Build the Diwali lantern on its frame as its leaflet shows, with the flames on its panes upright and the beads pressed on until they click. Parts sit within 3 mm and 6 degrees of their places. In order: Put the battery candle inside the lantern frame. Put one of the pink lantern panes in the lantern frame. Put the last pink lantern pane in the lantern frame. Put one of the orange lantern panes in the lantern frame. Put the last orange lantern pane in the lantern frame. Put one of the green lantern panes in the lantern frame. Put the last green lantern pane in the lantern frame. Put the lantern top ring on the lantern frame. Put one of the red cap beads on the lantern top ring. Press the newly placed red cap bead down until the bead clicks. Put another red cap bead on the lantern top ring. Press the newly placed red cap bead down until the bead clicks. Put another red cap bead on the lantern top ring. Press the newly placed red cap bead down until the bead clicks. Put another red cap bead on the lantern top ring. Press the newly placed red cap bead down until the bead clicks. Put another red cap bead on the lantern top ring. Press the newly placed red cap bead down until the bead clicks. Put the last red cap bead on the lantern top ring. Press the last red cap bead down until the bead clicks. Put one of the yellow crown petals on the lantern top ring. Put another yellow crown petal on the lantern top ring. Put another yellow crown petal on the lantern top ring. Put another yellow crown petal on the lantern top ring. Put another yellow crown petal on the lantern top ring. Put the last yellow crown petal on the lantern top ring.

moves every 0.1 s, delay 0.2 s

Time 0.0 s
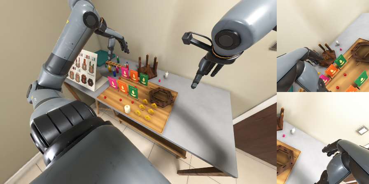C548 R560557321499600500567501574096t517487622i529606624m506607625r482607621e604522237 L473557369500600500432500427096t517513622i529394623m506393625r482393621e404570312 E542548

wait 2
Rr501490501
Rr504458495
Rr505437468
Rr503450449
Rr501479455
hold
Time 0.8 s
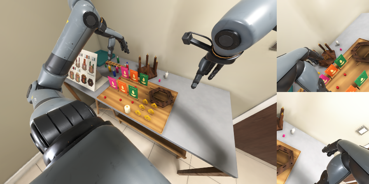C548 R560557321499600500567501574096t517487622i529606624m506607625r487549602e604522237 L473557369500600500432500427096t517513622i529394623m506393625r482393621e404570312 E542548

Rr500500493
hold
R500498500r500500499 L500498500
R500493500e500493500 L500493500e500493500
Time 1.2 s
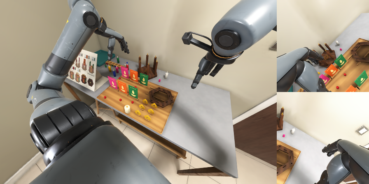C548 R560557321499600500567501574096t517487622i529606624m506607625r487540568e604522237 L473557369500600500432500427096t517513622i529394623m506393625r482393621e404570312 E542548

R500487500e500486500 L500486500e500486500
R500481499e500481500 L500480499e500481500
R500476499e500478500 L500476499e500478501
R500472500e499476500 L500473499e501475502
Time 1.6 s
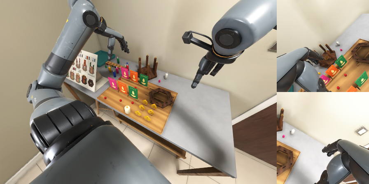C548 R560557321499600500567501574096t517487622i529606624m506607625r487540567e604521236 L473556370500600500432500427096t517513622i529394623m506393625r482393621e404568312 E542548

R500475500e499477500 L500476500e500477501
R500480500e500480500 L500480500e500480500
R500481500e500481500 L500481500e500481500
R500482500e500481500 L500481500e500481500
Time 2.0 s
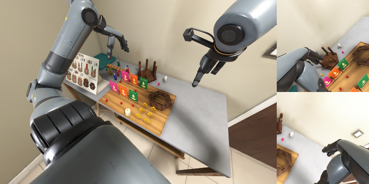C548 R560555321499600500567501574096t517487622i529606624m506607625r487540567e603521237 L473555369500600500432500426096t517513622i529394623m506393625r482393621e404568313 E542548

R500481499e500481500 L500481500e500481500
R500480499e500480500 L500480499e500480500
R500480500e500480500 L500480499e500480500
R500481500e500481500 L500481500e500481500
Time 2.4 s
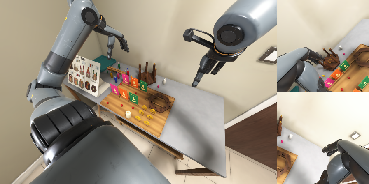C548 R560555321499600500567501574096t517487622i529606624m506607625r487540567e603520236 L473555370500600500432500427096t517513622i529394623m506393625r482393621e404567313 E542548

R500481500e500481500 L500481500e500481500
R500481500e500481500 L500481500e500481500
R500481500e500481500 L500481500e500481500
R500484499e501482500 L500484500e500483499
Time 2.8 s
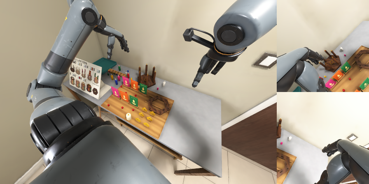C548 R560555321499600500567501574096t517487622i529606624m506607625r487540567e603520236 L473555369500600500432500427096t517513622i529394623m506393625r482393621e404567313 E542548

R500489499e501485500 L500489500e499486497
R500495500 L500495499
hold
hold
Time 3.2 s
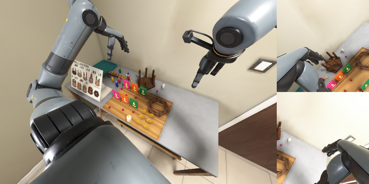C548 R560557321499600500567501574096t517487622i529606623m506607625r487540567e604522237 L473556370500600500432500427096t517513622i529394623m506393625r482393621e404569312 E542548

hold
hold
hold
B500500504
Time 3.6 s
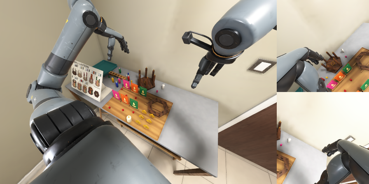C548 R560557321499600500567501574096t517487622i529606623m506607625r487540567e604522236 L473556369500600500432500427096t517513622i529394623m506393625r482393621e404569312 E542548

B499500511
B498500521
B498500530
B498500538
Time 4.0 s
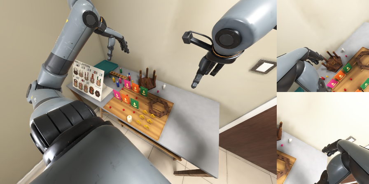C548 R560557321499600500567501574096t517487622i529606624m506607625r487540567e603522237 L473556369499600500432500427096t517513622i529394623m506393625r482393621e403569312 E542548

L498500500 B497500545
R499500500 B496500551
R499500500 B496500557
L499499499 B496500563
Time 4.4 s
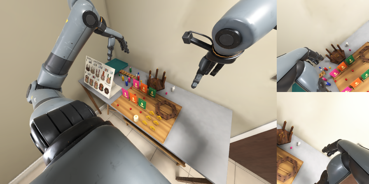C548 R560557321499600500567501574096t517487622i529606623m506607625r487540567e604522234 L473556369500600500432500427096t517513622i529394623m506393625r482393621e406569313 E542548

R499499500 B496500568
L498500500 B495500573
B494500577
B494500581
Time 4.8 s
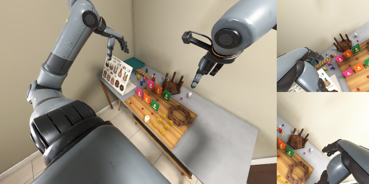C548 R559557321499600500567501574096t517487622i529606623m506607625r487540567e604522234 L472556369500600500432500427096t517513622i529394623m506393625r482393621e406569314 E542548

B495499583
B495499585
R500500500 B494499585
B494499585
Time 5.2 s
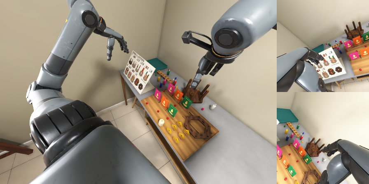C548 R559557321499600500567501574096t517487622i529606623m506607625r487540567e604522233 L472556369500600500432500427096t517513622i529394623m506393625r482393621e407570314 E542548

B494499584
B494499582
B494499578
B495500574
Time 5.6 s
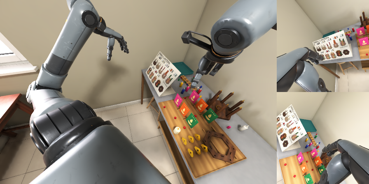C548 R559557321499600500567501574096t517487622i529606623m506607625r487540567e604522233 L472556369500600500432500427096t517513622i529394623m506393625r482393621e407570314 E542548

B496500570
B496500566
B496500560
L501499499 B496500553
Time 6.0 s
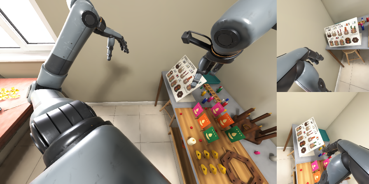C548 R559557321500600500567501574096t517487622i529606623m506607625r487540567e604522234 L472556369500600500432500427096t517513622i529394623m506393625r482393621e406570314 E542548

L501499499 B497500546
R501500498 B497500539
R502500499 B498500531
L502500500 B498500523
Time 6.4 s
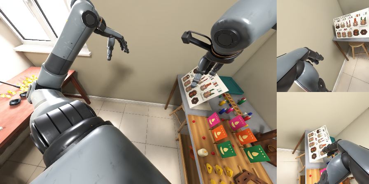C548 R559557321500600500567500574096t517487622i529606624m506607625r487540567e604522237 L473556369500600500432500427096t517513622i529394623m506393625r482393621e404569312 E542548

R502500500 B499500515
R502500499 L502500500 B500500507
B505500502
B515500499
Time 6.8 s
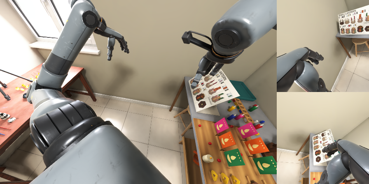C548 R560557321500600500567500574096t517487622i529606624m506607625r487540567e604522237 L473556370500600500432500427096t517513622i529394623m506393625r482393621e404569312 E542548

B528500499
B539500499
B549500500
B557500500
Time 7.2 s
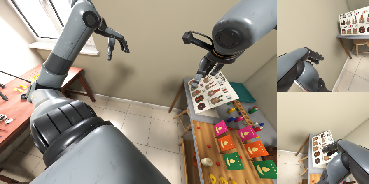C548 R560556321500600500567500574096t517487622i529606624m506607625r487540567e603522236 L473556370500600501432500427096t517513622i529394623m506393625r482393621e404569312 E542548

B562500500
B564500500
B563500500
B560500500
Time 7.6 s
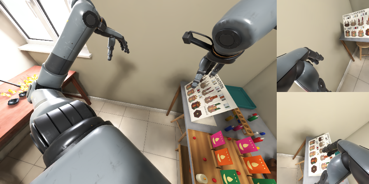C548 R560557321499600500567501574096t517487622i529606623m506607625r487540567e604522236 L473556370500600500432500427096t517513622i529394623m506393625r482393621e404569312 E542548

B554500500
B546500501
B536500501
B524500500
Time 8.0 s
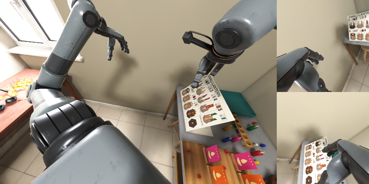C548 R560557321499600499567501574096t517487622i529606623m506607625r487540567e603522236 L473556369499600500432499427096t517513622i529394623m506393625r482393621e403569311 E542548

B511500499
B502500493
B499500479
L499498497 B499500460
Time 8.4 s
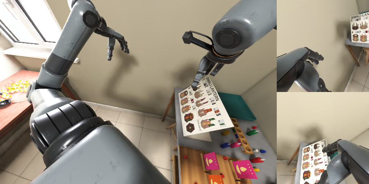C548 R560557321499600499567501574096t517487622i529606623m506607625r487540567e603522236 L473556369499600500432499427096t517513622i529394623m506393625r482393621e403569311 E542548

L504500500 B500500444
R506502501 B500500435
R505501500 L505500501 B500500431
B500500433
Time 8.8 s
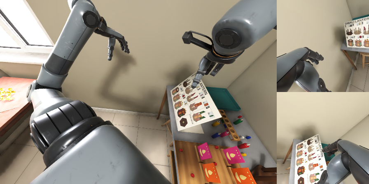C548 R560557321500600500567501574096t517487622i529606623m506607625r487540567e604522236 L473556369500600500432500427096t517513622i529394623m506393625r482393621e404569312 E542548

R498498497 B500500441
B500500453
B500500469
R498501502 L498501501 B500500486
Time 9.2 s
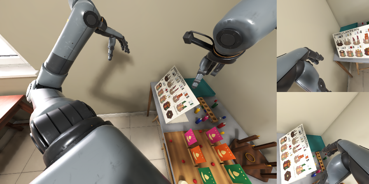C548 R560557321499600500567501574096t517487622i529606623m506607625r487540567e603522239 L473556370500600500432500427096t517513622i529394623m506393625r482393621e402569311 E542548

L497501501
hold
R498499500
hold
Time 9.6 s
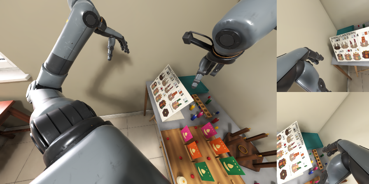C548 R560557321499600500567501574096t517487622i529606623m506607625r487540567e604522236 L473556369500600500432500427096t517513622i529394623m506393625r482393621e404569312 E542548

hold
hold
hold
hold
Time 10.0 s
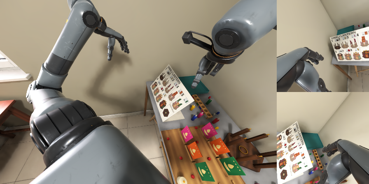C548 R560557321499600500567501574096t517487622i529606623m506607625r487540567e603522237 L473556369500600500432500427096t517513622i529394623m506393625r482393621e404569312 E542548

hold
E499500
E488500
E465499
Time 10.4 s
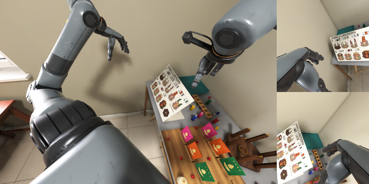C548 R560557321499600500567501574096t517487622i529606623m506607625r487540567e604522237 L473556369500600500432500426096t517513622i529394623m506393625r482393621e404569312 E542548

E434498
E403496
E376495
E356494
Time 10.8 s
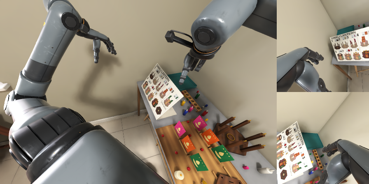C548 R543557330499600500553501585096t517487622i529606623m506607625r487540567e601522254 L449556363500600500446500416096t517513622i529394623m506393625r482393621e391569295 E532548

E343494
E340494
E346495
E361495
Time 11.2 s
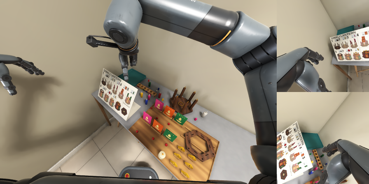C546 R468557334500600499486501599096t517487622i529606623m506607625r487540567e560522314 L375557299500600500513500401096t517513622i529394623m506393625r482393621e374570209 E492546

E384496
E414497
E448498
hold
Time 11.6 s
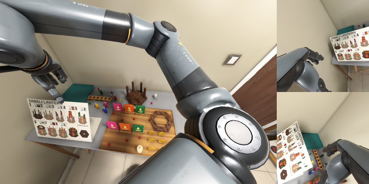C545 R421558307500600499441501580096t517487622i529606623m506607625r487540567e512523333 L356557231500600500558500419096t517513622i529394623m506393625r482393621e399570152 E463545

hold
hold
hold
hold
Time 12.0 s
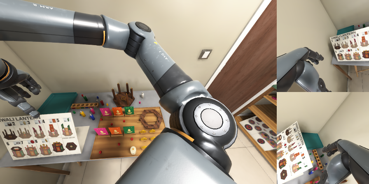C545 R411558296500600499431501572096t517487622i529606623m506607625r487540567e499523334 L357557213500600500568500427096t517513622i529394623m506393625r482393621e409570140 E456545

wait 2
R500495500e500495500 L500495500e500495500
R500487500e500487500 L500487500e500487500
R500480500e500481500 L501480500e500481500
R501479500e500479500 L501479500e500479500
R501482500e500481500 L501482500e501482500
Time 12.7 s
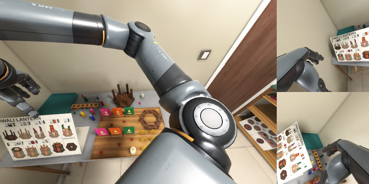C545 R411558296500600499431501572096t517487622i529606623m506607625r487540567e499522334 L357557213500600500568500427096t517513622i529394623m506393625r482393621e409569140 E456545

R501489500e500488500 L500489500e501489500
R500497500
hold
hold
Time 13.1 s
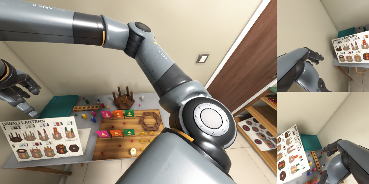C545 R411558296500600499431500572096t517487622i529606623m506607625r487540567e498523334 L357558213500600500568500427096t517513622i529394623m506393625r482393621e409571140 E456545

hold
hold
hold
R500502499499500500500
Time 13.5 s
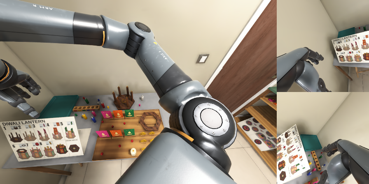C545 R411558296500600499431501572096t517487622i529606623m506607625r487540567e499523334 L357558213500600500568500427096t517513622i529394623m506393625r482393621e409571140 E456545

R498505497496500501500
R497508496493500502500
R497511494491499503500
R497514492489499503500
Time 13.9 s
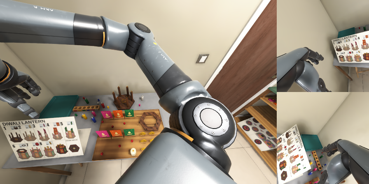C545 R411560295499600496431503572096t517487622i529606623m506607625r487540567e499525335 L357557213500600500568500427096t517513622i529394623m506393625r482393621e409571140 E456545

R497516490486500504500 L501500500
R496517487483501504500e507519508
R496518485480502505500e508521508
R496517484478502505500e510525509
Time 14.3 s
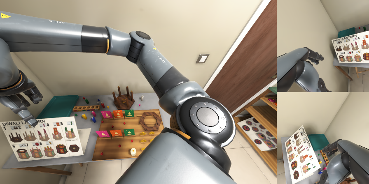C545 R409566290494597478430512570096t517487622i529606623m506607625r487540567e501532338 L357557213500600500568500427096t517513622i529394623m506393625r482393621e409571140 E456545

R496516483475503506500e512529509
R497514483472505506500e513533508
R497511483470507506500e515535507
R498508484467508507500e519536506
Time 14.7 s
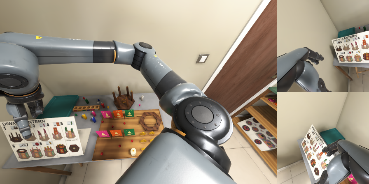C545 R407571283487586451431528567096t517487622i529606623m506607625r487540567e504541340 L357557213500600500568500427096t517513622i529394623m506393625r482393621e409571140 E456545

R499505487465510507500e524539505
R499501492463512506500e525540502
R499498497461514505500e528541500
R500496504459516505500
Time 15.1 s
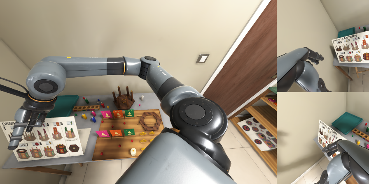C545 R405574275470547417435554554096t517487622i529606623m506607625r487540567e514560343 L357557213500600500568500427096t517513622i529394623m506393625r482393621e409571140 E456545

R501494513458518504500e535539495
R503494523457520504500e537535492
R506496532456522504500e539535488
R510500541455524503500
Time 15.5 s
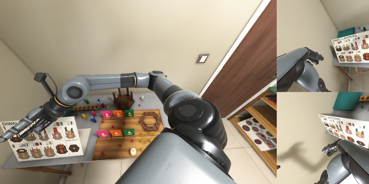C545 R404569278447491416442576529096t517487622i529606623m506607625r487540567e528576341 L357557213500600500568500427096t517513622i529394623m506393625r482393621e409571140 E456545

R514505550455526503500
R519512557455527503500
R526521562456528503500
R535529565457530503500
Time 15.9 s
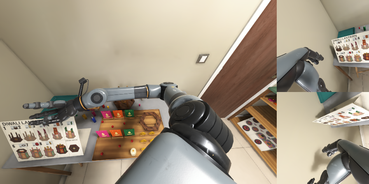C545 R408568299425446463443582497096t517487622i529606623m506607625r487540567e546590333 L357557213500600500568500427096t517513622i529394623m506393625r482393621e409571140 E456545

R544537565458532503500
R553544562460534503500e544508471
R562551558463535503500e542502471
R570555551465536502500e541500469
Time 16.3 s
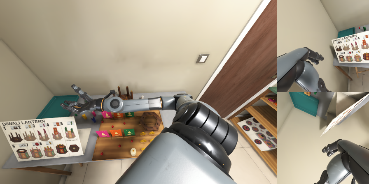C545 R422579326425440526434572477096t517487622i529606623m506607625r487540567e560596323 L357557213500600500568500427096t517513622i529394623m506393625r482393621e409571140 E456545

R578558542467538502500e538499467
R585557535465541506500e534498466
R585552528459546516500e525503465
R575544518457548525500e513511466
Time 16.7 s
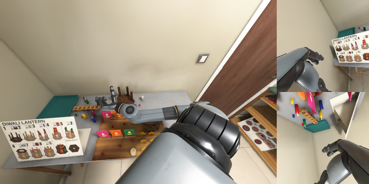C545 R457607352463473589419556483096t517487622i529606623m506607625r487540567e582595307 L357557213500600500568500427096t517513622i529394623m506393625r482393621e409571140 E456545

R557535508461546531500e503517470
R536525501467541534500e495520476
R519516498472537536500e489521481
R510511495476534535500e486521483
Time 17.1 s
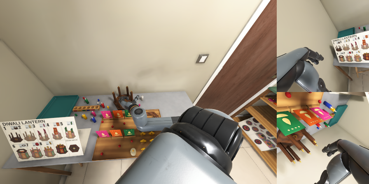C545 R488627359526530592404520520096t517487622i529606623m506607625r487540567e585600294 L357557213500600500568500427096t517513622i529394623m506393625r482393621e409571140 E456545

R506509493478532533500e486519485
R504508491480531530500e486516486
R502507491482529527500e486514486
R501507490484527524500e487513487
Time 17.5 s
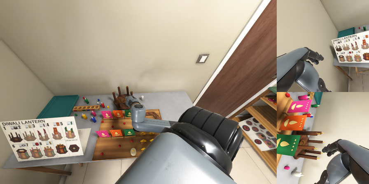C545 R493633356537571560420492559096t517487622i529606623m506607625r487540567e581606289 L357557213500600500568500427096t517513622i529394623m506393625r482393621e409570140 E456545

R501506490485525521500e489511489
R500505491487522519500e490509490
R499504492489520516500e491508491
R499503492490518513500e491507492
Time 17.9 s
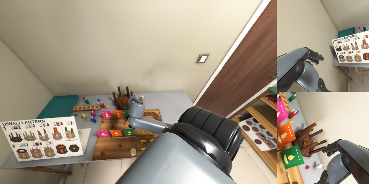C545 R494637350524594526455487588096t517487622i529606623m506607625r487540567e576611283 L357557213500600500568500427096t517513622i529394623m506393625r482393621e409571140 E456545

R499502493491515511500e492506493
R499502494493512509500e494505494
R500501496494510507500e495503496
R500501497496507505500e496502497
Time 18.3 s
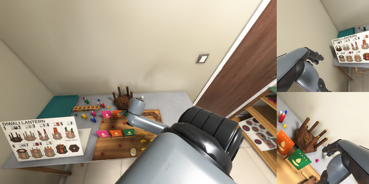C545 R493639346507600507483495598096t517487622i529606623m506607625r487540567e572614280 L357557213500600500568500427096t517513622i529394623m506393625r482393621e409571140 E456545

R500501498498504503500
R500501499499502501500
hold
hold
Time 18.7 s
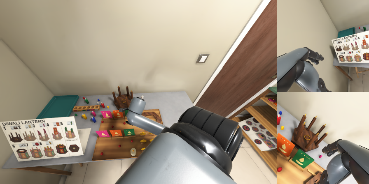C545 R492639344500600500494500600096t517487622i529606623m506607625r487540567e571615278 L357557213500600500568500427096t517513622i529394623m506393625r482393621e409571140 E456545

R500502489500501499500
R499503478500503499500t500506502i500497501m500497501r500500499
R499504473500503499500t500502501i500498501m500498500
R499504473500503499500t500505501i500496501m500496500
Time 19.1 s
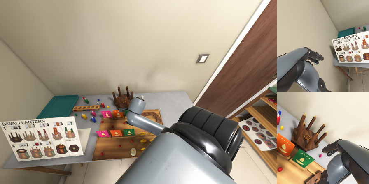C545 R492640341500600499496501600096t517487622i529606624m506607625r487540567e570616275 L357557213500600500568500427096t517513622i529394623m506393625r482393621e409571140 E456545

R499505473500504498500t500504501i499495501m500496500
R499505474500504498500t500505501i500496500m500496500e501499490
R499506474500503499500i500499499m500496500r500500501e502498490
R499506474499503499500i500502498m500496500e501499489
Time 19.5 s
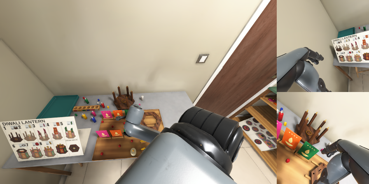C545 R492641331502600500501500600092t517492623i528598626m506603625r487540566e571616271 L357557213500600500568500427096t517513622i529394623m506393625r482393621e409571140 E456545

R499505473499503499500m500496500
R499504473500503499500t500503500i500500498m500496500
R499505473500503499500t500495499i500498499m500496500
R499505474500504498500i500496500m500495500e495501480
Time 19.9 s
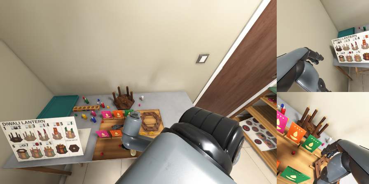C545 R491644318504600499506500600084t517496625i528596625m506597625r487540567e571615264 L357557213500600500568500427096t517513622i529394623m506393625r482393621e409571140 E456545

R499506474499504498500i500495500m500495500e492500472
R498505474499503499500i500495500m500495500e492498469
R498506474500503499500i500495500m500495500e496497476
R499508476500503499500i500495500m500495500
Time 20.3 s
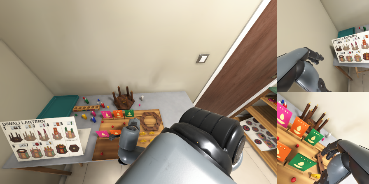C545 R491646308506600499511500599084t517491623i528592625m506592625r487540567e570615257 L357557213500600500568500427096t517513622i529394623m506393625r482393621e409571140 E456545

R500510479500503499500i500495500m500495500
R500511481499503498500i500495500m500495500
R499513483499503499500i500495500m500495500
R499517484500503499500t500511502m500497499r500500499
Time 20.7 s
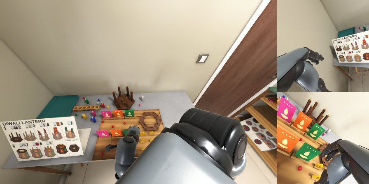C545 R490650297508600499516500599078t517491623i527585625m506585625r487540567e568614248 L357557213500600500568500427096t517513622i529394623m506393625r482393621e409571140 E456545

R500525485t500504501m500498500
R500532486t500507500
R500533491t500509499
R500527496
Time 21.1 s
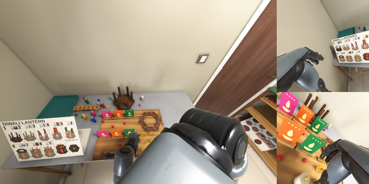C545 R490659290509600499520499598068t517497624i527581625m506581625r487540566e569613246 L357557213500600500568500427096t517513622i529394623m506393625r482393621e409571140 E456545

R500515500t500509500
R500505500t500504500i500497500m500498499
Rt500515499i499491499m500492498r500500498
Rt499503500i500501500m500501500r500500501
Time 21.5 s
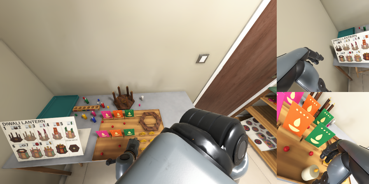C545 R490668288509600499520500598058t517507624i527581625m506581625r487540566e569613246 L357557213500600500568500427096t517513622i529394623m506393625r482393621e409571140 E456545

R500502500t500501500r500500501
R500511498t500497500
R499520497500500501500e500502505
R499524498
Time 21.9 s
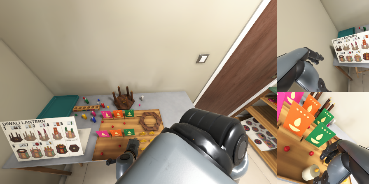C545 R490669288509600498520500598051t517513624i527580625m506580624r487540567e569613246 L357557213500600500568500427096t517513622i529394623m506393625r482393621e409571140 E456545

R500522500t500504500i500497500m500497500
R501513500t500506500i500495500m500495500
Rm500495500
Rt500504500i500495500m500495500
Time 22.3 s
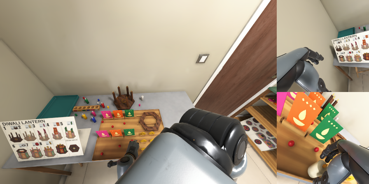C545 R490678287508600499520500598049t517515624i527580625m506579625r487540567e568614247 L357557213500600500568500427096t517513622i529394623m506393625r482393621e409571140 E456545

Rt500504500i500495500m500495500
R500500500i500495500m500495500
Rt500504500i500495500m500495500
Rt500504500i500495500m500495500
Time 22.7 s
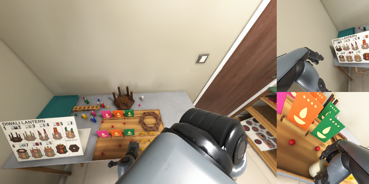C545 R490678287508600499520500598036t517520624i526573625m506573625r487540567e568614248 L357557213500600500568500427096t517513622i529394623m506393625r482393621e409571140 E456545

Rt500501500i500499500m500499500
Rt500508498i500497499m500497498r500500499
Rt501515497i500494499m500495498r500500497
Rt501519495i499492498m500492497
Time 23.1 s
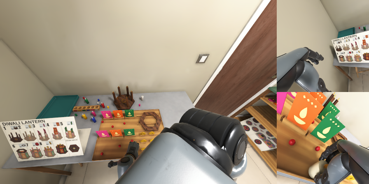C545 R490678287508600498520500598033t517521624i526571625m506570625r487540566e568614248 L357557213500600500568500427096t517513622i529394623m506393625r482393621e409571140 E456545

R500497500t502517496i499491498r500500497
R500484500t502518496i499490498m500490497r500500497
R500469500r500500497
R500454501r500500497
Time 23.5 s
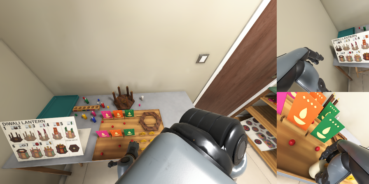C545 R490677287508600498520500598030t517523623i526570625m506570624r487540563e568614247 L357557213500600500568500427096t517513622i529394623m506393625r482393621e409571140 E456545

R500444503e500499496
R498442510r500501497e493504501
R495445521500498499500e486509507
R490457537499488499500e487512521
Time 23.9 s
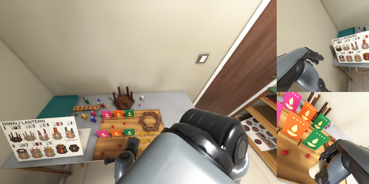C545 R489653289508600499520500598030t517523623i526570625m506569624r487541559e568613246 L357557213500600500568500427096t517513622i529394623m506393625r482393621e409571140 E456545

R486471550499479499500r500501499e490513528
R485483558500476500500e488512525
R485491561501477500500e488511529
R484495562501477500500e490509538
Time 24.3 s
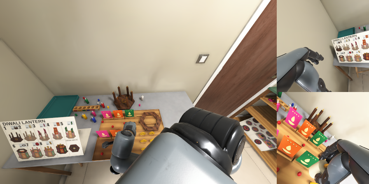C545 R485640305509600499499501600030t517523623i526570625m506569624r487542557e564617253 L357558213500600500568500427096t517513622i529394623m506393625r482393621e409571140 E456545

R484496563501478500500e491506545
R484496564501478501500e492503547
R484496564500478501500e492499549
R484496563500478501500
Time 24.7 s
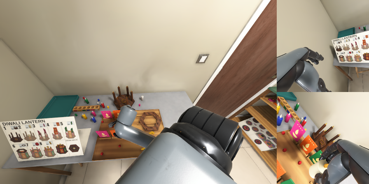C545 R478638332509600503466501594030t517523623i526570625m506569624r487542557e559621268 L357557213500600500568500427096t517513622i529394623m506393625r482393621e409571140 E456545

R484496563501478501500
R485497564501478500500
R485496564500478500500
R485496564500478501500
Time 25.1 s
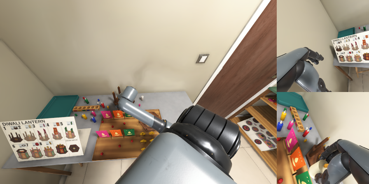C545 R471636359507600505436501577030t517523623i526570625m506569624r487542557e555619289 L357557213500600500568500427096t517513622i529394623m506393625r482393621e409571140 E456545

R485496564500479501500
R486497563500479501500
R487497559500480501500
R491503544501485501500
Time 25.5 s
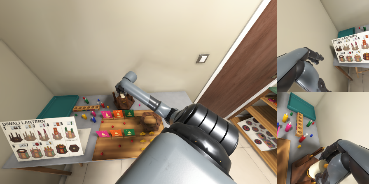C545 R465634386506600507415501552030t517523623i526570625m506569624r487542557e548611311 L357557213500600500568500427096t517513622i529394623m506393625r482393621e409571140 E456545

R494508528501491501500
R498508513
hold
R501501499500500500500
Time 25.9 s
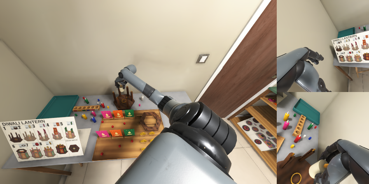C545 R461636402503600508406500534030t517523623i526570625m506569624r487542557e539601325 L357558213500600500568500427096t517513622i529394623m506393625r482393621e409571140 E456545

hold
hold
hold
hold
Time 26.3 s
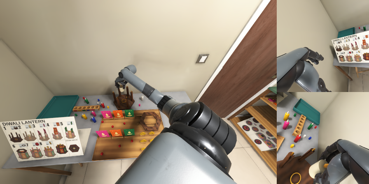C545 R461636402503600508406500534030t517523623i526570625m506569624r487542557e539601325 L357557213500600500568500427096t517513622i529394623m506393625r482393621e409571140 E456545

R502512501498500502500
R503525501497500504500
R502535500
R501538500
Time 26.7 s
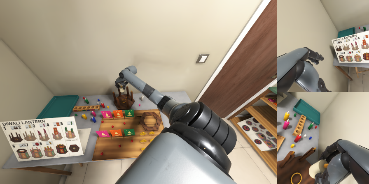C545 R461641403500600506406498534030t517523623i526570625m506569624r487542557e539602324 L357557213500600500568500427096t517513622i529394623m506393625r482393621e409571140 E456545

R500539499
R500538500500500500500
R499537499
R500536499
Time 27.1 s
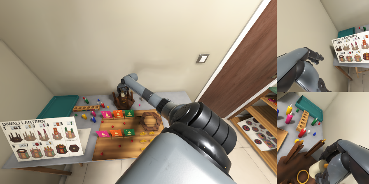C545 R461658403500600505406498534030t517523623i526570625m506569624r487542557e536604322 L357557213500600500568500427096t517513622i529394623m506393625r482393621e409571140 E456545

R500530500
R500522500
R500511500
hold
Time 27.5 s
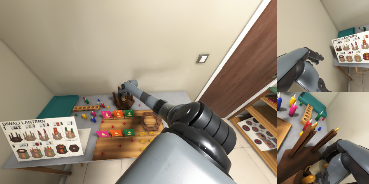C545 R461670403500600505406498534030t517523623i526570625m506569624r487542557e533605321 L357557213500600500568500427096t517513622i529394623m506393625r482393621e409571140 E456545

hold
hold
R500500500
R500502500
R501503500
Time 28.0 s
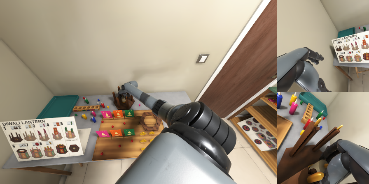C545 R461672403500600505406498534030t517523623i526570625m506569624r487542557e531605321 L357557213500600500568500427096t517513622i529394623m506393625r482393621e409571140 E456545

R501504500
R500505500
R500505500500499500500
R500505500
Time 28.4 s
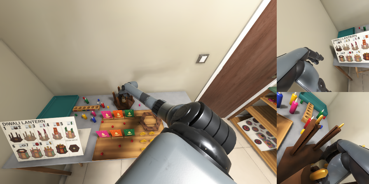C545 R461674402500600505406498535030t517523623i526570625m506569624r487542557e531605321 L357557213500600500568500427096t517513622i529394623m506393625r482393621e409571140 E456545

R500503500t503518496m500492498r500501499
hold
hold
hold
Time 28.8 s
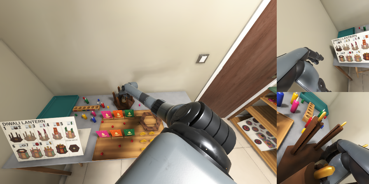C545 R461675403499600505406498534030t517523623i526570625m506569624r486543557e530605322 L357557213500600500568500427096t517513622i529394623m506393625r482393621e409571140 E456545

Rt501509498i500495499m500496499
Rt499500500i500499500m500499500
Rt500499500i500501500m500501500
Rt500499500i500502500m500502500
Rt500499500i500502500m500503500
Rt500498500i500503500m500503500
Rt500494500i501506500m500507500r500498504
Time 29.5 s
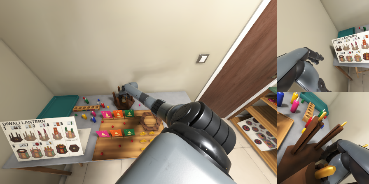C545 R461675402500600505406498534035t517521624i526572625m506571625r486543556e530605322 L357558213500600500568500427096t517513622i529394623m506393625r482393621e409571140 E456545

Rt500495500r500499505
Rt500497500r500499505
Rm500501500r500499506
R500491500
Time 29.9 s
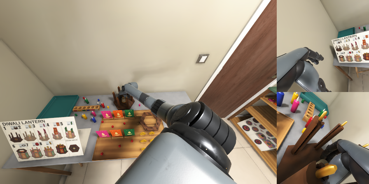C545 R461675402500600505406498534046t517516624i526578625m506578625r487542561e530605321 L357557213500600500568500427096t517513622i529394623m506393625r482393621e409571140 E456545

R500477500r500499504
R500461501
R500448500
R500442499
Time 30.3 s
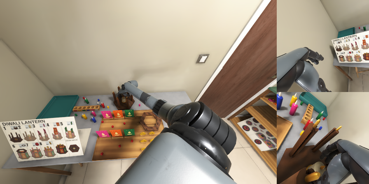C545 R461669402499600505406498534047t517515624i526578625m506578625r487540566e532605321 L357558213500600500568500427096t517513622i529394623m506393625r482393621e409571140 E456545

R499443498
R497453494499498500500i500499500m500499500
R494466490500495501500
R493480486501487502500t500503500i500498500
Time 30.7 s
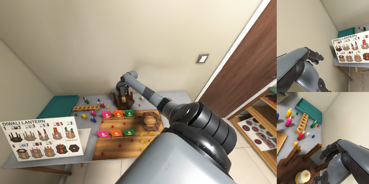C545 R461645402499600506406497533047t517515624i526578625m506578625r487540566e538603323 L357557213500600500568500427096t517513622i529394623m506393625r482393621e409571140 E456545

R492488484502479503500t500507499i500496499m500497499r500500499
R491493482503474504500t500501500i500499500m500499500r500500501
R490498480504472505500t500504500i500497500m500497500r500500499
R489501478504471505500t500500501i500498500r500500501
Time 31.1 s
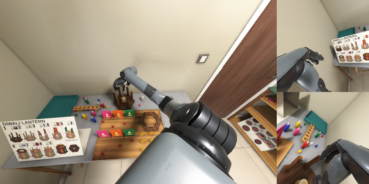C545 R457637396495600508401494511040t517519623i526575624m506576624r487540566e541601325 L357557213500600500568500427096t517513622i529394623m506393625r482393621e409571140 E456545

R488502477503471504500t500503500r500500499
R488503476503472504500t500508499i500496499m500496499r500500498
R488503476503472505500t500502500i500499500m500499500r500500501
R488503476504472505500t500504499i500497500m500498500r500501500
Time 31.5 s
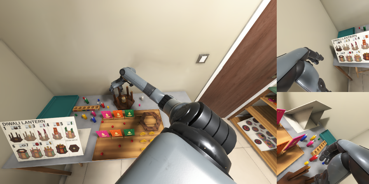C545 R452637385483598510408487464034t517523623i526572624m506573624r487540566e539600326 L357557213500600500568500427096t517513622i529394623m506393625r482393621e409571140 E456545

R488503476504472504500t500499500i500501500m500500501r500500501
R488502476503472504500t500504500i500498500m500498500r500500499
R488502477503472504500t500499500r500500501
R488503477504472504500t500501500i500499500
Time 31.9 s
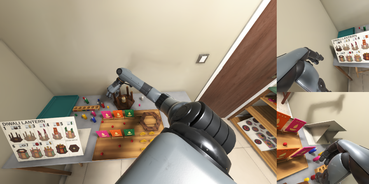C545 R446638374472596507432485429030t517525623i526571624m506572625r487540566e534598328 L357557213500600500568500427096t517513622i529394623m506393625r482393621e409571140 E456545

R488503477504472504500t500505499i500497500m500496499r500500499
R488503477503472504500t500498500i500500501m500499500r500499500
R488502478503472504500t500503500i500498500m500498500
R488504479504472504500t500499501m500499501r500500501
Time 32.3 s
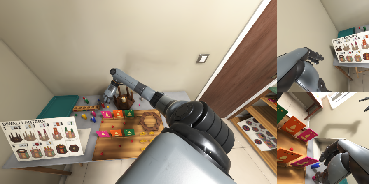C545 R441639365465594500463487408024t517528623i525569624m506569624r487541566e528597329 L357557213500600500568500427096t517513622i529394623m506393625r482393621e409571140 E456545

R489507481504472504500t500501500i500497499m500499500
R491512484503476504500t500505499i500495499m500497499r500501498
R493517486502483503500t500499500i500501500m500499500r500501500
R495522489502491501500t500505499i500499500m500497499r500500499
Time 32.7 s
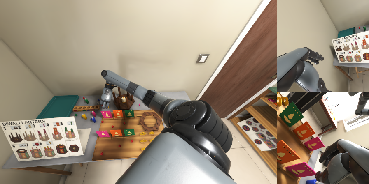C545 R436642355461591489508492401021t517529623i525566624m506567624r487540566e516593330 L357558213500600500569500427096t517513622i529394623m506393625r482393621e409571140 E456545

R497525494501496500500t500498501i500500501m500499501r500499501
R499521497t500502500i500499500m500499500
Rt501507498i500496499m500497499r500500498
R500502500t500498500i500500501m500500501r500500501
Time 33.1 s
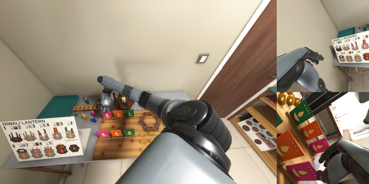C545 R434651352461591487517493402019t517530623i525565625m506565624r487540566e512593328 L357557213500600500568500427096t517513622i529394623m506393625r482393621e409571140 E456545

Ri500501501m500501501r500500501
hold
R500504501500501500500t500498501
R499510502
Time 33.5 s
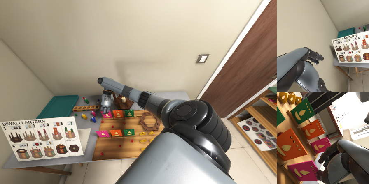C545 R434652352461591487517493402019t517529623i525565625m506565625r487540567e511594327 L357557213500600500568500427096t517513622i529394623m506393625r482393621e409571140 E456545

R499514502501501500500
R499514501
R500510500t500505500i499494500m500494500
hold
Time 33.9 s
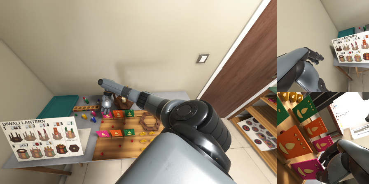C545 R434658353461591488515494401021t517528624i525565625m506565625r487540567e509593326 L357558213500600500568500427096t517513622i529394623m506393625r482393621e409571140 E456545

Rt500505500i499493500m500494500
Rt500505500i499493500m500494500
Rt500505500i499493500m500494500
Rt500505500i499494499m500494499
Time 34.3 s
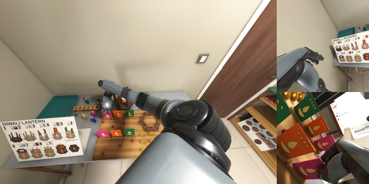C545 R433659353461591489515494401009t517533624i524558625m506559625r487540567e509593326 L357557213500600500568500427096t517513622i529394623m506393625r482393621e409571140 E456545

Rt500505500m500495499
Rt500504499i500496499m500498499
Rt501510496i499493498m500497498r500500498
Rt502515493i499490496m500494496r500500497
R499492500t502515494r500500497
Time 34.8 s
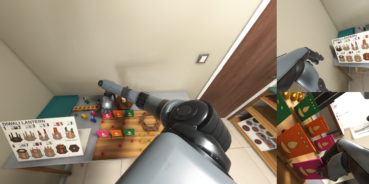C545 R433659353461591489515494401000t517537624i524554625m506553625r487540567e509593326 L357557213500600500568500427096t517513622i529394623m506393625r482393621e409571140 E456545

R499477500t502516494i499490496m500493497r500500497
R501461501r500500497
R503448502r500500497
R508444509499503500500m500494497r500500497e518488515
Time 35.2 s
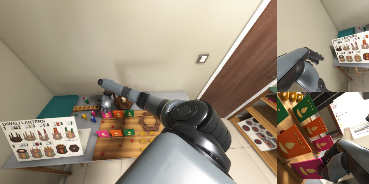C545 R433652353461591489515494401000t517538623i524552625m506552624r487540563e512593328 L357558213500600500568500427096t517513622i529394623m506393625r482393621e409571140 E456545

R514445518498507501500e523484518
R522453528497513501500r500501497e528486515
R531463537496520502500
R536471542495524503500
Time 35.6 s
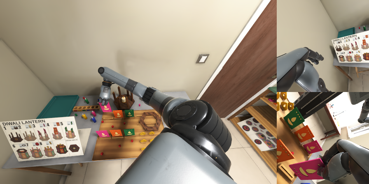C545 R438629358459591491508494401000t517538623i524552625m506552624r487540559e522588334 L357557213500600500568500427096t517513622i529394623m506393625r482393621e409571140 E456545

R538477545495524503500r500501499
R538479546495523502500
R538480547496523502500
R537480546496523502500
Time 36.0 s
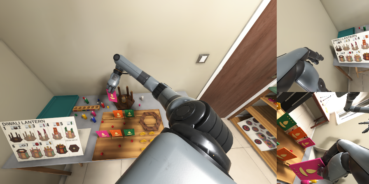C545 R451618374455589499479488403000t517538623i524552625m506552624r487541557e533586336 L357557213500600500568500427096t517513622i529394623m506393625r482393621e409571140 E456545

R537480546496523502500
R538483546496524502500
R537487545497526502500
R532501539497522502500
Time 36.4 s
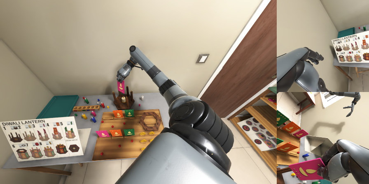C545 R467609395453588508448480417000t517538623i524552625m506552624r487542557e542582338 L357557213500600500568500427096t517513622i529394623m506393625r482393621e409571140 E456545

R524520529498514501500
R514531518500507500500
R505532509
R501523502
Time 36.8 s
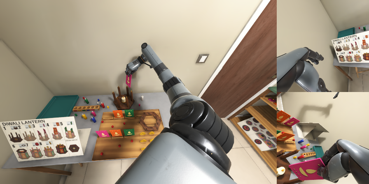C545 R482611413455588518425475439000t517538623i524552625m506552624r487542557e544579338 L357557213500600500568500427096t517513622i529394623m506393625r482393621e409571140 E456545

R500510500500500500500
R501502499
hold
hold
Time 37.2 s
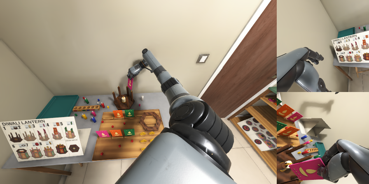C545 R483619414456588519425475439000t517538623i524552625m506552624r487542557e543580338 L357557213500600500568500427096t517513622i529394623m506393625r482393621e409571140 E456545

R499501500
R498503501
R498505501
R499505500
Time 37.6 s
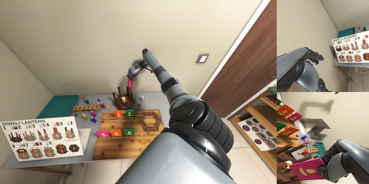C545 R482619414455588519425475439000t517538623i524552625m506552624r487542557e543580338 L357557213500600500568500427096t517513622i529394623m506393625r482393621e409571140 E456545

R499505500499501499500
R498505500
R498505500
R500506500
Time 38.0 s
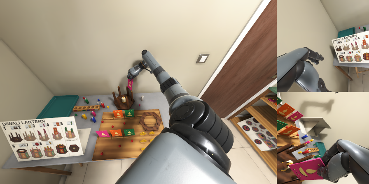C545 R482622414456588519424475440000t517538623i524552625m506552624r487542557e542580338 L357557213500600500568500427096t517513622i529394623m506393625r482393621e409571140 E456545

R501504500
R500503500
R499503499501500499500
R497503498502500497500
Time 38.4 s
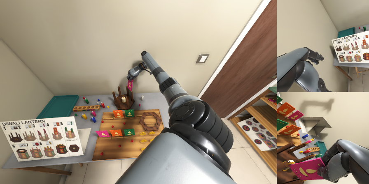C545 R482624414456588518424475440000t517538623i524552625m506552624r487542557e541581338 L357557213500600500568500427096t517513622i529394623m506393625r482393621e409571140 E456545

R495502497503500496500
R495502497503500496500
R495502496503500496500e507502499
R496501497502500497500
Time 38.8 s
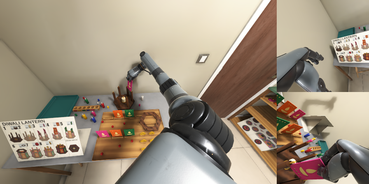C545 R480625414460589521423479440000t517538623i524552625m506552624r487542557e541582338 L357557213500600500568500427096t517513622i529394623m506393625r482393621e409571140 E456545

hold
hold
R500501500
R496507497502499497500
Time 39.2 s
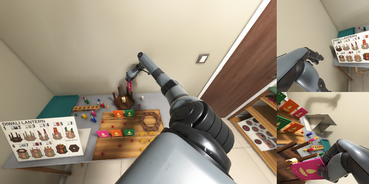C545 R479626413463590523422484439000t517538623i524552625m506552624r487542557e543583337 L357557213500600500568500427096t517513622i529394623m506393625r482393621e409571140 E456545

R493514495504499494500
R494524496503500495500
R497534498
R499540500
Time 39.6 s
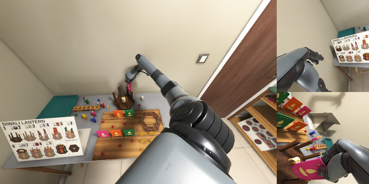C545 R477632411469591526422491438000t517538623i524552625m506552624r487542557e543585336 L357557213500600500568500427096t517513622i529394623m506393625r482393621e409571140 E456545

R500540501501500500500
R500537500
R500532499
R500522499
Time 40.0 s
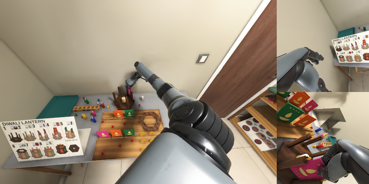C545 R477649411469591527422491438000t517538623i524552625m506552624r487542557e536587335 L357557213500600500568500427096t517513622i529394623m506393625r482393621e409571140 E456545

R500514500t502512496i499492497m500496498r500501500
R500506500t501504499i500497499m500499499
Rt500499500i500501500m500501500r500499500
Rt500499500i500502500m500501500r500499500
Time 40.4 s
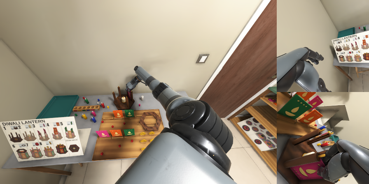C545 R477656411469591527422491438000t517537623i524552625m506552624r486543557e532587336 L357557213500600500568500427096t517513622i529394623m506393625r482393621e409571140 E456545

Rt500499500i500502500m500502500
Rt500498500i500502500m500502500
Rt500494500i501506500m500507500r500500502
R500500500i501508500m500507500r500499505
Rt500497500i501506499r500498506
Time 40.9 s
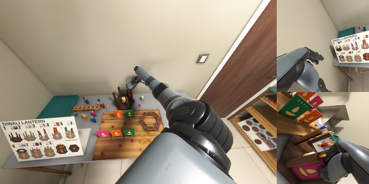C545 R477656411469591527422492438006t517534623i524556625m506556624r487542557e532587336 L357557213500600500568500427096t517513622i529394623m506393625r482393621e409571140 E456545

Rt500501500r500499506
Rr500500505
hold
hold
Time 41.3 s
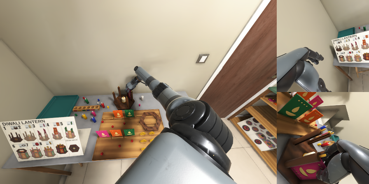C545 R477656411469591527422492438014t517531623i525562624m506561624r487540565e532587336 L357557213500600500568500427096t517513622i529394623m506393625r482393621e409571140 E456545

R500486500
R499472499500499500500
R496467490499497499500
R491471478499494499500t500499500m500501500
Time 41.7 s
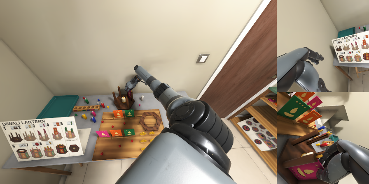C545 R477652411469591527422492438013t517532623i525562624m506561624r487540566e534587335 L357557213500600500568500427096t517513622i529394623m506393625r482393621e409571140 E456545

R485483463499489498500
R480495452499484497500e515511491
R477501447498483497500e510510491
R477502446498483497500t500499500i500501500m500501500
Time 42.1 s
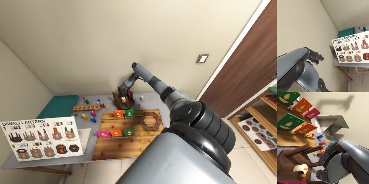C545 R471642397468592521432494427015t517531624i525562624m506562624r487540566e544592331 L357557213500600500568500427096t517513622i529394623m506393625r482393621e409571140 E456545

R477502446498483497500
R477501446498482497500
R477501446498483497500
R477502446498483497500t500499500i500501500m500501500
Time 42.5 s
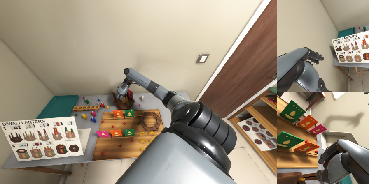C545 R461642373469594512453495412016t516530624i525563624m506563624r487540566e545596328 L357557213500600500568500427096t517513622i529394623m506393625r482393621e409571140 E456545

R477502447498483497500
R476501447498483497500
R477501446499483497500
R477500446499483497500t500499500i500501500m500501500
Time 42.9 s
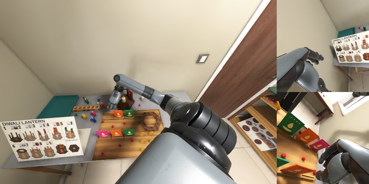C545 R451643350472596502476495403018t516529624i525564624m506564624r487540566e541599326 L357557213500600500568500427096t517513622i529394623m506393625r482393621e409571140 E456545

R477501446498483497500
R477502447498483497500
R478505450499484497500
R481509456499485497500
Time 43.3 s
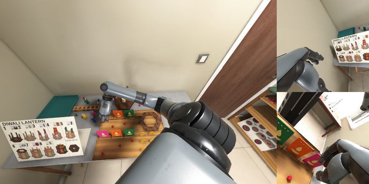C545 R441644326477597494501494400020t516529624i525565624m506565624r487540566e531602324 L357557213500600500568500427096t517513622i529394623m506393625r482393621e409571140 E456545

R488515472499491498500
R495519488
R500514497
hold
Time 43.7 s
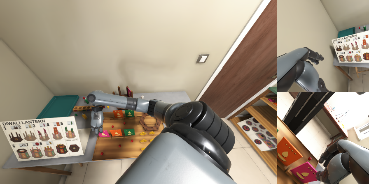C545 R436650313481598490515493401020t516529624i525565624m506565624r487540566e523604322 L357558213500600500568500427096t517513622i529394623m506393625r482393621e410571140 E456545

hold
hold
R499507500
R499514500
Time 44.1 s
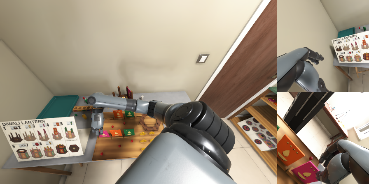C545 R436651313480598490515493401020t516529624i525565624m506565624r487540566e523604321 L357557213500600500568500427096t517513622i529394623m506393625r482393621e409571140 E456545

R500516500
R500513501t501503500i500499500m500498500
R500508500t501505500i500497500m500496500
Rt500505500m500496500
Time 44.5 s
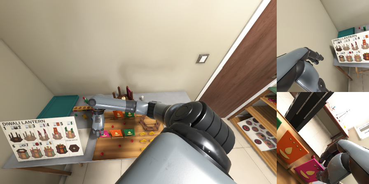C545 R436657313480598490514493401020t516529624i525565624m506565624r487540566e523605320 L357557213500600500568500427096t517513622i529394623m506393625r482393621e409571140 E456545

Rt500505500i500496500m500495500
Rt500504500i500496500m500495500
Rt500504500i500496500m500495500
Rt500504500i500496500m500495500
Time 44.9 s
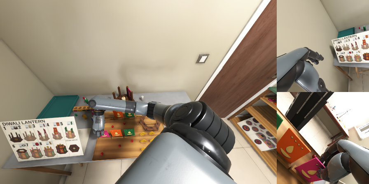C545 R435658313480598490514493401008t517535624i525560624m506558624r487540566e522605320 L357557213500600500568500427096t517513622i529394623m506393625r482393621e409571140 E456545

Rt500504500i500496500m500495500
Rt500505500i500496500m500496500
Rt500500499i500496500m500500499
Rt500503499i500500499m500498499
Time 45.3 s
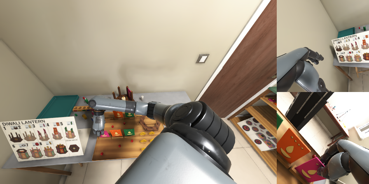C545 R435658313480598490514493401000t517538624i524556625m506554625r487540566e522605320 L357557213500600500568500427096t517513622i529394623m506393625r482393621e409571140 E456545

Rt501509497i500498499m500495498r500500499
Rt502515495i500496498m500493497r500500497
Rt502517494i499493498m500492496
R500497500r500500497
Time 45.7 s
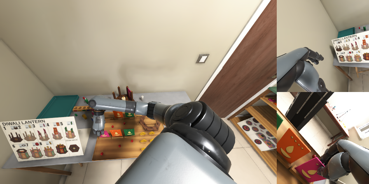C545 R435658313480598490514493401000t517539624i524556624m506554625r487540566e522605320 L357557213500600500568500427096t517513622i529394623m506393625r482393621e409571140 E456545

R500485500m500491496r500500497
R499472503500501500500
R497469519499506500500r500500497
R495472537498513500500
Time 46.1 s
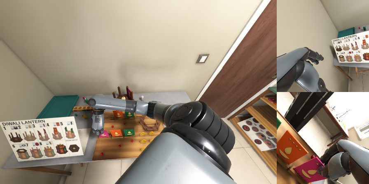C545 R435654313480598490514493401000t517540623i524555624m506554625r487540562e523605320 L357557213500600500568500427096t517513622i529394623m506393625r482393621e409571140 E456545

R492476549497517501500i499493497m500492496r500501497
R492478555497519501500
R493478557496520501500
R496478557496520501500r500501499
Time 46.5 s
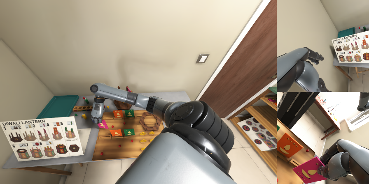C545 R433642329478597491495490401000t517540623i524555624m506553625r487541558e522600325 L357557213500600500568500427096t517513622i529394623m506393625r482393621e409571140 E456545

R501477556497520501500
R507477556498520501500
R513477554498521502500
R518477553498521503500
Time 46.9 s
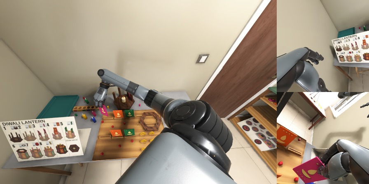C545 R432631357474596493463483409000t517540623i524555624m506553625r487542557e521592331 L357557213500600500568500427096t517513622i529394623m506393625r482393621e409571140 E456545

R524478552498520503500
R527478550498519503500
R528479547498519502500
R525481543498518502500
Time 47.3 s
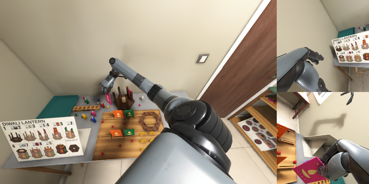C545 R442621379469595498438478424000t517540623i524555624m506553625r487542557e526587335 L357557213500600500568500427096t517513622i529394623m506393625r482393621e409571140 E456545

R519491532498513502500
R512501520499508501500
R505504509
R501502503
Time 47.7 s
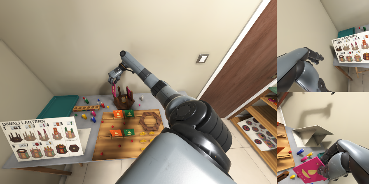C545 R450617393466594501426474438000t517540623i524555624m506553625r487542557e529584337 L357557213500600500568500427096t517513622i529394623m506393625r482393621e409571140 E456545

hold
hold
R500500499
hold
R500502500
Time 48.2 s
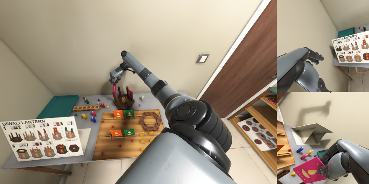C545 R450618395466594502425474439000t517540623i524555624m506553625r487542557e530584337 L357557213500600500568500427096t517513622i529394623m506393625r482393621e409571140 E456545

R501504500500499500500
R501505499500498500500
R501505499501498500500
R501505500501498501500
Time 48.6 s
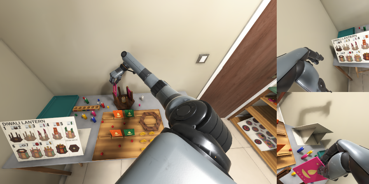C545 R451619395466594502425474439000t517540623i524555624m506553625r487542557e530584337 L357557213500600500568500427096t517513622i529394623m506393625r482393621e409571140 E456545

R501505500500498501500
R500505500500498500500
R500506500
R500506501500499500500
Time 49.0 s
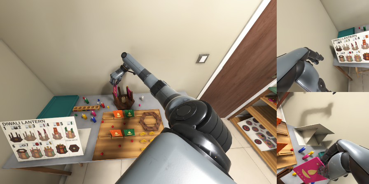C545 R451621394466594501427474436000t517540623i524555624m506553625r487542557e529584337 L357557213500600500568500427096t517513622i529394623m506393625r482393621e409571140 E456545

R501504501
R501502500
R500503499501500499500
R497503498502500497500
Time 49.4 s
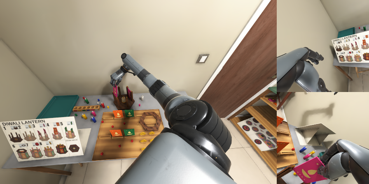C545 R451623395466594501428474435000t517540623i524555624m506553625r487542557e527583337 L357557213500600500568500427096t517513622i529394623m506393625r482393621e409571140 E456545

R495502497502500496500
R494501496503500496500
R495502496503500496500e503500500
R496502497503500497500
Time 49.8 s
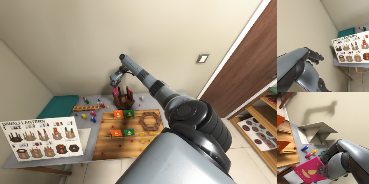C545 R450624394470595503427479435000t517540623i524555624m506553625r487542557e527584337 L357557213500600500568500427096t517513622i529394623m506393625r482393621e409571140 E456545

hold
hold
hold
R496506498502500496500
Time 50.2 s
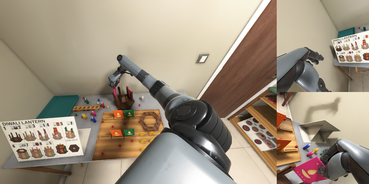C545 R448625393473596506427484434000t517540623i524555624m506553625r487542557e528584337 L357557213500600500568500427096t517513622i529394623m506393625r482393621e409571140 E456545

R493514496503500492500
R493525496502500494500
R497534497501500498500
R500540499
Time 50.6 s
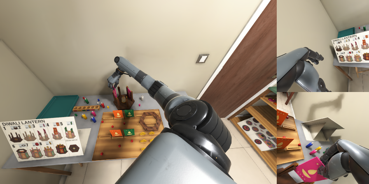C545 R446631392480598509426491434000t517540623i524555624m506553625r487542557e525584337 L357557213500600500568500427096t517513622i529394623m506393625r482393621e409571140 E456545

R501540500
R501537500
R500532499
R500523499
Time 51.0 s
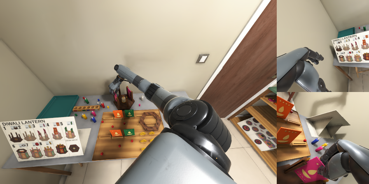C545 R446646391480598509426491434000t517540623i524555624m506553625r487542557e521587335 L357557213500600500568500427096t517513622i529394623m506393625r482393621e409571140 E456545

R500514500t501511496i500494498m500494497
Rt500504499i500498499m500498499
R501501500t500499500i500501500m500501500
Rt500499500i500502500
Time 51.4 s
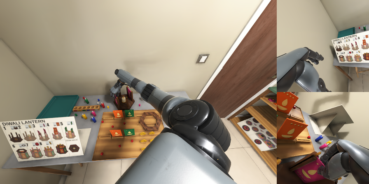C545 R446655391480598509426491434000t517539624i524556624m506553625r487542557e516586334 L357557213500600500568500427096t517513622i529394623m506393625r482393621e409571140 E456545

Rt500498500i500502500m500502500
R500500500t500498500i500502500m500502500
Rt500494500i500505500m500507500r500499501
Rr500499505
Ri500502500r500499505
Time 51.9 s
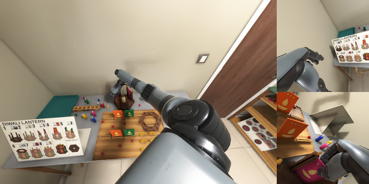C545 R446655391480598509426491434004t516537624i525559624m506556625r487542557e516587334 L357557213500600500568500427096t517513622i529394623m506393625r482393621e409571140 E456545

Rr500499506
Rr500499505
hold
Rr500500502
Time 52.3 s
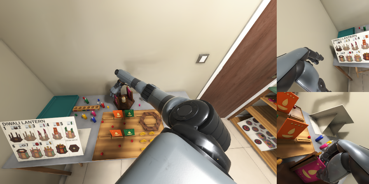C545 R446655391480598509426491434013t516532624i525562624m506562625r487541563e516587334 L357557213500600500568500427096t517513622i529394623m506393625r482393621e409571140 E456545

hold
hold
R500485500
R500470499
R501465495
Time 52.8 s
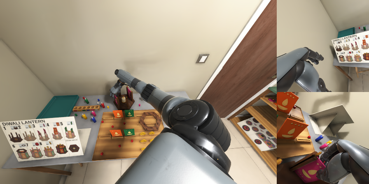C545 R446654391480598509426491434013t516532624i525561624m506562625r487540566e517587334 L357557213500600500568500427096t517513622i529394623m506393625r482393621e409571140 E456545

R503470491500502500500
R503480489499509500500
R502490489498518501500i500501501e533515492
R502496489497524501500
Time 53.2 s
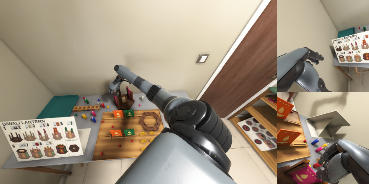C545 R447641389481598511424492436013t516532624i525561624m506562625r487540566e528591333 L357557213500600500568500427096t517513622i529394623m506393625r482393621e409571140 E456545

R502499488496527502500t500499500i500501500m500501500
R502500487497528502500
R502501485497528502500
R502503484497528502500
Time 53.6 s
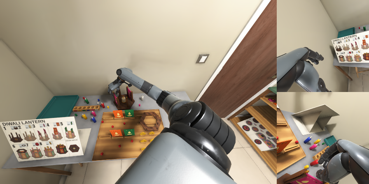C545 R448639385483598512408489463014t516532624i525562625m506562625r487540566e539597329 L357558213500600500568500427096t517513622i529394623m506393625r482393621e409571140 E456545

R503505483497528501500t500499500i500501500m500501500
R503505483497528501500
R503505483497528501500
R503506483497529501500e498525466
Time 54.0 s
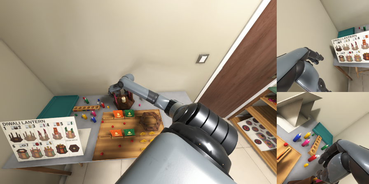C545 R450640378488598514401487509016t516530624i525563625m506563625r487540566e550607316 L357558213500600500568500427096t517513622i529394623m506393625r482393621e409571140 E456545

R503506483497529501500e492525464
R503505483498528501500
R503505483498528501500t501499500i500501500m500501500
R503506484497529500500
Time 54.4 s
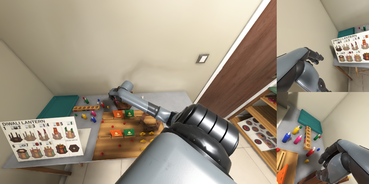C545 R451642371491599513412486545017t516530624i525564625m506564625r487540566e549614305 L357557213500600500568500427096t517513622i529394623m506393625r482393621e409571140 E456545

R503506484497529500500
R503507484497528500500
R503507484497528500500e485506481
R503507483497528500500e493501497
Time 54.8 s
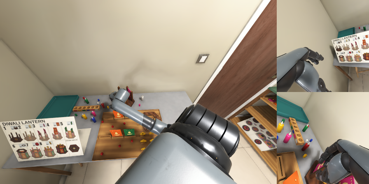C545 R452644364495599512439488578019t517529624i525564625m506564625r487540566e542621291 L357557213500600500568500427096t517513622i529394623m506393625r482393621e409571140 E456545

R504507484497527500500t500499500i500501500e494500502
R503511489497521500500e493501499
R502513493498513500500e496500500
R501509497e500500502
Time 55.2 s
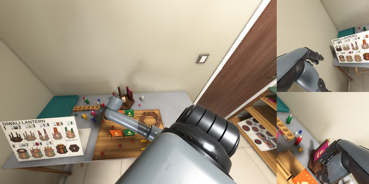C545 R454647358498600509475491596019t517529624i525565625m506564625r487540566e538623287 L357557213500600500568500427096t517513622i529394623m506393625r482393621e409571140 E456545

R500504499e500500502
R500501500500500500500
hold
R500501500
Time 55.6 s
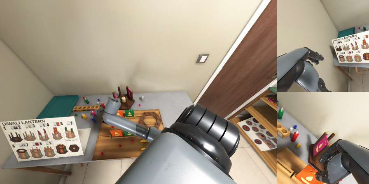C545 R455650355499600507487493599020t517528624i525565625m506564625r487540566e537623287 L357557213500600500568500427096t517513622i529394623m506393625r482393621e409571140 E456545

R501508499500501499500
R503515498
R502517498500501500500
R501514499t500504500i500497500m500496500
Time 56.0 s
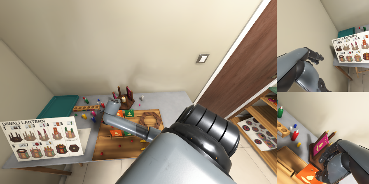C545 R455654355500600507488493599020t517528624i525565625m506564625r487540566e538623286 L357557213500600500568500427096t517513622i529394623m506393625r482393621e409571140 E456545

R501509499t500506500i499495500m500494500
R500503500t500506500i499495500m500494500
Rt500505500i499494500m500494500
Rt500505500i499494500m500494500
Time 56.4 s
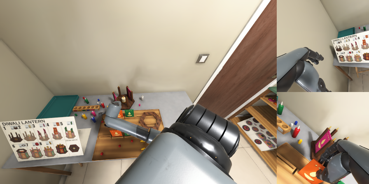C545 R455658355499600507488493599011t517533624i525561625m506559625r487540566e538623285 L357557213500600500568500427096t517513622i529394623m506393625r482393621e409571140 E456545

Rt500505500i499494500m500493500
R501497500t500505499i499494499m500496499
R500485500t500502499i500498499
R500470500t501508497i500497498m500496497r500500499
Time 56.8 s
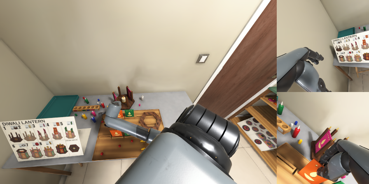C545 R455657355499600507488493599000t517537624i524555625m506553626r487540566e538623285 L357557213500600500568500427096t517513622i529394623m506393625r482393621e409571140 E456545

R499455500t501514495i500495498m500493496r500500497
R500445500t502517494i499492497m500492496e488497512
R500440501t502515494r500500497e484495517
R501440506r500500497e479494520
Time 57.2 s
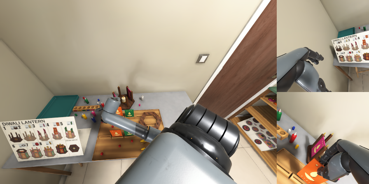C545 R455643355499600507488493599000t517539623i524555625m506552625r487540564e536623286 L357557213500600500568500427096t517513622i529394623m506393625r482393621e409571140 E456545

R501445517r500500497e477491525
R502451530501500500500r500500497
R503466545504500500500
R504481555505500500500r500501497
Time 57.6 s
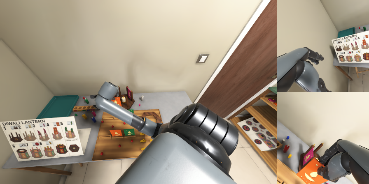C545 R456616362499600508488492599000t517539623i524554624m506552624r487540560e526619298 L357557213500600500568500427096t517513622i529394623m506393625r482393621e409571140 E456545

R506492561506500500500
R506497562506500501500
R506500562506500501500t501515495r500501499
R505500562506500501500
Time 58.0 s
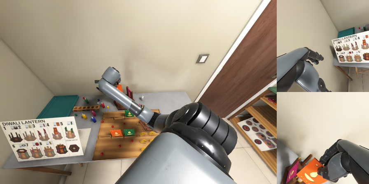C545 R458611387499599515488485598000t517539623i524554624m506552624r487541557e524613310 L357557213500600500568500427096t517513622i529394623m506393625r482393621e409571140 E456545

R505503560506500501500
R505507554506500501500
R504516536
R502522517e506499502
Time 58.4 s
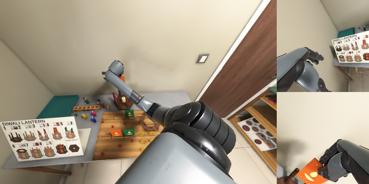C545 R460612409498598521488479597000t517539623i524554624m506552625r487542557e523607317 L357557213500600500568500427096t517513622i529394623m506393625r482393621e409571140 E456545

R501516505
R501506500
hold
hold
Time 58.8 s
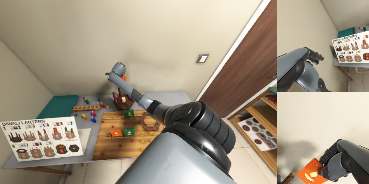C545 R460618417498597524488476596000t517539623i524554624m506552625r487542557e524605320 L357557213500600500568500427096t517513622i529394623m506393625r482393621e409571140 E456545

hold
hold
R500501500501499500500
R499503499501498500500
R499505499501498500500
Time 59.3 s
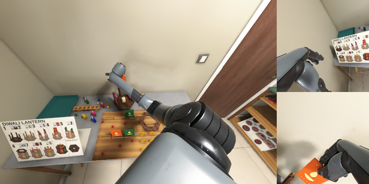C545 R460618416498597524488476596000t517539623i524554624m506552625r487542557e524605320 L357557213500600500568500427096t517513622i529394623m506393625r482393621e409571140 E456545

R499506499501497500500
R499506499501497500500
R499506498501497500500
R499506498
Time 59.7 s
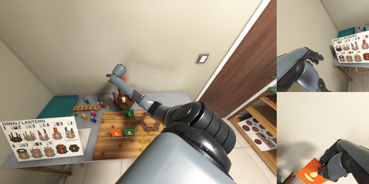C545 R460620416497597525484474595000t517539623i524554624m506552625r487542557e526607319 L357557213500600500568500427096t517513622i529394623m506393625r482393621e409571140 E456545

R500506499500498500500
R500505500
R500504500
R500503499
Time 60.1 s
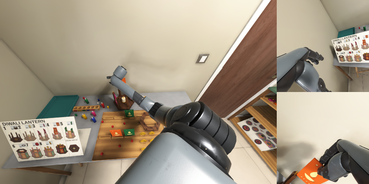C545 R460622416496596526482474595000t517539623i524554624m506552625r487542557e527607318 L357557213500600500568500427096t517513622i529394623m506393625r482393621e409571140 E456545

R500503501499500500500
R500503504497500500500
R500502506496500500500
R500502507495501500500
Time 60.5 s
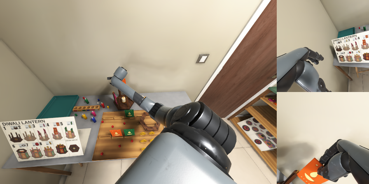C545 R459624416496597525481474595000t517539623i524554624m506552625r487542557e527608318 L357557213500600500568500427096t517513622i529394623m506393625r482393621e409571140 E456545

R500502506495500500500
R500501505496500500500
hold
hold
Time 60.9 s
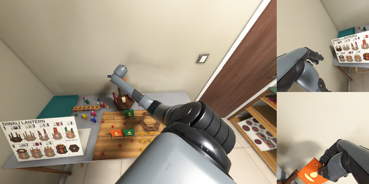C545 R459625418496598518481482596000t517539623i524554624m506552625r487542557e524604321 L357557213500600500568500427096t517513622i529394623m506393625r482393621e409571140 E456545

hold
hold
R500506505496500499500
R500514509492500499500
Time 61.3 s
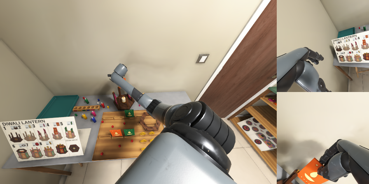C545 R459625419496598517482483597000t517539623i524554624m506552625r487542557e524604321 L357557213500600500568500427096t517513622i529394623m506393625r482393621e409571140 E456545

R500525507494500499500
R499534503498500500500
R499540500
R500539499
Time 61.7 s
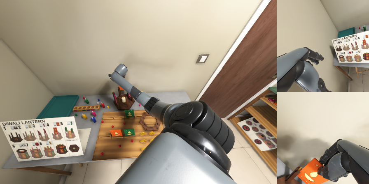C545 R459636421497600509481491598000t517539623i524554624m506552625r487542557e521602322 L357557213500600500568500427096t517513622i529394623m506393625r482393621e409571140 E456545

R501537499
R500533499
R500523499
R500513500t502511496i499494498m500495498r500501500
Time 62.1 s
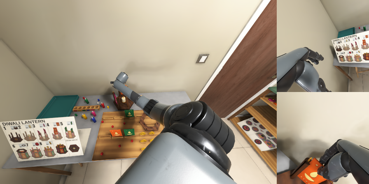C545 R459651421497600509481491598000t517539623i524554624m506552625r487542557e519604320 L357557213500600500568500427096t517513622i529394623m506393625r482393621e409571140 E456545

R500506500t501504499i500498499m500498499r500501500
Rt500499500i500501500m500501500r500499500
Rt500499500i500501500r500499500
Rt500498500i500502500m500502500
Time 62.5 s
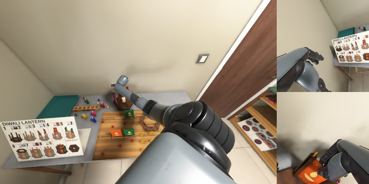C545 R459655421497600509481490598000t517538623i524555625m506553625r486543557e518604320 L357557213500600500568500427096t517513622i529394623m506393625r482393621e409571140 E456545

Rt500498500i500502500m500502500
Rt500494500i501505500m500507500r500500502
Rt500495500m500507500r500499505
Rt500497500r500499505
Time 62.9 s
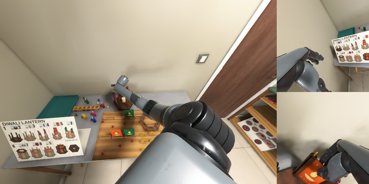C545 R459655421497600509481490598006t517535624i525558625m506557625r487542557e519604320 L357557213500600500568500427096t517513622i529394623m506393625r482393621e409571140 E456545

Rr500499506
Rr500499505
hold
Rr500500502
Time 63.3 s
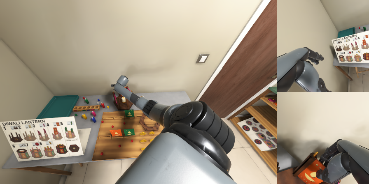C545 R459655421497600509481490598013t517532624i525561625m506562625r487540564e519604320 L357557213500600500568500427096t517513622i529394623m506393625r482393621e409571140 E456545

hold
hold
R500486500
R500471499
R500463494
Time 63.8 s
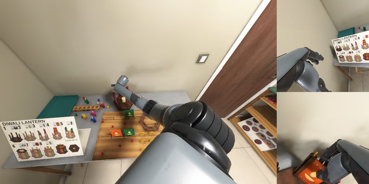C545 R459655421497600509481490598013t517532624i525561625m506562625r487540566e519604320 L357557213500600500568500427096t517513622i529394623m506393625r482393621e409571140 E456545

R500465485i500501500
R500474469
R500487454499501499500t500499500m500501500e517520479
R499498445e518522473
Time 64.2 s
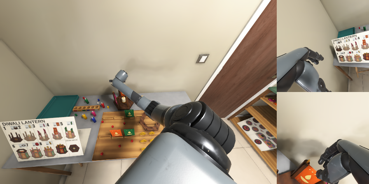C545 R459639414497599510481490598014t517532624i525562625m506562625r487540567e523607317 L357557213500600500568500427096t517513622i529394623m506393625r482393621e409571140 E456545

R499504441i500501500
R499507440499501500500
R499508440t500499500m500501500
R499508440498501499500
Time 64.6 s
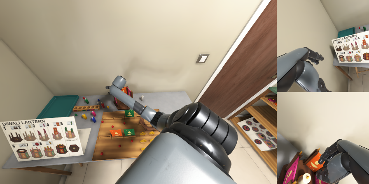C545 R459639393497600510482490598015t517531624i525563625m506563625r487540567e529614308 L357557213500600500568500427096t517513622i529394623m506393625r482393621e409570140 E456545

R500508440i500501500
R500508440e516509469
R500508440499501500500t500499500i500501500m500501500e521505478
R499508440e519504478
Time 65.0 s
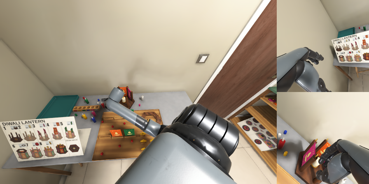C545 R459642365498600509484491598017t517530624i525564625m506564625r487540567e537622289 L357557213500600500568500427096t517513622i529394623m506393625r482393621e409571140 E456545

R499508440499501499500t500499500i500501500e514504474
R499508440e514502477
R499507440499501500500e515500484
R500507441498501500500e513500484
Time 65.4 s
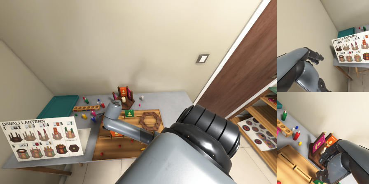C545 R458645342499600508485492599019t517529624i525565625m506564625r487540567e542624281 L357557213500600500568500427096t517513622i529394623m506393625r482393621e409571140 E456545

R500508446t500499500m500501500
R500511460
R500514476
R499510489
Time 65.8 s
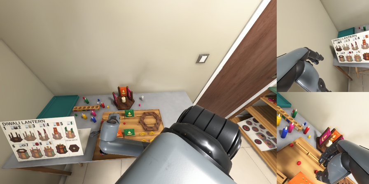C545 R458648318499600507486493599020t517528624i525565625m506565625r487540567e549623272 L357557213500600500568500427096t517513622i529394623m506393625r482393621e409571140 E456545

hold
hold
hold
R500508500500501500500
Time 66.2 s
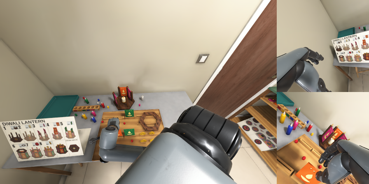C545 R458651315499600507486493599021t516528624i525565625m506565625r487540567e549623270 L357557213500600500568500427096t517513622i529394623m506393625r482393621e409571140 E456545

R499516500
R499517500500501499500
R499514501500501499500t500503500i500497500m500496500
R500508501500501500500t500505500i500495500m500494500
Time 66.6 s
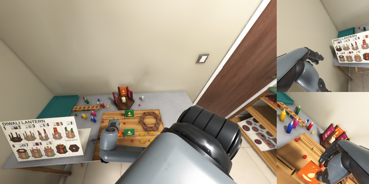C545 R458656315500600507487493599021t516528624i525565625m506565625r487540567e549623270 L357557213500600500568500427096t517513622i529394623m506393625r482393621e409571140 E456545

Rt500505500i499495500m500494499
Rt500505500i499494500m500494499
Rt500504500i499494500m500494500
Rt500505500i499494500
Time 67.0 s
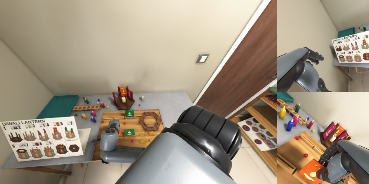C545 R458658315500600507488493599010t517533624i525560625m506559625r487540567e549623270 L357557213500600500568500427096t517513622i529394623m506393625r482393621e409571140 E456545

Rt500505500i499494500m500495500
Rt500505500
Rt501503499i500497499m500498499
Rt501509496i500495497m500496497r500500498
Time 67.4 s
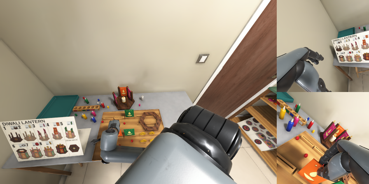C545 R458658315500600507488493599000t516537624i524554626m506553625r487540567e549623270 L357557213500600500568500427096t517513622i529394623m506393625r482393621e409571140 E456545

R500501500t502515494i499492496m500494496r500500497
Rt502516494r500500497
R500497500i499492497m500494497r500500497
R500485500r500500497
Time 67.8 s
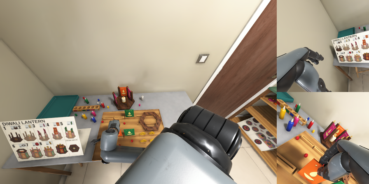C545 R458658315500600507488493599000t517538623i524553625m506553624r487540564e549623270 L357557213500600500568500427096t517513622i529394623m506393625r482393621e409571140 E456545

R500470501r500500497e495500507
R500456506i499491497r500500497e491501515
R501448514e485502517
R502450527502500500500r500501497e482501519
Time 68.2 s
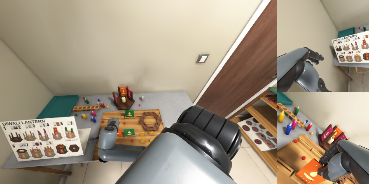C545 R458646316499600507488493599000t517538623i524553625m506553624r487540560e547624273 L357557213500600500568500427096t517513622i529394623m506393625r482393621e409571140 E456545

R502456539503500500500e483499523
R503466549504500500500e486498526
R504474555505500500500r500501499e490496528
R504479558505500500500e493495529
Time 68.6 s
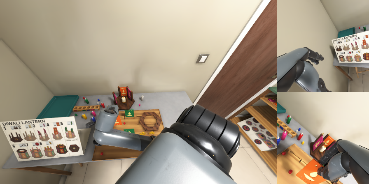C545 R459628332499599511488489599000t516538623i524553625m506552624r487541557e540624282 L357557213500600500568500427096t517513622i529394623m506393625r482393621e409571140 E456545

R504479559505500501500e494493529
R504480559506500501500e495491529
R504480558506500501500
R504483556505500501500
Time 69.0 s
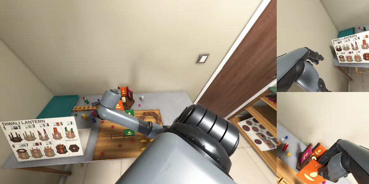C545 R460619354498599516488483598000t516538623i524553625m506552624r487542557e538622292 L357557213500600500568500427096t517513622i529394623m506393625r482393621e409571140 E456545

R504489551505500501500
R503503535
R502516518
R501515505502500500500
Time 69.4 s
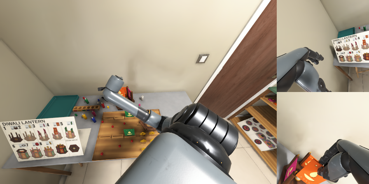C545 R462614377498597523488477597000t516538623i524553625m506552624r487542557e535617304 L357557213500600500568500427096t517513622i529394623m506393625r482393621e409571140 E456545

hold
hold
R500500500
R500501501
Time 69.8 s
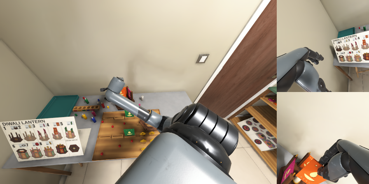C545 R462618379498597524488476596000t516538623i524553625m506552624r487542557e537617303 L357557213500600500568500427096t517513622i529394623m506393625r482393621e409571140 E456545

R500503501
R500505500500501501500
R500506499
R501506500
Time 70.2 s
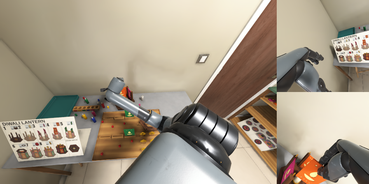C545 R462619379497597525488475596000t516538623i524553625m506552624r487542557e537617302 L357557213500600500568500427096t517513622i529394623m506393625r482393621e409571140 E456545

R501506500501500501500
R500505500501501501500
R500505500
R500505500
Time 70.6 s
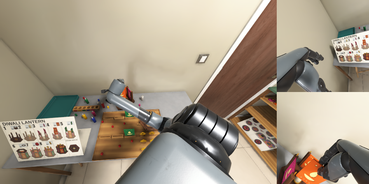C545 R463622379496597525489474596000t516538623i524553625m506552624r487542557e538618301 L357557213500600500568500427096t517513622i529394623m506393625r482393621e409571140 E456545

R500504500
R500503500499500500500
R500503502498500500500
R500502505496500500500
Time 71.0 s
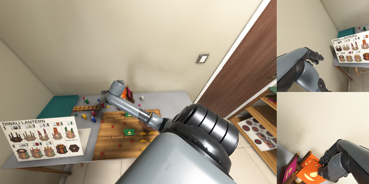C545 R462624379496597525490475596000t516538623i524553625m506552624r487542557e538618301 L357557213500600500568500427096t517513622i529394623m506393625r482393621e409571140 E456545

R500502506495500500500
R499502506495500500500
R500503506495500499500i499491496m500495498r500501500
R500501504
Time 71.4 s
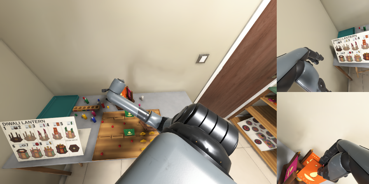C545 R462625381496598519490480598000t516538623i524553625m506552624r487542557e537618302 L357557213500600500568500427096t517513622i529394623m506393625r482393621e409571140 E456545

R500500502499500500500
R500500500
hold
hold
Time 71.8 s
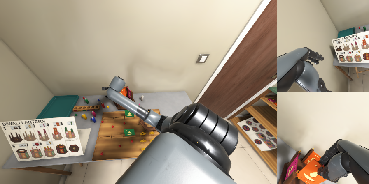C545 R462625382497599516490484598000t516538623i524553625m506553624r486543557e535617303 L357557213500600500568500427096t517513622i529394623m506393625r482393621e409571140 E456545

hold
R500506505496500500500
R500514509492500499500e495496508
R500525508494500499500e499498504
R500534503
R500539500
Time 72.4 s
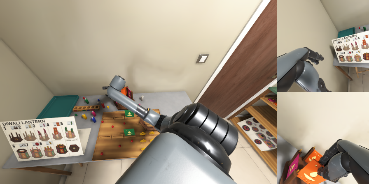C545 R462629384498600509490491599000t516538623i524553625m506553624r486543557e534616305 L357557213500600500568500427096t517513622i529394623m506393625r482393621e409571140 E456545

R500539499500500501500
R500538499
R500533499
R500524500
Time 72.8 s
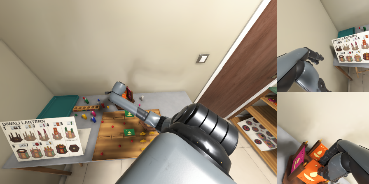C545 R462646385498600508490492599000t516538623i524553625m506553624r486543557e535618301 L357557213500600500568500427096t517513622i529394623m506393625r482393621e409571140 E456545

R500515500t502511496i499493497m500496498
Rt501504499i500498499m500499499
R500501499t500499500i500501500m500501500
Rt500499500i500501500m500501500
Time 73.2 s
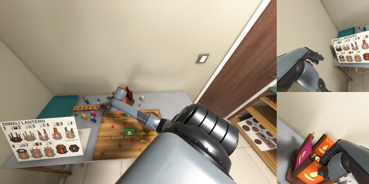C545 R462655384498600508490492599000t516538623i524553625m506553624r486543557e536619299 L357557213500600500568500427096t517513622i529394623m506393625r482393621e409571140 E456545

Rt500498500i500501500m500502500
Rt500497500i500502500m500502500
Rt500494500i501507500m500507500r500499502
Rt500496500r500499505
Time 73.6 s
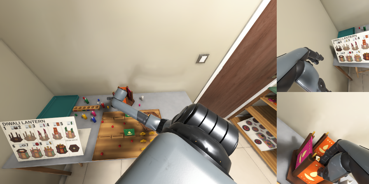C545 R462655384498600508490492599003t516536623i524555625m506555624r486543557e536619299 L357557213500600500568500427096t517513622i529394623m506393625r482393621e409571140 E456545

Rr500499505
Rr500499505
Rr500499505
Rr500499504
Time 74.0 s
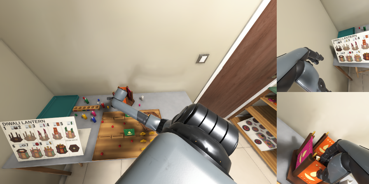C545 R462655384498600508490492599013t516532623i525562625m506561624r487542561e536619300 L357557213500600500568500427096t517513622i529394623m506393625r482393621e409571140 E456545

hold
hold
R500486500r500500501
R501472498m500501500
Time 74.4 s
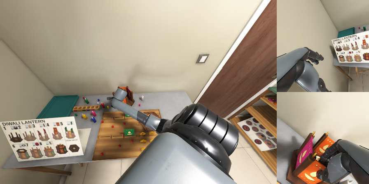C545 R462655384497600508490492599014t516532623i525562625m506562625r487541566e536619299 L357557213500600500568500427096t517513622i529394623m506393625r482393621e409571140 E456545

R506469490e507500501
R513476479500500499500t501498500i500502500m500502500
R521490466499499499500
R527504456499498499500t500497500i500502500m500502500
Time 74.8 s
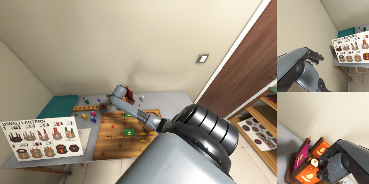C545 R463646382497600508490492599014t516532623i525562625m506562625r487541567e537619300 L357557213500600500568500427096t517513622i529394623m506393625r482393621e409571140 E456545

R529512453
R527513456499499498500i500501500
R519515468m500501500e525498475
R511516481e517497485
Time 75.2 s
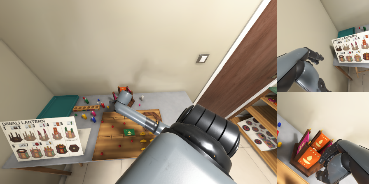C545 R473645366498600508488492599019t517529623i525564625m506564625r487541567e549621287 L357557213500600500568500427096t517513622i529394623m506393625r482393621e409570140 E456545

R505511493e508499492
hold
R500501500
hold
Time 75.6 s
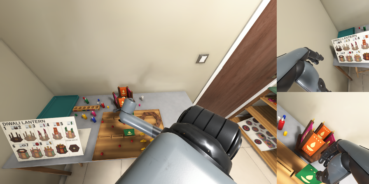C545 R479651356500600507487493599020t517529623i525565625m506565625r487541567e556621279 L357558213500600500568500427096t517513622i529394623m506393625r482393621e409571140 E456545

R500501499
R501507500
R501514500
R501516500500500501500
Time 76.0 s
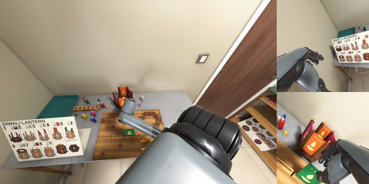C545 R479652356500600507487493599020t517529623i525565625m506565625r487541567e556621279 L357557213500600500568500427096t517513622i529394623m506393625r482393621e409571140 E456545

R501514499t500502500i500496500m500497500
R501508499t500504500i499494500m500495500
Ri499494499m500495500
R500500500t500504500i499493499m500495500
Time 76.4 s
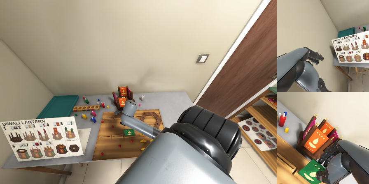C545 R479658356499600507487493599016t517530623i525562625m506563625r487541567e557621277 L357557213500600500568500427096t517513622i529394623m506393625r482393621e409571140 E456545

Rt500503500i499494500m500495500
Rt500503500m500495500
Rt500504500i500495500m500495500
Rm500495500
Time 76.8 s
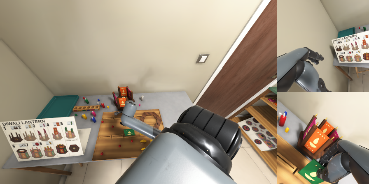C545 R479658356499600507487493599005t517534623i524554625m506556625r487541567e557621277 L357557213500600500568500427096t517513622i529394623m506393625r482393621e409571140 E456545

Rt500501500i500498499m500498499
Rt501505498i500496498m500498498r500500499
Rt501511496i499494497m500496497r500500497
Rt502515495i499492497m500495497
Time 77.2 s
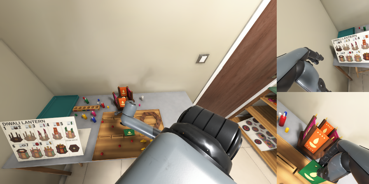C545 R479658356499600507488493599000t517536623i524553625m506552624r487541566e557621277 L357557213500600500568500427096t517513622i529394623m506393625r482393621e409571140 E456545

R500498500r500500497
R500486500i499491497m500495498r500500497
R500472500r500500497
R500458500r500500497
R500448500r500500497e493500515
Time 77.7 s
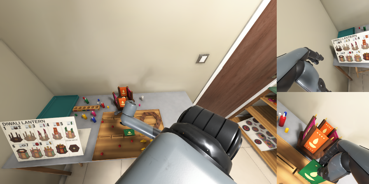C545 R479654356499600507488493599000t517538623i524552625m506552623r487541562e557621278 L357557213500600500568500427096t517513622i529394623m506393625r482393621e409571140 E456545

R499443501
R499443504r500501498
R495448509
R491455516500498500500
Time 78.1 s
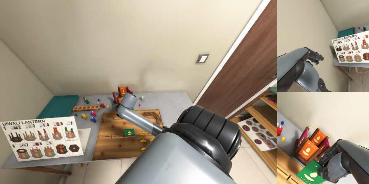C545 R479632356498600507487493599000t517537623i524552625m506552624r487541559e552621285 L357557213500600500568500427096t517513622i529394623m506393625r482393621e409571140 E456545

R487467523501489501500r500501499
R484479528503479501500
R481489534504474502500e504489526
R479496539504474503500e504488526
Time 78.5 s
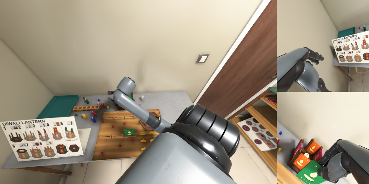C545 R476616362497600508480492598000t517537623i524552625m506552624r487542558e545620295 L357557213500600500568500427096t517513622i529394623m506393625r482393621e409571140 E456545

R476501543504474504500
R474504545504473504500
R474505546504473504500
R474505546504473504500
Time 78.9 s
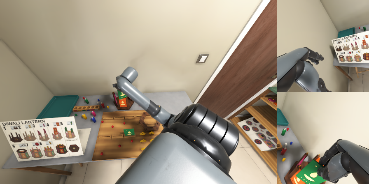C545 R464613381490599511442485580000t517537623i524552625m506552624r486542557e544613309 L357557213500600500568500427096t517513622i529394623m506393625r482393621e409571140 E456545

R475504546505474504500
R478505543505476504500
R484508532503482503500
R490512520502489502500
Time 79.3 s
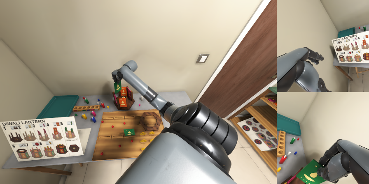C545 R453615400481598511416478550000t517537623i524552625m506552624r486542557e538602324 L357557213500600500568500427096t517513622i529394623m506393625r482393621e409571140 E456545

R495509509502495501500
R499504503
R500500500500500501500
hold
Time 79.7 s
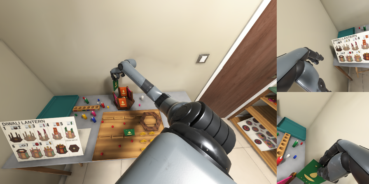C545 R449618407477597510411475537000t517537623i524552625m506552624r486542557e535599327 L357557213500600500568500427096t517513622i529394623m506393625r482393621e409571140 E456545

hold
hold
hold
R501501499
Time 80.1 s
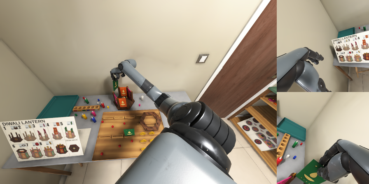C545 R449618408477597510411475537000t517537623i524552625m506552624r486542557e535599327 L357557213500600500568500427096t517513622i529394623m506393625r482393621e409571140 E456545

R501504500500501501500
R500505500500502501500
R500506500500502501500
R500506500500502501500
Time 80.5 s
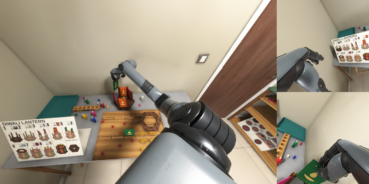C545 R449619408476597510411474538000t517537623i524552625m506552624r486542557e535599327 L357557213500600500568500427096t517513622i529394623m506393625r482393621e409571140 E456545

R500506501
R500505501
R501505500
R501504499
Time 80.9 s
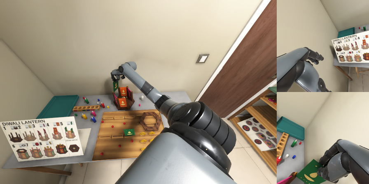C545 R449622408475596511412473540000t517537623i524552625m506552624r486542557e535601326 L357557213500600500568500427096t517513622i529394623m506393625r482393621e409571140 E456545

R499503500499500499500
R497502502499500497500
R496502503498500496500
R495502503498500496500
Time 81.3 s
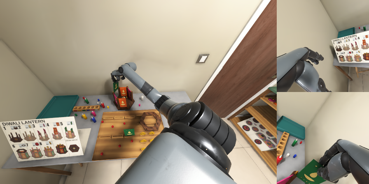C545 R448624408477597510412475540000t517537623i524552625m506552624r486542557e534600326 L357557213500600500568500427096t517513622i529394623m506393625r482393621e409571140 E456545

R494502502498500496500
R495502502498500496500
hold
R499500500500500499500
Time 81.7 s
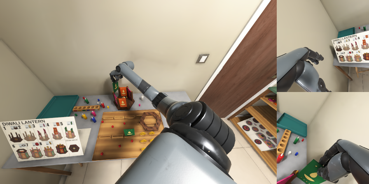C545 R447625409483598507411482541000t517537623i524552625m506552624r486542557e530597328 L357557213500600500568500427096t517513622i529394623m506393625r482393621e409571140 E456545

hold
hold
R496506503498500496500
R492514505496501493500
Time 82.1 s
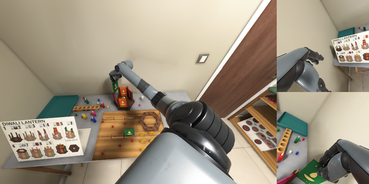C545 R446625409484598507410483541000t517537623i524552625m506552624r486542557e530597329 L357557213500600500568500427096t517513622i529394623m506393625r482393621e409571140 E456545

R493524504497501495500
R497533501499500498500
R500539499
R501539500
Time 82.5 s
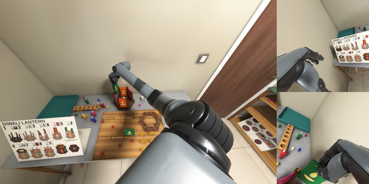C545 R444635410491600502410491542000t517537623i524552625m506552624r486542557e525595330 L357557213500600500568500427096t517513622i529394623m506393625r482393621e410571140 E456545

R501537500
R500532500
R499524499
R499514499t501510497i500494498m500496498
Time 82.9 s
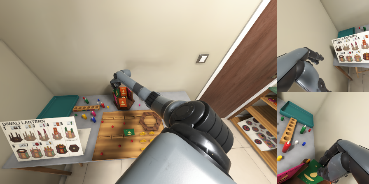C545 R444649410491600502410490542000t517537623i524552625m506552624r486542557e521596328 L357557213500600500568500427096t517513622i529394623m506393625r482393621e409571140 E456545

R500505500t500503499i500498499m500499499
R501501500t500499500i500501500m500501500
Rt500499500i500501500m500501500
Rt500499500i500502500m500502500
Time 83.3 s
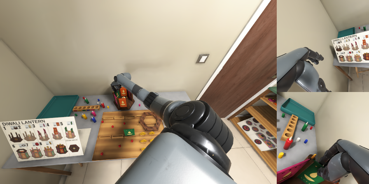C545 R444654410491600503410490542000t517536623i524553625m506553624r486542557e520596328 L357557213500600500568500427096t517513622i529394623m506393625r482393621e409571140 E456545

Rt500498500i500502500m500503500
Rt500495500i501506500m500507500r500499501
Ri501508500r500499505
Rt500498500i501506500m500505501r500498506
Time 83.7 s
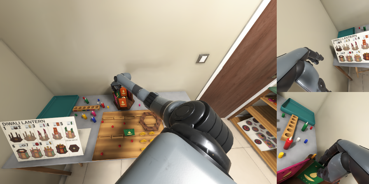C545 R444654410491600503410490542005t516534623i524555625m506556624r486542557e520596328 L357557213500600500568500427096t517513622i529394623m506393625r482393621e409571140 E456545

Rr500499506
Rr500499505
hold
hold
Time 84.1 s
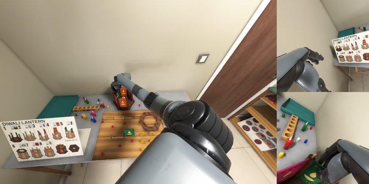C545 R444654410491600503410490542014t516531623i525562625m506561625r487540564e520596328 L357557213500600500568500427096t517513622i529394623m506393625r482393621e409571140 E456545

R500485500
R501470499
R503462492500501500500
R507464482500503499500m500501500
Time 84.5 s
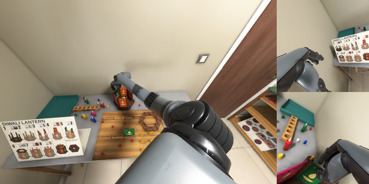C545 R444650410491600503410490542014t516531623i525562625m506562625r487540566e521597328 L357557213500600500568500427096t517513622i529394623m506393625r482393621e409571140 E456545

R513477466501509498500
R519491452502516497500t500499500i500501500
R521502443502519496500
R522505441502519496500m500501500
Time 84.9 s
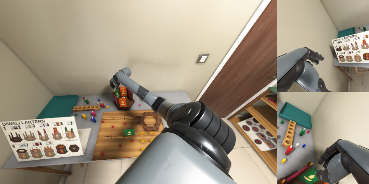C545 R448638400493600505414492550015t517531623i525562625m506562625r487540566e531602324 L357557213500600500568500427096t517513622i529394623m506393625r482393621e409570140 E456545

R522509440501518497500e522528451
R522510440501518497500t500499500i500501500m500501500
R522509441502518496500
R523509441502518495500m500501500
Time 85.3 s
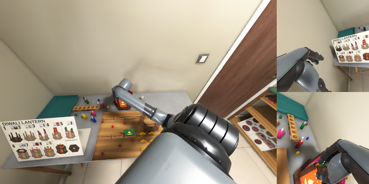C545 R459640372500600509433493574017t516530623i525563625m506563625r487540566e546618299 L357557213500600500568500427096t517513622i529394623m506393625r482393621e409570140 E456545

R523509440501518496500
R523509440501518496500i500501500
R522510441502518496500
R522510441502517495500t500499500m500501500e513498457
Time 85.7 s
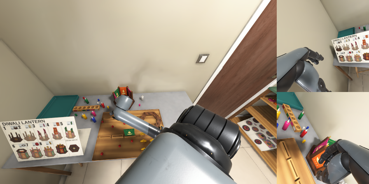C545 R469644347508599511455494589018t516530623i525564625m506564625r487540566e552622278 L357557213500600500568500427096t517513622i529394623m506393625r482393621e409570140 E456545

R522509442501517495500e514495465
R520509447501516496500e516494477
R515513460501512497500e513495486
R510515475500508498500e507496490
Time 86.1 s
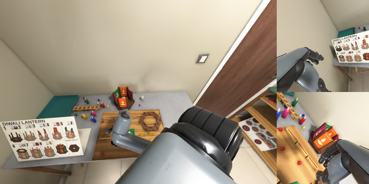C545 R478647326516598511476493597020t516529623i525565625m506565625r487540566e557621265 L357557213500600500568500427096t517513622i529394623m506393625r482393621e409571140 E456545

R505511488
hold
hold
hold
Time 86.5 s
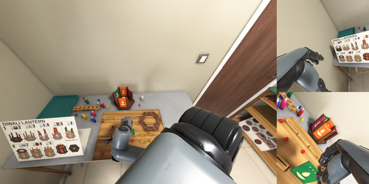C545 R481651316519598510485493599020t516529623i525565625m506565625r487540566e561620260 L357557213500600500568500427096t517513622i529394623m506393625r482393621e409571140 E456545

R499508500500500499500
R499516500
R499517500
R500514500500501500500t501502500i500496500m500497500
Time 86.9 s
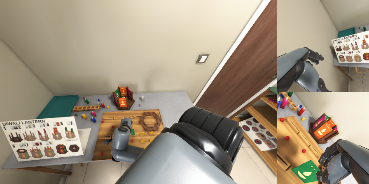C545 R481655316520598510485493599020t516529623i525565625m506565625r487540566e561620260 L357557213500600500568500427096t517513622i529394623m506393625r482393621e409571140 E456545

R500508500t501505500i499494500m500495500
R500503500i499494500m500495500
Rt500504500i499493499m500494499
Rt500503500i499493499m500494499
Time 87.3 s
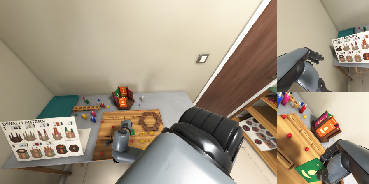C545 R481659316520598510486493599011t517532623i525559625m506561625r487540566e561620260 L357557213500600500568500427096t517513622i529394623m506393625r482393621e409571140 E456545

Rt500503500i499494500m500495500
Rt500504500m500496500
Rt500502500i500499500m500496500
Rt500504498i500497498m500499499
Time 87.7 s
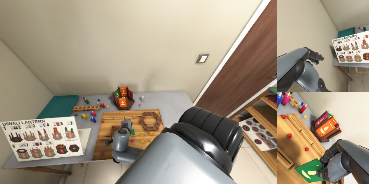C545 R481659316520598510486493599002t517535624i524553625m506554624r487540566e561620260 L357557213500600500568500427096t517513622i529394623m506393625r482393621e409571140 E456545

Rt501510497i499494497m500497498r500500498
R500498500t501514495i499491497m500496497r500500497
R500486500r500500497
R500474503500499500500t502513496i499490497m500495498r500500497
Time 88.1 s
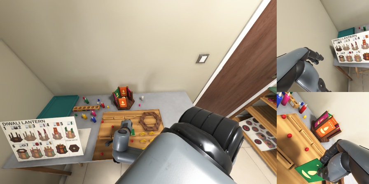C545 R481658316520598510486493599000t517538623i524553625m506553623r487540565e561620260 L357557213500600500568500427096t517513622i529394623m506393625r482393621e409571140 E456545

R500469515501494500500i499490496r500500497
R500470530502488501500r500500497
R501472542502483502500t502514495r500500497e512498531
R502474549502480502500e516495535
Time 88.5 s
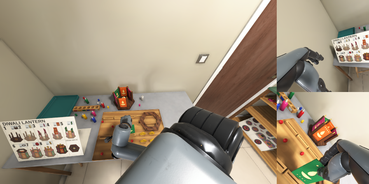C545 R481646323518597513477492597000t517537623i524551625m506552624r487540561e561620264 L357558213500600500568500427096t517513622i529394623m506393625r482393621e409571140 E456545

R501474552503479502500i499492497r500501498e516492535
R501474552503479502500e515489535
R501474551504479503500e515486535
R501474551504479503500i499491496r500501499
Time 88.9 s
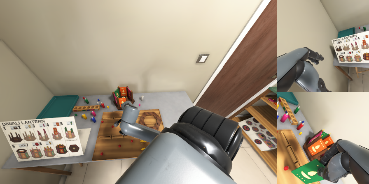C545 R481637342512597520453488587000t517538623i524552625m506552624r487541558e566618275 L357557213500600500568500427096t517513622i529394623m506393625r482393621e409571140 E456545

R502474551503480502500
R502475552503480502500
R502475553503479503500
R502476552503479503500
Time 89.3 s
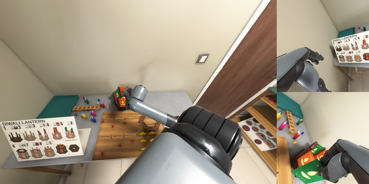C545 R481624366500596527426482565000t517538623i524552625m506553624r487542557e573609295 L357557213500600500568500427096t517513622i529394623m506393625r482393621e409571140 E456545

R502479550503479503500
R502485545502481503500
R502500530502489502500
R502513515501496501500
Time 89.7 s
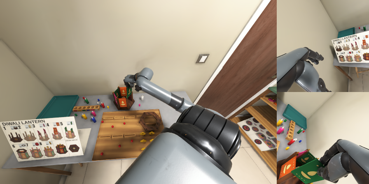C545 R481616385489595529412477542000t517538623i524552625m506553624r487542557e576600307 L357557213500600500568500427096t517513622i529394623m506393625r482393621e409571140 E456545

R501514504
hold
hold
R501501500
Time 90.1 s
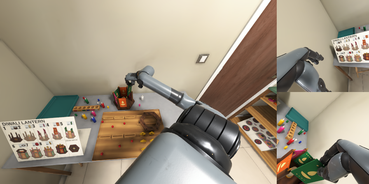C545 R482619391486595529410475535000t517538623i524552625m506553624r487542557e576596312 L357557213500600500568500427096t517513622i529394623m506393625r482393621e409571140 E456545

hold
hold
R500501500500501501500
R500504500500503501500
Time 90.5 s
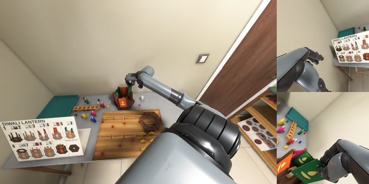C545 R482619391486595529410475536000t517538623i524552625m506553624r487542557e576596311 L357557213500600500568500427096t517513622i529394623m506393625r482393621e409571140 E456545

R501505499500504502500
R501506499500504502500
R500506500501504502500
R500505501
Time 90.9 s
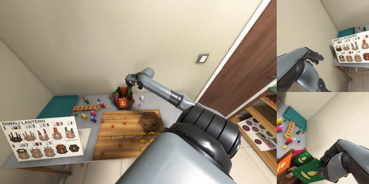C545 R482621391485594530412473540000t517538623i524552625m506553624r487542557e575599309 L357557213500600500568500427096t517513622i529394623m506393625r482393621e409571140 E456545

R500506500
R500505499500501500500
R501504499
R500503500499500499500
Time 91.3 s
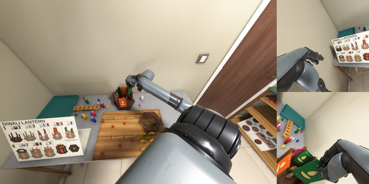C545 R482623391485594531414472542000t517538623i524552625m506553624r487542557e575601307 L357557213500600500568500427096t517513622i529394623m506393625r482393621e409571140 E456545

R498502502499500498500
R496502503498500497500
R495502503498500496500
R494502503498500495500
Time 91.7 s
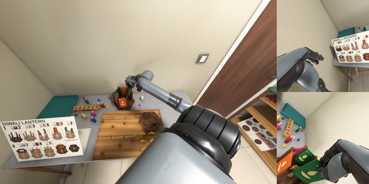C545 R481624392487594530413474543000t517538623i524552625m506553624r487542557e574601308 L357557213500600500568500427096t517513622i529394623m506393625r482393621e409571140 E456545

R494502502498500496500
R497501501
R500500500499500499500
hold
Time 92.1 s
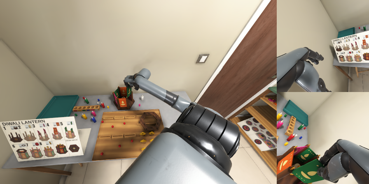C545 R479625392492596527412481543000t517538623i524552625m506553624r487542557e571600312 L357557213500600500568500427096t517513622i529394623m506393625r482393621e409571140 E456545

Rt503514495r500501499
R499501500
R495506502499499496500
R491513504497499492500
R493524504
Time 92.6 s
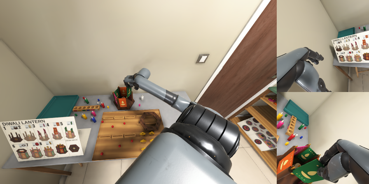C545 R479626393493596526412482543000t517538623i524552625m506553624r486543556e570599314 L357557213500600500568500427096t517513622i529394623m506393625r482393621e409571140 E456545

R497534501499500498500
R500539499
R500539499
R500538499
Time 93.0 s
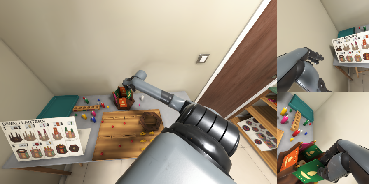C545 R477635393500597523410490543000t517538623i524552625m506553624r486543556e567600315 L357557213500600500568500427096t517513622i529394623m506393625r482393621e410571140 E456545

R500533499
R500523500
R500514500t502511496i499493497m500497498
R500506500t501504499i500498499m500499499
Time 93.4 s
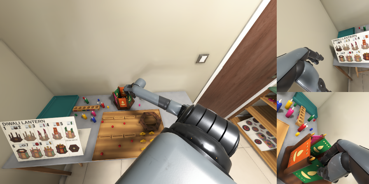C545 R477653393500597523410490543000t517538623i524552625m506553624r486543556e563605312 L357557213500600500568500427096t517513622i529394623m506393625r482393621e409571140 E456545

Rt500499500i500501500m500501500
R500500500t500499500i500501500m500501500
Rt500498500i500501500m500502500
Rt500498500i500502500m500502500
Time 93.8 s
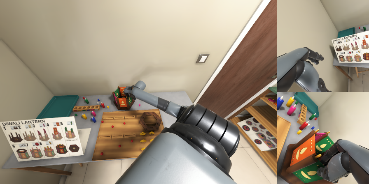C545 R477655393500597524410489543001t517536623i524553625m506554624r486543556e563605311 L357557213500600500568500427096t517513622i529394623m506393625r482393621e409571140 E456545

Rt500495500i501507500m500506500r500499502
Rt500495500i501508500m500506500r500499505
Rt500498500r500497506
Rm500502501r500498506
Rr500499505
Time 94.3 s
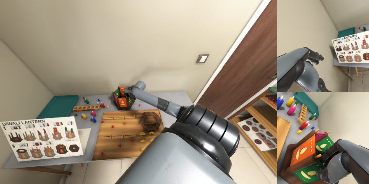C545 R477655393500597524410489543011t517532623i525559625m506559624r487542558e563605311 L357557213500600500568500427096t517513622i529394623m506393625r482393621e409571140 E456545

Rr500500504
hold
hold
R500486500
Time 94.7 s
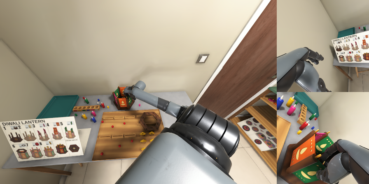C545 R477655393500597524410489543014t517531623i525562625m506561625r487540566e563605311 L357557213500600500568500427096t517513622i529394623m506393625r482393621e409571140 E456545

R501473499t500499500i500501500m500501500
R507470495499497499500
R515477491498493499500t500497500i500502500m500503500
R526492485497488499500i500502500m500503500
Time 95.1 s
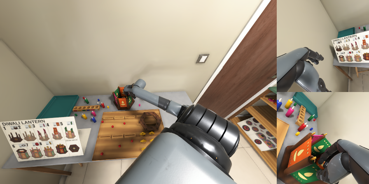C545 R477648393500597524410489543015t517531623i525563625m506562625r487540566e566603313 L357557213500600500568500427096t517513622i529394623m506393625r482393621e409571140 E456545

R535507480496484498500t500498500i500502500m500503500
R540515477496481497500t500497500i500504500m500504500e532479491
R541516477495480497500i500503500m500502500e528480490
R541517476495480498500t500495500i500505500m500504500
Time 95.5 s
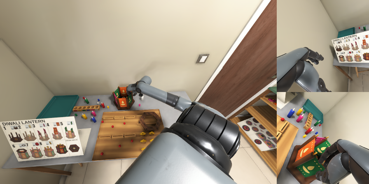C545 R489646386498598520403493525020t517528623i525565625m506565625r487540566e579594310 L357557213500600500568500427096t517513622i529394623m506393625r482393621e409571140 E456545

R541516476495481498500t500497500i500502500m500502500
R541517476495481497500t500495500i500505500m500505500
R541517476495480497500t500498500i500502500m500502500
R541517476495480497500t500495500i500505500m500506500
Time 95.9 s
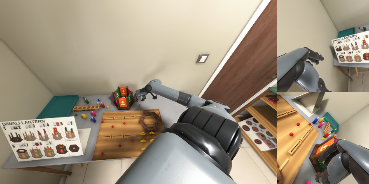C545 R504652377497599514400497500029t517524623i526569625m506569625r487540566e587588307 L357557213500600500568500427096t517513622i529394623m506393625r482393621e409571140 E456545

R541517477495481497500t500498500i500502500m500502500
R542517477495481497500t500494500i501505500m500506500
R541517476495481497500t500498500i500502500m500502500
R538520478495481497500t500494500i501505500m500505500
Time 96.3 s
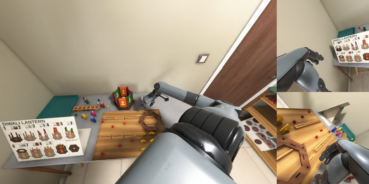C545 R521659366497600508404500472037t517520623i526574625m506574625r487540566e592585303 L357557213500600500568500427096t517513622i529394623m506393625r482393621e409571140 E456545

R533523481495483497500
R521525488497490498500
R509524495
R503515498
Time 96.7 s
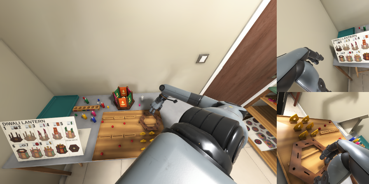C545 R538669356500600501416500446049t517514623i526579625m506579625r487540566e593585301 L357557213500600500568500427096t517513622i529394623m506393625r482393621e409571140 E456545

hold
hold
hold
R501508502500500501500
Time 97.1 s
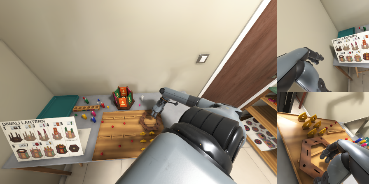C545 R539674355500600500416501445050t516514623i527580625m506580625r487540566e592586301 L357557213500600500568500427096t517513622i529394623m506393625r482393621e409571140 E456545

R501517504
R500519503499501501500
R500516502t500504500i500497500m500497500
R500510500t500506500i500495500m500495500
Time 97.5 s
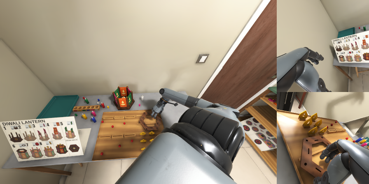C545 R539678356499600500416499445050t516514623i527580625m506580625r487540566e589590302 L357557213500600500568500427096t517513622i529394623m506393625r482393621e409571140 E456545

Ri500495500m500494500
Rt500504500i499494500m500494500
Rt500503500i499494500m500494500
Rt500503500i499494500m500494500
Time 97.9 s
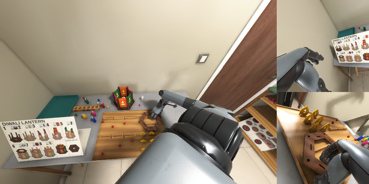C545 R539682356499600499416499446039t517519623i526575625m506574625r487540566e588591302 L357557213500600500568500427096t517513622i529394623m506393625r482393621e409571140 E456545

Rt500503500i499494500m500494500
Rt500504500i499494499m500494499
Rt501505499i500497499m500497498
Rt502518496i499493498m500493497r500501498
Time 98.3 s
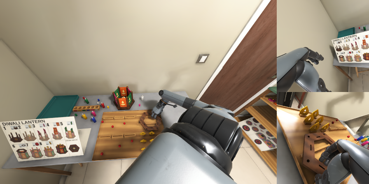C545 R539682356499600499416499446030t516521624i525568625m506568625r487540566e588591302 L357557213500600500568500427096t517513622i529394623m506393625r482393621e409571140 E456545

Rt503529491i499488496m500488495r500500497
Rt503530490i499485495m500486494r500500497
R500497500t503530490i499484495m500485494r500500497
R500486500r500500497
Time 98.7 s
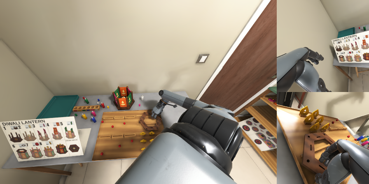C545 R539682356499600500416499446028t517523623i525567625m506567624r487541565e588591302 L357557213500600500568500427096t517513622i529394623m506393625r482393621e409571140 E456545

R500472500m500484494r500500497
R500458500r500500497
R499449500
R494445503r500501497e514473501
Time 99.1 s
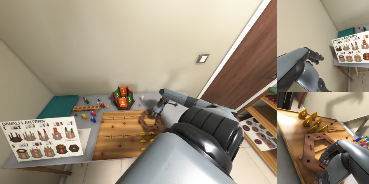C545 R539674356499600500416499446027t516524623i525567625m506567625r487540560e592586301 L357557213500600500568500427096t517513622i529394623m506393625r482393621e409571140 E456545

R488446507500501500500e509476505
R478454513500508501500e503484507
R469464519499516501500r500501499e497494509
R461475524499521501500e492501513
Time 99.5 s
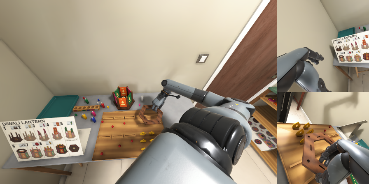C545 R536650359500600501415500447027t516524623i525567624m506567625r487541557e597576302 L357557213500600500569500427096t517513622i529394623m506393625r482393621e409570140 E456545

R454483528500524502500e488504517
R450488530500525502500
R449490531500524502500
R449491530501524502500
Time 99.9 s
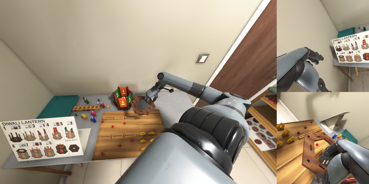C545 R518641369498600500403498477027t516524623i525567624m506567625r487542557e592576309 L357557213500600500568500427096t517513622i529394623m506393625r482393621e409570140 E456545

R449491530501524502500
R450491530501524502500
R450492531501524502500
R452495529501524502500
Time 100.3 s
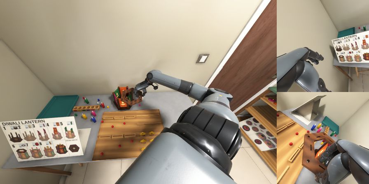C545 R499637380497600499400497507027t516524623i525567624m506567625r487542557e585579317 L357557213500600500568500427096t517513622i529394623m506393625r482393621e409570140 E456545

R457501526501522502500
R471511516502514502500
R486518507
R497514501
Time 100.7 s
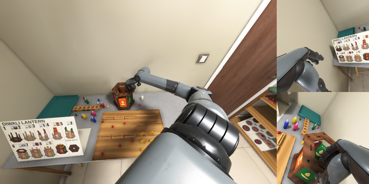C545 R480635393495600500409496541027t516524623i525567624m506567625r487542557e571584325 L357557213500600500569500427096t517513622i529394623m506393625r482393621e409570140 E456545

R500505500
hold
hold
R500501500
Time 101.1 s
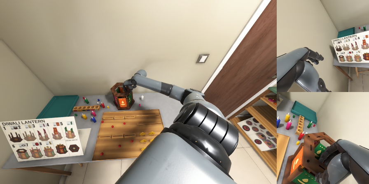C545 R476640395494600501411494545027t516524623i525567624m506567625r487542557e567588325 L357557213500600500568500427096t517513622i529394623m506393625r482393621e409570140 E456545

R500502500500500499500
R501504500499500497500
R501505500499500497500
R502505500499500497500
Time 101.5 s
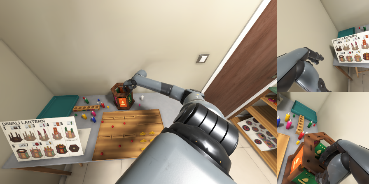C545 R476641395495600501411495545027t516524623i525567624m506567625r487542557e567588325 L357557213500600500568500427096t517513622i529394623m506393625r482393621e409570140 E456545

R501505500
R500505500
R500505500
R500505500
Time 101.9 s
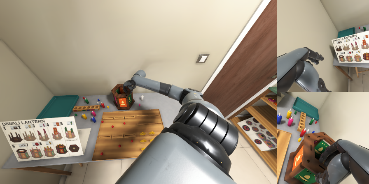C545 R476643395499600500411500545027t516524623i525567624m506567625r487542557e566588326 L357557213500600500568500427096t517513622i529394623m506393625r482393621e409570140 E456545

R500505500
R500505500
R500505500
R500505499
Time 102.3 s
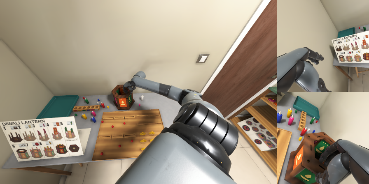C545 R476646395499600500411500545027t516524623i525567624m506567625r487542557e565589326 L357557213500600500568500427096t517513622i529394623m506393625r482393621e409570140 E456545

R500505499
R500505500
R500503500t505530490m500485494r500501500
hold
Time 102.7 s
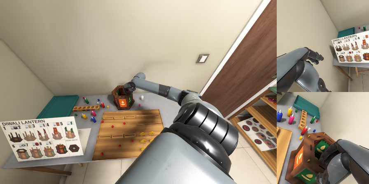C545 R476648395499600500411500545027t516524623i525567624m506567625r487542557e565590326 L357557213500600500568500427096t517513622i529394623m506393625r482393621e409570140 E456545

hold
Rt503520494i499490497m500490496
Rt500505499i500498499m500497499
Rt500499500i500501500m500501500
Rt500499500i500501500m500501500
Rt500499500i500502500m500502500
R500501500t500498500i500502500m500502500
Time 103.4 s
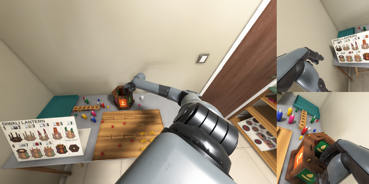C545 R476649395499600500411499545030t516522623i525568624m506568625r486543557e564590326 L357557213500600500568500427096t517513622i529394623m506393625r482393621e409571140 E456545

Rt500494500i501507500m500507500r500499502
Ri501507500m500507500r500499505
Rt501497500r500499505
Rr500499505
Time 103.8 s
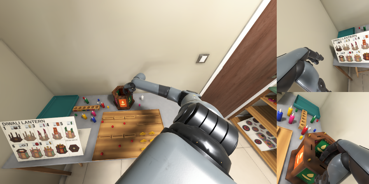C545 R476649395499600500411499545042t516517623i526575625m506575625r487542559e564590325 L357557213500600500568500427096t517513622i529394623m506393625r482393621e409570140 E456545

R500495500r500499505
R500483500r500499504
R500473498t500501500i500499500r500499503
R499469490500501499500m500499499
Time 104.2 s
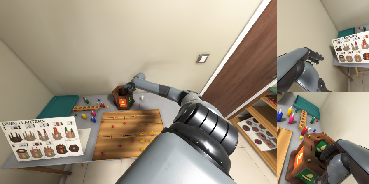C545 R476646395499600500410499545044t517516623i526577625m506577625r487541565e565589326 L357557213500600500568500427096t517513622i529394623m506393625r482393621e409570140 E456545

R496476478500502499500t500503500i500497500m500497499
R494493462500504500500t500504500i500499500
R492509450500505500500t500500501m500500501
R492516445500505500500t500503500i500497500m500497500
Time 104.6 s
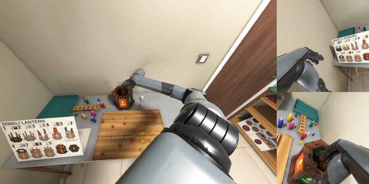C545 R475637386500600500412500548040t517519623i526575625m506575624r487540567e570587324 L357557213500600500568500427096t517513622i529394623m506393625r482393621e409570140 E456545

R491518445499504500500t500507499i500496499r500500499
R491518446499504500500t500501500i500500501m500499500r500500499
R491521447500505500500t500504500i500496500m500496500r500500501
R492526450500505500500m500496500r500500501
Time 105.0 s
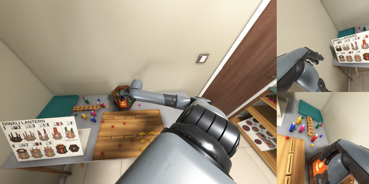C545 R471643365500600500415500553033t517523623i526572624m506572624r487540566e574592317 L357557213500600500568500427096t517513622i529394623m506393625r482393621e409570140 E456545

R493532457500504500500t500504500i500495500m500495500
R495537468500503500500t500505499i500497499m500498499r500500499
R497540479t500499500i500500501m500500501r500500499
R499543488t500501500i500499500m500499500
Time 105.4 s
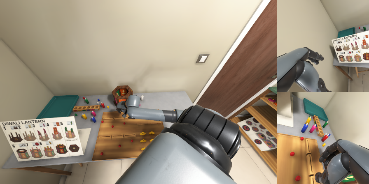C545 R468655345500600500419500559026t517525623i525568625m506568624r487540567e574603305 L357557213500600500568500427096t517513622i529394623m506393625r482393621e409570140 E456545

R500541494t500507499i500496499m500496499r500500498
R500534497t500500501i500499500m500499500r500500501
R500523499r500500501
R500511500t500496501m500502501
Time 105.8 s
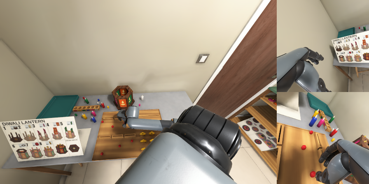C545 R467674340500600500420500559019t517530623i525565624m506565624r487540565e571610296 L357557213500600500568500427096t517513622i529394623m506393625r482393621e409570140 E456545

hold
hold
hold
R501502500
R502504499
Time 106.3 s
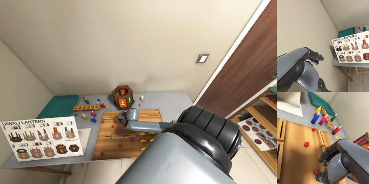C545 R467677340500600500420500559025t517526624i525567625m506567625r487540567e570611296 L357557213500600500568500427096t517513622i529394623m506393625r482393621e409570140 E456545

R502505499
R502505499
R501505500
R500505500
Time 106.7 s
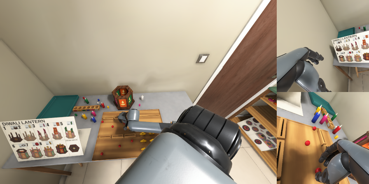C545 R468679340500600500420500559025t517526624i525567625m506567625r487540567e570611295 L357557213500600500568500427096t517513622i529394623m506393625r482393621e409570140 E456545

R500506500
R500506500
R500506500
R500505500
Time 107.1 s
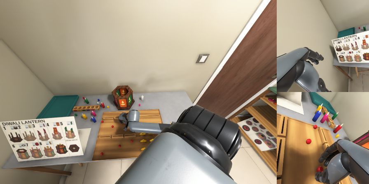C545 R468681340500600500420500559025t517526624i525567625m506567625r487540567e570612294 L357557213500600500568500427096t517513622i529394623m506393625r482393621e409570140 E456545

R500504500
R500503500
R500503500
R500504500
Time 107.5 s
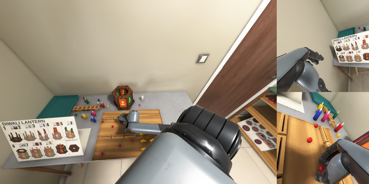C545 R468683340500600500420500559025t517526624i525567625m506567625r487540567e569612294 L357557213500600500568500427096t517513622i529394623m506393625r482393621e409570140 E456545

R500504500
R500503500
R500503500
hold
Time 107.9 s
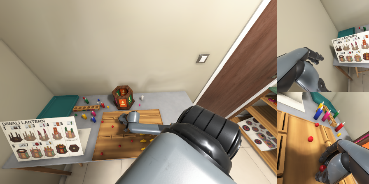C545 R468685340500600500420500559025t517526624i525567625m506567625r487540567e568613294 L357557213500600500568500427096t517513622i529394623m506393625r482393621e409570140 E456545

R500500500i500501500
Rt500501500
hold
hold
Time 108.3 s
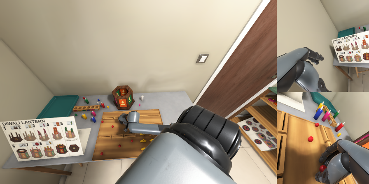C545 R468685340500600500420500559025t517526624i525567625m506567625r487540567e568613294 L357557213500600500568500427096t517513622i529394623m506393625r482393621e409571140 E456545

hold
hold
Rt500506500i500495500m500495500
R500500500i499494500
Rt500506500i499494500m500494500
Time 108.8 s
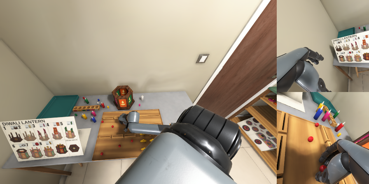C545 R468685340500600500420500559024t517526624i525567625m506567625r487540567e568613294 L357557213500600500568500427096t517513622i529394623m506393625r482393621e409570140 E456545

Rt500506500i499494500m500494500
Rt500506500i499494500m500494500
R500500500t500501499i499494499m500500499
Ri499493500
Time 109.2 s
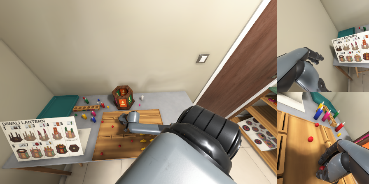C545 R468685340500600500420500559012t517532625i525559625m506561626r487540567e568613294 L357557213500600500568500427096t517513622i529394623m506393625r482393621e409570140 E456545

Rt500507498i500498499m500495498
R500500500500499500500t501512497i500498498m500493498r500500498
Rm500493498r500500497
R500494500m500493498r500500497
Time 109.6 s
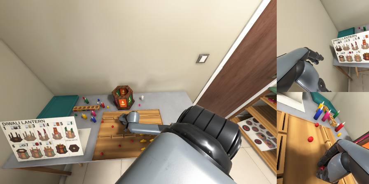C545 R468685340500600500420500559009t517532624i524554625m506561625r487540567e568613294 L357557213500600500568500427096t517513622i529394623m506393625r482393621e409570140 E456545

R500480500t500509498i500498500r500500497
R500465500m500492497r500500497
R500452500
R500443502t500510497m500491496r500500497
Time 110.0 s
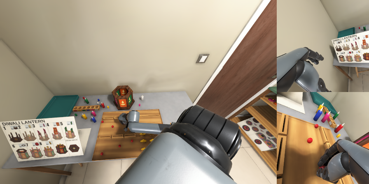C545 R468679340500600500419500559007t517535624i524555624m506561626r487540562e571610295 L357557213500600500568500427096t517513622i529394623m506393625r482393621e409570140 E456545

R499440503t500511497i500497498
R497441510t501512496i500496498m500490496r500501497
R493447524
R489458539t500510497i500499500m500491497
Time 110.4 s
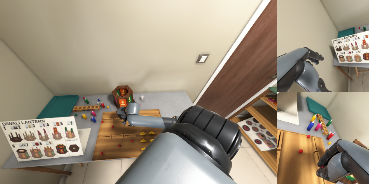C545 R468655341500600500419500559006t517535624i524554624m506561626r487540559e574605302 L357557213500600500568500427096t517513622i529394623m506393625r482393621e409570140 E456545

R486475552t500509498m500492497r500501499
R485488559500501500500t500508498
R485495562500501500500t500509497i500498499m500491496r500501499
R484498562t500511497m500490496
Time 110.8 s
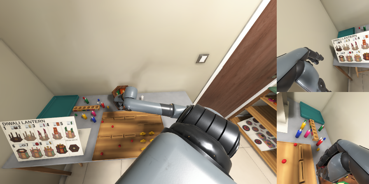C545 R463640359500600500419500558006t517535624i524554624m506561626r487542557e566600315 L357557213500600500568500427096t517513622i529394623m506393625r482393621e409571140 E456545

R484499562t500512497i500497499
R485499562r500501500
R485499562
R484499561
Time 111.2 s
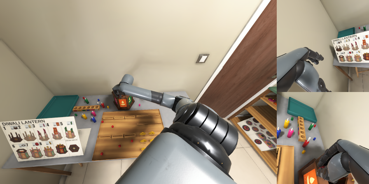C545 R457639382500600499419501559006t517535624i524554624m506561626r486542556e555597324 L357557213500600500568500427096t517513622i529394623m506393625r482393621e409571140 E456545

R485500560501500501500
R487502552
R491507537
R495510521
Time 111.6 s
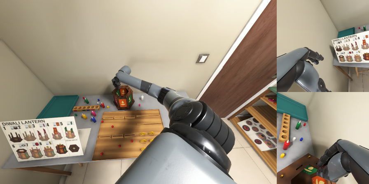C545 R450639411499600499419500559006t517535624i524553624m506561626r486543557e531588335 L357557213500600500569500427096t517513622i529394623m506393625r482393621e409571140 E456545

R499507509
hold
Rt500508498i500499500m500492497
R500501499
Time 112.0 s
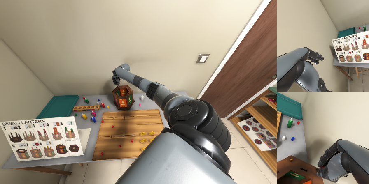C545 R448641419499600499419500559006t517535624i524553624m506561626r486543557e523585336 L357557213500600500569500427096t517513622i529394623m506393625r482393621e409571140 E456545

R500502499t500509497m500491496
R500504499
R501505498
R501505498
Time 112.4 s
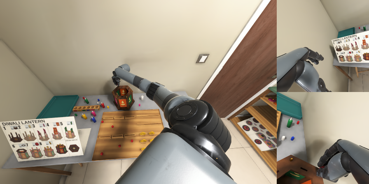C545 R448642419499600500419499559006t517535624i524554624m506561626r486543557e523586336 L357557213500600500568500427096t517513622i529394623m506393625r482393621e409570140 E456545

R501505499
R500506500
R500506500
R500505500499500500500
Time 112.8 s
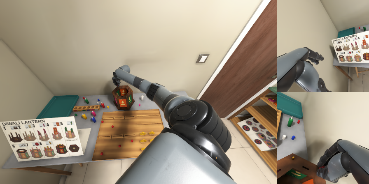C545 R448644418499600500419499559006t517535624i524554624m506561626r486543557e523586335 L357557213500600500568500427096t517513622i529394623m506393625r482393621e409570140 E456545

hold
Rt501510497
hold
hold
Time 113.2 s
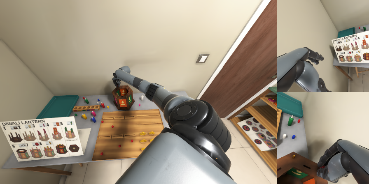C545 R448646419499600499419500559006t517535624i524554624m506561626r486543557e522586335 L357557213500600500568500427096t517513622i529394623m506393625r482393621e409570140 E456545

Rt501511497i500498499
Rt500507498i500499499m500494497
Rt500502500i500499500m500498500
Rt500499500i500501500m500501500
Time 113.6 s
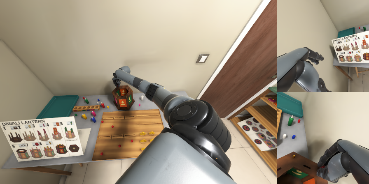C545 R448646418499600499419500559006t517535624i524553624m506561626r486543557e522586335 L357557213500600500568500427096t517513622i529394623m506393625r482393621e409570140 E456545

Rt500499500i500502500m500501500
Rt500498499i500503500m500502499
Rt500498499i500503500m500502499
Rt500494499i501509500m500506499r500499502
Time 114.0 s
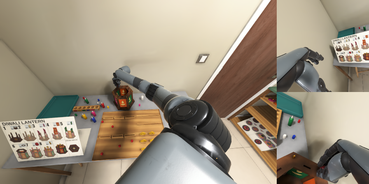C545 R448646418499600499419500559009t516533624i524554624m506563626r486543557e522586335 L357557213500600500568500427096t517513622i529394623m506393625r482393621e409570140 E456545

Rt500495500m500503500r500499505
Rt500497501i501506501m500500499r500499505
Rt500500501m500498500r500499505
Rt501500500i500501500r500499505
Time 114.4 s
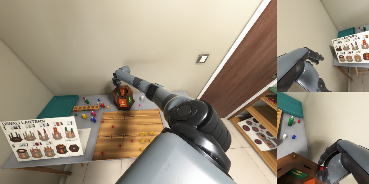C545 R448646418499600499419500559021t516528623i525563624m506567625r487542560e522586335 L357557213500600500568500427096t517513622i529394623m506393625r482393621e409570140 E456545

R500499500i500501500r500499504
R500498500
R501496500
R501495501t500502500i500499500m500499500
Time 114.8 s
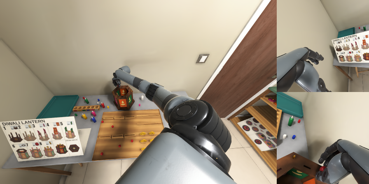C545 R448646418499600499419500559021t517528624i525565625m506566625r487541565e522586335 L357557213500600500568500427096t517513622i529394623m506393625r482393621e409570140 E456545

R502495501501500500500
R501494501t500503500i500497500m500497500
R501494501i500499499m500498499
R501494501t500507498i500496499m500496498r500500499
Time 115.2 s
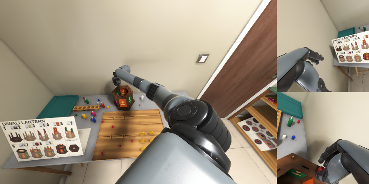C545 R449643419499600500419499559019t517529624i525564625m506565625r487541566e524586336 L357557213500600500568500427096t517513622i529394623m506393625r482393621e409570140 E456545

R501495501t500501500i500499500m500499500r500500501
R501497501500500499500t500506499i500497500m500497500r500500499
R500498500t501510497i500495499m500495499r500500497
Rt500499500i500501500m500501500r500500501
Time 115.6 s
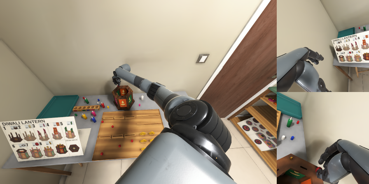C545 R449641419499600500419499559011t517534623i525562624m506561624r487541566e524586336 L357557213500600500568500427096t517513622i529394623m506393625r482393621e409570140 E456545

R500500500t499496502i500501501m500500501
Rt499498502i500498501m500497501
hold
Rt500505500i499495500m500495500
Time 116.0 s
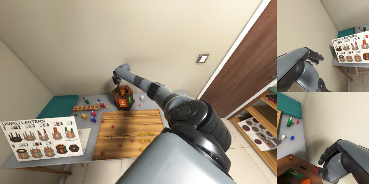C545 R449641419500600500419500559009t517535623i525561625m506560624r487541567e524585336 L357557213500600500568500427096t517513622i529394623m506393625r482393621e409570140 E456545

Rt500505500i499495500m500495500
Rt500505500i499495500m500495500
Rt500503499i500498499m500498499r500500499
R500502500t501509497i500495498m500496498r500500498
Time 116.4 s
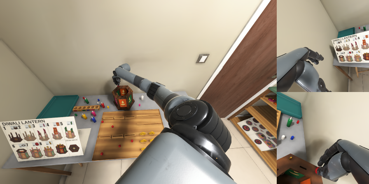C545 R449641419500600500419500559000t517539624i524555625m506554625r487541567e524585336 L357557213500600500568500427096t517513622i529394623m506393625r482393621e409570140 E456545

R500504500t502515495i499492497m500493497r500500497
R500505500t501510497i500494498m500495498r500500497
R500506500t501502500i500497500m500499500r500500497
R501507500t501502499r500500497
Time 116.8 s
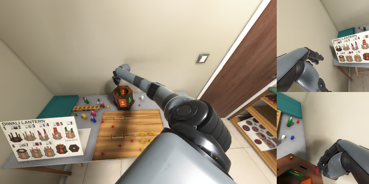C545 R449642419500600500419500559000t517543623i524553625m506550624r487541564e523585336 L357557213500600500568500427096t517513622i529394623m506393625r482393621e409570140 E456545

R501509499t501507498i500495499m500499500r500500497
R501512500t501511496i499493497m500497499r500501498
R501514500t502514495i499492497m500496499r500501498
R501515499r500501498
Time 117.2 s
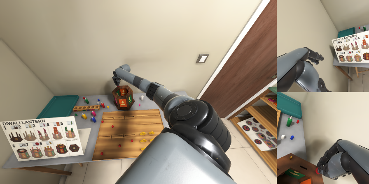C545 R449642420499600501419499559000t517542624i524552625m506549623r487541561e522585336 L357557213500600500568500427096t517513622i529394623m506393625r482393621e409571141 E456545

R501517499
R501519499t502513495i499494497
R499503503499500500500r500500499
hold
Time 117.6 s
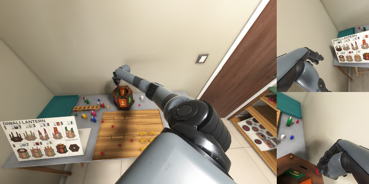C545 R448643421499600502419498559000t517542623i524552625m506548622r487542559e521586337 L357557213500600500568500427096t517513622i529394623m506393625r482393621e409571141 E456545

R499504503500500500500t502514495i499492497m500496498
Rt501513495i499494497m500497498
Rt501508498i500496499m500500499
R500504501t501506498i500497499r500500502
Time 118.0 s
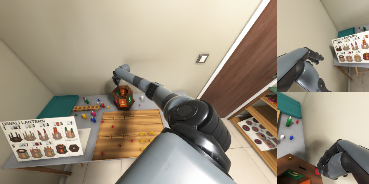C545 R448642420499600501419499559000t517542623i524552624m506548623r487542558e522585336 L357557213500600500568500427096t517513622i529394623m506393625r482393621e409570140 E456545

R500501497m500499500
R499493489r500499503
R498488474500498500500m500499500
R498492455500497500500t500502499i500499499m500502500r500499503
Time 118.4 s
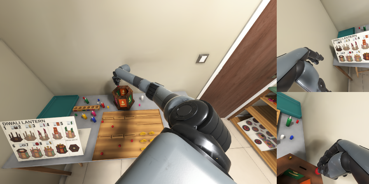C545 R449642419500600501419499559000t517542623i524553625m506550624r487542560e525587335 L357557213500600500568500427096t517513622i529394623m506393625r482393621e409570140 E456545

R498500440499497500500t500497500i500502500m500505501r500499505
R497503435499497500500t500492500i501509501m500509501r500499505
R496504435499496500500t500495501i500503500m500505501
R496505436499496500500t500493500i501506499m500507500
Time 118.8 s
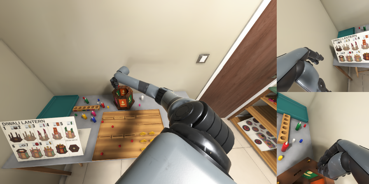C545 R448640403500600501417499556000t517542623i524554625m506552624r487540563e537593332 L357557213500600500568500427096t517513622i529394623m506393625r482393621e409570140 E456545

R496505436499496500500t500496500i500502499m500503500
R496505435499496500500t500494500i500505500m500505500
R497505435499496500500t500497500
R497506435498496499500t500496500i500504500m500504500
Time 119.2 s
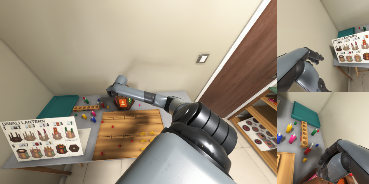C545 R446641372499600501414499551011t517533623i525561624m506560625r487540566e550602321 L357557213500600500568500427096t517513622i529394623m506393625r482393621e409570140 E456545

R497511439498496499500t500497500i500503500m500504500
R497521446499496500500t500496500i500504500m500504500
R497532456
R498541470
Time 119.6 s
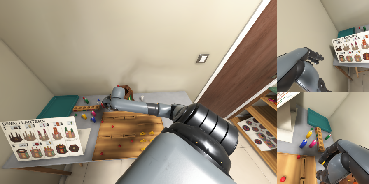C545 R445644348500600500412500547019t517529624i525565624m506565625r487540566e553607315 L357557213500600500568500427096t517513622i529394623m506393625r482393621e409570140 E456545

R499547483500499500500
R500549493
R500546498e496505492
R500537500e496504495
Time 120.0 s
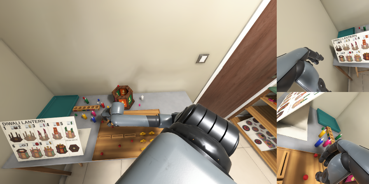C545 R443663334500600500410500545024t516527623i525567625m506567625r487540566e554614305 L357557213500600500568500427096t517513622i529394623m506393625r482393621e409570140 E456545

R501524501500500500500e496503495
R501512500
hold
hold
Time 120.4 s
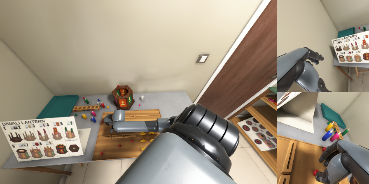C545 R444677334500600500411500545024t516527623i525567625m506567625r487540566e552615303 L357557213500600500568500427096t517513622i529394623m506393625r482393621e409571140 E456545

hold
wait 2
R501502499
R502504499
R502505499
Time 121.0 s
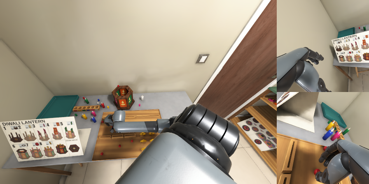C545 R444678334500600500411500545024t516527623i525567625m506567625r487540566e552615303 L357557213500600500568500427096t517513622i529394623m506393625r482393621e409571140 E456545

R501505499
R500506500
R500506500
R500506500
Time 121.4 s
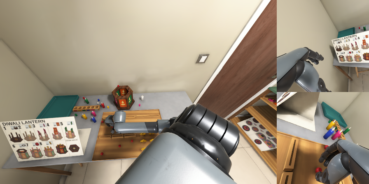C545 R444680333500600500411500545024t516527623i525567625m506567625r487540566e552615302 L357557213500600500568500427096t517513622i529394623m506393625r482393621e409571140 E456545

R500506500
R500505500
R500505500
R500505500
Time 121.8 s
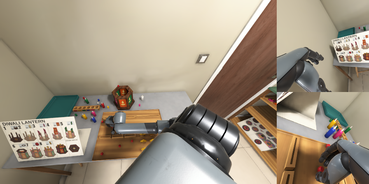C545 R444682333500600500411500545024t516527623i525567625m506567625r487540566e551616301 L357557213500600500568500427096t517513622i529394623m506393625r482393621e409571140 E456545

R500505500
R500504500
R500503500
R500503500
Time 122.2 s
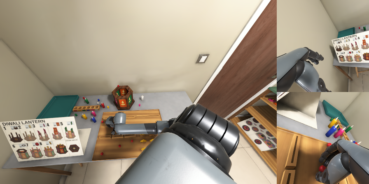C545 R444685333500600500411500545024t516527623i525567625m506567625r487540566e551616301 L357557213500600500568500427096t517513622i529394623m506393625r482393621e409571140 E456545

R501504500
R501500500
hold
hold
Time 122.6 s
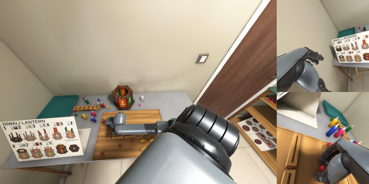C545 R444685334500600500411500545024t516526623i525567624m506567625r487540566e550616301 L357557213500600500568500427096t517513622i529394623m506393625r482393621e409571140 E456545

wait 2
R500500500
R500500500t500505500i500495500m500495500
hold
Rt500505500i500495500m500495500
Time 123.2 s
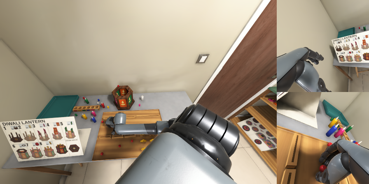C545 R444685333500600500411500545024t516527623i525567625m506567625r487540566e551616301 L357557213500600500568500427096t517513622i529394623m506393625r482393621e409571140 E456545

Rt500504500i500495500m500495500
Rt500504500i500495500m500495500
Rt500499500i500495500m500499500
R500500500t500499500i499495500m500500499
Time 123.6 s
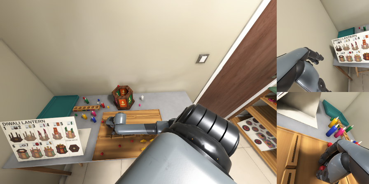C545 R444685333500600500411500545014t517531624i525561625m506561625r487540566e551616301 L357557213500600500568500427096t517513622i529394623m506393625r482393621e409571140 E456545

Ri499495500
Rt500502500m500498500
Rt501506499i500499499m500497499
Rt501509497i500498498m500495498r500500497
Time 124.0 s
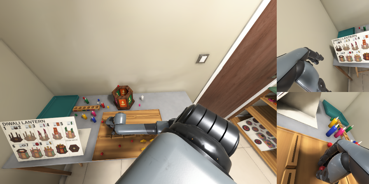C545 R444685333500600500411500545011t516530624i524555625m506561625r487540566e551616301 L357557213500600500568500427096t517513622i529394623m506393625r482393621e409571140 E456545

hold
R500492500t500508498i500497499m500494498r500500497
R500479500r500500497
R500469505r500500497
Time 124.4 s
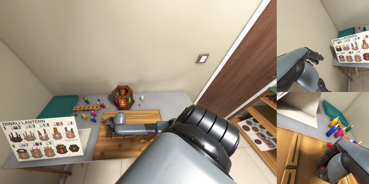C545 R444685333500600500411500545007t517533623i524553624m506560625r487540564e551616301 L357557213500600500568500427096t517513622i529394623m506393625r482393621e409571140 E456545

R499464514t500508498r500500497
R497463526r500500497
R496465539m500493497
R496468547t500509498r500501498
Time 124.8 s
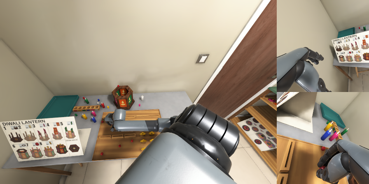C545 R444671337500600500410500545007t517533623i524553624m506560625r487540560e553613307 L357557213500600500568500427096t517513622i529394623m506393625r482393621e409571140 E456545

R496469550
R496469549r500501499
R496468548r500501499
R496468549500500501500t501510497m500492497r500501499
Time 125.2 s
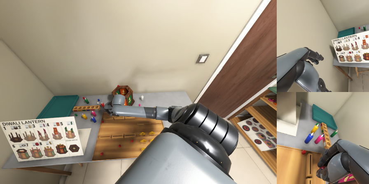C545 R442657357500600500410500544007t517533624i524553624m506560625r487541558e549605319 L357557213500600500568500427096t517513622i529394623m506393625r482393621e409571140 E456545

R496468550r500501499
R496468549r500501499
R496468549m500492496
R496476547
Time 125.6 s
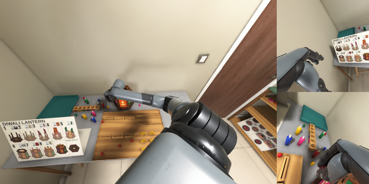C545 R441645375499600499410499544006t517534624i524553624m506560625r487542557e544599326 L357557213500600500568500427096t517513622i529394623m506393625r482393621e409571140 E456545

R497491543
R498506532
R499517516
R500518504
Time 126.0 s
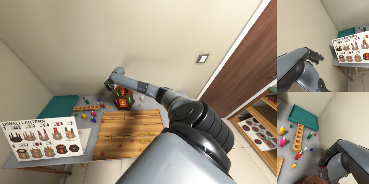C545 R439636395499600499410499544006t517534624i524553624m506560625r486543556e534590334 L357557213500600500568500427096t517513622i529394623m506393625r482393621e409571140 E456545

R500510500
hold
hold
hold
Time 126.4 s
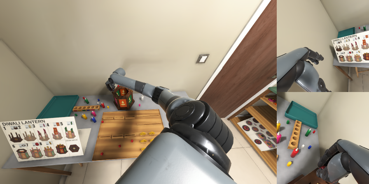C545 R439642400499600500410499544006t517534624i524553624m506560625r486543556e530590333 L357557213500600500568500427096t517513622i529394623m506393625r482393621e409571140 E456545

R501502500
R502503500499500500500
R502504500t499509497m500491496
R501505500
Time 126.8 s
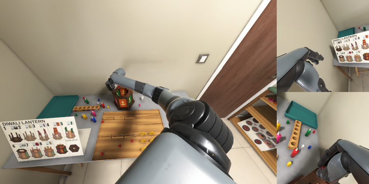C545 R439642399499600500410499544006t517534624i524553624m506560625r486543556e531591333 L357557213500600500568500427096t517513622i529394623m506393625r482393621e409571140 E456545

R500506499
R500506499
R500504500
hold
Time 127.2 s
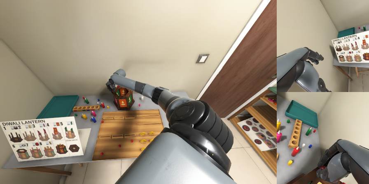C545 R439645399499600499410499544006t516534623i524553624m506560625r486543556e530591333 L357557213500600500568500427096t517513622i529394623m506393625r482393621e409571140 E456545

Ri500499500m500492497
Rt500507498i500501500m500493497
Rt500508498i500500501
Rt500504499i500499500m500496498
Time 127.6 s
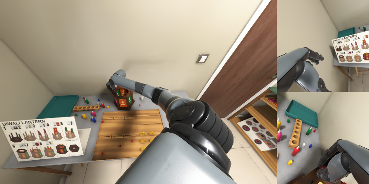C545 R439645400499600499410499544006t516534623i524553624m506560625r486543556e530591333 L357557213500600500568500427096t517513622i529394623m506393625r482393621e409571140 E456545

Rt500501500i500499500m500499500
Rt500499500i500500499m500501500
Rt500498500i500502500m500501500
Rt500498500i500503500m500502500
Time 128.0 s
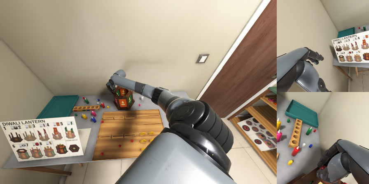C545 R439645399499600499410499544008t516533624i524553624m506561625r486543556e530591333 L357557213500600500568500427096t517513622i529394623m506393625r482393621e409571140 E456545

Rt500497500i500504500m500502500
Rt501496500i501509500m500504500r500499504
Rt501498500m500502500r500499505
Ri501506501r500499505
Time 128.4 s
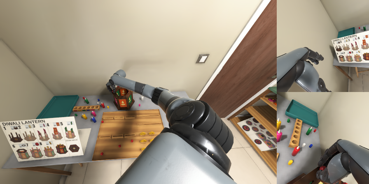C545 R439645399499600499410499544013t516530624i524556624m506563625r486543556e530591333 L357557213500600500568500427096t517513622i529394623m506393625r482393621e409571140 E456545

Rr500499506
Ri500502500r500499505
R500499500r500499504
R500498500
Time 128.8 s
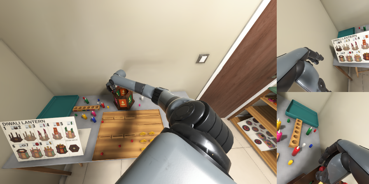C545 R439645399499600499410499544020t517528624i525564625m506565625r487541562e530591333 L357557213500600500568500427096t517513622i529394623m506393625r482393621e409571140 E456545

R500496501
R501494501t500501500i500499500m500499499
R501494501500500499500
R501495501t500504500i500497500m500496500
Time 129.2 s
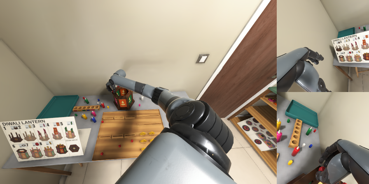C545 R439645400499600499410499544021t517528624i525565624m506565625r487540566e530591333 L357557213500600500568500427096t517513622i529394623m506393625r482393621e409571140 E456545

R501494502t500503499i500499500m500499500
R501495502501500500500t500501500
R501497501t500501500m500499500
Rt501506498i500497499m500496499r500500499
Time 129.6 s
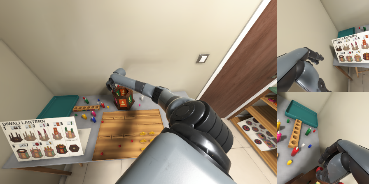C545 R440642400500600499410500544015t517531623i525563624m506562625r487540566e530590334 L357557213500600500568500427096t517513622i529394623m506393625r482393621e409571140 E456545

Rt500500501i500501500m500499500
Rt500503500i500497500m500496500r500500501
Rm500496501r500500501
Rt500504500i500496500
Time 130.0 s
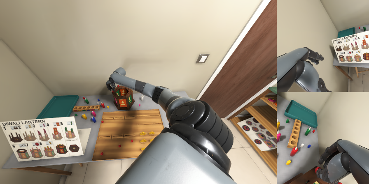C545 R440641400500600500410500544011t517534623i525562624m506560624r487540566e531590334 L357557213500600500568500427096t517513622i529394623m506393625r482393621e409571140 E456545

Rt500504500i500496500m500495500
Ri500496500m500494499
Rt500504500i500496500
Rt500504500i500496500m500497500
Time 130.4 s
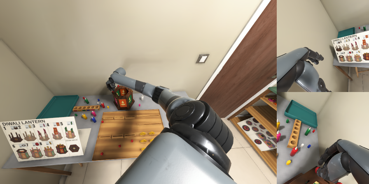C545 R440641400500600500410500544002t517538623i524558624m506555625r487540567e531590334 L357557213500600500568500427096t517513622i529394623m506393625r482393621e409571140 E456545

R500503500i500496500
R500505500i500499500
R500506499t500506498i500497499m500497499r500500499
R501508499t501511496i500495498m500496498r500500497
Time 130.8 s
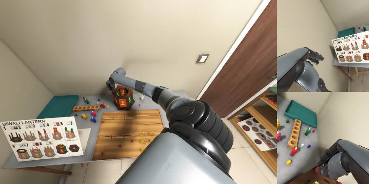C545 R440642401499600500410499544000t517541624i524554625m506551624r487540567e530590334 L357557213500600500568500427096t517513622i529394623m506393625r482393621e409571140 E456545

R501510499499500499500
R502512499t502515494i499493497m500494497r500500497
R502514499t501510497i500496499m500496499r500500497
R501516499t501505498i500498499m500499500r500500497
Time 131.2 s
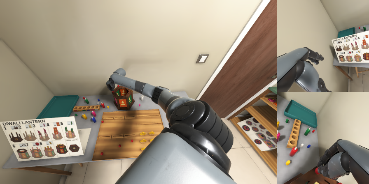C545 R439643401499600500410499544000t517542623i524553624m506549623r487540564e530590334 L357558213500600500568500427096t517513622i529394623m506393625r482393621e409571140 E456545

R501517499r500501498
R499503503500500500500i500498499
R499502503
Rt501506498i500497499r500500501
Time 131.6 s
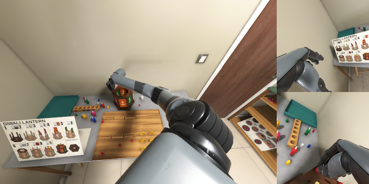C545 R439643402499600501410499544000t517542623i524553624m506548622r487541561e529590335 L357558213500600500568500427096t517513622i529394623m506393625r482393621e409571141 E456545

Rt500506499
hold
hold
R500501500t500505498
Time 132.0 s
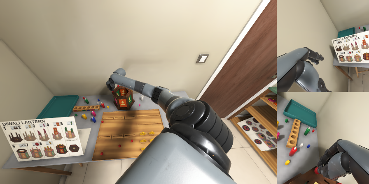C545 R439643401499600501410499544000t518542623i524553624m506549623r487541561e530590334 L357557213500600500568500427096t517513622i529394623m506393625r482393621e409571140 E456545

R500490499
R501477495i500498499
R504475481t500503499i500499500m500501500r500500501
R509484466t500499500i500501500m500504501r500499504
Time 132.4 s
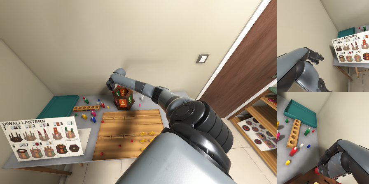C545 R439640400499600501410499544000t517542623i524553624m506549623r487541561e532589334 L357557213500600500568500427096t517513622i529394623m506393625r482393621e409571140 E456545

R512501454t500494500i500503500m500507501r500499505
R512515448t500495501i500502500m500505501
R513524446t500494500i500504500m500506500
R512525446
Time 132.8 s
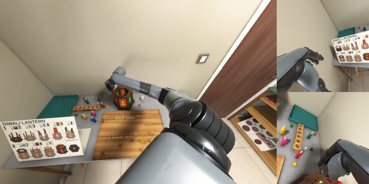C545 R443636386499600501410499544000t517539623i524556624m506555624r487540566e545595330 L357557213500600500568500427096t517513622i529394623m506393625r482393621e409571140 E456545

R512524446t500496500i500503500m500504500
R512523446i500503500
R513524446499500499500t500497500i500503500m500502500
R513524446t500497500i500503500m500503500
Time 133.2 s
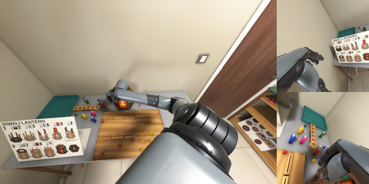C545 R448646362499600501411499545009t517534623i525559624m506560624r487540566e556602319 L357557213500600500568500427096t517513622i529394623m506393625r482393621e409571140 E456545

R513524446499499500500
R513523447499499500500t500497500i500503500m500503500
R513523447
R513524446t500497500i500503500m500502500
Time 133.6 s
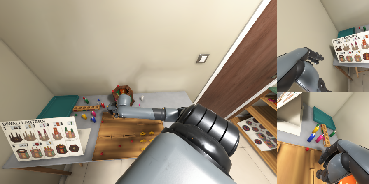C545 R454656339500600500410499544015t517531623i525563624m506563624r487540566e565608306 L357557213500600500568500427096t517513622i529394623m506393625r482393621e409571140 E456545

R513524446
R513523446t500498500i500502500m500502500
R512522448m500502500e512504467
R511522452t500499500
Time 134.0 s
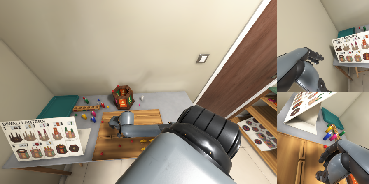C545 R459665319500600500410500544021t517528623i525565624m506565624r487540566e570611294 L357557213500600500568500427096t517513622i529394623m506393625r482393621e409571140 E456545

R508521465
R505519479
R503512491
R501505498
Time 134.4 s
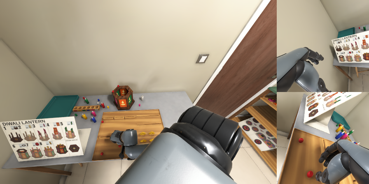C545 R463675299500600500410500544023t517527623i525567624m506567624r487540566e574613280 L357558213500600500568500427096t517513622i529394623m506393625r482393621e409571140 E456545

hold
hold
hold
R500502500
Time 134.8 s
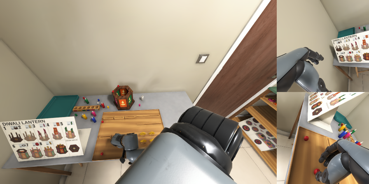C545 R464677297500600500410500544023t517527623i525567624m506567624r487540567e574613279 L357558213500600500568500427096t517513622i529394623m506393625r482393621e409571140 E456545

R501504499
R501505499
R501506500
R501506500
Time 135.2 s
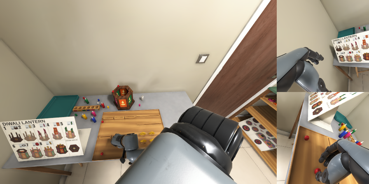C545 R464678297500600500410500544023t517527623i525567624m506567624r487540566e574613279 L357558213500600500568500427096t517513622i529394623m506393625r482393621e409571140 E456545

R500506500
R500506500
R500506500
R500506500
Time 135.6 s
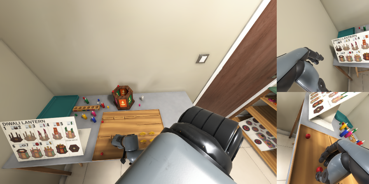C545 R464681297500600500410500544023t517527623i525567624m506567624r487540566e573614278 L357558213500600500568500427096t517513622i529394623m506393625r482393621e409571140 E456545

R500505500
R500505500
R501505500
R500504500
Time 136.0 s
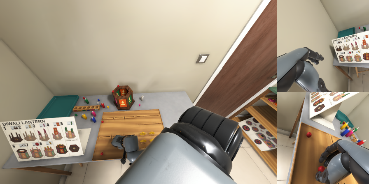C545 R464683297500600500410500544023t517527623i525567624m506567624r487540566e573614277 L357558213500600500568500427096t517513622i529394623m506393625r482393621e409571140 E456545

R500503500
R500503500
R500504500
R500500500
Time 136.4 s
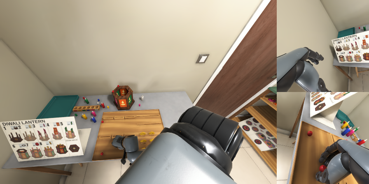C545 R464685297500600500410500544023t517527623i525567624m506567624r487540566e572614277 L357558213500600500568500427096t517513622i529394623m506393625r482393621e409571140 E456545

hold
hold
hold
hold
hold
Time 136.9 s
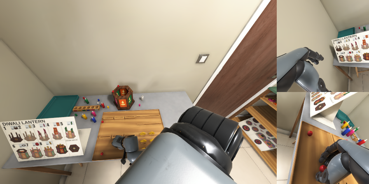C545 R464685297500600500410500544023t517527623i525567624m506567624r487540567e572615277 L357558213500600500568500427096t517513622i529394623m506393625r482393621e409571140 E456545

Rt500502500i500499500m500498500
Rt500505500i500496500m500495500
hold
Rt500504500i500496500m500495500
Rt500504500i500496500m500495500
Rt500504500i500496500m500495500
Rt500499500i500496500m500501500
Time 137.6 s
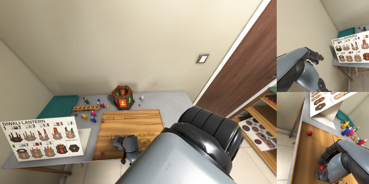C545 R464685297500600500410500544014t517531624i525562624m506561625r487540567e572615277 L357558213500600500568500427096t517513622i529394623m506393625r482393621e409571140 E456545

R500500500i500496500m500501499
Ri500496500
Ri500496500
Ri500496500
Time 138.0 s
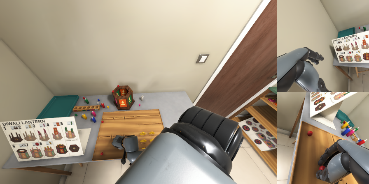C545 R464685297500600500410500544013t517530624i524558624m506561625r487540567e572615277 L357558213500600500568500427096t517513622i529394623m506393625r482393621e409571140 E456545

Rt500503500i500500499
Rt501507498i500499499m500497499r500500499
Rr500500497
R500498500t500505499
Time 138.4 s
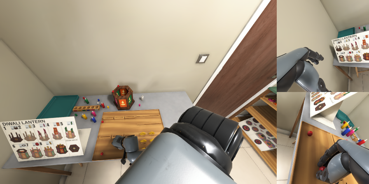C545 R464685297500600500410500544010t517531624i524554624m506561624r487540566e572614277 L357558213500600500568500427096t517513622i529394623m506393625r482393621e409571140 E456545

R500486500i500498500r500500497
R501470501t500504499m500496498r500500497
R501455505t500506498i500498499r500500497
R501446510i500498499m500495498r500500497
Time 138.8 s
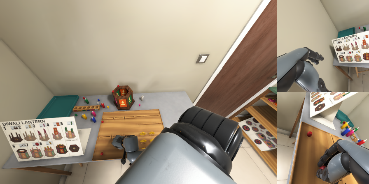C545 R464683297500600500410500544008t517533623i524554624m506561624r487540563e573614277 L357558213500600500568500427096t517513622i529394623m506393625r482393621e409571140 E456545

R501446523t500507498i500498499r500500497
R501453537499499500500t500508498i500497499m500494498r500501498
R501466551499498500500r500501498e501485542
R502479560500497500500
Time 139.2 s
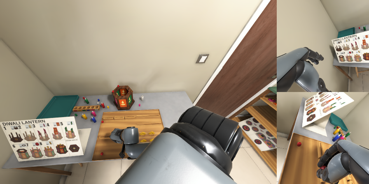C545 R465659304500600500410500544007t517534623i524553624m506561624r487540559e576610287 L357558213500600500568500427096t517513622i529394623m506393625r482393621e409571140 E456545

R503486564500497500500t501508498r500501499
R503489565500497500500
R503489565500498500500
R503489564500498500500r500501499
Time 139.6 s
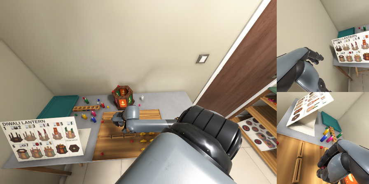C545 R466651326500600499409500541006t517534623i524552623m506561624r487541557e577604300 L357558213500600500568500427096t517513622i529394623m506393625r482393621e409571140 E456545

R503490564500498500500
R503491564500497500500
R503490564
R503489565500498500500
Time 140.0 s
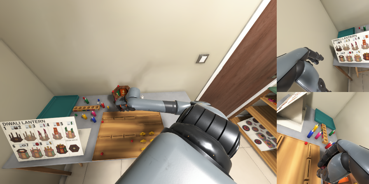C545 R467647353500600499407500537006t517534623i524552623m506561624r486542557e574595315 L357558213500600500568500427096t517513622i529394623m506393625r482393621e409571140 E456545

R504490564500498500500
R504490564500497501500
R503490564
R503490563501498500500
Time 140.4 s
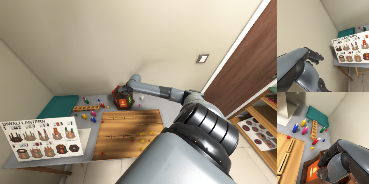C545 R469642385500600498406500533006t517534623i524552623m506561624r486543556e563587328 L357558213500600500568500427096t517513622i529394623m506393625r482393621e409571140 E456545

R503493560501498500500
R504495556501498500500
R503505541501498500500
R502517522
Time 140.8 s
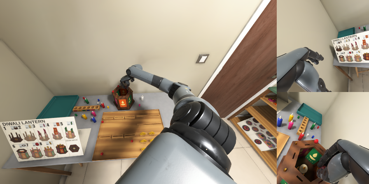C545 R470638411498600498404499530006t517534623i524552623m506561624r486543556e544582337 L357558213500600500568500427096t517513622i529394623m506393625r482393621e409571140 E456545

R501518508500500499500
R501509502
R501501500
hold
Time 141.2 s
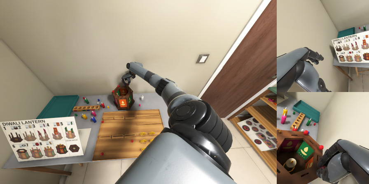C545 R470643420498600498404499528006t517534623i524552623m506561624r486543556e535581339 L357558213500600500568500427096t517513622i529394623m506393625r482393621e410571140 E456545

R501500500t499507498m500493497
hold
R500500500501500500500
R499500500
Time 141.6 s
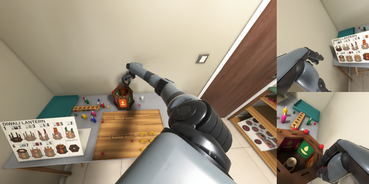C545 R470643420499600498404499528006t516534623i524552623m506561624r486543556e535581339 L357558213500600500568500427096t517513622i529394623m506393625r482393621e409571140 E456545

R499500500501500500500
R499502500
R500504500
R500505500
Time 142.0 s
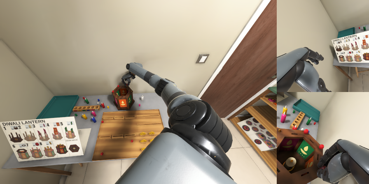C545 R470644420499600500404499528006t516534623i524552623m506561624r486543556e535581338 L357558213500600500568500427096t517513622i529394623m506393625r482393621e409571140 E456545

R499504500
R499503499
R500501499
hold
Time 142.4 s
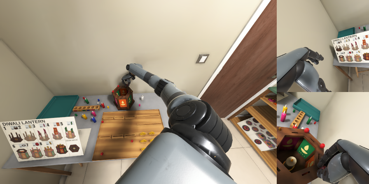C545 R470645420499600500404499528006t516534623i524552623m506561624r486543556e534582338 L357558213500600500568500427096t517513622i529394623m506393625r482393621e409571140 E456545

hold
Rt501505499i500499500m500495498
Rt500501500m500499500
Rt500499500i500501500m500501500
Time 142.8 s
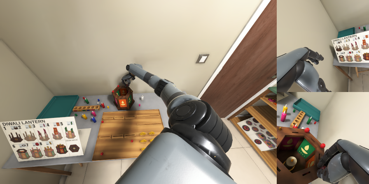C545 R470646420499600500404499528006t516534623i524552623m506561624r486543556e534582338 L357558213500600500568500427096t517513622i529394623m506393625r482393621e409571140 E456545

Rt500499500i500502500m500502500
Rt500498500i500503500m500502500
Rt500498500i500503500m500502500
Rt500497500i500504500m500503500
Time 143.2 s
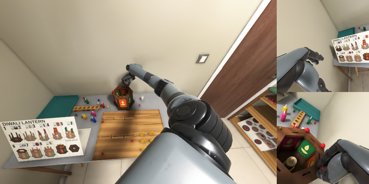C545 R470646420499600500404499528009t516532623i524553623m506563625r486543556e534582338 L357558213500600500568500427096t517513622i529394623m506393625r482393621e409571140 E456545

Ri501508501m500502500r500499504
Ri501508501m500501500r500498506
Rt501499500i501506501r500498507
Ri500504500r500499505
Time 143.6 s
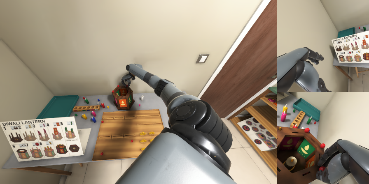C545 R470646420499600500404499528016t516529623i525558624m506565625r487542557e534582338 L357558213500600500568500427096t517513622i529394623m506393625r482393621e409571140 E456545

R500499500i500502500r500500504
R500498500
R501496501500500499500
R501495502m500499500r500500501
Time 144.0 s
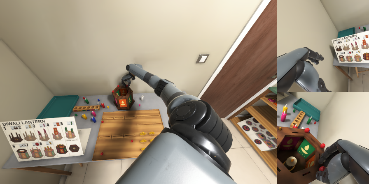C545 R470645420499600500404499528020t517529623i525565624m506566625r487540565e534582338 L357558213500600500568500427096t517513622i529394623m506393625r482393621e409571140 E456545

R501495502t500504499i500499500m500498499r500500499
R501495502t500502500i500498500m500497500r500500501
R501494501t500501500i500500501m500499500
R501494501500500499500t500505499i500498499m500498499r500500499
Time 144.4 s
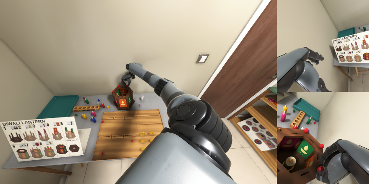C545 R470644420500600500404500528018t517530623i525564624m506564624r487540566e534581339 L357558213500600500568500427096t517513622i529394623m506393625r482393621e409571140 E456545

R502496501t500502500i500497500m500498500r500499500
R501497501t500503499i500497499m500498499r500500499
R500499500t500497501i500501501m500500501r500500501
Rt500499500i500499500
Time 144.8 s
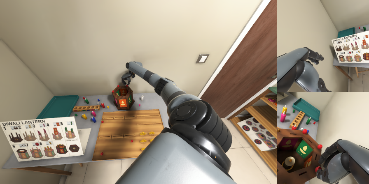C545 R471642421501600500404501528012t517533623i525562624m506562624r487540566e535580339 L357558213500600500568500427096t517513622i529394623m506393625r482393621e409571140 E456545

Rt501504499i500497499m500498499r500500499
Rt500502501i500496500m500497500r500500501
Rt500502501i500496500m500496500r500500501
Rt499502501m500497501r500500501
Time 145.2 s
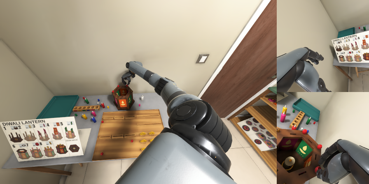C545 R471641421501600500404501528009t517535622i525560624m506561624r487540566e535580339 L357558213500600500568500427096t517513622i529394623m506393625r482393621e409571140 E456545

Rt500504500i500496500m500495500
Rt500505500i500496500m500495500
Rt500505500i500496500m500495500
Rt500502500i500499500m500499500
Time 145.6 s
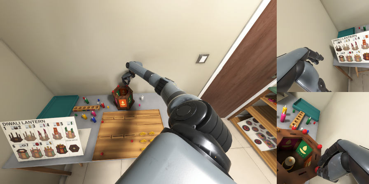C545 R471641421501600500404501528002t517537624i524556625m506556625r487540567e535580339 L357558213500600500568500427096t517513622i529394623m506393625r482393621e409571140 E456545

R500501500t501507498i500497499m500497499r500500498
R500503500t501513495i499493498m500494497r500500497
R500505500t502515494i499491497m500492496r500500497
R500505500t501508497i500495498m500496498r500500497
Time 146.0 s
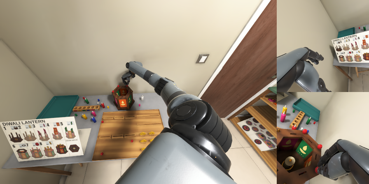C545 R471642421501600500404501528000t517542623i524553624m506552624r487540566e534580339 L357558213500600500568500427096t517513622i529394623m506393625r482393621e409571140 E456545

R501506500t501501500i500498500m500501501r500500497
R501508500t501505498i500496498m500499500r500500497
R501510500t502511496i499493497m500497499r500500497
R501512500t502514494i499492496m500496498r500500497
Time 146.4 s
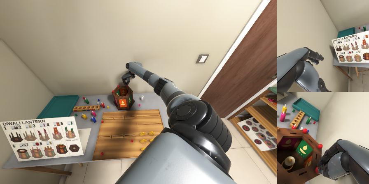C545 R470643422500600500404500528000t517542623i524553625m506549623r487540562e533580339 L357558213500600500568500427096t517513622i529394623m506393625r482393621e409571140 E456545

R501514500t502514495
R501516499r500501498
R501518499t502513496i499493498
R500502503499500500500t501508497i500495498m500499500r500501499
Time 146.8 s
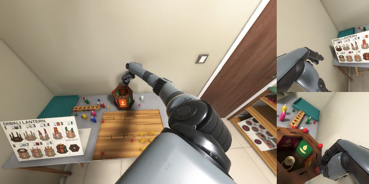C545 R470643422500600501404500528000t517543622i524553624m506548622r487541558e532581340 L357558213500600500568500427096t517513622i529394623m506393625r482393621e409571141 E456545

Rt501503499i500496499m500501501r500501500
Rt501504498m500499500r500500502
Rt501506498
Rt500508497i500495498m500498499
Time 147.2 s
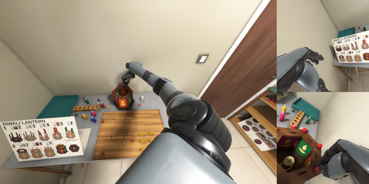C545 R470643422500600500404500528000t518542623i524553625m506550623r487542558e533580339 L357558213500600500568500427096t517513622i529394623m506393625r482393621e409571140 E456545

Ri500494498m500497499
R499497499t501509497r500500499
R498483496t501510496i499493497r500501499
R496477484t501509497i500494498
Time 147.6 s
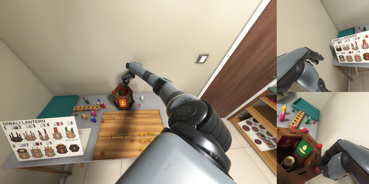C545 R470643422500600500404500528000t517543623i524553625m506550623r487541560e532580339 L357558213500600500568500427096t517513622i529394623m506393625r482393621e409571140 E456545

R491486463t501504499i500498499m500501500r500499503
R487500445t500496501i500503500m500506501r500499505
R485507438500500500500t500493501i500505500m500508501r500499506
R484511438r500499505
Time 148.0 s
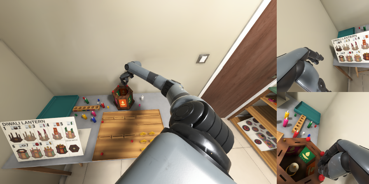C545 R467637411500600500404500528000t517543623i524553625m506551624r487541560e543582337 L357558213500600500568500427096t517513622i529394623m506393625r482393621e409571140 E456545

R484513438t500495500i500504500m500504500
R484513438t500496500i500503500m500503500
R484512438
R484511438t500497500i500502500m500502500
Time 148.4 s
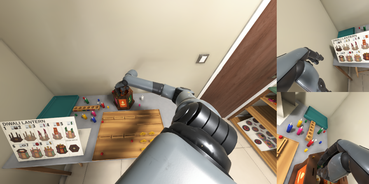C545 R460642381501600501404500529007t517535623i525559625m506559624r487540566e559590328 L357558213500600500568500427096t517513622i529394623m506393625r482393621e409571140 E456545

R484512438
R484512439t500498500i500502500m500502500
R485512439
R485512438t500498500i500502500m500503500
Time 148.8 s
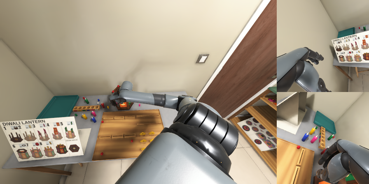C545 R454646358500600501404500529012t517533623i525561625m506560624r487540566e561596323 L357558213500600500568500427096t517513622i529394623m506393625r482393621e409571140 E456545

R485512438m500502500
R484511438t500498500i500502500m500502500
R484511438i500502500
R484511439t500498500i500503500m500502500
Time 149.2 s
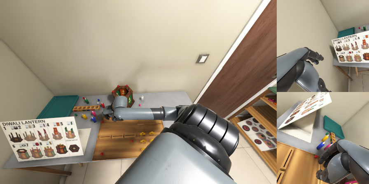C545 R446652328501600500404501529017t516530623i525563625m506563624r487540566e559608311 L357558213500600500568500427096t517513622i529394623m506393625r482393621e409571140 E456545

R485512439
R486515440500500501500t500497500i500502500m500503500
R486521443m500502500
R488529451i500501500
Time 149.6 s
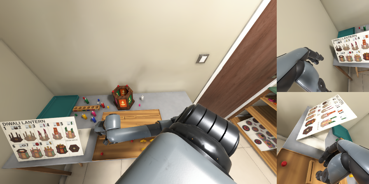C545 R439657302500600500404500529021t516528623i525566625m506566624r487540566e552616299 L357558213500600500568500427096t517513622i529394623m506393625r482393621e409571140 E456545

R491537465
R496540479
R499536491e498502494
R500525497
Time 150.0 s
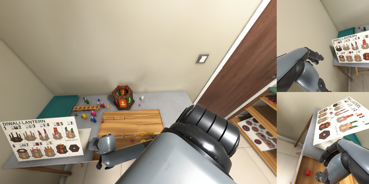C545 R435670287501600501404500529024t516527623i525567625m506567624r487540566e549621291 L357558213500600500569500427096t517513622i529394623m506393625r482393621e409571140 E456545

R501512500
hold
R500500501500499500500
hold
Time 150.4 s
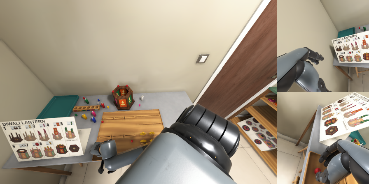C545 R435678285500600500404500529024t516527623i525567625m506567624r487540566e548621289 L357558213500600500568500427096t517513622i529394623m506393625r482393621e409571140 E456545

hold
R501501500
R501503500
R501505499
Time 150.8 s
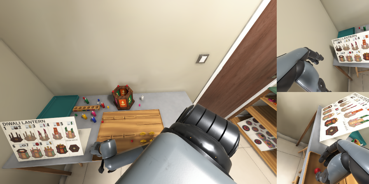C545 R435678285500600500404500528024t516527623i525567625m506567624r487540566e548621289 L357558213500600500568500427096t517513622i529394623m506393625r482393621e409571140 E456545

R500506499
R500506500
R500505500
R500505500499501500500
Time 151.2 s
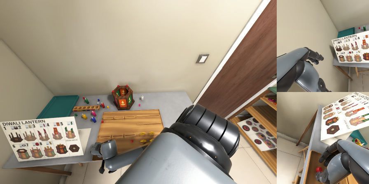C545 R435681285500600500404500528024t516527623i525567625m506567624r487540566e547621289 L357558213500600500568500427096t517513622i529394623m506393625r482393621e409571140 E456545

R500506500
R500506500
R500505500
R500505500
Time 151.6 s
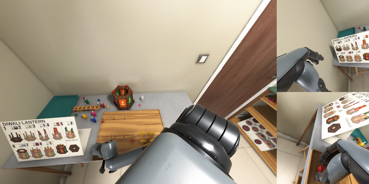C545 R435683285500600499404500529024t516527623i525567625m506567624r487540566e547622288 L357558213500600500568500427096t517513622i529394623m506393625r482393621e409571140 E456545

R500504500
R500503500
R501503500
R501504500
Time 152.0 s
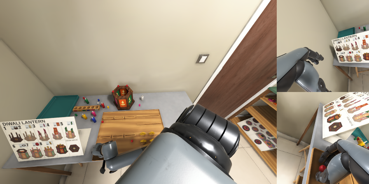C545 R435685285500600499404500529024t516527623i525567625m506567624r487540566e547622288 L357558213500600500568500427096t517513622i529394623m506393625r482393621e409571140 E456545

R500500500
Rt501500500
R500500500
hold
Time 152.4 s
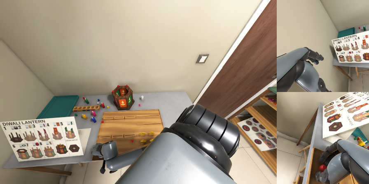C545 R435685285500600499404500529024t516527623i525567625m506567624r487540566e547622288 L357558213500600500568500427096t517513622i529394623m506393625r482393621e409571140 E456545

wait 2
Rt500501500i500499500m500499500
Rt500505500i500495500m500495500
hold
Rt500504500i500495500m500495500
Rt500504500i500495500m500495500
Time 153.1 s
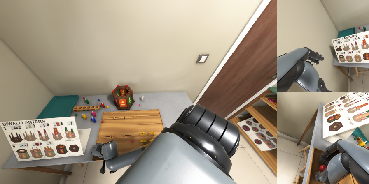C545 R435685285500600499404500529021t517528623i525565625m506565624r487540566e547622287 L357558213500600500568500427096t517513622i529394623m506393625r482393621e409571140 E456545

Ri500495500m500495500
Rt500499500i499494500m500501500
Ri499494500
Ri499494500
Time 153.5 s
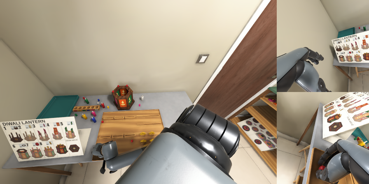C545 R435685285500600499404500529011t517532624i524558625m506561625r487540566e547622287 L357558213500600500568500427096t517513622i529394623m506393625r482393621e409571140 E456545

Rt500505499i500499499m500496499
Rt500509498i500498498m500494498r500501498
Rt501512497i500497498m500493498r500500497
R500498500r500500497
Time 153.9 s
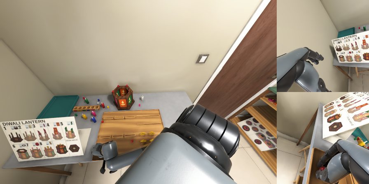C545 R435685285500600499404500529010t517531624i524553625m506561625r487540566e547622287 L357558213500600500568500427096t517513622i529394623m506393625r482393621e409571140 E456545

R500487501m500493497r500500497
R501474504t500508498m500492497r500500497
R503470519t499505499i500501500m500493498r500500497
R506472539r500500497
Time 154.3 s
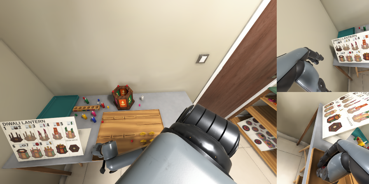C545 R435683285500600499404500529005t518535623i524551623m506561625r487540563e547622288 L357558213500600500568500427096t517513622i529394623m506393625r482393621e409571140 E456545

R508474552
R508475556m500494497r500501498
R508476556i500499500e509481535
R508475556t500507498r500501499
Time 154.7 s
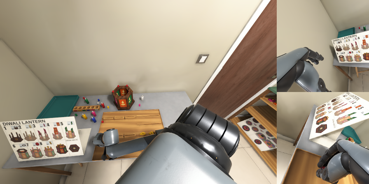C545 R438669302500600499404500529006t517534624i524552623m506560625r487540559e552616300 L357558213500600500568500427096t517513622i529394623m506393625r482393621e409571140 E456545

R508475556500500501500
R508475556r500501499
R509476557t500508497
R509475557i500499499m500493497r500501499
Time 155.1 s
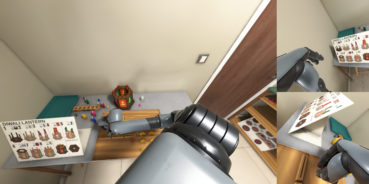C545 R441660323499600499404499528006t517534624i524552624m506560625r487542558e555609311 L357558213500600500568500427096t517513622i529394623m506393625r482393621e409571140 E456545

R509475557t500509497i500498499
R508475556
R509476556i500499500
R509476556
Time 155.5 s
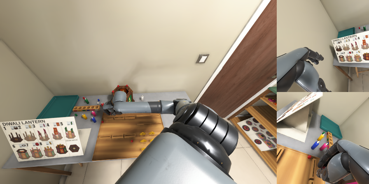C545 R445650347499600499404499528005t518534623i524551623m506560625r486543557e557599322 L357558213500600500568500427096t517513622i529394623m506393625r482393621e409571140 E456545

R509478555
R508481552
R506496537
R503512520
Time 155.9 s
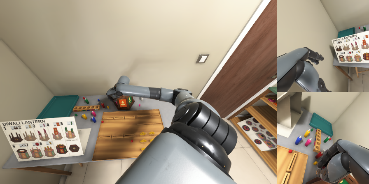C545 R449639374499600499404499528005t518534623i524551623m506560625r486543557e554587332 L357558213500600500568500427096t517513622i529394623m506393625r482393621e409571140 E456545

R501515506
R500507501t499507498
Rt499505499i500501500m500494497
hold
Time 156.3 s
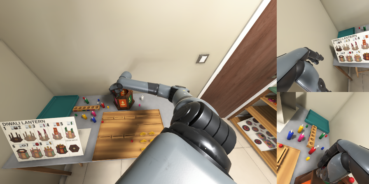C545 R450641382499600499404499528005t518534623i524551623m506560625r486543557e552588332 L357558213500600500568500427096t517513622i529394623m506393625r482393621e409571140 E456545

hold
R501502499m500495498
R502504499
R502505499499500500500
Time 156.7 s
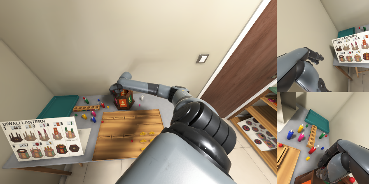C545 R451642382499600499404499528006t517533623i524552623m506560624r486543557e552588332 L357558213500600500568500427096t517513622i529394623m506393625r482393621e409571140 E456545

R501505500
R500505500
R500505500
R500504500
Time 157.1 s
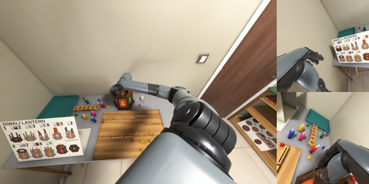C545 R451644382499600499404499528006t517533623i524552623m506560624r486543557e552589332 L357558213500600500568500427096t517513622i529394623m506393625r482393621e409571140 E456545

R500502500
hold
hold
Rt500504499m500496499
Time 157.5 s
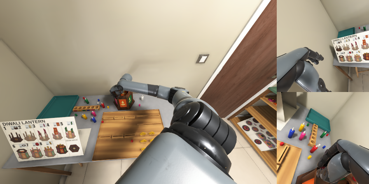C545 R451645382499600499404499528006t517533623i524552623m506560625r486543557e552589331 L357558213500600500568500427096t517513622i529394623m506393625r482393621e409571140 E456545

Rt500501500m500499500
Rt500499500i500501500m500501500
Rt500498500i500502500
Rt500498500i500503500m500502499
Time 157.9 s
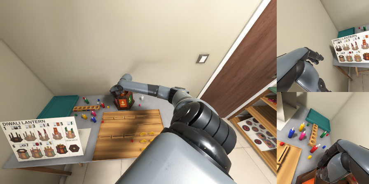C545 R451645382499600499404499528007t517533624i524552623m506561625r486543557e552589331 L357558213500600500568500427096t517513622i529394623m506393625r482393621e409571140 E456545

Rt500498499i500503500m500502499
Rt500496500i501508501m500504500r500499502
Rt500498500i501509501m500502500r500498506
Rr500498507
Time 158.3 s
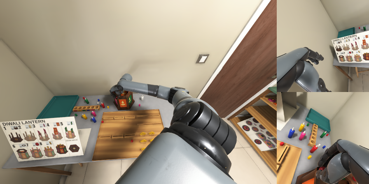C545 R451645382499600499404499528015t517530623i524557623m506564624r486543557e552589331 L357558213500600500568500427096t517513622i529394623m506393625r482393621e409571140 E456545

Ri500504500r500499506
Ri500502500r500500504
hold
R500499500
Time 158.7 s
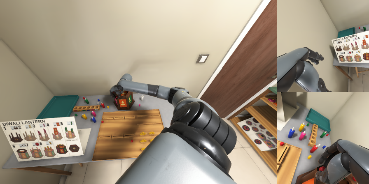C545 R451645382499600499404499528020t517529623i525564624m506565624r487540564e552589331 L357558213500600500568500427096t517513622i529394623m506393625r482393621e409571140 E456545

R501497500r500500501
R501495501501500499500i500502500
R501494502t500504499i500499500m500499500
R501494502t500503500m500498500
R501494502t500503500i500497500m500496500
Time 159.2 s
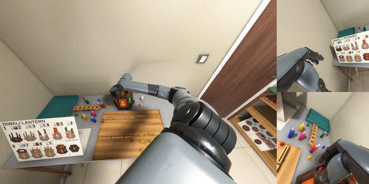C545 R451644382499600499404500528020t517529623i525565624m506565624r487541566e552589332 L357558213500600500568500427096t517513622i529394623m506393625r482393621e409571140 E456545

R501494501501500499500i500497500
R501496501t500503499i500499500m500499499
Rt500501500i500499500m500499500
Rt500502500m500499500
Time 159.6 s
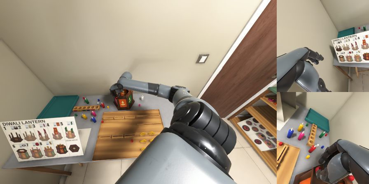C545 R452641383500600500404500528013t517532623i525562624m506561624r487541567e552587332 L357558213500600500568500427096t517513622i529394623m506393625r482393621e409571140 E456545

Rt500506498i500498499m500497499r500500497
Rt499503500i500497500m500496500r500499500
hold
Ri500498501m500497501r500500502
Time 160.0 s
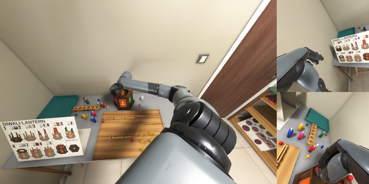C545 R452641383500600500404500528006t517537622i525560624m506559623r487540565e552587332 L357558213500600500568500427096t517513622i529394623m506393625r482393621e409571140 E456545

Rt500502501i500497501m500496501
Ri500496500m500496500
Rt500504500i499494500m500495500
Rt500505500i499494500m500497500
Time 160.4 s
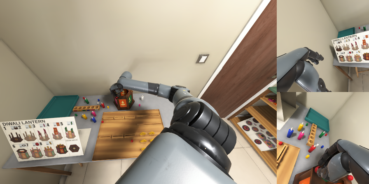C545 R452642383500600500404500528002t517538624i524557625m506554625r487540567e552587332 L357558213500600500568500427096t517513622i529394623m506393625r482393621e409571140 E456545

Rt501506498i500497499m500497499r500500499
R500502500t501512496i500494497m500494497r500500497
R500504500t501510497i500495498m500495498
R500506500t501503499i500498499m500499499r500500497
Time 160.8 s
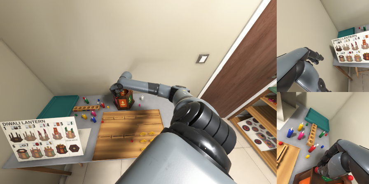C545 R452642383500600500404500528000t517542623i524553624m506551624r487540566e552588332 L357558213500600500568500427096t517513622i529394623m506393625r482393621e409571140 E456545

R500506500r500500497
R500508499t501508497i500495498m500497498r500500497
R501510499t501507498m500497499
R501512499t501506499i500496499m500497500r500501499
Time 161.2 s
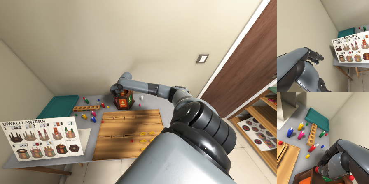C545 R451643383500600501404500528000t517542623i524553624m506550623r487540562e552588332 L357558213500600500568500427096t517513622i529394623m506393625r482393621e409571140 E456545

R501514500
R501516499
R499502502500500500500
hold
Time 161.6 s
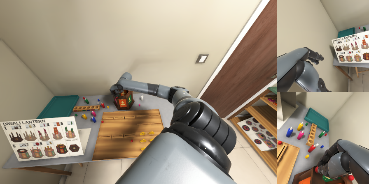C545 R451643384499600502404499528000t517542623i524553625m506549624r487541561e551589333 L357558213500600500568500427096t517513622i529394623m506393625r482393621e409571141 E456545

Rm500499499
Ri500495499r500500501
R501503500t500507497m500498498
Rt501508497
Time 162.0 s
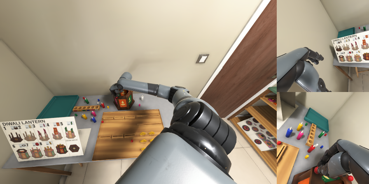C545 R451643384499600502404499528000t517542624i524553625m506550624r487541561e552588332 L357558213500600500568500427096t517513622i529394623m506393625r482393621e409571140 E456545

R500500500r500500499
R502488497t502512496i499493497m500496498
R505480490500498500500r500500498
R512490474500491500500t501507498i500496498m500499499r500500501
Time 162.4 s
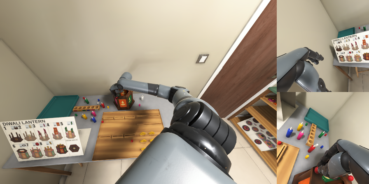C545 R452641383499600501404499528000t517543623i524553625m506550624r487541561e553588332 L357558213500600500568500427096t517513622i529394623m506393625r482393621e409571140 E456545

R520509459499484499500t500500499i500500499m500502500r500499504
R523520452499482499500t500492501i501505500m500508501r500500506
R524524451499482500500t500495501i500502500m500504501r500499505
R523527450499482500500t500492500i501506500m500507500
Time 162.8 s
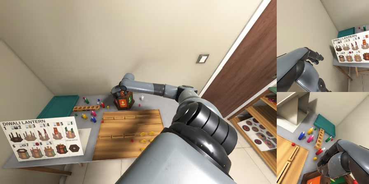C545 R459642368500600502400500510000t517541623i524555625m506553624r487541564e563585329 L357558213500600500568500427096t517513622i529394623m506393625r482393621e409571140 E456545

R523527450499482500500t500497500i500502500m500503500
R524526450499482499500t500495500i500505500m500505500
R524525450498482499500t500497500i500502500
R524526451498482499500t500495500i500504500m500504500
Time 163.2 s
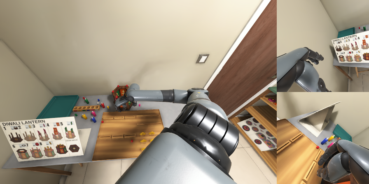C545 R467652349499600501401499487007t517535624i525559625m506559624r487540567e572585324 L357558213500600500568500427096t517513622i529394623m506393625r482393621e409571140 E456545

R523526451499482500500t500498500i500502500m500502500
R523526451499482500500t500496500i500504500m500503500
R523525451499482500500
R523524452499483499500t500496500i500504500m500504500
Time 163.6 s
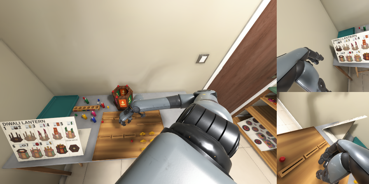C545 R479664325500600500409500458016t517530624i525563625m506563625r487540567e580583319 L357558213500600500568500427096t517513622i529394623m506393625r482393621e409571140 E456545

R521523457499485499500t500498500
R514522470499489500500t500498500
R508519483500494500500
R504511493
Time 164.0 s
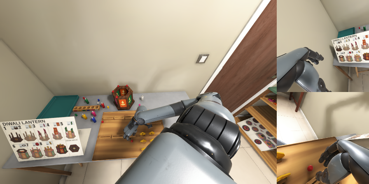C545 R487674308500600499421500439023t516527624i525567625m506567625r487540567e582585315 L357558213500600500568500427096t517513622i529394623m506393625r482393621e409571140 E456545

R501504498
R499500500499500500500
hold
hold
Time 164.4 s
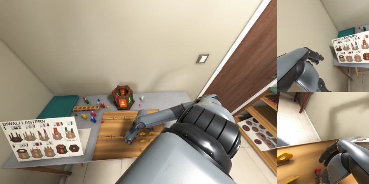C545 R488677306500600499422500438024t516526624i525567625m506567625r487540567e582586314 L357558213500600500568500427096t517513622i529394623m506393625r482393621e409571140 E456545

hold
R500503501501500500500
R499505502
R499505501
R500505500
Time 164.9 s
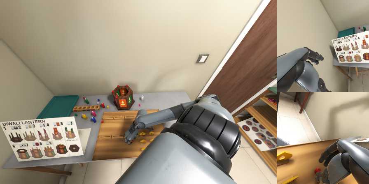C545 R487678306500600500422500438024t516526624i525567625m506567625r487540567e581587314 L357558213500600500568500427096t517513622i529394623m506393625r482393621e409571140 E456545

R500506500
R500506500
R500506500
R500506500
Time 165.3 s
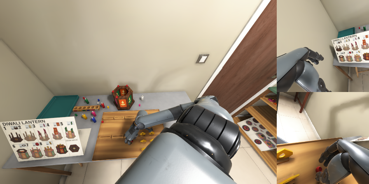C545 R487680306500600500422500438024t516526624i525567625m506567625r487540567e581588314 L357558213500600500568500427096t517513622i529394623m506393625r482393621e409571140 E456545

R500505500
R500505500
R500506500
R500505500
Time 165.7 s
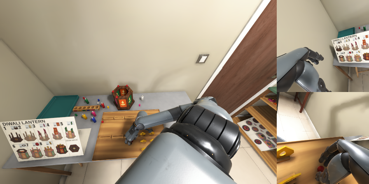C545 R487683306500600500422500438024t516526624i525567625m506567625r487540567e580590314 L357558213500600500568500427096t517513622i529394623m506393625r482393621e409571140 E456545

R500504500
R501503500
R501503500
R501504500
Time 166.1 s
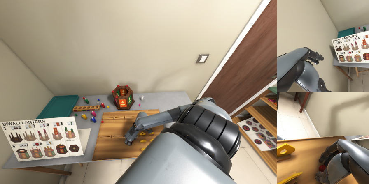C545 R487685306500600500422500438024t516526624i525567625m506567625r487540567e579591313 L357558213500600500568500427096t517513622i529394623m506393625r482393621e409571140 E456545

R500500500
Ri500501500
hold
hold
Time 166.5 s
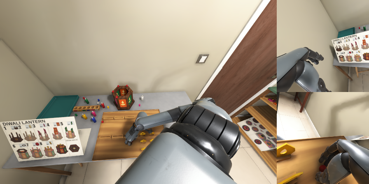C545 R487685306500600500422500438025t516526624i525567625m506567625r487540567e579591313 L357558213500600500568500427096t517513622i529394623m506393625r482393621e409571140 E456545

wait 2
R501500500t500504500i500497500m500496500
Rt500505500i500496500m500495500
Rt500505500i500496500m500495500
R500499500t500505500i500496500m500495500
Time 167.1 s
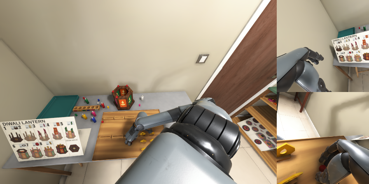C545 R487685306500600500422500438021t516528624i525566625m506565625r487540567e580591313 L357558213500600500568500427096t517513622i529394623m506393625r482393621e409571140 E456545

Rt500505500i500496500m500495500
Rt501500500i500495500m500499500
Ri500495500m500500499
Rt500500499i500495500
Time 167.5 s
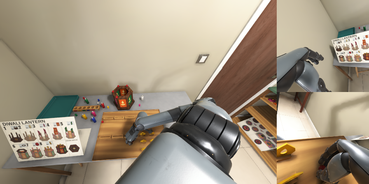C545 R487685306500600500422500438012t517532624i525561625m506561625r487540567e580591313 L357558213500600500568500427096t517513622i529394623m506393625r482393621e409571140 E456545

Rt500502500i500498500m500499500
Rt500507498m500497499r500500499
Ri500499499r500500497
Rm500496499
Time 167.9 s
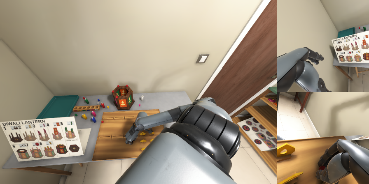C545 R487685306500600500422500438011t517531624i524557625m506561625r487540567e580591313 L357558213500600500568500427096t517513622i529394623m506393625r482393621e409571140 E456545

R500496501t500506499i500497499r500500497
R500483502t500507499m500495498r500500497
R499471509501502500500t500507498r500500497
R498468527500508500500t500508498i500497499m500494498r500500497
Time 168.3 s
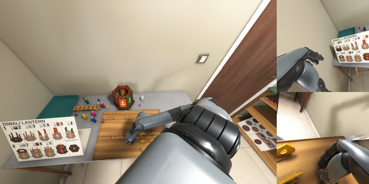C545 R487684306500600500422500438009t517533623i524556624m506561625r487540564e580590313 L357558213500600500568500427096t517513622i529394623m506393625r482393621e409571140 E456545

R498471544500513500500t501509498m500494498r500500497
R497472554500515501500t501510497i500496498
R496473557500516501500r500501498
R496473557499517500500i500497499m500493497
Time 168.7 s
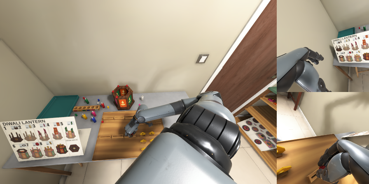C545 R487670320500600501414500449008t517533624i524556624m506560625r487540559e583579318 L357558213500600500568500427096t517513622i529394623m506393625r482393621e409571140 E456545

R496472556500516500500r500501499
R497472556500516500500
R497473557500516500500r500501499
R496473557500516500500
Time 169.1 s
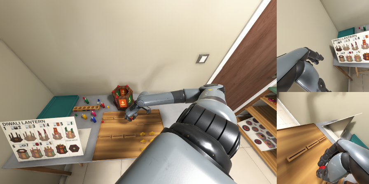C545 R485658344499600500404499471008t518534623i524556624m506560625r487541558e582573322 L357558213500600500568500427096t517513622i529394623m506393625r482393621e409571140 E456545

R496472557500517500500
R497472556500517500500
R497472556501516500500
R496472556501516500500
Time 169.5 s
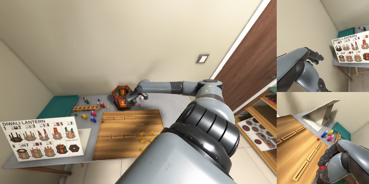C545 R484646369499600499400499495008t518534623i524555624m506560625r487542557e578571326 L357558213500600500568500427096t517513622i529394623m506393625r482393621e409571140 E456545

R497477555501516500500
R497489552501516500500
R497502544500513500500
R499516526500507500500
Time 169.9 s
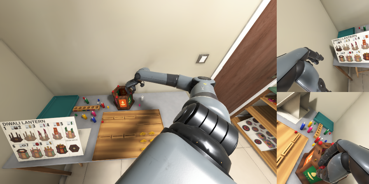C545 R483636393499600499402499519008t518534623i524555624m506560625r487542557e570573331 L357558213500600500568500427096t517513622i529394623m506393625r482393621e409571140 E456545

R500522509
R501515501
hold
R500500499
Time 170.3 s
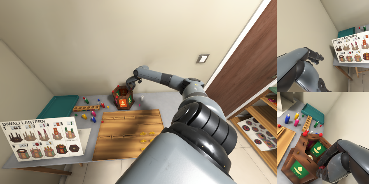C545 R482642402499600498404499528008t518534623i524555624m506560625r487542557e564577332 L357558213500600500568500427096t517513622i529394623m506393625r482393621e409571140 E456545

R500500499501500500500
Rt499509497r500501499
hold
R500501500
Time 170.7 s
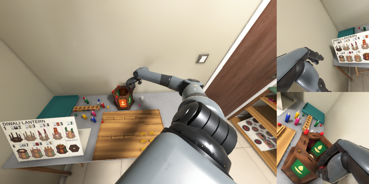C545 R482642402499600500404499528008t518534623i524555624m506560625r487542557e565577333 L357558213500600500568500427096t517513622i529394623m506393625r482393621e409571140 E456545

R500502501
R499504502499500500500
R499505501
R500505500
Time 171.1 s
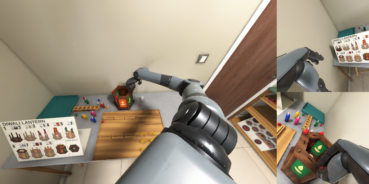C545 R482643402499600500404499528008t517533623i524555624m506560625r486543556e564577333 L357558213500600500568500427096t517513622i529394623m506393625r482393621e409571140 E456545

R500505500
R500505500
hold
hold
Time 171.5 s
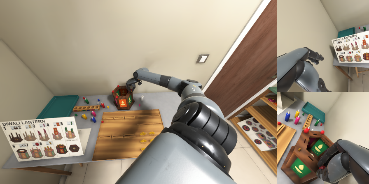C545 R482645403499600499404499528008t517533623i524555624m506560625r486543556e563579333 L357558213500600500568500427096t517513622i529394623m506393625r482393621e409571140 E456545

Rt501509498i500498500
Rt500504499i500499500m500497499
Rt500499500i500500499m500501500
Ri500501500
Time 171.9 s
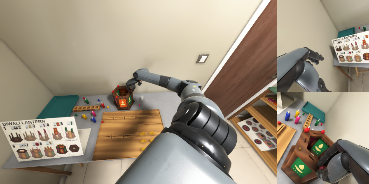C545 R482646403499600499404499528008t517533623i524555624m506560625r486543556e563579333 L357558213500600500568500427096t517513622i529394623m506393625r482393621e409571140 E456545

Rt500499500i500502500m500502500
Rt500498500i500503500m500502500
Rt500496500i500504500m500504500
Ri500504500r500500501
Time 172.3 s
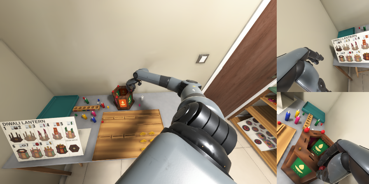C545 R482645403499600499404499528012t516531624i524557624m506562625r486543556e563579333 L357558213500600500568500427096t517513622i529394623m506393625r482393621e409571140 E456545

Rt500499500i501506501m500502500r500499505
hold
Rr500499505
Ri500502500m500500499r500499505
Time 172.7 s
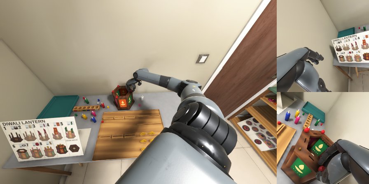C545 R482645403499600499404499528020t516528624i525563624m506566625r487542559e563579333 L357558213500600500568500427096t517513622i529394623m506393625r482393621e409571140 E456545

R500499500r500499505
R500498500r500499504
R501495501t500501500i500499500m500499500
R501494501501500499500t501503500i500498500
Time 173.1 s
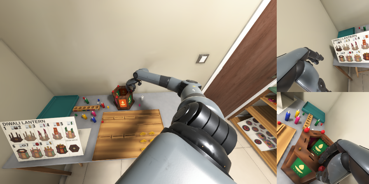C545 R482645403499600499404499528021t516528624i525565625m506566624r487541565e563579333 L357558213500600500568500427096t517513622i529394623m506393625r482393621e409571140 E456545

R501494501t500501500i500499500m500500501
R500494501t500501500i500499500m500499500
R500494501t500504499i500498499m500498499r500500499
R500495501t500502500i500497500m500496500r500499500
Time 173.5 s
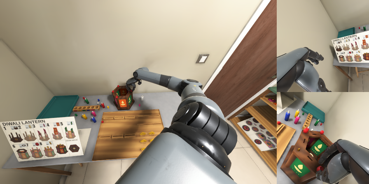C545 R482643403500600500404500528018t517530624i525564625m506565625r487540567e563578333 L357558213500600500568500427096t517513622i529394623m506393625r482393621e409571140 E456545

Rt501504499m500498499r500500499
Rt501509498i500496499m500496499r500500497
Rt500499500i500499500m500499500r500500501
Rt500501500i500499500m500498500r500500501
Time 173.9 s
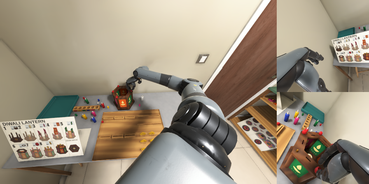C545 R482641403500600500404500528012t517533623i525561625m506562624r487540566e564577333 L357558213500600500568500427096t517513622i529394623m506393625r482393621e409571140 E456545

Rt499498502i500499501m500499501r500500502
Rt500501501i500496500m500496501
Rt500503500i500495500
Rt500505500i500495500m500495500
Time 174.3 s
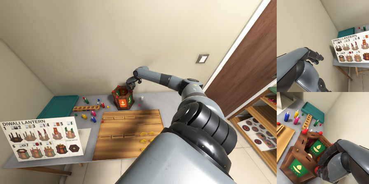C545 R482641403500600500404500528008t517535623i525559625m506560624r487540567e564577333 L357558213500600500568500427096t517513622i529394623m506393625r482393621e409571140 E456545

Ri500495500m500494500
Rt500504500
Rt500503499m500498499
R500502499t501510497i500494498m500496497r500500498
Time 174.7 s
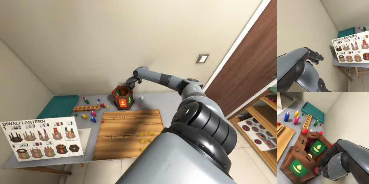C545 R482641403500600500404500528000t517540624i524553625m506552625r487540567e564577333 L357558213500600500568500427096t517513622i529394623m506393625r482393621e409571140 E456545

R501504499t502515494i499491496m500493496r500500497
R501506500t501510497i499494498m500496499r500500497
R500506501t501502499i500497499m500500501r500500497
R500508500t501506498i500495498m500499500r500500497
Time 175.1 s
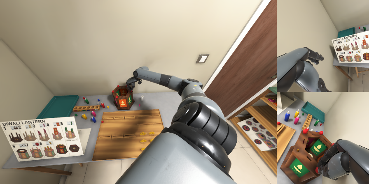C545 R482642403500600500404500528000t517543623i524552625m506550623r487540564e564577333 L357558213500600500568500427096t517513622i529394623m506393625r482393621e409571140 E456545

R500510500500500499500t502512495i499492497m500497498r500500497
R501512500t502515494m500497498r500500497
R501513500i499492497r500500497
R501515499r500501498
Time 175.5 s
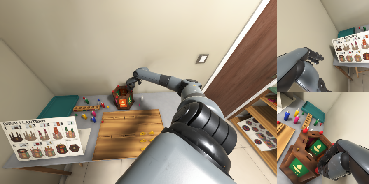C545 R482643404500600501404500528000t517542623i524552625m506548622r487540561e563578334 L357558213500600500568500427096t517513622i529394623m506393625r482393621e409571141 E456545

R501517499t502514495r500501498
R499502503499500500500
Rr500501499
R499503503
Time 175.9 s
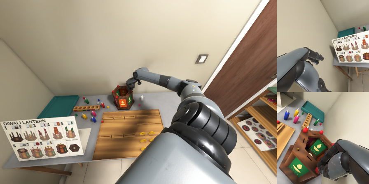C545 R482643405500600501404500528000t517543622i524552625m506549622r487541558e562578334 L357558213500600500568500427096t517513622i529394623m506393625r482393621e409571141 E456545

R501504500500500500500t501511496i499493497m500497499r500501499
Rt501506498i500495498m500499500r500501500
Rt501504499i500496499m500500501r500500502
R500501501m500499500r500499503
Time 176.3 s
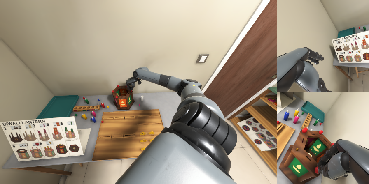C545 R482643405500600501404499528000t517543623i524552625m506550623r486542557e563578334 L357558213500600500569500427096t517513622i529394623m506393625r482393621e409571140 E456545

R500492500r500499503
R500482500t501506498i500495498r500499502
R500477500t501507498i500495498m500498499
R500480500t501508498i500494498
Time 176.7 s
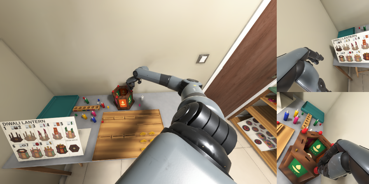C545 R482641404500600501404500528000t517542623i524552625m506550624r487541560e563578333 L357558213500600500568500427096t517513622i529394623m506393625r482393621e409571140 E456545

R500489499t501509497m500497499r500501499
R500497500
Rt501508497
hold
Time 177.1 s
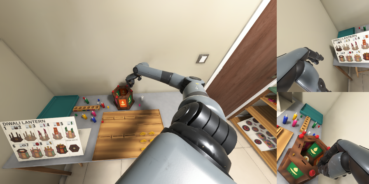C545 R482634404500600501404500528000t517543623i524552625m506550624r487542560e565574334 L357558213500600500568500427096t517513622i529394623m506393625r482393621e409571140 E456545

Rt501503499i500497499m500499500r500500499
Rt501502500i500498499m500501500
Rt500494501i501508502m500500499
Rt499480503i502526504m500490483r500499502
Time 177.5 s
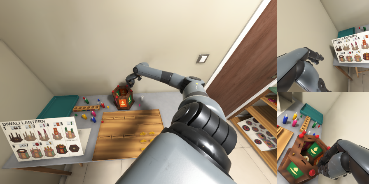C545 R482634404500600501404500528000t517542623i524552625m506550624r487542559e565574333 L357558213500600500568500427096t517513622i529394623m506393625r482393621e409571140 E456545

Rt498460501i504541501m500488465r500499504
Rt500455498i503538498m500496458r500499506
Rt501467496i502523496m500503473r500500506
Rt501481496i501514496r500500504
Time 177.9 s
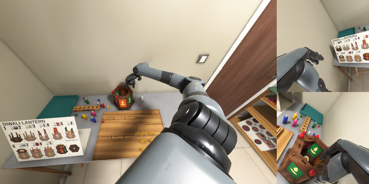C545 R482634404500600501404500528032t516514626i527586628m506538596r487541562e565574333 L357558213500600500568500427096t517513622i529394623m506393625r482393621e409571140 E456545

Rm500502497
Rm500502497
R500497500
R498485498
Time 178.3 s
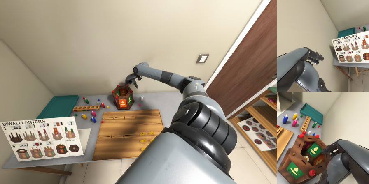C545 R482634404500600501404500528069t517487622i529602625m506543576r487541567e565574334 L357558213500600500568500427096t517513622i529394623m506393625r482393621e409571140 E456545

R496476496t500501500i500501500
R493479493500502500500
R490488490500504501500t500503501i500499500
R487497488501506501500t500503501
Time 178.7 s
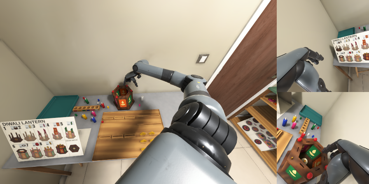C545 R480627402500600501404500529069t517488622i529603624m506544575r487541567e566571334 L357558213500600500568500427096t517513622i529394623m506393625r482393621e409571140 E456545

R485503486501507501500t500505502i499496501
R484508484501508502500
R482511482501508502500t500505500i500496500
R481513481501507502500t500503501i500498501
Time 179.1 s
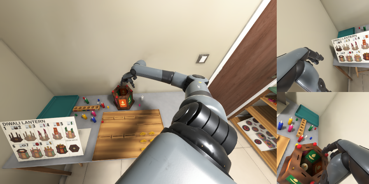C545 R474627397498600502408498539063t517492623i528600625m506544575r487541567e568572333 L357558213500600500568500427096t517513622i529394623m506393625r482393621e409571140 E456545

R481513481501507502500t500507502i500494502m500500498r500500498
R481513482501507502500t500501500i500497500m500499500r500499500
R481514482501507501500t500502499i500496499m500500501
R481514481501508501500t500498499i500501499m500500501r500500501
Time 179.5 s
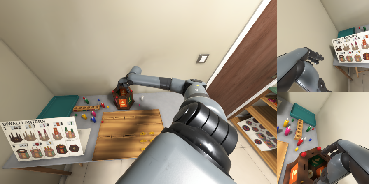C545 R467632390496600503412495547055t517498625i528596627m506544574r487541566e567577331 L357558213500600500568500427096t517513622i529394623m506393625r482393621e409571140 E456545

R481513481501508502500t500501500i500501499m500500499r500500499
R481513481501507502500t500500499i500504499m500501500r500501500e490519494
R481513482501507502500t500507500i500497499m500500501
R481513482501508501500t500509499i499492499m500500501r500500501
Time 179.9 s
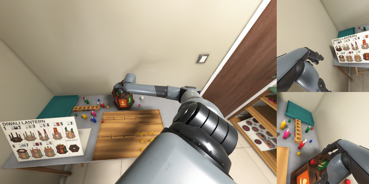C545 R458639381495600505419493558055t517498624i528595626m506544574r487540566e563587328 L357558213500600500568500427096t517513622i529394623m506393625r482393621e409571140 E456545

R482514481501508501500t500506500i499491500
R481514481501507502500t500504500i500496500
R481514482501507502500t500504500i500496500
R482513482501508501500
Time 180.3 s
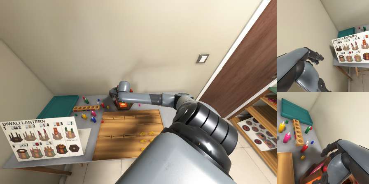C545 R449644373493600507426490567042t517506624i527586625m506544575r487540567e556597324 L357558213500600500568500427096t517513622i529394623m506393625r482393621e409571140 E456545

R481512482501508501500t500503500i500496500
R481513481501507502500t500503500i500496500
R481513481501507502500t500506500i500495500
R482514481501507501500t500503500i500496500
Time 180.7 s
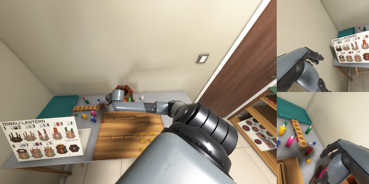C545 R441650366492599509435488575036t517510624i527582625m506544575r487540567e549605319 L357558213500600500568500427096t517513622i529394623m506393625r482393621e409571140 E456545

R481513482501508501500t500505500i500495500
R481513482501508502500t500502500i500495500e480511488
R481513482501507502500t500505500i500494500
R482514482501507501500i500494500
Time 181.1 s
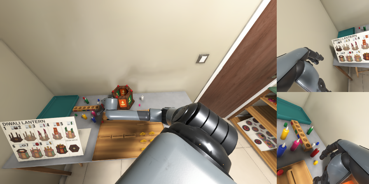C545 R433656358491599511444486582028t517516624i526576625m506544575r487540567e540611313 L357558213500600500568500427096t517513622i529394623m506393625r482393621e409571140 E456545

R482514482501508501500t500506500i500494500
R484515483501508502500i500495500
R486518486501507502500t500504500i500496500
R488523489501505501500t500504500
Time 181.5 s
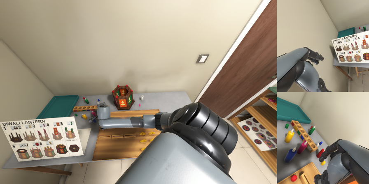C545 R425662350491599513454484587019t517521624i525569625m506544575r487540567e531615307 L357558213500600500568500427096t517513622i529394623m506393625r482393621e409571140 E456545

R491527491t500504500
R495527494t500504499i500495499m500500499r500500499
R498524497t500507498i499492497m500500497r500500497
R499514499t499501500i500501500m500500499r500499500
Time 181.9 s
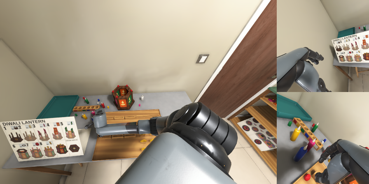C545 R421671347491599514458483589014t517525624i525566625m506544575r487540567e526617303 L357558213500600500568500427096t517513622i529394623m506393625r482393621e409571140 E456545

R500505500m500500501r500500501
hold
hold
hold
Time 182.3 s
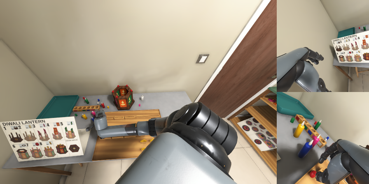C545 R421676346491599514458483589011t517527623i525565625m506544574r487540566e524617302 L357558213500600500568500427096t517513622i529394623m506393625r482393621e409571140 E456545

R501502499
R501504498499501500500e501499502
R501505497
R501505499
R501506499
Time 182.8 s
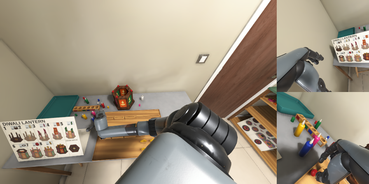C545 R421677346491599513459484590012t516527623i525566625m506544575r487540567e524617302 L357558213500600500568500427096t517513622i529394623m506393625r482393621e409571140 E456545

R500506500
R500506500
R500505500
R500505500
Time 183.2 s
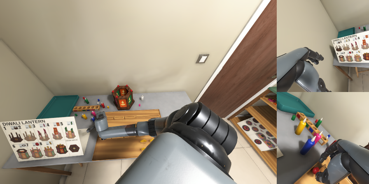C545 R421680345491599513459484590012t516527623i525566625m506544575r487540567e523617302 L357558213500600500568500427096t517513622i529394623m506393625r482393621e409571140 E456545

R500505500
R500506500
R500506500
R500504500
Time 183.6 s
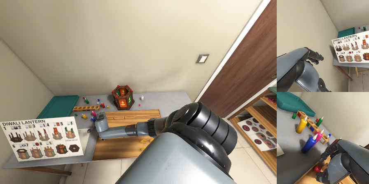C545 R421683345491599513459484590012t516527623i525566625m506544575r487540567e522617301 L357558213500600500568500427096t517513622i529394623m506393625r482393621e409571140 E456545

R500504500
R500504500
R500503500
R501500500t501500500
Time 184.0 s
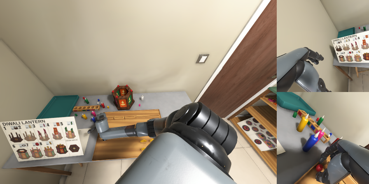C545 R421684345491599513459484590012t516527623i525566625m506544575r487540567e522617301 L357558213500600500568500427096t517513622i529394623m506393625r482393621e409571140 E456545

hold
R500500501
hold
hold
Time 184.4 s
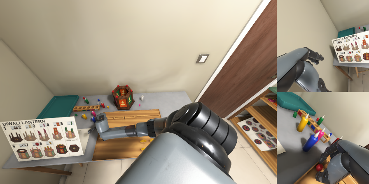C545 R421684345491599513459484590012t517527623i525566625m506544575r487540567e522617301 L357558213500600500568500427096t517513622i529394623m506393625r482393621e409571140 E456545

hold
Rt500504500i500495500
hold
R500499500t500504500i500494500
Rt500504500i500494500
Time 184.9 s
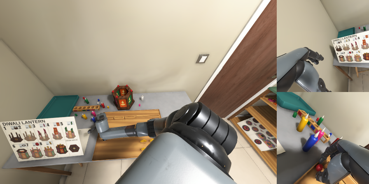C545 R421684345491599513459484590008t517529623i525564625m506544575r487540567e522617301 L357558213500600500568500427096t517513622i529394623m506393625r482393621e409571140 E456545

Ri500494500
Rt500501500i500497499
Rt500505498i499493497m500500498r500500498
Rt501506498m500500497r500500497
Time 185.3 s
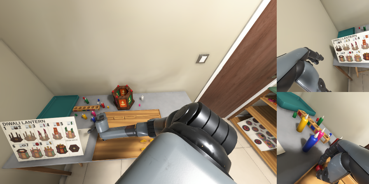C545 R421684345491599513459484590004t517531624i525560626m506544575r487540567e522617301 L357558213500600500568500427096t517513622i529394623m506393625r482393621e409571140 E456545

R500494500t501508498i499493498m500500497r500500497
R500481500m500500497r500500497
R502466501t501506499i500494498m500500497r500500497
R504454503m500500497r500500497
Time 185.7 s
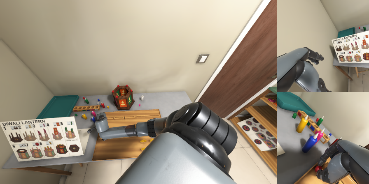C545 R421681345491599513459484590000t517536622i524554624m506544571r487540563e523617301 L357558213500600500568500427096t517513622i529394623m506393625r482393621e409571140 E456545

R510450508500497500500t500501500m500500497r500500497e520496513
R516460513500493500500t499499501i500501502m500500506r500500506
R512481510t499500501
R504495504500498500500t500501501i500499501
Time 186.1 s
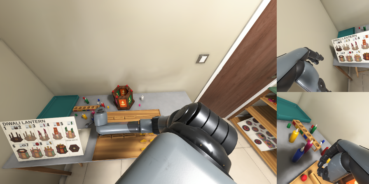C545 R424663348490599513456483588000t517538622i524552623m506544568r487540560e529616304 L357558213500600500568500427096t517513622i529394623m506393625r482393621e409571140 E456545

Rt500503501i500497500
Rt500504500
R499501499t500497500i500505500
R498504498500501500500t500497500
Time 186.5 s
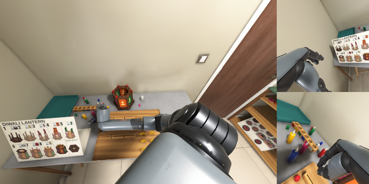C545 R426660349489599513453484587000t517539624i524552625m506544575r487540567e533615307 L357558213500600500568500427096t517513622i529394623m506393625r482393621e409571140 E456545

R496507497t500498500i500503500
R495508496499502499500t500496500i500505500
R495509495i500503500
R495509495500502499500t500494500i500505500
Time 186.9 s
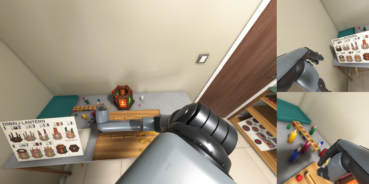C545 R425663348490599512454484588000t517536624i524557625m506544575r487540567e530616305 L357557213500600500568500427096t517513622i529394623m506393625r482393621e409571140 E456545

R495509496500502499500t500497500i500503500
R496509497499502500500t500495500i500505500
R497510497499502500500t500498500i500503500
R497511497t500496500i500504500
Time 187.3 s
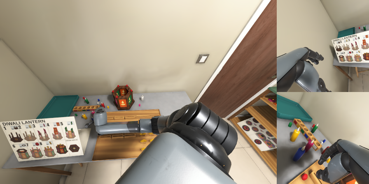C545 R423667346492599512457486589006t517531624i525562625m506544575r487540567e527616304 L357558213500600500568500427096t517513622i529394623m506393625r482393621e409571140 E456545

R496513498
R497518498i500502500
R499520498
R500513499
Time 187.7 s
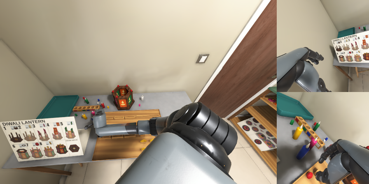C545 R421672345492599512458486590011t516527624i525565625m506544575r487540567e525617303 L357558213500600500568500427096t517513622i529394623m506393625r482393621e409571140 E456545

R500504500
hold
hold
hold
R501502500500501499500
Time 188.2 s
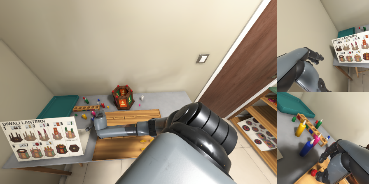C545 R421676345492599512458486590012t516527624i525566625m506544575r487540567e524617302 L357558213500600500568500427096t517513622i529394623m506393625r482393621e409571140 E456545

R501505501
R501506501
R501506500
R501506500
R500505500
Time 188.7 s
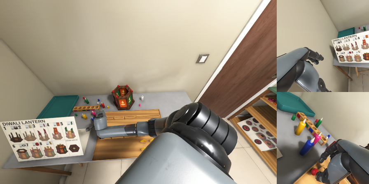C545 R421678345493599512458486590012t516527624i525566625m506544575r487540567e523617301 L357558213500600500568500427096t517513622i529394623m506393625r482393621e409571140 E456545

R500505500
R500506500
R500506500
R500505500
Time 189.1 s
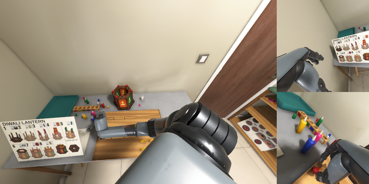C545 R422681345493599512458486590012t516527624i525566625m506544575r487540567e522617301 L357558213500600500568500427096t517513622i529394623m506393625r482393621e409571140 E456545

R500506500
R500505500
R500504499
R500503500
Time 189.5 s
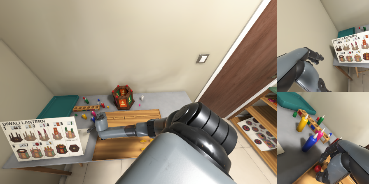C545 R422683345493599512458486590012t516527624i525566625m506544575r487540567e522617300 L357558213500600500568500427096t517513622i529394623m506393625r482393621e409571140 E456545

R500504500
R501504500
R500500500
hold
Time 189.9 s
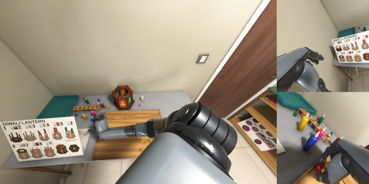C545 R421684345493599512459486590011t516527624i525565625m506544575r487540567e521617300 L357558213500600500568500427096t517513622i529394623m506393625r482393621e409571140 E456545

R500500501
hold
hold
hold
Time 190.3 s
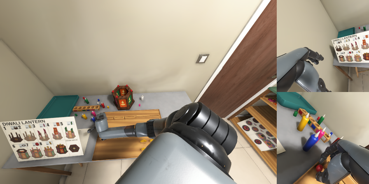C545 R421684345493599512458486590012t516527624i525566625m506544575r487540567e521617300 L357558213500600500568500427096t517513622i529394623m506393625r482393621e409571140 E456545

Rt501505500i500497500
Rt500506500i499496500
Ri499495500
Rt500505500i500495500
Rt500504500i499494500
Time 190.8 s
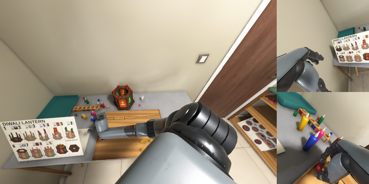C545 R421684345493599512458486590006t517531624i525564625m506544575r487540567e521617300 L357558213500600500568500427096t517513622i529394623m506393625r482393621e409571140 E456545

Rt500501499i500497499
Rt501504498i500494497m500500498r500500498
Rt501506498i499493497m500500497r500500497
R501501499m500500497r500500497
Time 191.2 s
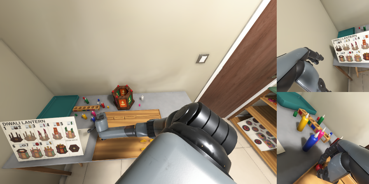C545 R421684345493599512459486590004t516533624i525562625m506544575r487540567e521617300 L357558213500600500568500427096t517513622i529394623m506393625r482393621e409571140 E456545

R502500497m500500497r500500497
R504500496m500500497r500500497
R505500494m500500497r500500497
R505500493
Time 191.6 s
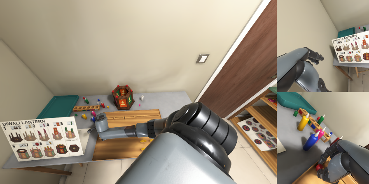C545 R422684345493599512459486590002t516534623i525561625m506544571r487540563e522618300 L357558213500600500568500427096t517513622i529394623m506393625r482393621e409571140 E456545

R505500493m500500497r500500497
R505500494
R505500495m500500497r500501498
R504501496
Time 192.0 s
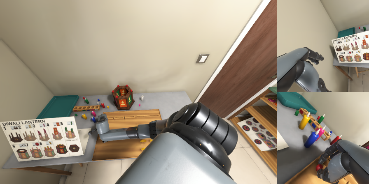C545 R424684342493599512458486590002t516534623i525561625m506544568r487540559e525618299 L357558213500600500568500427096t517513622i529394623m506393625r482393621e409571140 E456545

hold
hold
Ri500495499r500501500
Rt501502499i500498499
R500500500t500499500i500500499r500499500
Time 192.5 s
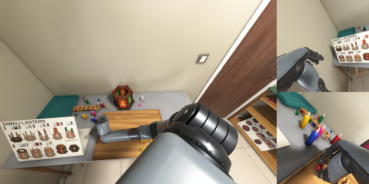C545 R425684340493599512458486590002t516534623i525561625m506544565r487541558e526619298 L357558213500600500568500427096t517513622i529394623m506393625r482393621e409571140 E456545

Rt500499500i500501500r500499500
Rt500498500i500502500
Rt500498500i500502500
Rt500497500i500503500
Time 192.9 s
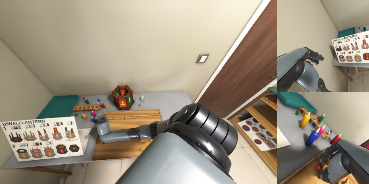C545 R425684340493599512458486590005t516532623i525562624m506544565r487541558e526619298 L357558213500600500568500427096t517513622i529394623m506393625r482393621e409571140 E456545

Rt500496500m500500502r500500502
Rm500500506r500499505
R500499500t501498500m500499507r500499506
R500498500t501499500m500500506r500500505
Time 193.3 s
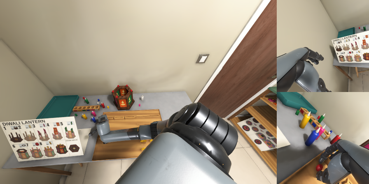C545 R425684340493599512458486590010t516529623i525565625m506544567r487541559e526619298 L357558213500600500568500427096t517513622i529394623m506393625r482393621e409571140 E456545

R500489500r500500503
R500477500m500500502r500500502
R500466500
R500459500m500500501r500500501e506498506
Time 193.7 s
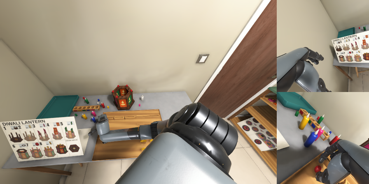C545 R425681340493599512458486590011t517527623i525566625m506544574r487540565e527619298 L357558213500600500568500427096t517513622i529394623m506393625r482393621e409571140 E456545

R500456500i500501500e505497508
R500457500e502497507
R500463500
R500472501
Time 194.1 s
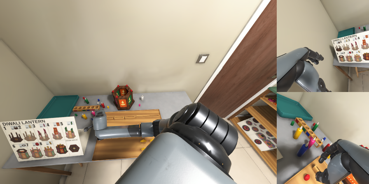C545 R425663340492599512458486590011t517527623i525566625m506544575r487540566e530618300 L357558213500600500568500427096t517513622i529394623m506393625r482393621e409571140 E456545

R500484500
R500494500
hold
hold
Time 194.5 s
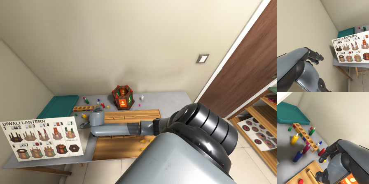C545 R426653340493599512458486590011t517527623i525566625m506544575r487540567e529618302 L357558213500600500568500427096t517513622i529394623m506393625r482393621e409571140 E456545

R500500500t500499500
Rt500493502i501508502m500500507
Rt500481503i502518503m500507526
Rt500471500i503531500m500532543
Rt500469497i503529497m500555539
Rt500478496i502518497m500550521
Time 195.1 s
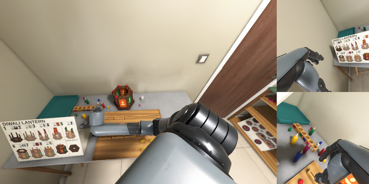C545 R425653340493599512458486590033t517514626i527580627m506546594r487540567e529618302 L357558213500600500568500427096t517513622i529394623m506393625r482393621e409571140 E456545

Ri501509497m500532504
Rm500514500
hold
Rt500502501i500497502m500499500
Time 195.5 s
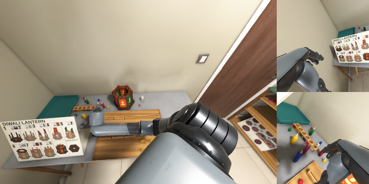C545 R425653340493599512458486590096t517488622i529605624m506603625r487540567e529618301 L357558213500600500568500427096t517513622i529394623m506393625r482393621e409571140 E456545

R500502500m500498500
R499504500t500503501m500497500
R499506500t500503501i500497501
R500505499i500499500m500499500
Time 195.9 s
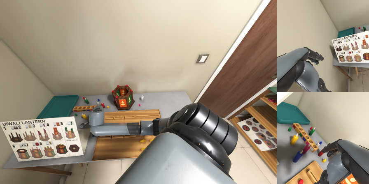C545 R425654340493599512458486590096t517489623i529603624m506604625r487540567e529618301 L357558213500600500568500427096t517513622i529394623m506393625r482393621e409571140 E456545

R500505499500499500500t500504501i500497500m500495500
R500505499i500499500m500498500r500500499
R500506500t500501500r500500499
R499505500t500504500i500495500m500496500r500500501
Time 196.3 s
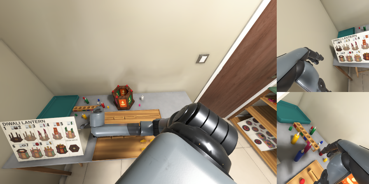C545 R425656340493599512458486590090t517493624i528599625m506601625r487540567e529618301 L357558213500600500568500427096t517513622i529394623m506393625r482393621e409571140 E456545

R499505499500499500500i500495500r500500501
R499505499t500504500i500496500m500495500
R500505500500499499500t500503500i500496500m500495500
R500505500t500503500m500495500
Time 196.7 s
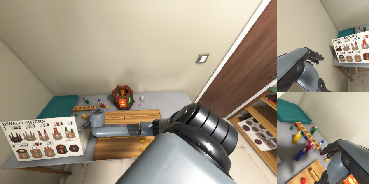C545 R425658340493599512457486589083t517497624i528595625m506597625r487540567e529618301 L357558213500600500568500427096t517513622i529394623m506393625r482393621e409571140 E456545

R500505499t500503500i500496500m500495500
R499505499t500506500i500496500m500495500
R499505499500499500500t500503500i500496500m500495500
R499505500t500506500i500496500m500495500
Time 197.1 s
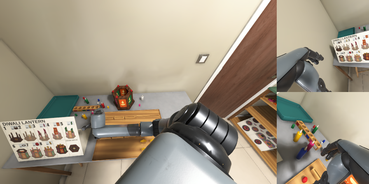C545 R425660340493599512456487589074t517501624i528591625m506591625r487540567e529618301 L357558213500600500568500427096t517513622i529394623m506393625r482393621e409571140 E456545

R500505500t500503500i500496500m500495500
R500504500t500506500i500496500m500495500
R500505499499499500500t500503500i500496500m500495500
R500505499t499506500i500496500m500495500
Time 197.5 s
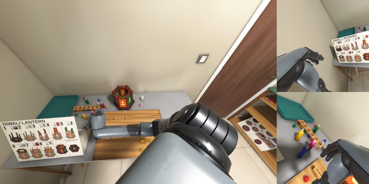C545 R424663339493599512455487588061t517507624i527585625m506584625r487540567e529618300 L357558213500600500568500427096t517513622i529394623m506393625r482393621e409571140 E456545

R500505500t499503500i500496500m500495500
R499505500t500506500i500495500m500495500
R499505500500499500500t500503500i500495500m500495500
R499505500t500506500i500495500m500495500
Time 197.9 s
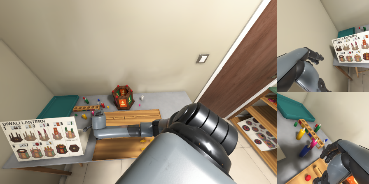C545 R424665339494599511455488588050t517512624i527580625m506578625r487540567e529618300 L357558213500600500568500427096t517513622i529394623m506393625r482393621e409571140 E456545

R500505500i499495500m500496500
R500505499500500499500t500504500i499494500m500495500
R500505499500499499500t500505500i499494500m500496500
R500506500t500505500i499494500m500496500
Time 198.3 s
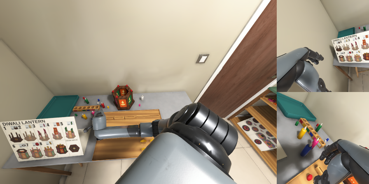C545 R424667339494599511454488588038t517518624i526574625m506572625r487540567e528618300 L357558213500600500568500427096t517513622i529394623m506393625r482393621e409571140 E456545

R500508500t500506500e500499503
R500511499t500503499
R500517500t500503500
R500520500t500502500
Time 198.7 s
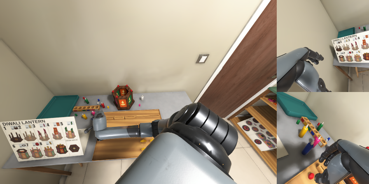C545 R424670339494599510453488587028t517523624i525567625m506568625r487540567e528618300 L357558213500600500568500427096t517513622i529394623m506393625r482393621e409571140 E456545

R500513500
hold
hold
hold
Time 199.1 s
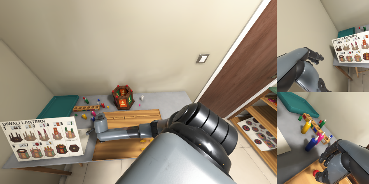C545 R424677339494599510453488587024t517526624i525567625m506567625r487540567e527618300 L357558213500600500568500427096t517513622i529394623m506393625r482393621e409571140 E456545

R500501500
R500504499500499500500
R500506499
R501506500
R500505500
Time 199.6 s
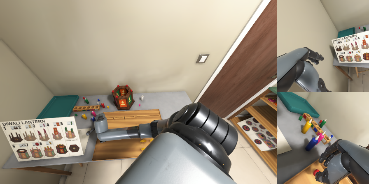C545 R424678339494599510452488587024t517527624i525567625m506567625r487540567e527618299 L357558213500600500568500427096t517513622i529394623m506393625r482393621e409571140 E456545

R500505500
R500506500
R500506500
R500506500
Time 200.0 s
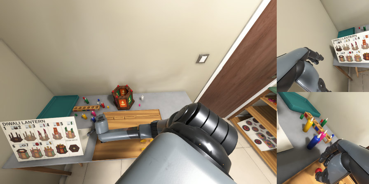C545 R424680339494599510452488587024t517527624i525567625m506567625r487540567e527619299 L357558213500600500568500427096t517513622i529394623m506393625r482393621e409571140 E456545

R500505500
R500505500
R500505500
R500504500
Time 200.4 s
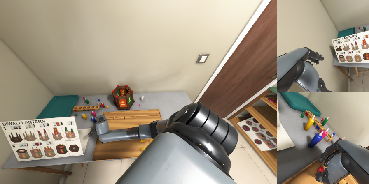C545 R424683339494599510452488587024t517527624i525567625m506567625r487540567e526619299 L357558213500600500568500427096t517513622i529394623m506393625r482393621e409571140 E456545

R500503500
R501503501
R501504501
R500500500
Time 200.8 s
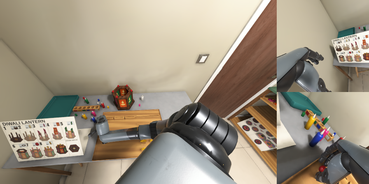C545 R424684339494599510452488587024t517527624i525567625m506567625r487540567e526619298 L357558213500600500568500427096t517513622i529394623m506393625r482393621e409571140 E456545

hold
R500500501
hold
hold
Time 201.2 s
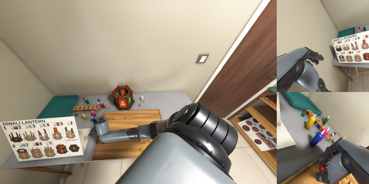C545 R423684339494599510452488587024t517527624i525567625m506567625r487540567e525619298 L357558213500600500568500427096t517513622i529394623m506393625r482393621e409571140 E456545

hold
Rt500505500i500495500m500496500
Rt500506500i499494500m500495500
Rt500506500i499494500m500495500
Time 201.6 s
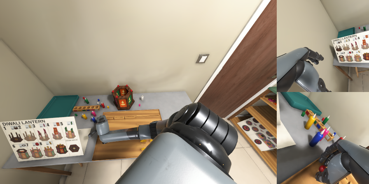C545 R424684339494599510452488587024t517527624i525567625m506567625r487540567e525619298 L357558213500600500568500427096t517513622i529394623m506393625r482393621e409571140 E456545

R500499500t500505500i499493500m500495500
Rt500505500i499493500m500495500
Rt500500499i499493499m500500499
Rt500504499i500498499m500498499
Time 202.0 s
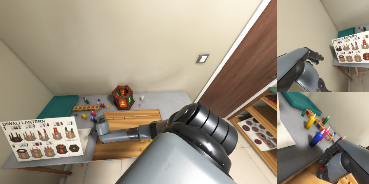C545 R424684339494599510452488587011t517533624i524558625m506562625r487540567e526619298 L357558213500600500568500427096t517513622i529394623m506393625r482393621e409571140 E456545

Rt500509497i500498498m500496498r500500499
Rt501511497i500499499m500494498r500500497
Rt501509498
R500496500r500500497
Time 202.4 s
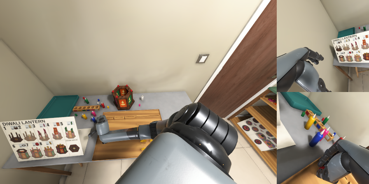C545 R424684339494599510452488587007t517534624i524554624m506562625r487540567e526619298 L357558213500600500568500427096t517513622i529394623m506393625r482393621e409571140 E456545

R500482500t500507498i500498500r500500497
R501467501m500493498r500500497
R503453503i500498499m500493497r500500497
R508446507500499500500t500508497i500497499m500492497r500500497e513496511
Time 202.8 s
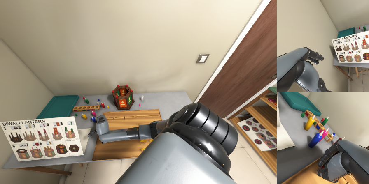C545 R424681339494599511452488587006t518536624i524554624m506562625r487540563e527619299 L357558213500600500568500427096t517513622i529394623m506393625r482393621e409571140 E456545

R517447516500495500500t500510497e522493518
R527454525499491500500r500501498e532489522
R536466534499486499500r500501498
R542476539500483500500t500509497
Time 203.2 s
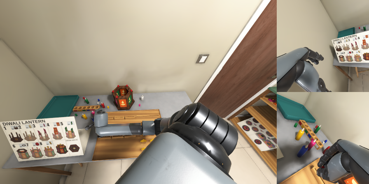C545 R427660342493599510450487585005t517536623i524553624m506561625r487540559e533617303 L357558213500600500568500427096t517513622i529394623m506393625r482393621e409571140 E456545

R546482542500483500500
R546484542499483500500i500499499m500492496r500502499
R545485542499484500500e546459524
R545486542500484500500
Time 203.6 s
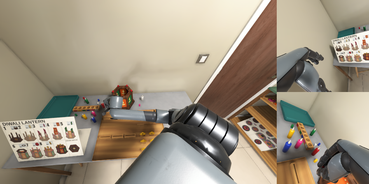C545 R447647360491599508429488570004t517537623i524553624m506561625r487541557e558605315 L357558213500600500568500427096t517513622i529394623m506393625r482393621e409571140 E456545

R544487541500484500500
R539489537499486500500
R529497527499490500500
R517504516499494500500
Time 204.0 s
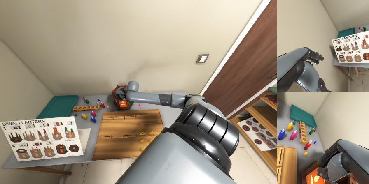C545 R466641377489599506415487551004t517537623i524553623m506561625r486543556e573584323 L357557213500600500568500427096t517513622i529394623m506393625r482393621e409571140 E456545

R508505507
hold
hold
hold
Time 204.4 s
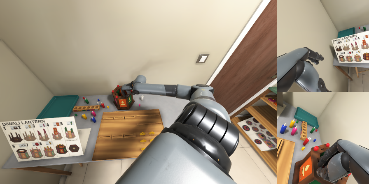C545 R472642383488599504411487544004t517537623i524553623m506561625r486543556e575579325 L357557213500600500568500427096t517513622i529394623m506393625r482393621e409571140 E456545

R500501499
R501503499
R502505499500500501500t499509497i500500501m500491496
R502505500
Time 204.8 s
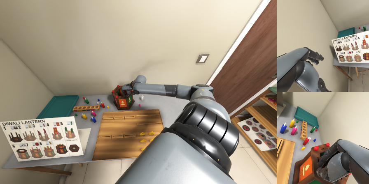C545 R472642383488599504411488544004t517537623i524553623m506561625r486543556e575580325 L357557213500600500568500427096t517513622i529394623m506393625r482393621e409571140 E456545

R501505500
R500507499
R501507499i500500499m500492496
R501505500t500506498i500497498m500493497
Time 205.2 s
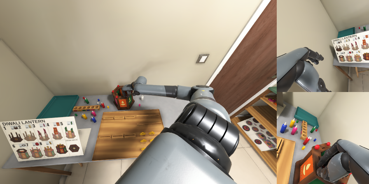C545 R473644383487599505411487544004t517537623i524553624m506562625r486543556e575580325 L357557213500600500568500427096t517513622i529394623m506393625r482393621e409571140 E456545

R501500500t499503499i500499499m500495498r500499501
Rm500495499r500499502
R500501501
Rm500494498r500499502
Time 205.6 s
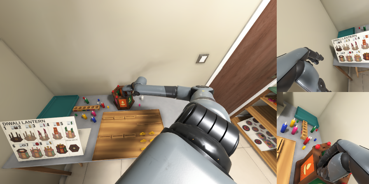C545 R473644383487599505411487544001t516539622i524552623m506560624r487542557e575581324 L357557213500600500568500427096t517513622i529394623m506393625r482393621e409571140 E456545

Rr500499502
hold
R501499500
R501495500
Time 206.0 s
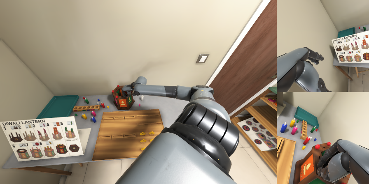C545 R473644383487599505411487544001t516538623i524552623m506560624r487541559e575581325 L357557213500600500568500427096t517513622i529394623m506393625r482393621e409571140 E456545

R501494500t500503500
R500496500
Rt501503499m500499500
hold
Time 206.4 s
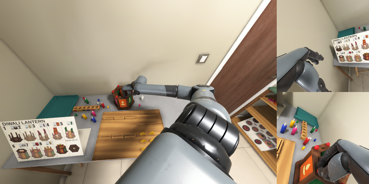C545 R473642383487599504411487544000t516540623i524552623m506557623r487541560e575580324 L357557213500600500568500427096t517513622i529394623m506393625r482393621e409571140 E456545

Rt501502499i500499500
hold
R500496500
R500492500
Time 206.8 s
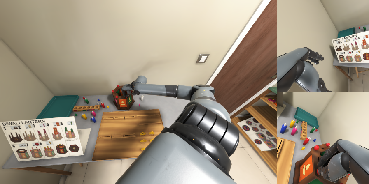C545 R473642383487599504411487544000t517541622i524553624m506557624r487541560e575580325 L357557213500600500568500427096t517513622i529394623m506393625r482393621e409571140 E456545

Rt501503500i500498500m500499500
Rt501504499i500497499m500499499
Rt500500501i500498500m500498501r500499507
R500497500t500501501m500497501
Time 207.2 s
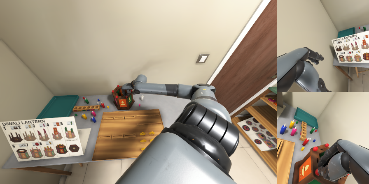C545 R473640383488599504411487544000t517541622i524553624m506556623r487541560e576579325 L357557213500600500568500427096t517513622i529394623m506393625r482393621e409571140 E456545

R500492500
R500490500t501500500i500499500m500501500
Rt501504498i500497499m500499499r500500499
Rt501505498i500496499m500498499r500500497
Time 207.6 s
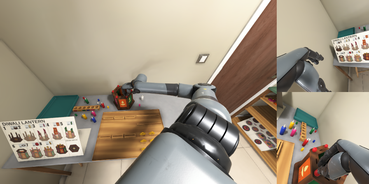C545 R473638383487599504411487544000t516540624i524553625m506553624r487540567e576577325 L357557213500600500568500427096t517513622i529394623m506393625r482393621e409571140 E456545

R500500500
Rt501503499i500497499m500499500r500500497
R500501500500500499500
R500503501499500497500r500501498
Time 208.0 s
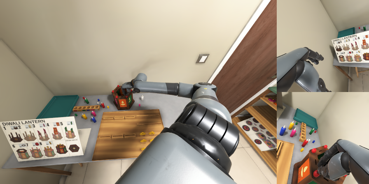C545 R473637383488599504411487544000t516541623i524552625m506552624r487540564e576577325 L357557213500600500568500427096t517513622i529394623m506393625r482393621e409571140 E456545

R499505502498500496500
R499505503498500495500
R499505503499500495500
R500505503499500495500
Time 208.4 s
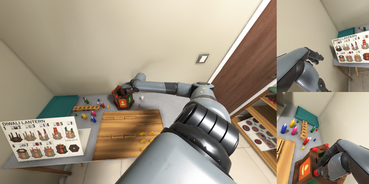C545 R473639384493600502411493544000t517541623i524552625m506552624r487541562e574577327 L357557213500600500568500427096t517513622i529394623m506393625r482393621e409571140 E456545

R500505502498500495500
R500505501
R500505500500500499500
R500505500
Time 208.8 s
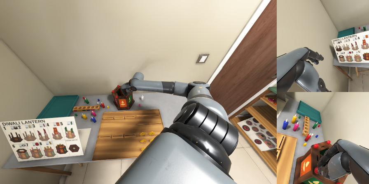C545 R473641384499600500410499544000t517541623i524552625m506552624r487541562e571578329 L357557213500600500568500427096t517513622i529394623m506393625r482393621e409571140 E456545

R500505500
R500507499t501507498i500496498m500498499
R501509499t502512496i499493497m500496498r500500499
R501511499t501509497i500495498m500498499r500500498
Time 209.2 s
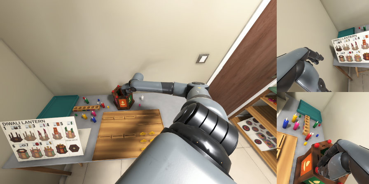C545 R472643385499600501410499544000t516541623i524552624m506552623r487541562e570579329 L357557213500600500568500427096t517513622i529394623m506393625r482393621e409571140 E456545

R501513500t501506498i500496499m500499500r500500499
R501515500
R501517499t501506499r500500501
R499502502500500500500
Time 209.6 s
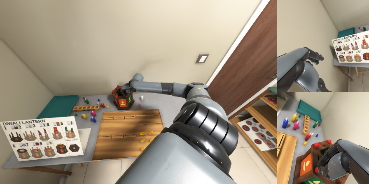C545 R472643386499600502410498544000t516541623i524552624m506551623r487541560e570580329 L357557213500600500568500427096t517513622i529394623m506393625r482393621e409571141 E456545

hold
R499503503499500500500
Rt501508497i500495498m500498499
Rt501509497
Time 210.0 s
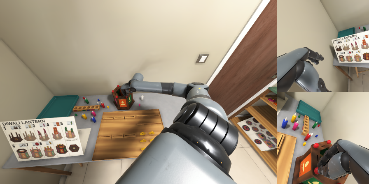C545 R472642385499600502410498544000t516541624i524552625m506551624r487541561e570579328 L357557213500600500568500427096t517513622i529394623m506393625r482393621e409571140 E456545

Rt502510497i500494498m500497499r500500499
R501496499t502510497
R502484496500501500500t502511496i499493497m500496498r500501498
R508484485501506499500t502509496i499494497m500497498r500500499
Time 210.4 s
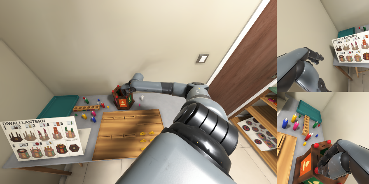C545 R473642385499600501410499544000t516543623i524552625m506551624r487541560e571579329 L357557213500600500568500427096t517513622i529394623m506393625r482393621e409571140 E456545

R516497467503513497500t501503499i500498499m500501500r500499502
R522513453504519496500t501496500i500504500m500505501r500499506
R523521449505521497500t501493500i501507500m500507501r500499506
R524524450505521497500t500493501m500506501r500500505
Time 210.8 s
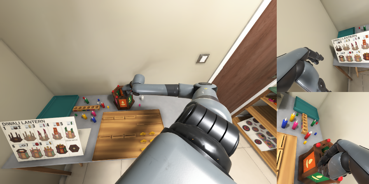C545 R479640373503600504419500559000t516542623i524553625m506553624r487541562e579578322 L357557213500600500568500427096t517513622i529394623m506393625r482393621e409571140 E456545

R524525450505521496500t500494500i500505500m500505500
R524526450504521496500t500495500i500504500m500504500r500500501
R524525449504521496500m500503500
R524525448504521496500t500496500i500503500m500504500
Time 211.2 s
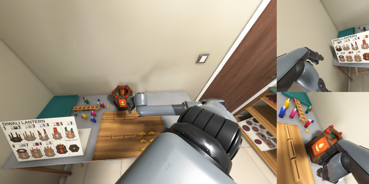C545 R488649354509599509438499579008t517535623i525560624m506559624r487541567e585588309 L357557213500600500568500427096t517513622i529394623m506393625r482393621e409570140 E456545

R524526448505520496500e501522460
R524526450504520495500t500497500i500503500m500503500e499519462
R523525452504520495500e497517463
R519523461503516496500t500498500
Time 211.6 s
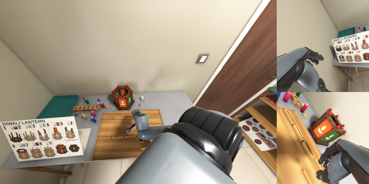C545 R498660333517598511464496593017t517530623i525563624m506564624r487540567e587598292 L357557213500600500568500427096t517513622i529394623m506393625r482393621e409571140 E456545

R513522474502510498500
R507517486501506499500
R502509495
hold
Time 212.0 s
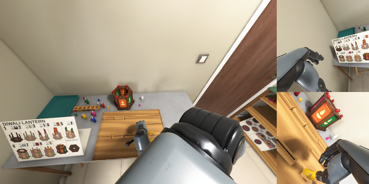C545 R506670319524597511484493598020t517528623i525565624m506565624r487540567e586604279 L357558213500600500568500427096t517513622i529394623m506393625r482393621e409571140 E456545

hold
hold
R501507500
R501514500
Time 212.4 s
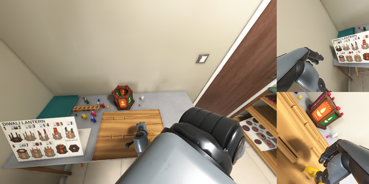C545 R506671318524596510485493599020t517528623i525565624m506565624r487540567e585605277 L357558213500600500568500427096t517513622i529394623m506393625r482393621e409571140 E456545

R500516500
R500513500499501499500t500502500i500498500m500498500
R500507499t500504500i500496500m500495500
R500502499500500500500i500496500
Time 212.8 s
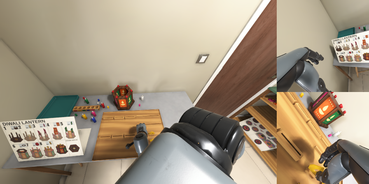C545 R506677318525596510486494599020t517529623i525565624m506564624r487540567e584606277 L357558213500600500568500427096t517513622i529394623m506393625r482393621e409571140 E456545

Rt500504500i500496500m500495500
Rt500503500i500496500m500495500
Rt500503500i500495500m500495500
Rt500503500i500495500m500495500
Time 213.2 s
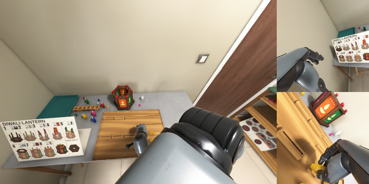C545 R506678318525596510486494599010t517533623i525560625m506559624r487540567e584607277 L357558213500600500568500427096t517513622i529394623m506393625r482393621e409571140 E456545

Rt500503500i500495500m500495500
Rt500503500i500495500
hold
Rt501508497i500496498m500496498r500500499
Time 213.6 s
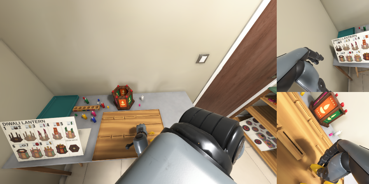C545 R506678318525596510486494599001t517536623i524554625m506553625r487540567e584606277 L357558213500600500568500427096t517513622i529394623m506393625r482393621e409571140 E456545

Rt502518493i499492496m500492495r500500497
R500498501t503525489i499489494m500489493
R500485502t503523490i499488495r500500497
R498471505m500489494r500500497e505496505
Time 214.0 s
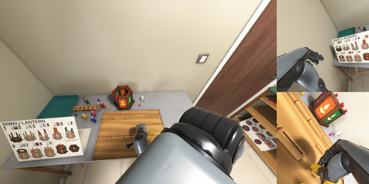C545 R506677318525596510486494599000t517538623i524553624m506551624r487540564e584606277 L357558213500600500568500427096t517513622i529394623m506393625r482393621e409571140 E456545

R492464517501500500500i499487495r500500497e499499512
R485464531502500500500r500500497e491505517
R479467543503500500500e483509522
R476470550504500500500r500501497e477510527
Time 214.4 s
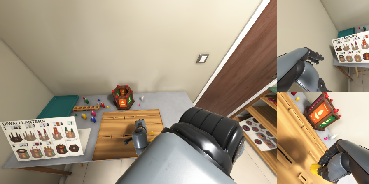C545 R503663325525596511486492599000t517539622i524553625m506551624r487540561e583606282 L357557213500600500569500427096t517513622i529394623m506393625r482393621e409571140 E456545

R475471552504500500500e474509530
R476471552504500500500e473507531
R476471552504500501500r500501498e472505531
R475471552504500501500e471502532
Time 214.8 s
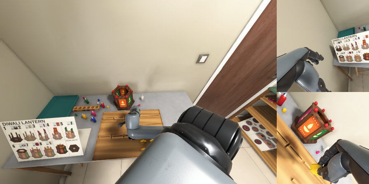C545 R494652344525596516485488598000t517539623i524553625m506551624r487541558e576609290 L357557213500600500568500427096t517513622i529394623m506393625r482393621e409571140 E456545

R475471552504500500500e470498532
R475471552504500500500e469495531
R476471551504500501500e470493530
R476471551504500501500e470491530
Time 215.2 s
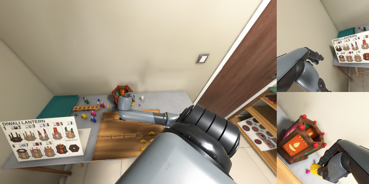C545 R483640367525595521486482597000t517539622i524553625m506551624r486542556e563610304 L357557213500600500569500427096t517513622i529394623m506393625r482393621e409571140 E456545

R476471552504500501500e469487529
R476471552504499501500e468484528
R476472552504499501500e468482526
R476476552505500501500e467481524
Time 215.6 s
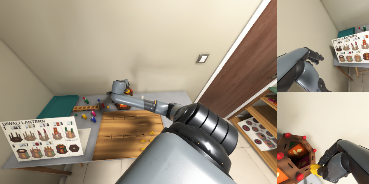C545 R473627390524594525486478596000t517539622i524553625m506551624r486542556e549606318 L357557213500600500569500427096t517513622i529394623m506393625r482393621e409571140 E456545

R476489550505500501500
R478507544504499501500
R486527530503499501500
R494541516
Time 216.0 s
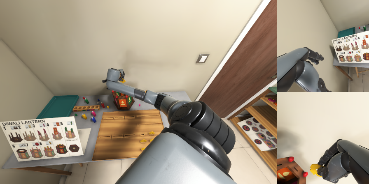C545 R462621414523592530486472595000t517539622i524553625m506551624r486542556e531597329 L357557213500600500569500427096t517513622i529394623m506393625r482393621e409571140 E456545

R499541505
R500532500
R501519499
hold
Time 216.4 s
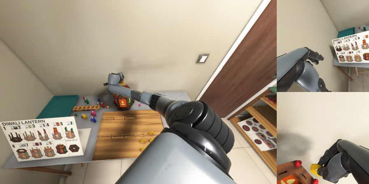C545 R460636418522592532486471595000t517539622i524553625m506551624r486542556e527598327 L357557213500600500568500427096t517513622i529394623m506393625r482393621e409571140 E456545

hold
hold
hold
R500502498501498500500
R499503496501496500500
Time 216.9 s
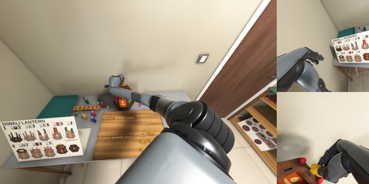C545 R460637418522592532486470594000t517539622i524553625m506551624r486542556e527599327 L357557213500600500568500427096t517513622i529394623m506393625r482393621e409571140 E456545

R499504496501495500500
R499503497
R500502498
R500502498499500500500
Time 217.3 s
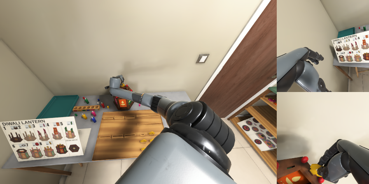C545 R459639417521592534481469593000t517539622i524553625m506551624r486542556e529600326 L357557213500600500568500427096t517513622i529394623m506393625r482393621e409571140 E456545

R500502498497500499500
R500501502494500499500
R500501505491500499500i499486494m500490495r500501500
R500501507489500499500
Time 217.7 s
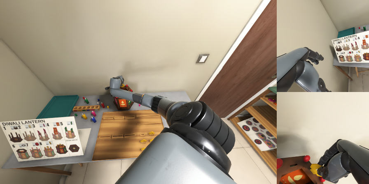C545 R459640416521592532480472594000t517539622i524553625m506551624r486542556e529600326 L357557213500600500568500427096t517513622i529394623m506393625r482393621e409571140 E456545

R500502506489500499500
R499502505490500500500
R499503504492500500500
R500502503495500500500
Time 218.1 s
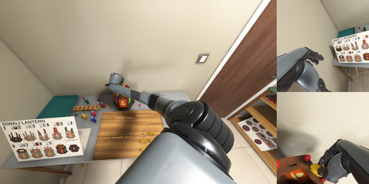C545 R459641418522596518480487597000t517538623i524553625m506551624r486543556e523596328 L357557213500600500568500427096t517513622i529394623m506393625r482393621e409571140 E456545

hold
hold
hold
hold
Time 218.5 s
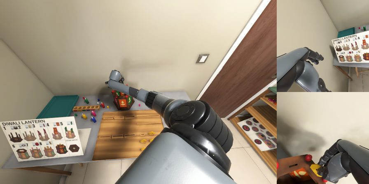C545 R459641419522597512480493598000t517538623i524553625m506551624r486543556e522595329 L357557213500600500568500427096t517513622i529394623m506393625r482393621e409571140 E456545

hold
R501500500
hold
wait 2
Rt501511496i499493497m500495497
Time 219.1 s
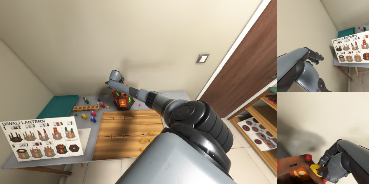C545 R459641419522597512480493598000t517538623i524553625m506551624r486543556e522595329 L357557213500600500568500427096t517513622i529394623m506393625r482393621e409571140 E456545

Rt501500500i500499500m500499500
Rt500499500i500501500m500501500
Rt500499500i500502500m500502500
Rt500499500i500502500m500503500
Rt500498500i500503500m500503500
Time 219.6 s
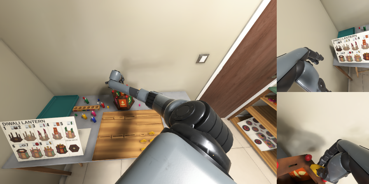C545 R459641419522597512480493598001t517536623i524555625m506553625r486543556e522595329 L357557213500600500568500427096t517513622i529394623m506393625r482393621e409571140 E456545

Rt500494500i501507500m500508500r500498504
Rt500496500r500497506
Rt500498500r500498507
Ri500501500r500499506
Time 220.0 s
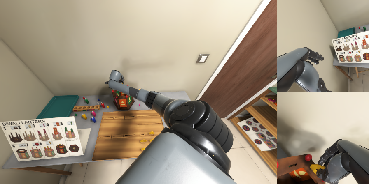C545 R459641419522597512480493598010t517532623i525559625m506559624r487542558e522595329 L357557213500600500568500427096t517513622i529394623m506393625r482393621e409571140 E456545

R500491500r500500504
R500477500e504493506
R503469493r500500501
R509473478t500500501r500500501
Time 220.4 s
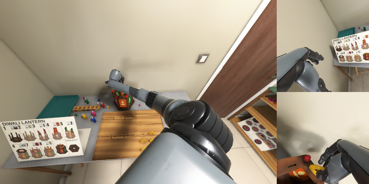C545 R459637419522597512480493598014t517531623i525562625m506562625r487540566e523594330 L357557213500600500568500427096t517513622i529394623m506393625r482393621e409571140 E456545

R516486463500501499500i500501500m500501500
R521502451
R524513445t500499500
R525516442499501499500e540520475
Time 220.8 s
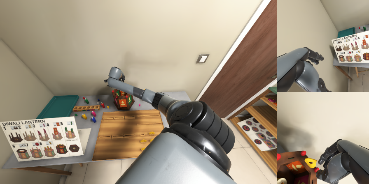C545 R464630408522597512480492598014t517531624i525562625m506562625r487540567e531597329 L357558213500600500568500427096t517513622i529394623m506393625r482393621e409571140 E456545

R525516442m500501500e538517474
R525517442e536515472
R525517442499501499500e534513470
R525517442e532510469
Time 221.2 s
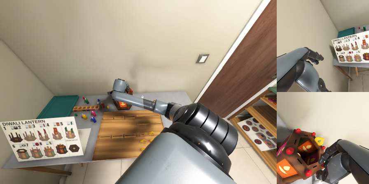C545 R474636383523597512481492598016t517530624i525563625m506563625r487540567e548606318 L357558213500600500568500427096t517513622i529394623m506393625r482393621e409571140 E456545

R524517442499501499500t500499500i500501500e532507468
R524517442e531504468
R525517442499501500500i500501500m500501500e531501467
R525516442e530498467
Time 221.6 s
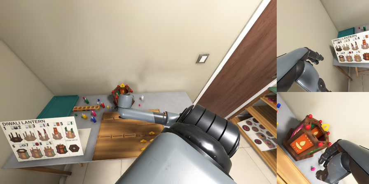C545 R486644356523596512482492598017t517530624i525563625m506563625r487540567e566610301 L357557213500600500568500427096t517513622i529394623m506393625r482393621e409571140 E456545

R525516442499501499500i500501500e528495467
R525517442e527492468
R525517442499501499500t500499500i500501500m500501500e526489469
R525517442e525487470
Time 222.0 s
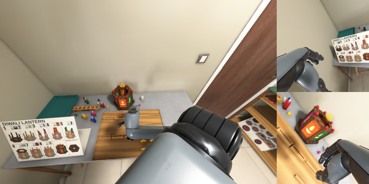C545 R495650334524596511483493598018t517529624i525564625m506564625r487540567e576609290 L357557213500600500568500427096t517513622i529394623m506393625r482393621e409571140 E456545

R522521448500501500500e520488474
R518530457e513491480
R513535471
R507533486
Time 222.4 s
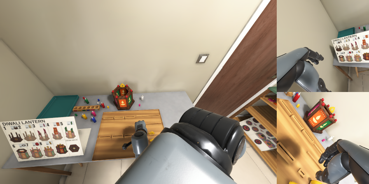C545 R505658311524596511484492598020t517529624i525565625m506565625r487540567e586604278 L357557213500600500568500427096t517513622i529394623m506393625r482393621e409571140 E456545

R502523496
R500510499
R500502500
hold
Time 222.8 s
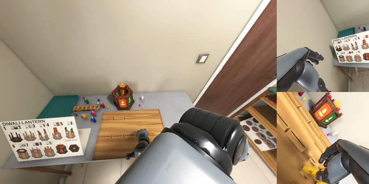C545 R507670305524596511485493599020t517529624i525565625m506565625r487540567e588603274 L357557213500600500568500427096t517513622i529394623m506393625r482393621e409571140 E456545

hold
R500508500500501499500
R499516500
R498518500499501500500
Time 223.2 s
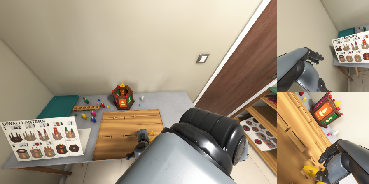C545 R507670305525596511485493599020t517529624i525565625m506565625r487540567e587603274 L357557213500600500568500427096t517513622i529394623m506393625r482393621e409571140 E456545

R498515500t500504500i500496500m500497500
R499509501500501500500t500506500i499494500m500495500
Rt500506500i499494500m500495500
Rt500505500i499494500m500495500
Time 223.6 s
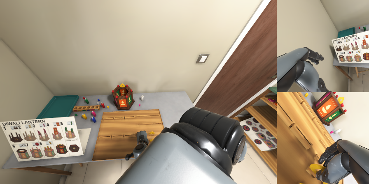C545 R507678305525596510486494599014t517532624i525562625m506563625r487540567e585606273 L357557213500600500568500427096t517513622i529394623m506393625r482393621e409571140 E456545

Rt500505500i499494500m500495500
Rt500505500i499493500m500495500
Rt500505500m500495500
Rt500501500
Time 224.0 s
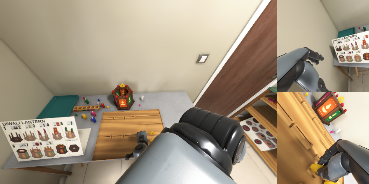C545 R507678305525596510487494599002t517537624i524555626m506556625r487540567e584606273 L357557213500600500568500427096t517513622i529394623m506393625r482393621e409571140 E456545

Rt501511496i499493497m500496498r500500499
Rt503521491i499488495m500493495r500500497
R501498500t504528487i499485493m500490493
R500484500t504526488m500490494r500500497e504496503
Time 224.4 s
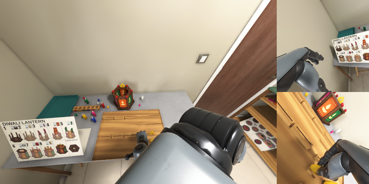C545 R507678305525596510487494599000t516539624i524553625m506554624r487540565e585606273 L357557213500600500568500427096t517513622i529394623m506393625r482393621e409571140 E456545

R499469502i499484493r500500497e506494504
R494457509500499500500t504525489m500489495r500500497e504496506
R489452518500498500500r500500497e500499510
R482456530502492501500e497499521
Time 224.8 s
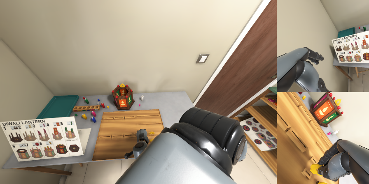C545 R507669306525596510486494599000t516540623i524553625m506554624r487540562e586605274 L357558213500600500568500427096t517513622i529394623m506393625r482393621e409571140 E456545

R477465541503486502500r500501497e497497531
R472475548503484502500e495496536
R470482551503484502500e491496536
R470484552503484503500r500501499e491494535
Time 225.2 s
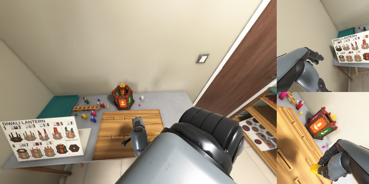C545 R498651320521596516472490596000t516540623i524553625m506554624r487541558e586604282 L357557213500600500568500427096t517513622i529394623m506393625r482393621e409571140 E456545

R470485552503484503500e491492534
R470485552504485503500e490489534
R470485552504485503500
R470485552503484503500
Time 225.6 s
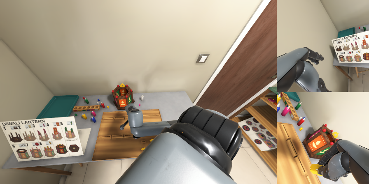C545 R483644346512596525449484585000t516540623i524553625m506554624r487542557e580600301 L357557213500600500569500427096t517513622i529394623m506393625r482393621e409571140 E456545

R471485553503484503500
R471486553503485503500e485485530
R471486553503485503500e483484530
R471485553503484503500e481483529
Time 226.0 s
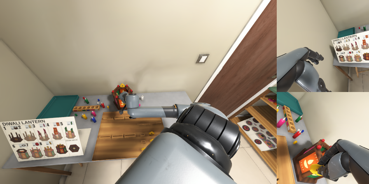C545 R470637368503595531432479570000t516540623i524553625m506554624r487542557e574595315 L357557213500600500568500427096t517513622i529394623m506393625r482393621e409571140 E456545

R471486553503484503500e478483528
R471486553503485503500e475482528
R472489552503485503500e472481526
R474499548503486503500
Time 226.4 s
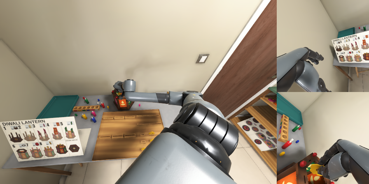C545 R458631388493594534419474553000t516540623i524553625m506554624r487542557e567589324 L357557213500600500568500427096t517513622i529394623m506393625r482393621e409571140 E456545

R478512541502488503500
R487522526501492502500
R496524511501497501500
R500518501
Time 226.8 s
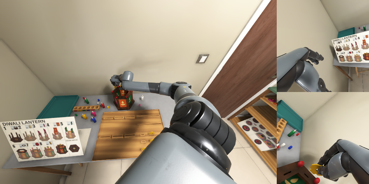C545 R447633408482592535412469535000t516540623i524553625m506554624r487542557e552583335 L357558213500600500568500427096t517513622i529394623m506393625r482393621e410571140 E456545

R501508499
hold
hold
hold
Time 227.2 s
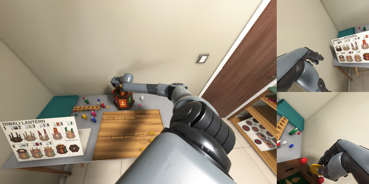C545 R447638408482592536412469535000t516540623i524553625m506554624r487542557e550585334 L357558213500600500568500427096t517513622i529394623m506393625r482393621e409571140 E456545

hold
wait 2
R500501500
hold
hold
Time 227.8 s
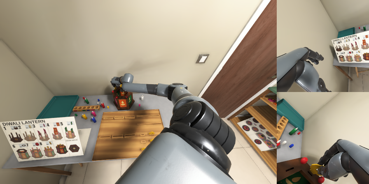C545 R447638408482592536412469535000t516540623i524553625m506554624r487542557e550585334 L357558213500600500568500427096t517513622i529394623m506393625r482393621e409571140 E456545

hold
R501500499501501501500
R503501497502504503500
R504502497502505504500
R503502498
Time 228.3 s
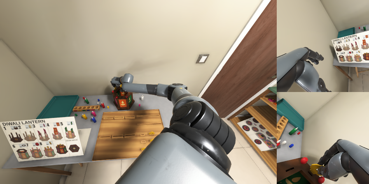C545 R447638408482591536412468535000t516540623i524553625m506554624r487542557e550586334 L357558213500600500568500427096t517513622i529394623m506393625r482393621e409571140 E456545

R502501500
R502502500500500499500
R500502500499500496500
R497501501497500493500
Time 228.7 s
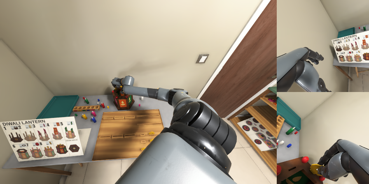C545 R448639408480590539415465539000t516540623i524553625m506554624r487542557e552591331 L357558213500600500568500427096t517513622i529394623m506393625r482393621e409571140 E456545

R496500502496500492500
R496500503496500492500
R496501503496500491500
R496502503495500491500
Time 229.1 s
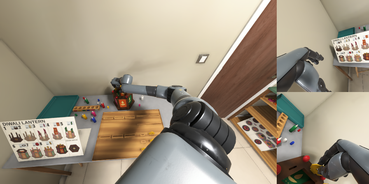C545 R448640408488593535412473540000t516540623i524553625m506554624r487542557e549587334 L357558213500600500568500427096t517513622i529394623m506393625r482393621e409571140 E456545

R496503502496500492500
R497502501498500495500
hold
hold
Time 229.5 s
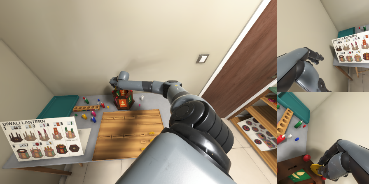C545 R446641409499596529410487541000t516540623i524553625m506554624r487542557e543582337 L357558213500600500568500427096t517513622i529394623m506393625r482393621e409571140 E456545

R501500500
hold
hold
Rt503514495i499491496m500494497
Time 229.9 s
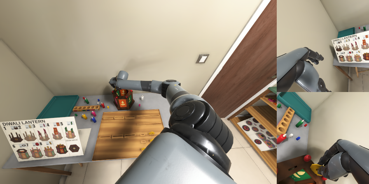C545 R446641409501596529409489541000t516540623i524553625m506554624r487542557e542582338 L357558213500600500568500427096t517513622i529394623m506393625r482393621e409571140 E456545

Rt500501500i500499500m500499500
Rt500499500i500501500m500501500
Rt500499500i500501500m500502500
Rt500499499i500502499m500502499
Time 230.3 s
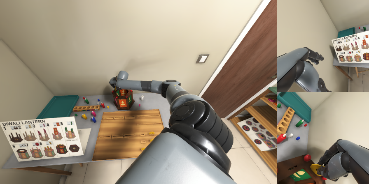C545 R446641409501596529409488541000t516538624i524555626m506555625r487542557e542582338 L357558213500600500568500427096t517513622i529394623m506393625r482393621e409571140 E456545

Rt500498500i500503500m500503500
Rt500493500i501508500m500506500r500499503
Rt500494500i501506500r500499505
Rt500497500r500499505
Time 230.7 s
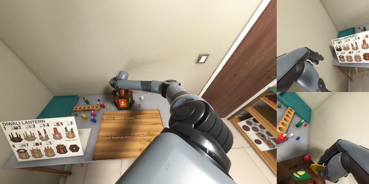C545 R446641409501596529409488541007t516535624i525559625m506559624r487542558e542582337 L357558213500600500568500427096t517513622i529394623m506393625r482393621e409571140 E456545

Rr500499505
R500493500t501500500r500499505e502493503
R500478500
R503469493499502501500
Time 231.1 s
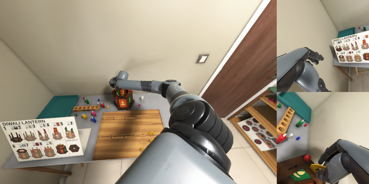C545 R446641409501596529409489541014t516532624i525562625m506562624r487540564e542582338 L357558213500600500568500427096t517513622i529394623m506393625r482393621e409571140 E456545

R511473480498505502500
R519487465497508503500
R526503454496511505500
R529515448495512506500t500499500m500501500
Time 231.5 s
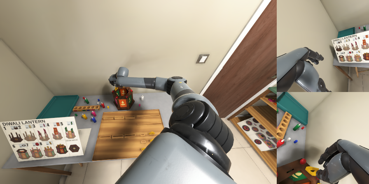C545 R449630403500596527412487545014t517532624i525562625m506562624r487540567e548578338 L357558213500600500568500427096t517513622i529394623m506393625r482393621e410571140 E456545

R530520446494513506500
R530520445494513505500
R530520445495513505500e535512471
R530520445495513505500i500501500m500501500e533512468
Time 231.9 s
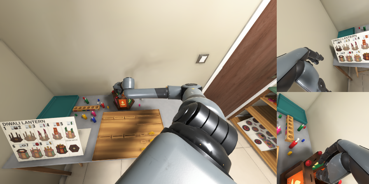C545 R462637378496598520424484563015t517531624i525562625m506563624r487540567e569583327 L357558213500600500568500427096t517513622i529394623m506393625r482393621e409571140 E456545

R530520445495513505500e531514464
R530521445495513506500t500499500i500501500e529514460
R530521445494513506500
R531520445494513505500
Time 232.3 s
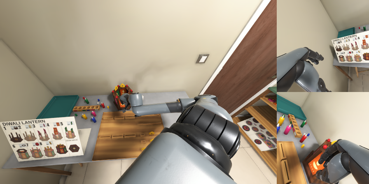C545 R473644357492599515437483576016t517531624i525563625m506564624r487540567e580587316 L357558213500600500568500427096t517513622i529394623m506393625r482393621e409571140 E456545

R531520445495513505500
R530520445495513505500t500499500i500501500m500501500e523504446
R530520444495513505500e521499446
R530520444495513505500e519494444
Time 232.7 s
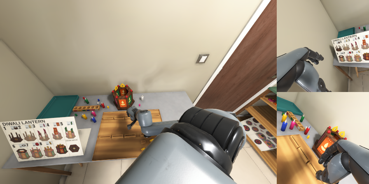C545 R488653331485598509457485589018t517530624i525564625m506564624r487540567e593592289 L357558213500600500568500427096t517513622i529394623m506393625r482393621e409571140 E456545

R530520445495513506500e516488443
R530521445494513506500e513483446
R530521446494512505500e510480450
R526520453495510505500i500501500m500501500e506482461
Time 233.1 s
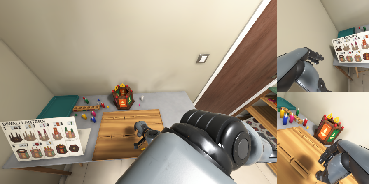C545 R499660310479598506474488596019t517529624i525564625m506565624r487540567e599589272 L357557213500600500568500427096t517513622i529394623m506393625r482393621e409571140 E456545

R518520467497507503500e502490480
R510517482498504502500e500498496
R504509494499502501500e500501502
Rt500499500
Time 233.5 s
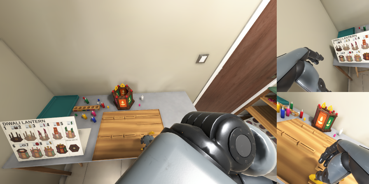C545 R508669293474596504488493599020t517529624i525565625m506565624r487540567e602583256 L357557213500600500568500427096t517513622i529394623m506393625r482393621e409571140 E456545

hold
hold
hold
hold
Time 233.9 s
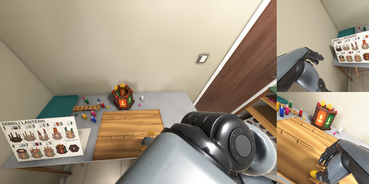C545 R509670292473596504489493599021t517528624i525565625m506566624r487540567e602582256 L357557213500600500568500427096t517513622i529394623m506393625r482393621e409570140 E456545

hold
hold
R500499500
hold
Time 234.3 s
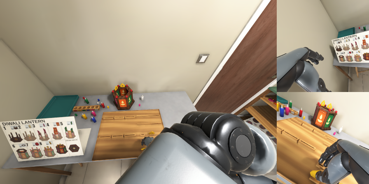C545 R509670292473596504489493599021t517528624i525565625m506566624r487540567e602582256 L357557213500600500568500427096t517513622i529394623m506393625r482393621e409571140 E456545

hold
R501509500
R501517501
R501518501
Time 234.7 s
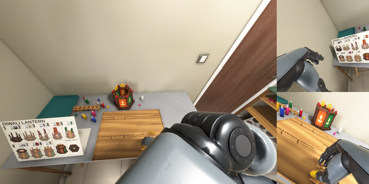C545 R509671292474596504489493599021t517528624i525565625m506566624r487540567e602583256 L357557213500600500568500427096t517513622i529394623m506393625r482393621e409571140 E456545

R501515501500501500500t500503500i500496500m500497500
R501509500t500505500i499493500m500495500
R500503500t500505500i499493499m500495500
Rt500505500i499493499m500495500
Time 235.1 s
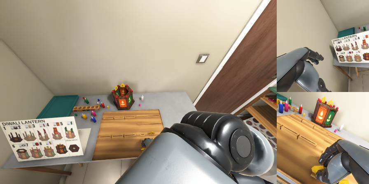C545 R509677293474596504490493599018t517529624i525563625m506564625r487540567e600586256 L357557213500600500568500427096t517513622i529394623m506393625r482393621e409571140 E456545

Rt500504500i499494500m500495500
Rt500504500m500495500
Rt500505500i500496500m500495500
Rt500505500m500495500
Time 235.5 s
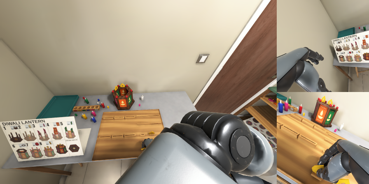C545 R509677293474596504490493599003t517536624i524554625m506557625r487540567e600586256 L357557213500600500568500427096t517513622i529394623m506393625r482393621e409571140 E456545

Rt501505498i500495498m500498499
Rt502514494i499491496m500495496r500500498
Rt503523490i499487494m500491494r500500497
Rt503524489i499486494r500500497
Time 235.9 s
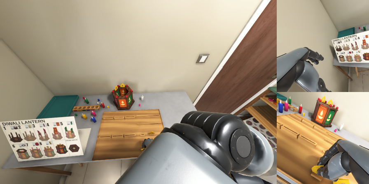C545 R509677293474596504490493599000t517538623i524553625m506553624r487540566e600586256 L357557213500600500568500427096t517513622i529394623m506393625r482393621e409571140 E456545

R500498501m500491495r500500497
R499486503r500500497
R497474509500502500500i499485494r500500497e505491502
R492473527501507499500r500500497e498503502
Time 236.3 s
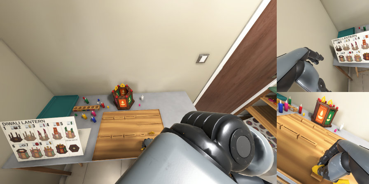C545 R509676293474596504490493599000t517539623i524553625m506553623r487540562e600586256 L357557213500600500568500427096t517513622i529394623m506393625r482393621e409571140 E456545

R486477544502512498500e488521503
R483479553503514498500r500501498e481531505
R482479554503514498500e477535508
R483478555504514498500e472537512
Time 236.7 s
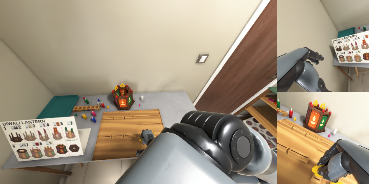C545 R504665310476597510504491599000t516539623i524553625m506553623r487540559e596592257 L357557213500600500568500427096t517513622i529394623m506393625r482393621e409571140 E456545

R483478554504514499500i499485493r500501498e467538517
R483478554503514499500e463537521
R483478555503514498500e458535526
R482478555504514498500e455531530
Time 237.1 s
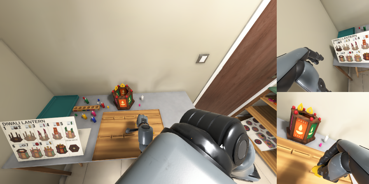C545 R497655333481596519524486596000t516539623i524552625m506553623r487542557e583607264 L357557213500600500568500427096t517513622i529394623m506393625r482393621e409571140 E456545

R482479554504514498500e453525534
R483479554503514498500e451520537
R483478554503514498500e451514539
R483478554504514499500e451507541
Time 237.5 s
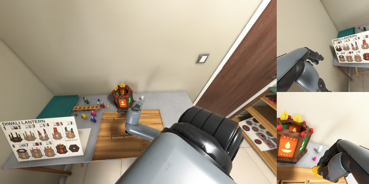C545 R490646357488596526543481588000t516539623i524552625m506553623r487542556e563619279 L357557213500600500568500427096t517513622i529394623m506393625r482393621e409571140 E456545

R483478555504514499500e452500541
R483479555504514498500e452494542
R483478555504514498500e452488542
R483478555504514499500e453482541
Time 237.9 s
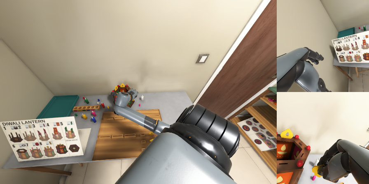C545 R483637381497595532560477577000t516539623i524552625m506553623r487542556e542620297 L357557213500600500568500427096t517513622i529394623m506393625r482393621e409571140 E456545

R483480554503514499500e454477539
R485492549503513499500e458475533
R487506542504511499500
R493518527503506499500
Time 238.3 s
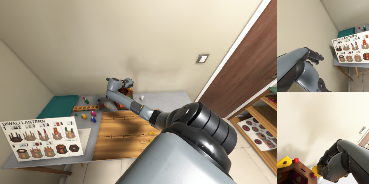C545 R476630403505594535574473562000t516539623i524552625m506553623r487542556e522610313 L357557213500600500569500427096t517513622i529394623m506393625r482393621e409571140 E456545

R498522511
R501516502
R501506499
hold
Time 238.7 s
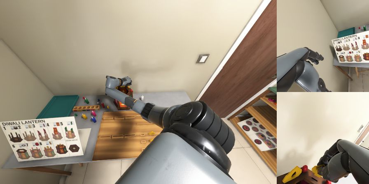C545 R474637410509593536577471557000t516539623i524552625m506553623r487542556e516606316 L357557213500600500568500427096t517513622i529394623m506393625r482393621e409571140 E456545

hold
R500501501500501500500
R499503500502503500500
R498504499504505499500
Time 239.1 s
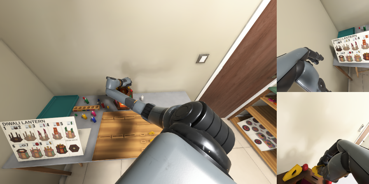C545 R474638411509593537577471557000t516539623i524552625m506553623r487542556e516606316 L357557213500600500568500427096t517513622i529394623m506393625r482393621e409571140 E456545

R497504499505506499500
R497504499504505500500t504523490i499485493m500492496r500501500
R498504499
R499502499
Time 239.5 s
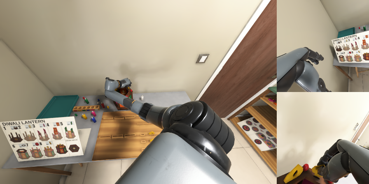C545 R473639410512590541581467549000t516539623i524552625m506553623r487542556e512605316 L357557213500600500568500427096t517513622i529394623m506393625r482393621e409571140 E456545

R499501499499500501500
R501502500497500504500
R504502502495500506500
R505502503495500508500
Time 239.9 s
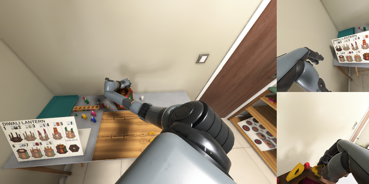C545 R472640410511591541581468549000t516539623i524552625m506553624r486543556e512605316 L357557213500600500568500427096t517513622i529394623m506393625r482393621e409571140 E456545

R505501504495500508500
R505502503495500508500
R504503503495500507500
R504503502496500506500
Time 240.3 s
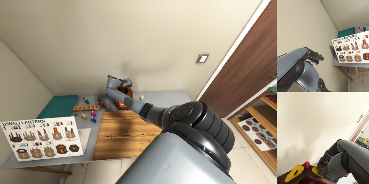C545 R474641411501594534584481551000t516539623i524552625m506553624r486543556e514606316 L357557213500600500568500427096t517513622i529394623m506393625r482393621e409571140 E456545

R502502502498500504500
hold
hold
hold
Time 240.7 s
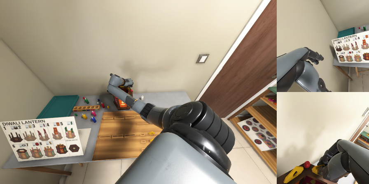C545 R475642412493595529585490551000t516539623i524552625m506553624r486543556e515606316 L357557213500600500568500427096t517513622i529394623m506393625r482393621e409571140 E456545

Rt503515495i499490496m500495498
Rt501504499i500498499m500499499
Rt500499500i500501500m500501500
Rt500499500i500501500m500501500
Rt500498500i500502500m500502500
Rt500498500i500502500m500502500
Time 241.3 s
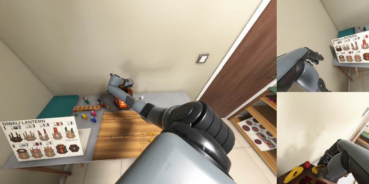C545 R475642412494595529585490551001t516537623i524554625m506555624r486543556e515606316 L357557213500600500568500427096t517513622i529394623m506393625r482393621e409571140 E456545

R500500500t500495500i501508500m500506500r500499502
Ri501507500r500498506
Rr500497507
Rm500502501r500499506
R500495500r500500504
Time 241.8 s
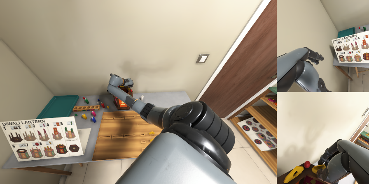C545 R475642412494595529585490551012t516532623i525561625m506560624r487541560e515606316 L357557213500600500568500427096t517513622i529394623m506393625r482393621e409571140 E456545

R500482500r500500503
R503475494499498499500r500500502
R512485477497492496500
R521502461496487494500m500501500e539525477
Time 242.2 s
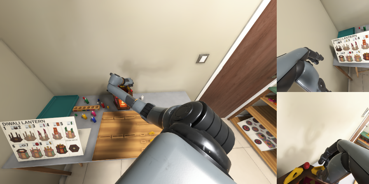C545 R475639412494595529585490551014t516532623i525562625m506562625r487540566e515606316 L357557213500600500568500427096t517513622i529394623m506393625r482393621e409571140 E456545

R527514452496484492500e549527469
R529519449496482491500t500499501i500501500e551523464
R528521447495481491500e551518461
R527522447494481491500m500501500e552511461
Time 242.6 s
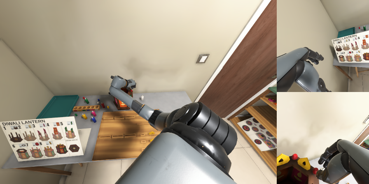C545 R484638395497597524572485568015t516531623i525562625m506563625r487540567e534617304 L357557213500600500568500427096t517513622i529394623m506393625r482393621e409570140 E456545

R527522447494482491500t501499500e552505462
R528521447495482491500i500501500e552499462
R528521447495482492500e552493462
R528521447495482492500m500501500e551486464
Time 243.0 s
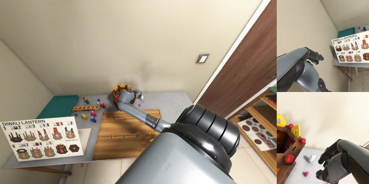C545 R496647372504598517549483586017t517530624i525563625m506564625r487540567e557620287 L357558213500600500568500427096t517513622i529394623m506393625r482393621e409571140 E456545

R528521447495482491500e550479467
R527522447495482491500t500499500i500501500e548474470
R527522448495482492500e545469472
R527521448494482492500e542466476
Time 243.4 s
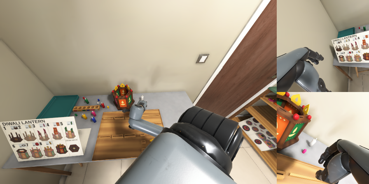C545 R508656349513598513522484596018t517530624i525564625m506564625r487540567e578611272 L357557213500600500568500427096t517513622i529394623m506393625r482393621e409571140 E456545

R527520449495482492500e537464481
R524520455496484493500e529467486
R517520468496489495500e517478492
R510518481497494497500e508490497
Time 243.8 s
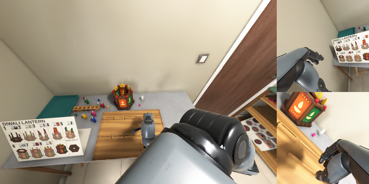C545 R518664329520597511497489599019t517529624i525565625m506564625r487540567e591600265 L357557213500600500568500427096t517513622i529394623m506393625r482393621e409571140 E456545

R504510492
hold
hold
hold
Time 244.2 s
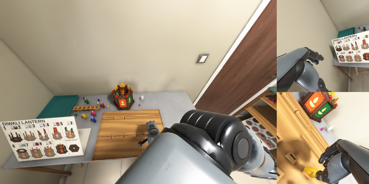C545 R523670320524596510485493599020t517529624i525565625m506564625r487540567e596594263 L357557213500600500568500427096t517513622i529394623m506393625r482393621e409571140 E456545

R501508500
R501516500500501499500
R500518500
R499515500t500504500i500496500m500497500
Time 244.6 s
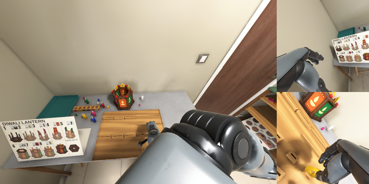C545 R524672320524596510485493599020t517529624i525565625m506565625r487540567e596594263 L357557213500600500568500427096t517513622i529394623m506393625r482393621e409570140 E456545

R500509499t500507500i499494500m500494500
Ri499494500
Rt500506500i499494500m500494500
Rt500506500i499494500m500494500
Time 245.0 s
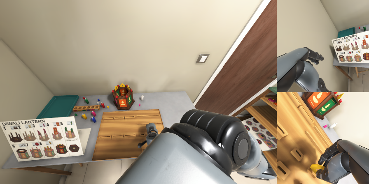C545 R524678319525596510486493599009t517534624i525560625m506560625r487540567e593597262 L357557213500600500568500427096t517513622i529394623m506393625r482393621e409570140 E456545

Rt500506500i499493500m500494500
R500497501t500505499i500496499m500497499
R497486503501498500500t501514494i499492496m500494496r500500498
R493474507501494501500t503524489i499489494m500490494r500500497e508490509
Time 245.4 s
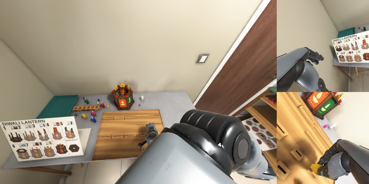C545 R524677319525596510486493599000t517538625i524555626m506555626r487540567e593597262 L357557213500600500568500427096t517513622i529394623m506393625r482393621e409571140 E456545

R482472517501485502500t504526488i499487494m500489494r500500497e509488523
R471476528501476503500i499486494m500489494r500500497e508488536
R466478534501473504500r500500497e506487543
R465478535501472504500r500500497e504484545
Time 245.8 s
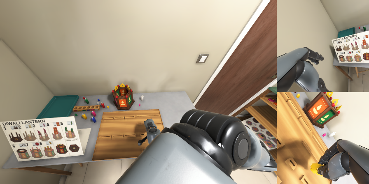C545 R518668325521597515471491595000t517540623i524554625m506554624r487540563e596594267 L357557213500600500568500427096t517513622i529394623m506393625r482393621e409571140 E456545

R465478535502471504500r500500497e501480547
R465478534502471504500e498476549
R466478534502471504500r500501497e494473549
R466479535501471504500e491470549
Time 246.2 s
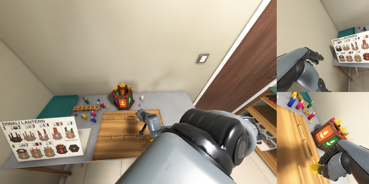C545 R501657342506597525431486571000t517540623i524554625m506554624r487540559e597584292 L357557213500600500568500427096t517513622i529394623m506393625r482393621e409571140 E456545

R465479536501471504500e485468550
R466479536501472505500r500501499e480466548
R468479534501473504500
R470480532501475504500
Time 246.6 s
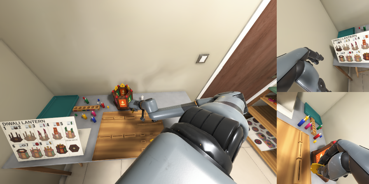C545 R487649355492596526411481541000t517540623i524554625m506554624r487541557e593575308 L357557213500600500568500427096t517513622i529394623m506393625r482393621e409571140 E456545

R474482528501479504500
R480486524501483503500
R483488521501485502500
R484488520500486502500
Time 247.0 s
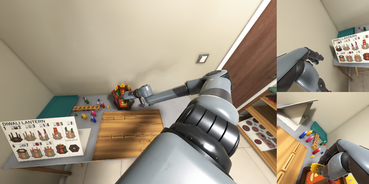C545 R473641368477595522403475505000t517540623i524554625m506554624r487542557e580558328 L357557213500600500568500427096t517513622i529394623m506393625r482393621e409571140 E456545

R480486524501483503500e469487521
R473483529501478503500e461498523
R469482532501475503500
R468482534501473503500
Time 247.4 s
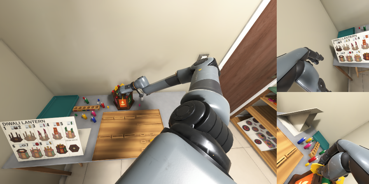C545 R466636376469593518406472483000t517540623i524554625m506554624r487542557e570552335 L357557213500600500568500427096t517513622i529394623m506393625r482393621e409571140 E456545

R470488531501475502500
R475499526501479502500
R482510518501485502500
R490519510501492501500
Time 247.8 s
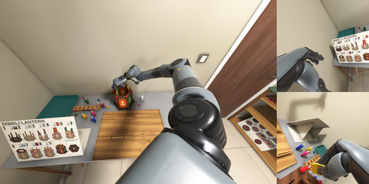C545 R451630390460591505422469446000t517540623i524554625m506554624r487542557e542560344 L357557213500600500569500427096t517513622i529394623m506393625r482393621e409570140 E456545

R497521505
R500513502
hold
hold
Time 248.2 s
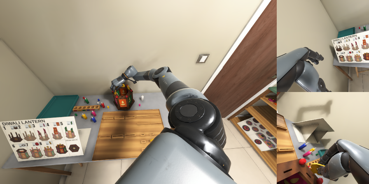C545 R448637393459591503426468440000t517540623i524554625m506554624r487542557e531568343 L357557213500600500568500427096t517513622i529394623m506393625r482393621e409570140 E456545

hold
R501500500
R503502501500501501500
R504504503500502501500
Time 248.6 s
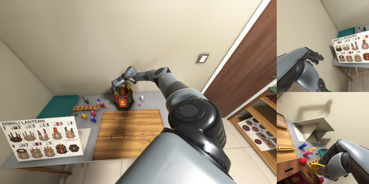C545 R448637393459591503426468441000t517540623i524554625m506554624r487542557e531569343 L357557213500600500568500427096t517513622i529394623m506393625r482393621e409570140 E456545

R505504503500502501500
R503503502500501501500
R502502501
R501502501
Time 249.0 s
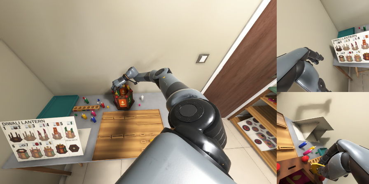C545 R450639394457590504425467442000t517540623i524554625m506554624r487542557e532570343 L357557213500600500568500427096t517513622i529394623m506393625r482393621e409570140 E456545

R501502501501500499500
R499501499502500496500
R498500498504500493500
R497500498505500492500
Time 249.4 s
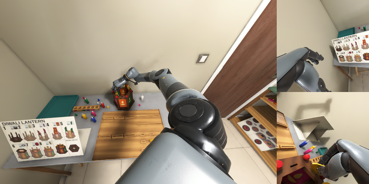C545 R450639394458591505425469442000t517540623i524554625m506554624r487542557e532570343 L357557213500600500568500427096t517513622i529394623m506393625r482393621e409570140 E456545

R496501497505500492500
R495502497506500493500
R496503497506500493500
R497503498504500493500
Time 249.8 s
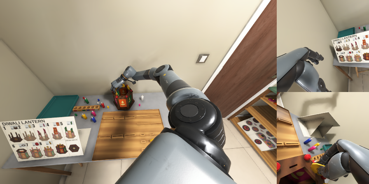C545 R449640393470595513422483440000t517540623i524554625m506554624r487542557e532564344 L357557213500600500568500427096t517513622i529394623m506393625r482393621e409570140 E456545

R498501499502500496500
hold
R500500500
hold
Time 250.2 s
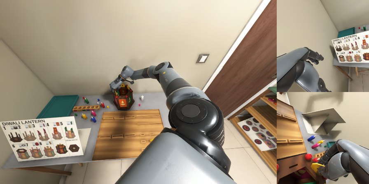C545 R448641393476596516421491440000t517540623i524554625m506554624r487542557e532562345 L357557213500600500568500427096t517513622i529394623m506393625r482393621e409570140 E456545

Rt503516494i499490496m500493497
Rt501504499i500498499m500498499
Rt500499500i500501500m500501500
Rt500499500i500501500m500502500
Rt500499500i500502500m500502500
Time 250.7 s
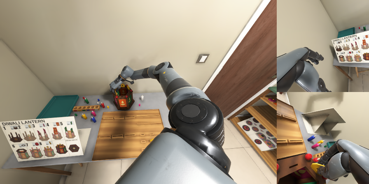C545 R448641393476596516421490440000t517539624i524555625m506554624r487542557e531562345 L357557213500600500568500427096t517513622i529394623m506393625r482393621e409570140 E456545

Rt500498500i500502500m500502500
Rt500494500i501506500m500505500r500499502
Rr500499505
Ri500503500r500499505
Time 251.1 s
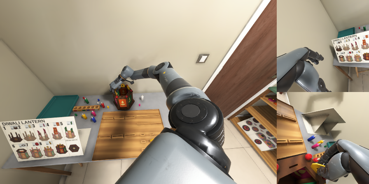C545 R448641393476596516421490440003t517538624i524557625m506557624r487542557e531562345 L357557213500600500568500427096t517513622i529394623m506393625r482393621e409570140 E456545

Rm500502500r500499506
R500496500r500499505
R500482500
R505474495500499499500t500499500r500500502
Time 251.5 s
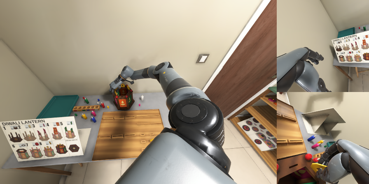C545 R448641393476596516421490440013t517532624i525562625m506561624r487540564e532562345 L357557213500600500568500427096t517513622i529394623m506393625r482393621e409570140 E456545

R517483481499494497500
R529500467497489494500e522481500
R537511460497486493500
R539516457497484492500i500501500m500501500
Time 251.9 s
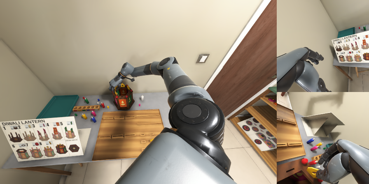C545 R453634387478597514424493435014t517531624i525562625m506562624r487540566e540554345 L357557213500600500568500427096t517513622i529394623m506393625r482393621e409570140 E456545

R540519455496484492500
R539519455496484492500t500499500i500501500
R540519455496484492500
R539518455496484492500t500499500i500501500m500501500
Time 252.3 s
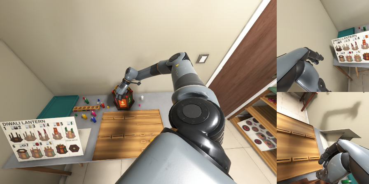C545 R467640371485599508438497422015t517531624i525562625m506563624r487540566e547551344 L357558213500600500568500427096t517513622i529394623m506393625r482393621e409571140 E456545

R539518455496484491500
R539519455496484491500t500499500i500501500e508494498
R540519455496485491500
R539518455496485492500i500501500m500501500
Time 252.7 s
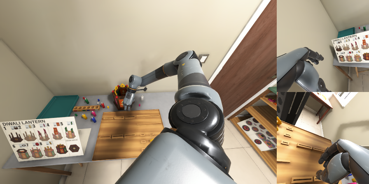C545 R484648352496600501457499410017t517530624i525563625m506563624r487540566e554549342 L357558213500600500568500427096t517513622i529394623m506393625r482393621e409571140 E456545

R539519455496484492500
R539518455497484492500t500499500
R539518455497484491500
R538518456497485491500e495505502
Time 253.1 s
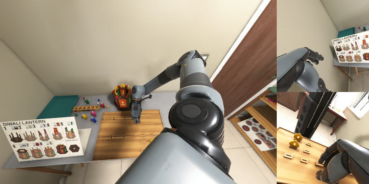C545 R503658330510599497482498402019t516530624i525564625m506564624r487540566e557549341 L357558213500600500568500427096t517513622i529394623m506393625r482393621e409571140 E456545

R537518457496485492500e492507503
R533517461497487493500i500501500m500501500
R524517472498491495500
R514516483498494497500
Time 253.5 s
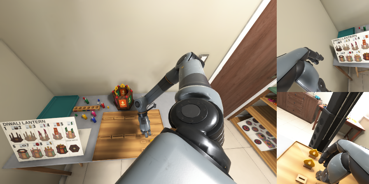C545 R520665311522597496504495400020t516529624i525565625m506565624r487540566e554551342 L357558213500600500568500427096t517513622i529394623m506393625r482393621e409571140 E456545

R506510493
hold
hold
hold
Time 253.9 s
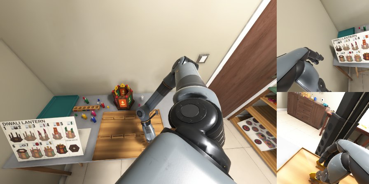C545 R525670305526596496511493401020t516529624i525565625m506565625r487540566e552555343 L357557213500600500568500427096t517513622i529394623m506393625r482393621e409571140 E456545

R499508501501500500500
R498516503
R498517502
R499514501t500503500i500496500m500497500
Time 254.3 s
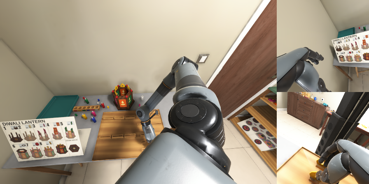C545 R525671305526596497511493401020t516529624i525565625m506565625r487540566e551556343 L357557213500600500568500427096t517513622i529394623m506393625r482393621e409571140 E456545

R500509500t500506500i499494500m500495500
Ri499494500m500495500
Rt500505500i499494500m500495500
Rt500505500i499494500m500495500
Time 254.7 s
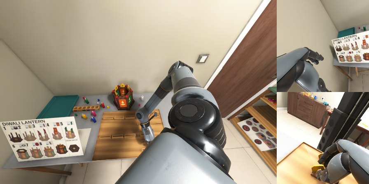C545 R524678305527596497511493401013t516533624i525561625m506562625r487540566e549561343 L357557213500600500568500427096t517513622i529394623m506393625r482393621e409571140 E456545

Rt500505500i499493500m500495500
Rt500505500m500495500
Rt500501500i500497499m500495500
R500500500500499500500t501507498i500494498m500498499
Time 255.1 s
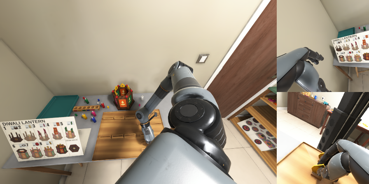C545 R524677305526596497511494401002t516537624i524555626m506557625r487540566e549561343 L357557213500600500568500427096t517513622i529394623m506393625r482393621e409571140 E456545

Rt502517493i499490496m500495496r500500498
Rt504526489i499486494m500491494r500500497
Rt504526488i499485493m500490494r500500497
R500497500500501500500i499484494r500500497
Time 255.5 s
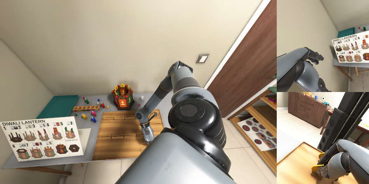C545 R524677306526596497512494401000t516539624i524553625m506554624r487540565e549561343 L357557213500600500568500427096t517513622i529394623m506393625r482393621e409571140 E456545

R499486503500502500500r500500497
R496475508500505501500i499483493r500500497
R489474521499514502500r500500497
R482478534498523503500
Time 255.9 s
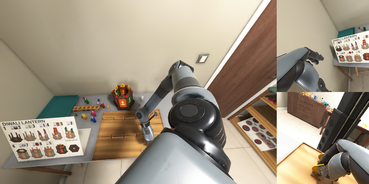C545 R524673306526596496510494401000t516540623i524553626m506553624r487540561e552556343 L357557213500600500568500427096t517513622i529394623m506393625r482393621e409571140 E456545

R480481542497527503500i499485493m500490495r500501498
R479482543497528503500
R479482543498528503500
R480481542498528504500r500501499
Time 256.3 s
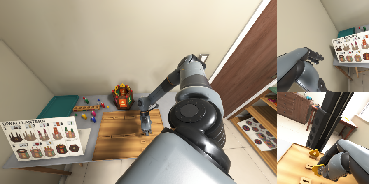C545 R516664321519597486477490403000t516540623i524553625m506553624r487541558e560551340 L357557213500600500568500427096t517513622i529394623m506393625r482393621e409571140 E456545

R479481542498528504500
R480482541498527503500e504494498
R480482541498527503500
R479482542498528504500
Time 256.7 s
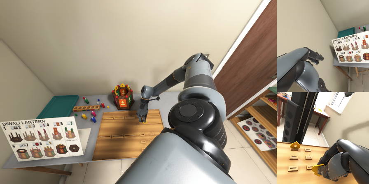C545 R508656336508597478445486418000t516540623i524553625m506554624r487542557e563550339 L357557213500600500568500427096t517513622i529394623m506393625r482393621e409571140 E456545

R480482541498528504500
R480482541498528504500
R479482540498528503500
R479482540498528503500
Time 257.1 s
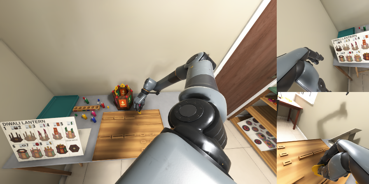C545 R499649354494596473418480447000t516540623i524553625m506554624r487542557e565549338 L357558213500600500568500427096t517513622i529394623m506393625r482393621e409571140 E456545

R479481540499528504500
R479482540499528504500
R479482540498528503500
R479482539498528503500
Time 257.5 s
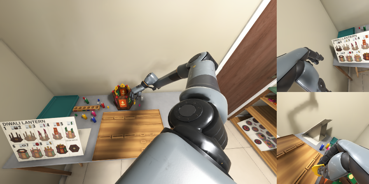C545 R490640371478595476405474485000t516540623i524553625m506554624r487542557e566548337 L357558213500600500568500427096t517513622i529394623m506393625r482393621e409571140 E456545

R480485537499528504500
R483492532499526503500
R488506521499516502500
R493517510500506501500
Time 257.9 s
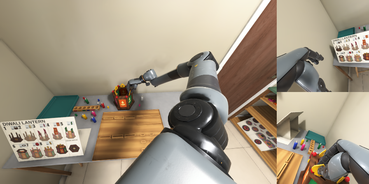C545 R480632391464592485409469529000t516540623i524553625m506554624r487542557e567548337 L357558213500600500568500427096t517513622i529394623m506393625r482393621e409571140 E456545

R497515504501502500500e494507504
hold
hold
hold
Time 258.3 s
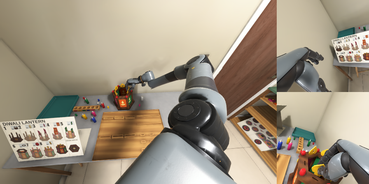C545 R477636395462592489413468538000t516540623i524553625m506554624r487542557e564550338 L357557213500600500568500427096t517513622i529394623m506393625r482393621e409571140 E456545

hold
hold
R501502500500501500500
R502504500499503501500
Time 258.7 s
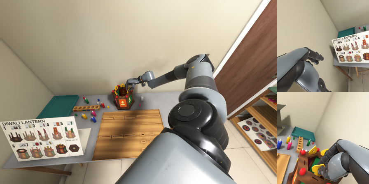C545 R477636395462592489413468538000t516540623i524553625m506554624r487542557e564550338 L357557213500600500568500427096t517513622i529394623m506393625r482393621e409571140 E456545

R502505499499505502500
R502505499499505503500
R503504499499504502500
R502503499
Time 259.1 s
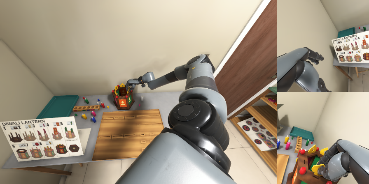C545 R477638395459591490416467543000t516540623i524553625m506554624r487542557e566552337 L357557213500600500568500427096t517513622i529394623m506393625r482393621e409571140 E456545

R502503500
R501502500500500499500
R500501500498500497500
R497501501496500493500
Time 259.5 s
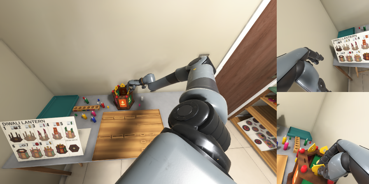C545 R478639395458590490417467545000t516540623i524553625m506554624r487542557e567552337 L357557213500600500568500427096t517513622i529394623m506393625r482393621e409571140 E456545

R495501502495500490500
R494501503495500489500
R495503503495500490500
R496504503496500492500
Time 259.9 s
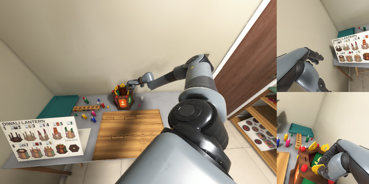C545 R477640395468594485414478547000t516540623i524553625m506554624r487542557e561549340 L357557213500600500568500427096t517513622i529394623m506393625r482393621e409571140 E456545

R497503502497500494500
hold
hold
hold
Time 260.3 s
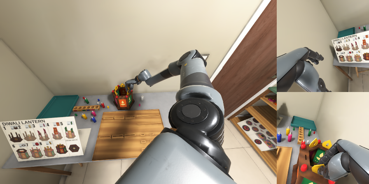C545 R476641396478595480413490548000t516540623i524553625m506554624r487542557e556547342 L357557213500600500568500427096t517513622i529394623m506393625r482393621e409571140 E456545

R501500500
hold
hold
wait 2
Rt503517494i499489496m500494497r500501499
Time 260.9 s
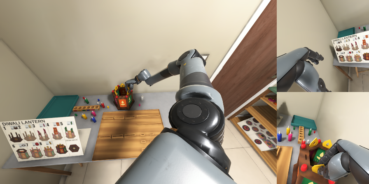C545 R476641396478595480413490548000t516540623i524553625m506554624r487542557e556547342 L357557213500600500568500427096t517513622i529394623m506393625r482393621e409571140 E456545

Rt501504499i500497499m500498499r500501500
Rt500499500i500501500m500501500r500499500
Rt500499500i500501500m500501500r500499501
Rt500499500i500502500m500502500
Rt500498500i500502500m500502500
Rt500494499i501510500m500507500r500499502
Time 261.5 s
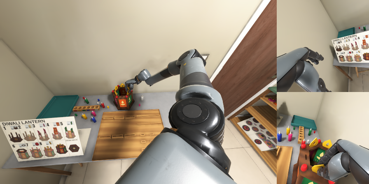C545 R476641396478595480413490548002t516537624i524555626m506555624r487542557e556547342 L357557213500600500568500427096t517513622i529394623m506393625r482393621e409571140 E456545

Ri501508499m500506500r500499505
Rt501497500i500504499m500503500r500499505
Rr500499506
R501495499
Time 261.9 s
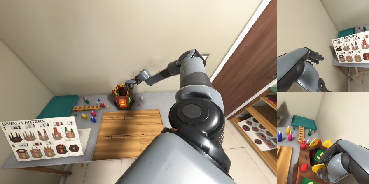C545 R476641396478595480413490548014t516532623i525563625m506562624r487541561e556547342 L357557213500600500568500427096t517513622i529394623m506393625r482393621e409571140 E456545

R501482499r500500503
R502471496501501500500
R507472484502504498500m500501500
R514483469502508496500t500499500
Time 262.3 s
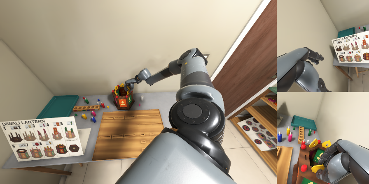C545 R476638395478595480413490548013t517532624i525562625m506561624r487540566e557545341 L357557213500600500568500427096t517513622i529394623m506393625r482393621e409571140 E456545

R520500456503511495500
R524515448504513494500i500501500
R526521445504514492500
R525521445504514492500t500499500m500501500
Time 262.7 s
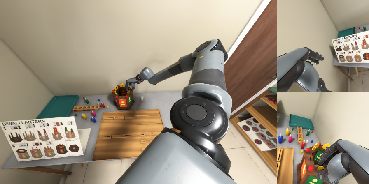C545 R483632381482598487419493559014t517531624i525562625m506562624r487540566e573536332 L357557213500600500568500427096t517513622i529394623m506393625r482393621e409571140 E456545

R524521446505513493500
R524521446505513493500t500499500i500501500
R524520446504514493500
R524521446504514493500t500499500m500501500
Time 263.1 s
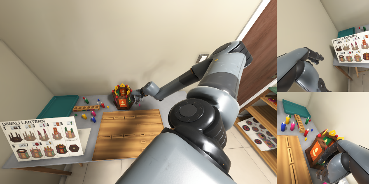C545 R493640361490599495431497572016t517531624i525563625m506563624r487540566e579535326 L357557213500600500568500427096t517513622i529394623m506393625r482393621e409570140 E456545

R525522446504514492500
R525522446504514492500i500501500
R525522446504514492500e486536516
R525522447504514492500t500499500m500501500
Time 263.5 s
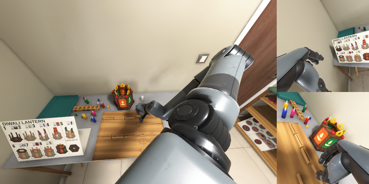C545 R504649338501600503448498585018t517530624i525564625m506564624r487540566e580539327 L357557213500600500568500427096t517513622i529394623m506393625r482393621e409571140 E456545

R525522447505514492500
R525523446504514492500
R524522448504513492500
R522522453504512492500e492563482
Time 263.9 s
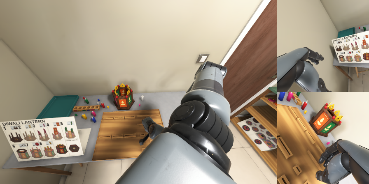C545 R515658315512599508467497594019t517529624i525565625m506565624r487540566e574558332 L357557213500600500568500427096t517513622i529394623m506393625r482393621e409571140 E456545

R516522466503509494500e495549481
R510519480502505497500
R503511492
R500504498500501499500
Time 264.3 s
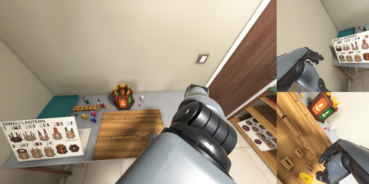C545 R524667296523597510483494598020t517529624i525565625m506565624r487540566e570583327 L357557213500600500568500427096t517513622i529394623m506393625r482393621e409571140 E456545

hold
R500500500
R500502500
R500510500499500500500
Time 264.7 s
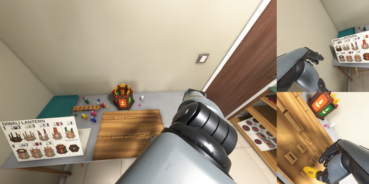C545 R525670293525596511485493599020t517529624i525565625m506565624r487540566e569587325 L357557213500600500568500427096t517513622i529394623m506393625r482393621e409570140 E456545

R500517499
R501519499500501500500
R501515499t500504500i500496500m500497500
R500508500t500505500i500495500m500496500
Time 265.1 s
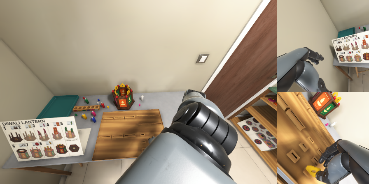C545 R525674293525596510485494599020t517529624i525565625m506565624r487540566e569588324 L357557213500600500568500427096t517513622i529394623m506393625r482393621e409571140 E456545

Rt500505500i500495500m500496500
Rt500505500i500495500m500496500
Rt500504500i500495500m500496500
Rt500505500i500495500m500496500
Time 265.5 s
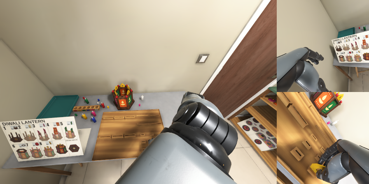C545 R525678293525596510486494599010t517533624i525560625m506561624r487540566e568591323 L357557213500600500568500427096t517513622i529394623m506393625r482393621e409571140 E456545

Rt500505500i499495500m500496500
Rt500505500i500495500m500496500
Rt500500499i500499499m500495500
Rt501504499i500497499m500499500
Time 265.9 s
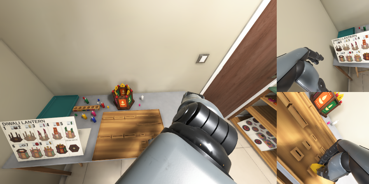C545 R525678293525596510486494599001t517538624i524555625m506556624r487540566e568590323 L357557213500600500568500427096t517513622i529394623m506393625r482393621e409571140 E456545

Rt502515495i499492497m500496497r500500498
Rt503524490i499488495m500493495r500500497
R500496501t503527488i499485494m500490494r500500497
R498484503r500500497e501490506
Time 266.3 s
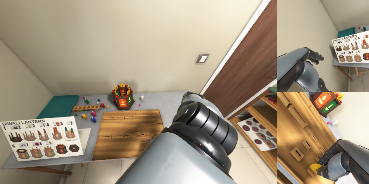C545 R525678293525596510486494599000t517539624i524554625m506554624r487540566e568590323 L357557213500600500568500427096t517513622i529394623m506393625r482393621e409571140 E456545

R492474511t504525489r500500497e501484510
R482474526502500500500r500500497e498481513
R473477539503500500500r500500497e494480515
R468479545503500500500e492479516
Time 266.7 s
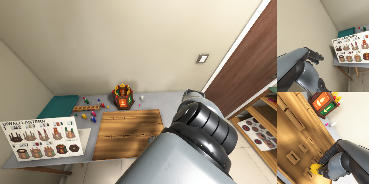C545 R524672295525596510486494599000t516540623i524554625m506554624r487540562e568587325 L357557213500600500568500427096t517513622i529394623m506393625r482393621e409571140 E456545

R467479546503500500500r500501498e491479515
R467479546504500501500e490480513
R467479546504500501500e490481512
R468479546504500500500r500501499e489484511
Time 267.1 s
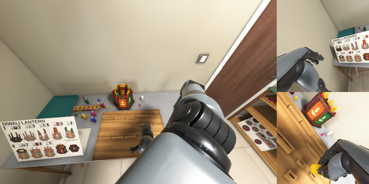C545 R509661316525596514486489598000t516540623i524554625m506554624r487541558e564576333 L357557213500600500569500427096t517513622i529394623m506393625r482393621e409571140 E456545

R467479546504499500500e489484511
R467479547504499501500e488484510
R468479546504500501500
R468479546504500501500
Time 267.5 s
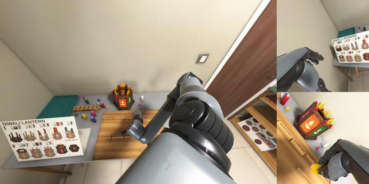C545 R495652336524595520486483598000t516540623i524554625m506554624r487542557e559569338 L357557213500600500568500427096t517513622i529394623m506393625r482393621e409571140 E456545

R468479546504500501500
R468479546504500500500e483490508
R468478546504500500500
R467479546503499501500
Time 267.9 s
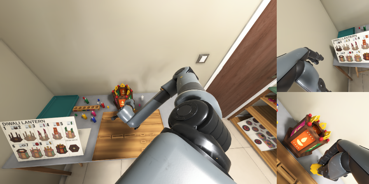C545 R481643356523594525486478597000t516540623i524554625m506554624r487542557e553565341 L357557213500600500568500427096t517513622i529394623m506393625r482393621e409571140 E456545

R468480545503499501500
R469483544504500501500e478496505
R473491538504500501500
R483505523
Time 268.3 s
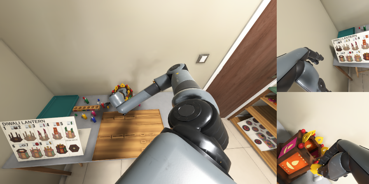C545 R469635374523593528486474596000t516540623i524554625m506554624r487542557e547563343 L357557213500600500568500427096t517513622i529394623m506393625r482393621e409571140 E456545

R493516510
R499513502501499500500
R501505500
hold
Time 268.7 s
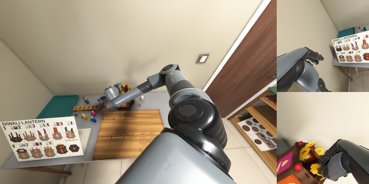C545 R461636385523592531486471595000t516540623i524554625m506554624r487542557e539565344 L357557213500600500568500427096t517513622i529394623m506393625r482393621e409571140 E456545

hold
hold
hold
hold
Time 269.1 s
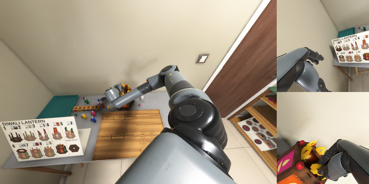C545 R461637385522592532485471594000t516540623i524554625m506554624r487542557e539566344 L357557213500600500568500427096t517513622i529394623m506393625r482393621e409571140 E456545

R500500500
hold
Rt505525489i499484493r500501499
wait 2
R500501498501501501500
R501503496503502502500
R501504495504503502500
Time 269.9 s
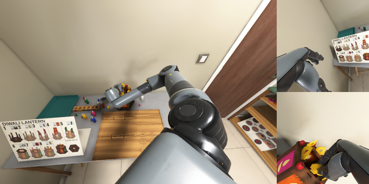C545 R461637385522592532485471594000t516540623i524553625m506554624r486543556e539566344 L357557213500600500568500427096t517513622i529394623m506393625r482393621e409571140 E456545

R501504495504503502500
R501503497503502501500
R500503498
R500503498500501500500
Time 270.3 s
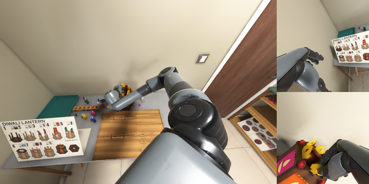C545 R461639384521591536490466593000t516540623i524553625m506554624r486543556e538568343 L357557213500600500568500427096t517513622i529394623m506393625r482393621e409571140 E456545

R501502498499501500500
R501501500496500500500
R500501504491500499500
R500501507488500499500
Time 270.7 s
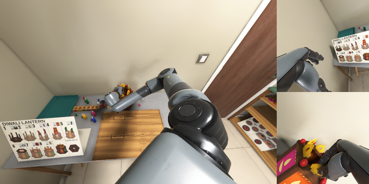C545 R461640383521591536491465593000t516540623i524554625m506554624r486543556e538569343 L357557213500600500568500427096t517513622i529394623m506393625r482393621e409571140 E456545

R499502507488500500500
R499502506490500500500
R500503505491500500500
R500502503494500500500
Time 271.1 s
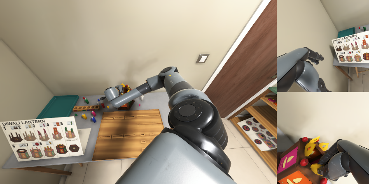C545 R461641385522595520491481598000t516540623i524553625m506554624r486543556e539567343 L357557213500600500568500427096t517513622i529394623m506393625r482393621e409571140 E456545

hold
hold
Rt504520492i499487495m500492497
Rt501508497i500495498m500497498
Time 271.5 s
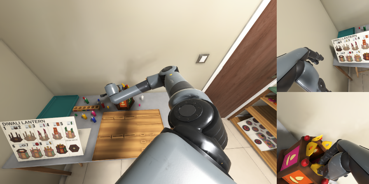C545 R461642386522597513491488599000t516540623i524553625m506554624r486543556e539566343 L357557213500600500568500427096t517513622i529394623m506393625r482393621e409571140 E456545

Rt500499500i500501500m500501500
Rt500499500i500501500
Rt500499500i500502500m500502500
Rt500498500i500502500m500502500
Rt500495500i501506500m500505500r500500501
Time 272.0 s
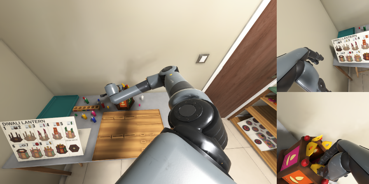C545 R461642385522597514491488599002t516537624i524555625m506556624r486543556e539566344 L357557213500600500568500427096t517513622i529394623m506393625r482393621e409571140 E456545

Rt500494499i501507499m500506500r500499505
Rt500496500i500505500m500504501r500497506
Ri500502500r500498507
R500498500r500499505
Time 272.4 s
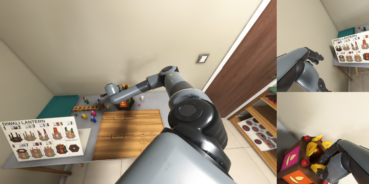C545 R461642385522597514491488599012t516533623i525561625m506561624r487542559e539566343 L357557213500600500568500427096t517513622i529394623m506393625r482393621e409571140 E456545

R500486500t501500500r500500504e502490502
R501472501e505483503
R506462502e513479502
R513459504t500498500i500501500m500502500e518477501
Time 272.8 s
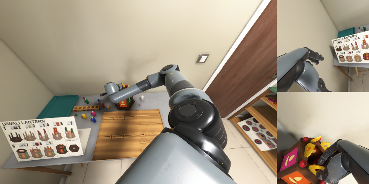C545 R461636386522597514491488599014t517532624i525562625m506562625r487540566e540563344 L357557213500600500568500427096t517513622i529394623m506393625r482393621e409571140 E456545

R524465508498500502500t500497500i500502500m500503500
R533475511497500504500t500498500m500501500
R542484514496500505500t500496500i500504500m500504500
R547490516496499505500t500499500i500502500m500501500
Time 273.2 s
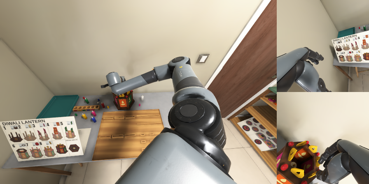C545 R471621389519597512491490599018t517529624i525564625m506564625r487540566e552553343 L357557213500600500568500427096t517513622i529394623m506393625r482393621e409570140 E456545

R550492517496499505500t500495500i500505500m500505500
R549492517496500506500t500499500i500501500m500501500
R549491517496500506500t500494500i501506500m500506500
R549491516496500505500t500499500i500501500m500501500
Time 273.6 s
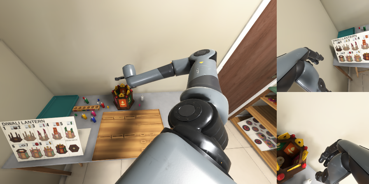C545 R491617395511599507491494599026t517526624i525568625m506568625r487540566e569542335 L357557213500600500568500427096t517513622i529394623m506393625r482393621e409570140 E456545

R549492516497500505500t500494500i501506500m500506500
R546493516497500505500t500499500i500501500m500501500
R538494513497500504500t500494500i501505500m500506500
R527495509498500503500
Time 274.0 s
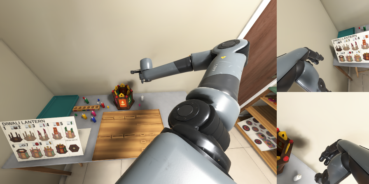C545 R509614401504600502491498600034t517522624i526572625m506572625r487540566e578533327 L357557213500600500568500427096t517513622i529394623m506393625r482393621e409570140 E456545

R514498505
hold
hold
R499499500500500500500
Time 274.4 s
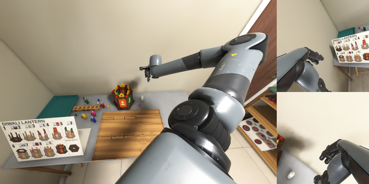C545 R518613405500600500490500600042t517518624i526576625m506577625r487540566e581528322 L357557213500600500568500427096t517513622i529394623m506393625r482393621e409570140 E456545

R500499500
hold
hold
hold
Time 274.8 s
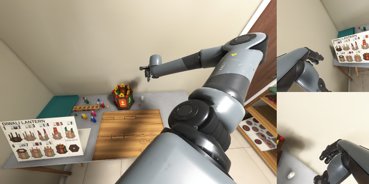C545 R518613405500600500490500600043t517517624i526576625m506577625r487540566e581528322 L357557213500600500568500427096t517513622i529394623m506393625r482393621e409570140 E456545

hold
hold
hold
hold
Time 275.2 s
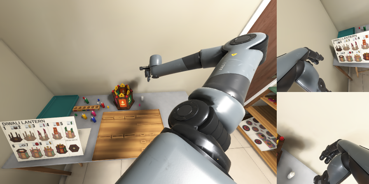C545 R518613405500600500491500600043t517517624i526576625m506577625r487540566e581528322 L357557213500600500568500427096t517513622i529394623m506393625r482393621e409570140 E456545

hold
hold
hold
hold
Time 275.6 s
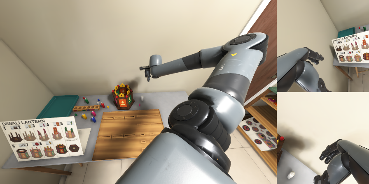C545 R518613405500600500491500600043t517517624i526576625m506577625r487540566e581528322 L357557213500600500568500427096t517513622i529394623m506393625r482393621e409570140 E456545

done
